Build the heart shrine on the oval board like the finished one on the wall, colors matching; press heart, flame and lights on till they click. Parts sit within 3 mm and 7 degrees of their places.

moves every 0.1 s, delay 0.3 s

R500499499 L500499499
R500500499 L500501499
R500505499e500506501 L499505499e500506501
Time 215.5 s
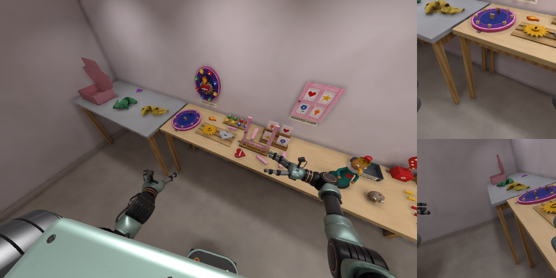C547 R577644349413507549549528582126t500425646i512574647m488574647e594616253 L441653339497550587600505501126t500575645i512426647m488426647e413615215

R499511499e500513500 L499511499e499513501
R499517499e500519500 L499517499e499519501
R499520499e500520501 L500521499e501521500
R500525499e499520504 L500526499e503522500
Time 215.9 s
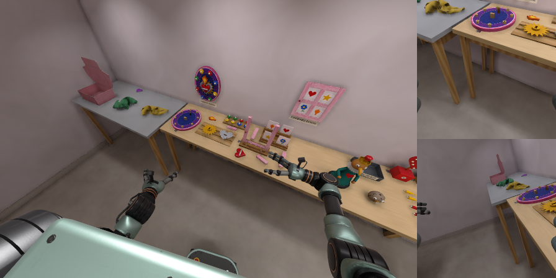C547 R577645349413507549549528582126t500425646i512574647m488574647e594615253 L441653339497550587600505501126t500575645i512426647m488426647e413614215

R500523499e500520503 L500524499e502522500
R500522499e500521502 L499522499e501522500
R499520499e500521501 L500520499e500521500
R499520499e500520501 L500520499e500521500
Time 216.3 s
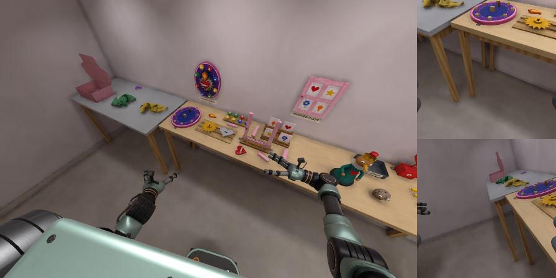C547 R577646349413507549549528582126t500425646i512574647m488574647e593614254 L441655339497550587600505501126t500575645i512426647m488426647e414614214

R499519499e500521500 L499519499e500521501
R500519499e500521500 L499519499e499521501
R500519499e500521500 L500519499e500521500
R500520499e500521501 L500520499e500522500
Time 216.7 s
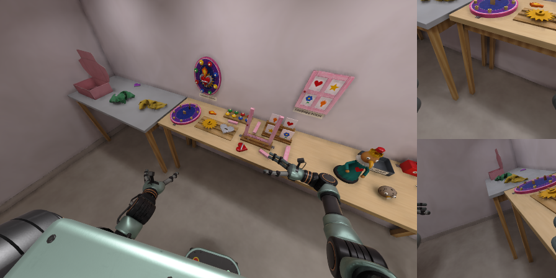C547 R577646349413507549549528582126t500425646i512574647m488574647e593614254 L441655339497550587600505501126t500575645i512426647m488426647e414614215

R500521499e500521501 L500521499e500522501
R499520499e500521500 L499520499e500522501
R499519499e500521500 L499520499e500521501
R499518499e500520500 L500519499e500520501
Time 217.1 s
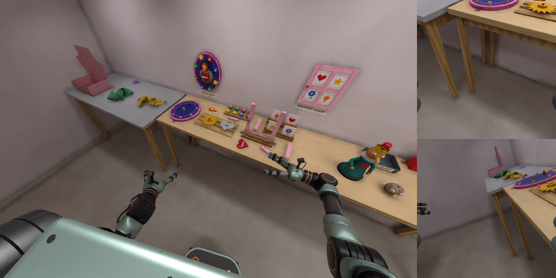C547 R578646349413507549549528582126t500425646i512574647m488574647e593615254 L441655339497550587600505501126t500575645i512426647m488426647e414615215

R500519499e500520501 L500520499e500521501
R500518499e500521500 L500518499e499521501
R500514499e501522498 L500514500e497520501
R500509499e501516498 L499509499e497514501
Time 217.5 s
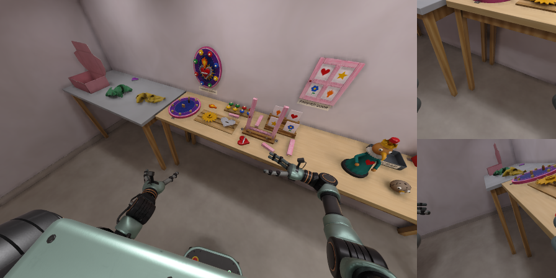C547 R577646349413507549549528582126t500425646i512574647m488574647e593615254 L441655339497550587600505501126t500575645i512426647m488426647e414615215

L499503499
hold
hold
hold
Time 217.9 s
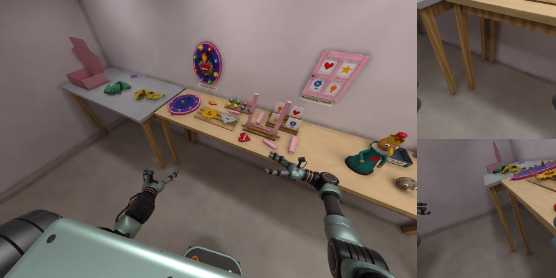C547 R578644349413507549549528582126t500425646i512574647m488574647e594616253 L441653339497550587600505501126t500575645i512426647m488426647e413615215

hold
R502489497496503496500 L506493509495500498500t500494500i500506500m500506500
R505477494492506492500 L513486518490501497500t500488500i500512500m500512500
R507470491490508490500 L519480524487502496500t500488500i500512500m500512500
R508467491490510489500 L521479525485502495500t500490500i500511500m500511500
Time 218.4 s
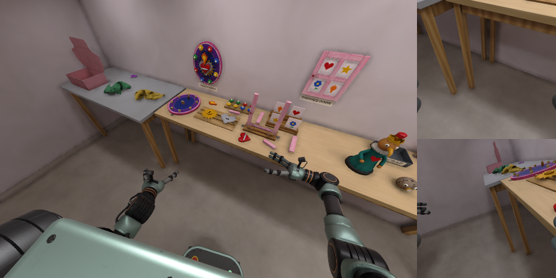C547 R578644349414508550550529582126t500425646i512574647m488574647e594616251 L441653339497551586600505501126t500575645i512426647m488426647e413616217

R508464491490512489500 L521479525485502495500t500493500i500511500m500511500
R508459490489514488500 L518482522486501495500t500494500i500511500m500511500
R508457489489516488500 L512487515490501497500t500495500i500511500m500511500
R508456488490517488500 Lt500494500i500511500m500511500
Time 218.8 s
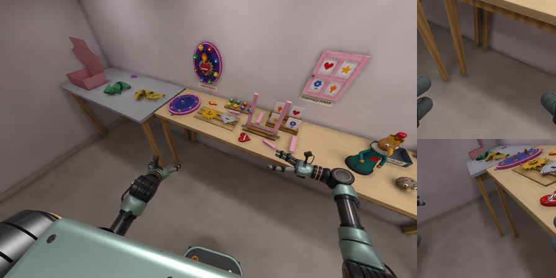C547 R581632346424529558565531570126t500425646i512574647m488574647e601617236 L450645350503566575600498498104t500561646i512440647m488440647e418625238

R507455488492519488500 Lt500493500i500511500m500511500
R507457489494519489500 Lt500492500i500511500m500511500
R507458489495520489500 Lt500491500i500505500m500505500
R508459490496520490500 Lt500491500i500505500m500505500
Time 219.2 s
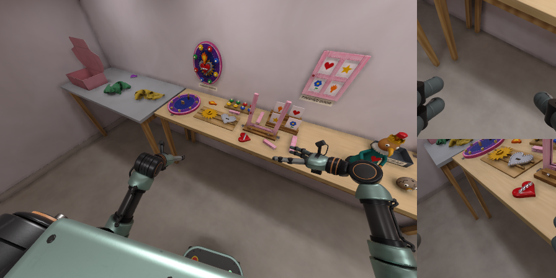C547 R586614342447551568585526547126t500425646i512574647m488574647e611611228 L454641355506574567600494497084t500555646i512453647m488453647e421627247

R509458490498521490500 Lt500491500i500504500m500504500
R509459490500521490500 L500499500t500492500
R507462490501520491500 Lt500498499i500505499m500505499
R505471492501515493500 Lt500486498i500513498m500513498
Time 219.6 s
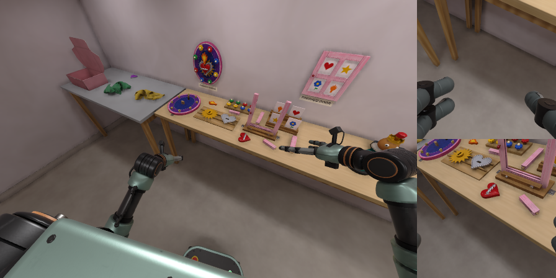C547 R591595338482563576598511514126t500425646i512574647m488574647e615607232 L454641355506574567600494497064t500543646i512462647m488462647e422627247

R503480495501510495500 Lt500497499i500503499m500503499
R502491497 Lt500499500i500497500m500497500
R501498499500501499500 Li500493501m500493501
hold
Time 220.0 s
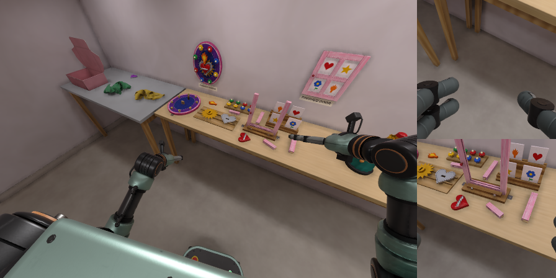C547 R594582335507562578600501491126t500425646i512574647m488574647e606611246 L454641355506574567600494498045t500533645i512471646m488471646e422627247

hold
hold
hold
R499499498 L499499499
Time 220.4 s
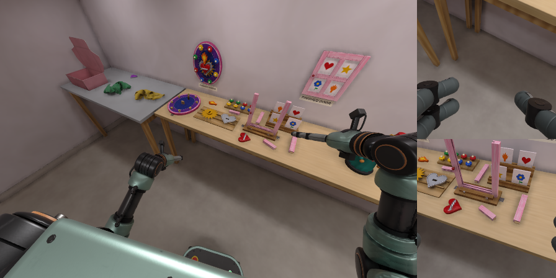C547 R594582335508562578600500490126t500425646i512574647m488574647e605611247 L454641355506574567600494498056t500537645i512464647m488464647e422627247

L499499498
R499499498
hold
hold
hold
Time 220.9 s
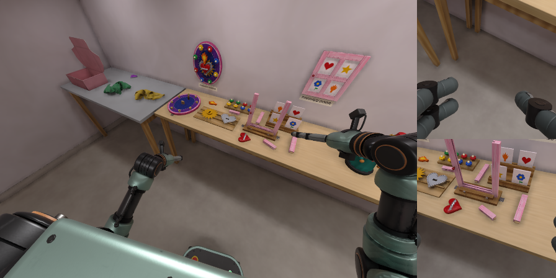C547 R594581334508562578600500490126t500425646i512574647m488574647e605611247 L454641354506574567600494498056t500537645i512464647m488464647e421627247

B502503498
B506509494
B510516489
B515522485
B520529481
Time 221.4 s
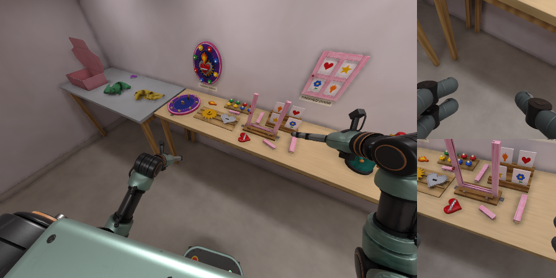C547 R594582335508561579600500490126t500425646i512574647m488574647e604611248 L454641355506574567600494498056t500537645i512464647m488464647e421627248

B524535476
B527540472
B531544469
B534549467
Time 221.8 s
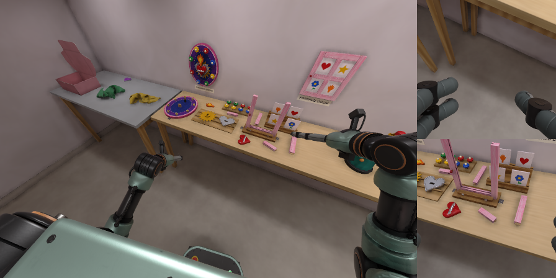C547 R594582335508562578600500491126t500425646i512574647m488574647e606611247 L454641355506574567600494498056t500537645i512464647m488464647e423627245

B537552464
B539556461
B540557460
B542559459
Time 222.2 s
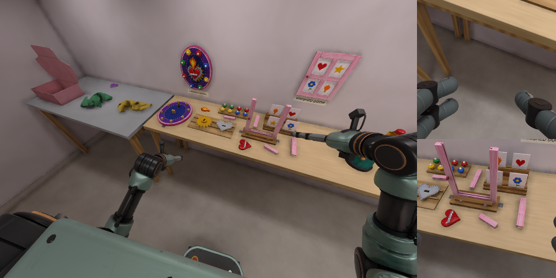C547 R594582335508562578600500491126t500425646i512574647m488574647e604611248 L454641355506574567600494498056t500537645i512464647m488464647e421627248

B542558459
B541558459
B541558459
B540556461
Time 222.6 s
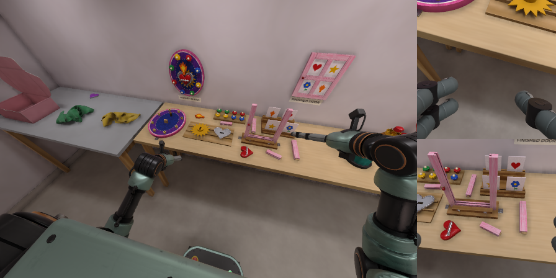C547 R594581335508562578600500490126t500425646i512574647m488574647e607611246 L454641355506574567600494498056t500537645i512464647m488464647e424627243

B538553463
B535550465
B531545468
L501497497500500500500 B529542471
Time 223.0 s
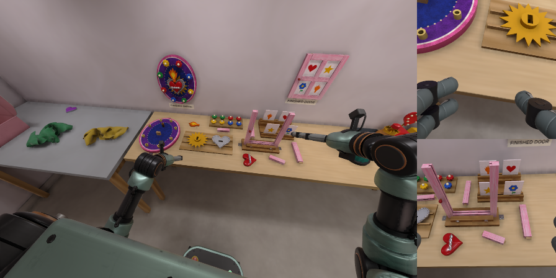C547 R594581334508562578600499490126t500425646i512574647m488574647e607611246 L454641354506574567600494498056t500537645i512464647m488464647e424627243

B525537475
B521531478
L501499499 B517525482
B513519487
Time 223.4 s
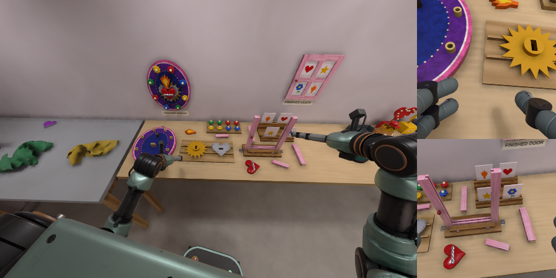C547 R594581334508562578600500490126t500425646i512574647m488574647e605611247 L454641354506574567600494498056t500537645i512464647m488464647e421627247

B508513492
B504506496
L501498498
hold
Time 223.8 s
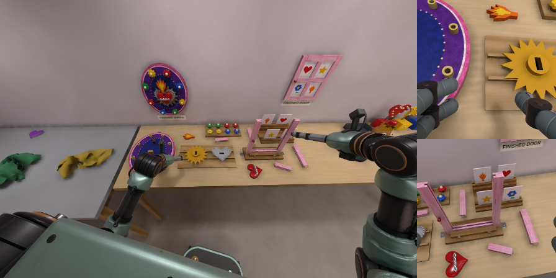C547 R594582334508562578600500490126t500425646i512574647m488574647e605611246 L454641354506574567600494498056t500537645i512464647m488464647e422627246

hold
hold
hold
hold
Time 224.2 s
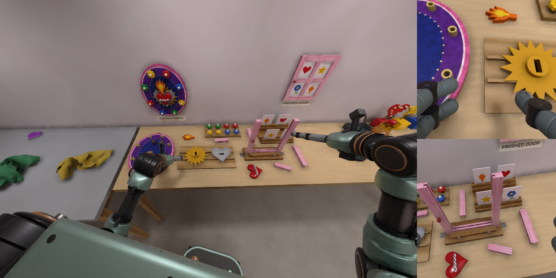C547 R594582334508562578600500490126t500425646i512574647m488574647e604611247 L454641355506574567600494498056t500537645i512464647m488464647e421627248

hold
hold
L510503509492499501500
L522508519483499501500
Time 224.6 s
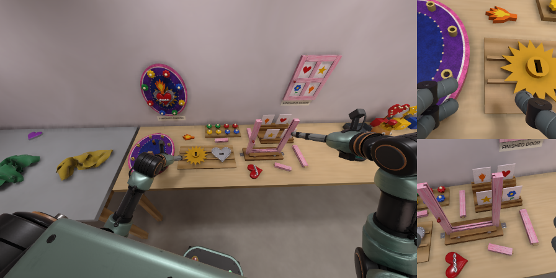C547 R594582334508562578600500490126t500425646i512574647m488574647e605611247 L454641354506574567600494498056t500537645i512464647m488464647e421627247

L533511528476499501500
L538513531472499502500
L536510529474499502500
L531508525477499502500
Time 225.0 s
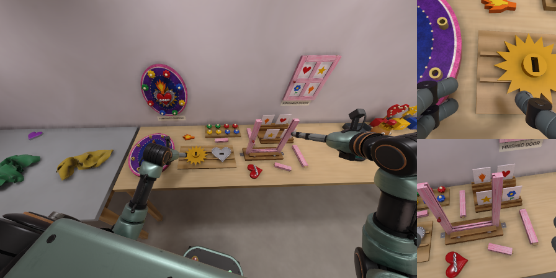C547 R594581335508562578600500490126t500425646i512574647m488574647e605611248 L462645362504587549600495500056t500537645i512464647m488464647e440629264

L528508523479499502500
L525508520482499502500
L521508517485499501500
L512505510491499501500
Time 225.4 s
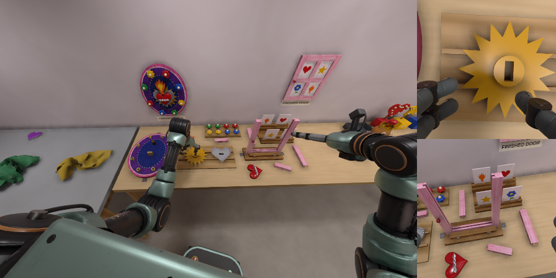C547 R594581334508562578600500490126t500425646i512574647m488574647e605611247 L478650373501599512600499503056t500537645i512464647m488464647e457618290

hold
hold
hold
L499499499500500499500
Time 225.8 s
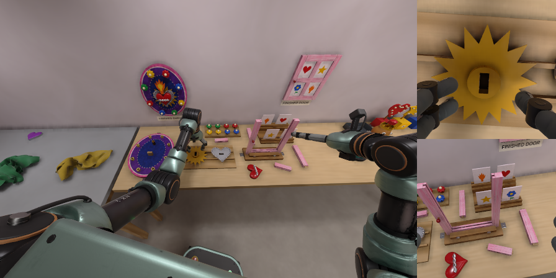C547 R594582334508562578600500490126t500425646i512574647m488574647e605611246 L482652377499600500600501504056t500537645i512464647m488464647e462608301

L499501499
L498506499
L497512498
L497514497500501499500
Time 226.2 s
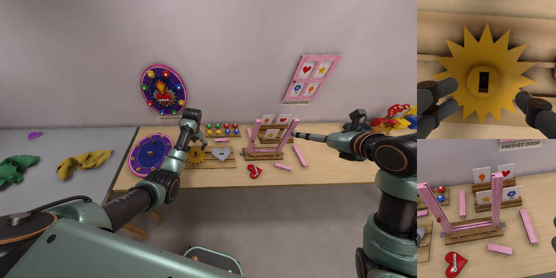C547 R594582334508562578600500490126t500425646i512574647m488574647e605611247 L482652377500600500600500504056t500537645i512464647m488464647e461609301

L497513497
L498512499
L499511499
L500510499
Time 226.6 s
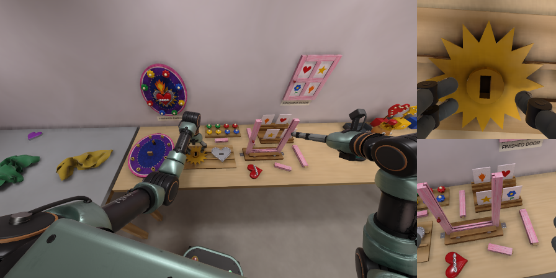C547 R594582334508562578600500490126t500425646i512574647m488574647e605611247 L481658376501600500600499503056t500537645i512464647m488464647e460610300

L499509499
hold
Lt500496500i500504500m500504500
Lt500495500i500505500m500505500
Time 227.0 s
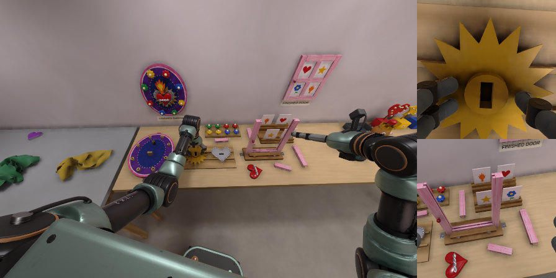C547 R594581334508562578600500490126t500425646i512574647m488574647e605611247 L481662376500600500600500503056t500537645i512464646m488464646e460611300

hold
L500502499t500495500i500505500m500505500
Lt500495500i500505500m500504500
Lt500495500m500504500
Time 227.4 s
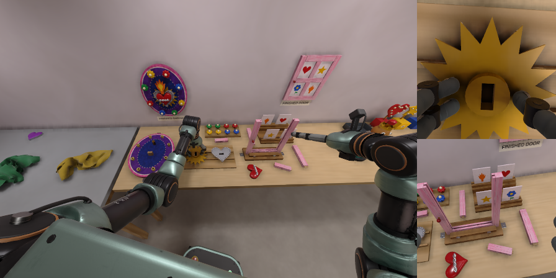C547 R594582334508562578600500490126t500425646i512574647m488574647e605611247 L481662377500600500600500503049t500533645i512467646m488467646e460610300

Lt500501500i500504500m500504500
Lt500501500i500504500m500504500
Li500504500m500504500
Li500504500m500504500
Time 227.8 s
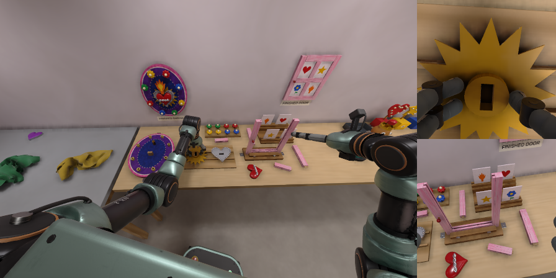C547 R594582334508562578600500490126t500425646i512574647m488574647e605611247 L481662377500600500600500503043t500530646i512471646m488470646e460610300

Li500504500m500504500
Li500504500m500504500
Li500504500m500504500
Li500504500m500504500
Lm500504500
Li500499500m500504500
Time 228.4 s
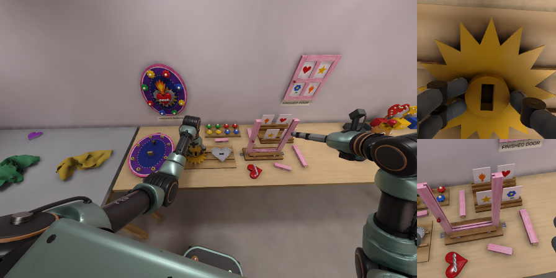C547 R594582334508562578600500490126t500425646i512574647m488574647e605611247 L481662377500600500600500503040t500531645i512475646m488474646e460611300

hold
Lt500498500i500501500m500501500
Lt500493498i500505499m500504499
Lt500488497i500509498m500508498
Lt500487497i500510498m500509498
Lm500509498
Lt500488497i500510498m500509498
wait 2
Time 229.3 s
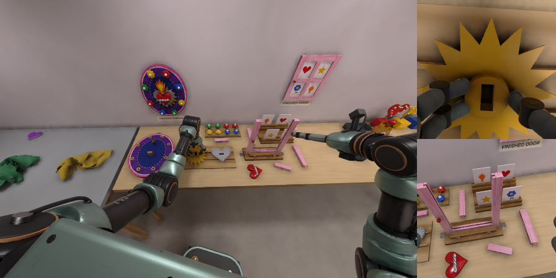C547 R594581334508562578600500490126t500425646i512574647m488574647e605611247 L481662377500600500600500503035t500529645i512477646m488478646e460611300

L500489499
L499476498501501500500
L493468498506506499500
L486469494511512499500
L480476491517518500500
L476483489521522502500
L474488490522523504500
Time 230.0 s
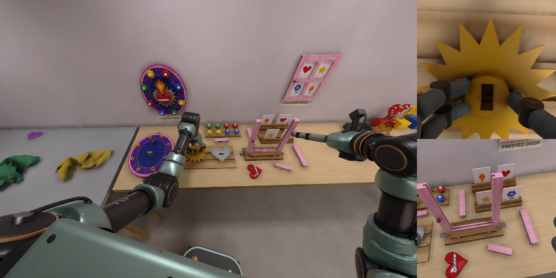C547 R594582334508562578600500490126t500425646i512574647m488574647e605611246 L479653376501600506600499497035t500529645i512477646m488478646e458614296

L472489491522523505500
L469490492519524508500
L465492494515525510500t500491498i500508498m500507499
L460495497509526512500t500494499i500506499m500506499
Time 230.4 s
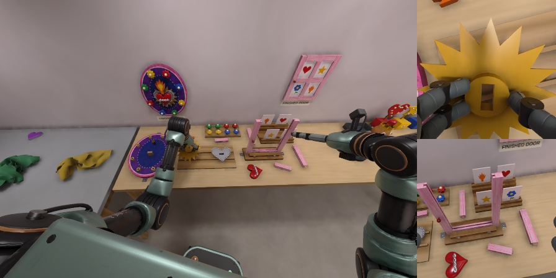C547 R594581334508562578600500491126t500425646i512574647m488574647e605611247 L469646373504594535594508467032t500527645i512477646m488480646e447624280

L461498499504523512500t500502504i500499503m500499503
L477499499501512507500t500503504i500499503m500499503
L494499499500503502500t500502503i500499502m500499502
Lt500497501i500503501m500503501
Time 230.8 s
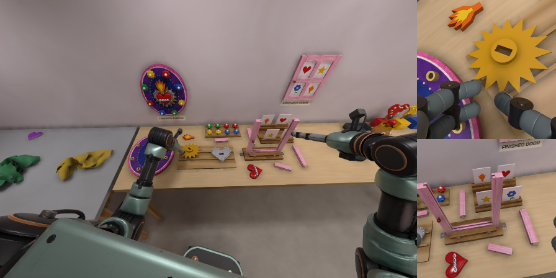C547 R594581334508562578600500491126t500425646i512574647m488574647e605611247 L454643371506586550573530438008t500514642i512489643m488489644e425624273

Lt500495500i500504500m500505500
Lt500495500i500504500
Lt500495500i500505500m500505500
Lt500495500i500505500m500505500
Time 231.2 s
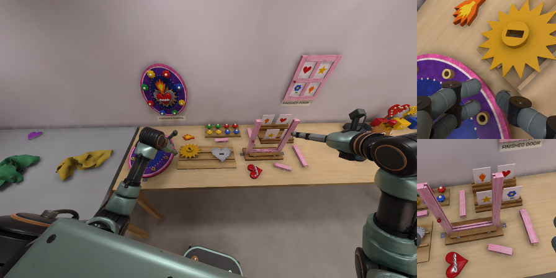C547 R594582334508562578600500490126t500425646i512574647m488574647e605611247 L451643371506586550567533434011t500516645i512488647m488488647e423624273

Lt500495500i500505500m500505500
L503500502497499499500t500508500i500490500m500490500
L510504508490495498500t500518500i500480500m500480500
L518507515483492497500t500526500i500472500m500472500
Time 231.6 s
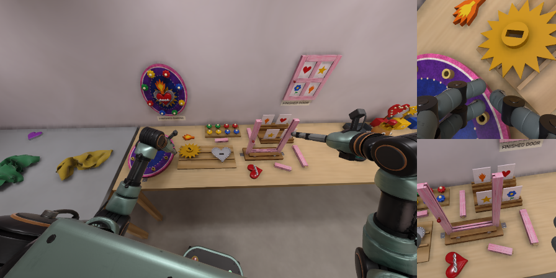C547 R594581334508562578600500490126t500425646i512574647m488574647e605611247 L451643371506587550568533434000t500510645i512494647m488494647e423624273

L526509520478489496500t500521500i500477500m500477500
L527509520476488497500i500486500
L524508518478489498500
L521508515481490499500
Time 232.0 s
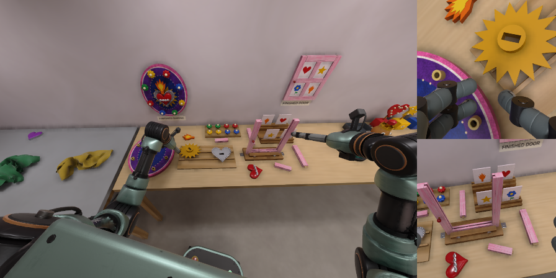C547 R594582334508562578600500490126t500425646i512574647m488574647e605611247 L458646377506595530576515436044t500532646i512470647m488471647e437620288

L519508513483490499500
L517506512485491500500
L512504509488494501500
L506502503
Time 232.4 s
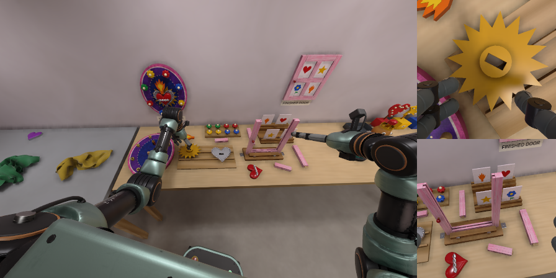C547 R594582334508562578600500490126t500425646i512574647m488574647e605611247 L467650383506600504584497446055t500537646i512465647m488464647e449607306

L501500500499499500500
L498500498
hold
hold
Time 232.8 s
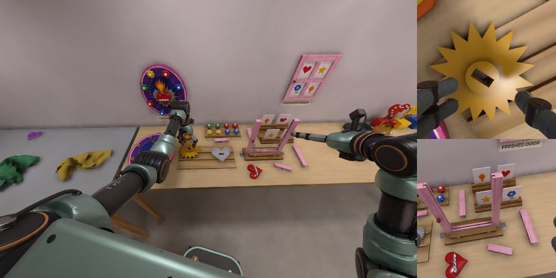C547 R594582334508562578600500490126t500425646i512574647m488574647e605611246 L471652386505599490588491453055t500537646i512465647m488464647e453598313

L500507500
L500513500500501500500
L500514500501501500500
L499512499
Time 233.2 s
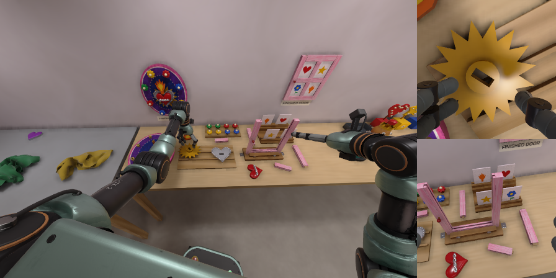C547 R594582334508562578600500490126t500425646i512574647m488574647e605611247 L471653386505599490588491453055t500537646i512465647m488464647e453598313

L499512499
L499511499
L500510499
L500509499
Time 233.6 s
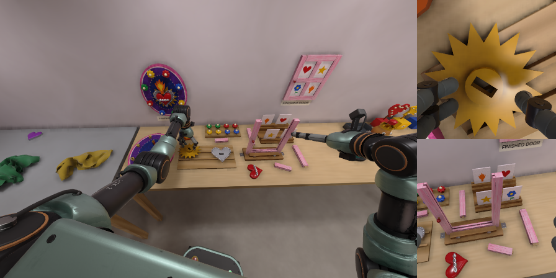C547 R594581334508562578600500490126t500425646i512574647m488574647e605611247 L471659386505599491588491453055t500537646i512465647m488464647e453598313

L500505499
hold
hold
Lt500496500i500504500m500504501
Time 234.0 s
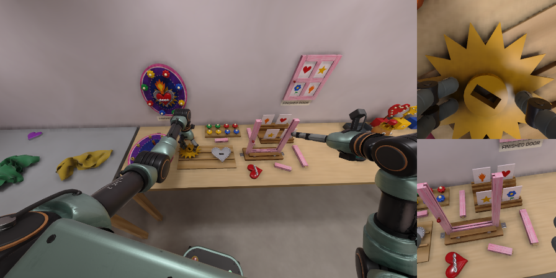C547 R594581334508562578600500490126t500425646i512574647m488574647e605611247 L471662387505599491588491453055t500537646i512465647m488465646e454597313

Lt500495500i500505500
Lt500495500i500505500m500505501
Lt500495500i500505500m500505500
L500502497t500495500i500505500m500505500
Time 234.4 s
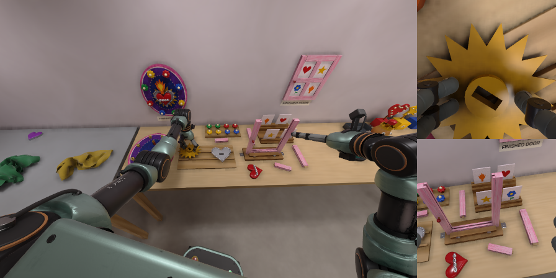C547 R594582334508562578600500490126t500425646i512574647m488574647e605611247 L471663387504600491588492453050t500534646i512468647m488466646e454597314

Lt500494500i500505500m500505500
Lt500498500i500505500m500505500
Lt500500499i500505500
Li500505500m500505500
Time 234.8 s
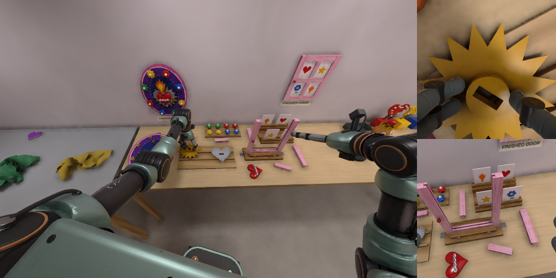C547 R594582334508562578600500490126t500425646i512574647m488574647e605611247 L471662387505600491588492452043t500530646i512472647m488467646e454597313

Lt500498499i500501499m500501500
Lt500492499i500503499m500503500
Lt500486497i500507498m500506499
Lt500484496i500510497m500509498
Lt500486496
Li500513496m500505499
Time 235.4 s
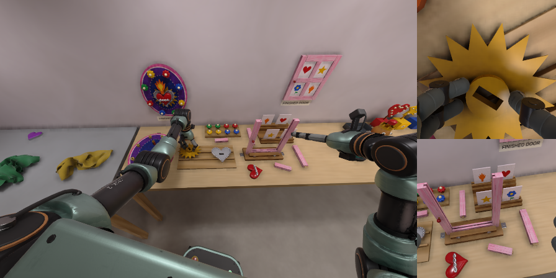C547 R594582334508562578600500490126t500425646i512574647m488574647e605611247 L471663387505600491588492452039t500529645i512475647m488469646e454597313

Li500514497m500504500
hold
L499499498
L499489498
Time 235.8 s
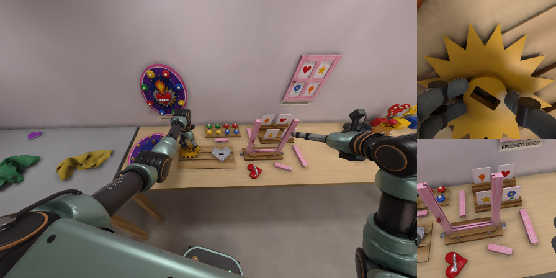C547 R594581334508562578600500490126t500425646i512574647m488574647e605611247 L471663387505599491588491453035t500526645i512475646m488474645e454598313

L497478498501500500500
L492472497505497500500t500491498i500511497m500501500
L487472493509494501500
L481477490513491501500t500490497i500513496m500503499
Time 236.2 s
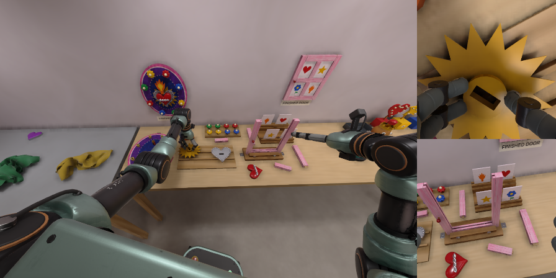C547 R594582334508562578600500490126t500425646i512574647m488574647e605611246 L470657386505600493588492453035t500526645i512474647m488474646e453599312

L476483488516488501500t500488497i500514496m500504499
L474488488517487500500m500505499
L470489487521486499500t500487496m500504499
L465488485523484498500
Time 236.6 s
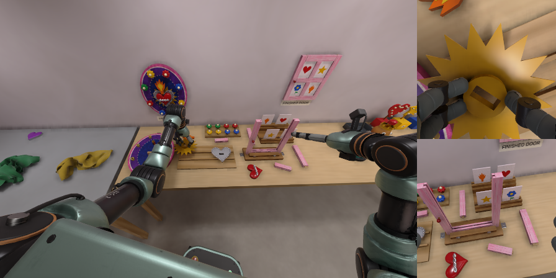C547 R594581334508562578600500491126t500425646i512574647m488574647e605611247 L463649383503599510593501463035t500526645i512475647m488474646e446611301

L460488484522481496500
L456490485519479494500
L453495489510477492500
L453500493501476490500
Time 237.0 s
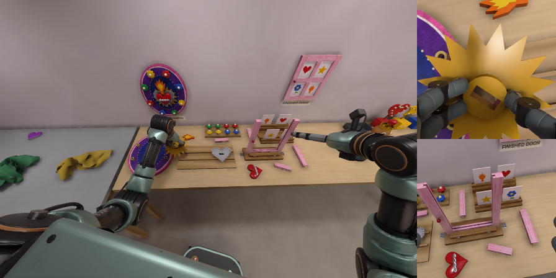C547 R594581334508562578600500491126t500425646i512574647m488574647e605611247 L446644378499590544600505492034t500526645i512475647m488474646e429621283

L457506498491477491500
L459510500484478492500
L465511503480480494500t500489497m500503500
L469511504479481496500t500488496i500515495m500504499
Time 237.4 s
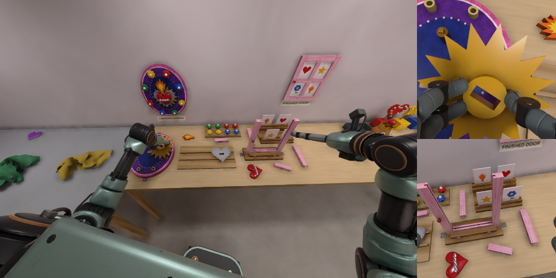C547 R594581334508562578600500491126t500425646i512574647m488574647e605611247 L430645375496590544597494522034t500526645i512475647m488474646e408615278

L477509503482485497500
L483506501487488499500
L491502499493494500500
Lt500490497i500513496m500502499
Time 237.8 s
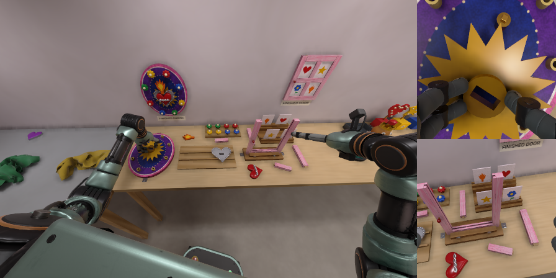C547 R594582334508562578600500490126t500425646i512574647m488574647e605611247 L415651376495599512586498551034t500526645i512475647m488474646e408609290

Lt500492498i500511497m500501500
L500499499501500501500
Lm500501500
L500499499
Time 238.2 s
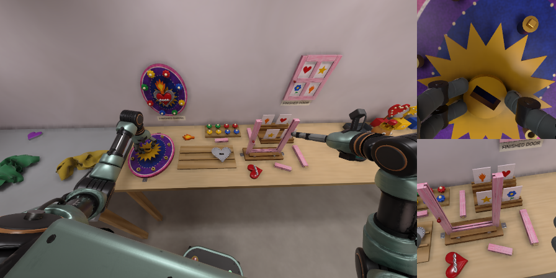C547 R594581334508562578600500490126t500425646i512574647m488574647e605611247 L414651376495599508584500554035t500526645i512475647m488474646e410608293

hold
hold
hold
L501498498
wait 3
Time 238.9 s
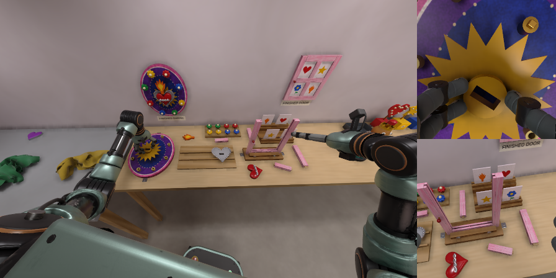C547 R594581334508562578600500490126t500425646i512574647m488574647e605611247 L414651376494599509584500554035t500526645i512475647m488474646e410608293

L500505502499499500500
L500511504497499500500
L501512503498499500500
L501508501
L500504498
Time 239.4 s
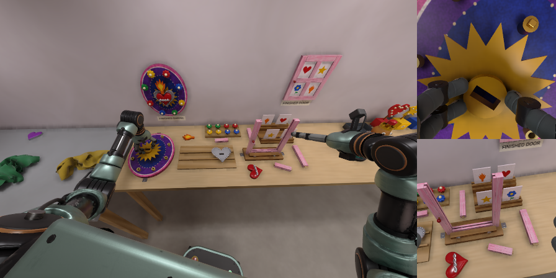C547 R594581334508562578600500490126t500425646i512574647m488574647e605611247 L414654377494600507584501554035t500526645i512475647m488474646e412608295

Lt500491498i500512497m500502500
Lt500492498
hold
L500500499m500501500
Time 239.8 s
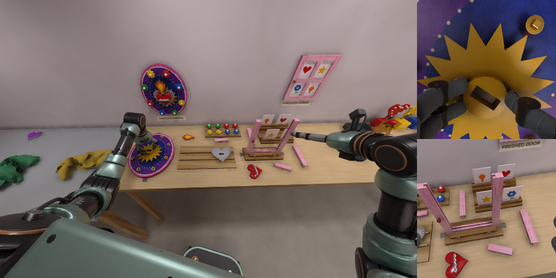C547 R594581334508562578600500490126t500425646i512574647m488574647e605611247 L414656377494600506584502555035t500526645i512475647m488473646e413608295

L500505499
L500511499
L500512499
L500511499
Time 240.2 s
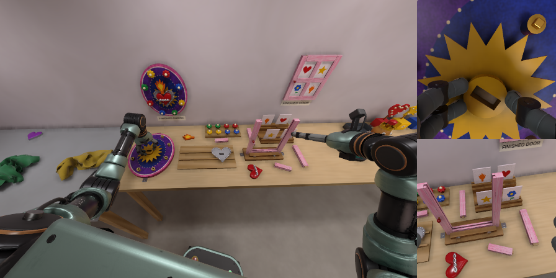C547 R594581334508562578600500490126t500425646i512574647m488574647e605611247 L414657377494600506584502555035t500526645i512475647m488474646e413609294

L500506499
hold
Lt500491498m500502500
hold
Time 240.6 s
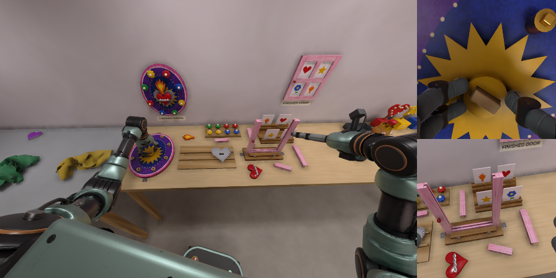C547 R594581334508562578600500490126t500425646i512574647m488574647e605611247 L414662377494600506584502555035t500526645i512475647m488474646e414609294

Lt500494499i500509498m500501500
Lt500498500i500503500
Lt500501500i500499500m500499500
Lt500502500i500498500m500497500
L500500499t500503500i500497500m500496500
Lt500504500i500496500m500495500
Lt500505500i500495500m500497500
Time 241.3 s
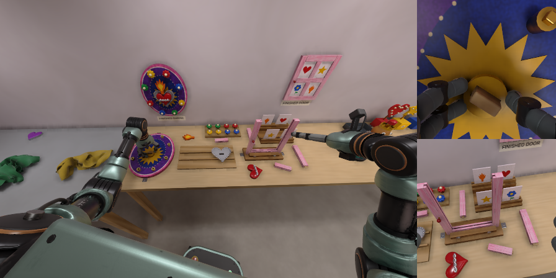C547 R594581334508562578600500490126t500425646i512574647m488574647e605611247 L414662377494600506584502555038t500528646i512473647m488473646e414609294

Lt500506500m500498500
hold
Lt500504500i500499500
L500497499
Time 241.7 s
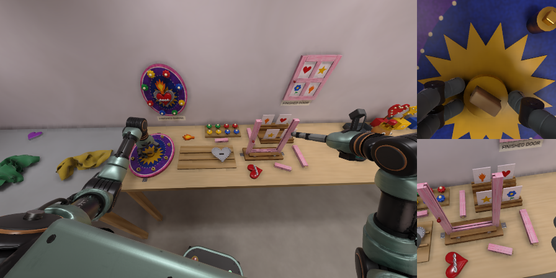C547 R594581334508562578600500490126t500425646i512574647m488574647e605611247 L414662377494600507584502555046t500532646i512469647m488469646e414609294

L500487499m500498501
L502475500502502500500t500504500i500496500m500494501
L510470503507508500500t500511500i500487500m500486500
L520472505512515501500t500519500i500479500m500479500
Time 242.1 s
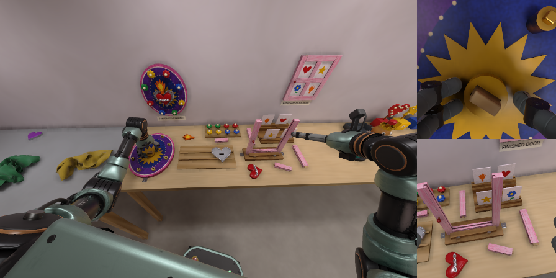C547 R594582334508562578600500490126t500425646i512574647m488574647e605611247 L414659377494600507584501555051t500535645i512468647m488468647e414609294

L527479507516521503500t500524500i500474499m500474499
L530485509518523504500t500520499i500479499m500479499
L531488509520523506500t500512499
L531488510520523507500t500505500
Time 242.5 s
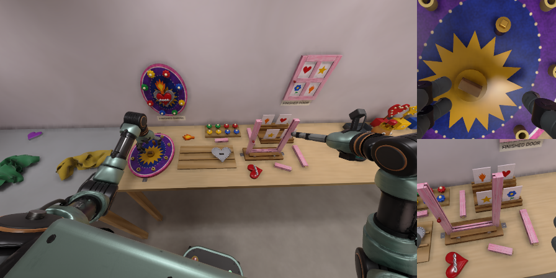C547 R594581334508562578600500490126t500425646i512574647m488574647e605611247 L423649381495596527594496533093t500556646i512446647m488445647e412611290

L531488509520522509500
L529489509519520510500
L524491507516516509500
L517493505512511507500
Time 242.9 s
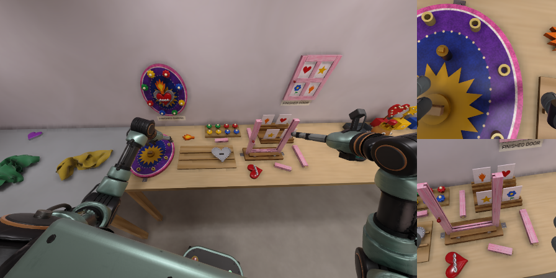C547 R594581334508562578600500490126t500425646i512574647m488574647e605611247 L434644385497586551600501503110t500564646i512437647m488437646e416617282

L509496503507506504500
hold
hold
hold
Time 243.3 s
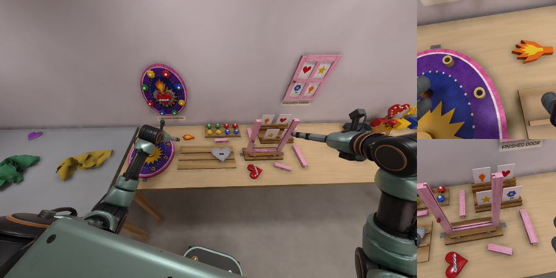C547 R594582334508562578600500490126t500425646i512574647m488574647e605611247 L442641389499575566598513486110t500564646i512437647m488437646e421622277

hold
B500499500
B504491501
B509477502
B515463503
L507497500 B519454503
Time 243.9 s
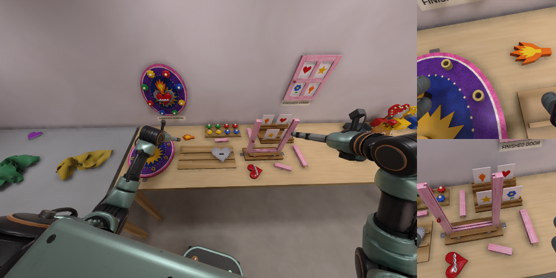C547 R594581334508562578600499490126t500425646i512574647m488574647e606611247 L443641389499575566598513487110t500564646i512437647m488437646e422622277

B520453503
B518457503
B512470503
B506486502
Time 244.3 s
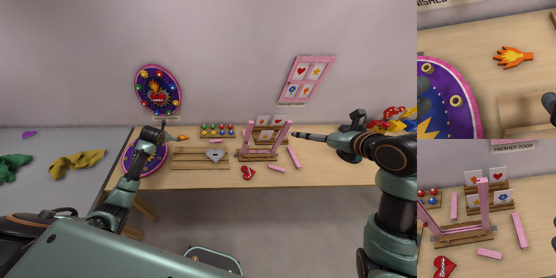C547 R595582335508562578600500490126t500425646i512574647m488574647e608611247 L443641389499575566598513486110t500564646i512437647m488437646e425622278

hold
hold
hold
hold
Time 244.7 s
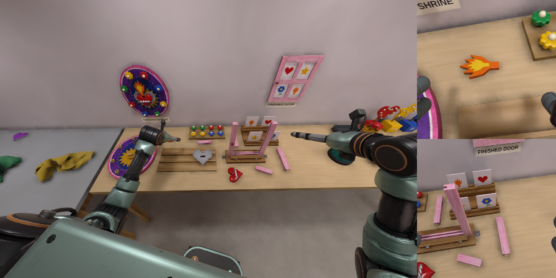C547 R593582334507562578600500491126t500425646i512574647m488574647e602611247 L441641388499575566598514487110t500564646i512437647m488437646e418621276

hold
hold
hold
hold
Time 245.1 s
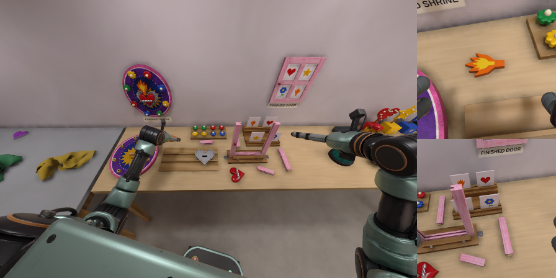C547 R594582334508562578600500490126t500425646i512574647m488574647e605611247 L442641389499575566598513487110t500564646i512437647m488437646e421622277

hold
L511502496495504503500
L523504493490508507500
L534506490485512509500
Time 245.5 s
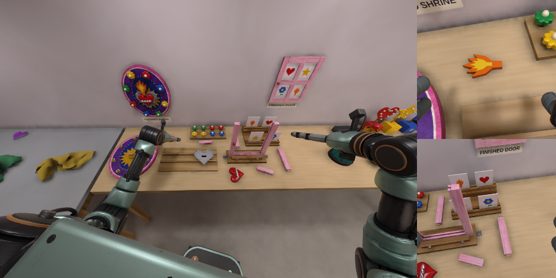C547 R594581334508562578600500490126t500425646i512574647m488574647e605611247 L442641389499575566598513487110t500564646i512437647m488437646e421622277

L541509488482515510500
L544509486481518509500
L544509486480519508500
L543509487480519507500
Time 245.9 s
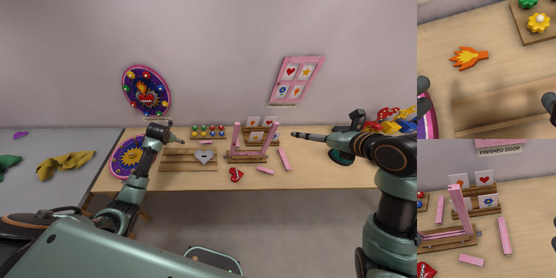C547 R594582334508562578600500490126t500425646i512574647m488574647e605611247 L455645385499587550592520467110t500564646i512437646m488437646e437622283

L544510487480519506500
L544510487481519504500
L542509487482519503500
L533508489485516501500
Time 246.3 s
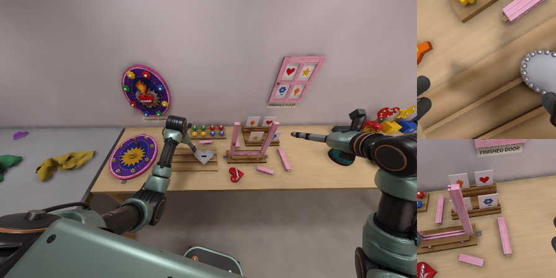C547 R594581334508562578600500490126t500425646i512574647m488574647e605611247 L474649379500597523577515438110t500564646i512437647m488437646e456617292

L523505492489512500500
L511502496494506500500
hold
hold
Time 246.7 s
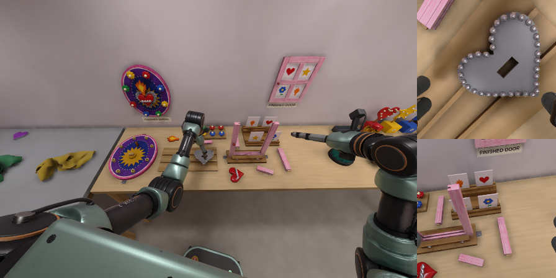C547 R594582334508562578600500490126t500425646i512574647m488574647e604611247 L488653374500600502561502421110t500564646i512437647m488437646e466610298

L498499499
L498500499
L498507500501499500500
L498513501502499499500
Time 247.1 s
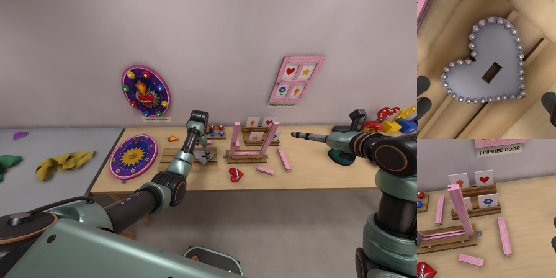C547 R594582334508562578600500490126t500425646i512574647m488574647e605611247 L490653373500600499558499419110t500564646i512437647m488437646e467609299

L497515500501499499500
L497513499
L499512499
L500511499
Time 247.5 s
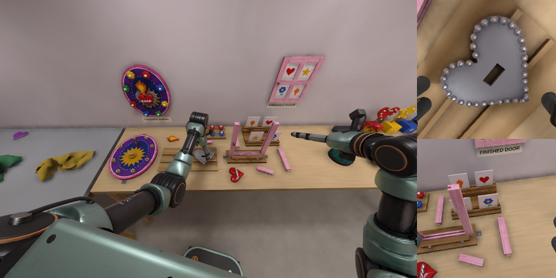C547 R594582334508562578600500490126t500425646i512574647m488574647e605611247 L489658374500600500559500419110t500564646i512437647m488437646e466610298

L499510499
L499509499501499500500
L499506499
hold
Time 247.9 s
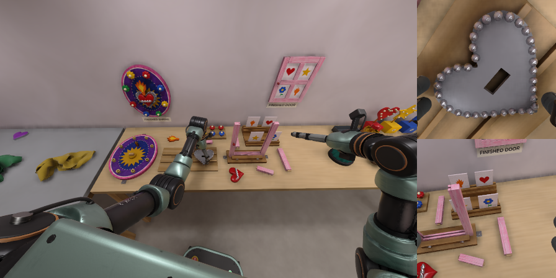C547 R594582334508562578600500490126t500425646i512574647m488574647e605611247 L489663374500600500559500420110t500564646i512437646m488437646e465610298

hold
Lt500495500i500505500m500505500
Lt500494500m500506500
Li500505500m500506500
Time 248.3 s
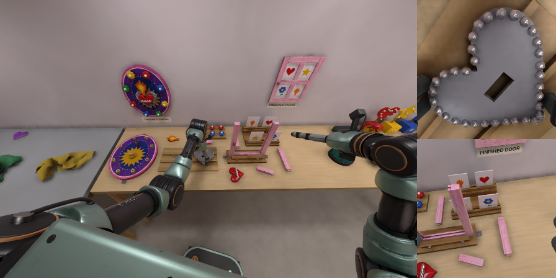C547 R594582334508562578600500490126t500425646i512574647m488574647e605611247 L489665374500600501560500420104t500561646i512440646m488440646e465611297

Lt500502500i500505500m500501500
Li500506500
Lt500497501i500503501m500505501
Lt500488501i500505501m500510501
Lt500483502i500508502m500513502
Li500509501
Lt500485501i500511501m500514501
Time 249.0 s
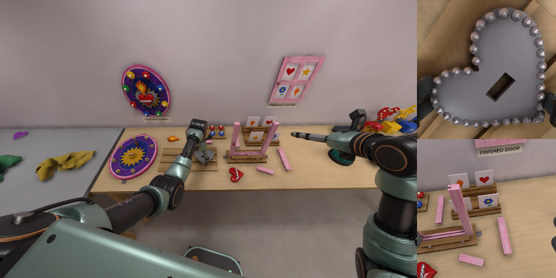C547 R594582334508562578600500490126t500425646i512574647m488574647e605611247 L489665374500600501560500420100t500560646i512443647m488442646e465611297

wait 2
Lt500485501
L500497499
L499486499
L497474500501500500500
L486469500504500501500
L473472500508500501500
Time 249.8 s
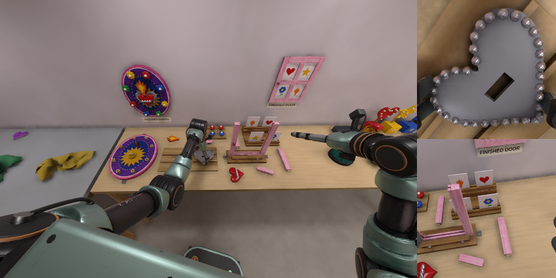C547 R594582334508562578600500490126t500425646i512574647m488574647e605611247 L489663374500600501560500420100t500560646i512444647m488442647e465611297

L458480500512500502500
L449487501514500503500
L445491501515500503500
L445491501516500503500
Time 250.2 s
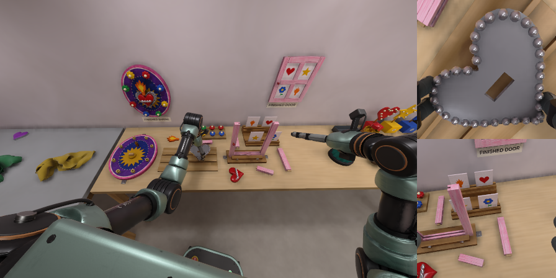C547 R594582334508562578600500491126t500425646i512574647m488574647e605611247 L476651375498599515560513421100t500560646i512444647m488442646e460615293

L444492501516500503500
L446492501515499503500
L445492501513499503500
L446494501510500502500
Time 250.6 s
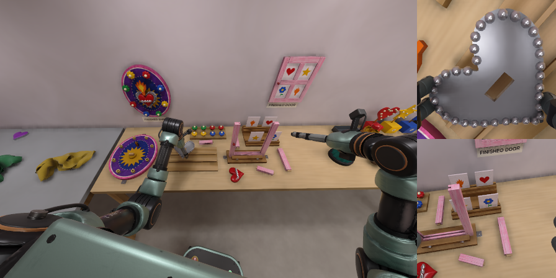C547 R594582334508562578600500491126t500425646i512574647m488574647e605611247 L452648376493593537559534427100t500560646i512444647m488442646e441622284

L444496500506500501500
L445498499
L445500499498500499500
L444503499494500498500
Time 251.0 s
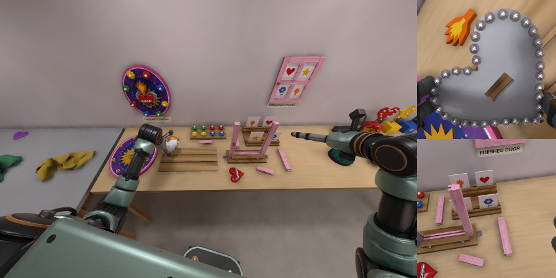C547 R594581334508562578600500491126t500425646i512574647m488574647e605611247 L432646377491587548558544431100t500560646i512444647m488442646e413619276

L444505498489499498500
L447506497485499497500
L449508498481500496500
L449509498479500496500
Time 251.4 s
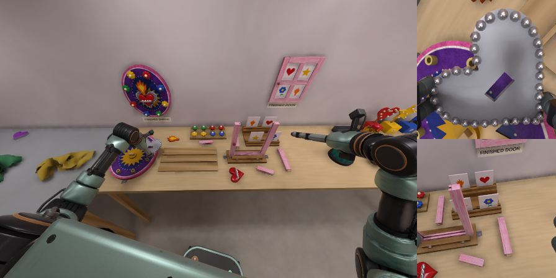C547 R594581334508562578600500491126t500425646i512574647m488574647e605611247 L408648376493591540560536428100t500560646i512444647m488442646e392604276

L460509497480500496500
L468508496483499497500
L482505496489500499500
L494501497496500500500
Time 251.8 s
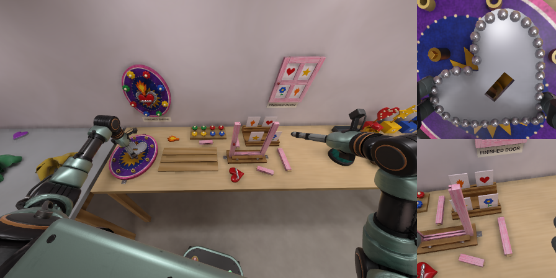C547 R594581334508562578600500490126t500425646i512574647m488574647e605611247 L386653375500600509561507421100t500560646i512444647m488442646e393598288

hold
hold
L502505500501500500500
L503511501502500499500
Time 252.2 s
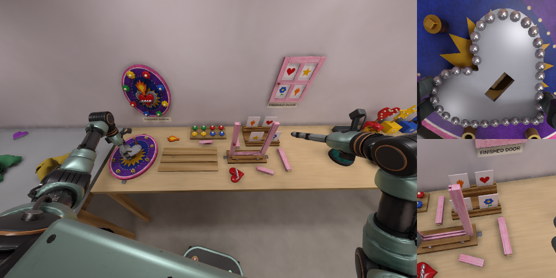C547 R594581334508562578600500490126t500425646i512574647m488574647e605611247 L382654374501600503562501421100t500560646i512444647m488442646e396596294

L502512501
L501509500501500499500
L501504499
hold
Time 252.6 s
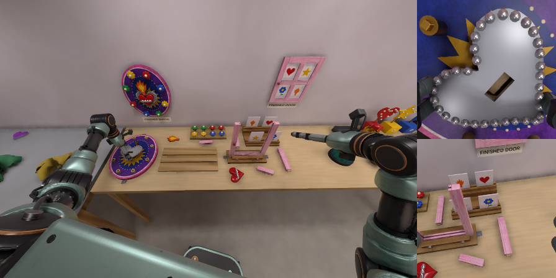C547 R594581334508562578600500490126t500425646i512574647m488574647e605611247 L383658375502600504562502421100t500560646i512444647m488442646e397597293

hold
hold
hold
hold
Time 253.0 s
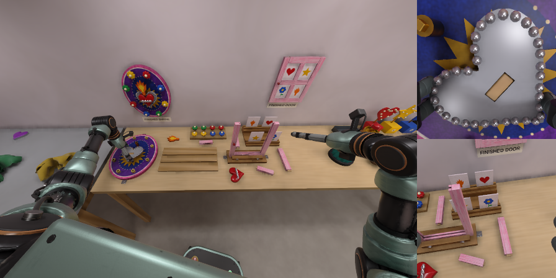C547 R594581334508562578600500490126t500425646i512574647m488574647e605611247 L383659375502600504562502421100t500561646i512444647m488443646e398598294

hold
L501497499
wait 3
L501503499
L501507499
L501506499
hold
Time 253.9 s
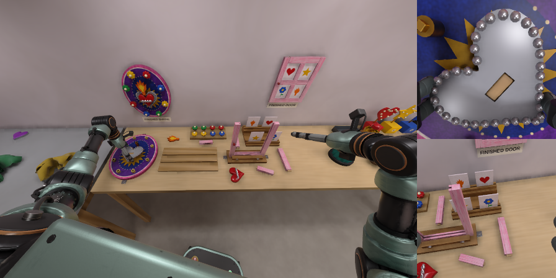C547 R594581334508562578600500490126t500425646i512574647m488574647e605611247 L383660375502600504562502421100t500561646i512444647m488443646e398598294

hold
hold
Lt500492501i500505500m500507501
Lt500501500i500501500m500501500
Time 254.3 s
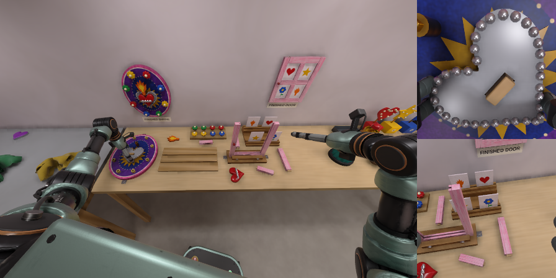C547 R594581334508562578600500490126t500425646i512574647m488574647e605611247 L383661375502600504562502421101t500561646i512444647m488442646e398598294

Lt500502500i500498500m500498500
Lt500503500i500497500m500497500
Lt500503500i500497500m500497500
Lt500502500
Lt500500501i500497500
L500499499t500499500
L500493499t500498500
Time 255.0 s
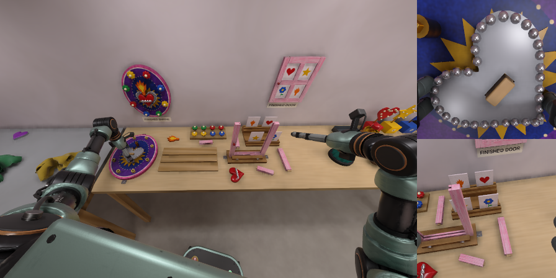C547 R594581334508562578600500490126t500425646i512574647m488574647e605611247 L383661375502600504562502421108t500565646i512440647m488439646e398598294

L501481499
L507473495502503500500t500491500i500508500m500509501
L517474489506507501500t500488500i500511500m500513500
L529479482509512501500t500489500i500511500
L537486478511515501500t500493500i500511500m500511500
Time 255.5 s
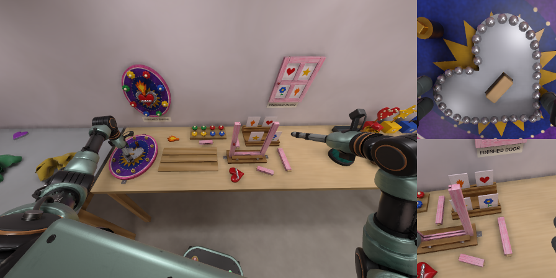C547 R594582334508562578600500490126t500425646i512574647m488574647e605611247 L384655374502600506561503420105t500562646i512440647m488440646e396597292

L542490476512516502500t500496500i500511500m500512500
L545492475513517502500t500496500i500511500m500505500
L545493475513517503500t500494500i500504500m500505500
L546493474514517504500t500492500i500504500m500503500
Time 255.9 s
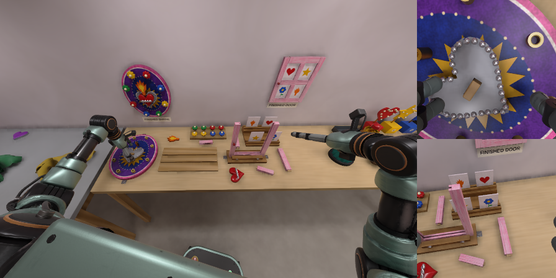C547 R594581334508562578600500490126t500425646i512574647m488574647e605611247 L397649368502598518546516412082t500551646i512452647m488453647e384595276

L545492475514516504500t500502500i500501500m500502500
L546492475513517505500t500498500i500506500m500505500
L545492475513516507500t500497500i500501500m500502500
L545493475513516508500t500496500m500501500
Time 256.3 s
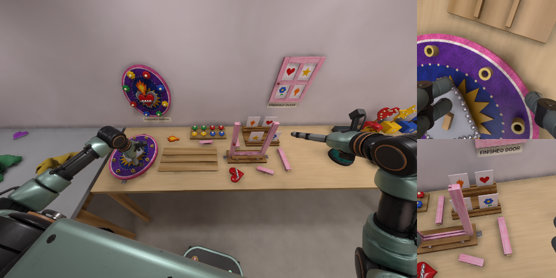C547 R594581334508562578600500490126t500425646i512574647m488574647e605611247 L418646357503592539519538410068t500545646i512460647m488459647e376588265

L542493477513514508500t500496500
L537493480512512507500i500502500m500502500
L532494482510510507500t500493499i500506499m500506499
L529495484509509506500t500498500i500502500m500502500
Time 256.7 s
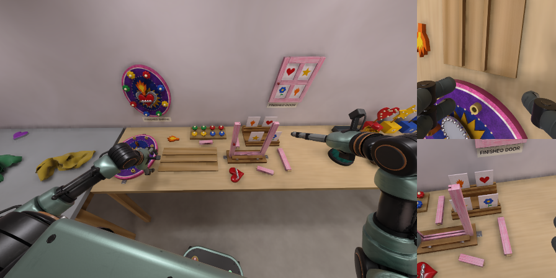C547 R594581334508562578600500490126t500425646i512574647m488574647e605611247 L435643348504584554495554416064t500543646i512461647m488461647e385604253

L525495486508508506500i500498500m500498500
L516497490505505504500
L507499495502502502500t500501500
hold
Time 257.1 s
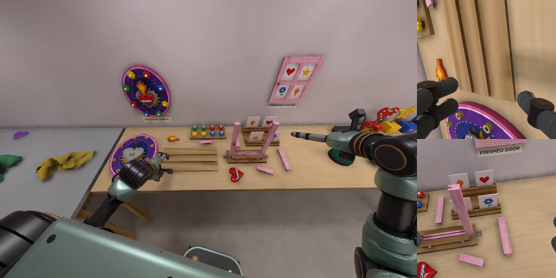C547 R594582335508562578600500490126t500425646i512574647m488574647e605611247 L450640341505575566476565428058t500539646i512464647m488464646e410621236

hold
hold
hold
hold
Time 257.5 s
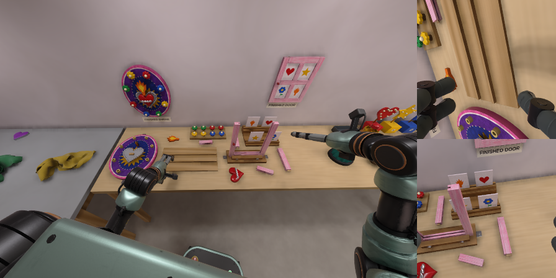C547 R594582335508562578600500490126t500425646i512574647m488574647e605611247 L452640340505574567474566429062t500540646i512461647m488461646e416623233

hold
L499500499
hold
hold
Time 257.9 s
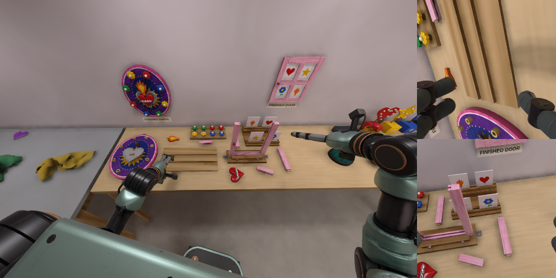C547 R594582335508562578600500490126t500425646i512574647m488574647e605611247 L452640340505574567474566429062t500540646i512461647m488461646e416623233

hold
B501497498
B505489494
B510478488
B514467483
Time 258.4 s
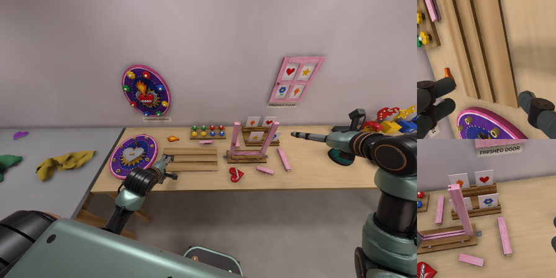C547 R594582335508562578600500490126t500425646i512574647m488574647e605611247 L452640340505574567474566429062t500540646i512461647m488461646e416623233

B518456478
L505498499 B520449474
B522444470
B524440468
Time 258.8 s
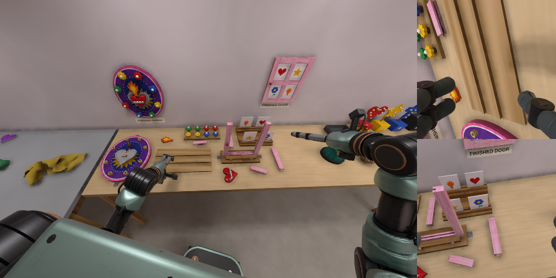C547 R595581335508562578600499490126t500425646i512574647m488574647e610611247 L453641340505574567474566429062t500540646i512461647m488461646e421623234

B524439468
B524440468
B523442469
B521448472
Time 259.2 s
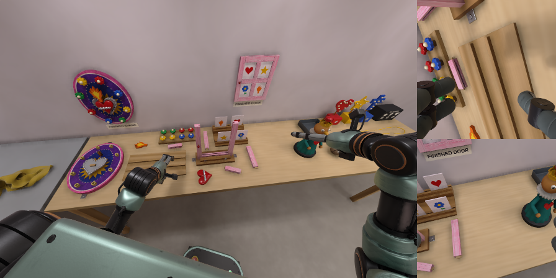C547 R594582335508562578600500490126t500425646i512574647m488574647e605611247 L452641340505574567474566429062t500540646i512461647m488461646e416623233

B519454475
B515463481
B511472485
B506484491
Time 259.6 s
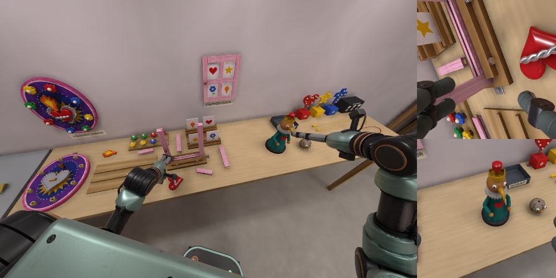C547 R594582334507562578600500491126t500425646i512574647m488574647e606611246 L451640339504574567474566429062t500540646i512461647m488461646e417623233

hold
hold
hold
hold
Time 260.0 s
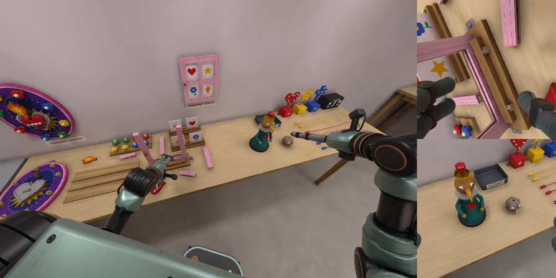C547 R593582334507562578600500491126t500425646i512574647m488574647e603611247 L451640339504574567474566429062t500540646i512461647m488461646e414623233

hold
hold
hold
hold
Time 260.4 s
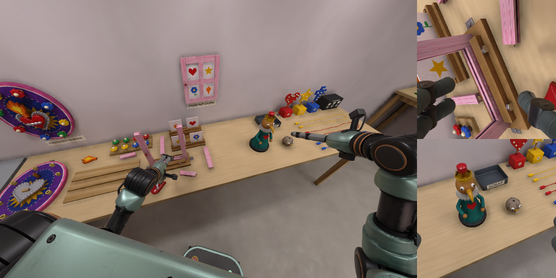C547 R594581335508562578600500490126t500425646i512574647m488574647e605611247 L452641340505574567474566429062t500540646i512461647m488461646e416623233

L495503497496505504500
L492507496490511509500
L488510495486516512500
L486512495483519513500
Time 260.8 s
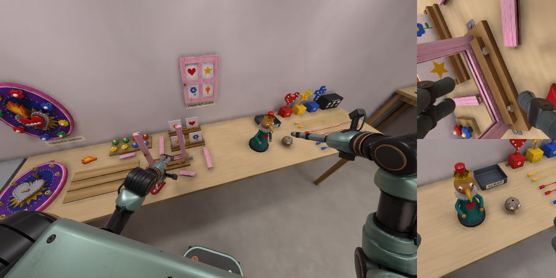C547 R594582335508562578600500490126t500425646i512574647m488574647e605611247 L452641340505574567473565429062t500540646i512461647m488461646e414623234

L485513494482521513500
L486513493482522511500
L486513493482523510500
L486513494482524508500
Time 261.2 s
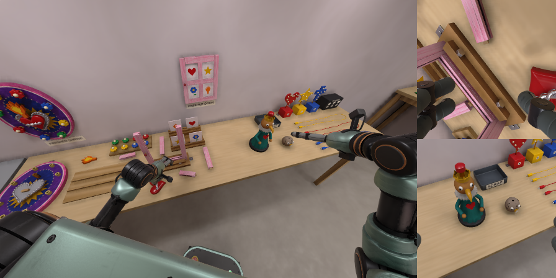C547 R594582335508562578600500490126t500425646i512574647m488574647e605611247 L446647337504589545442539429062t500540646i512461647m488461646e402618247

L486513494482524506500
L487513494483523505500
L489511495485520503500
L492507496489514501500
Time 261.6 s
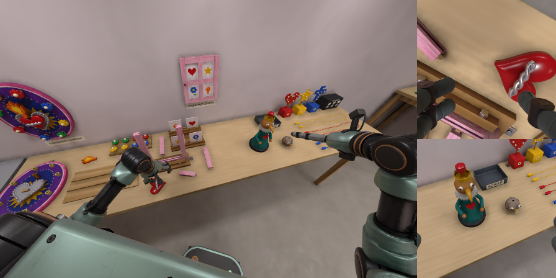C547 R594582334508562578600500490126t500425646i512574647m488574647e605611247 L441652334504598522419516444062t500540646i512461647m488461646e398615257

L496503497494508500500
hold
hold
hold
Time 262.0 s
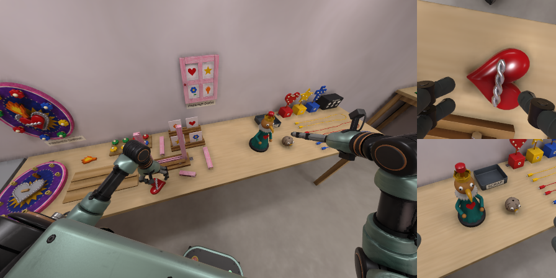C547 R594582334508562578600500490126t500425646i512574647m488574647e605611247 L436657332503600501406504465062t500540646i512461647m488461646e400615262

L498506498501500501500
L496513498501501501500
L496515498501501501500
L497513498
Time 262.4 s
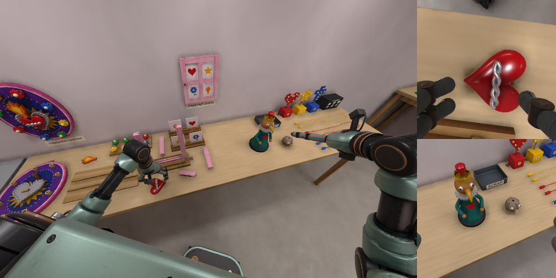C547 R594582334508562578600500490126t500425646i512574647m488574647e605611247 L436658332503600501406503466062t500540646i512461647m488461646e400616261

L498512498
L499512499
L500511499
L500509499
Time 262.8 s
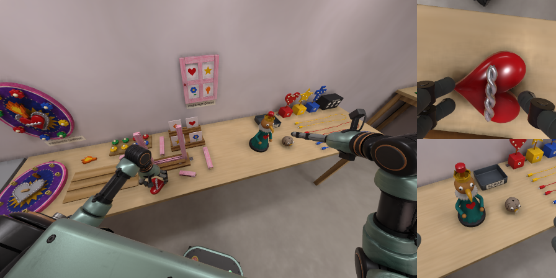C547 R594581334508562578600500490126t500425646i512574647m488574647e605611247 L435665331502600502406502467062t500540646i512461647m488461646e401617258

L500505499
hold
hold
Lt500496500i500504500m500504500
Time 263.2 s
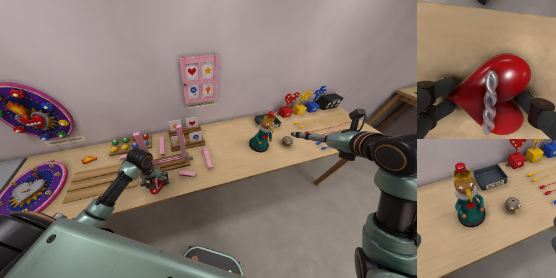C547 R594582335508562578600500490126t500425646i512574647m488574647e605611247 L435668331502600502406502467062t500540645i512461647m488461646e403618257

Lt500495500i500505500m500505500
hold
Lt500495500i500505500m500505500
Lt500495500i500505500m500505500
Lt500499500i500505500m500505500
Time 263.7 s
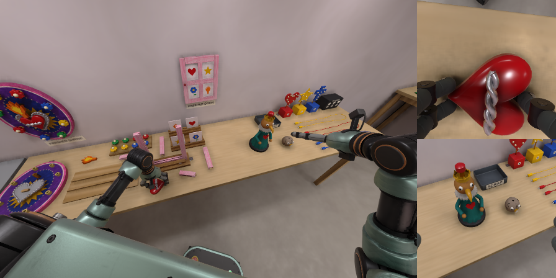C547 R594582335508562578600500490126t500425646i512574647m488574647e605611247 L435668331501600502406502467058t500539645i512464647m488465647e403619258

Li500505500m500499500
Lt500495499i500503499m500503499
Lt500485498i500509498m500509498
Lt500477495i500514496m500516496
Lt500475495i500515497m500516497
Li500516497m500516497
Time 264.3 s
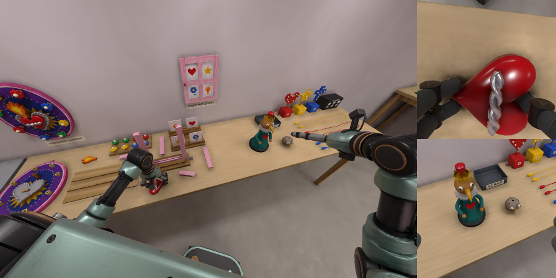C547 R594582335508562578600500490126t500425646i512574647m488574647e605611247 L435668331501600502406502467054t500539645i512468646m488468646e403618257

Lt500476495i500516497
L501501499500500499500
Lm500516496
L501499499
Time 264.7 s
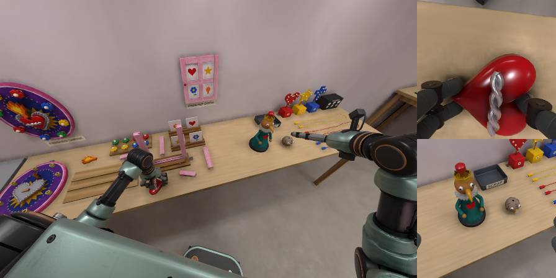C547 R594582335508562578600500490126t500425646i512574647m488574647e605611247 L434668331501600501406501467050t500537645i512469646m488470646e403619257

L501489499
L500478500501499500500
L497471500504493501500
L494472499506486502500
L491479499509479502500
L489487500512475502500
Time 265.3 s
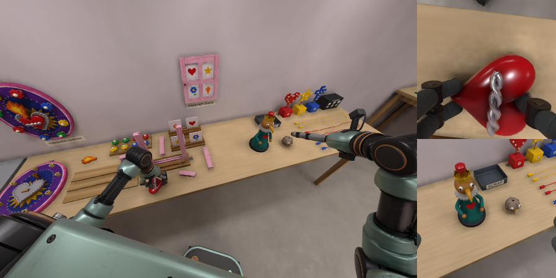C547 R594582334508562578600500490126t500425646i512574647m488574647e605611247 L434660331501600504407502463050t500536645i512469646m488469646e399616259

L488491500513473501500
L488492500514473500500
L488492500514473499500
L488492500515473498500
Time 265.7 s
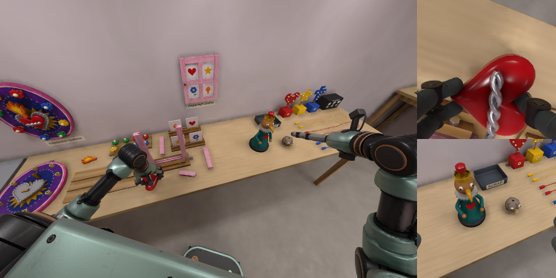C547 R594581334508562578600500490126t500425646i512574647m488574647e605611247 L430654332494598519425508435050t500536645i512469646m488469646e389608256

L488492500516474497500
L488492500516474495500
L489492500516475494500
L488492500517475493500
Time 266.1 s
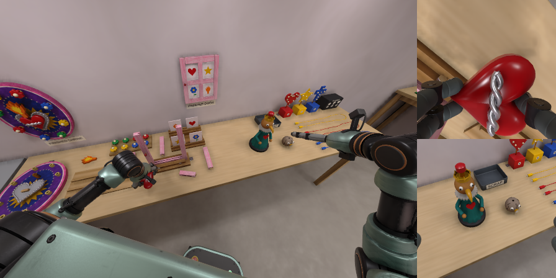C547 R594581334508562578600500490126t500425646i512574647m488574647e605611247 L424651333485592536456527414050t500536645i512469646m488469646e380598252

L488492500518476492500
L488492500519477491500
L488492500519478490500
L488492500518478489500
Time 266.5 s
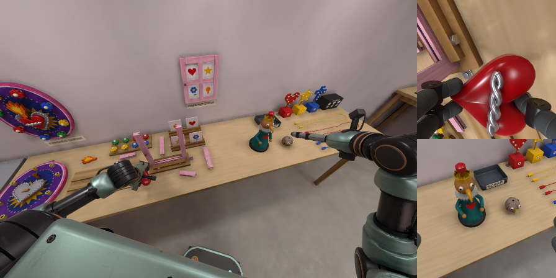C547 R594581335508562578600500490126t500425646i512574647m488574647e605611247 L419647334478583551491551414050t500536645i512469646m488469646e373587251

L488492500519479487500
L488493500520480487500
L489493500521481486500
L489493499520483486500
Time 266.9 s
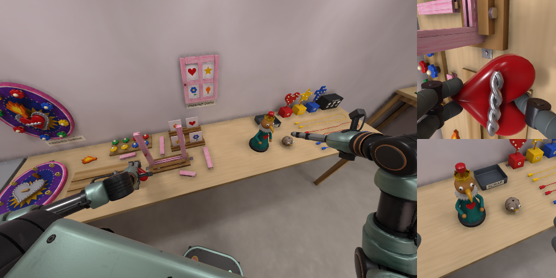C547 R594581335508562578600500490126t500425646i512574647m488574647e605611247 L415645334473573563522569431050t500536645i512469646m488469646e370579251

L490493499517487488500
L493495500512491491500
L496497500507495495500
hold
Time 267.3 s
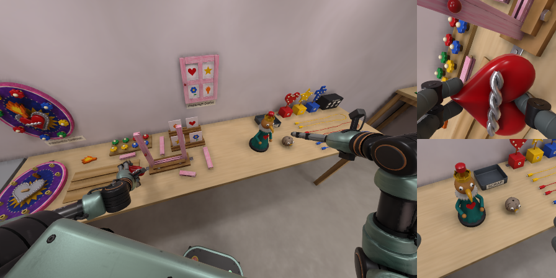C547 R594581335508562578600500490126t500425646i512574647m488574647e605611247 L410641335468557576553577465050t500536645i512469646m488469646e370579246

hold
hold
B501502503
B502509513
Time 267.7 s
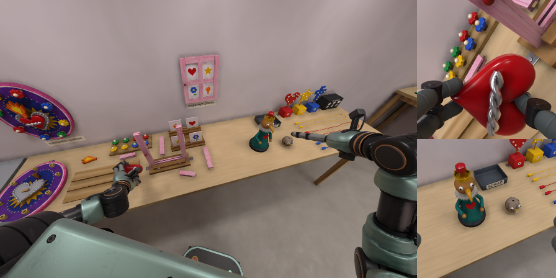C547 R594582335508562578600500490126t500425646i512574647m488574647e605611247 L408641335467553578558577472050t500536645i512469646m488469646e370579244

B504519528
B506528542
B508536554
B509543564
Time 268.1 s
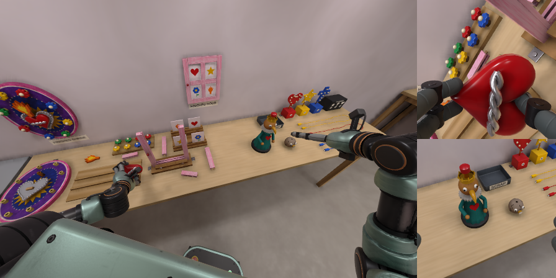C547 R594582335507561579600500491126t500425646i512574647m488574647e603611248 L408640336467553578557577472050t500536645i512469646m488469646e368580245

B509548571
B509548573
B509550575
B509547571
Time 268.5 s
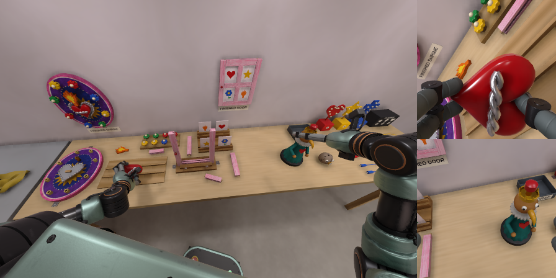C547 R594582334508562578600500491126t500425646i512574647m488574647e608611242 L408641335467554578558577472050t500536645i512469646m488469646e373579246

B509543565
B508537557
B506530546
L502497498500499500500 B504521533
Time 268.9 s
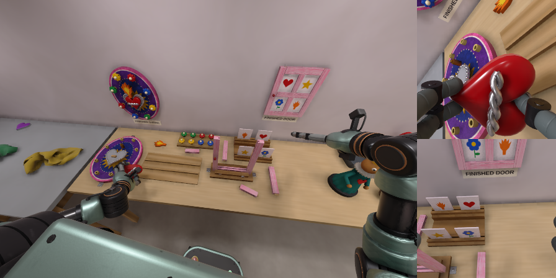C547 R594581334508562578600499490126t500425646i512574647m488574647e608611243 L409641335467554578558576472050t500536645i512469646m488469646e373579246

B502510516
hold
hold
hold
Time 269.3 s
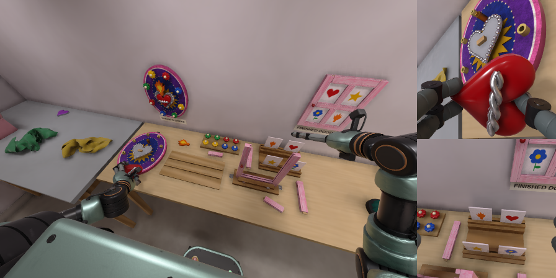C547 R595581334508562578600499490126t500425646i512574647m488574647e607611246 L409641335467554577558576472050t500536645i512469646m488469646e372580244

hold
hold
hold
hold
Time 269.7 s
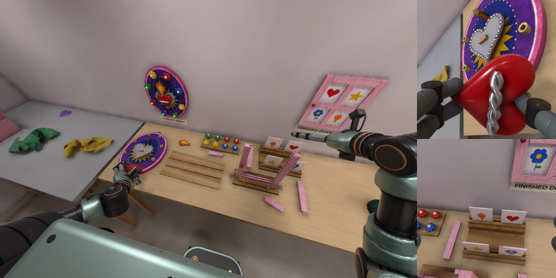C547 R594582335508562578600500490126t500425646i512574647m488574647e604611247 L408641335466554577558576472050t500536645i512469646m488469646e369580245

hold
L499499508499496493500
L496501518498492486500
L494502528497488481500
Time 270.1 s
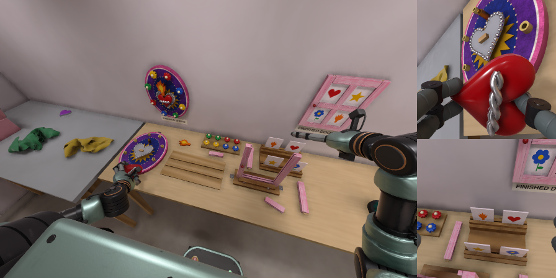C547 R594581335508562578600500490126t500425646i512574647m488574647e605611247 L408641335467554577558576472050t500536645i512469646m488469646e370580244

L493502532497484477500
L493501534496482476500
L492501533496481477500
L493501531496480478500
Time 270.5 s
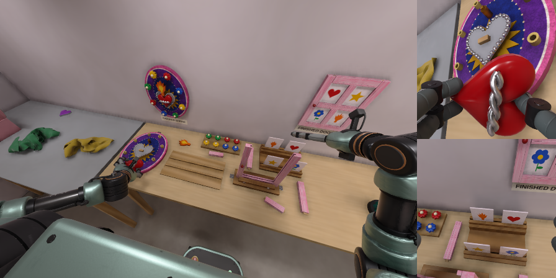C547 R594582335508562578600500490126t500425646i512574647m488574647e605611247 L406642346470565570580557481050t500536645i512469646m488469646e368572259

L494502531495480478500
L495503530494479479500
L495503527494478480500
L496503524494477482500
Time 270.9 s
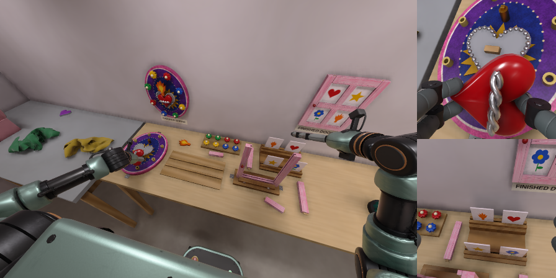C547 R594581334508562578600500490126t500425646i512574647m488574647e605611247 L403644362476580555597523508050t500536645i512469646m488469646e373585262

L496502520494477483500
L497503517493476484500
L497503514493475485500
L498503511492475486500
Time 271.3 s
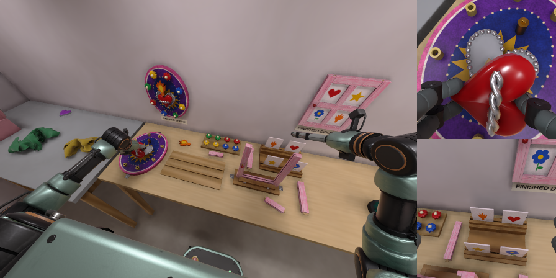C547 R594582334508562578600500490126t500425646i512574647m488574647e605611247 L401646371483590541593501536050t500536645i512469646m488469646e385599271

L497504508491475488500
L498504507491474489500
L498504507491473490500
L498504506490474491500
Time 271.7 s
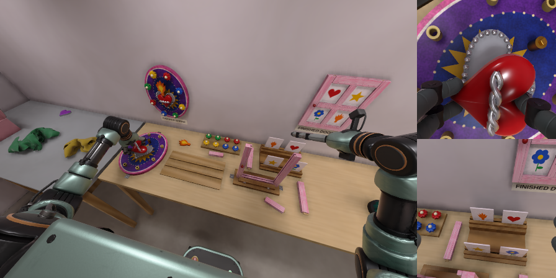C547 R594581334508562578600500490126t500425646i512574647m488574647e605611247 L400648376491597524572490568050t500536645i512469646m488469646e394603283

L499504505490475492500
L499503504491479495500
L499502503493484497500
L500500501497492499500
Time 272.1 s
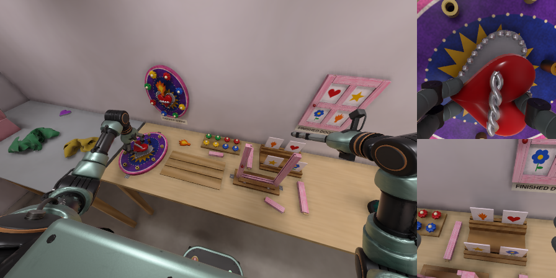C547 R594581334508562578600500490126t500425646i512574647m488574647e605611247 L399651379500600506535495593050t500536645i512469646m488469646e403601295

hold
hold
L500504499
L499510499501500501500
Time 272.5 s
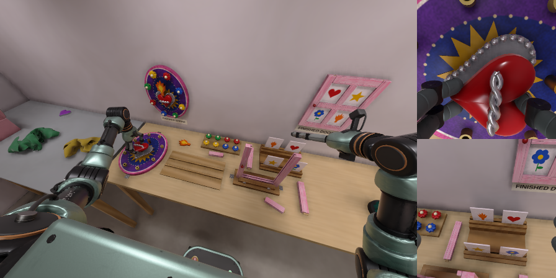C547 R594581334508562578600500490126t500425646i512574647m488574647e605611247 L399652379501600501525499597050t500536645i512469646m488469646e406599299

L500511499
L500508499
L500507499
L500506498
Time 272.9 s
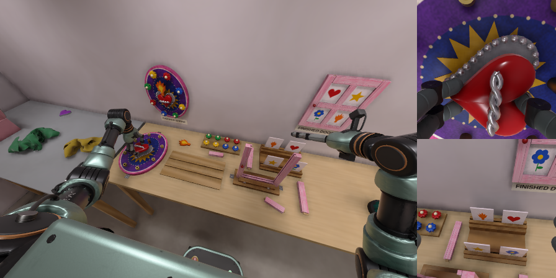C547 R594582334508562578600500490126t500425646i512574647m488574647e605611247 L399656379500600502525498597050t500536645i512469646m488469646e407600299

hold
hold
hold
Lt500488498i500508499m500508499
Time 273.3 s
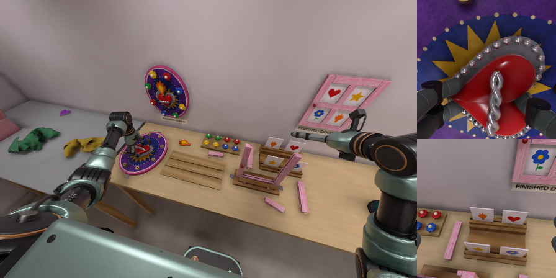C547 R594581334508562578600500490126t500425646i512574647m488574647e605611247 L399658379500600502525498597051t500537645i512469647m488469646e407601299

L500499499t500501500i500501500m500501500
Lt500501500i500499500m500499500
Lt500502500i500497500m500497500
Lt500501500
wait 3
L500497500499500500500i500499500
L501493502498500500500
L501491502498500501500i500505500m500505500
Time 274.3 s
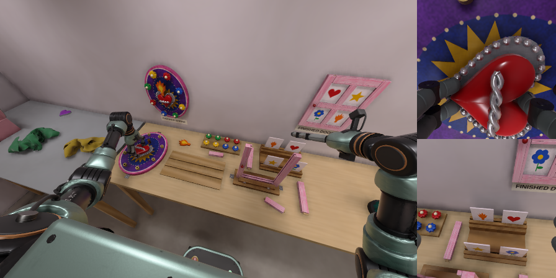C547 R594581334508562578600500490126t500425646i512574647m488574647e605611247 L399658379500600502525498597056t500539645i512466647m488466646e408601299

L501494501i500501500m500501500
Lt500484497i500512498m500512498
Lt500469491i500522494m500522494
Lt500460484i500531489m500531489
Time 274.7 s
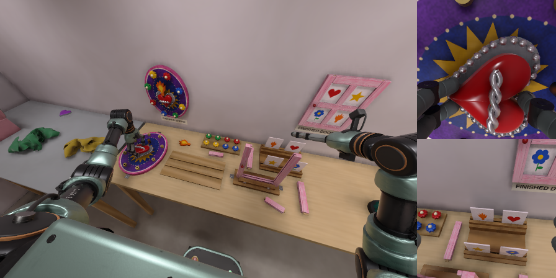C547 R594581334508562578600500490126t500425646i512574647m488574647e605611247 L399656380499600499525501597056t500539645i512466647m488466647e409600302

L500499500500500500500t500468486i500529490m500529490
Lt500465485i500533489m500533489
Lm500532489
hold
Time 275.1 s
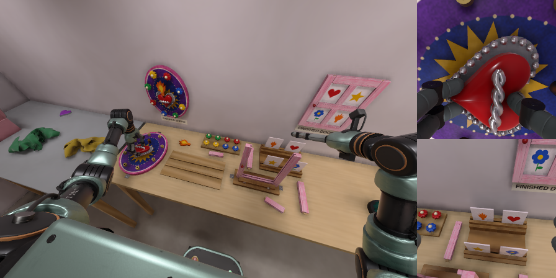C547 R594581334508562578600500490126t500425646i512574647m488574647e605611247 L399656380499600499525501597040t500528643i512471645m488471645e409599302

Li500531489
L501501500
L501503500
L501505500
L500508500
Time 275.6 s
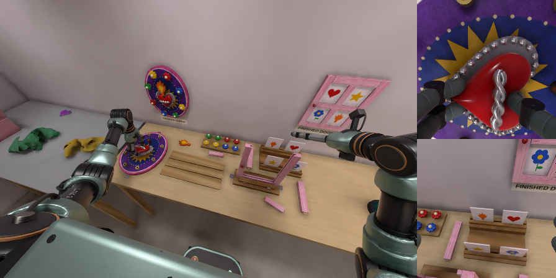C547 R594581334508562578600500490126t500425646i512574647m488574647e605611247 L399656380499600499525501597039t500529644i512472646m488472645e409599302

L500510500
L500513500
L500516500
L500518500
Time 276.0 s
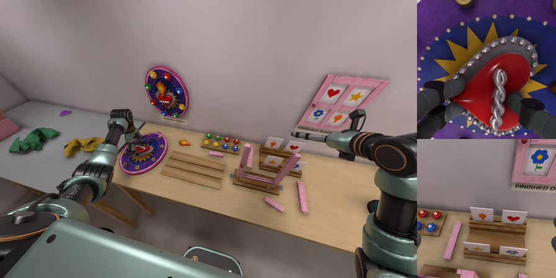C547 R594581335508561579600500490126t500425646i512574647m488574647e604611248 L398656381499600500525501597039t500528644i512472646m488472645e409599303

L500519500
hold
hold
hold
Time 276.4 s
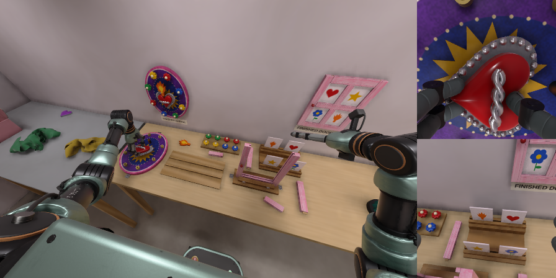C547 R594582335508561579600500490126t500425646i512574647m488574647e604612249 L398656382499600501526499597040t500527643i512471646m488471646e409600304

L500513500
L500507500
L500501500
L501497500
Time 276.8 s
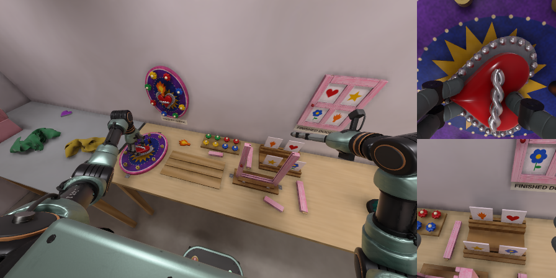C547 R594582335508561579600500490126t500425646i512574647m488574647e604612249 L398656382499600501525499597040t500527643i512471646m488471646e408600304

L501497500
hold
Li500528490m500528490
hold
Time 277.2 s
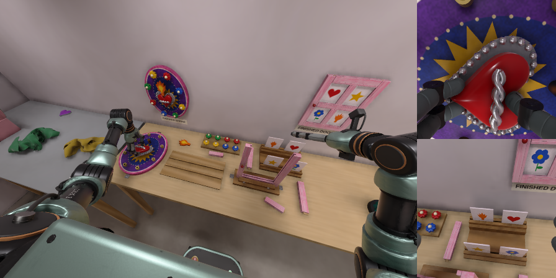C547 R594581335508562578600500490126t500425646i512574647m488574647e605611247 L399655381499600500525500597035t500526643i512474646m488474646e409599302

hold
hold
hold
hold
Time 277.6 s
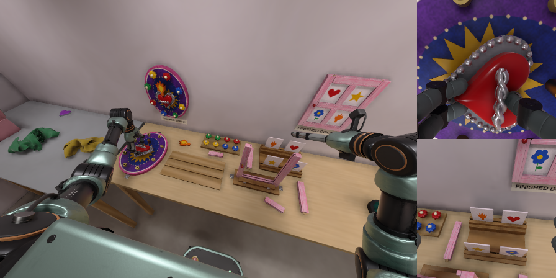C547 R594581334508562578600500490126t500425646i512574647m488574647e605611247 L399655381499600500525500597035t500526643i512474646m488474646e409599302

Lt500468486i500526491m500526491
hold
hold
hold
hold
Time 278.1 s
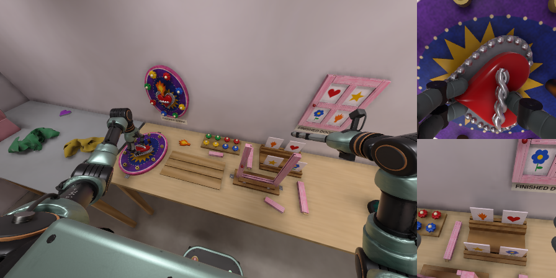C547 R594581334508562578600500490126t500425646i512574647m488574647e605611247 L399655381499600500525501597035t500526643i512474646m488474646e409599302

hold
hold
Lt500469486i500525491m500525491
hold
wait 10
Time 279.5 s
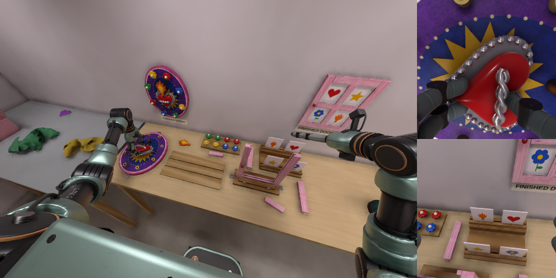C547 R594581334508562578600500490126t500425646i512574647m488574647e605611247 L399655381499600499525501597035t500527643i512474646m488474646e409599302

hold
L500501498500500499500t500474490i500520494m500520494
L500500499501500499500t500490497i500508498m500508498
Lt500501500i500499500m500499500
Lt500502500i500498500m500498500
Lt500503500i500497500m500497500
Lt500504500i500496500m500496500
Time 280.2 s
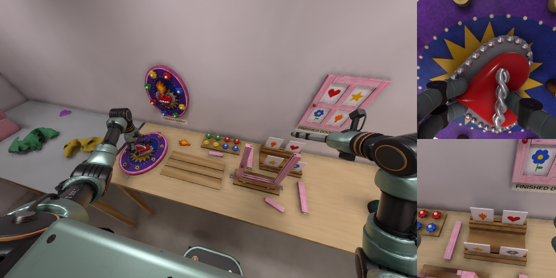C547 R594581334508562578600500490126t500425646i512574647m488574647e605611247 L399655381500600500525500597038t500528644i512473646m488473646e408599301

Lt500508501i500493500m500493500
Lt500509502i500492501m500492501
Lt500509502i500495501m500495501
Li500496500m500495500
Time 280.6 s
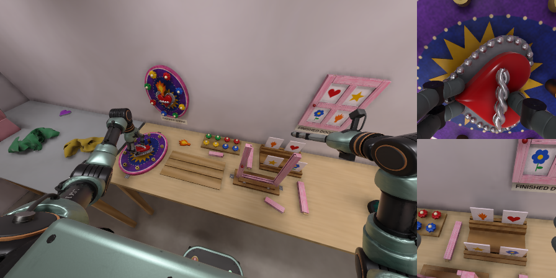C547 R594581334508562578600500490126t500425646i512574647m488574647e605611247 L399655381500600500525500597045t500531644i512469646m488469646e408599301

Li500496500m500496500
hold
hold
hold
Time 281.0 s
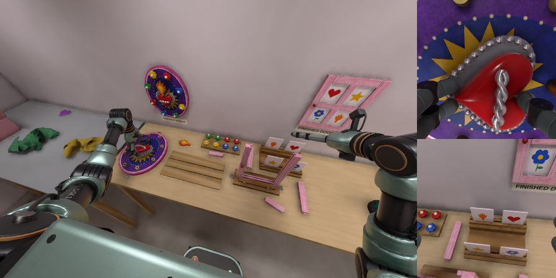C547 R594581334508562578600500490126t500425646i512574647m488574647e605611247 L399655381500600500525500597060t500540645i512463647m488463647e408599301

hold
L499498498
L498498497 B502499500
L497499495 B504498500
L496499493 B506497499
L495499492 B508497499
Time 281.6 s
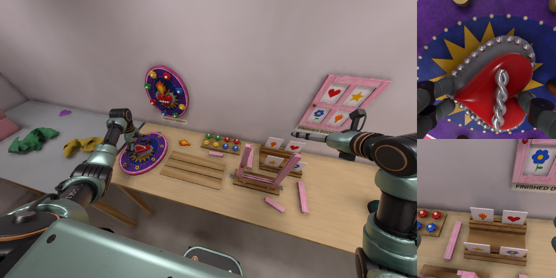C547 R594581334508562578600500490126t500425646i512574647m488574647e605611247 L399655380500600500525500597062t500540646i512461647m488461647e408599301

L493499490 B510496499
L491499488 B511495499
L490499488 B512494498
L490498486 B514494498
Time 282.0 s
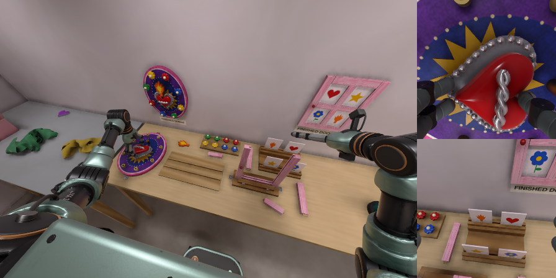C547 R594581334508562578600500490126t500425646i512574647m488574647e605611247 L396655377500600500525500597062t500540646i512461647m488461647e405600298

L490499486500499500500 B514494498
L489499486 B515494499
L488499485 B515494498
L489499485 B515494498
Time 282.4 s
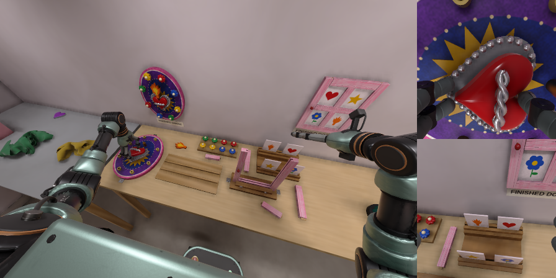C547 R594581334508562578600500490126t500425646i512574647m488574647e605611247 L392655372500600500525500597062t500540646i512461647m488461647e399600293

L490499486 B513494498
L490498486 B513494499
L491498487 B512495499
L492498488 B511495499
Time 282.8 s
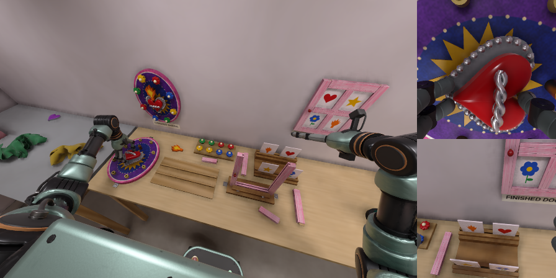C547 R594581334508562578600500490126t500425646i512574647m488574647e605611247 L387655366500600500524500597062t500540646i512461647m488461647e392598286

L494499491 B508496499
L495499493 B507497499
L496499494500499500500 B505498499
L497499496 B503499500
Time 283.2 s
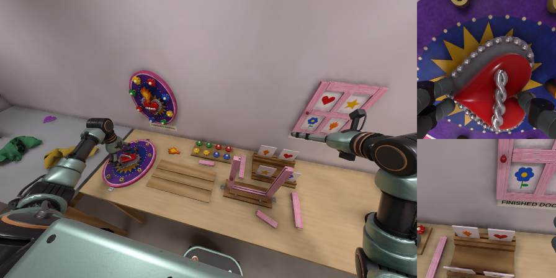C547 R594582334508562578600500490126t500425646i512574647m488574647e605611246 L383655362500600500524500597062t500540646i512461647m488461647e387596282

L499499497
hold
hold
hold
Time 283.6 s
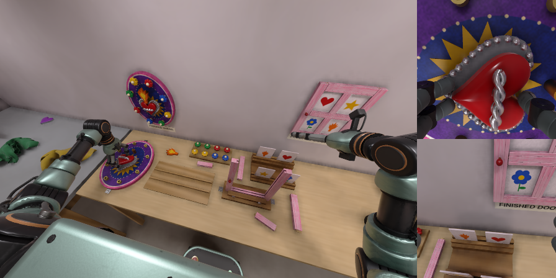C547 R594582334508562578600500490126t500425646i512574647m488574647e605611247 L382655361500600500523500597062t500540646i512461647m488461647e385595280

hold
L501499501496501501500t500502500i500498500m500498500
L501500503492502501500
L502501505490502501500
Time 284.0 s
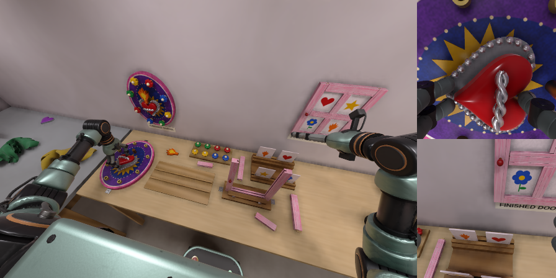C547 R594581334508562578600500490126t500425646i512574647m488574647e605611247 L382655361500600500523500597062t500540646i512461647m488461647e386595281

L502502503489501502500
L502502501490501503500
L502501499493501503500
L501500499496500502500
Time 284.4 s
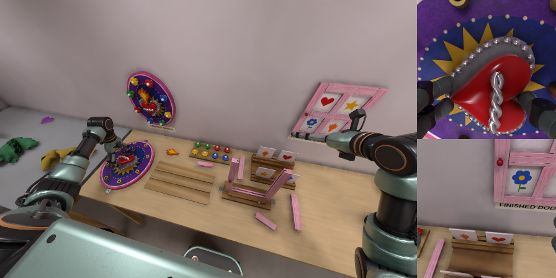C547 R594581334508562578600500490126t500425646i512574647m488574647e605611247 L383656362499599489526511596065t500542646i512459647m488459647e395598291

hold
L500499498500500500500
Lt500496500i500504500m500504500
Lt500495500i500505500m500505500
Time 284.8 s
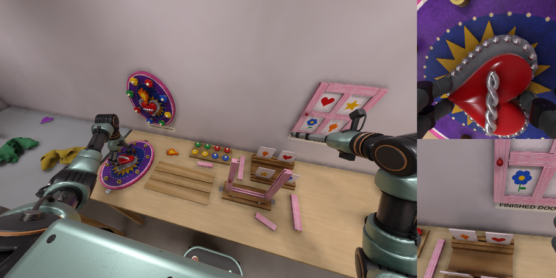C547 R594581334508562578600500490126t500425646i512574647m488574647e605611247 L383657362496598479525521594065t500542646i512459647m488459647e400598296

Lt500495500
Lt500495500i500505500m500505500
Lt500495500i500505500m500505500
Lt500499500i500505500m500505500
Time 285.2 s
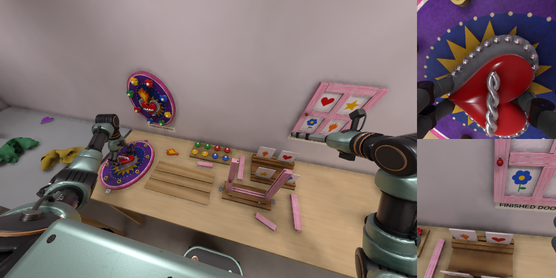C547 R594581334508562578600500490126t500425646i512574647m488574647e605611247 L383657362496598479526521594058t500538646i512463647m488463647e400598295

Lt500496499i500503499m500503499
Lt500487497i500509498m500509498
Lt500477494i500514497m500514497
Lt500477494i500515497m500516497
Lt500477494i500517497m500517497
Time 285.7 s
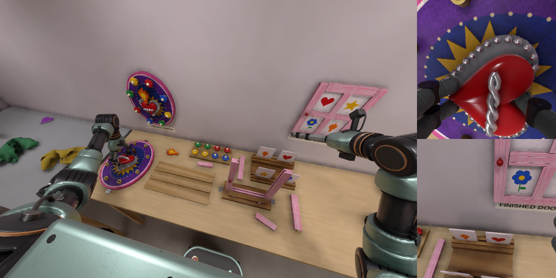C547 R594581334508562578600500490126t500425646i512574647m488574647e605611247 L383657362496598479526521594052t500535645i512466646m488466646e400598295

Li500518496m500518496
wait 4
L501498499
hold
hold
hold
L500496498502500500500
L499494497505499499500
L498494494510498498500
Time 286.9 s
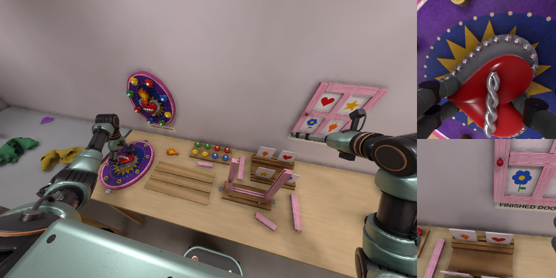C547 R594581334508562578600500490126t500425646i512574647m488574647e605611247 L383657362496598479526521594049t500533645i512467646m488467646e400598295

L499495493513498498500
L500497493512499498500
L500497494510499498500
L501498497506499498500
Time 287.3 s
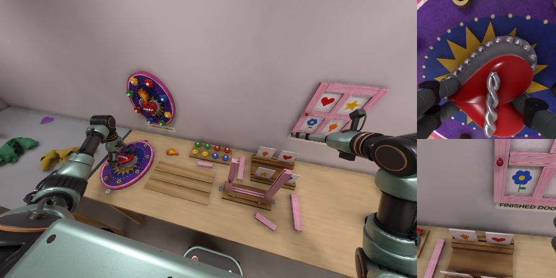C547 R594581334508562578600500491126t500425646i512574647m488574647e605611247 L383655361498600492524509597049t500533645i512467646m488467646e391597286

hold
hold
hold
L499502498499500500500
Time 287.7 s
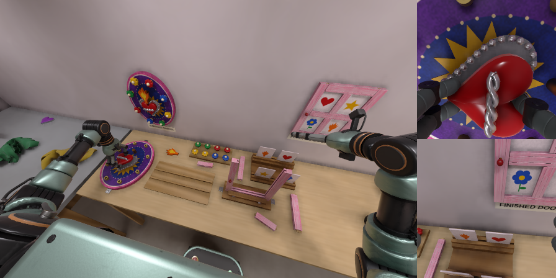C547 R594581334508562578600500490126t500425646i512574647m488574647e605611247 L383655360500600501523499597049t500533645i512467646m488467646e384594279

L499505497499500501500
L500506498
L501505499
L500502499
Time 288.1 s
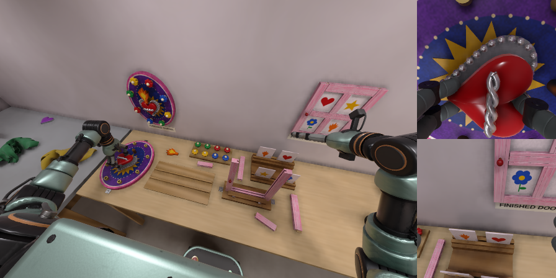C547 R594581334508562578600500490126t500425646i512574647m488574647e605611247 L382657360500600500523500597049t500533645i512467646m488467646e385595280

hold
hold
hold
hold
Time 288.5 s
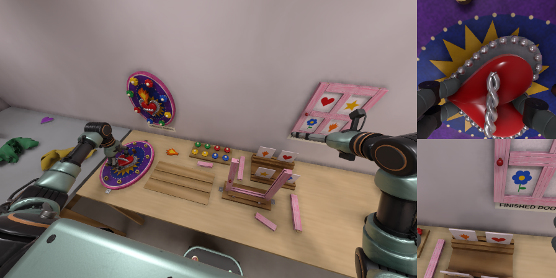C547 R594581334508562578600500490126t500425646i512574647m488574647e605611247 L382658360500600500523500597050t500534645i512467646m488467646e386596280

Lt500483496i500513498m500513498
Lt500494499i500504499m500505499
Lt500501500i500499500m500499500
Lt500502500i500498500m500498500
Lt500502500i500497500m500497500
hold
L501499499t500501500m500498500
hold
Lt500501500
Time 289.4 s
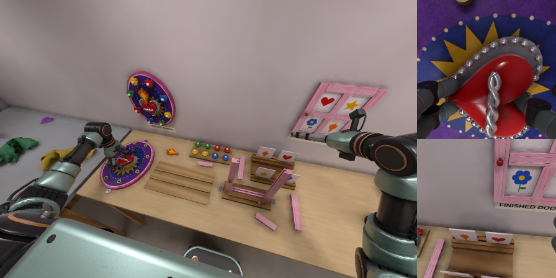C547 R594581334508562578600500490126t500425646i512574647m488574647e605611247 L382658360499600500523500597056t500537645i512464646m488464646e386596280

hold
hold
L500496500499500500500
L501494500498501500500t500500499
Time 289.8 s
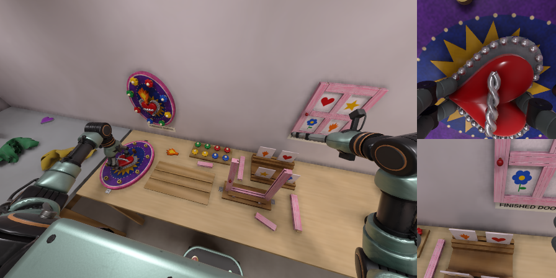C547 R594581334508562578600500490126t500425646i512574647m488574647e605611247 L382658360499600500523500597057t500538645i512464646m488463646e386596280

L501494500
L501496499499500500500t500501500
hold
Li500499500
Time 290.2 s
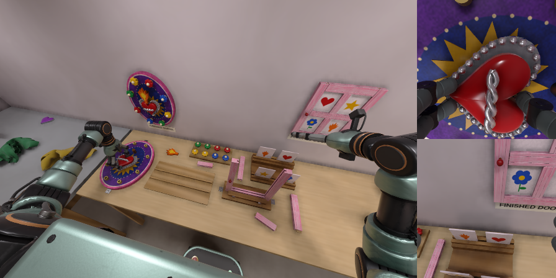C547 R594581334508562578600500490126t500425646i512574647m488574647e605611247 L382656360499600498524502597057t500538644i512463646m488463646e387596281

L500498499
hold
Lt500496500i500504500m500504500
Lt500488500i500512500m500512500
hold
Lt500499500i500501500m500501500
Lt500497500i500502500m500502500
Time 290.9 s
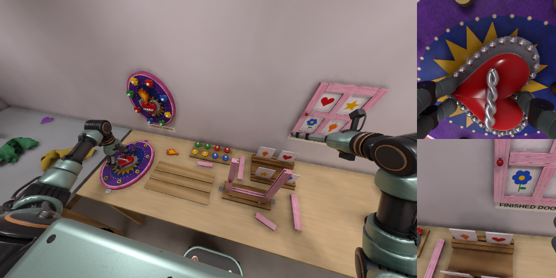C547 R594581334508562578600500490126t500425646i512574647m488574647e605611247 L382656360500600498524502597056t500537645i512464646m488464646e387596282

Lt500494499i500504499m500505499
Lt500490498i500507499m500507499
hold
hold
L501501499t500491498i500508498m500509498
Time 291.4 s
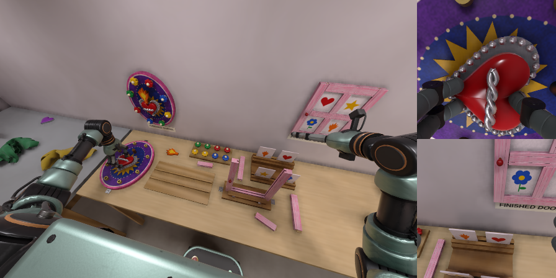C547 R594581334508562578600500490126t500425646i512574647m488574647e605611247 L382656360500600498524502597042t500529645i512470647m488470647e387596282

L501503499t500486496i500512497m500512497
L501505499
L501508499t500483495i500515497m500515497
L501510499t500474490i500523493m500523493
L500512499t500471488i500525492m500525492
L500514499
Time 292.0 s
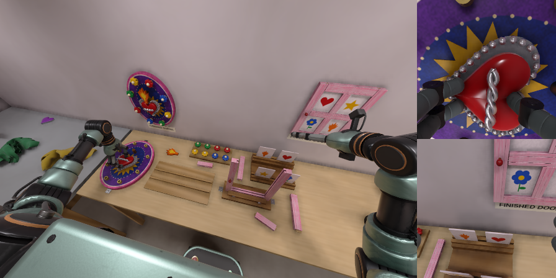C547 R594582335508562578600500490126t500425646i512574647m488574647e605611248 L382656361499600498524502597041t500528645i512470646m488470646e387596283

L500515499t500471488i500526492m500526492
L500516499t500470488i500527491m500527491
L500517499t500469487i500529491m500529491
Lm500529490
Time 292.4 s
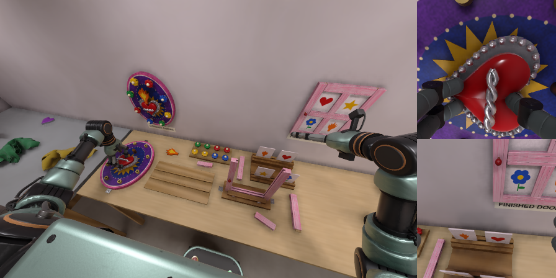C547 R594582335508561579600500490126t500425646i512574647m488574647e604612248 L382657361499600498524502597040t500527644i512469646m488469646e387597284

Lt500469486i500530490m500530490
hold
hold
L500513498t500468486
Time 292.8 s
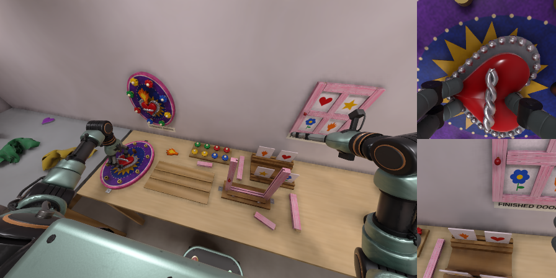C547 R594582335508561579600500490126t500425646i512574647m488574647e604612248 L382657362498600498524502597040t500527644i512469646m488469646e388597284

L500508498t500470487i500529491m500529491
L500503499t500472489i500526492m500527492
L500499498t500475491i500525493m500525493
L500498498t500477492i500523494m500523494
L500497498t500478493i500522494m500522494
Lt500479493i500520494m500520494
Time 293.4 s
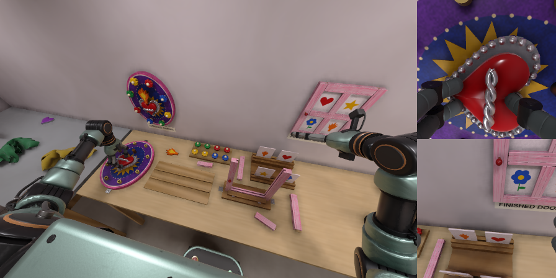C547 R594581335508562578600500490126t500425646i512574647m488574647e605611247 L382656360499600497524503597040t500527644i512469646m488469647e388596282

Lt500481494i500518495m500518495
Lt500483495i500516496m500516496
Lt500484495i500515496m500515496
Lt500485496i500514497m500514497
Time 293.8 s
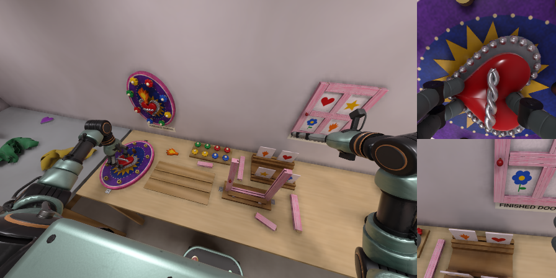C547 R594581334508562578600500490126t500425646i512574647m488574647e605611247 L382656360500600497524503597040t500528644i512470647m488470647e387596281

Lt500490498i500510498m500510498
Lt500501500i500501499m500501499
Lt500507501i500496500m500495500
Lt500509501i500495500m500494500
Lt500509501i500494500m500494500
L501499499t500505500i500497500m500497500
Lt500501500
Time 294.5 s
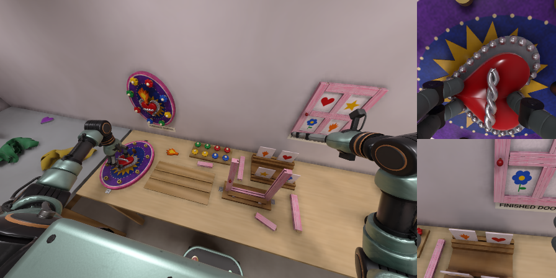C547 R594581334508562578600500490126t500425646i512574647m488574647e605611247 L382656360500600498524502597045t500531645i512469646m488469647e387596281

Lt500499500
Lm500501500
hold
hold
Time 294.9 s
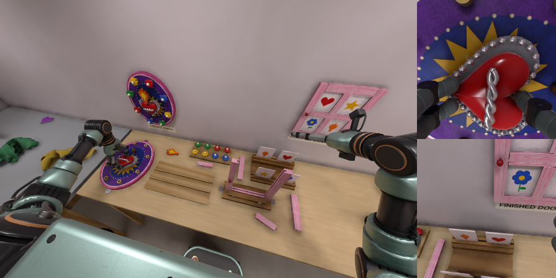C547 R594581334508562578600500490126t500425646i512574647m488574647e605611247 L383656360500600498524502597054t500536646i512465647m488465647e387596282

L500486499
L500474500501502501500t500504500i500496500m500496500
L499471505505511503500t500506500i500494500m500494500
L500477509508520504500
L500482513510527506500
L499489515510529508500
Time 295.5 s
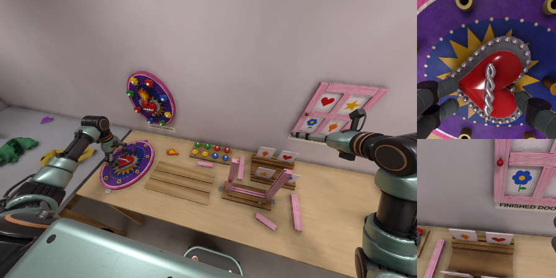C547 R594581334508562578600500490126t500425646i512574647m488574647e605611247 L382648361498600501530500595059t500539646i512462647m488463647e384592281

L499492515510529509500
L499492515510529511500
L500492515509529512500
L500492515509528514500
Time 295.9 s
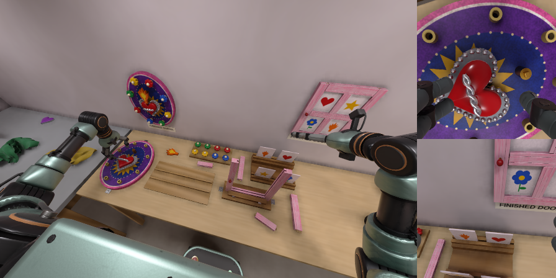C547 R594581334508562578600500490126t500425646i512574647m488574647e605611247 L382642369490597520570493571065t500542645i512459647m488459647e380589278

L500492515508527515500
L501493515507528516500
L503494514505528517500
L507495513503527517500
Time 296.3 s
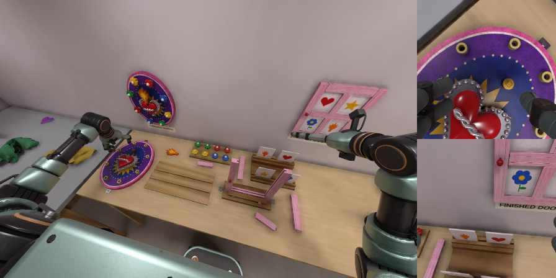C547 R594581334508562578600500490126t500425646i512574647m488574647e605611247 L381640376482592535591502541065t500542645i512459647m488459647e379588276

L512496512500527517500
L517497511498528517500
L522498509496528517500
L526499507493527516500
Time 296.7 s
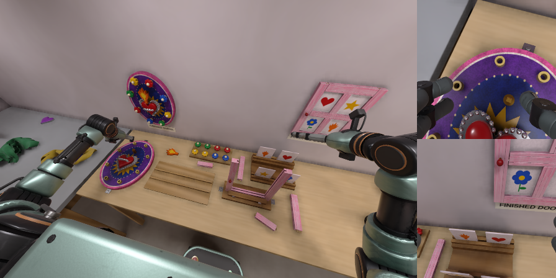C547 R594581334508562578600500490126t500425646i512574647m488574647e605611247 L384638382477585547597525502065t500542645i512459647m488459647e382592276

L531501505491527514500
L536503503488528513500
L540504501486528511500
L543504500485527509500
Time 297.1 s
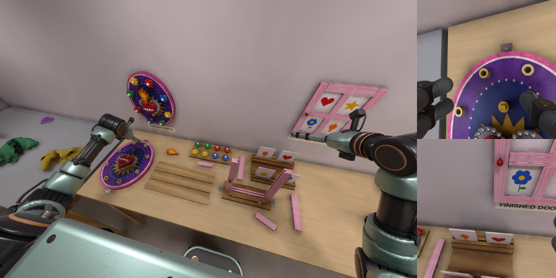C547 R594581334508562578600500490126t500425646i512574647m488574647e605611247 L397638386478585548578545456065t500542645i512459647m488459647e391601281

L547506499484528507500
L549507498484528506500
L548507498484528504500
L547508498484529503500
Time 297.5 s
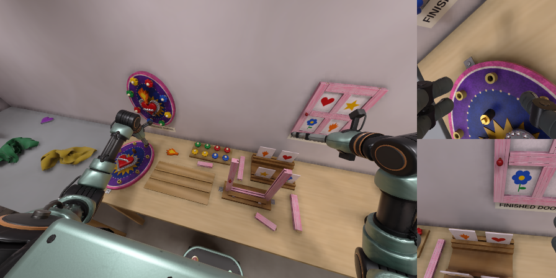C547 R594581334508562578600500490126t500425646i512574647m488574647e605611247 L413641386483591537551540424065t500542645i512459647m488459647e408609289

L542510498485529502500
L535514498485529500500
L526519499486529499500
L517522500488528498500
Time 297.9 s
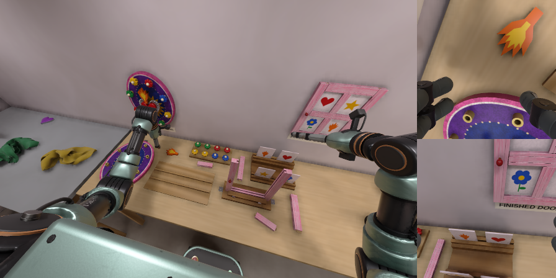C547 R594582334508562578600500490126t500425646i512574647m488574647e605611247 L435646385492598518506519402065t500542645i512459647m488459647e426611298

L509521499490524497500
L503517499492518497500
L500509499496510498500
L500502499
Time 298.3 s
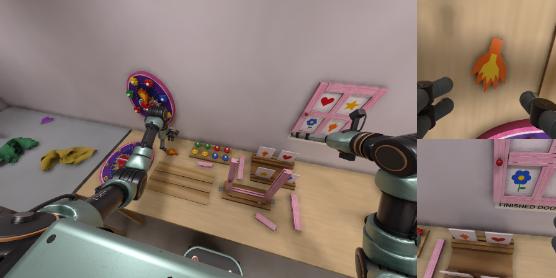C547 R594582334508562578600500490126t500425646i512574647m488574647e605611247 L441654385498600504473503404065t500542645i512459647m488459647e434607304

hold
hold
hold
hold
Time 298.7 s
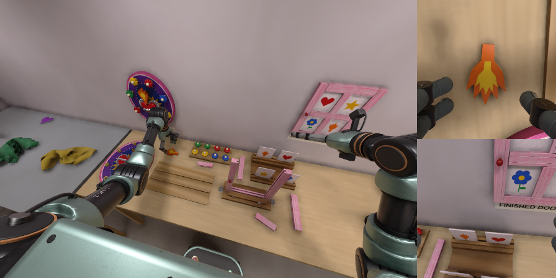C547 R594581334508562578600500490126t500425646i512574647m488574647e605611247 L442657385500600500464500407065t500542645i512459647m488459647e435606306

L499500500
hold
L499499499
hold
hold
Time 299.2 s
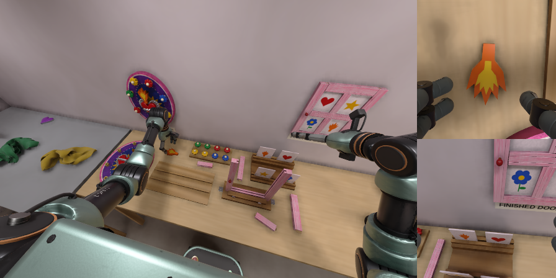C547 R594582334508562578600500490126t500425646i512574647m488574647e605611247 L441657385500600500464500407065t500542645i512459647m488459647e435606306

hold
L500506499
L500513498
L500515498
L500512498
L500511499
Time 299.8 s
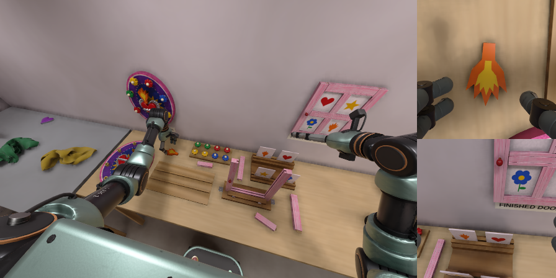C547 R594581334508562578600500490126t500425646i512574647m488574647e605611247 L441661385500600500464500407065t500542645i512459647m488459647e435606306

L500511499
L500510499
L500509499
L500505499
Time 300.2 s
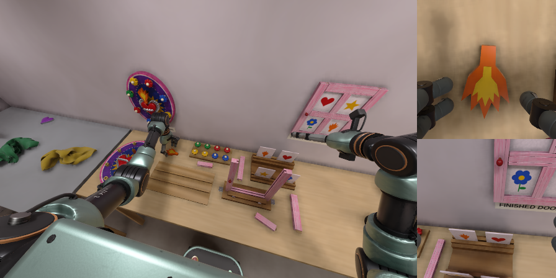C547 R594581334508562578600500490126t500425646i512574647m488574647e605611247 L441665385500600500464500407065t500542645i512459647m488459647e435607305

hold
hold
Lt500496500i500504500m500504500
Lt500495500i500505500m500505500
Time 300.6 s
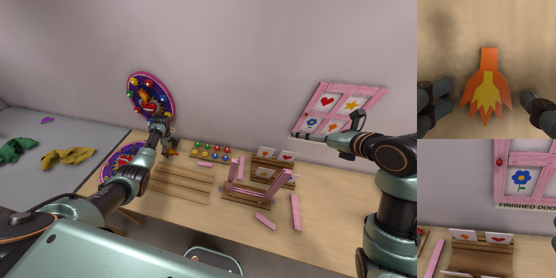C547 R594581334508562578600500490126t500425646i512574647m488574647e605611247 L441668385500600500464501407065t500542645i512459647m488460647e436607305

Lt500495500
Lt500495500i500505500m500505500
Lt500495500i500505500m500505500
Lt500495500i500505500m500505500
L499501498t500495500i500505500m500505500
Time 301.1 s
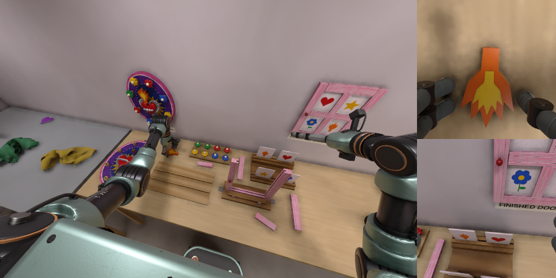C547 R594582334508562578600500490126t500425646i512574647m488574647e605611247 L442668385500600501464501407058t500537646i512463647m488463647e436607305

Lt500495500i500505500m500505500
Lt500495500i500505500m500505500
Lt500498500i500505500m500505500
Lt500500499i500505500m500500499
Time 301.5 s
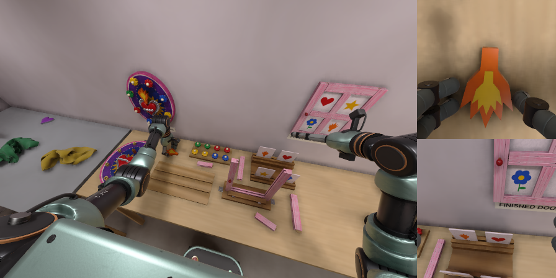C547 R594582334508562578600500490126t500425646i512574647m488574647e605611247 L442668385500600500464501407049t500533646i512467647m488466647e436607305

Li500505500m500500499
Li500505500
hold
Lt500500501i500505500m500500501
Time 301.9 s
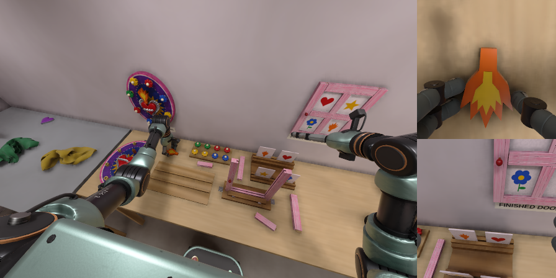C547 R594582334508562578600500490126t500425646i512574647m488574647e605611247 L442668385500600501464501407047t500533645i512472647m488466646e436607305

Li500505500
Lt500496499i500503499m500503500
Lt500490498i500506498m500507499
Lt500486496i500510497m500510498
Lt500488497
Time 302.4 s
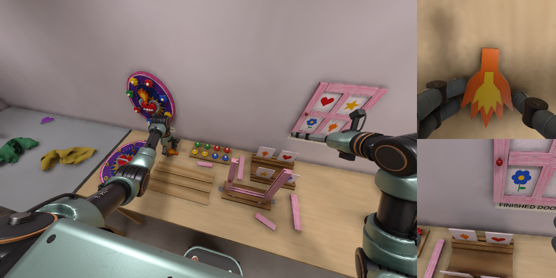C547 R594582334508562578600500490126t500425646i512574647m488574647e605611247 L442667385500600501464501407046t500533646i512473647m488466647e436607305

Lt500488497i500511497m500511498
hold
hold
L499488498i500511498
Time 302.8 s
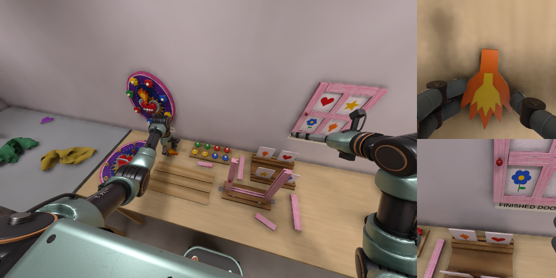C547 R594582334508562578600500490126t500425646i512574647m488574647e605611247 L442668385500600501464501407042t500530645i512474646m488467646e436607305

L498476498501501501500
L495467500505505501500
L490467501510510502500
L485471504515516504500
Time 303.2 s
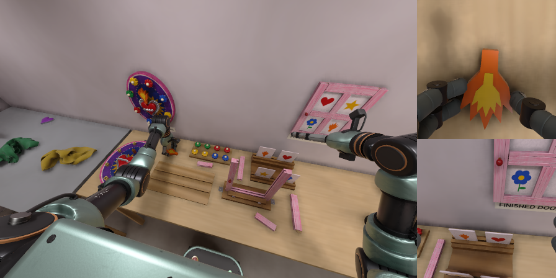C547 R594582334508562578600500490126t500425646i512574647m488574647e605611247 L441665385500600500464500407042t500530645i512474646m488468646e435607305

L481478505519519507500
L480481505520520508500
L479481506520522510500
L476483505518523512500
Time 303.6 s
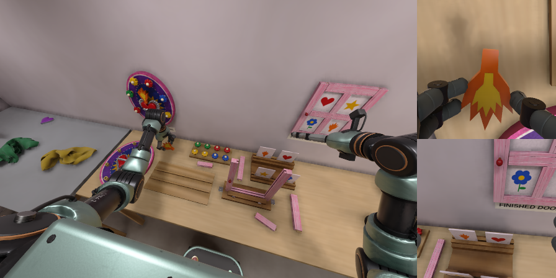C547 R594581334508562578600500490126t500425646i512574647m488574647e605611247 L436651387496597522445516418042t500530645i512474646m488468646e427612297

L473486503514523513500
L467489500507525513500
L462494498499525513500
L459499495491525512500
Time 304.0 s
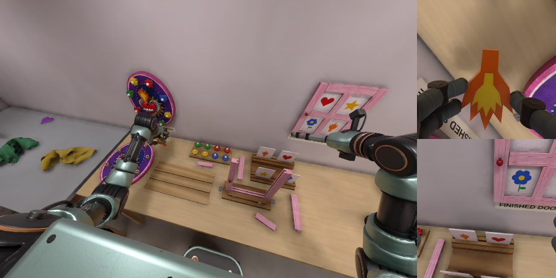C547 R594581334508562578600500491126t500425646i512574647m488574647e605611247 L425644390492587548418522447042t500531645i512474646m488468646e414614287

L460504492485524509500
L461507491481523506500
L463509490479521504500
L464509489478521502500
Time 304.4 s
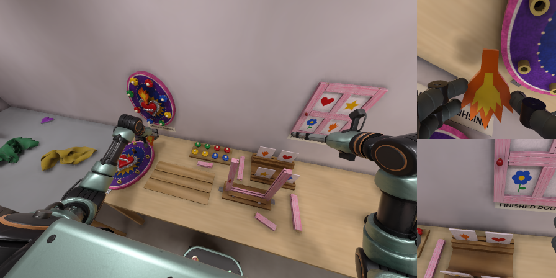C547 R594581334508562578600500491126t500425646i512574647m488574647e605611247 L411643389494590544403505476042t500531645i512474646m488468646e401606287

L466509489478521501500
L473507491483517500500
L481505493488512499500
L490502495493507499500
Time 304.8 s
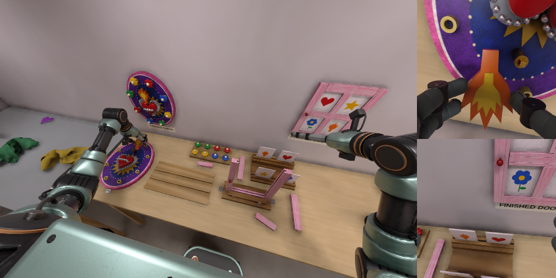C547 R594581334508562578600500490126t500425646i512574647m488574647e605611247 L393649384500599511401499511042t500531645i512474646m488468646e402598298

hold
hold
hold
hold
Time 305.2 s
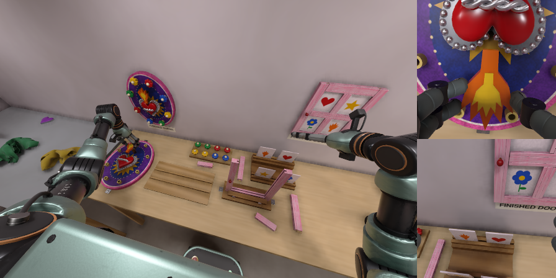C547 R594581334508562578600500490126t500425646i512574647m488574647e605611247 L388650382503600499403503523042t500531645i512474646m488468646e405593304

hold
hold
L501498498
hold
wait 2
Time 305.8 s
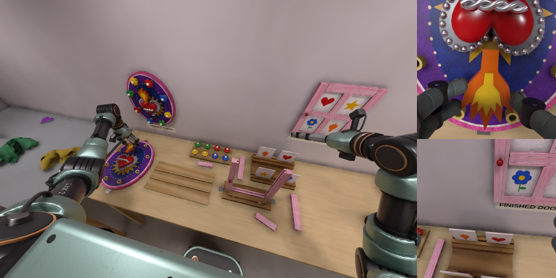C547 R594581334508562578600500490126t500425646i512574647m488574647e605611247 L388650382503600499403503523042t500531645i512474646m488468646e405593304

L500505499
L500510499499500501500
L501510499
L501507499500501500500
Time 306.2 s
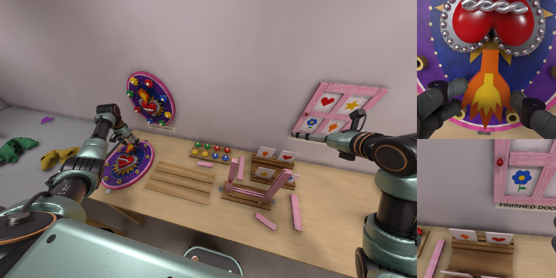C547 R594581334508562578600500490126t500425646i512574647m488574647e605611247 L388651382503600499403503522042t500531645i512474646m488468646e405593304

L500506498
L500505498
L500503499
hold
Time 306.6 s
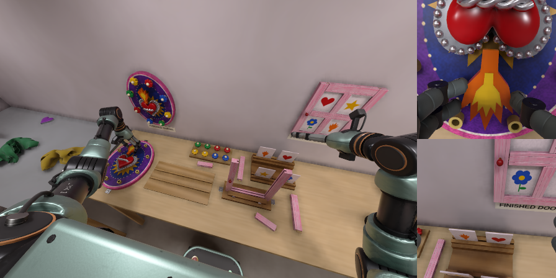C547 R594581334508562578600500490126t500425646i512574647m488574647e605611247 L388655381502600498403502523042t500531645i512474646m488468646e406593305

hold
hold
L500500499t500484496i500513496m500512498
L500502499t500473491i500522493m500520496
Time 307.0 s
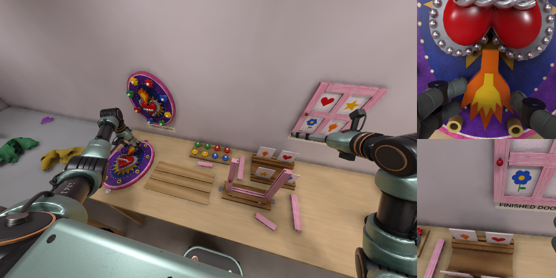C547 R594581334508562578600500490126t500425646i512574647m488574647e605611247 L388656382502600499403502523042t500530645i512474646m488468646e407593305

L500504499t500467486i500527490m500526493
L501506499
L501509499t500468487
L501511499t500470488i500526491m500525493
L501513499
L501515499i500525491
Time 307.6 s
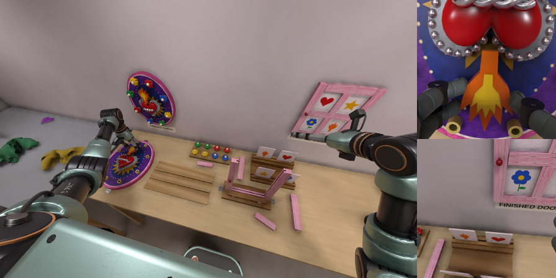C547 R594581334508561578600500490126t500425646i512574647m488574647e605611247 L387657382502600499403502523040t500529644i512475646m488469646e407593306

L501515499
hold
hold
L501509499
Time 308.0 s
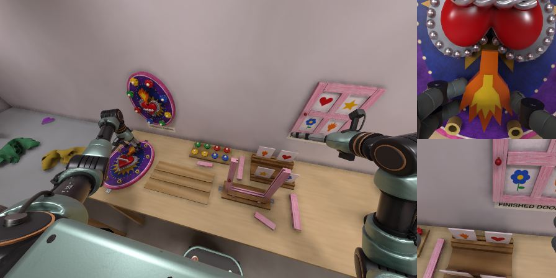C547 R594582335508561579600500490126t500425646i512574647m488574647e604612248 L387657383502600499403502523040t500529644i512475646m488469646e407593308

L501504499
L501501499
L501497499
L501497499
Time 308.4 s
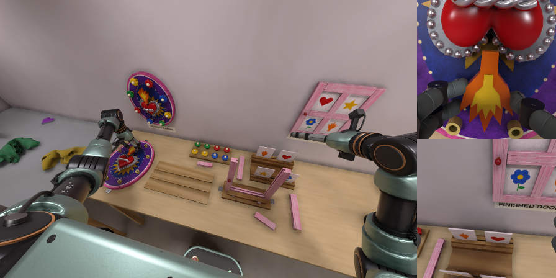C547 R594582335508562578600500490126t500425646i512574647m488574647e604611248 L388657382502600499403502523040t500529644i512475646m488469646e407593306

hold
hold
hold
Lt500477492i500519494m500519495
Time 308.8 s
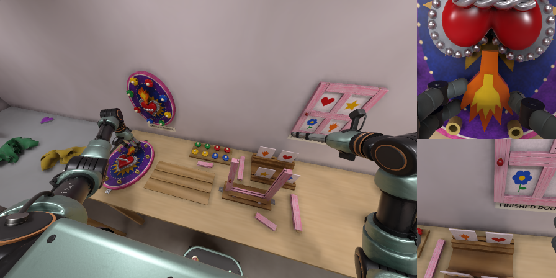C547 R594581334508562578600500490126t500425646i512574647m488574647e605611247 L388657381502600498403502523040t500529644i512475646m488469646e407594305

Lt500492498i500507499m500507499
Lt500501500i500499500m500499500
Lt500502500i500498500m500498500
Lt500502500i500497500m500497500
Lt500503500i500496500m500496500
L500498499t500506500i500491500m500494500
Lt500506501m500496500
Lt500504501m500499500
Lt500501501
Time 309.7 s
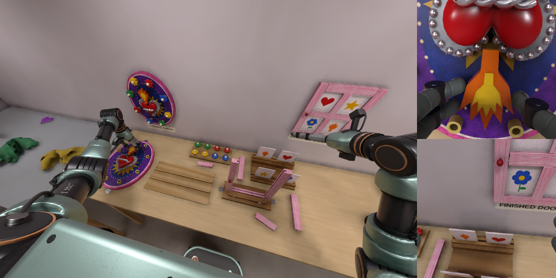C547 R594581334508562578600500490126t500425646i512574647m488574647e605611247 L388656382502600499403502523053t500536645i512468646m488463646e407594305

Li500498500
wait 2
L501486499500499500500
L502474498501497500500t500496500i500504500m500504500
L506471498505489501500t500495500i500505500m500505500
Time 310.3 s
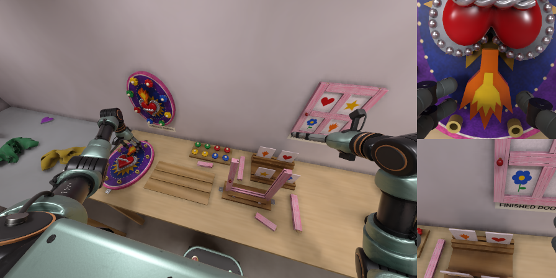C547 R594581334508562578600500490126t500425646i512574647m488574647e605611247 L388656381502600498403502523058t500538646i512463646m488463646e407593305

L513476496508480501500
L517484495511474501500t500495499m500503500
L519490495512471499500t500487497i500510499m500510499
L519492496513470498500t500496499i500503500m500503500
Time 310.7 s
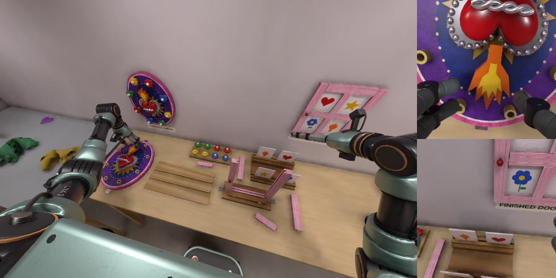C547 R594581334508562578600500490126t500425646i512574647m488574647e605611247 L391645381500600507400500503049t500534646i512467646m488467646e402595300

L519492497513470496500t500502500i500499500m500500501
L519493496513470495500t500507502i500496501m500496501
L519493496514471494500t500505501
L519493496514472493500i500499500m500499500
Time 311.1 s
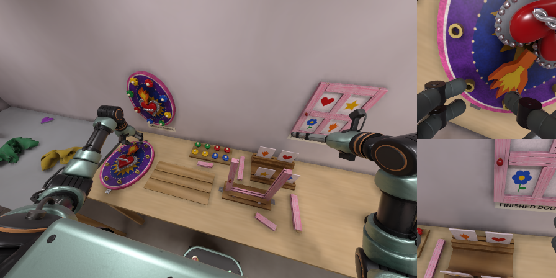C547 R594581334508562578600500490126t500425646i512574647m488574647e605611247 L399642381496597525408506461042t500529645i512471646m488470647e395600289

L519493496514472491500
L519493496514472489500
L520494496514472488500
L522495497512472487500
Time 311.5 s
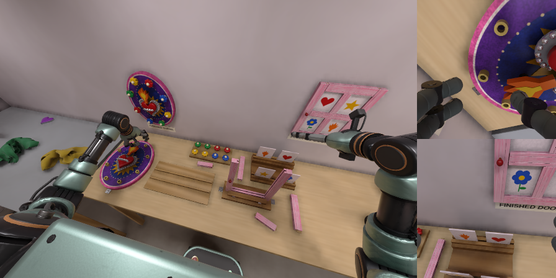C547 R594581334508562578600500490126t500425646i512574647m488574647e605611247 L406640380492591540429523433047t500533645i512469647m488469647e392602281

L525497498510472485500
L526498498508473484500
L527499498506473484500
L529500499504473483500
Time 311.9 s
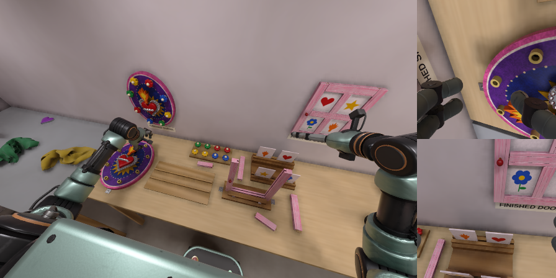C547 R594581334508562578600500490126t500425646i512574647m488574647e605611247 L416638379490585552468547418047t500533645i512469646m488469647e395607276

L532501499502472482500
L533503499500472482500
L533504500498473483500
L534505501496473484500
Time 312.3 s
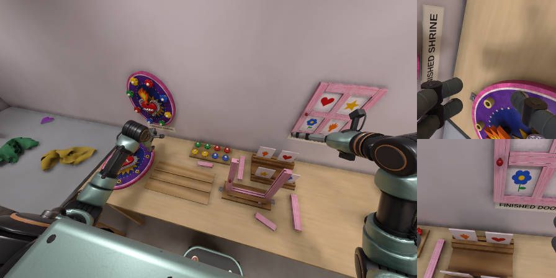C547 R594581334508562578600500490126t500425646i512574647m488574647e605611247 L428638379489584553515554417047t500533645i512469646m488469647e408616277

L536506501494473483500
L536507501493473484500
L536507501492472486500
L536507501492472487500
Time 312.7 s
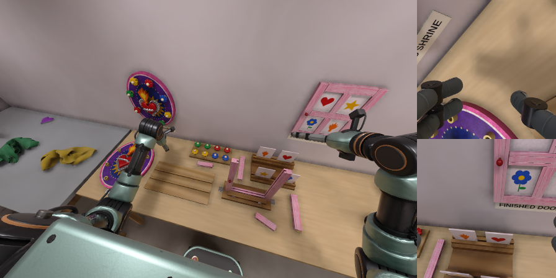C547 R594581334508562578600500490126t500425646i512574647m488574647e605611247 L443641379491589545559541430047t500533645i512469646m488469647e428621283

L537507501491471487500
L536508501491471489500
L536507501491471490500
L535507501491471491500
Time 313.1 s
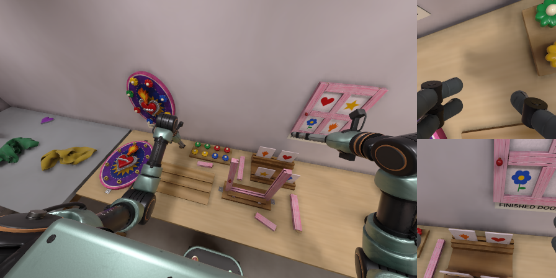C547 R594582334508562578600500490126t500425646i512574647m488574647e605611247 L461645380495596528592516463047t500533645i512469646m488469647e445619291

L534507501491471492500
L528506501492476494500
L521504501494482496500
L511502500497490498500
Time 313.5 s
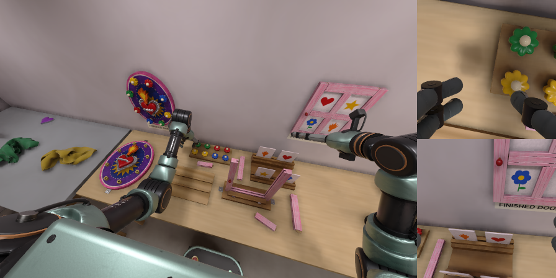C547 R594582334508562578600500490126t500425646i512574647m488574647e605611247 L476649380498599513600502503047t500533645i512469646m488469647e457613297

hold
hold
L499499499500500500500
L499499499
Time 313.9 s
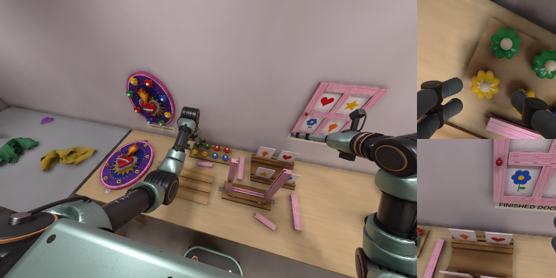C547 R594582334508562578600500490126t500425646i512574647m488574647e605611247 L480650381499600508599500515047t500533645i512469646m488469647e461609300

L499500499
L499506498
L499512498
L499514497
L499512498
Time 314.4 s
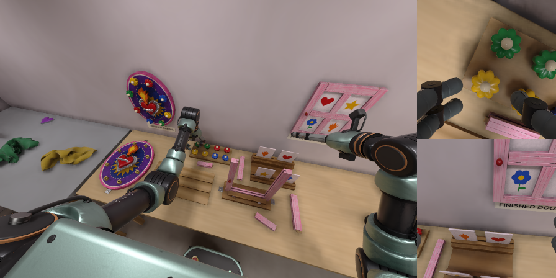C547 R594582334508562578600500490126t500425646i512574647m488574647e605611247 L480651381499600508599500515047t500533645i512469646m488469647e460610300

L499512499
L499511499
L499511499
L499509499
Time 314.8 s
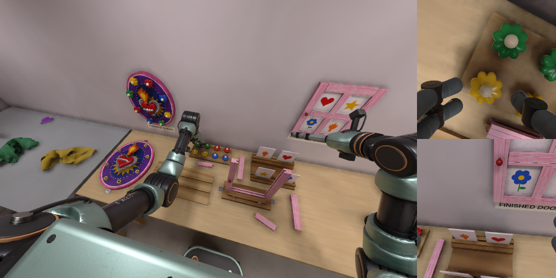C547 R594582334508562578600500490126t500425646i512574647m488574647e605611247 L480657380499600508599500515047t500533645i512469646m488469647e460611299

L499505499
hold
L500499499
Lt500496500i500504500m500505500
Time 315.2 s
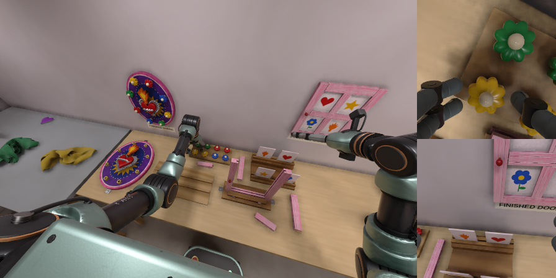C547 R594582334508562578600500490126t500425646i512574647m488574647e605611247 L480661380499600508599500515047t500533645i512469646m488469647e460611299

Lt500495500i500505500m500506500
hold
Lt500495500i500505500m500506500
Lt500495500i500505500m500506500
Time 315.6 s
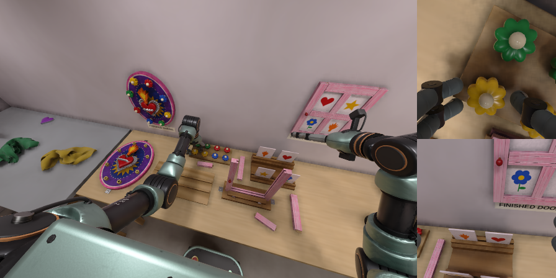C547 R594582334508562578600500490126t500425646i512574647m488574647e605611247 L480661380499600508599500515042t500530645i512471646m488472647e460611298

Lt500495500m500506500
Lt500501500i500505500m500502500
Lt500497499i500502500m500503499
Lt500491497i500505498m500507497
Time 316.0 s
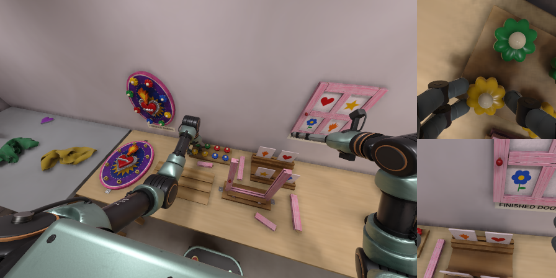C547 R594582334508562578600500490126t500425646i512574647m488574647e605611247 L480661380499600508599500515033t500526646i512476647m488477647e460611298

Lt500485496i500508498m500510497
Lt500486496i500509497
Lt500486496m500510497
Lt500487496i500510497
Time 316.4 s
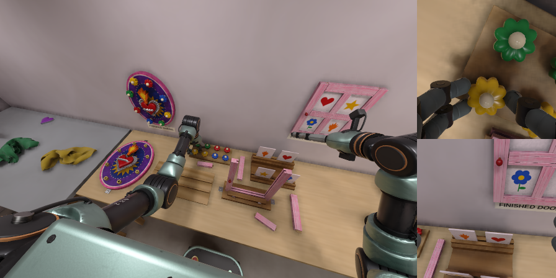C547 R594582334508562578600500490126t500425646i512574647m488574647e605611247 L480661380499600508599500515030t500525645i512477646m488478646e460611298

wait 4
L498499500
hold
hold
hold
L499486499
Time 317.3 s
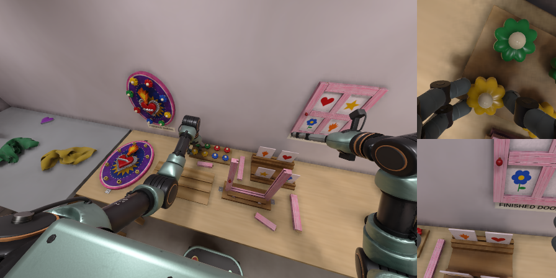C547 R594582334508562578600500490126t500425646i512574647m488574647e605611247 L480661380499600508599500515030t500524645i512477646m488478647e460611299

L497473498502500500500
L487468493505500501500
L475472486509500501500
L463478481514500501500
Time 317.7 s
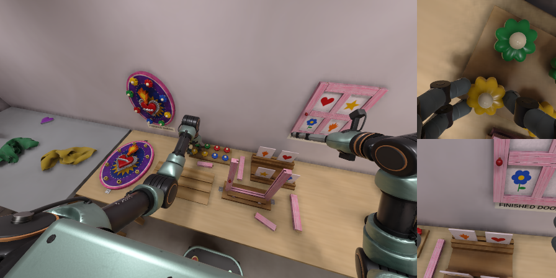C547 R594582334508562578600500490126t500425646i512574647m488574647e605611247 L479657380499600509599500515030t500524645i512477646m488478647e460611298

L455485477518500501500
L450489476519500502500
L449489475519500502500
L450491476515500501500
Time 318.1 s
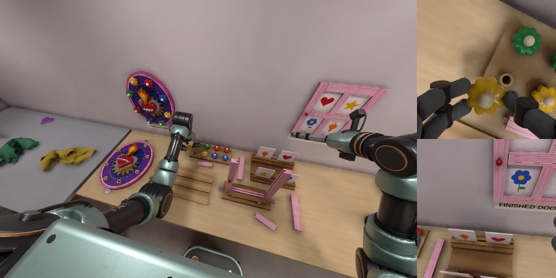C547 R594582334508562578600500491126t500425646i512574647m488574647e605611247 L465646374497596529599498515030t500524645i512477646m488478647e449621286

L450494476511501501500
L453498478
L456501480
L458503482496500500500
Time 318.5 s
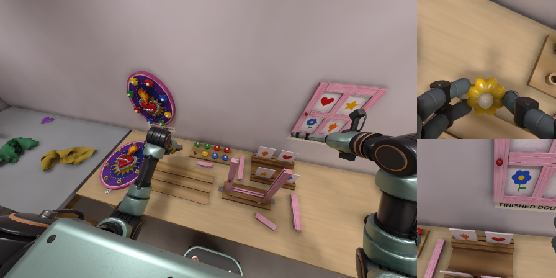C547 R594581334508562578600500491126t500425646i512574647m488574647e605611247 L444643364495587550599497514030t500524645i512477646m488478647e419624268

L456507482490500500500
L454510482485500500500
L452514482480500499500
L455515483478500499500
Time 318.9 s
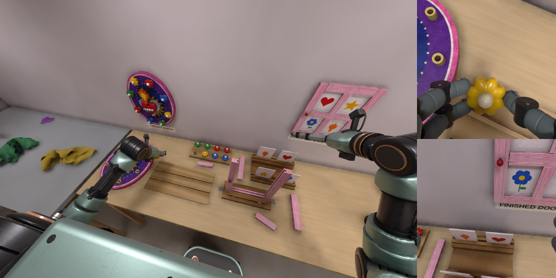C547 R594581334508562578600500491126t500425646i512574647m488574647e605611247 L426645356496589545599498514030t500524645i512477646m488478647e386604263

L464512486480500499500
L474509490484500499500
L487504494
hold
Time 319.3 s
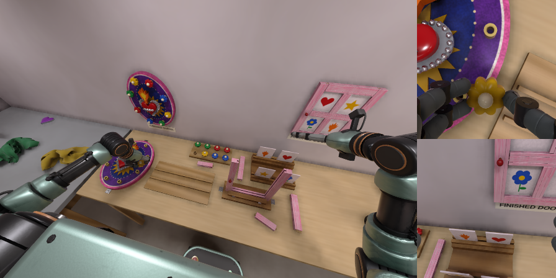C547 R594581334508562578600500490126t500425646i512574647m488574647e605611247 L407651348497598518599501514030t500524645i512477646m488478647e375586267

hold
hold
hold
L501505499499501500500
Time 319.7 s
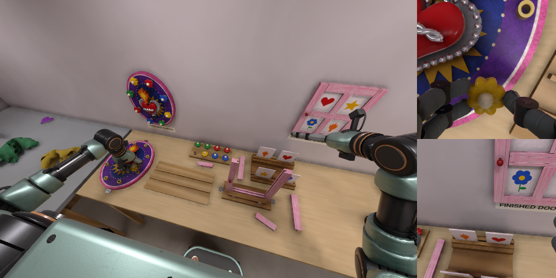C547 R594581334508562578600500490126t500425646i512574647m488574647e605611247 L404653347498599510599501514030t500524645i512477646m488478647e375587267

L502511498498501500500
L502512498
L501509499500500500500
L500507499
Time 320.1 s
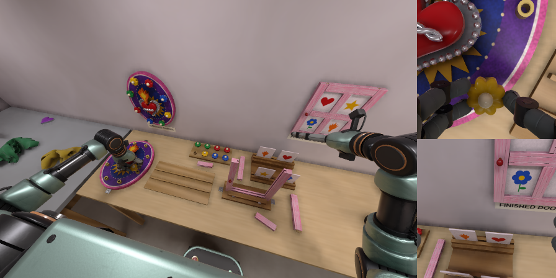C547 R594581334508562578600500490126t500425646i512574647m488574647e605611247 L404655347498600509599501513030t500524645i512477646m488478647e378591267

L500506499
hold
L500504499
hold
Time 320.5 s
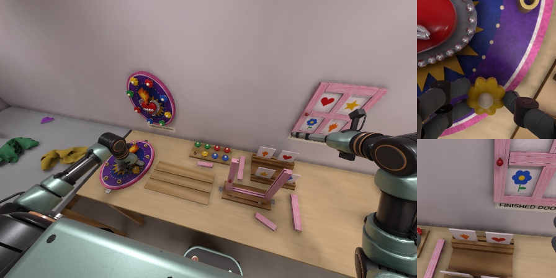C547 R594581334508562578600500490126t500425646i512574647m488574647e605611247 L405658347498600509599501513029t500524645i512477646m488478646e380594267

L499503499
Lt500484494i500513496m500513496
L499504499t500474489i500521493m500521493
L500505499t500468484i500526490m500526490
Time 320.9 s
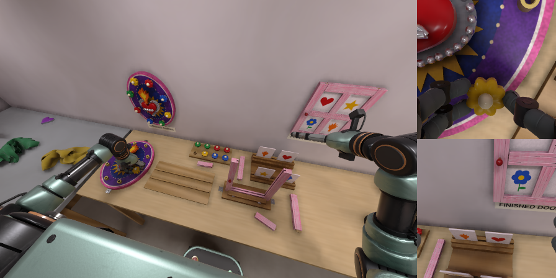C547 R594582335508562578600500490126t500425646i512574647m488574647e605611247 L404659347498600509599501513029t500524645i512477646m488478646e380595267

L500508499t500468484i500526489
L499511499i500527489
L499512499m500527489
L499514499t500468483m500528488
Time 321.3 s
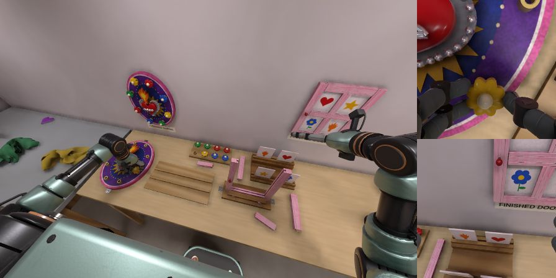C547 R594582335508562578600500490126t500425646i512574647m488574647e605611248 L404659347497600509599501513028t500523644i512477646m488478646e380596267

L499517499t500467483i500528489m500529488
L499519499t500467482i500529488m500530487
L499516500t500466482i500530488m500531487
hold
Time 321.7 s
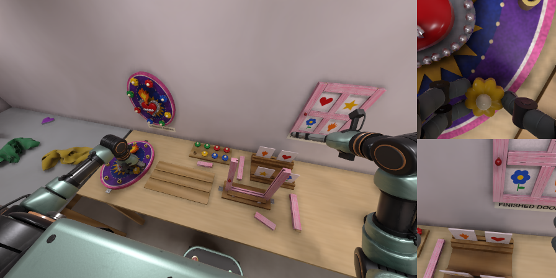C547 R594582335508561579600500490126t500425646i512574647m488574647e604612248 L404661348497599510599502513027t500521643i512476646m488478646e381598268

L498515499
hold
hold
L498510499
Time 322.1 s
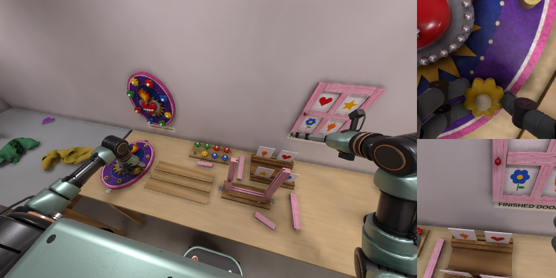C547 R594582335508561579600500490126t500425646i512574647m488574647e604612249 L404662348496599510599502513027t500521643i512476645m488478646e382599268

L498505499
L498501499
L499498499
L499498499
L499498499
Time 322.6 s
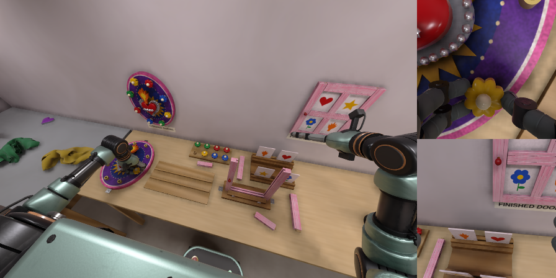C547 R594582335508562578600500490126t500425646i512574647m488574647e604611248 L404661347497600509599502513027t500522643i512476646m488478646e381597267

hold
hold
Lt500472487i500523492m500523491
Lt500490497i500508498m500508498
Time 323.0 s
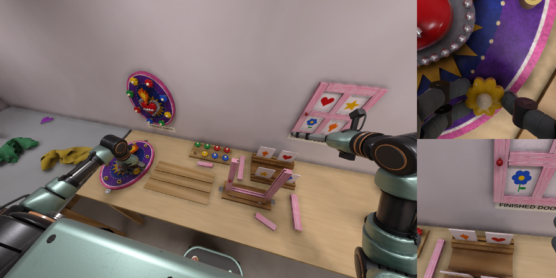C547 R594581334508562578600500490126t500425646i512574647m488574647e605611247 L405661347498600509599501513027t500522644i512477646m488478646e381596266

Lt500501500i500499500m500499500
Lt500502500i500498500m500498500
Lt500502500i500497500m500497500
Lt500502500i500497500m500497500
hold
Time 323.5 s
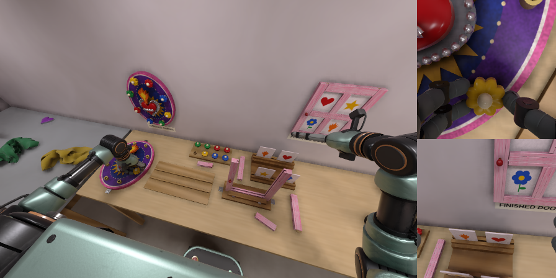C547 R594581334508562578600500490126t500425646i512574647m488574647e605611247 L405661347498600509599501513033t500526644i512474646m488476646e381596266

Li500499500
L500497499
L501487499
L503477500501501500500t500503500i500498500m500496500
L513472504506503500500t500504500i500497500m500495500
L525473508511504500500t500504501i500497500
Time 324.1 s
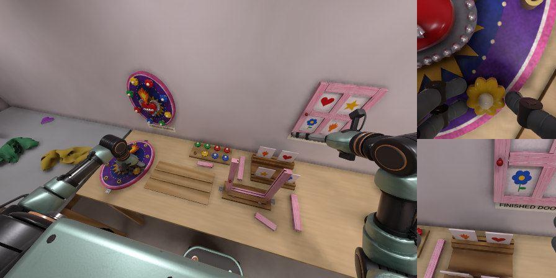C547 R594581334508562578600500490126t500425646i512574647m488574647e605611247 L405659347498600509599501513037t500527644i512473646m488474646e380594267

L536478511516506500500t500503501i500497500
L542484515519507501500
L545487516520508502500m500499500
L546487517521508502500t500501500
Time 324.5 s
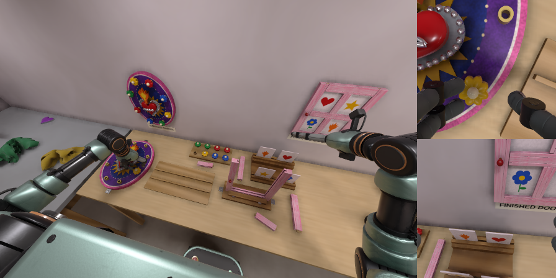C547 R594581334508562578600500490126t500425646i512574647m488574647e605611247 L414648351498597524600500507044t500531645i512470646m488469646e377590267

L546486516521508503500
L543487515520507503500
L536489513517505503500
L527492510513503503500
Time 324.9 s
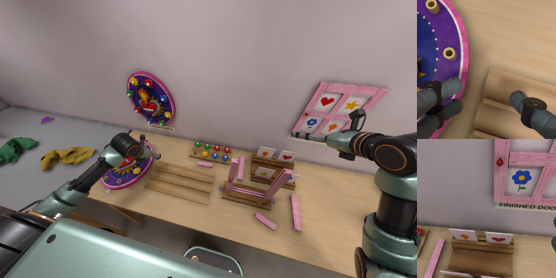C547 R594581334508562578600500490126t500425646i512574647m488574647e605611247 L431643358500588548600502497046t500532645i512469646m488469646e394611263

L513496504507502502500
L503499500
L499500499
hold
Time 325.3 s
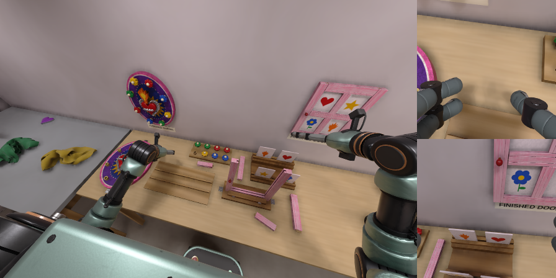C547 R594582334508562578600500490126t500425646i512574647m488574647e604611247 L445639364500575566599508491047t500533645i512469646m488469646e413623258

B500501499
B496508490
B490521473
B484536455
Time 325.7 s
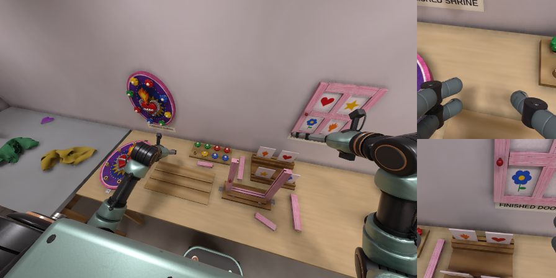C547 R594581334508562578600500490126t500425646i512574647m488574647e605611247 L445639364500575567599508491047t500533645i512469646m488469646e413623258

B481546443
B479551439
B480548442
B483540450
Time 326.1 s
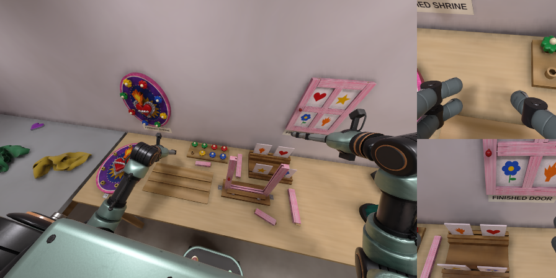C547 R593582334507562578600500491126t500425646i512574647m488574647e603611247 L444639364500575567599509491047t500533645i512469646m488469646e411623258

B489526466
B496510485
hold
hold
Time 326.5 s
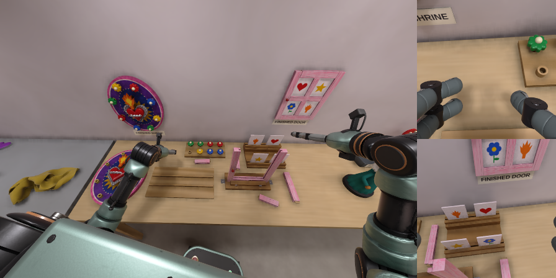C547 R595581335508561578600499490126t500425646i512574647m488574647e607611248 L446639364500575567599508491047t500533645i512469646m488469646e415623259

hold
hold
hold
hold
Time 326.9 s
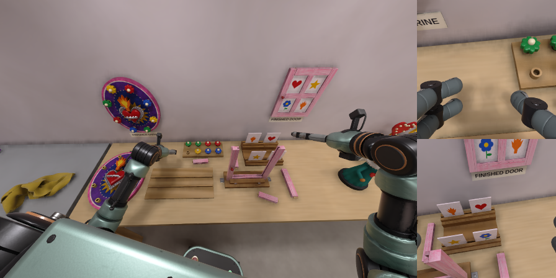C547 R594582335508562578600500490126t500425646i512574647m488574647e604611247 L445639364500575566599508491047t500533645i512469646m488469646e412623258

hold
hold
hold
L511502504495501501500
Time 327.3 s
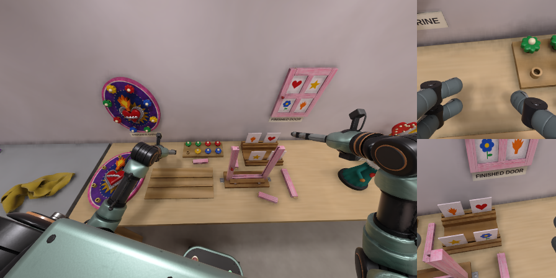C547 R594581334508562578600500490126t500425646i512574647m488574647e605611247 L445639364500575567599508491047t500533645i512469646m488469646e413623258

L523505510489503502500
L535508517484505503500
L542510520480507503500
L545510520479508503500
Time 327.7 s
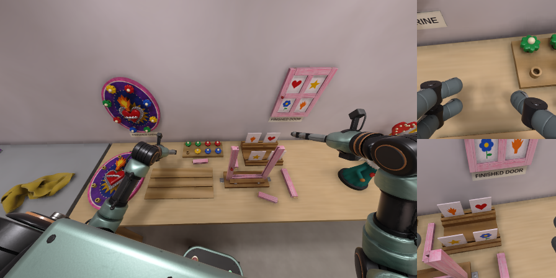C547 R594581334508562578600500490126t500425646i512574647m488574647e605611248 L450640366500580561599509488047t500533645i512469646m488469646e424626263

L544509519479508503500
L543509519480508502500
L541509519481507501500
L533508515484506500500
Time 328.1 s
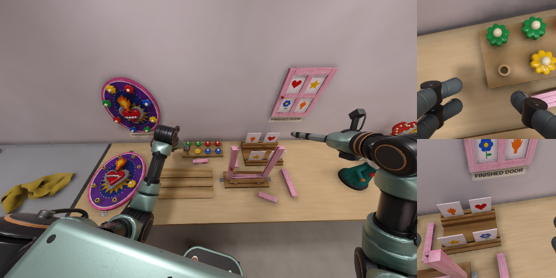C547 R594582334508562578600500490126t500425646i512574647m488574647e604611247 L466645373501593538597508477047t500533645i512469646m488469646e449622283

L525506511488505500500
L513504505493502500500
L504501500
hold
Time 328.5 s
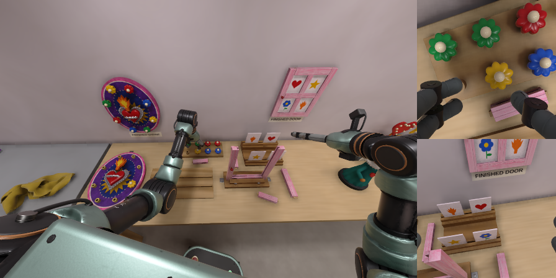C547 R594582334508562578600500490126t500425646i512574647m488574647e604611247 L482649380502599512594502465047t500533645i512469646m488469646e461610300

hold
L498506500501500499500
L498513500
L498515499
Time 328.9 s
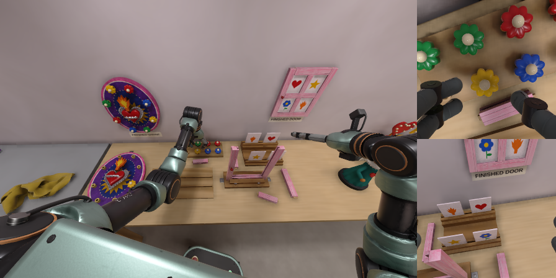C547 R594581334508562578600500490126t500425646i512574647m488574647e605611247 L484650381502600508593501465047t500533645i512469646m488469646e462608301

L498513499
L499511499
L499512499
L499511499
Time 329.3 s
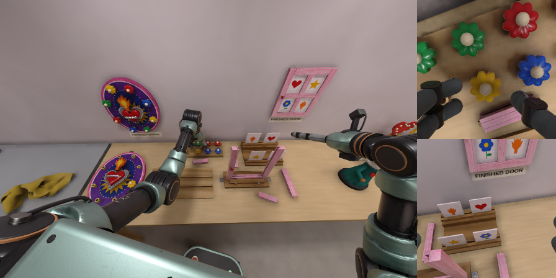C547 R594582334508562578600500490126t500425646i512574647m488574647e605611247 L484656381503600508593500464047t500533645i512469646m488469646e461610300

L499509499
hold
L500501499
hold
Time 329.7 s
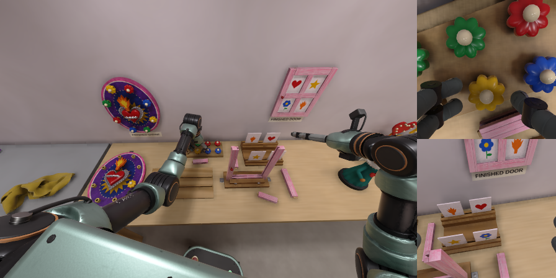C547 R594582334508562578600500490126t500425646i512574647m488574647e605611247 L484660381503600508593500464047t500533645i512469646m488469646e461610300

Lt500495500i500504500m500505500
hold
hold
Lt500495500i500504500m500505500
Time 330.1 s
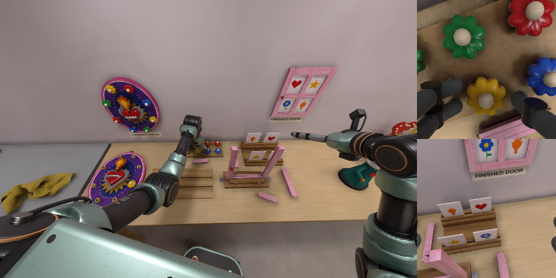C547 R594582334508562578600500490126t500425646i512574647m488574647e605611247 L484661381503600508593500465046t500532645i512469646m488469646e461610299

Lt500495500i500504500m500505500
L499499499t500495500i500504500
Lt500501500i500504500m500505500
Lt500499500i500500501m500501500
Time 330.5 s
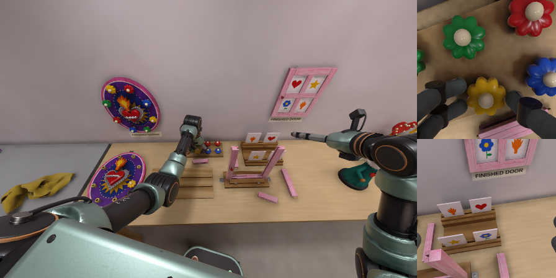C547 R594582334508562578600500490126t500425646i512574647m488574647e605611247 L484661381503600508593500464033t500525646i512475646m488476647e461610299

Lt500494498i500503499m500504499
Lt500487496i500505498m500506498
Lt500485495i500509497m500509497
Lt500487496
Li500509498m500510497
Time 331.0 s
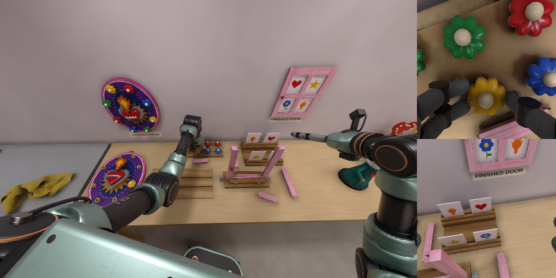C547 R594582334508562578600500490126t500425646i512574647m488574647e605611247 L484661381503600508593500464031t500524645i512475646m488477647e461610299

hold
hold
L499487499
L497475499501500500500
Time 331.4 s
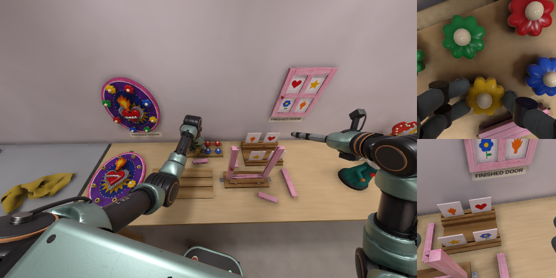C547 R594582334508562578600500490126t500425646i512574647m488574647e605611247 L484661381503600508593500464030t500524645i512476646m488477646e461610299

L489469498505498500500
L477472496508496501500
L463479494513493501500
L453486494518491501500
L448490493520490501500
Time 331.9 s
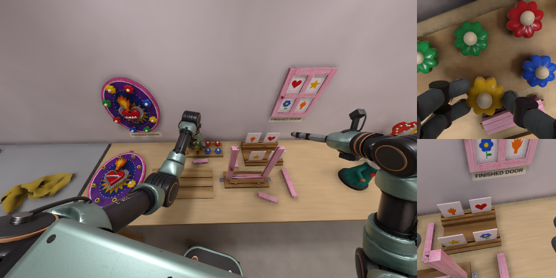C547 R594582334508562578600500490126t500425646i512574647m488574647e605611247 L481652381503599513594502466030t500524645i512476646m488477646e458613297

L448491493520490501500
L449491493519491500500
L450491494518492499500
L449493494515492498500
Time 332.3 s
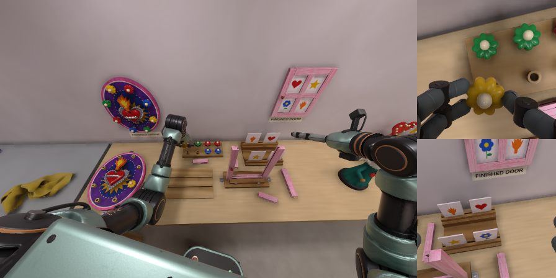C547 R594581334508562578600500491126t500425646i512574647m488574647e605611247 L458645379497591542598511483030t500523645i512476646m488477646e442623283

L448494494512492497500
L448495494508492496500
L447497494505492496500
L448498495502493496500
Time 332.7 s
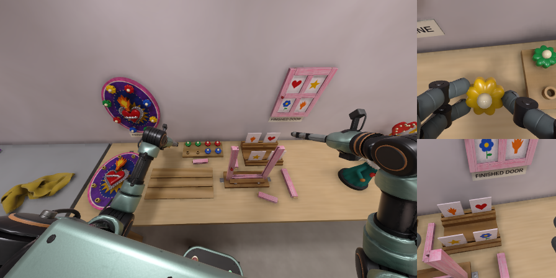C547 R594581334508562578600500491126t500425646i512574647m488574647e605611247 L437642377493579561599511498030t500523645i512476646m488477646e414621271

L448499495498493495500
L448500496494493495500
L447502496491492495500
L447502496487492495500
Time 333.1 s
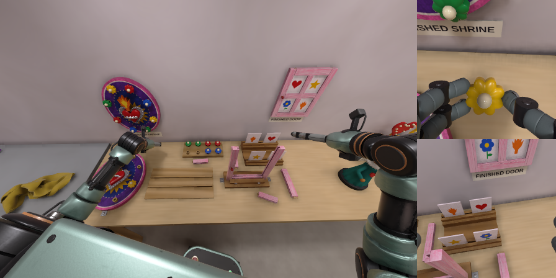C547 R594581334508562578600500491126t500425646i512574647m488574647e605611247 L417641375491577563600505507030t500523645i512476646m488477646e386602267

L449502496485493495500
L448503496484493496500
L449505496484492496500
L453509497483491496500
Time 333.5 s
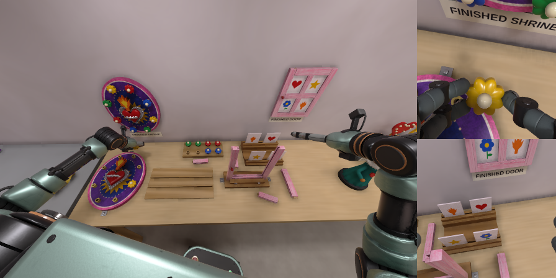C547 R594581334508562578600500490126t500425646i512574647m488574647e605611247 L392643373492588546598499520030t500523645i512476646m488477646e374583270

L459513497481490496500
L476517498482491497500
L492517499485493499500
L500511499491496500500
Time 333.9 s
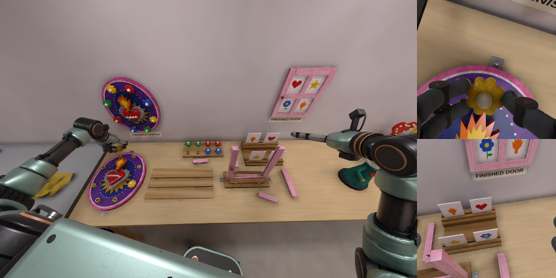C547 R594581334508562578600500490126t500425646i512574647m488574647e605611247 L373647372493597525595499531030t500523645i512476646m488477646e381588280

hold
hold
hold
hold
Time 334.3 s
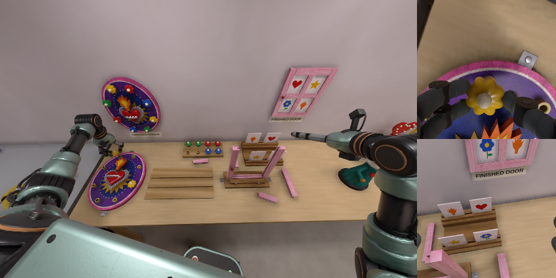C547 R594582334508562578600500490126t500425646i512574647m488574647e605611246 L369653371495600507592502539030t500523645i512476646m488477646e389593289

L501499500
L502502500
L503507501501500502500
L504510501
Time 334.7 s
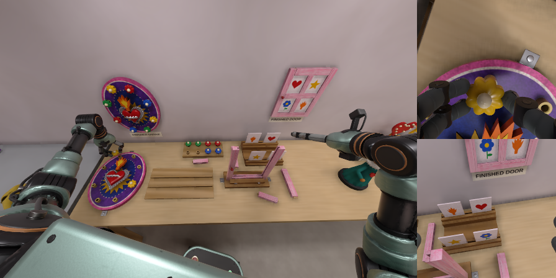C547 R594581334508562578600500490126t500425646i512574647m488574647e605611247 L369653371495600507592502539030t500523645i512476646m488477646e390593289

L503510500
L501508499
L501507499
L501505499
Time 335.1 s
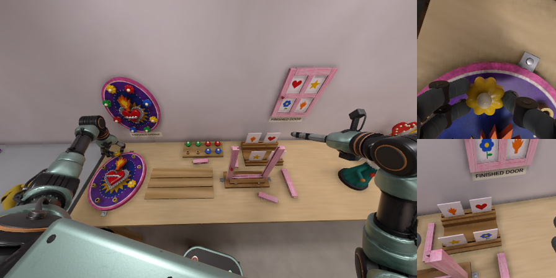C547 R594581334508562578600500490126t500425646i512574647m488574647e605611247 L370657372493599507592504539030t500523645i512476646m488477646e392595290

L501505499
hold
hold
hold
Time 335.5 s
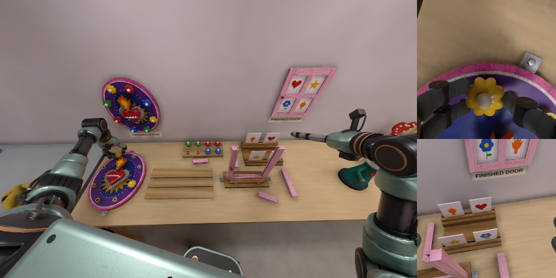C547 R594581335508562578600500490126t500425646i512574647m488574647e605611248 L370658372493599508592504539030t500523645i512476646m488477646e392596291

L500504499t500485495i500512497m500513496
L500506499t500474489i500520493m500521492
L501509500t500468485i500525491m500526490
L501511500m500526490
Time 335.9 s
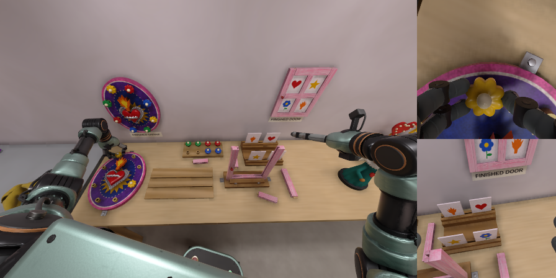C547 R594582335508562578600500490126t500425646i512574647m488574647e605611247 L370659372493599508592504539030t500523645i512476646m488477646e392596291

L500512499t500469485i500525491
L500515499
L500518500i500524491m500525491
L500520500
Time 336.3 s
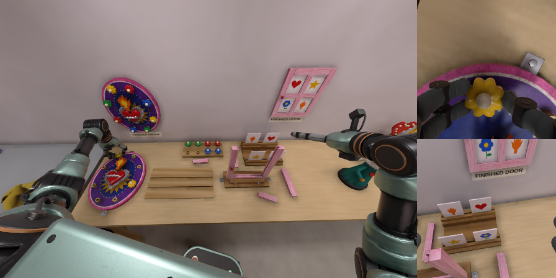C547 R594582335508561579600500490126t500425646i512574647m488574647e604611248 L369660373492599508592504539028t500522644i512476646m488478645e393596292

hold
Lt500468484i500527490m500527490
Lt500467483m500528489
hold
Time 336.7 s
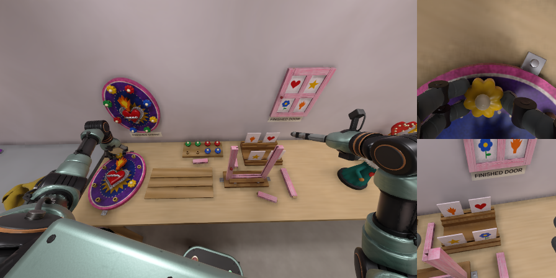C547 R594582335508561579600500490126t500425646i512574647m488574647e604612249 L369661374492599509592504539028t500521644i512476646m488477646e393597293

Li500528490m500529489
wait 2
L499511500
L499505500
L499501500
L500498500
L500497500
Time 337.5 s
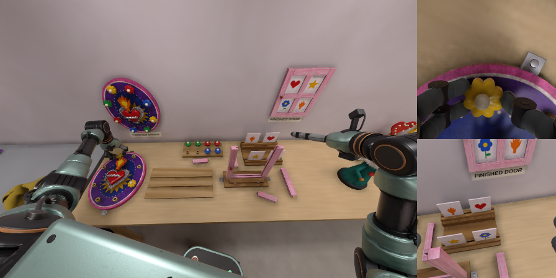C547 R594582335508561579600500490126t500425646i512574647m488574647e604612248 L369661373492599508592504539027t500521644i512476646m488477646e393597292

L500497500501500500500
hold
hold
Lt500475489i500521493m500522493
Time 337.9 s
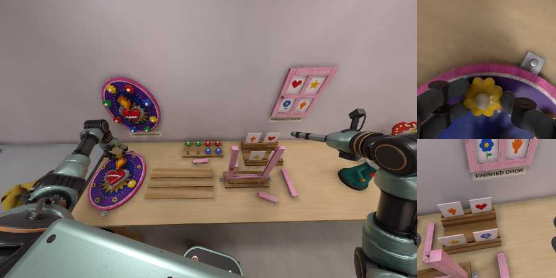C547 R594581334508562578600500490126t500425646i512574647m488574647e605611247 L370661372492599507592504539028t500521644i512476646m488477646e393596290

Lt500491497i500507498m500508498
Lt500501500i500499500m500499500
L500498500t500502500i500498500m500498500
Lt500503500i500497500m500497500
hold
Li500498500m500498500
Li500499500
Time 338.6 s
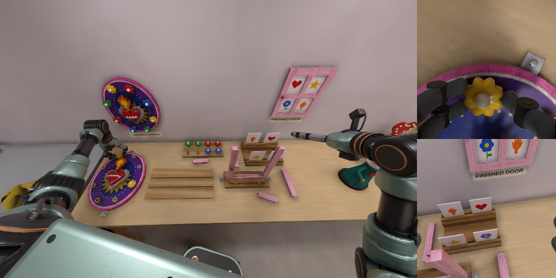C547 R594581334508562578600500490126t500425646i512574647m488574647e605611247 L370661372492599508592504539035t500525644i512472646m488473646e393596290

Li500501500
Li500501500
Lt500502500i500501500
Lt500503501i500499500
Lt500504501m500499500
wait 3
L501498498
hold
hold
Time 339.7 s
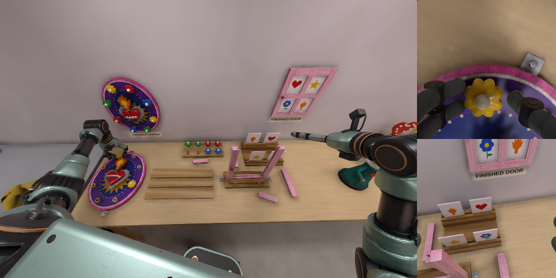C547 R594581334508562578600500490126t500425646i512574647m488574647e605611247 L370661372493599508592504539041t500529645i512471646m488471647e393596290

hold
L500487499
L500474499501500500500t500503500i500497500m500497500
L501465498506503500500
L505463497512507500500
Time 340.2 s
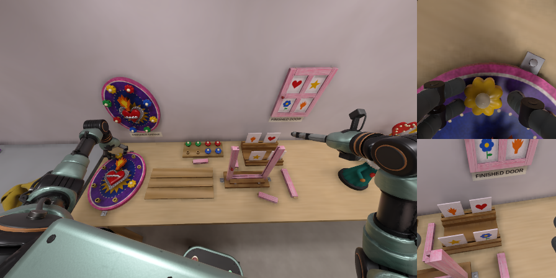C547 R594581334508562578600500490126t500425646i512574647m488574647e605611247 L370659372493599508592504539041t500529645i512471646m488471647e392596289

L523472497514509501500
L543483498514509501500
L554491499513508500500
L554494500511507500500
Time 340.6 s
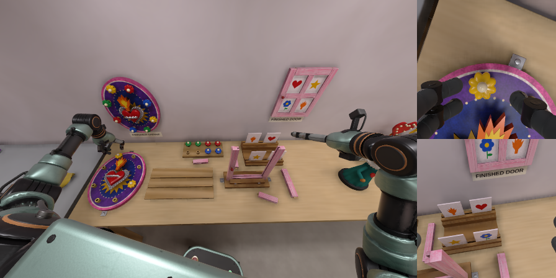C547 R594581334508562578600500491126t500425646i512574647m488574647e605611247 L374645372492597522595500532046t500532645i512469646m488469647e381588279

L554495500511507501500
L552495500511507502500
L554495500511507502500
L553496500510506502500
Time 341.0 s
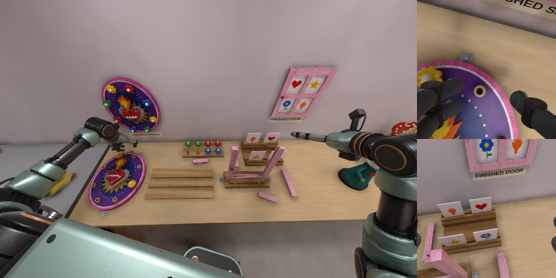C547 R594582334508562578600500490126t500425646i512574647m488574647e605611247 L400642373494591542598497519046t500532645i512469646m488469647e378589273

L553497501508506503500
L553497501506507503500
L553499502503507503500
L554500503501507503500
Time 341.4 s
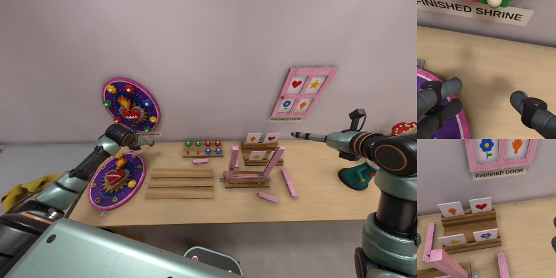C547 R594581334508562578600500490126t500425646i512574647m488574647e605611247 L422641374496584554600499510046t500532645i512469646m488469647e391605271

L554501503498507503500
L552502503496507503500
L553504504494508503500
L552505505491508503500
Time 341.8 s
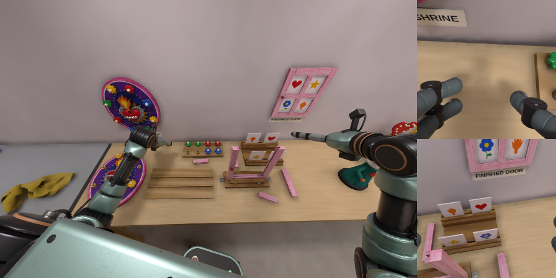C547 R594581334508562578600500490126t500425646i512574647m488574647e605611247 L442641375497584555600503500046t500532645i512469646m488468647e418622274

L551506506489508503500
L552506506487508502500
L552507506485508502500
L551507506485509501500
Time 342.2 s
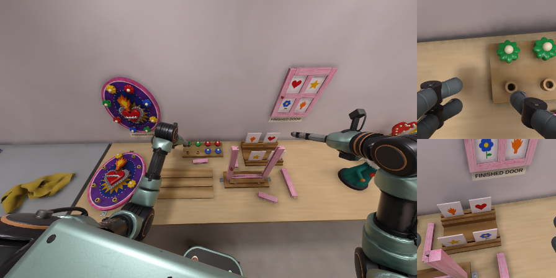C547 R594582334508562578600500490126t500425646i512574647m488574647e605611247 L465644378499590544599507488046t500532645i512469646m488469647e448623281

L551508507485509500500
L548508507485509500500
L540506505488508500500
L528504503491505499500
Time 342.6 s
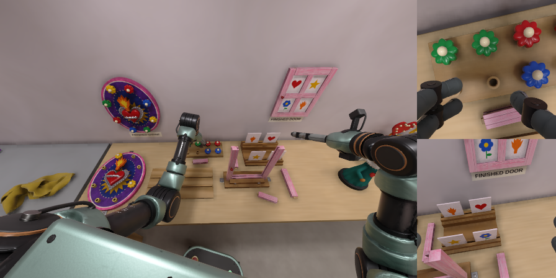C547 R594582334508562578600500490126t500425646i512574647m488574647e604611247 L487648380501597522596505474046t500532645i512469646m488469647e466613293

L514502501495503499500
hold
hold
L499499499
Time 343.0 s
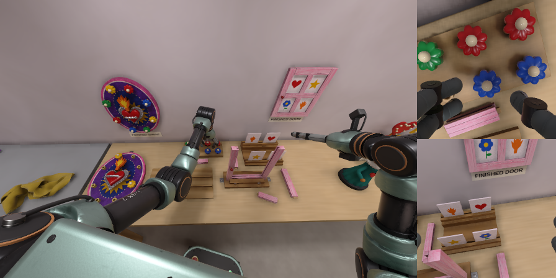C547 R594582334508562578600500490126t500425646i512574647m488574647e604611247 L500650382502600508594500465046t500532645i512469646m488469647e472603303

L499500499
L498506499
L496513498
L495515497
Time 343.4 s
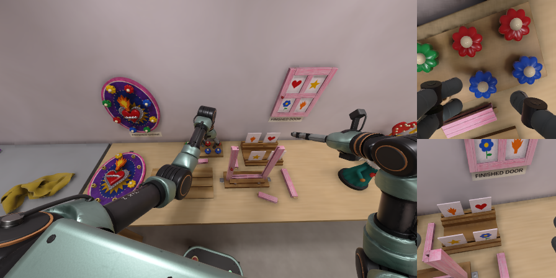C547 R594582334508562578600500490126t500425646i512574647m488574647e605611247 L501650382503600508594500465046t500532645i512469646m488469647e472603303

L496513498
L498511499501500500500
L499512499
L499511499
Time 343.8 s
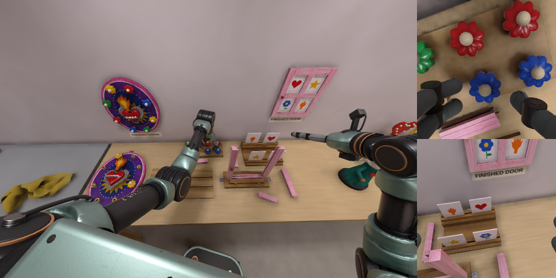C547 R594582334508562578600500490126t500425646i512574647m488574647e605611247 L499656381503600508594500465046t500532645i512469646m488469647e471605302

L499509499
L499505499
hold
hold
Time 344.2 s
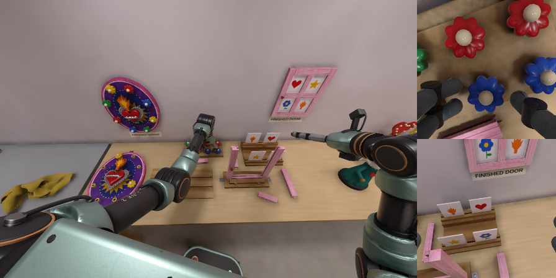C547 R594582334508562578600500490126t500425646i512574647m488574647e605611247 L499661381503600509594500465046t500532645i512469646m488469647e471605301

Lt500496500i500504500m500504500
Lm500505500
Lt500496500i500504500
Lt500496500i500504500m500505500
Lt500496500i500504500m500505500
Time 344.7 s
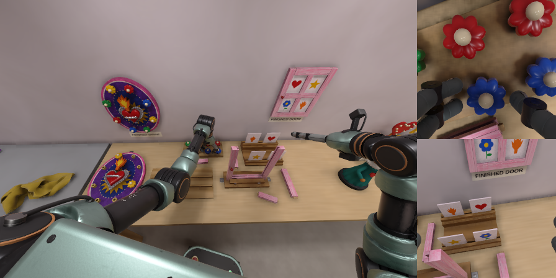C547 R594582334508562578600500490126t500425646i512574647m488574647e605611247 L499661381503600509594500465040t500529645i512471646m488472646e471605301

Lt500496500i500504500m500505500
Lt500496500i500504500m500505500
Lt500501500i500501500m500501500
Lt500496499i500503499m500503499
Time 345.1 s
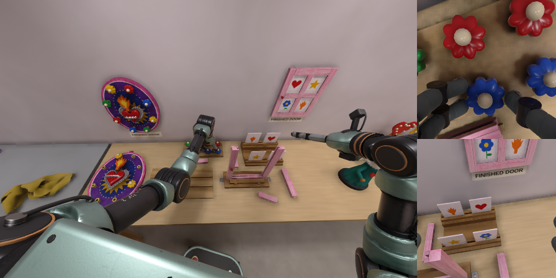C547 R594582334508562578600500490126t500425646i512574647m488574647e605611247 L499661381503600509594500465032t500526646i512475646m488477647e471605301

Lt500490497i500506498m500507498
Lt500486496i500509498m500509497
hold
Lt500487496i500510498m500510497
hold
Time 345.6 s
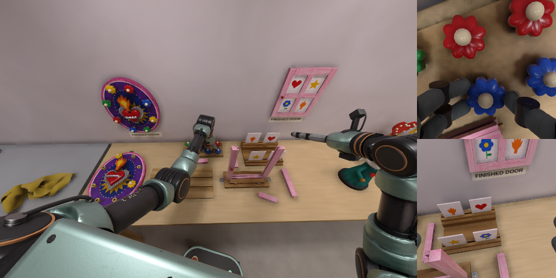C547 R594582334508562578600500490126t500425646i512574647m488574647e605611247 L499661381503600509594500465030t500524645i512476646m488477646e471605301

hold
hold
hold
L498499500
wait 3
L499487499
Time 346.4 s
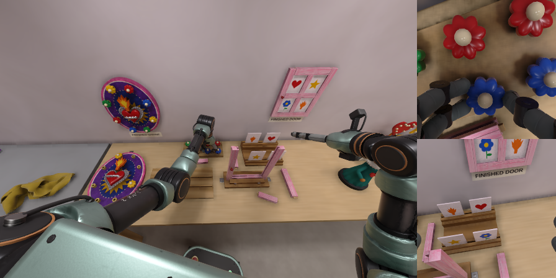C547 R594582334508562578600500490126t500425646i512574647m488574647e605611247 L499661382503600509594500465030t500524645i512476646m488478646e470605301

L497475498
L489470496504498499500
L478471492508495499500
L466478488512492498500
L458485486515490497500
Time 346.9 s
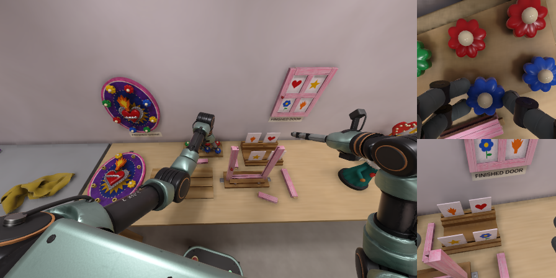C547 R594582334508562578600500490126t500425646i512574647m488574647e605611247 L498655381503599510594500465030t500524645i512476646m488478646e470607300

L454490484517490497500
L451490484518489496500
L450490484516489496500
L448491484514489495500
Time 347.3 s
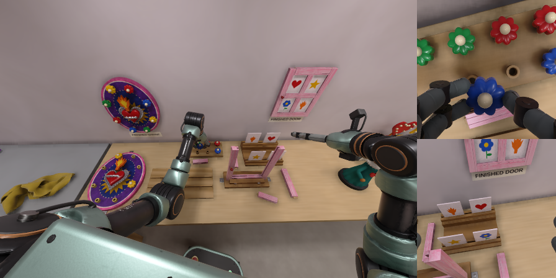C547 R594582334508562578600500491126t500425646i512574647m488574647e605611247 L481646376504594533598503479030t500524645i512476646m488478646e461620285

L448494485511489495500
L449497485507489495500
L450500485501490495500
L450502486497490495500
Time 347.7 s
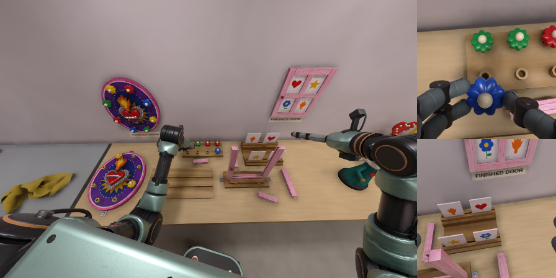C547 R594582334508562578600500491126t500425646i512574647m488574647e605611247 L462642371504586551600500494030t500524645i512476646m488478646e437627271

L450505487493490496500
L450507486489489497500
L450510487485489498500
L451512487483489498500
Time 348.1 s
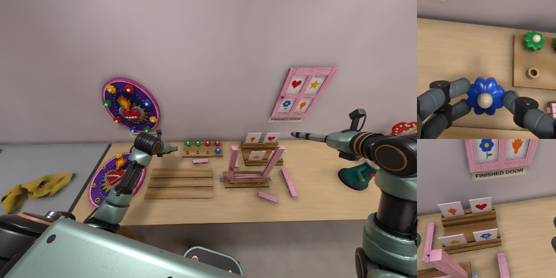C547 R594581334508562578600500491126t500425646i512574647m488574647e605611247 L441643365502586552599493509030t500524645i512476646m488478646e405618267

L452512487482488499500
L454511488482489500500
L460510490484490501500
L469508491488493501500
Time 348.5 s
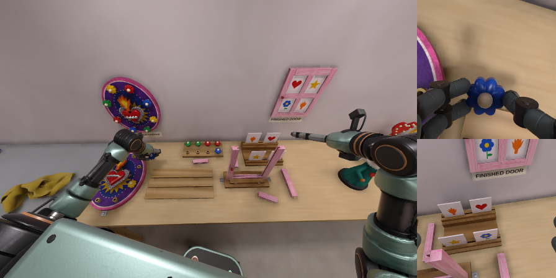C547 R594581334508562578600500491126t500425646i512574647m488574647e605611247 L420648359498595532596493527030t500524645i512476646m488478646e387602269

L483503494493496501500
L494500497
hold
L501499499
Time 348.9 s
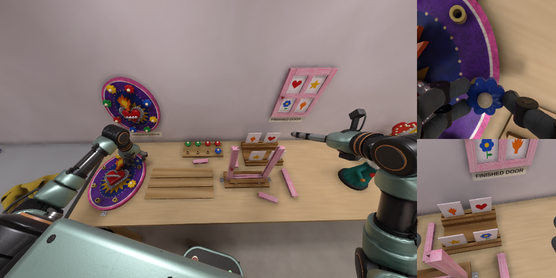C547 R594581334508562578600500490126t500425646i512574647m488574647e605611247 L404653355495599510592501540030t500524645i512476646m488478646e385598272

hold
hold
hold
L501499499
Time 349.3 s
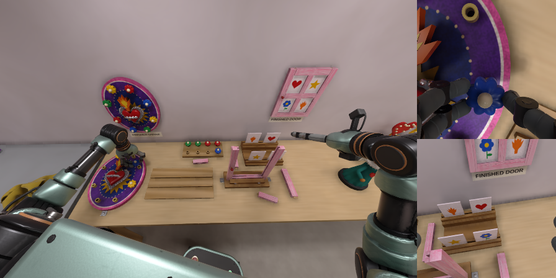C547 R594581334508562578600500490126t500425646i512574647m488574647e605611247 L404653355494599509592501540030t500524645i512476646m488478646e385599273

hold
hold
hold
L501504499
L502510498500500499500
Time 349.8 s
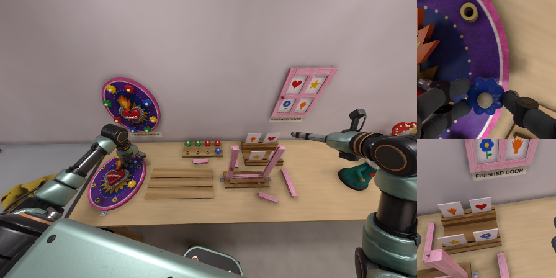C547 R594581334508562578600500490126t500425646i512574647m488574647e605611247 L404653355494599509592501540030t500524645i512476646m488478646e385599273

L502511498
L501508498
L500507499
L499506499
L500504499
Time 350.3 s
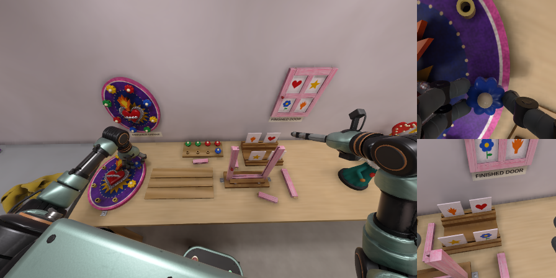C547 R594581334508562578600500490126t500425646i512574647m488574647e605611247 L405657354495599509592500540030t500524645i512476646m488478646e387601272

hold
hold
L500504499t500485495i500513496m500512497
L500505499t500475489i500521492m500520493
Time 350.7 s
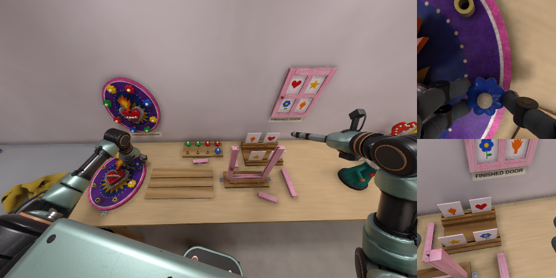C547 R594581335508562578600500490126t500425646i512574647m488574647e605611247 L404659355495599510592501540029t500524645i512476646m488478646e387602272

L500508499t500468484i500526489m500525490
L500511499i500526489m500526490
L500512499i500527489
L500514499t500467483m500527489
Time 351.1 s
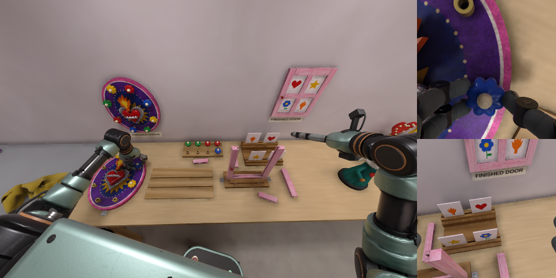C547 R594582335508562578600500490126t500425646i512574647m488574647e605611248 L404659355495599510592501540028t500523644i512477646m488478646e388603272

L500517499t500466482i500529489m500529488
L499518499t500466482m500530488
L499517500t500466482i500530488
L499515499
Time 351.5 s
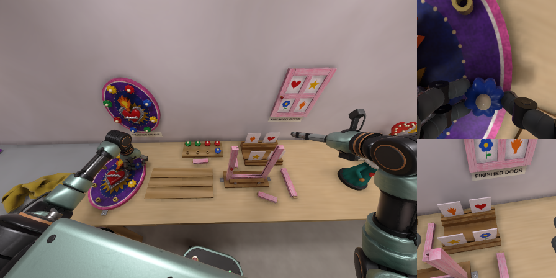C547 R594582335508561579600500490126t500425646i512574647m488574647e604612248 L404661356494599510592501540027t500521643i512476646m488477646e389604273

hold
hold
L499510499
L499505499
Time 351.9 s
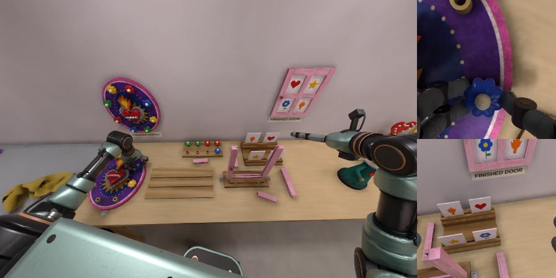C547 R594582335508561579600500490126t500425646i512574647m488574647e604612249 L404662356494599510592502540027t500521643i512476645m488477646e389605273

L499500499
L499497499
L499497499
L500497499
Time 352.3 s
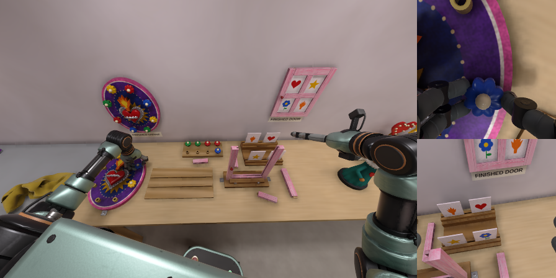C547 R594582335508562578600500490126t500425646i512574647m488574647e605611247 L405661354495599509592501540027t500521644i512476646m488478646e389604272

hold
hold
Lt500473487i500523492m500523491
Lt500490497i500508498m500508498
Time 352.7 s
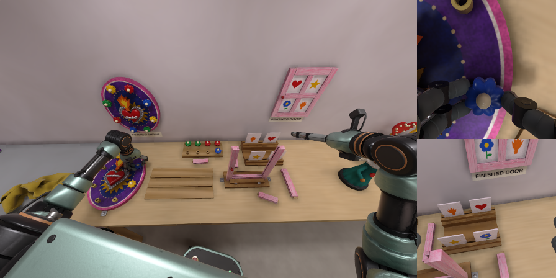C547 R594581334508562578600500490126t500425646i512574647m488574647e605611247 L405661354495599509592501540028t500522644i512476646m488478646e389603271

Lt500501500i500499500m500499500
Lt500502500i500498500m500498500
Lt500503500i500497500m500497500
hold
Li500498500m500498500
Li500500499
hold
Lt500502500i500500501m500498500
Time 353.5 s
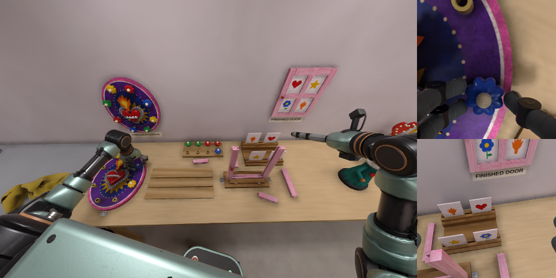C547 R594581334508562578600500490126t500425646i512574647m488574647e605611247 L405660354495599509592501540039t500528645i512472646m488472646e388603271

Lt500503501i500499501
Lt500503501
Li500499500m500499500
L500497499t500502500
L500487499t500501500
L501476499501502500500t500503500i500497500m500497500
L506473499503511501500t500503500
L511477499505519503500
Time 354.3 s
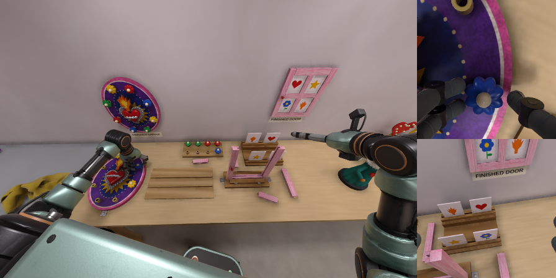C547 R594581334508562578600500490126t500425646i512574647m488574647e605611247 L405658354495599509592501540041t500530645i512471646m488471646e388602272

L514483500507525504500
L515489501508528505500
L516493501508529507500
L517493501508530508500
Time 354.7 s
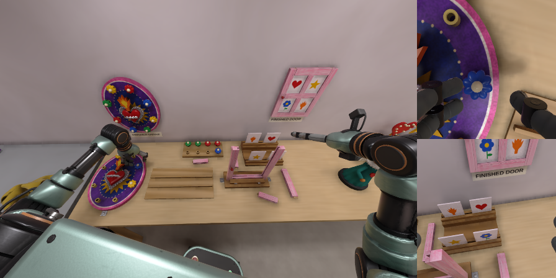C547 R594581334508562578600500490126t500425646i512574647m488574647e605611247 L409649355495598518599502516046t500532645i512469646m488469646e382596271

L517493501508529508500
L516493501508529509500
L516493501508528510500
L516494501508527511500
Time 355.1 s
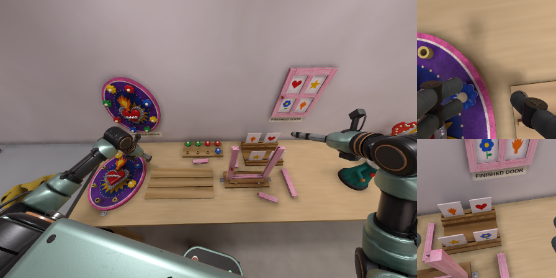C547 R594581334508562578600500490126t500425646i512574647m488574647e605611247 L416646356495594533594516469047t500532645i512469646m488469646e382597268

L517494500508527513500
L517493501508527514500
L517494502508527514500
L516495503507527515500
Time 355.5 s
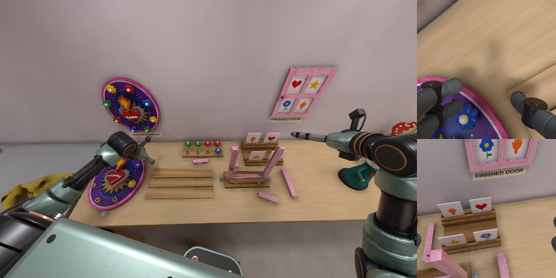C547 R594581334508562578600500490126t500425646i512574647m488574647e605611247 L423643357494589546570536439047t500532645i512469646m488469646e384600264

L516495504505526516500
L517495506504526517500
L518497507502526517500
L518498509500526517500
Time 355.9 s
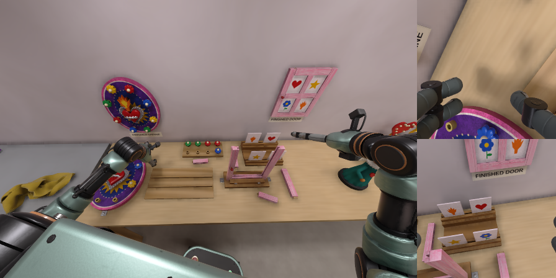C547 R594581334508562578600500490126t500425646i512574647m488574647e605611247 L431641360495583556532554422047t500532645i512469646m488469646e391608261

L518499510499526517500
L517500512498526517500
L517501513497527517500
L518502515495526516500
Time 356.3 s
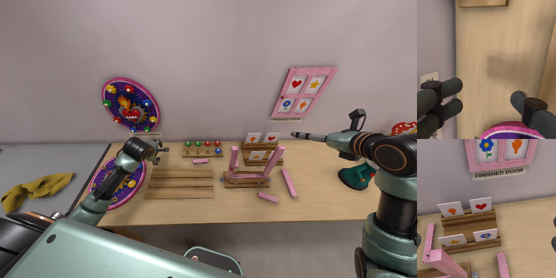C547 R594582334508562578600500490126t500425646i512574647m488574647e605611247 L437641363496582557492557418047t500532645i512469646m488469646e405618263

L518503516494527515500
L518503517493527515500
L518504518492527514500
L517504518492527513500
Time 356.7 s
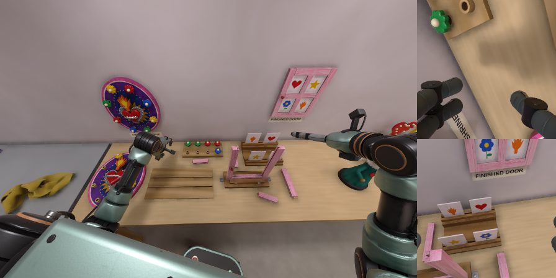C547 R594581334508562578600500490126t500425646i512574647m488574647e605611247 L445642370498585553449544426047t500532645i512469646m488469646e420623271

L517504518492527511500
L517504518492527511500
L517504519492528510500
L517505518492529509500
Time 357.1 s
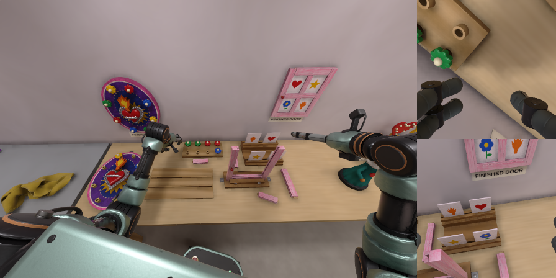C547 R594582334508562578600500490126t500425646i512574647m488574647e605611247 L453645379501591541414521454047t500532645i512469646m488469646e433622282

L517505519492530508500
L517505519492529507500
L517504518493529506500
L516503518494529505500
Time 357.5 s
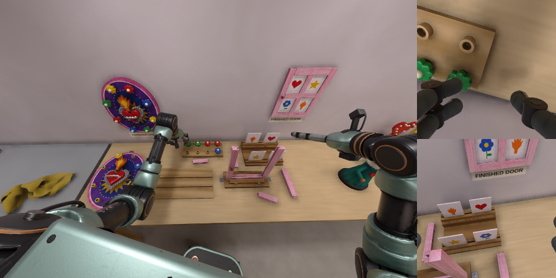C547 R594582334508562578600500490126t500425646i512574647m488574647e605611247 L460647386503595530401507488047t500532645i512469646m488469646e442616295

L513503514495524503500
L510502510496517502500
L505501505498509501500
hold
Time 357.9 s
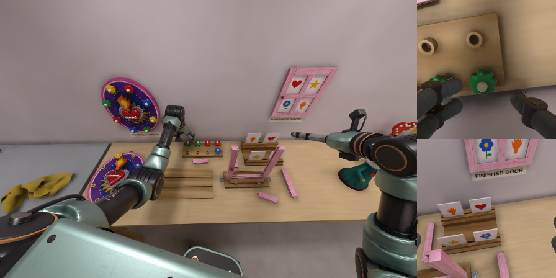C547 R594582334508562578600500490126t500425646i512574647m488574647e605611247 L467650394506598517405500530047t500532645i512469646m488469646e449607306

hold
L499499498501500500500
hold
hold
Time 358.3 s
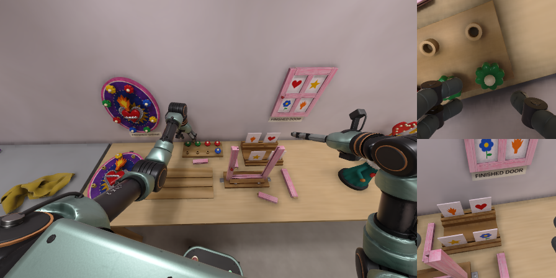C547 R594582334508562578600500490126t500425646i512574647m488574647e605611247 L468650395506599516406500535047t500532645i512469646m488469646e450604308

L499506501
L498513502
L498514502
L498512501500501500500
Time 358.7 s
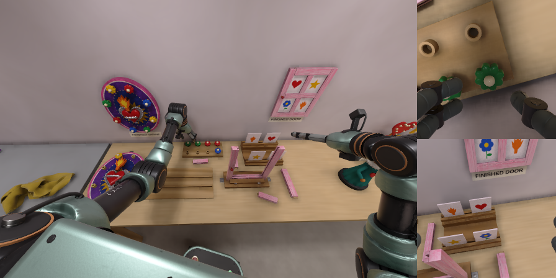C547 R594582334508562578600500490126t500425646i512574647m488574647e605611247 L468652395506599516406500535047t500532645i512469646m488469646e450604308

L499512500
L499511499
L500510499
L500509499
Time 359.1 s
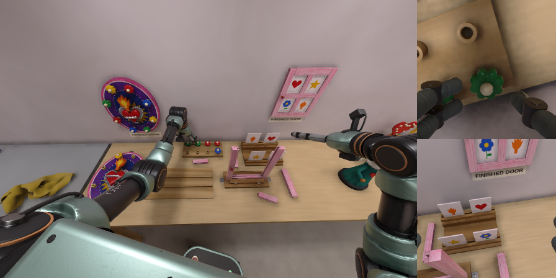C547 R594582334508562578600500490126t500425646i512574647m488574647e605611247 L468657396506599516407500536047t500532645i512469646m488469646e450604308

L500505499
hold
hold
Lt500496500i500504500m500504500
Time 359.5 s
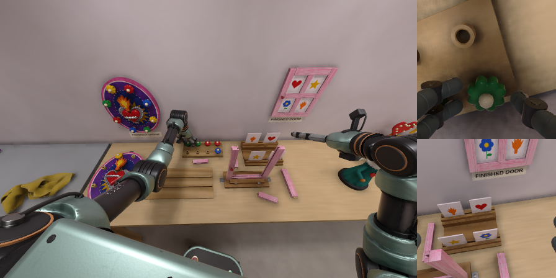C547 R594582334508562578600500490126t500425646i512574647m488574647e605611247 L468661396506599516407500536047t500532645i512469646m488469646e450604308

Li500505500m500505500
Lt500496500
Lt500496500i500505500m500505500
Lt500496500i500505500m500505500
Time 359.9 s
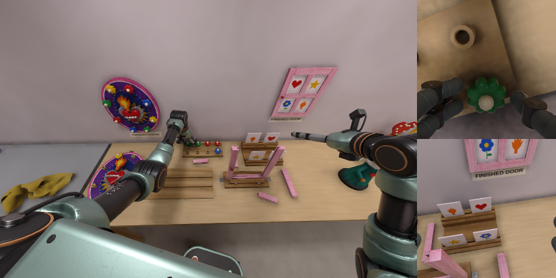C547 R594582334508562578600500490126t500425646i512574647m488574647e605611247 L468661396506599516407500536042t500530645i512471646m488471646e450604308

Lt500496500i500505500
Lt500496500i500505500m500505500
L499499499t500501500i500499500m500505500
Lt500498500i500502500m500501500
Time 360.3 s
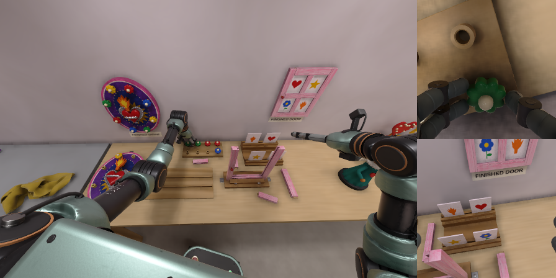C547 R594582334508562578600500490126t500425646i512574647m488574647e605611247 L468661396506599516407500536033t500526645i512476647m488477647e450604308

Lt500493498i500505498m500504498
Lt500487496i500509497m500507497
Lt500490497i500507498m500506498
Li500507498
hold
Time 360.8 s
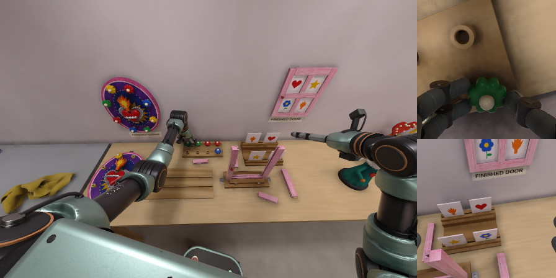C547 R594582334508562578600500490126t500425646i512574647m488574647e605611247 L468661396506599516407500536031t500526645i512477646m488478646e450604308

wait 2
L499486499
L498474498501499500500
L489467494503493500500
L478468489505487500500
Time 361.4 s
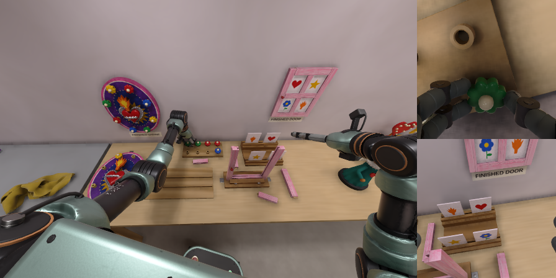C547 R594582334508562578600500490126t500425646i512574647m488574647e605611247 L468661396506599516407500536030t500525645i512477646m488478646e450604308

L466473486508480499500t500490497i500508498m500506498
L457478482511474498500t500489497i500509498m500507498
L452481480513472497500t500488497i500510498m500508498
L453481480513473496500t500487496i500510497m500509497
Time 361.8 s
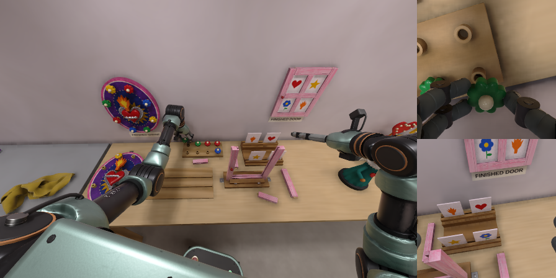C547 R594582334508562578600500491126t500425646i512574647m488574647e605611247 L459647393503597525402498519030t500525645i512477646m488478646e443610302

L453482480513473495500m500509498
L452483480513472494500
L452486480512473492500
L450488480510473490500
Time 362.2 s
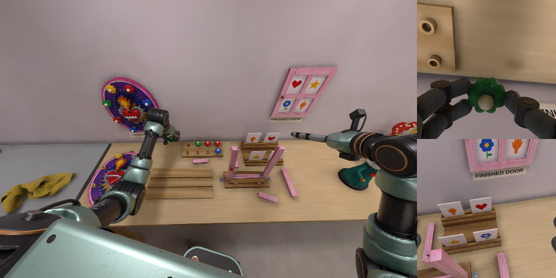C547 R594582334508562578600500491126t500425646i512574647m488574647e605611247 L439639385494590542403504477030t500525645i512477647m488478646e424617289

L450493480507474488500
L450497480504473487500
L450500481501473487500
L450503481498473487500
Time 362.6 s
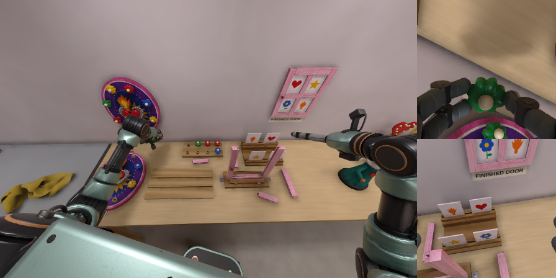C547 R594581334508562578600500491126t500425646i512574647m488574647e605611247 L420634378488585551417520447030t500525645i512477646m488478646e395607276

L450507481495472487500
L451511481492472488500
L453513483490472489500
L454515484488473490500
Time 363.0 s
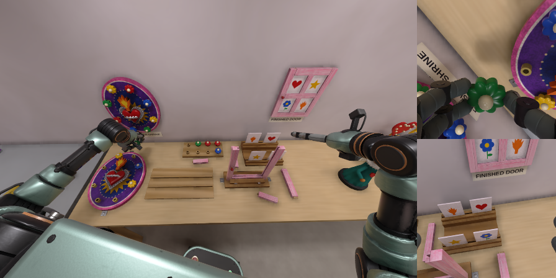C547 R594581334508562578600500491126t500425646i512574647m488574647e605611247 L397636369484588544454533418030t500525645i512477646m488478646e373580271

L454516484487473492500
L455517483486473494500
L457518483486473496500
L459518484487474498500
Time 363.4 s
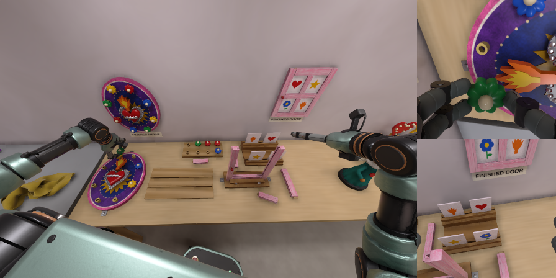C547 R594582334508562578600500491126t500425646i512574647m488574647e605611247 L376643362484596522496521402030t500525645i512477646m488478646e371574271

L467515487489478499500
L476510490492484500500
L488505493496492501500
hold
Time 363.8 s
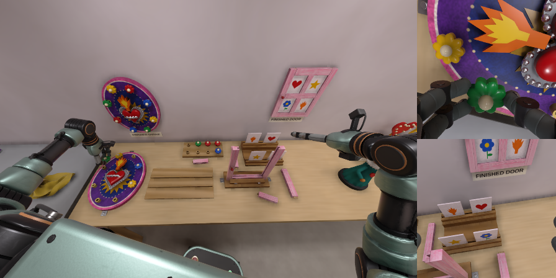C547 R594581334508562578600500490126t500425646i512574647m488574647e605611247 L359651355487599498533502406030t500525645i512477646m488478646e378586278

L500498498500500502500
hold
hold
L500505499501501500500
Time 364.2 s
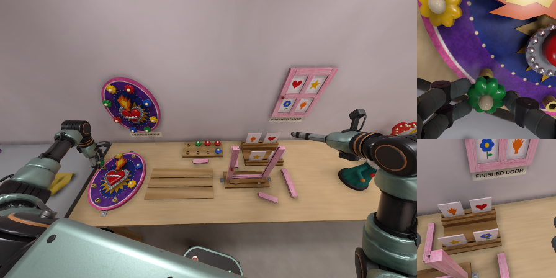C547 R594581334508562578600500490126t500425646i512574647m488574647e605611247 L356653353486599493540499408030t500525645i512477646m488478646e380587280

L500511498502501499500
L500511498502501499500
L501508499
L501507499501500500500
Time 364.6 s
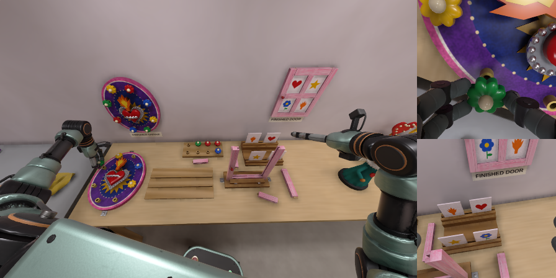C547 R594581334508562578600500490126t500425646i512574647m488574647e605611247 L356655353486599494539500408030t500525645i512477646m488478646e380588279

L501506499
hold
L501504499
hold
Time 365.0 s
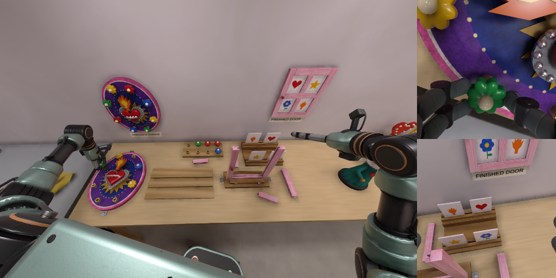C547 R594581334508562578600500490126t500425646i512574647m488574647e605611247 L355658353486599495539501408030t500524645i512477646m488478646e381589279

hold
L500504499t500484495i500513497m500512496
L500506499t500474489i500521493m500520492
L501508499t500468485i500526490m500525490
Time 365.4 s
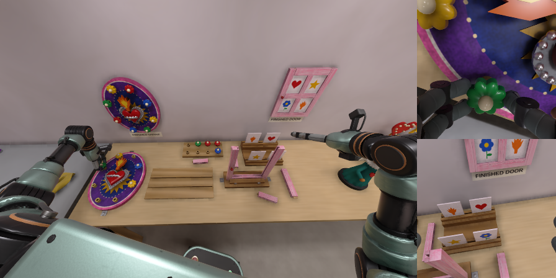C547 R594582335508562578600500490126t500425646i512574647m488574647e605611247 L355659354486599496539501408030t500524645i512477646m488478646e381590279

L501511499t500468484
L500512499i500526490
L500515499
L500518499t500467484i500527489m500526490
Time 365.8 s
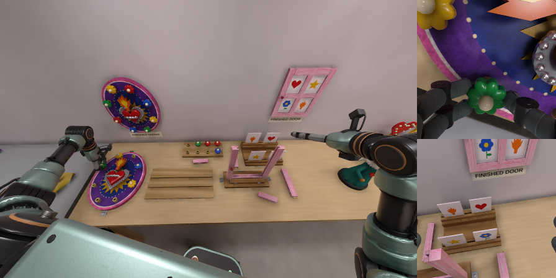C547 R594582335508562578600500490126t500425646i512574647m488574647e605611248 L355660354486599496539501408028t500524644i512478646m488479646e382591280

L500520499t500466483i500529488m500527489
Lt500465482i500530487m500528488
hold
Lm500528488
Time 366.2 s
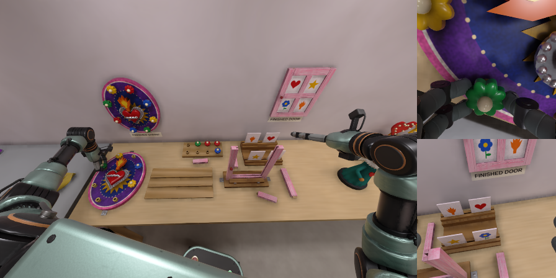C547 R594582335508561579600500490126t500425646i512574647m488574647e604612248 L354662354485599496539502408027t500523644i512478645m488480645e382592281

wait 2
L501510499
L501505499
L501501500
L501497499
L501497499
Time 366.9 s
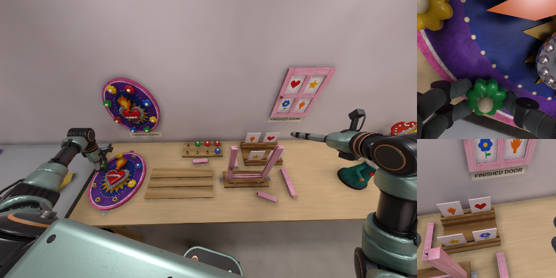C547 R594582335508562578600500490126t500425646i512574647m488574647e604611248 L355661354486599496539502408027t500523644i512478645m488480645e382591280

hold
hold
hold
Lt500472488i500523492m500522492
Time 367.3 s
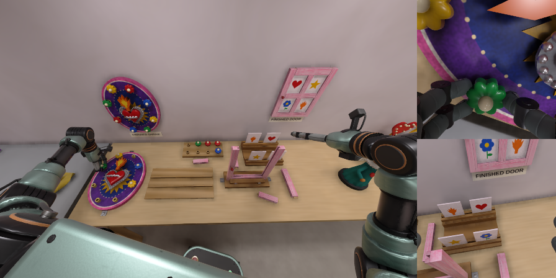C547 R594581334508562578600500490126t500425646i512574647m488574647e605611247 L356661353487599496539501408027t500523644i512478646m488480645e382591279

Lt500490497i500508498m500508498
Lt500501500i500499500m500499500
Lt500502500i500498500m500498500
Lt500503500i500497500m500497500
L501498499
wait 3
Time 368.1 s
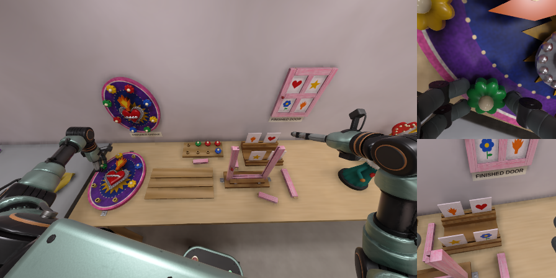C547 R594581334508562578600500490126t500425646i512574647m488574647e605611247 L356660353487599495539501408036t500528644i512474646m488476646e382590279

Li500498500m500497500
Lt500501500m500496500
Lt500502501i500497500
hold
L501497499
L501486499m500499500
L504475499501502500500t500503500i500497500m500497500
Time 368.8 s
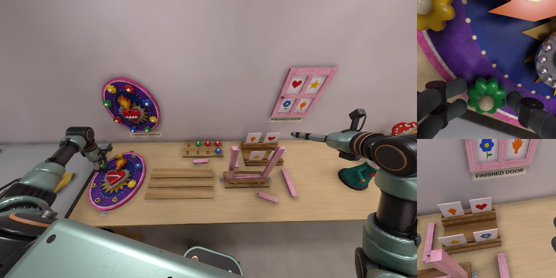C547 R594581334508562578600500490126t500425646i512574647m488574647e605611247 L356660353487599495539501408041t500530645i512471646m488472646e382590279

L516472501504510500500
L531475503506518499500
L543482505509524499500
L548489506510527500500
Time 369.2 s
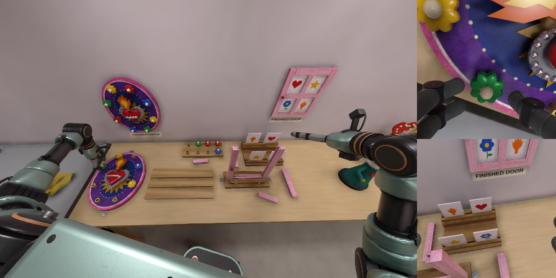C547 R594581334508562578600500490126t500425646i512574647m488574647e605611247 L359653354486599499534503406045t500532645i512469646m488470646e377585276

L551491507510529502500
L551492507511529503500
L551492507511528504500
L552492506511529506500
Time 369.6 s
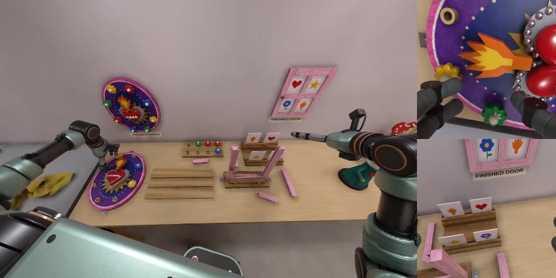C547 R594581334508562578600500490126t500425646i512574647m488574647e605611247 L381647358488597520490518402047t500533645i512468646m488469646e371574271

L550492507511528508500
L550493507511527509500
L551493508510527510500
L551493508509526511500
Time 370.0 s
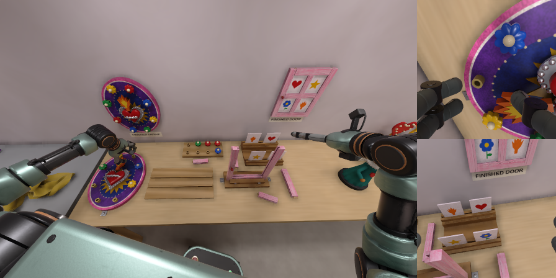C547 R594581334508562578600500490126t500425646i512574647m488574647e605611247 L400644361490592537453529416047t500533645i512468646m488469646e372578268

L553494508507526513500
L553496508505526514500
L555498509503527514500
L554500509500527514500
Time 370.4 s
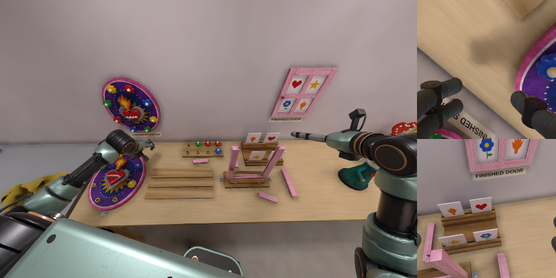C547 R594581334508562578600500490126t500425646i512574647m488574647e605611247 L425641366494585553417525450047t500533645i512468646m488469646e388604266

L553501509498526513500
L553502509496526513500
L553503509494527512500
L553504509492527511500
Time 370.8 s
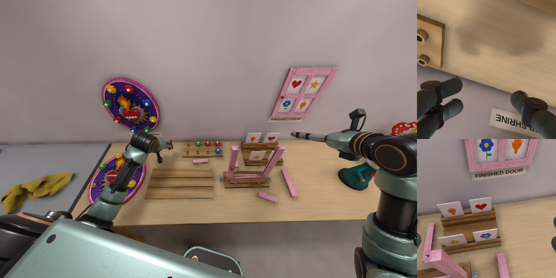C547 R594581334508562578600500490126t500425646i512574647m488574647e605611247 L445641370498584554402509481047t500533645i512468646m488469646e420624270

L552505509491528510500
L551505509490528509500
L550505509489528508500
L550505510490529506500
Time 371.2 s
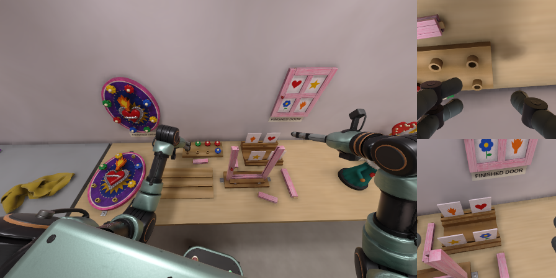C547 R594582334508562578600500490126t500425646i512574647m488574647e604611247 L468644374503590544402493521047t500533645i512468646m488469646e449625278

L550506510491529504500
L550506510491529503500
L549506510491528502500
L546505509492527501500
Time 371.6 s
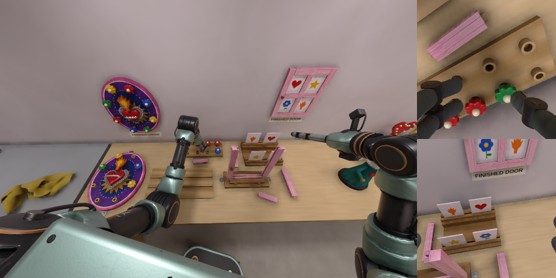C547 R594582334508562578600500490126t500425646i512574647m488574647e605611247 L493647379510596525425491565047t500533645i512468646m488469646e465616290

L538504507494523500500
L528503505496518499500
L516502502498510499500
L505500500
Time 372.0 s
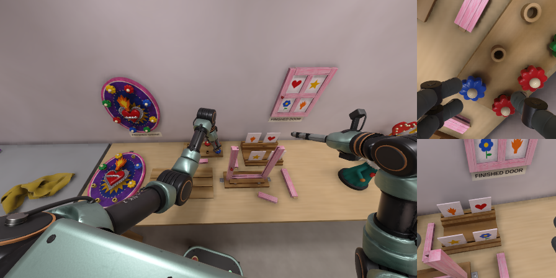C547 R594582334508562578600500490126t500425646i512574647m488574647e604611247 L510649382514598511451498587047t500533645i512468646m488469646e474603302

hold
L498499499500500499500
hold
L499499499500500500500
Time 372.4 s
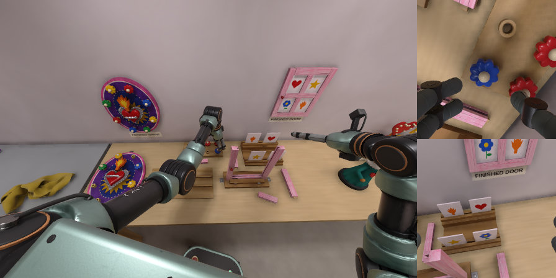C547 R594582334508562578600500490126t500425646i512574647m488574647e605611247 L514650383515599508459499591047t500533645i512468646m488469646e475599305

hold
L499500498
L499505498
L499512497500501500500
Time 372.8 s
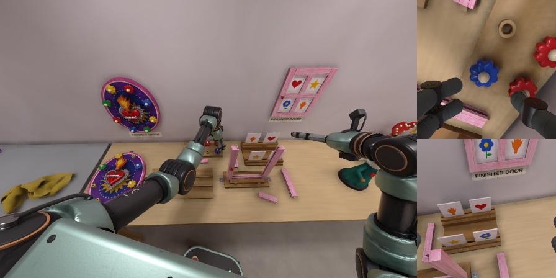C547 R594582334508562578600500490126t500425646i512574647m488574647e605611247 L514650383516599507459500591047t500533645i512468646m488469646e475599305

L499514497
L499513497
L499512498
L499511499
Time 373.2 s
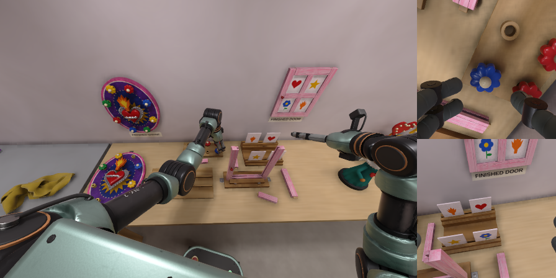C547 R594582334508562578600500490126t500425646i512574647m488574647e605611247 L514655382516599507460500591047t500533645i512468646m488469646e475599304

L499509499
L499509499
L499506499
hold
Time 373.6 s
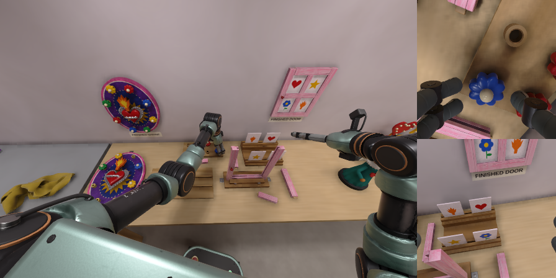C547 R594582334508562578600500490126t500425646i512574647m488574647e605611247 L514660382516599507460500591047t500533645i512468646m488469646e475600304

hold
Lt500497500i500503500m500503500
Lt500495500i500505500m500504500
hold
Lt500495500i500505500m500504500
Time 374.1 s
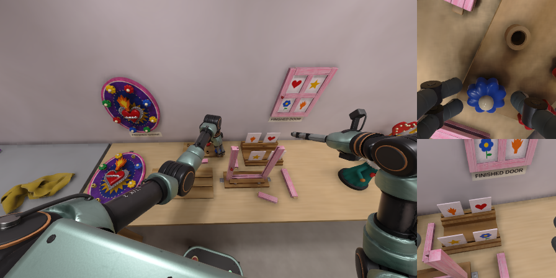C547 R594582334508562578600500490126t500425646i512574647m488574647e605611247 L514661382516599507460500591046t500532645i512469646m488469646e475600304

Lt500495500i500504500m500504500
Lt500495500i500504500m500504500
Lt500495500i500504500m500504500
Lt500501500i500499500m500504500
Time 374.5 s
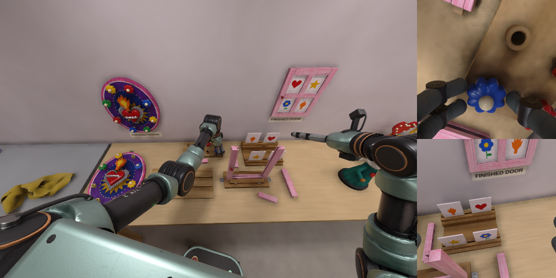C547 R594582334508562578600500490126t500425646i512574647m488574647e605611247 L514661382516599507460500591034t500526645i512475646m488475646e474600304

Lt500498499i500501500m500501500
Lt500492498i500505499m500504499
Lt500487496i500509498m500507498
Lt500490497i500507498m500506498
Li500507498m500507498
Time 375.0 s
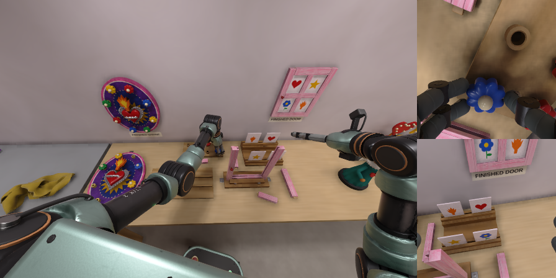C547 R594582334508562578600500490126t500425646i512574647m488574647e605611247 L514661382516599507460500591033t500526645i512475647m488476646e474600304

Li500508498
Lt500490497
hold
hold
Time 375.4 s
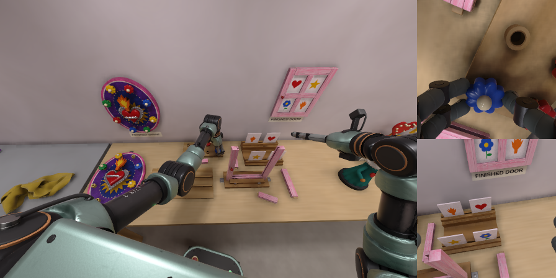C547 R594582334508562578600500490126t500425646i512574647m488574647e605611247 L514661382516599507460500591030t500524645i512476646m488477646e475600304

Lm500507498
hold
L498498498t500489497i500509498m500508498
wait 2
L499499499
hold
L499498499
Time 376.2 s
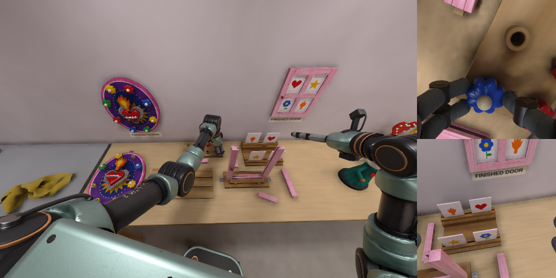C547 R594582334508562578600500490126t500425646i512574647m488574647e605611247 L514661382516599507460500591030t500524645i512476647m488477646e474600304

L499489499
L498478499
L491472497502498500500
L481473494503496500500
L468482490505493500500
L457491489508490500500t500488496i500510497m500509497
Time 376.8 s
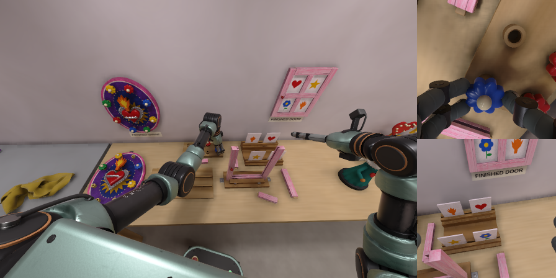C547 R594582334508562578600500490126t500425646i512574647m488574647e605611247 L513654382516598508459499591030t500524645i512476647m488477646e474602303

L451497488509489499500t500487496i500511497
L450497487509489499500
L451496487510488498500m500509498
L452495488511487498500
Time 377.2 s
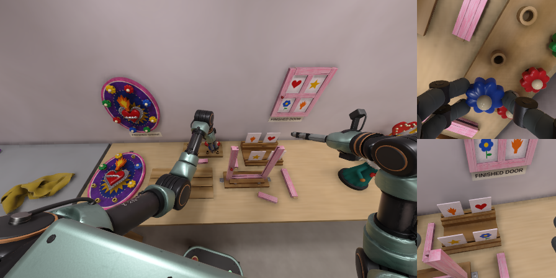C547 R594582334508562578600500491126t500425646i512574647m488574647e605611247 L497649378514597521447490584030t500524645i512476647m488477646e467614292

L452492488513485497500
L453488488515483495500
L457486488517482493500
L461484489517482492500
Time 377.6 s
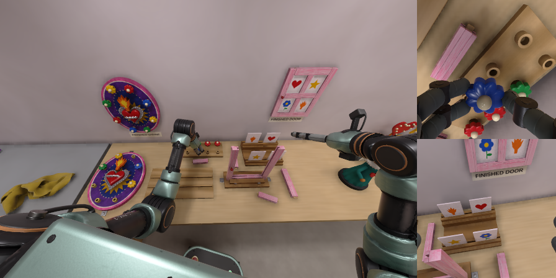C547 R594582334508562578600500491126t500425646i512574647m488574647e605611247 L476647373512591539431479569030t500523645i512476647m488477646e452624279

L471485491515486493500
L481489494511490494500
L490494497506494497500
L497498499502498499500
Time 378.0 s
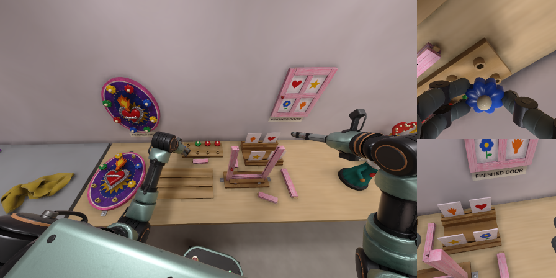C547 R594581334508562578600500491126t500425646i512574647m488574647e605611247 L460640370508578562415474545030t500523645i512476647m488477646e433628265

hold
hold
hold
hold
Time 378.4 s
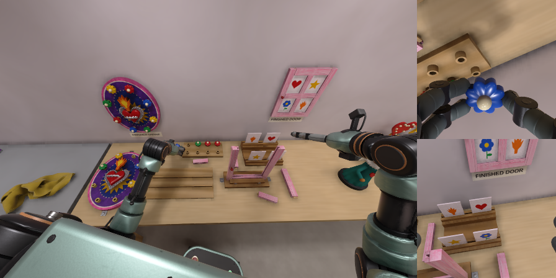C547 R594582334508562578600500490126t500425646i512574647m488574647e605611247 L458639369508574566412474539030t500523645i512476647m488477646e429628262

B499503504
B494512516
B487524533
B480536550
B476543560
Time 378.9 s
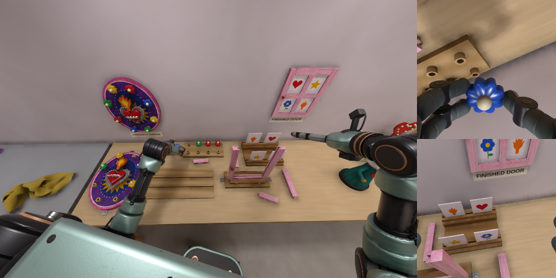C547 R593582334507562578600500491126t500425646i512574647m488574647e604611246 L457639369507575566412473539030t500523645i512476647m488477646e429628262

B476544561
B478539556
B483531545
B490518527
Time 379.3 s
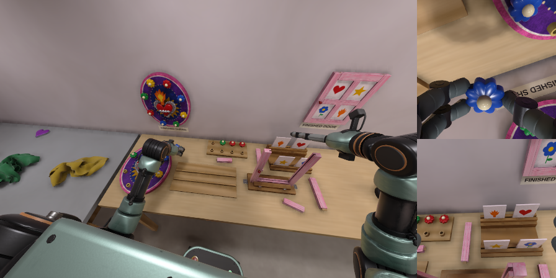C547 R594581334508561578600499491126t500425646i512574647m488574647e606611247 L458639369508575566412474539030t500523645i512476647m488477646e430628261

hold
hold
hold
hold
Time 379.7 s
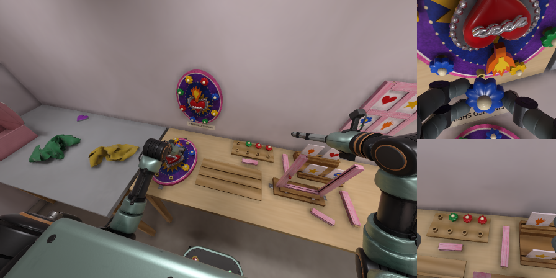C547 R595581335508562578600499490126t500425646i512574647m488574647e607611247 L459639369508574566412475539030t500523645i512476647m488477646e432628262

hold
hold
hold
hold
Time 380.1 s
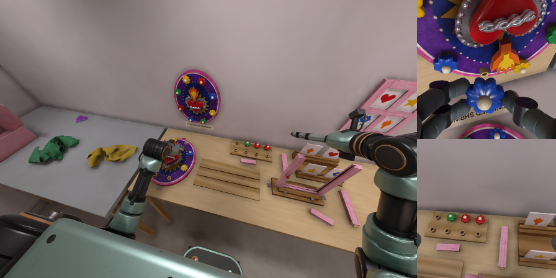C547 R594581334508562578600500491126t500425646i512574647m488574647e605611247 L458639369507574566412474539030t500523645i512476647m488477646e429628262

hold
hold
L489501490495496497500
L478503479489491495500
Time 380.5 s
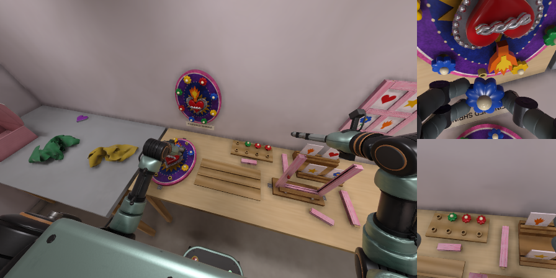C547 R594582334508562578600500490126t500425646i512574647m488574647e604611247 L458639369507575566412474539030t500523645i512476647m488477646e429628262

L469506471485487493500
L465507468483485492500
L463507465481483493500
L463508465480482494500
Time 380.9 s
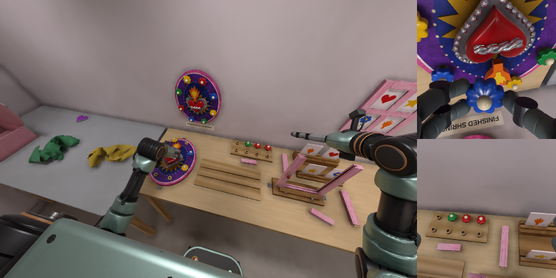C547 R594582334508562578600500491126t500425646i512574647m488574647e605611247 L448641360505584554405487529030t500523645i512476647m488477646e417624262

L467512469480480495500
L472516474481480497500
L483518485484483498500
L493517493488487499500
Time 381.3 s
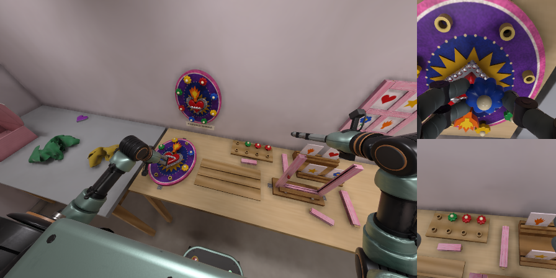C547 R594581334508562578600500491126t500425646i512574647m488574647e605611247 L434646346501596529400500503030t500523645i512476647m488477646e392609263

L500510498493493500500
hold
hold
hold
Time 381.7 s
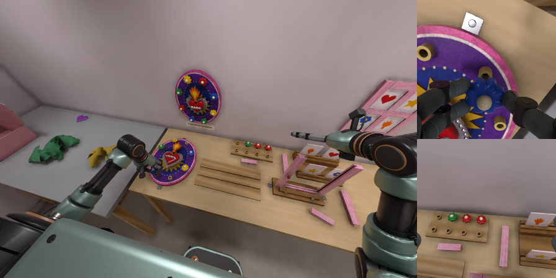C547 R594582334508562578600500490126t500425646i512574647m488574647e605611247 L430653342499599514401501487030t500523645i512476647m488477646e395611265

L499505499501500500500
L499511500502499500500
L499512500
L500509499
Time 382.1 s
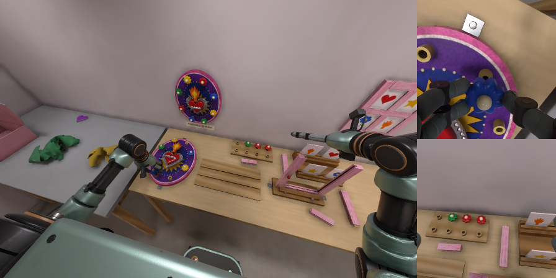C547 R594581334508562578600500490126t500425646i512574647m488574647e605611247 L430653342499599514401501487030t500523645i512476647m488477646e395612265

L500507499
L500507499
hold
hold
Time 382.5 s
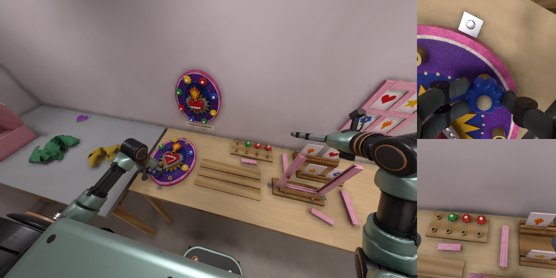C547 R594582334508562578600500490126t500425646i512574647m488574647e605611247 L430658343499599516401501486030t500523645i512476647m488477646e397613262

hold
hold
L499502499t500485495i500514496m500513496
L499503499t500474489i500522492m500521492
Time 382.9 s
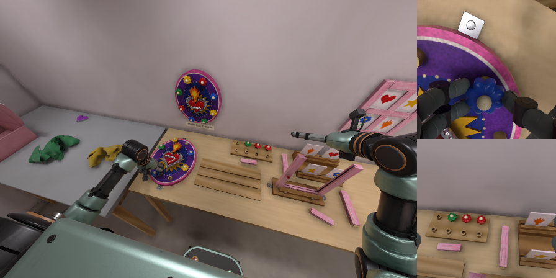C547 R594582334508562578600500490126t500425646i512574647m488574647e605611247 L430659343499599516401501486030t500523645i512476647m488477646e398614262

L499506499t500468484i500527489m500526489
L499509499
L499511498t500467484i500527489m500526490
L499513498t500466482i500529488m500527489
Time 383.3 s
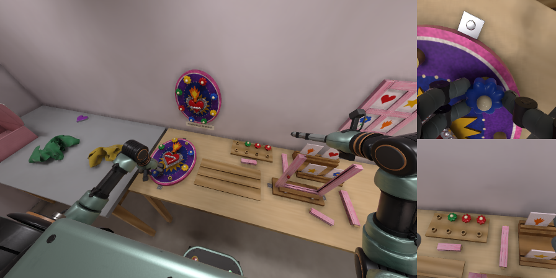C547 R594582335508562578600500490126t500425646i512574647m488574647e605611247 L430660343499599516401501486028t500523645i512477646m488478645e398614262

L499515499t500465482i500530488m500528489
L499515498t500464480i500529488
L499515498
hold
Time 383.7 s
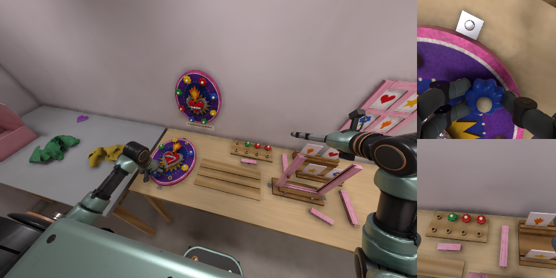C547 R594582335508561578600500490126t500425646i512574647m488574647e604612248 L430661344499599517401501487027t500522644i512477645m488478645e399615262

hold
hold
L499510498
L499505498
L499501498
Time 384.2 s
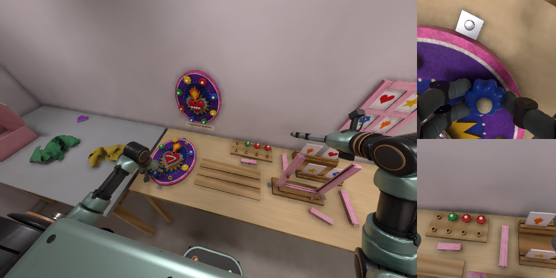C547 R594582335508561579600500490126t500425646i512574647m488574647e604612248 L430662344499599517401501487027t500522644i512477645m488478645e399615263

L499497498
L499497498
hold
hold
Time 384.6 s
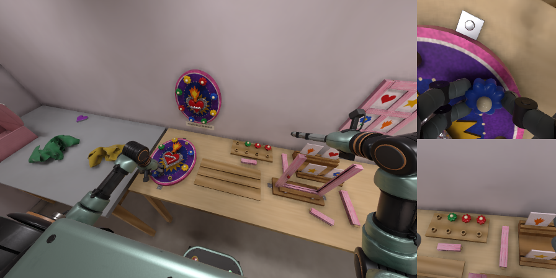C547 R594582335508562578600500490126t500425646i512574647m488574647e605611247 L430661343499599515401501486028t500522644i512477646m488478645e398615261

hold
Lt500472487i500524492m500522492
Lt500490497i500508498m500508498
Lt500501500i500499500m500499500
Lt500502500i500498500m500498500
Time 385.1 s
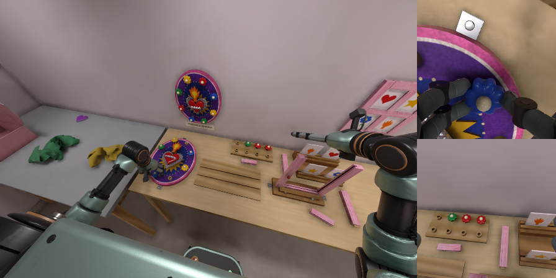C547 R594581334508562578600500490126t500425646i512574647m488574647e605611247 L430661343499599516401501486031t500524644i512475646m488476646e398614261

Lt500503500i500497500m500497500
hold
Lt500502500
hold
L500497499
L500488499
L502478500502501500500t500503500i500498500m500497500
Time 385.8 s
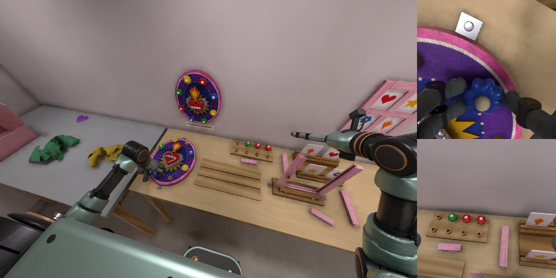C547 R594581334508562578600500490126t500425646i512574647m488574647e605611247 L430661342499599516401501486037t500526644i512472646m488473646e398614262

L509471503507503500500t500504501i500497500m500496500
L517470506512505499500t500505501
L527475510518508499500i500498500
L533480513523510500500
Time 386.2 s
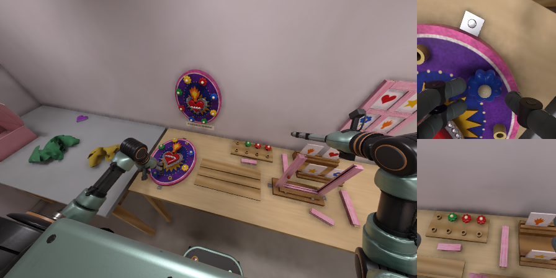C547 R594581334508562578600500490126t500425646i512574647m488574647e605611247 L433651344499597522401502489041t500529645i512471646m488471646e396612263

L537482515526511501500i500499500
L534483514525509502500t500501500
L528486511520507502500
L520490508515505502500
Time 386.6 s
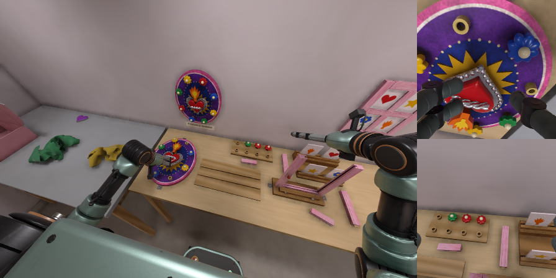C547 R594581334508562578600500490126t500425646i512574647m488574647e605611247 L445643350504587549400503503045t500532645i512469646m488469646e405619256

L510495504508503501500
hold
hold
hold
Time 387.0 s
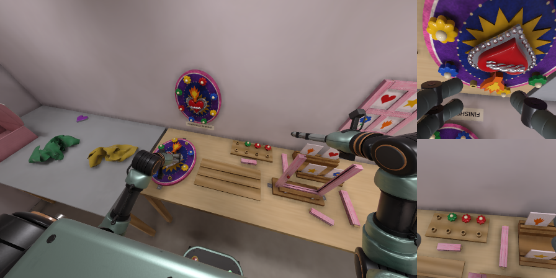C547 R594582335508562578600500490126t500425646i512574647m488574647e604611247 L454639354506574567401498511046t500532645i512469646m488469646e420626248

hold
hold
hold
hold
hold
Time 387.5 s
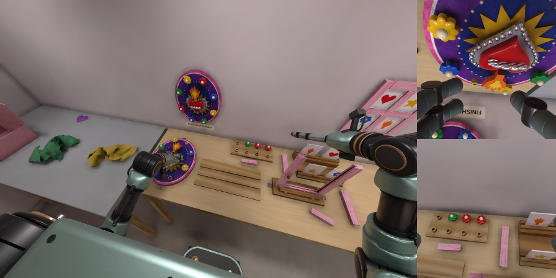C547 R594582334508562578600500490126t500425646i512574647m488574647e605611247 L454639354506574567401499511046t500532645i512469646m488469646e420626248

B502497498
B506489491
B512476482
B518464473
B523455466
B527449461
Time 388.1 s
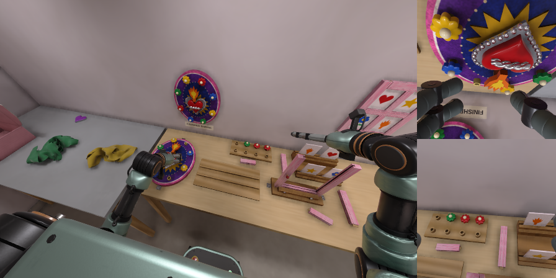C547 R595581335508561578600499490126t500425646i512574647m488574647e607611248 L455639355507574567401499511046t500532645i512469646m488469646e423626249

B529444458
B528444458
B526447460
B522455466
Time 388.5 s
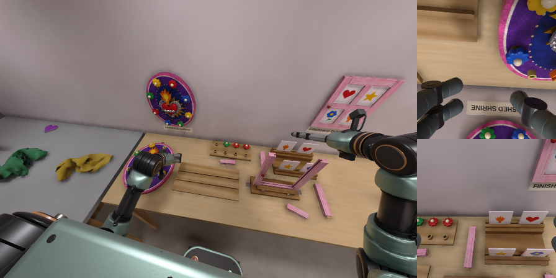C547 R594582335508562578600500490126t500425646i512574647m488574647e609611246 L454639354507574567401499511046t500532645i512469646m488469646e424626251

B518464472
B513475480
B507487489
hold
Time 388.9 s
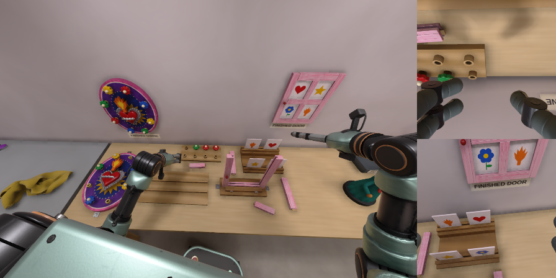C547 R594582334507562578600500491126t500425646i512574647m488574647e605611246 L453639354506574567401498511046t500532645i512469646m488469646e420626249

hold
hold
hold
hold
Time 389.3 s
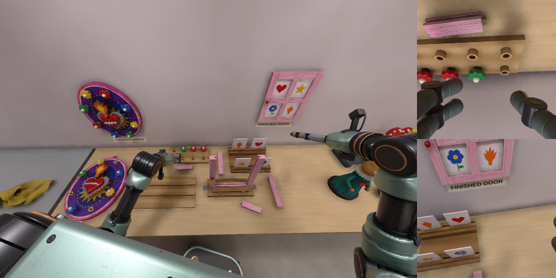C547 R594581334508562578600500491126t500425646i512574647m488574647e604611247 L454639354506574567401499511046t500532645i512469646m488469646e420626248

hold
hold
hold
hold
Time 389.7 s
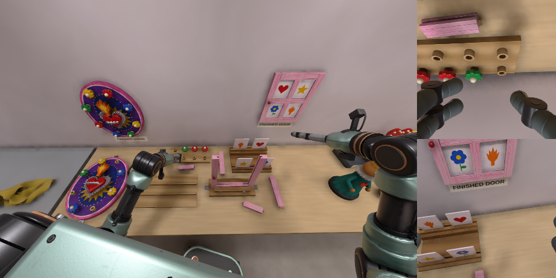C547 R594582335508562578600500490126t500425646i512574647m488574647e604611247 L454639354506574567401499511046t500532645i512469646m488469646e420626248

L501500500
L509502507496501501500
L518504515492503502500
L528506523489504503500
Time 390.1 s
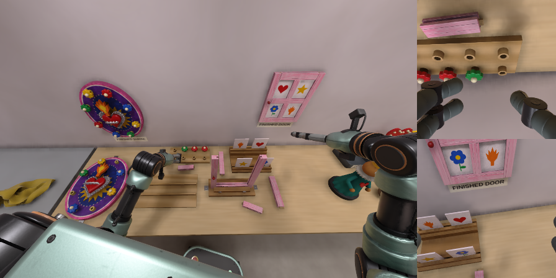C547 R594581334508562578600500490126t500425646i512574647m488574647e605611247 L454639354506574567401499511046t500532645i512469646m488469646e421627248

L535508527487505504500
L538507529486506504500
L538507529485507504500
L536508528486507503500
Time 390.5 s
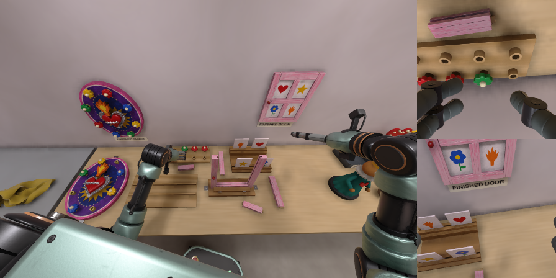C547 R594582334508562578600500490126t500425646i512574647m488574647e605611247 L465642363506584554401497517046t500532645i512469646m488469646e442629263

L535508528486506502500
L535508528486506502500
L533508527487506502500
L527507521489505501500
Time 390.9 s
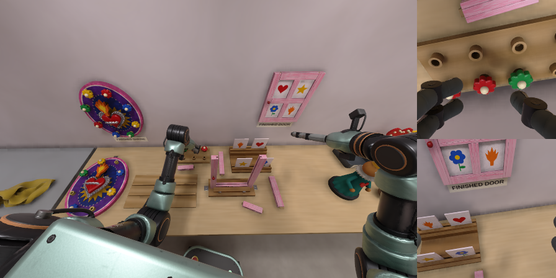C547 R594582334508562578600500490126t500425646i512574647m488574647e604611247 L479646374507593537404496526046t500532645i512469646m488469646e459621283

L520505516492504501500
L511502508496503500500
hold
hold
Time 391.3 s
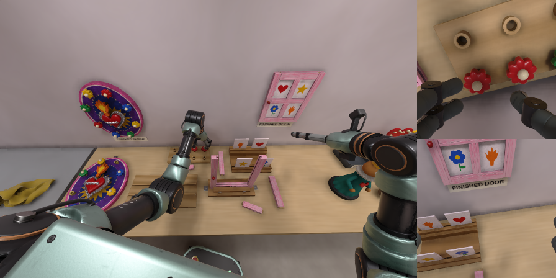C547 R594582334508562578600500490126t500425646i512574647m488574647e604611246 L493650385506598517406499535046t500532645i512469646m488469646e466608299

hold
hold
hold
L499507500
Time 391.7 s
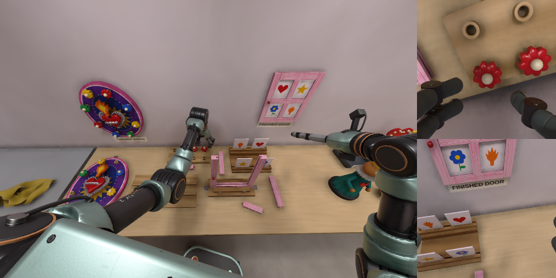C547 R594581334508562578600500490126t500425646i512574647m488574647e605611247 L494650386507598516407500536046t500532645i512469646m488469646e467607301

L499514500
L499515500500501500500
L499513499
L499512499
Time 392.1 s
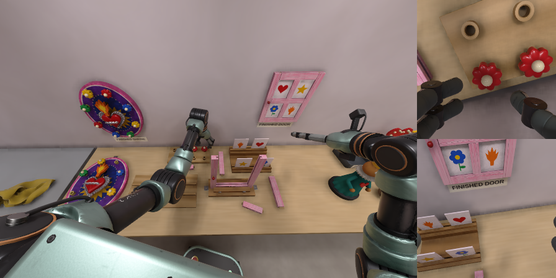C547 R594582334508562578600500490126t500425646i512574647m488574647e605611247 L494653386507598516407500536046t500532645i512469646m488469646e467607301

L499512499
L499510500500500500500
L499509499
hold
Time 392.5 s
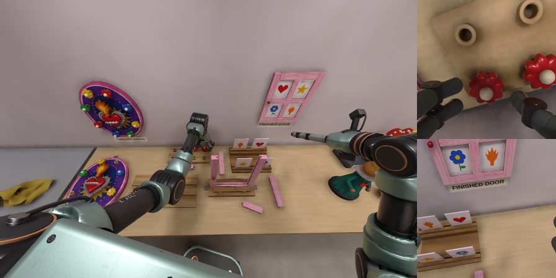C547 R594582334508562578600500490126t500425646i512574647m488574647e605611247 L494659386507598516407500537046t500532645i512469646m488469646e466608300

hold
Lt500496500i500504500m500503500
Lt500495500m500504500
Li500504500
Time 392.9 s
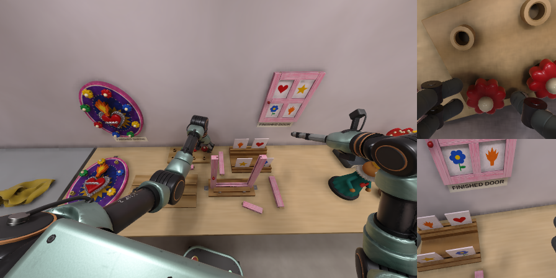C547 R594582334508562578600500490126t500425646i512574647m488574647e605611247 L494661386507599516407500537046t500532645i512469646m488469646e466608300

Lt500495500i500504500m500504500
Lt500495500i500504500m500504500
Lt500495500i500504500m500504500
Lt500495500i500504500m500504500
Lt500498499i500501500m500501500
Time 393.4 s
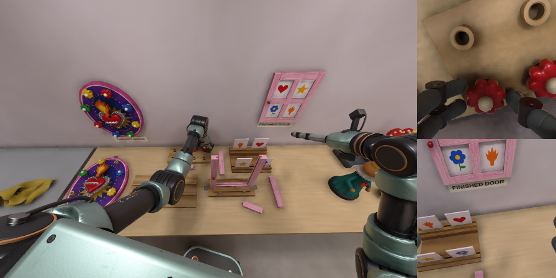C547 R594582334508562578600500490126t500425646i512574647m488574647e605611247 L494661386506599516407500537034t500526645i512474646m488474646e466608300

Lt500493498i500505499m500504499
Lt500488496i500508498m500508498
Lt500487495i500510497m500509497
Lt500487495i500510497m500510497
L500499499t500487496
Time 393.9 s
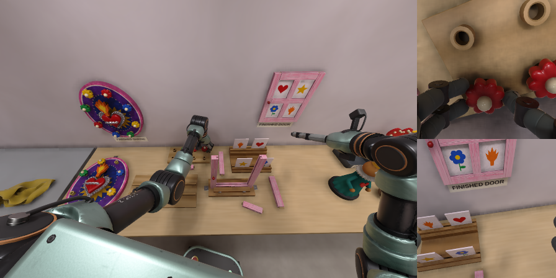C547 R594582334508562578600500490126t500425646i512574647m488574647e605611247 L494661386506599516407500537031t500524645i512476646m488475646e466608300

Li500510497
hold
L500497499
L499487499
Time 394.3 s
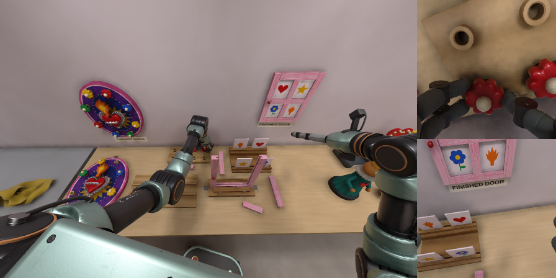C547 R594582334508562578600500490126t500425646i512574647m488574647e605611247 L494661386506599516407500537030t500523645i512476646m488476646e466608300

L497475499501500500500
L487469497503500501500
L474472493506499502500
L460480490510499502500
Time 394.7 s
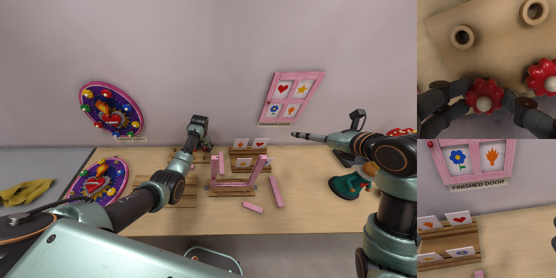C547 R594582334508562578600500490126t500425646i512574647m488574647e605611247 L494658386507598516407500537030t500523645i512476646m488476646e466608300

L450487489513499503500
L447490488513499503500
L446491488513499503500
L446491488513499504500
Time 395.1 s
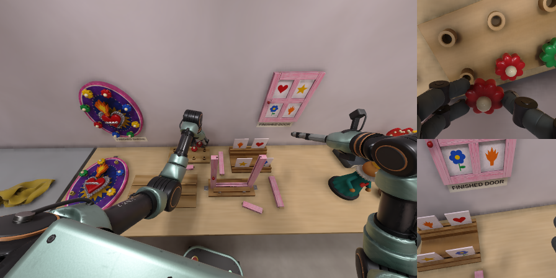C547 R594582334508562578600500491126t500425646i512574647m488574647e605611247 L481648383504596527407494536030t500523645i512476646m488476646e458616292

L447492489512499503500
L445493488511499503500
L447495489508499502500
L446497489505499501500
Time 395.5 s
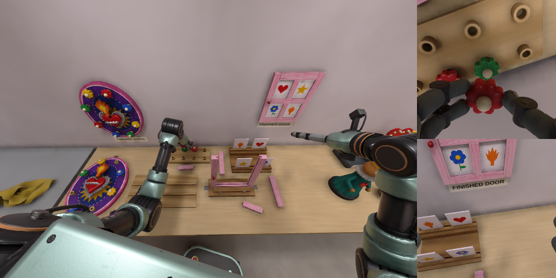C547 R594582334508562578600500491126t500425646i512574647m488574647e605611247 L455644378498588547407481531030t500523645i512476646m488476646e437624280

L446498489503500500500
L447500489500500500500
L446502489498500500500
L446504489495500499500
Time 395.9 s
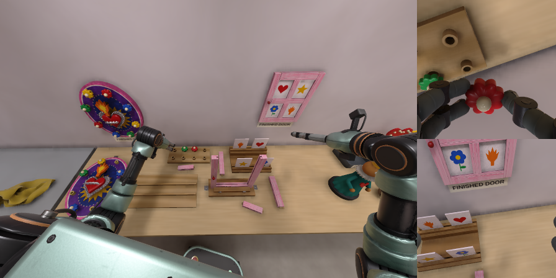C547 R594581334508562578600500491126t500425646i512574647m488574647e605611247 L433642374496584555407477529030t500523645i512476646m488476646e406617272

L446505490492500498500
L446506490490500497500
L447508490488501497500
L446508490486501497500
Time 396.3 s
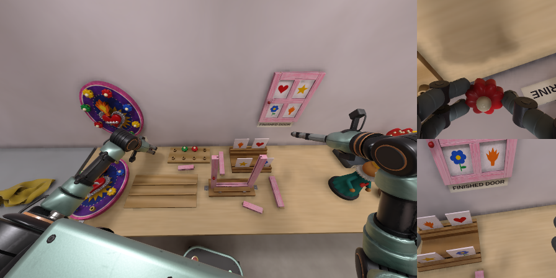C547 R594581334508562578600500491126t500425646i512574647m488574647e605611247 L410645370498587549407480530030t500523645i512476646m488476646e380594268

L448509491486500497500
L449509491486500497500
L450509491487500497500
L460508491489501497500
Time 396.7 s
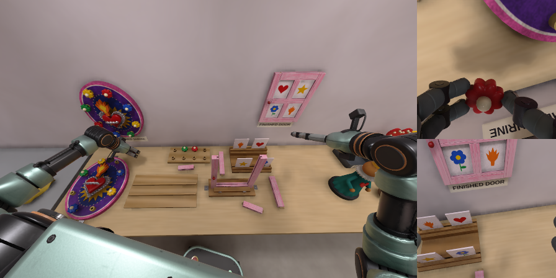C547 R594581334508562578600500491126t500425646i512574647m488574647e605611247 L387649366502595531406491534030t500523645i512476646m488476646e372579270

L471506493492501498500
L485502496496500499500
hold
hold
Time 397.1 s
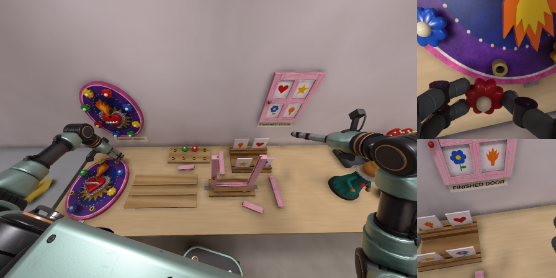C547 R594581334508562578600500491126t500425646i512574647m488574647e605611247 L371653362507598516406501535030t500523645i512476646m488476646e376583275

L501498498500500501500
L500500499
L501504500499500502500
L502509500
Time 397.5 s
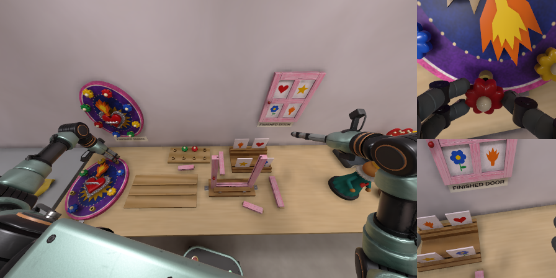C547 R594581334508562578600500490126t500425646i512574647m488574647e605611247 L368653362508599514406502535030t500523645i512476646m488476646e377584276

L502510500
L501508500
L501506499
L501505498500500501500
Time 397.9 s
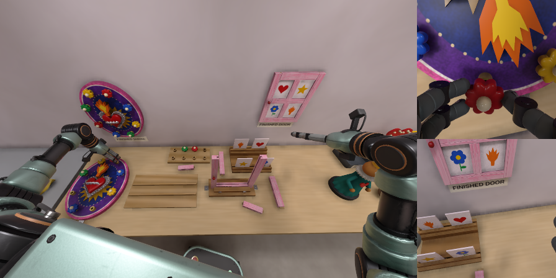C547 R594581334508562578600500490126t500425646i512574647m488574647e605611247 L368656362506599513406501535030t500523645i512476646m488476646e379587277

L500504498
hold
hold
hold
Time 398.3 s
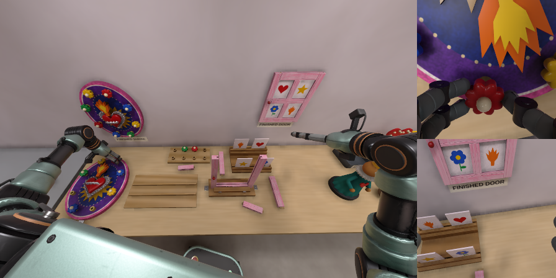C547 R594581334508562578600500490126t500425646i512574647m488574647e605611247 L368659363505599513406500535030t500523645i512476646m488476646e380589277

L500503498t500479492i500516495m500516495
L500505498t500469485i500525491m500525491
L500508498t500468484i500526490
L501511498t500469485
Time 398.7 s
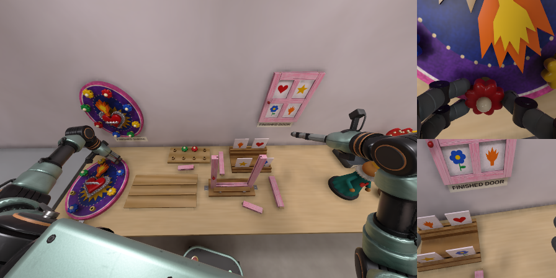C547 R594582334508562578600500490126t500425646i512574647m488574647e605611247 L368659363505599513406500535030t500523645i512476646m488476646e380589277

L501511498t500470486i500525491m500525491
L501514498
L500517498t500469485
L500518498
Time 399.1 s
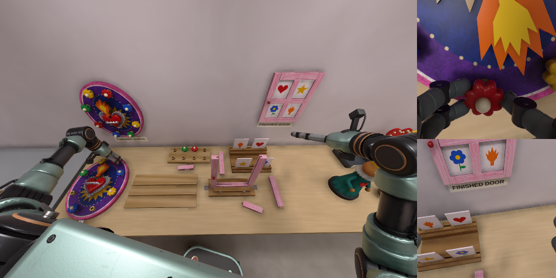C547 R594582335508561579600500490126t500425646i512574647m488574647e604611248 L368660363505599514406500535028t500522644i512477646m488476646e381590278

L501516498
hold
Lt500468484i500525491m500525491
hold
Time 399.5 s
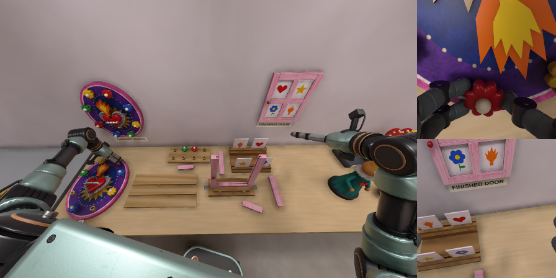C547 R594582335508561579600500490126t500425646i512574647m488574647e604612248 L367661364505599514406499535028t500522644i512477645m488477645e381592280

hold
L500510498t500467483i500526491m500526491
L501505498
L501501498
L501497498i500526490
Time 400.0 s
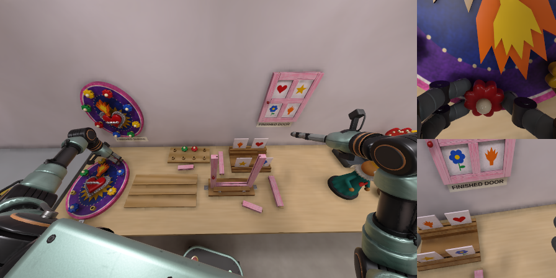C547 R594582335508561579600500490126t500425646i512574647m488574647e604612248 L367661364505599514406500535028t500522644i512477645m488477645e381591280

L501497498
L501497498
Lt500469484i500525490m500526490
hold
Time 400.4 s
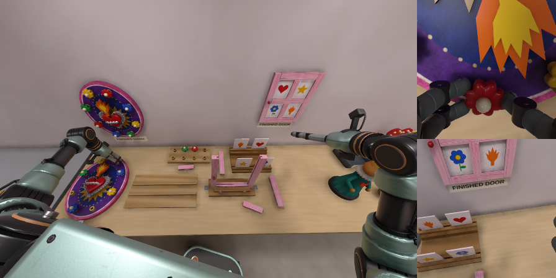C547 R594581334508562578600500490126t500425646i512574647m488574647e605611247 L369661362505599513406501535028t500522644i512477646m488476646e381590277

Lt500476490i500519494m500519494
Lt500491497i500507498m500507498
Lt500501500i500499500m500499500
Lt500502500i500498500m500498500
Lt500502500i500497500m500497500
Lt500502500i500497500m500497500
hold
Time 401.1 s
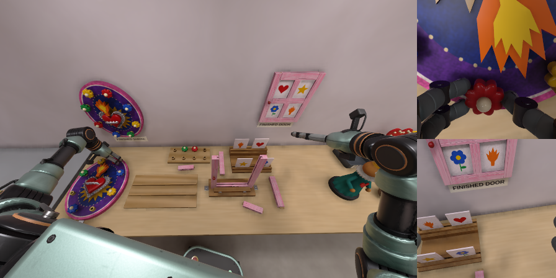C547 R594581334508562578600500490126t500425646i512574647m488574647e605611247 L368660362505599513406500535034t500525645i512474646m488474646e381590277

Li500499500
Lt500503500i500499500
hold
Lt500503500i500499500
Lm500499500
hold
Li500499500
hold
L501498499
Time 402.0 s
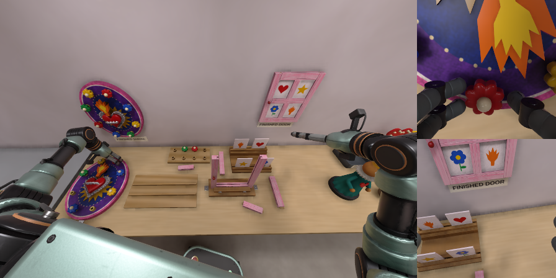C547 R594581334508562578600500490126t500425646i512574647m488574647e605611247 L369660362505599513406500535041t500530645i512471646m488471646e381590277

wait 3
L501486499
L503475499501500500500t500503500i500497500m500497500
L515471501504500500500
L530474503507500501500
L542481504510500502500
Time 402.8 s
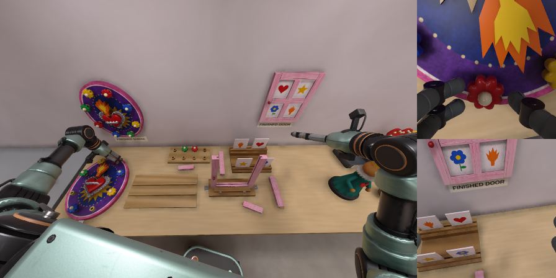C547 R594581334508562578600500490126t500425646i512574647m488574647e605611247 L370654362505599514406500535043t500531645i512470646m488470646e378587276

L550488504512500501500
L553491505513500501500
L551491506512499501500
L552491506512499501500
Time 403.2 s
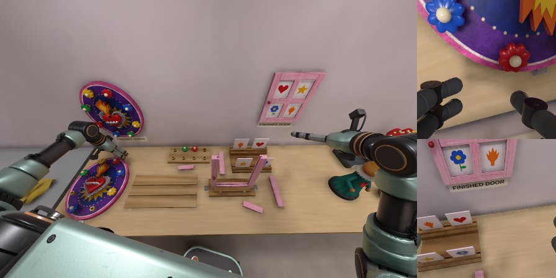C547 R594581334508562578600500490126t500425646i512574647m488574647e605611247 L388647365502596529406492534047t500532645i512469646m488468646e373579271

L551492506512500502500
L552492506512500502500
L552492507510500501500
L552494508507500501500
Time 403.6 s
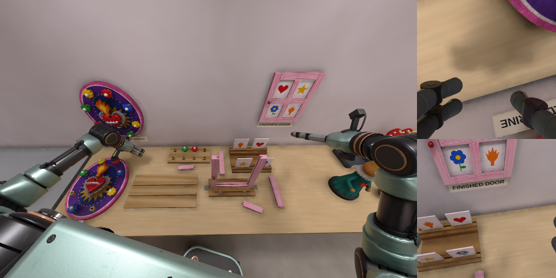C547 R594581334508562578600500490126t500425646i512574647m488574647e605611247 L410644369499589545407483532047t500532645i512468646m488468646e377589269

L551496509504500501500
L552499510
L550500510499500500500
L550503510495500499500
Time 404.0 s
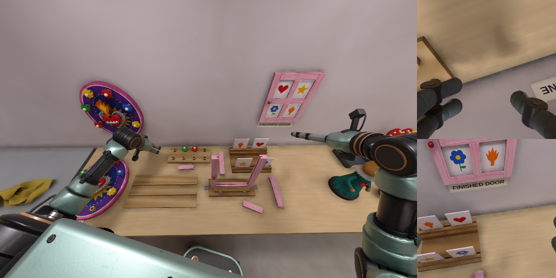C547 R594581334508562578600500490126t500425646i512574647m488574647e605611247 L432642373498585553407480530047t500532645i512468646m488468646e399612271

L550504512492500498500
L550506513489501498500
L549508513487501498500
L548509514485501497500
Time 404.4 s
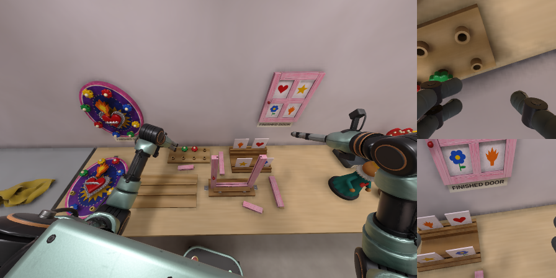C547 R594581334508562578600500490126t500425646i512574647m488574647e605611247 L451643378500588547406483531047t500532645i512468646m488468646e430623280

L546510515483501497500
L538509512485501498500
L527506508489501498500
L514503504494500498500
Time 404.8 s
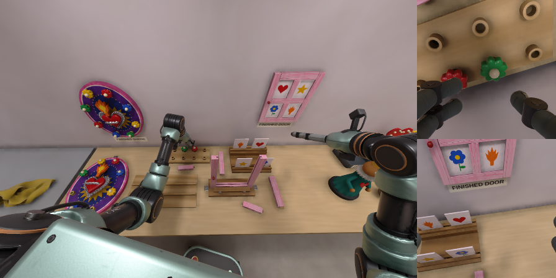C547 R594582334508562578600500490126t500425646i512574647m488574647e605611247 L473648384504597524407495536047t500532645i512468646m488468646e452616294

hold
hold
hold
L499499499
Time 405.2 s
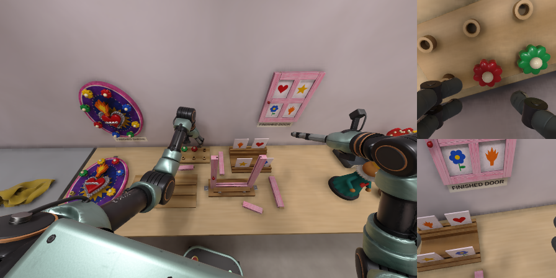C547 R594582334508562578600500490126t500425646i512574647m488574647e605611247 L479650386505599516407499536047t500532645i512468646m488468646e457610301

hold
L499503499
L498510499500501500500
L498515499
L498514499
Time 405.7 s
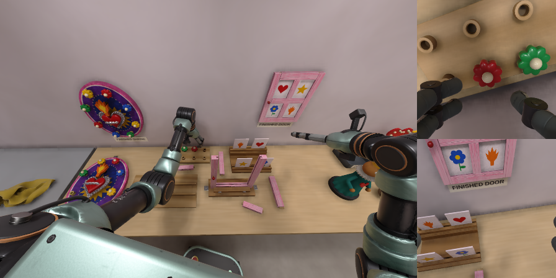C547 R594582334508562578600500490126t500425646i512574647m488574647e605611247 L479650386506599516407499536047t500532645i512468646m488468646e457610301

L499513499500501499500
L499512499
L499511499
L500510499
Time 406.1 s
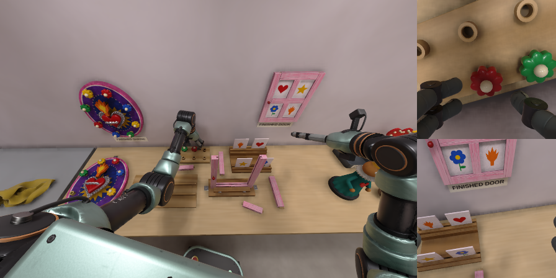C547 R594582334508562578600500490126t500425646i512574647m488574647e605611247 L478656386506599516407500537047t500532645i512468646m488468646e456611300

L500507499
L500503499
hold
hold
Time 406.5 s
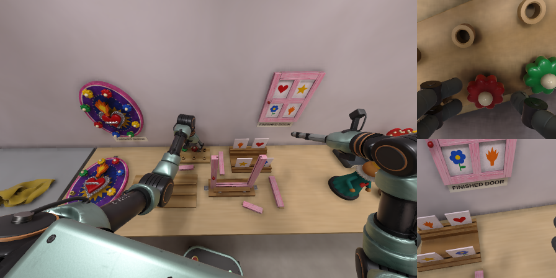C547 R594582334508562578600500490126t500425646i512574647m488574647e605611247 L478661386507599516407500538047t500532645i512468646m488468646e456612299

Lt500496500i500504500m500504500
hold
hold
Lt500496500i500504500m500504500
Lt500496500i500504500m500504500
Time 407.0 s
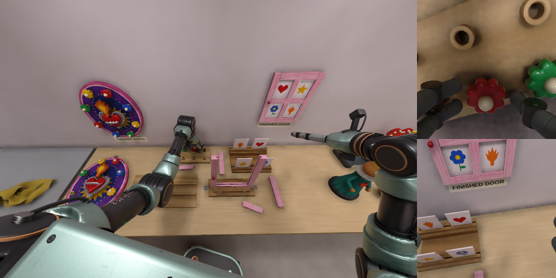C547 R594582334508562578600500490126t500425646i512574647m488574647e605611247 L479661386507599516407500538042t500530645i512471646m488471646e456612299

Lt500496500i500504500m500504500
Lt500496500i500504500m500504500
Lt500501500i500504500m500504500
Li500499500m500500501
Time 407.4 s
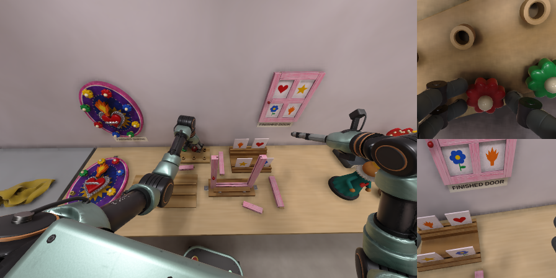C547 R594582334508562578600500490126t500425646i512574647m488574647e605611247 L479661386507599516407500538034t500526645i512475646m488475646e456612299

Lt500495499i500502500m500502500
Lt500489497i500505498m500505498
Lt500486496i500510497m500509497
Lm500510497
Li500511497
hold
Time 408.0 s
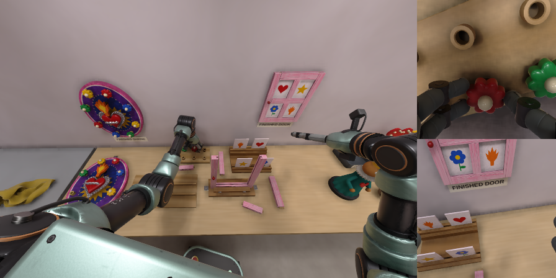C547 R594582334508562578600500490126t500425646i512574647m488574647e605611247 L479661386507599516407500538031t500524645i512476646m488476646e456612299

hold
Lt500488497i500510498
L499499499
hold
L498499499
hold
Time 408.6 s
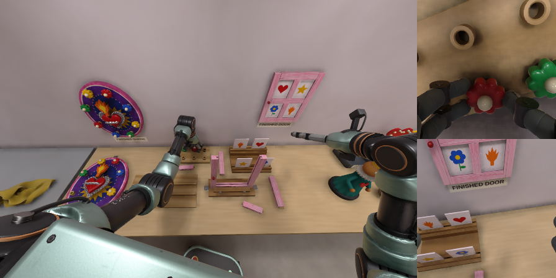C547 R594582334508562578600500490126t500425646i512574647m488574647e605611247 L478661386507599516407500538030t500524645i512476646m488477646e456612299

hold
hold
L500488499
L498476499501499500500
L491469496504496500500
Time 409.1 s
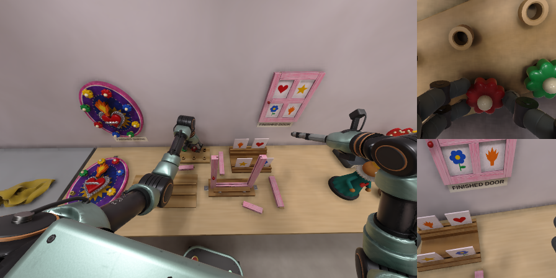C547 R594582334508562578600500490126t500425646i512574647m488574647e605611247 L478661386507599516407500538030t500524645i512476646m488477646e456612299

L481471492507491500500
L468477488512485499500
L457483485516480497500
L453487483518479495500
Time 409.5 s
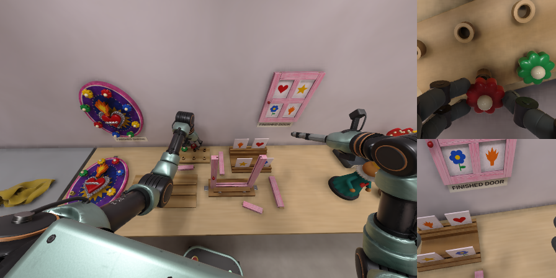C547 R594582334508562578600500490126t500425646i512574647m488574647e605611247 L476652385506598520406499534030t500524645i512476646m488477646e453614297

L452487484519479494500
L453487484519480493500
L456488484518481492500
L465490487515485492500
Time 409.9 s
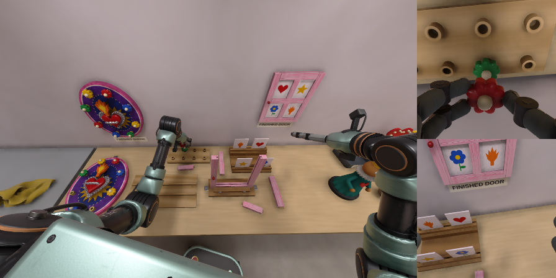C547 R594581334508562578600500491126t500425646i512574647m488574647e605611247 L455644379501588547400500501030t500524645i512476646m488477646e435623281

L474493491512490494500
L487496495506495497500
L495498498502498499500
hold
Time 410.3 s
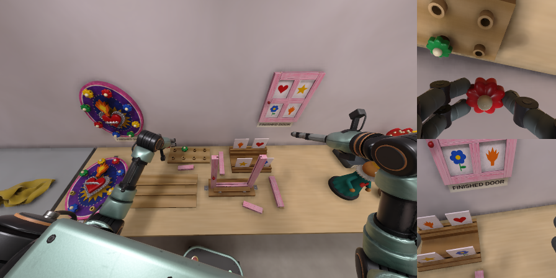C547 R594581334508562578600500491126t500425646i512574647m488574647e605611247 L441640374497577564402512482030t500524645i512476646m488477646e413622267

hold
B499501501
B494506509
B485517524
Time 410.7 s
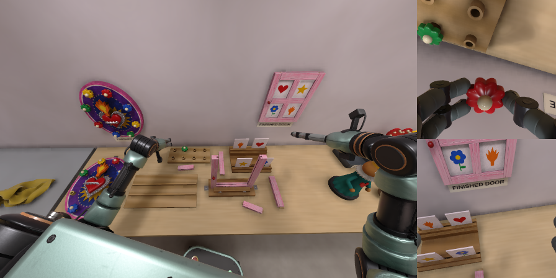C547 R594582334508562578600500490126t500425646i512574647m488574647e605611247 L439639374497574567403515479030t500524645i512476646m488477646e410621265

B474528540
B465536552
B461540557
B462539556
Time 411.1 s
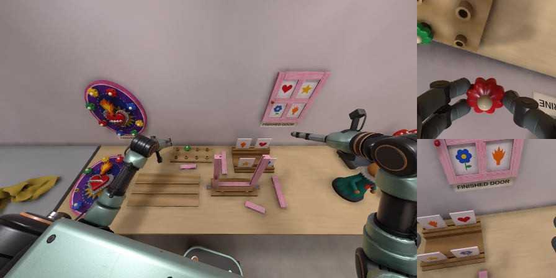C547 R593582334507562578600500491126t500425646i512574647m488574647e602611246 L437639373496574567403514479030t500524645i512476646m488477646e407621264

B467534549
B476524536
B489512518
hold
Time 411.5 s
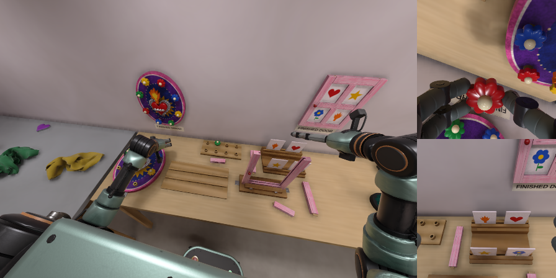C547 R594581334508561578600499490126t500425646i512574647m488574647e604611248 L439639373497574567403515479030t500524645i512476646m488477646e409621263

hold
hold
hold
hold
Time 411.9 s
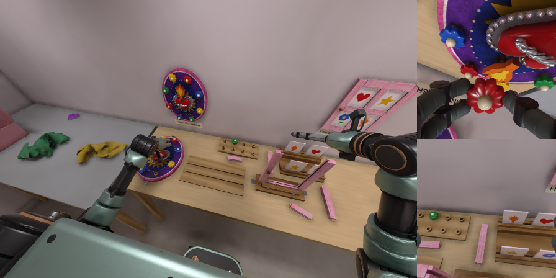C547 R595582335508562578600500490126t500425646i512574647m488574647e605611247 L439639374497574567403514479030t500524645i512476646m488477646e411621266

hold
hold
Lt500488496i500511497m500508499
hold
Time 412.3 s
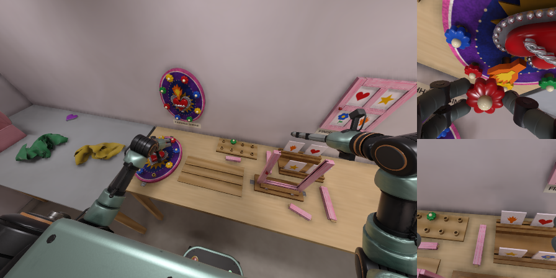C547 R594581334508562578600500491126t500425646i512574647m488574647e605611247 L439639374497574567403514479030t500524645i512476646m488477646e411621265

hold
L490500497497497498500
L476502496492493495500
L462505496487488493500
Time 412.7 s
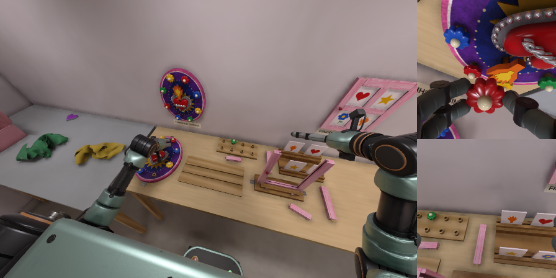C547 R594582334508562578600500490126t500425646i512574647m488574647e605611247 L439639374497574567403514479030t500524645i512476646m488477647e410621265

L453507495483484492500
L448507494481482492500
L446506494481481493500
L450509495481480494500
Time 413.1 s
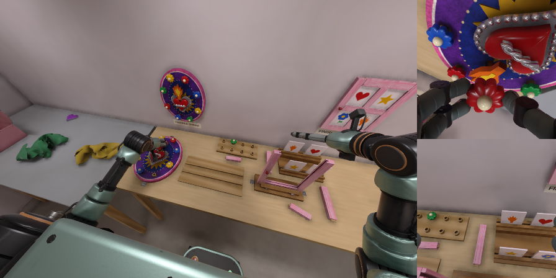C547 R594581334508562578600500491126t500425646i512574647m488574647e605611247 L425642372494585552410518461030t500524645i512476646m488477647e396611271

L456514496480478496500
L469517497482480497500
L487518498486485499500
L497514499491490500500
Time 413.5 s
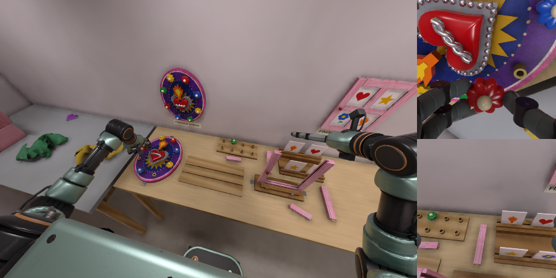C547 R594581334508562578600500490126t500425646i512574647m488574647e605611247 L405646370492596527425512435030t500524645i512476646m488477647e390601279

hold
hold
hold
L499500498501500501500
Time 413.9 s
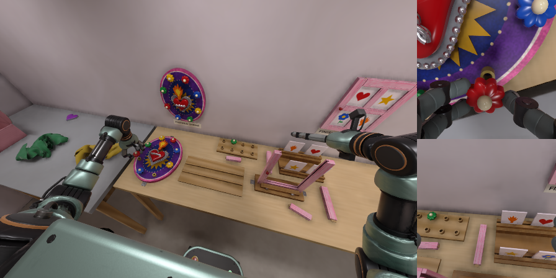C547 R594582334508562578600500490126t500425646i512574647m488574647e605611247 L399653368491599507439500420030t500524645i512476646m488477647e397604285

L500505498501499502500
L501510497
L501510497501499501500
L500509497
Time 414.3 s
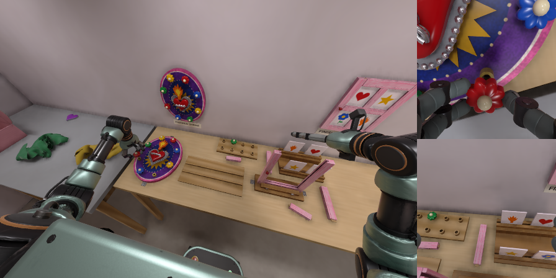C547 R594581334508562578600500490126t500425646i512574647m488574647e605611247 L399654368489599508440500420030t500524645i512476646m488477647e398605285

L500508498
L500507499
hold
hold
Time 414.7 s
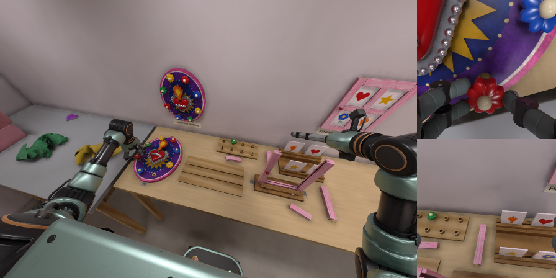C547 R594581334508562578600500490126t500425646i512574647m488574647e605611247 L399658368488599509441500420030t500524645i512476646m488477647e399606283

hold
L500504498t500485495i500513496m500512496
L500505498t500475489i500521492m500520493
L499508498t500469485i500526489m500524490
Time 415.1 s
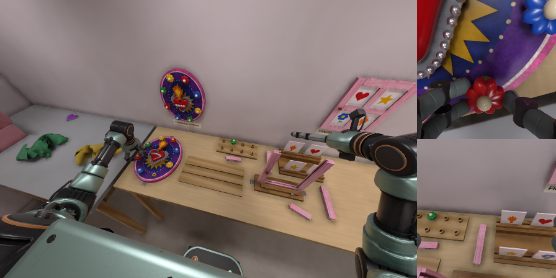C547 R594582334508562578600500490126t500425646i512574647m488574647e605611247 L399659368488599509441500420030t500523645i512476646m488477647e399607284

L499510498i500526489m500524490
L500512498t500468484i500528489m500526490
L499514498t500467483i500528488m500526490
L499517498t500466482i500528489m500527489
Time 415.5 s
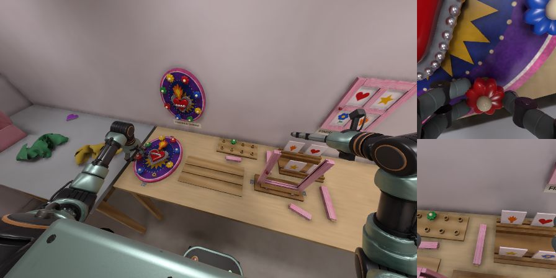C547 R594582334508562578600500490126t500425646i512574647m488574647e605611247 L399660368488599510440500420028t500523644i512477646m488478646e399607284

L499517498
L500516498t500465481i500528489m500528488
Lt500464480i500529488
hold
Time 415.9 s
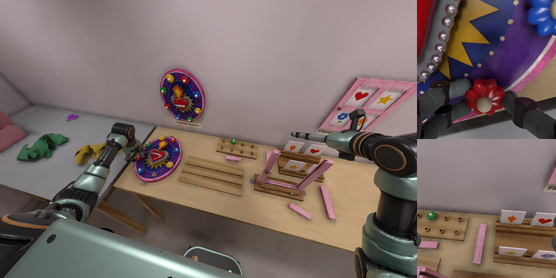C547 R594582335508561579600500490126t500425646i512574647m488574647e604612248 L399661369487599510440501420027t500523644i512477645m488478646e399608285

Lm500528488
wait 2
L499510498
L500505498
L500501498
L500497498
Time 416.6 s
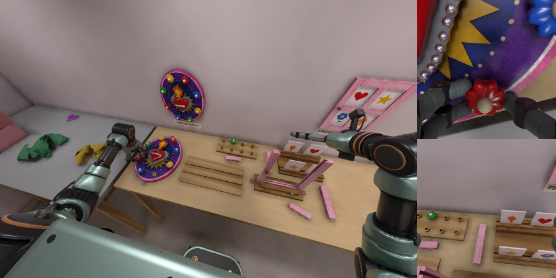C547 R594582335508561579600500490126t500425646i512574647m488574647e604612248 L399661370487599511440501420027t500523644i512478645m488479645e400608285

L500497498
L500497498
hold
hold
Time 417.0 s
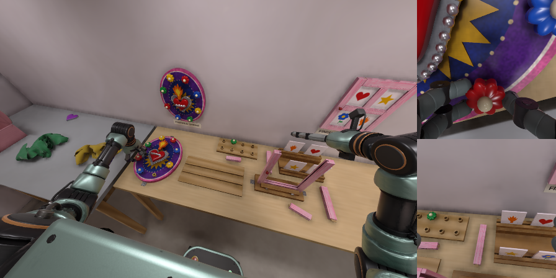C547 R594581334508562578600500490126t500425646i512574647m488574647e605611247 L399661368488599509440500420028t500523644i512477645m488479646e400607283

Lt500472487i500523492m500522492
Lt500490497i500508498m500508498
Lt500501500i500499500m500499500
Lt500502500i500498500m500498500
Lt500503500i500498500m500498500
Li500499500
Lm500499500
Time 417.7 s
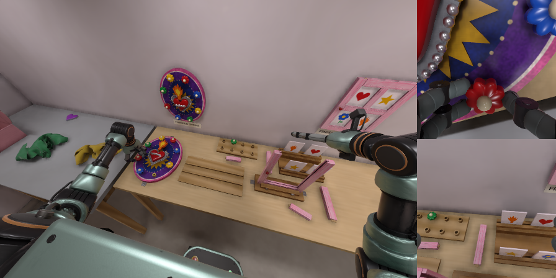C547 R594581334508562578600500490126t500425646i512574647m488574647e605611247 L399661368488599509441500420031t500524644i512475646m488476646e399607283

Li500499499m500500499
L500497499m500500499
L501486499
L504474499501501500500t500503500i500498500m500496500
L516468501505506499500t500504501i500497501m500495501
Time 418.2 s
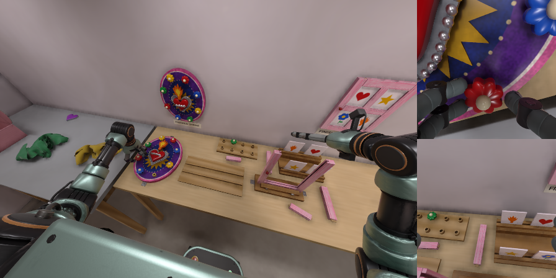C547 R594581334508562578600500490126t500425646i512574647m488574647e605611247 L399660368488599509441500420036t500526644i512473646m488474646e399607283

L530470503508512499500t500505501i500497501
L541473504512517499500i500497501
L548477505514520500500
L550480506515520501500t500502500m500499500
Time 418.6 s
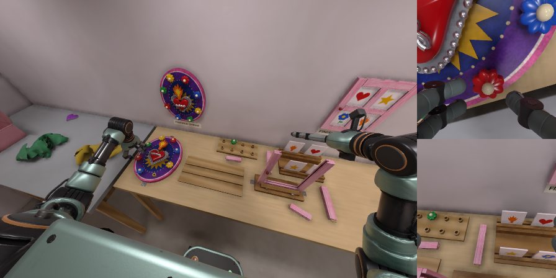C547 R594581334508562578600500490126t500425646i512574647m488574647e605611247 L406649369490598516434505425042t500530645i512471646m488470646e397605282

L551480507516520502500
L551479507516520503500
L551479506516519504500
L550479506517518505500
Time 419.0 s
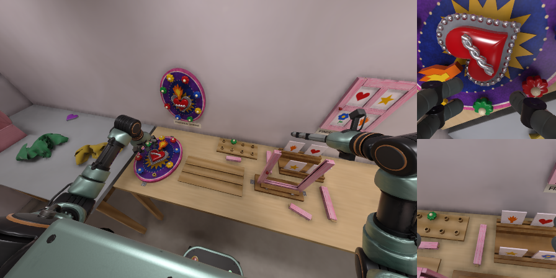C547 R594581334508562578600500490126t500425646i512574647m488574647e605611247 L427640373496592539415518450046t500532645i512469646m488469647e402611279

L547481506516517506500
L540484505514514506500
L530488504511510504500
L515493502506505502500
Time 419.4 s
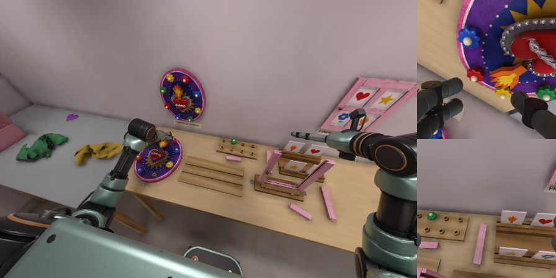C547 R594581334508562578600500490126t500425646i512574647m488574647e605611247 L445632376503582558405520476047t500533645i512469646m488469647e420621276

L505497500
hold
hold
hold
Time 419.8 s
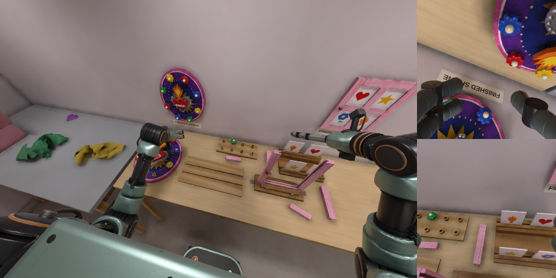C547 R594582334508562578600500490126t500425646i512574647m488574647e604611247 L456627378506574567402516491047t500533645i512469646m488469647e429625274

hold
B503497500
B510487500
B520474500
B529464499
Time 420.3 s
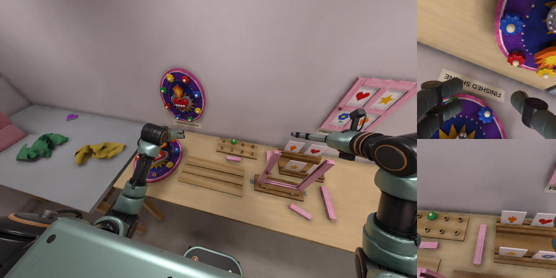C547 R594581334508562578600500490126t500425646i512574647m488574647e605611247 L456627378506574567402517491047t500533645i512469646m488469647e430625274

B533459499
B530462499
B524470499
B514483500
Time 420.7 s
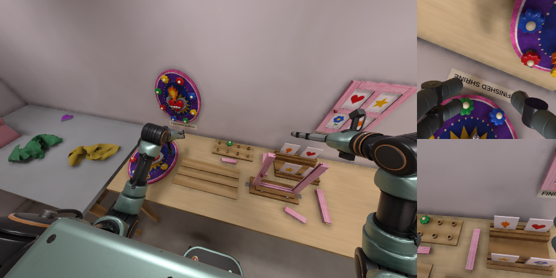C547 R595581335508561578600499490126t500425646i512574647m488574647e609611249 L457627378506574567402517491047t500533645i512469646m488469647e434625276

hold
hold
hold
hold
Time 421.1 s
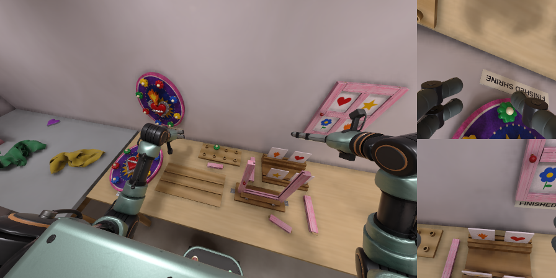C547 R593582334507562578600500491126t500425646i512574647m488574647e602611246 L455627377505574567402516490047t500533645i512469646m488469647e426625273

hold
hold
hold
hold
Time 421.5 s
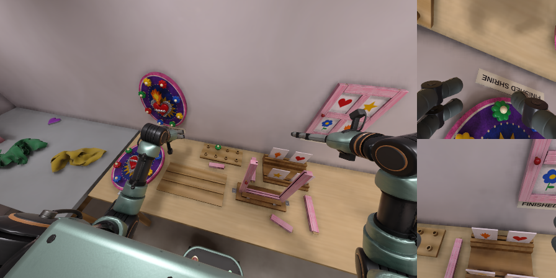C547 R594581334508562578600499490126t500425646i512574647m488574647e605611247 L456627378506574567402517490047t500533645i512469646m488469647e430625275

hold
hold
L508508501496505504500
L517518503492510507500
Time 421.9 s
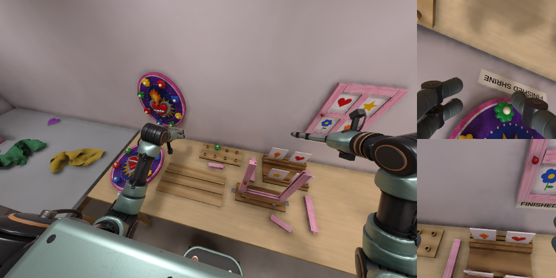C547 R594581334508562578600500490126t500425646i512574647m488574647e605611247 L456627378506574567402517490047t500533645i512469646m488469647e430625274

L527525506488515510500
L534529507486518511500
L539526507486519510500
L542522507486519509500
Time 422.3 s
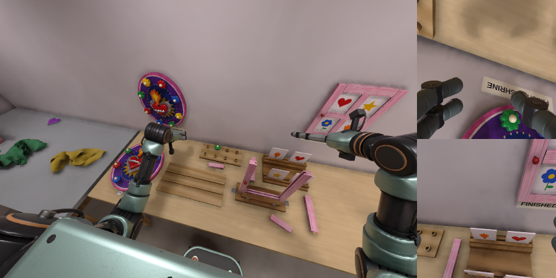C547 R594582334508562578600500490126t500425646i512574647m488574647e605611247 L461633379507579561400509499047t500533645i512469646m488469647e439625278

L544517508488517507500
L547513509489516506500
L548508509490515504500
L547505509491514503500
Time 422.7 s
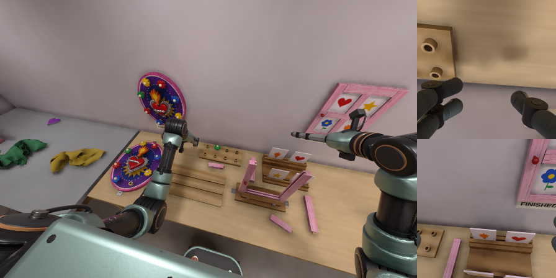C547 R594582334508562578600500490126t500425646i512574647m488574647e605611247 L478644382509591540403498526047t500533645i512469646m488469647e457619287

L548504509492513502500
L546503508493512502500
L537502506494510501500
L526502504495507501500
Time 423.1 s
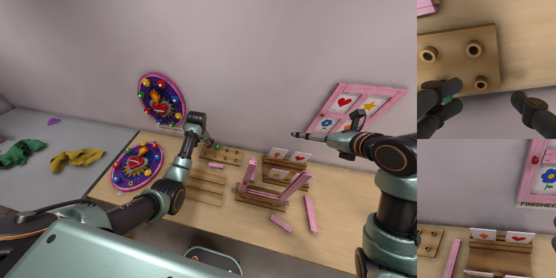C547 R594582334508562578600500490126t500425646i512574647m488574647e605611247 L501649386510597523413497549047t500533645i512469646m488469647e471607299

L513501501
hold
L498499499500500499500
hold
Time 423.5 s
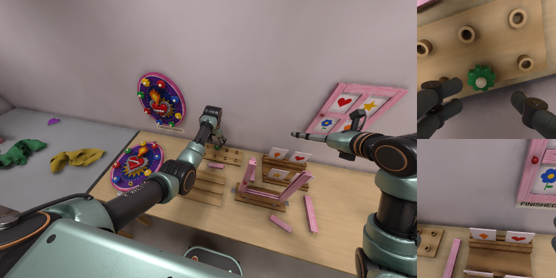C547 R594582334508562578600500490126t500425646i512574647m488574647e604611246 L514650388510598515418500558047t500533645i512469646m488469647e476596306

hold
hold
hold
L499506500500502500500
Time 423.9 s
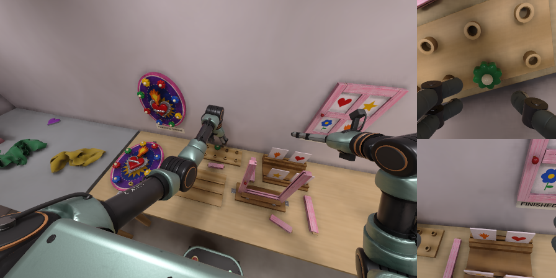C547 R594582334508562578600500490126t500425646i512574647m488574647e605611247 L514650388511598514419500558047t500533645i512469646m488469647e476596306

L499513500
L499515500500502501500
L500513500
L500512500500501500500
L499511499
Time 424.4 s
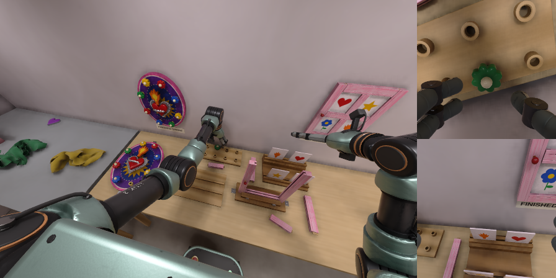C547 R594582334508562578600500490126t500425646i512574647m488574647e605611247 L514654389511598514420500560047t500533645i512469646m488469647e476595307

L499510499
L499509499
L499505499
hold
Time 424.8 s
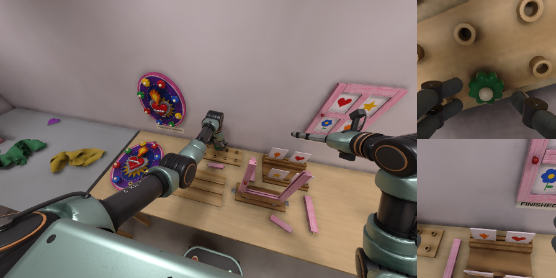C547 R594582334508562578600500490126t500425646i512574647m488574647e605611247 L514659389510599514420500561047t500533645i512469646m488469647e476594308

hold
Lt500496500i500504500m500504500
Li500505500m500505500
Lt500496500m500505500
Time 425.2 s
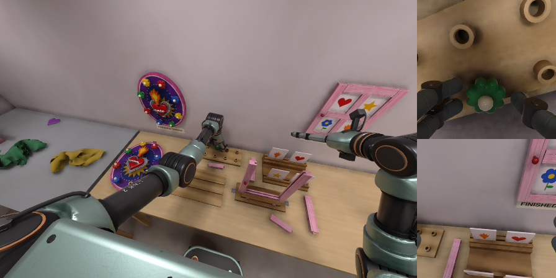C547 R594582334508562578600500490126t500425646i512574647m488574647e605611247 L514662389510599514420500561047t500533645i512469646m488469647e476594309

Lt500496500i500505500m500505500
Lt500496500i500505500m500505500
Lt500496500i500505500m500505500
Lt500496500i500505500m500505500
Lt500501500i500499500m500505500
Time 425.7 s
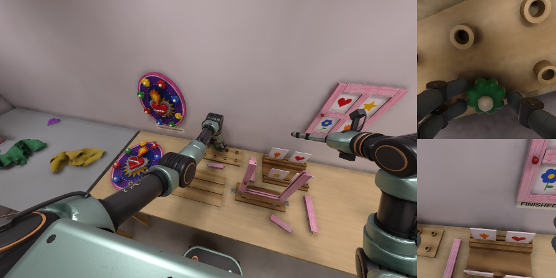C547 R594582334508562578600500490126t500425646i512574647m488574647e605611247 L514662389510599514420500561036t500528645i512474646m488474647e476594309

Lt500497499i500502499m500502499
Lt500492498i500506498m500505498
Lt500487496i500509497m500507497
Lt500490497i500507498m500506498
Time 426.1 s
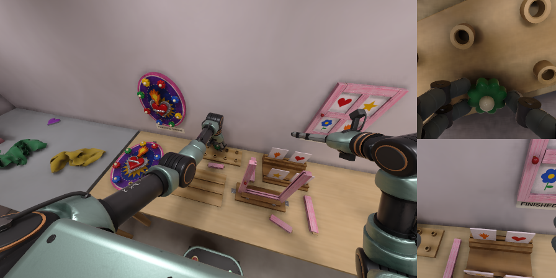C547 R594582334508562578600500490126t500425646i512574647m488574647e605611247 L514661389510599514420500561033t500528646i512476647m488478647e476594309

hold
hold
L498486498i500507498m500507498
L496473499501499500500i500508498
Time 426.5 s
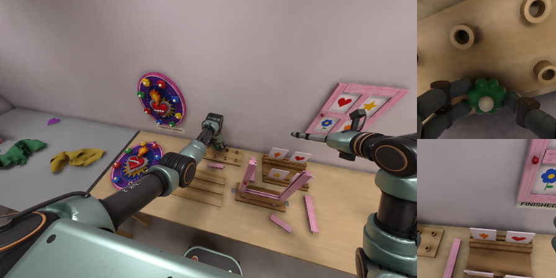C547 R594582334508562578600500490126t500425646i512574647m488574647e605611247 L514662389510599514420500561030t500525645i512477646m488478646e476594309

L487468499503492499500t500490497
L474473498504484498500
L461481498506477497500t500489497i500509498m500508498
L453488498508472496500t500488497i500510498m500509498
L449492498509470494500m500510497
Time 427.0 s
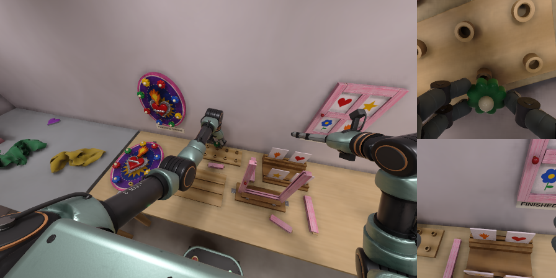C547 R594582334508562578600500490126t500425646i512574647m488574647e604611247 L509650389510598518414499551030t500525645i512477646m488478646e474600304

L449492499509471493500i500510497
L451492499509472492500t500488496
L451493499509471491500
L452493499509472490500
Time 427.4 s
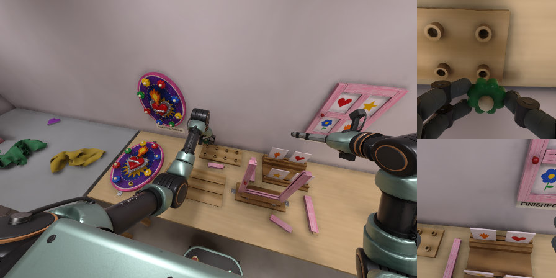C547 R594582334508562578600500491126t500425646i512574647m488574647e605611247 L491647389507594532401502516030t500525645i512477647m488478646e464613295

L451493498509472489500
L451494495508472487500
L453495492506472486500
L454496488504472485500
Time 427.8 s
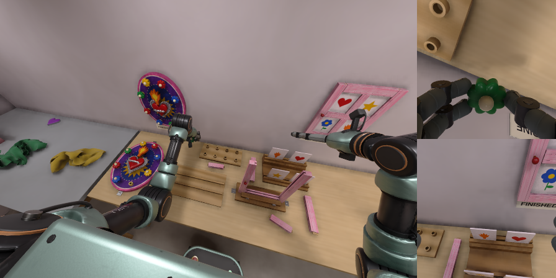C547 R594582334508562578600500491126t500425646i512574647m488574647e605611247 L470643389503588547404516476030t500525645i512477646m488479646e448620288

L457497485502472485500
L460499482499472485500
L462501479497472485500
L464502475495472485500
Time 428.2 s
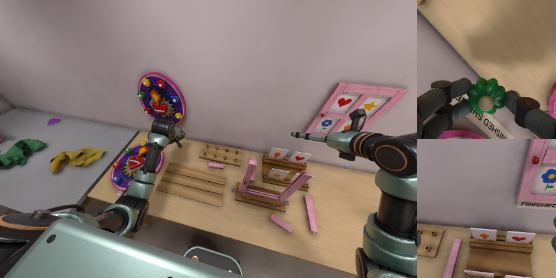C547 R594581334508562578600500491126t500425646i512574647m488574647e605611247 L448642385500584555432540439030t500525645i512477646m488479646e428622281

L466503472493472486500
L469504470490473488500
L472505468488473489500
L475506466487472490500
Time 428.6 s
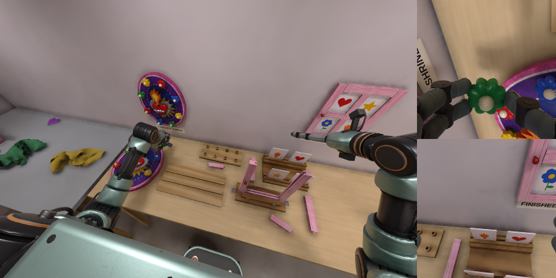C547 R594581334508562578600500491126t500425646i512574647m488574647e605611247 L433643374497588548471545415030t500525645i512477646m488479646e408617275

L476507465486472491500
L476507464486472493500
L476507464486472495500
L476508464486471497500
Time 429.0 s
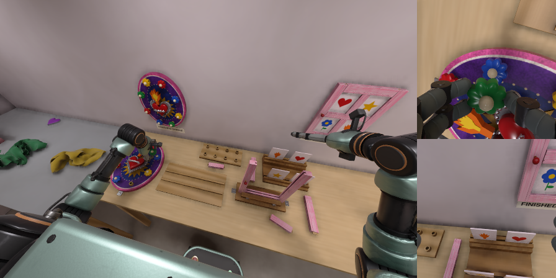C547 R594582334508562578600500490126t500425646i512574647m488574647e605611247 L421646360495596529514529405030t500525645i512477646m488479646e393607272

L476508464486471498500
L477508464487471500500
L477507465487472501500
L481506470489476502500
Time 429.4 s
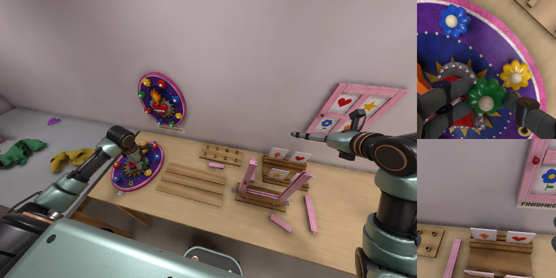C547 R594581334508562578600500491126t500425646i512574647m488574647e605611247 L412650346493599509549511414030t500525645i512477646m488479646e382596269

L486504478492482502500
L493501488496491501500
L497499495498497501500
hold
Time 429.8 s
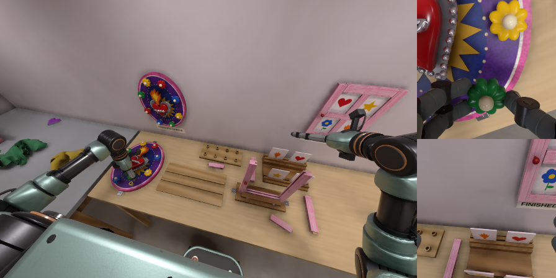C547 R594581334508562578600500490126t500425646i512574647m488574647e605611247 L403653332492599488579499439030t500525645i512477646m488479646e376587266

hold
L500505499503501499500
L500510498505501498500
L500511497
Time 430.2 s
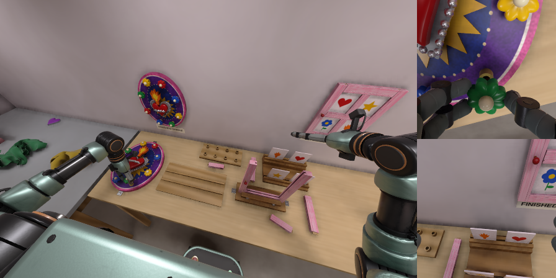C547 R594582334508562578600500490126t500425646i512574647m488574647e605611247 L402653331491599486581499441030t500525645i512477646m488479646e375587266

L500509498
L501507499
L501506500
hold
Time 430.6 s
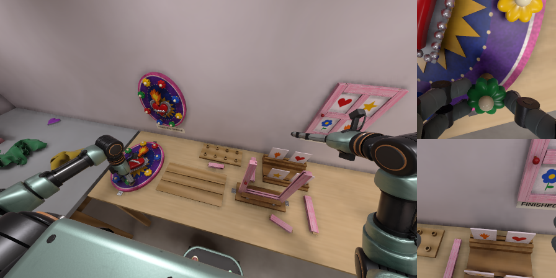C547 R594581334508562578600500490126t500425646i512574647m488574647e605611247 L402658330493599490580500440030t500525645i512477646m488479646e375586265

L500503499
hold
hold
L501502499t500484495i500513496m500511497
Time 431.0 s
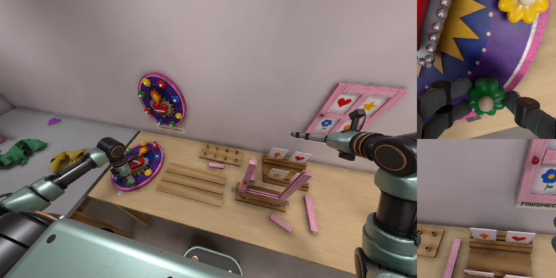C547 R594582335508562578600500490126t500425646i512574647m488574647e605611247 L402659331493599490580500440030t500525645i512478646m488479646e376589264

L500503499t500474489i500521492m500519493
L500506499t500467484i500526489m500525490
L500509499
L500511499i500526489
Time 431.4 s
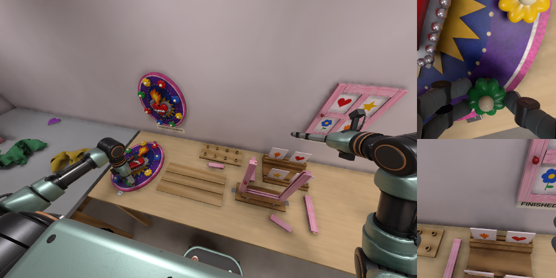C547 R594582335508562578600500490126t500425646i512574647m488574647e605611247 L402660331493599490580500440029t500525645i512478646m488479646e376589264

L500513499t500468484i500527489m500526490
L500513500t500467484m500527489
L500515500t500466483i500528489
L500515500t500465482i500529488m500528488
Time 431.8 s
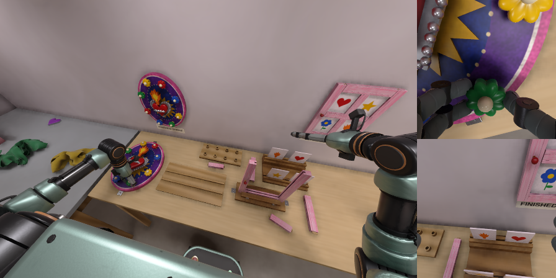C547 R594582335508561578600500490126t500425646i512574647m488574647e604612248 L402662331492599490580500440028t500523644i512478645m488479646e377592264

L500515500m500529488
hold
hold
hold
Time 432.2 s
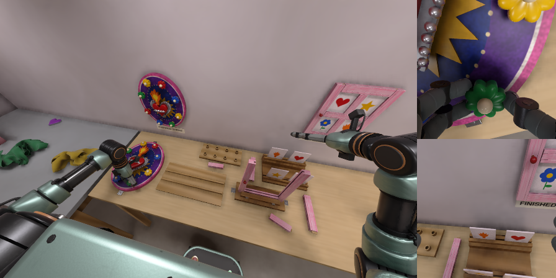C547 R594582335508561579600500490126t500425646i512574647m488574647e604612249 L402662332492599491580501440027t500523644i512478645m488479645e377593265

L500510500
L500505500
L500501500
L500498500
L501497500
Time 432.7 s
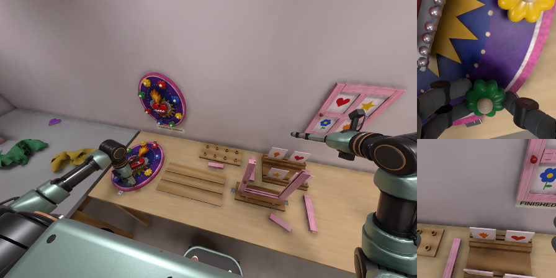C547 R594582335508561579600500490126t500425646i512574647m488574647e604612248 L402662331492599491580501440027t500523644i512478645m488479645e377592264

hold
hold
Lt500481493i500516495m500515495
Lt500501500i500501500m500501500
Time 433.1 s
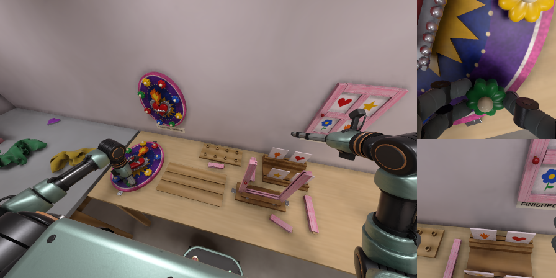C547 R594581335508562578600500490126t500425646i512574647m488574647e605611248 L402661330493599490580500440028t500523644i512478646m488479646e377590263

Lt500502500i500499500m500499500
Lt500502500i500497500m500498500
Lt500502500i500497500m500497500
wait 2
L500499499t500499500
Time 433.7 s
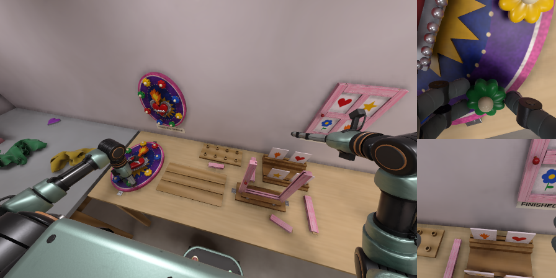C547 R594581334508562578600500490126t500425646i512574647m488574647e605611247 L403661330493599490580500440035t500527644i512474646m488475646e377590263

L500492499
L500480499501500500500
L508472504503499499500
L522471511507498497500t500501500i500499500m500498500
L534474518510497496500t500502501i500498500m500497500
L542480523512497495500t500503501
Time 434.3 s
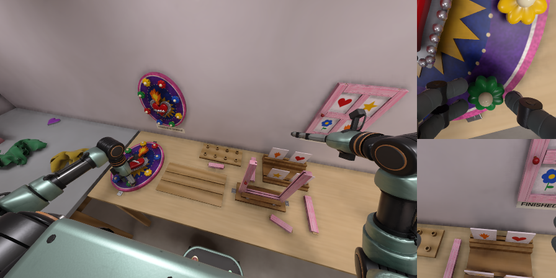C547 R594581334508562578600500490126t500425646i512574647m488574647e605611247 L403656331493599491580500441035t500527644i512474646m488475646e373582266

L546485525513497494500m500498500
L546486525514497494500
L547484525514496493500t500501500i500499500
L545482524514496493500
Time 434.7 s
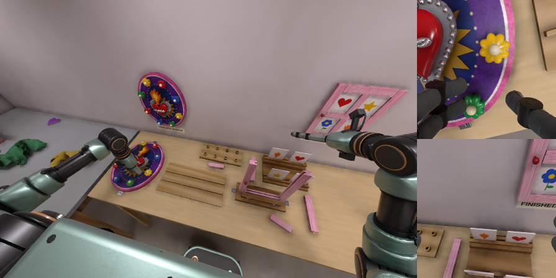C547 R594581334508562578600500490126t500425646i512574647m488574647e605611247 L418646340499600506583504444039t500528645i512472646m488472646e380593268

L542477522514497493500
L540471521515497492500
L535465518515496492500
L530459516514496492500
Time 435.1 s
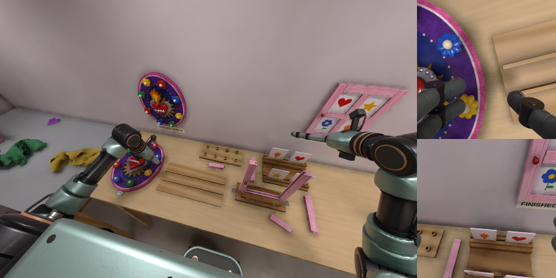C547 R594581334508562578600500490126t500425646i512574647m488574647e605611247 L440638353510595529587506450041t500530645i512471646m488472646e396610272

L524453513514497492500
L519450509513498493500
L516448507513498493500
L514449507512498492500
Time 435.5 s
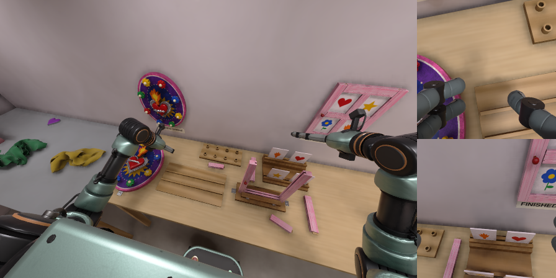C547 R594581334508562578600500490126t500425646i512574647m488574647e605611247 L452623360517587546590506456041t500530645i512471646m488472646e406615277

L514448507512497492500
L514448507512497492500
L513452506511498493500
L510462504509499494500
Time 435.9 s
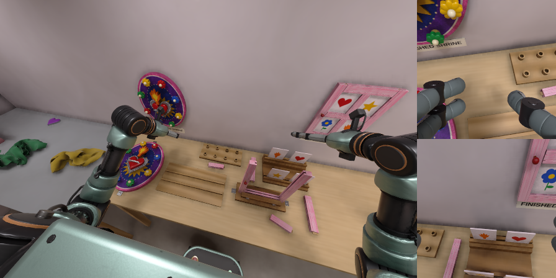C547 R594581334508562578600500490126t500425646i512574647m488574647e605611247 L459601364524575562592504460041t500530645i512471646m488472646e409612286

L507475502506499496500
L502489500
hold
hold
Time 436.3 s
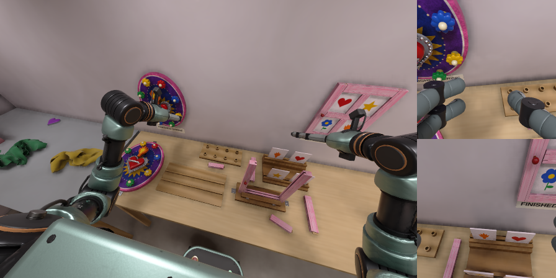C547 R594582334508562578600500490126t500425646i512574647m488574647e605611247 L464582367529562573593500463041t500530645i512471646m488472646e414610293

hold
hold
L500499499
hold
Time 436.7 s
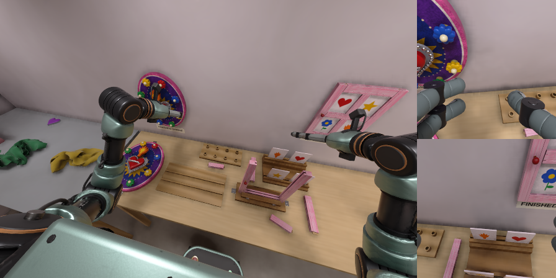C547 R594581334508562578600500490126t500425646i512574647m488574647e605611247 L465581367529561574593501463041t500530645i512471646m488472646e415610293

hold
hold
hold
hold
hold
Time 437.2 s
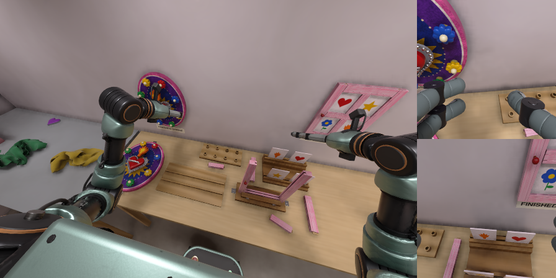C547 R594582334508562578600500490126t500425646i512574647m488574647e605611247 L465581367529561574593501463041t500530645i512471646m488472646e415610293

hold
hold
hold
hold
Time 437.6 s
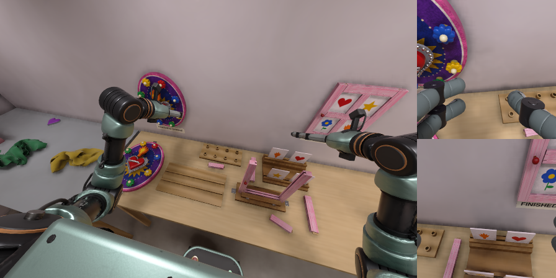C547 R594582334508562578600500490126t500425646i512574647m488574647e605611247 L465581367529561574593501463041t500530645i512471646m488472646e415610293

hold
hold
hold
hold
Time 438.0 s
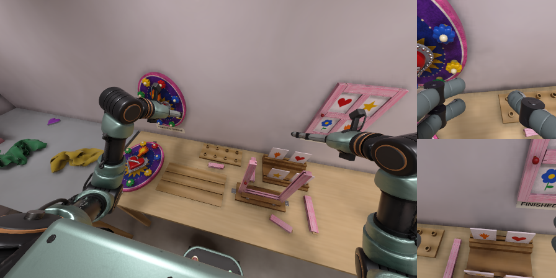C547 R594582334508562578600500490126t500425646i512574647m488574647e605611247 L465581367529561574593501463041t500530645i512471646m488472646e415610293

done
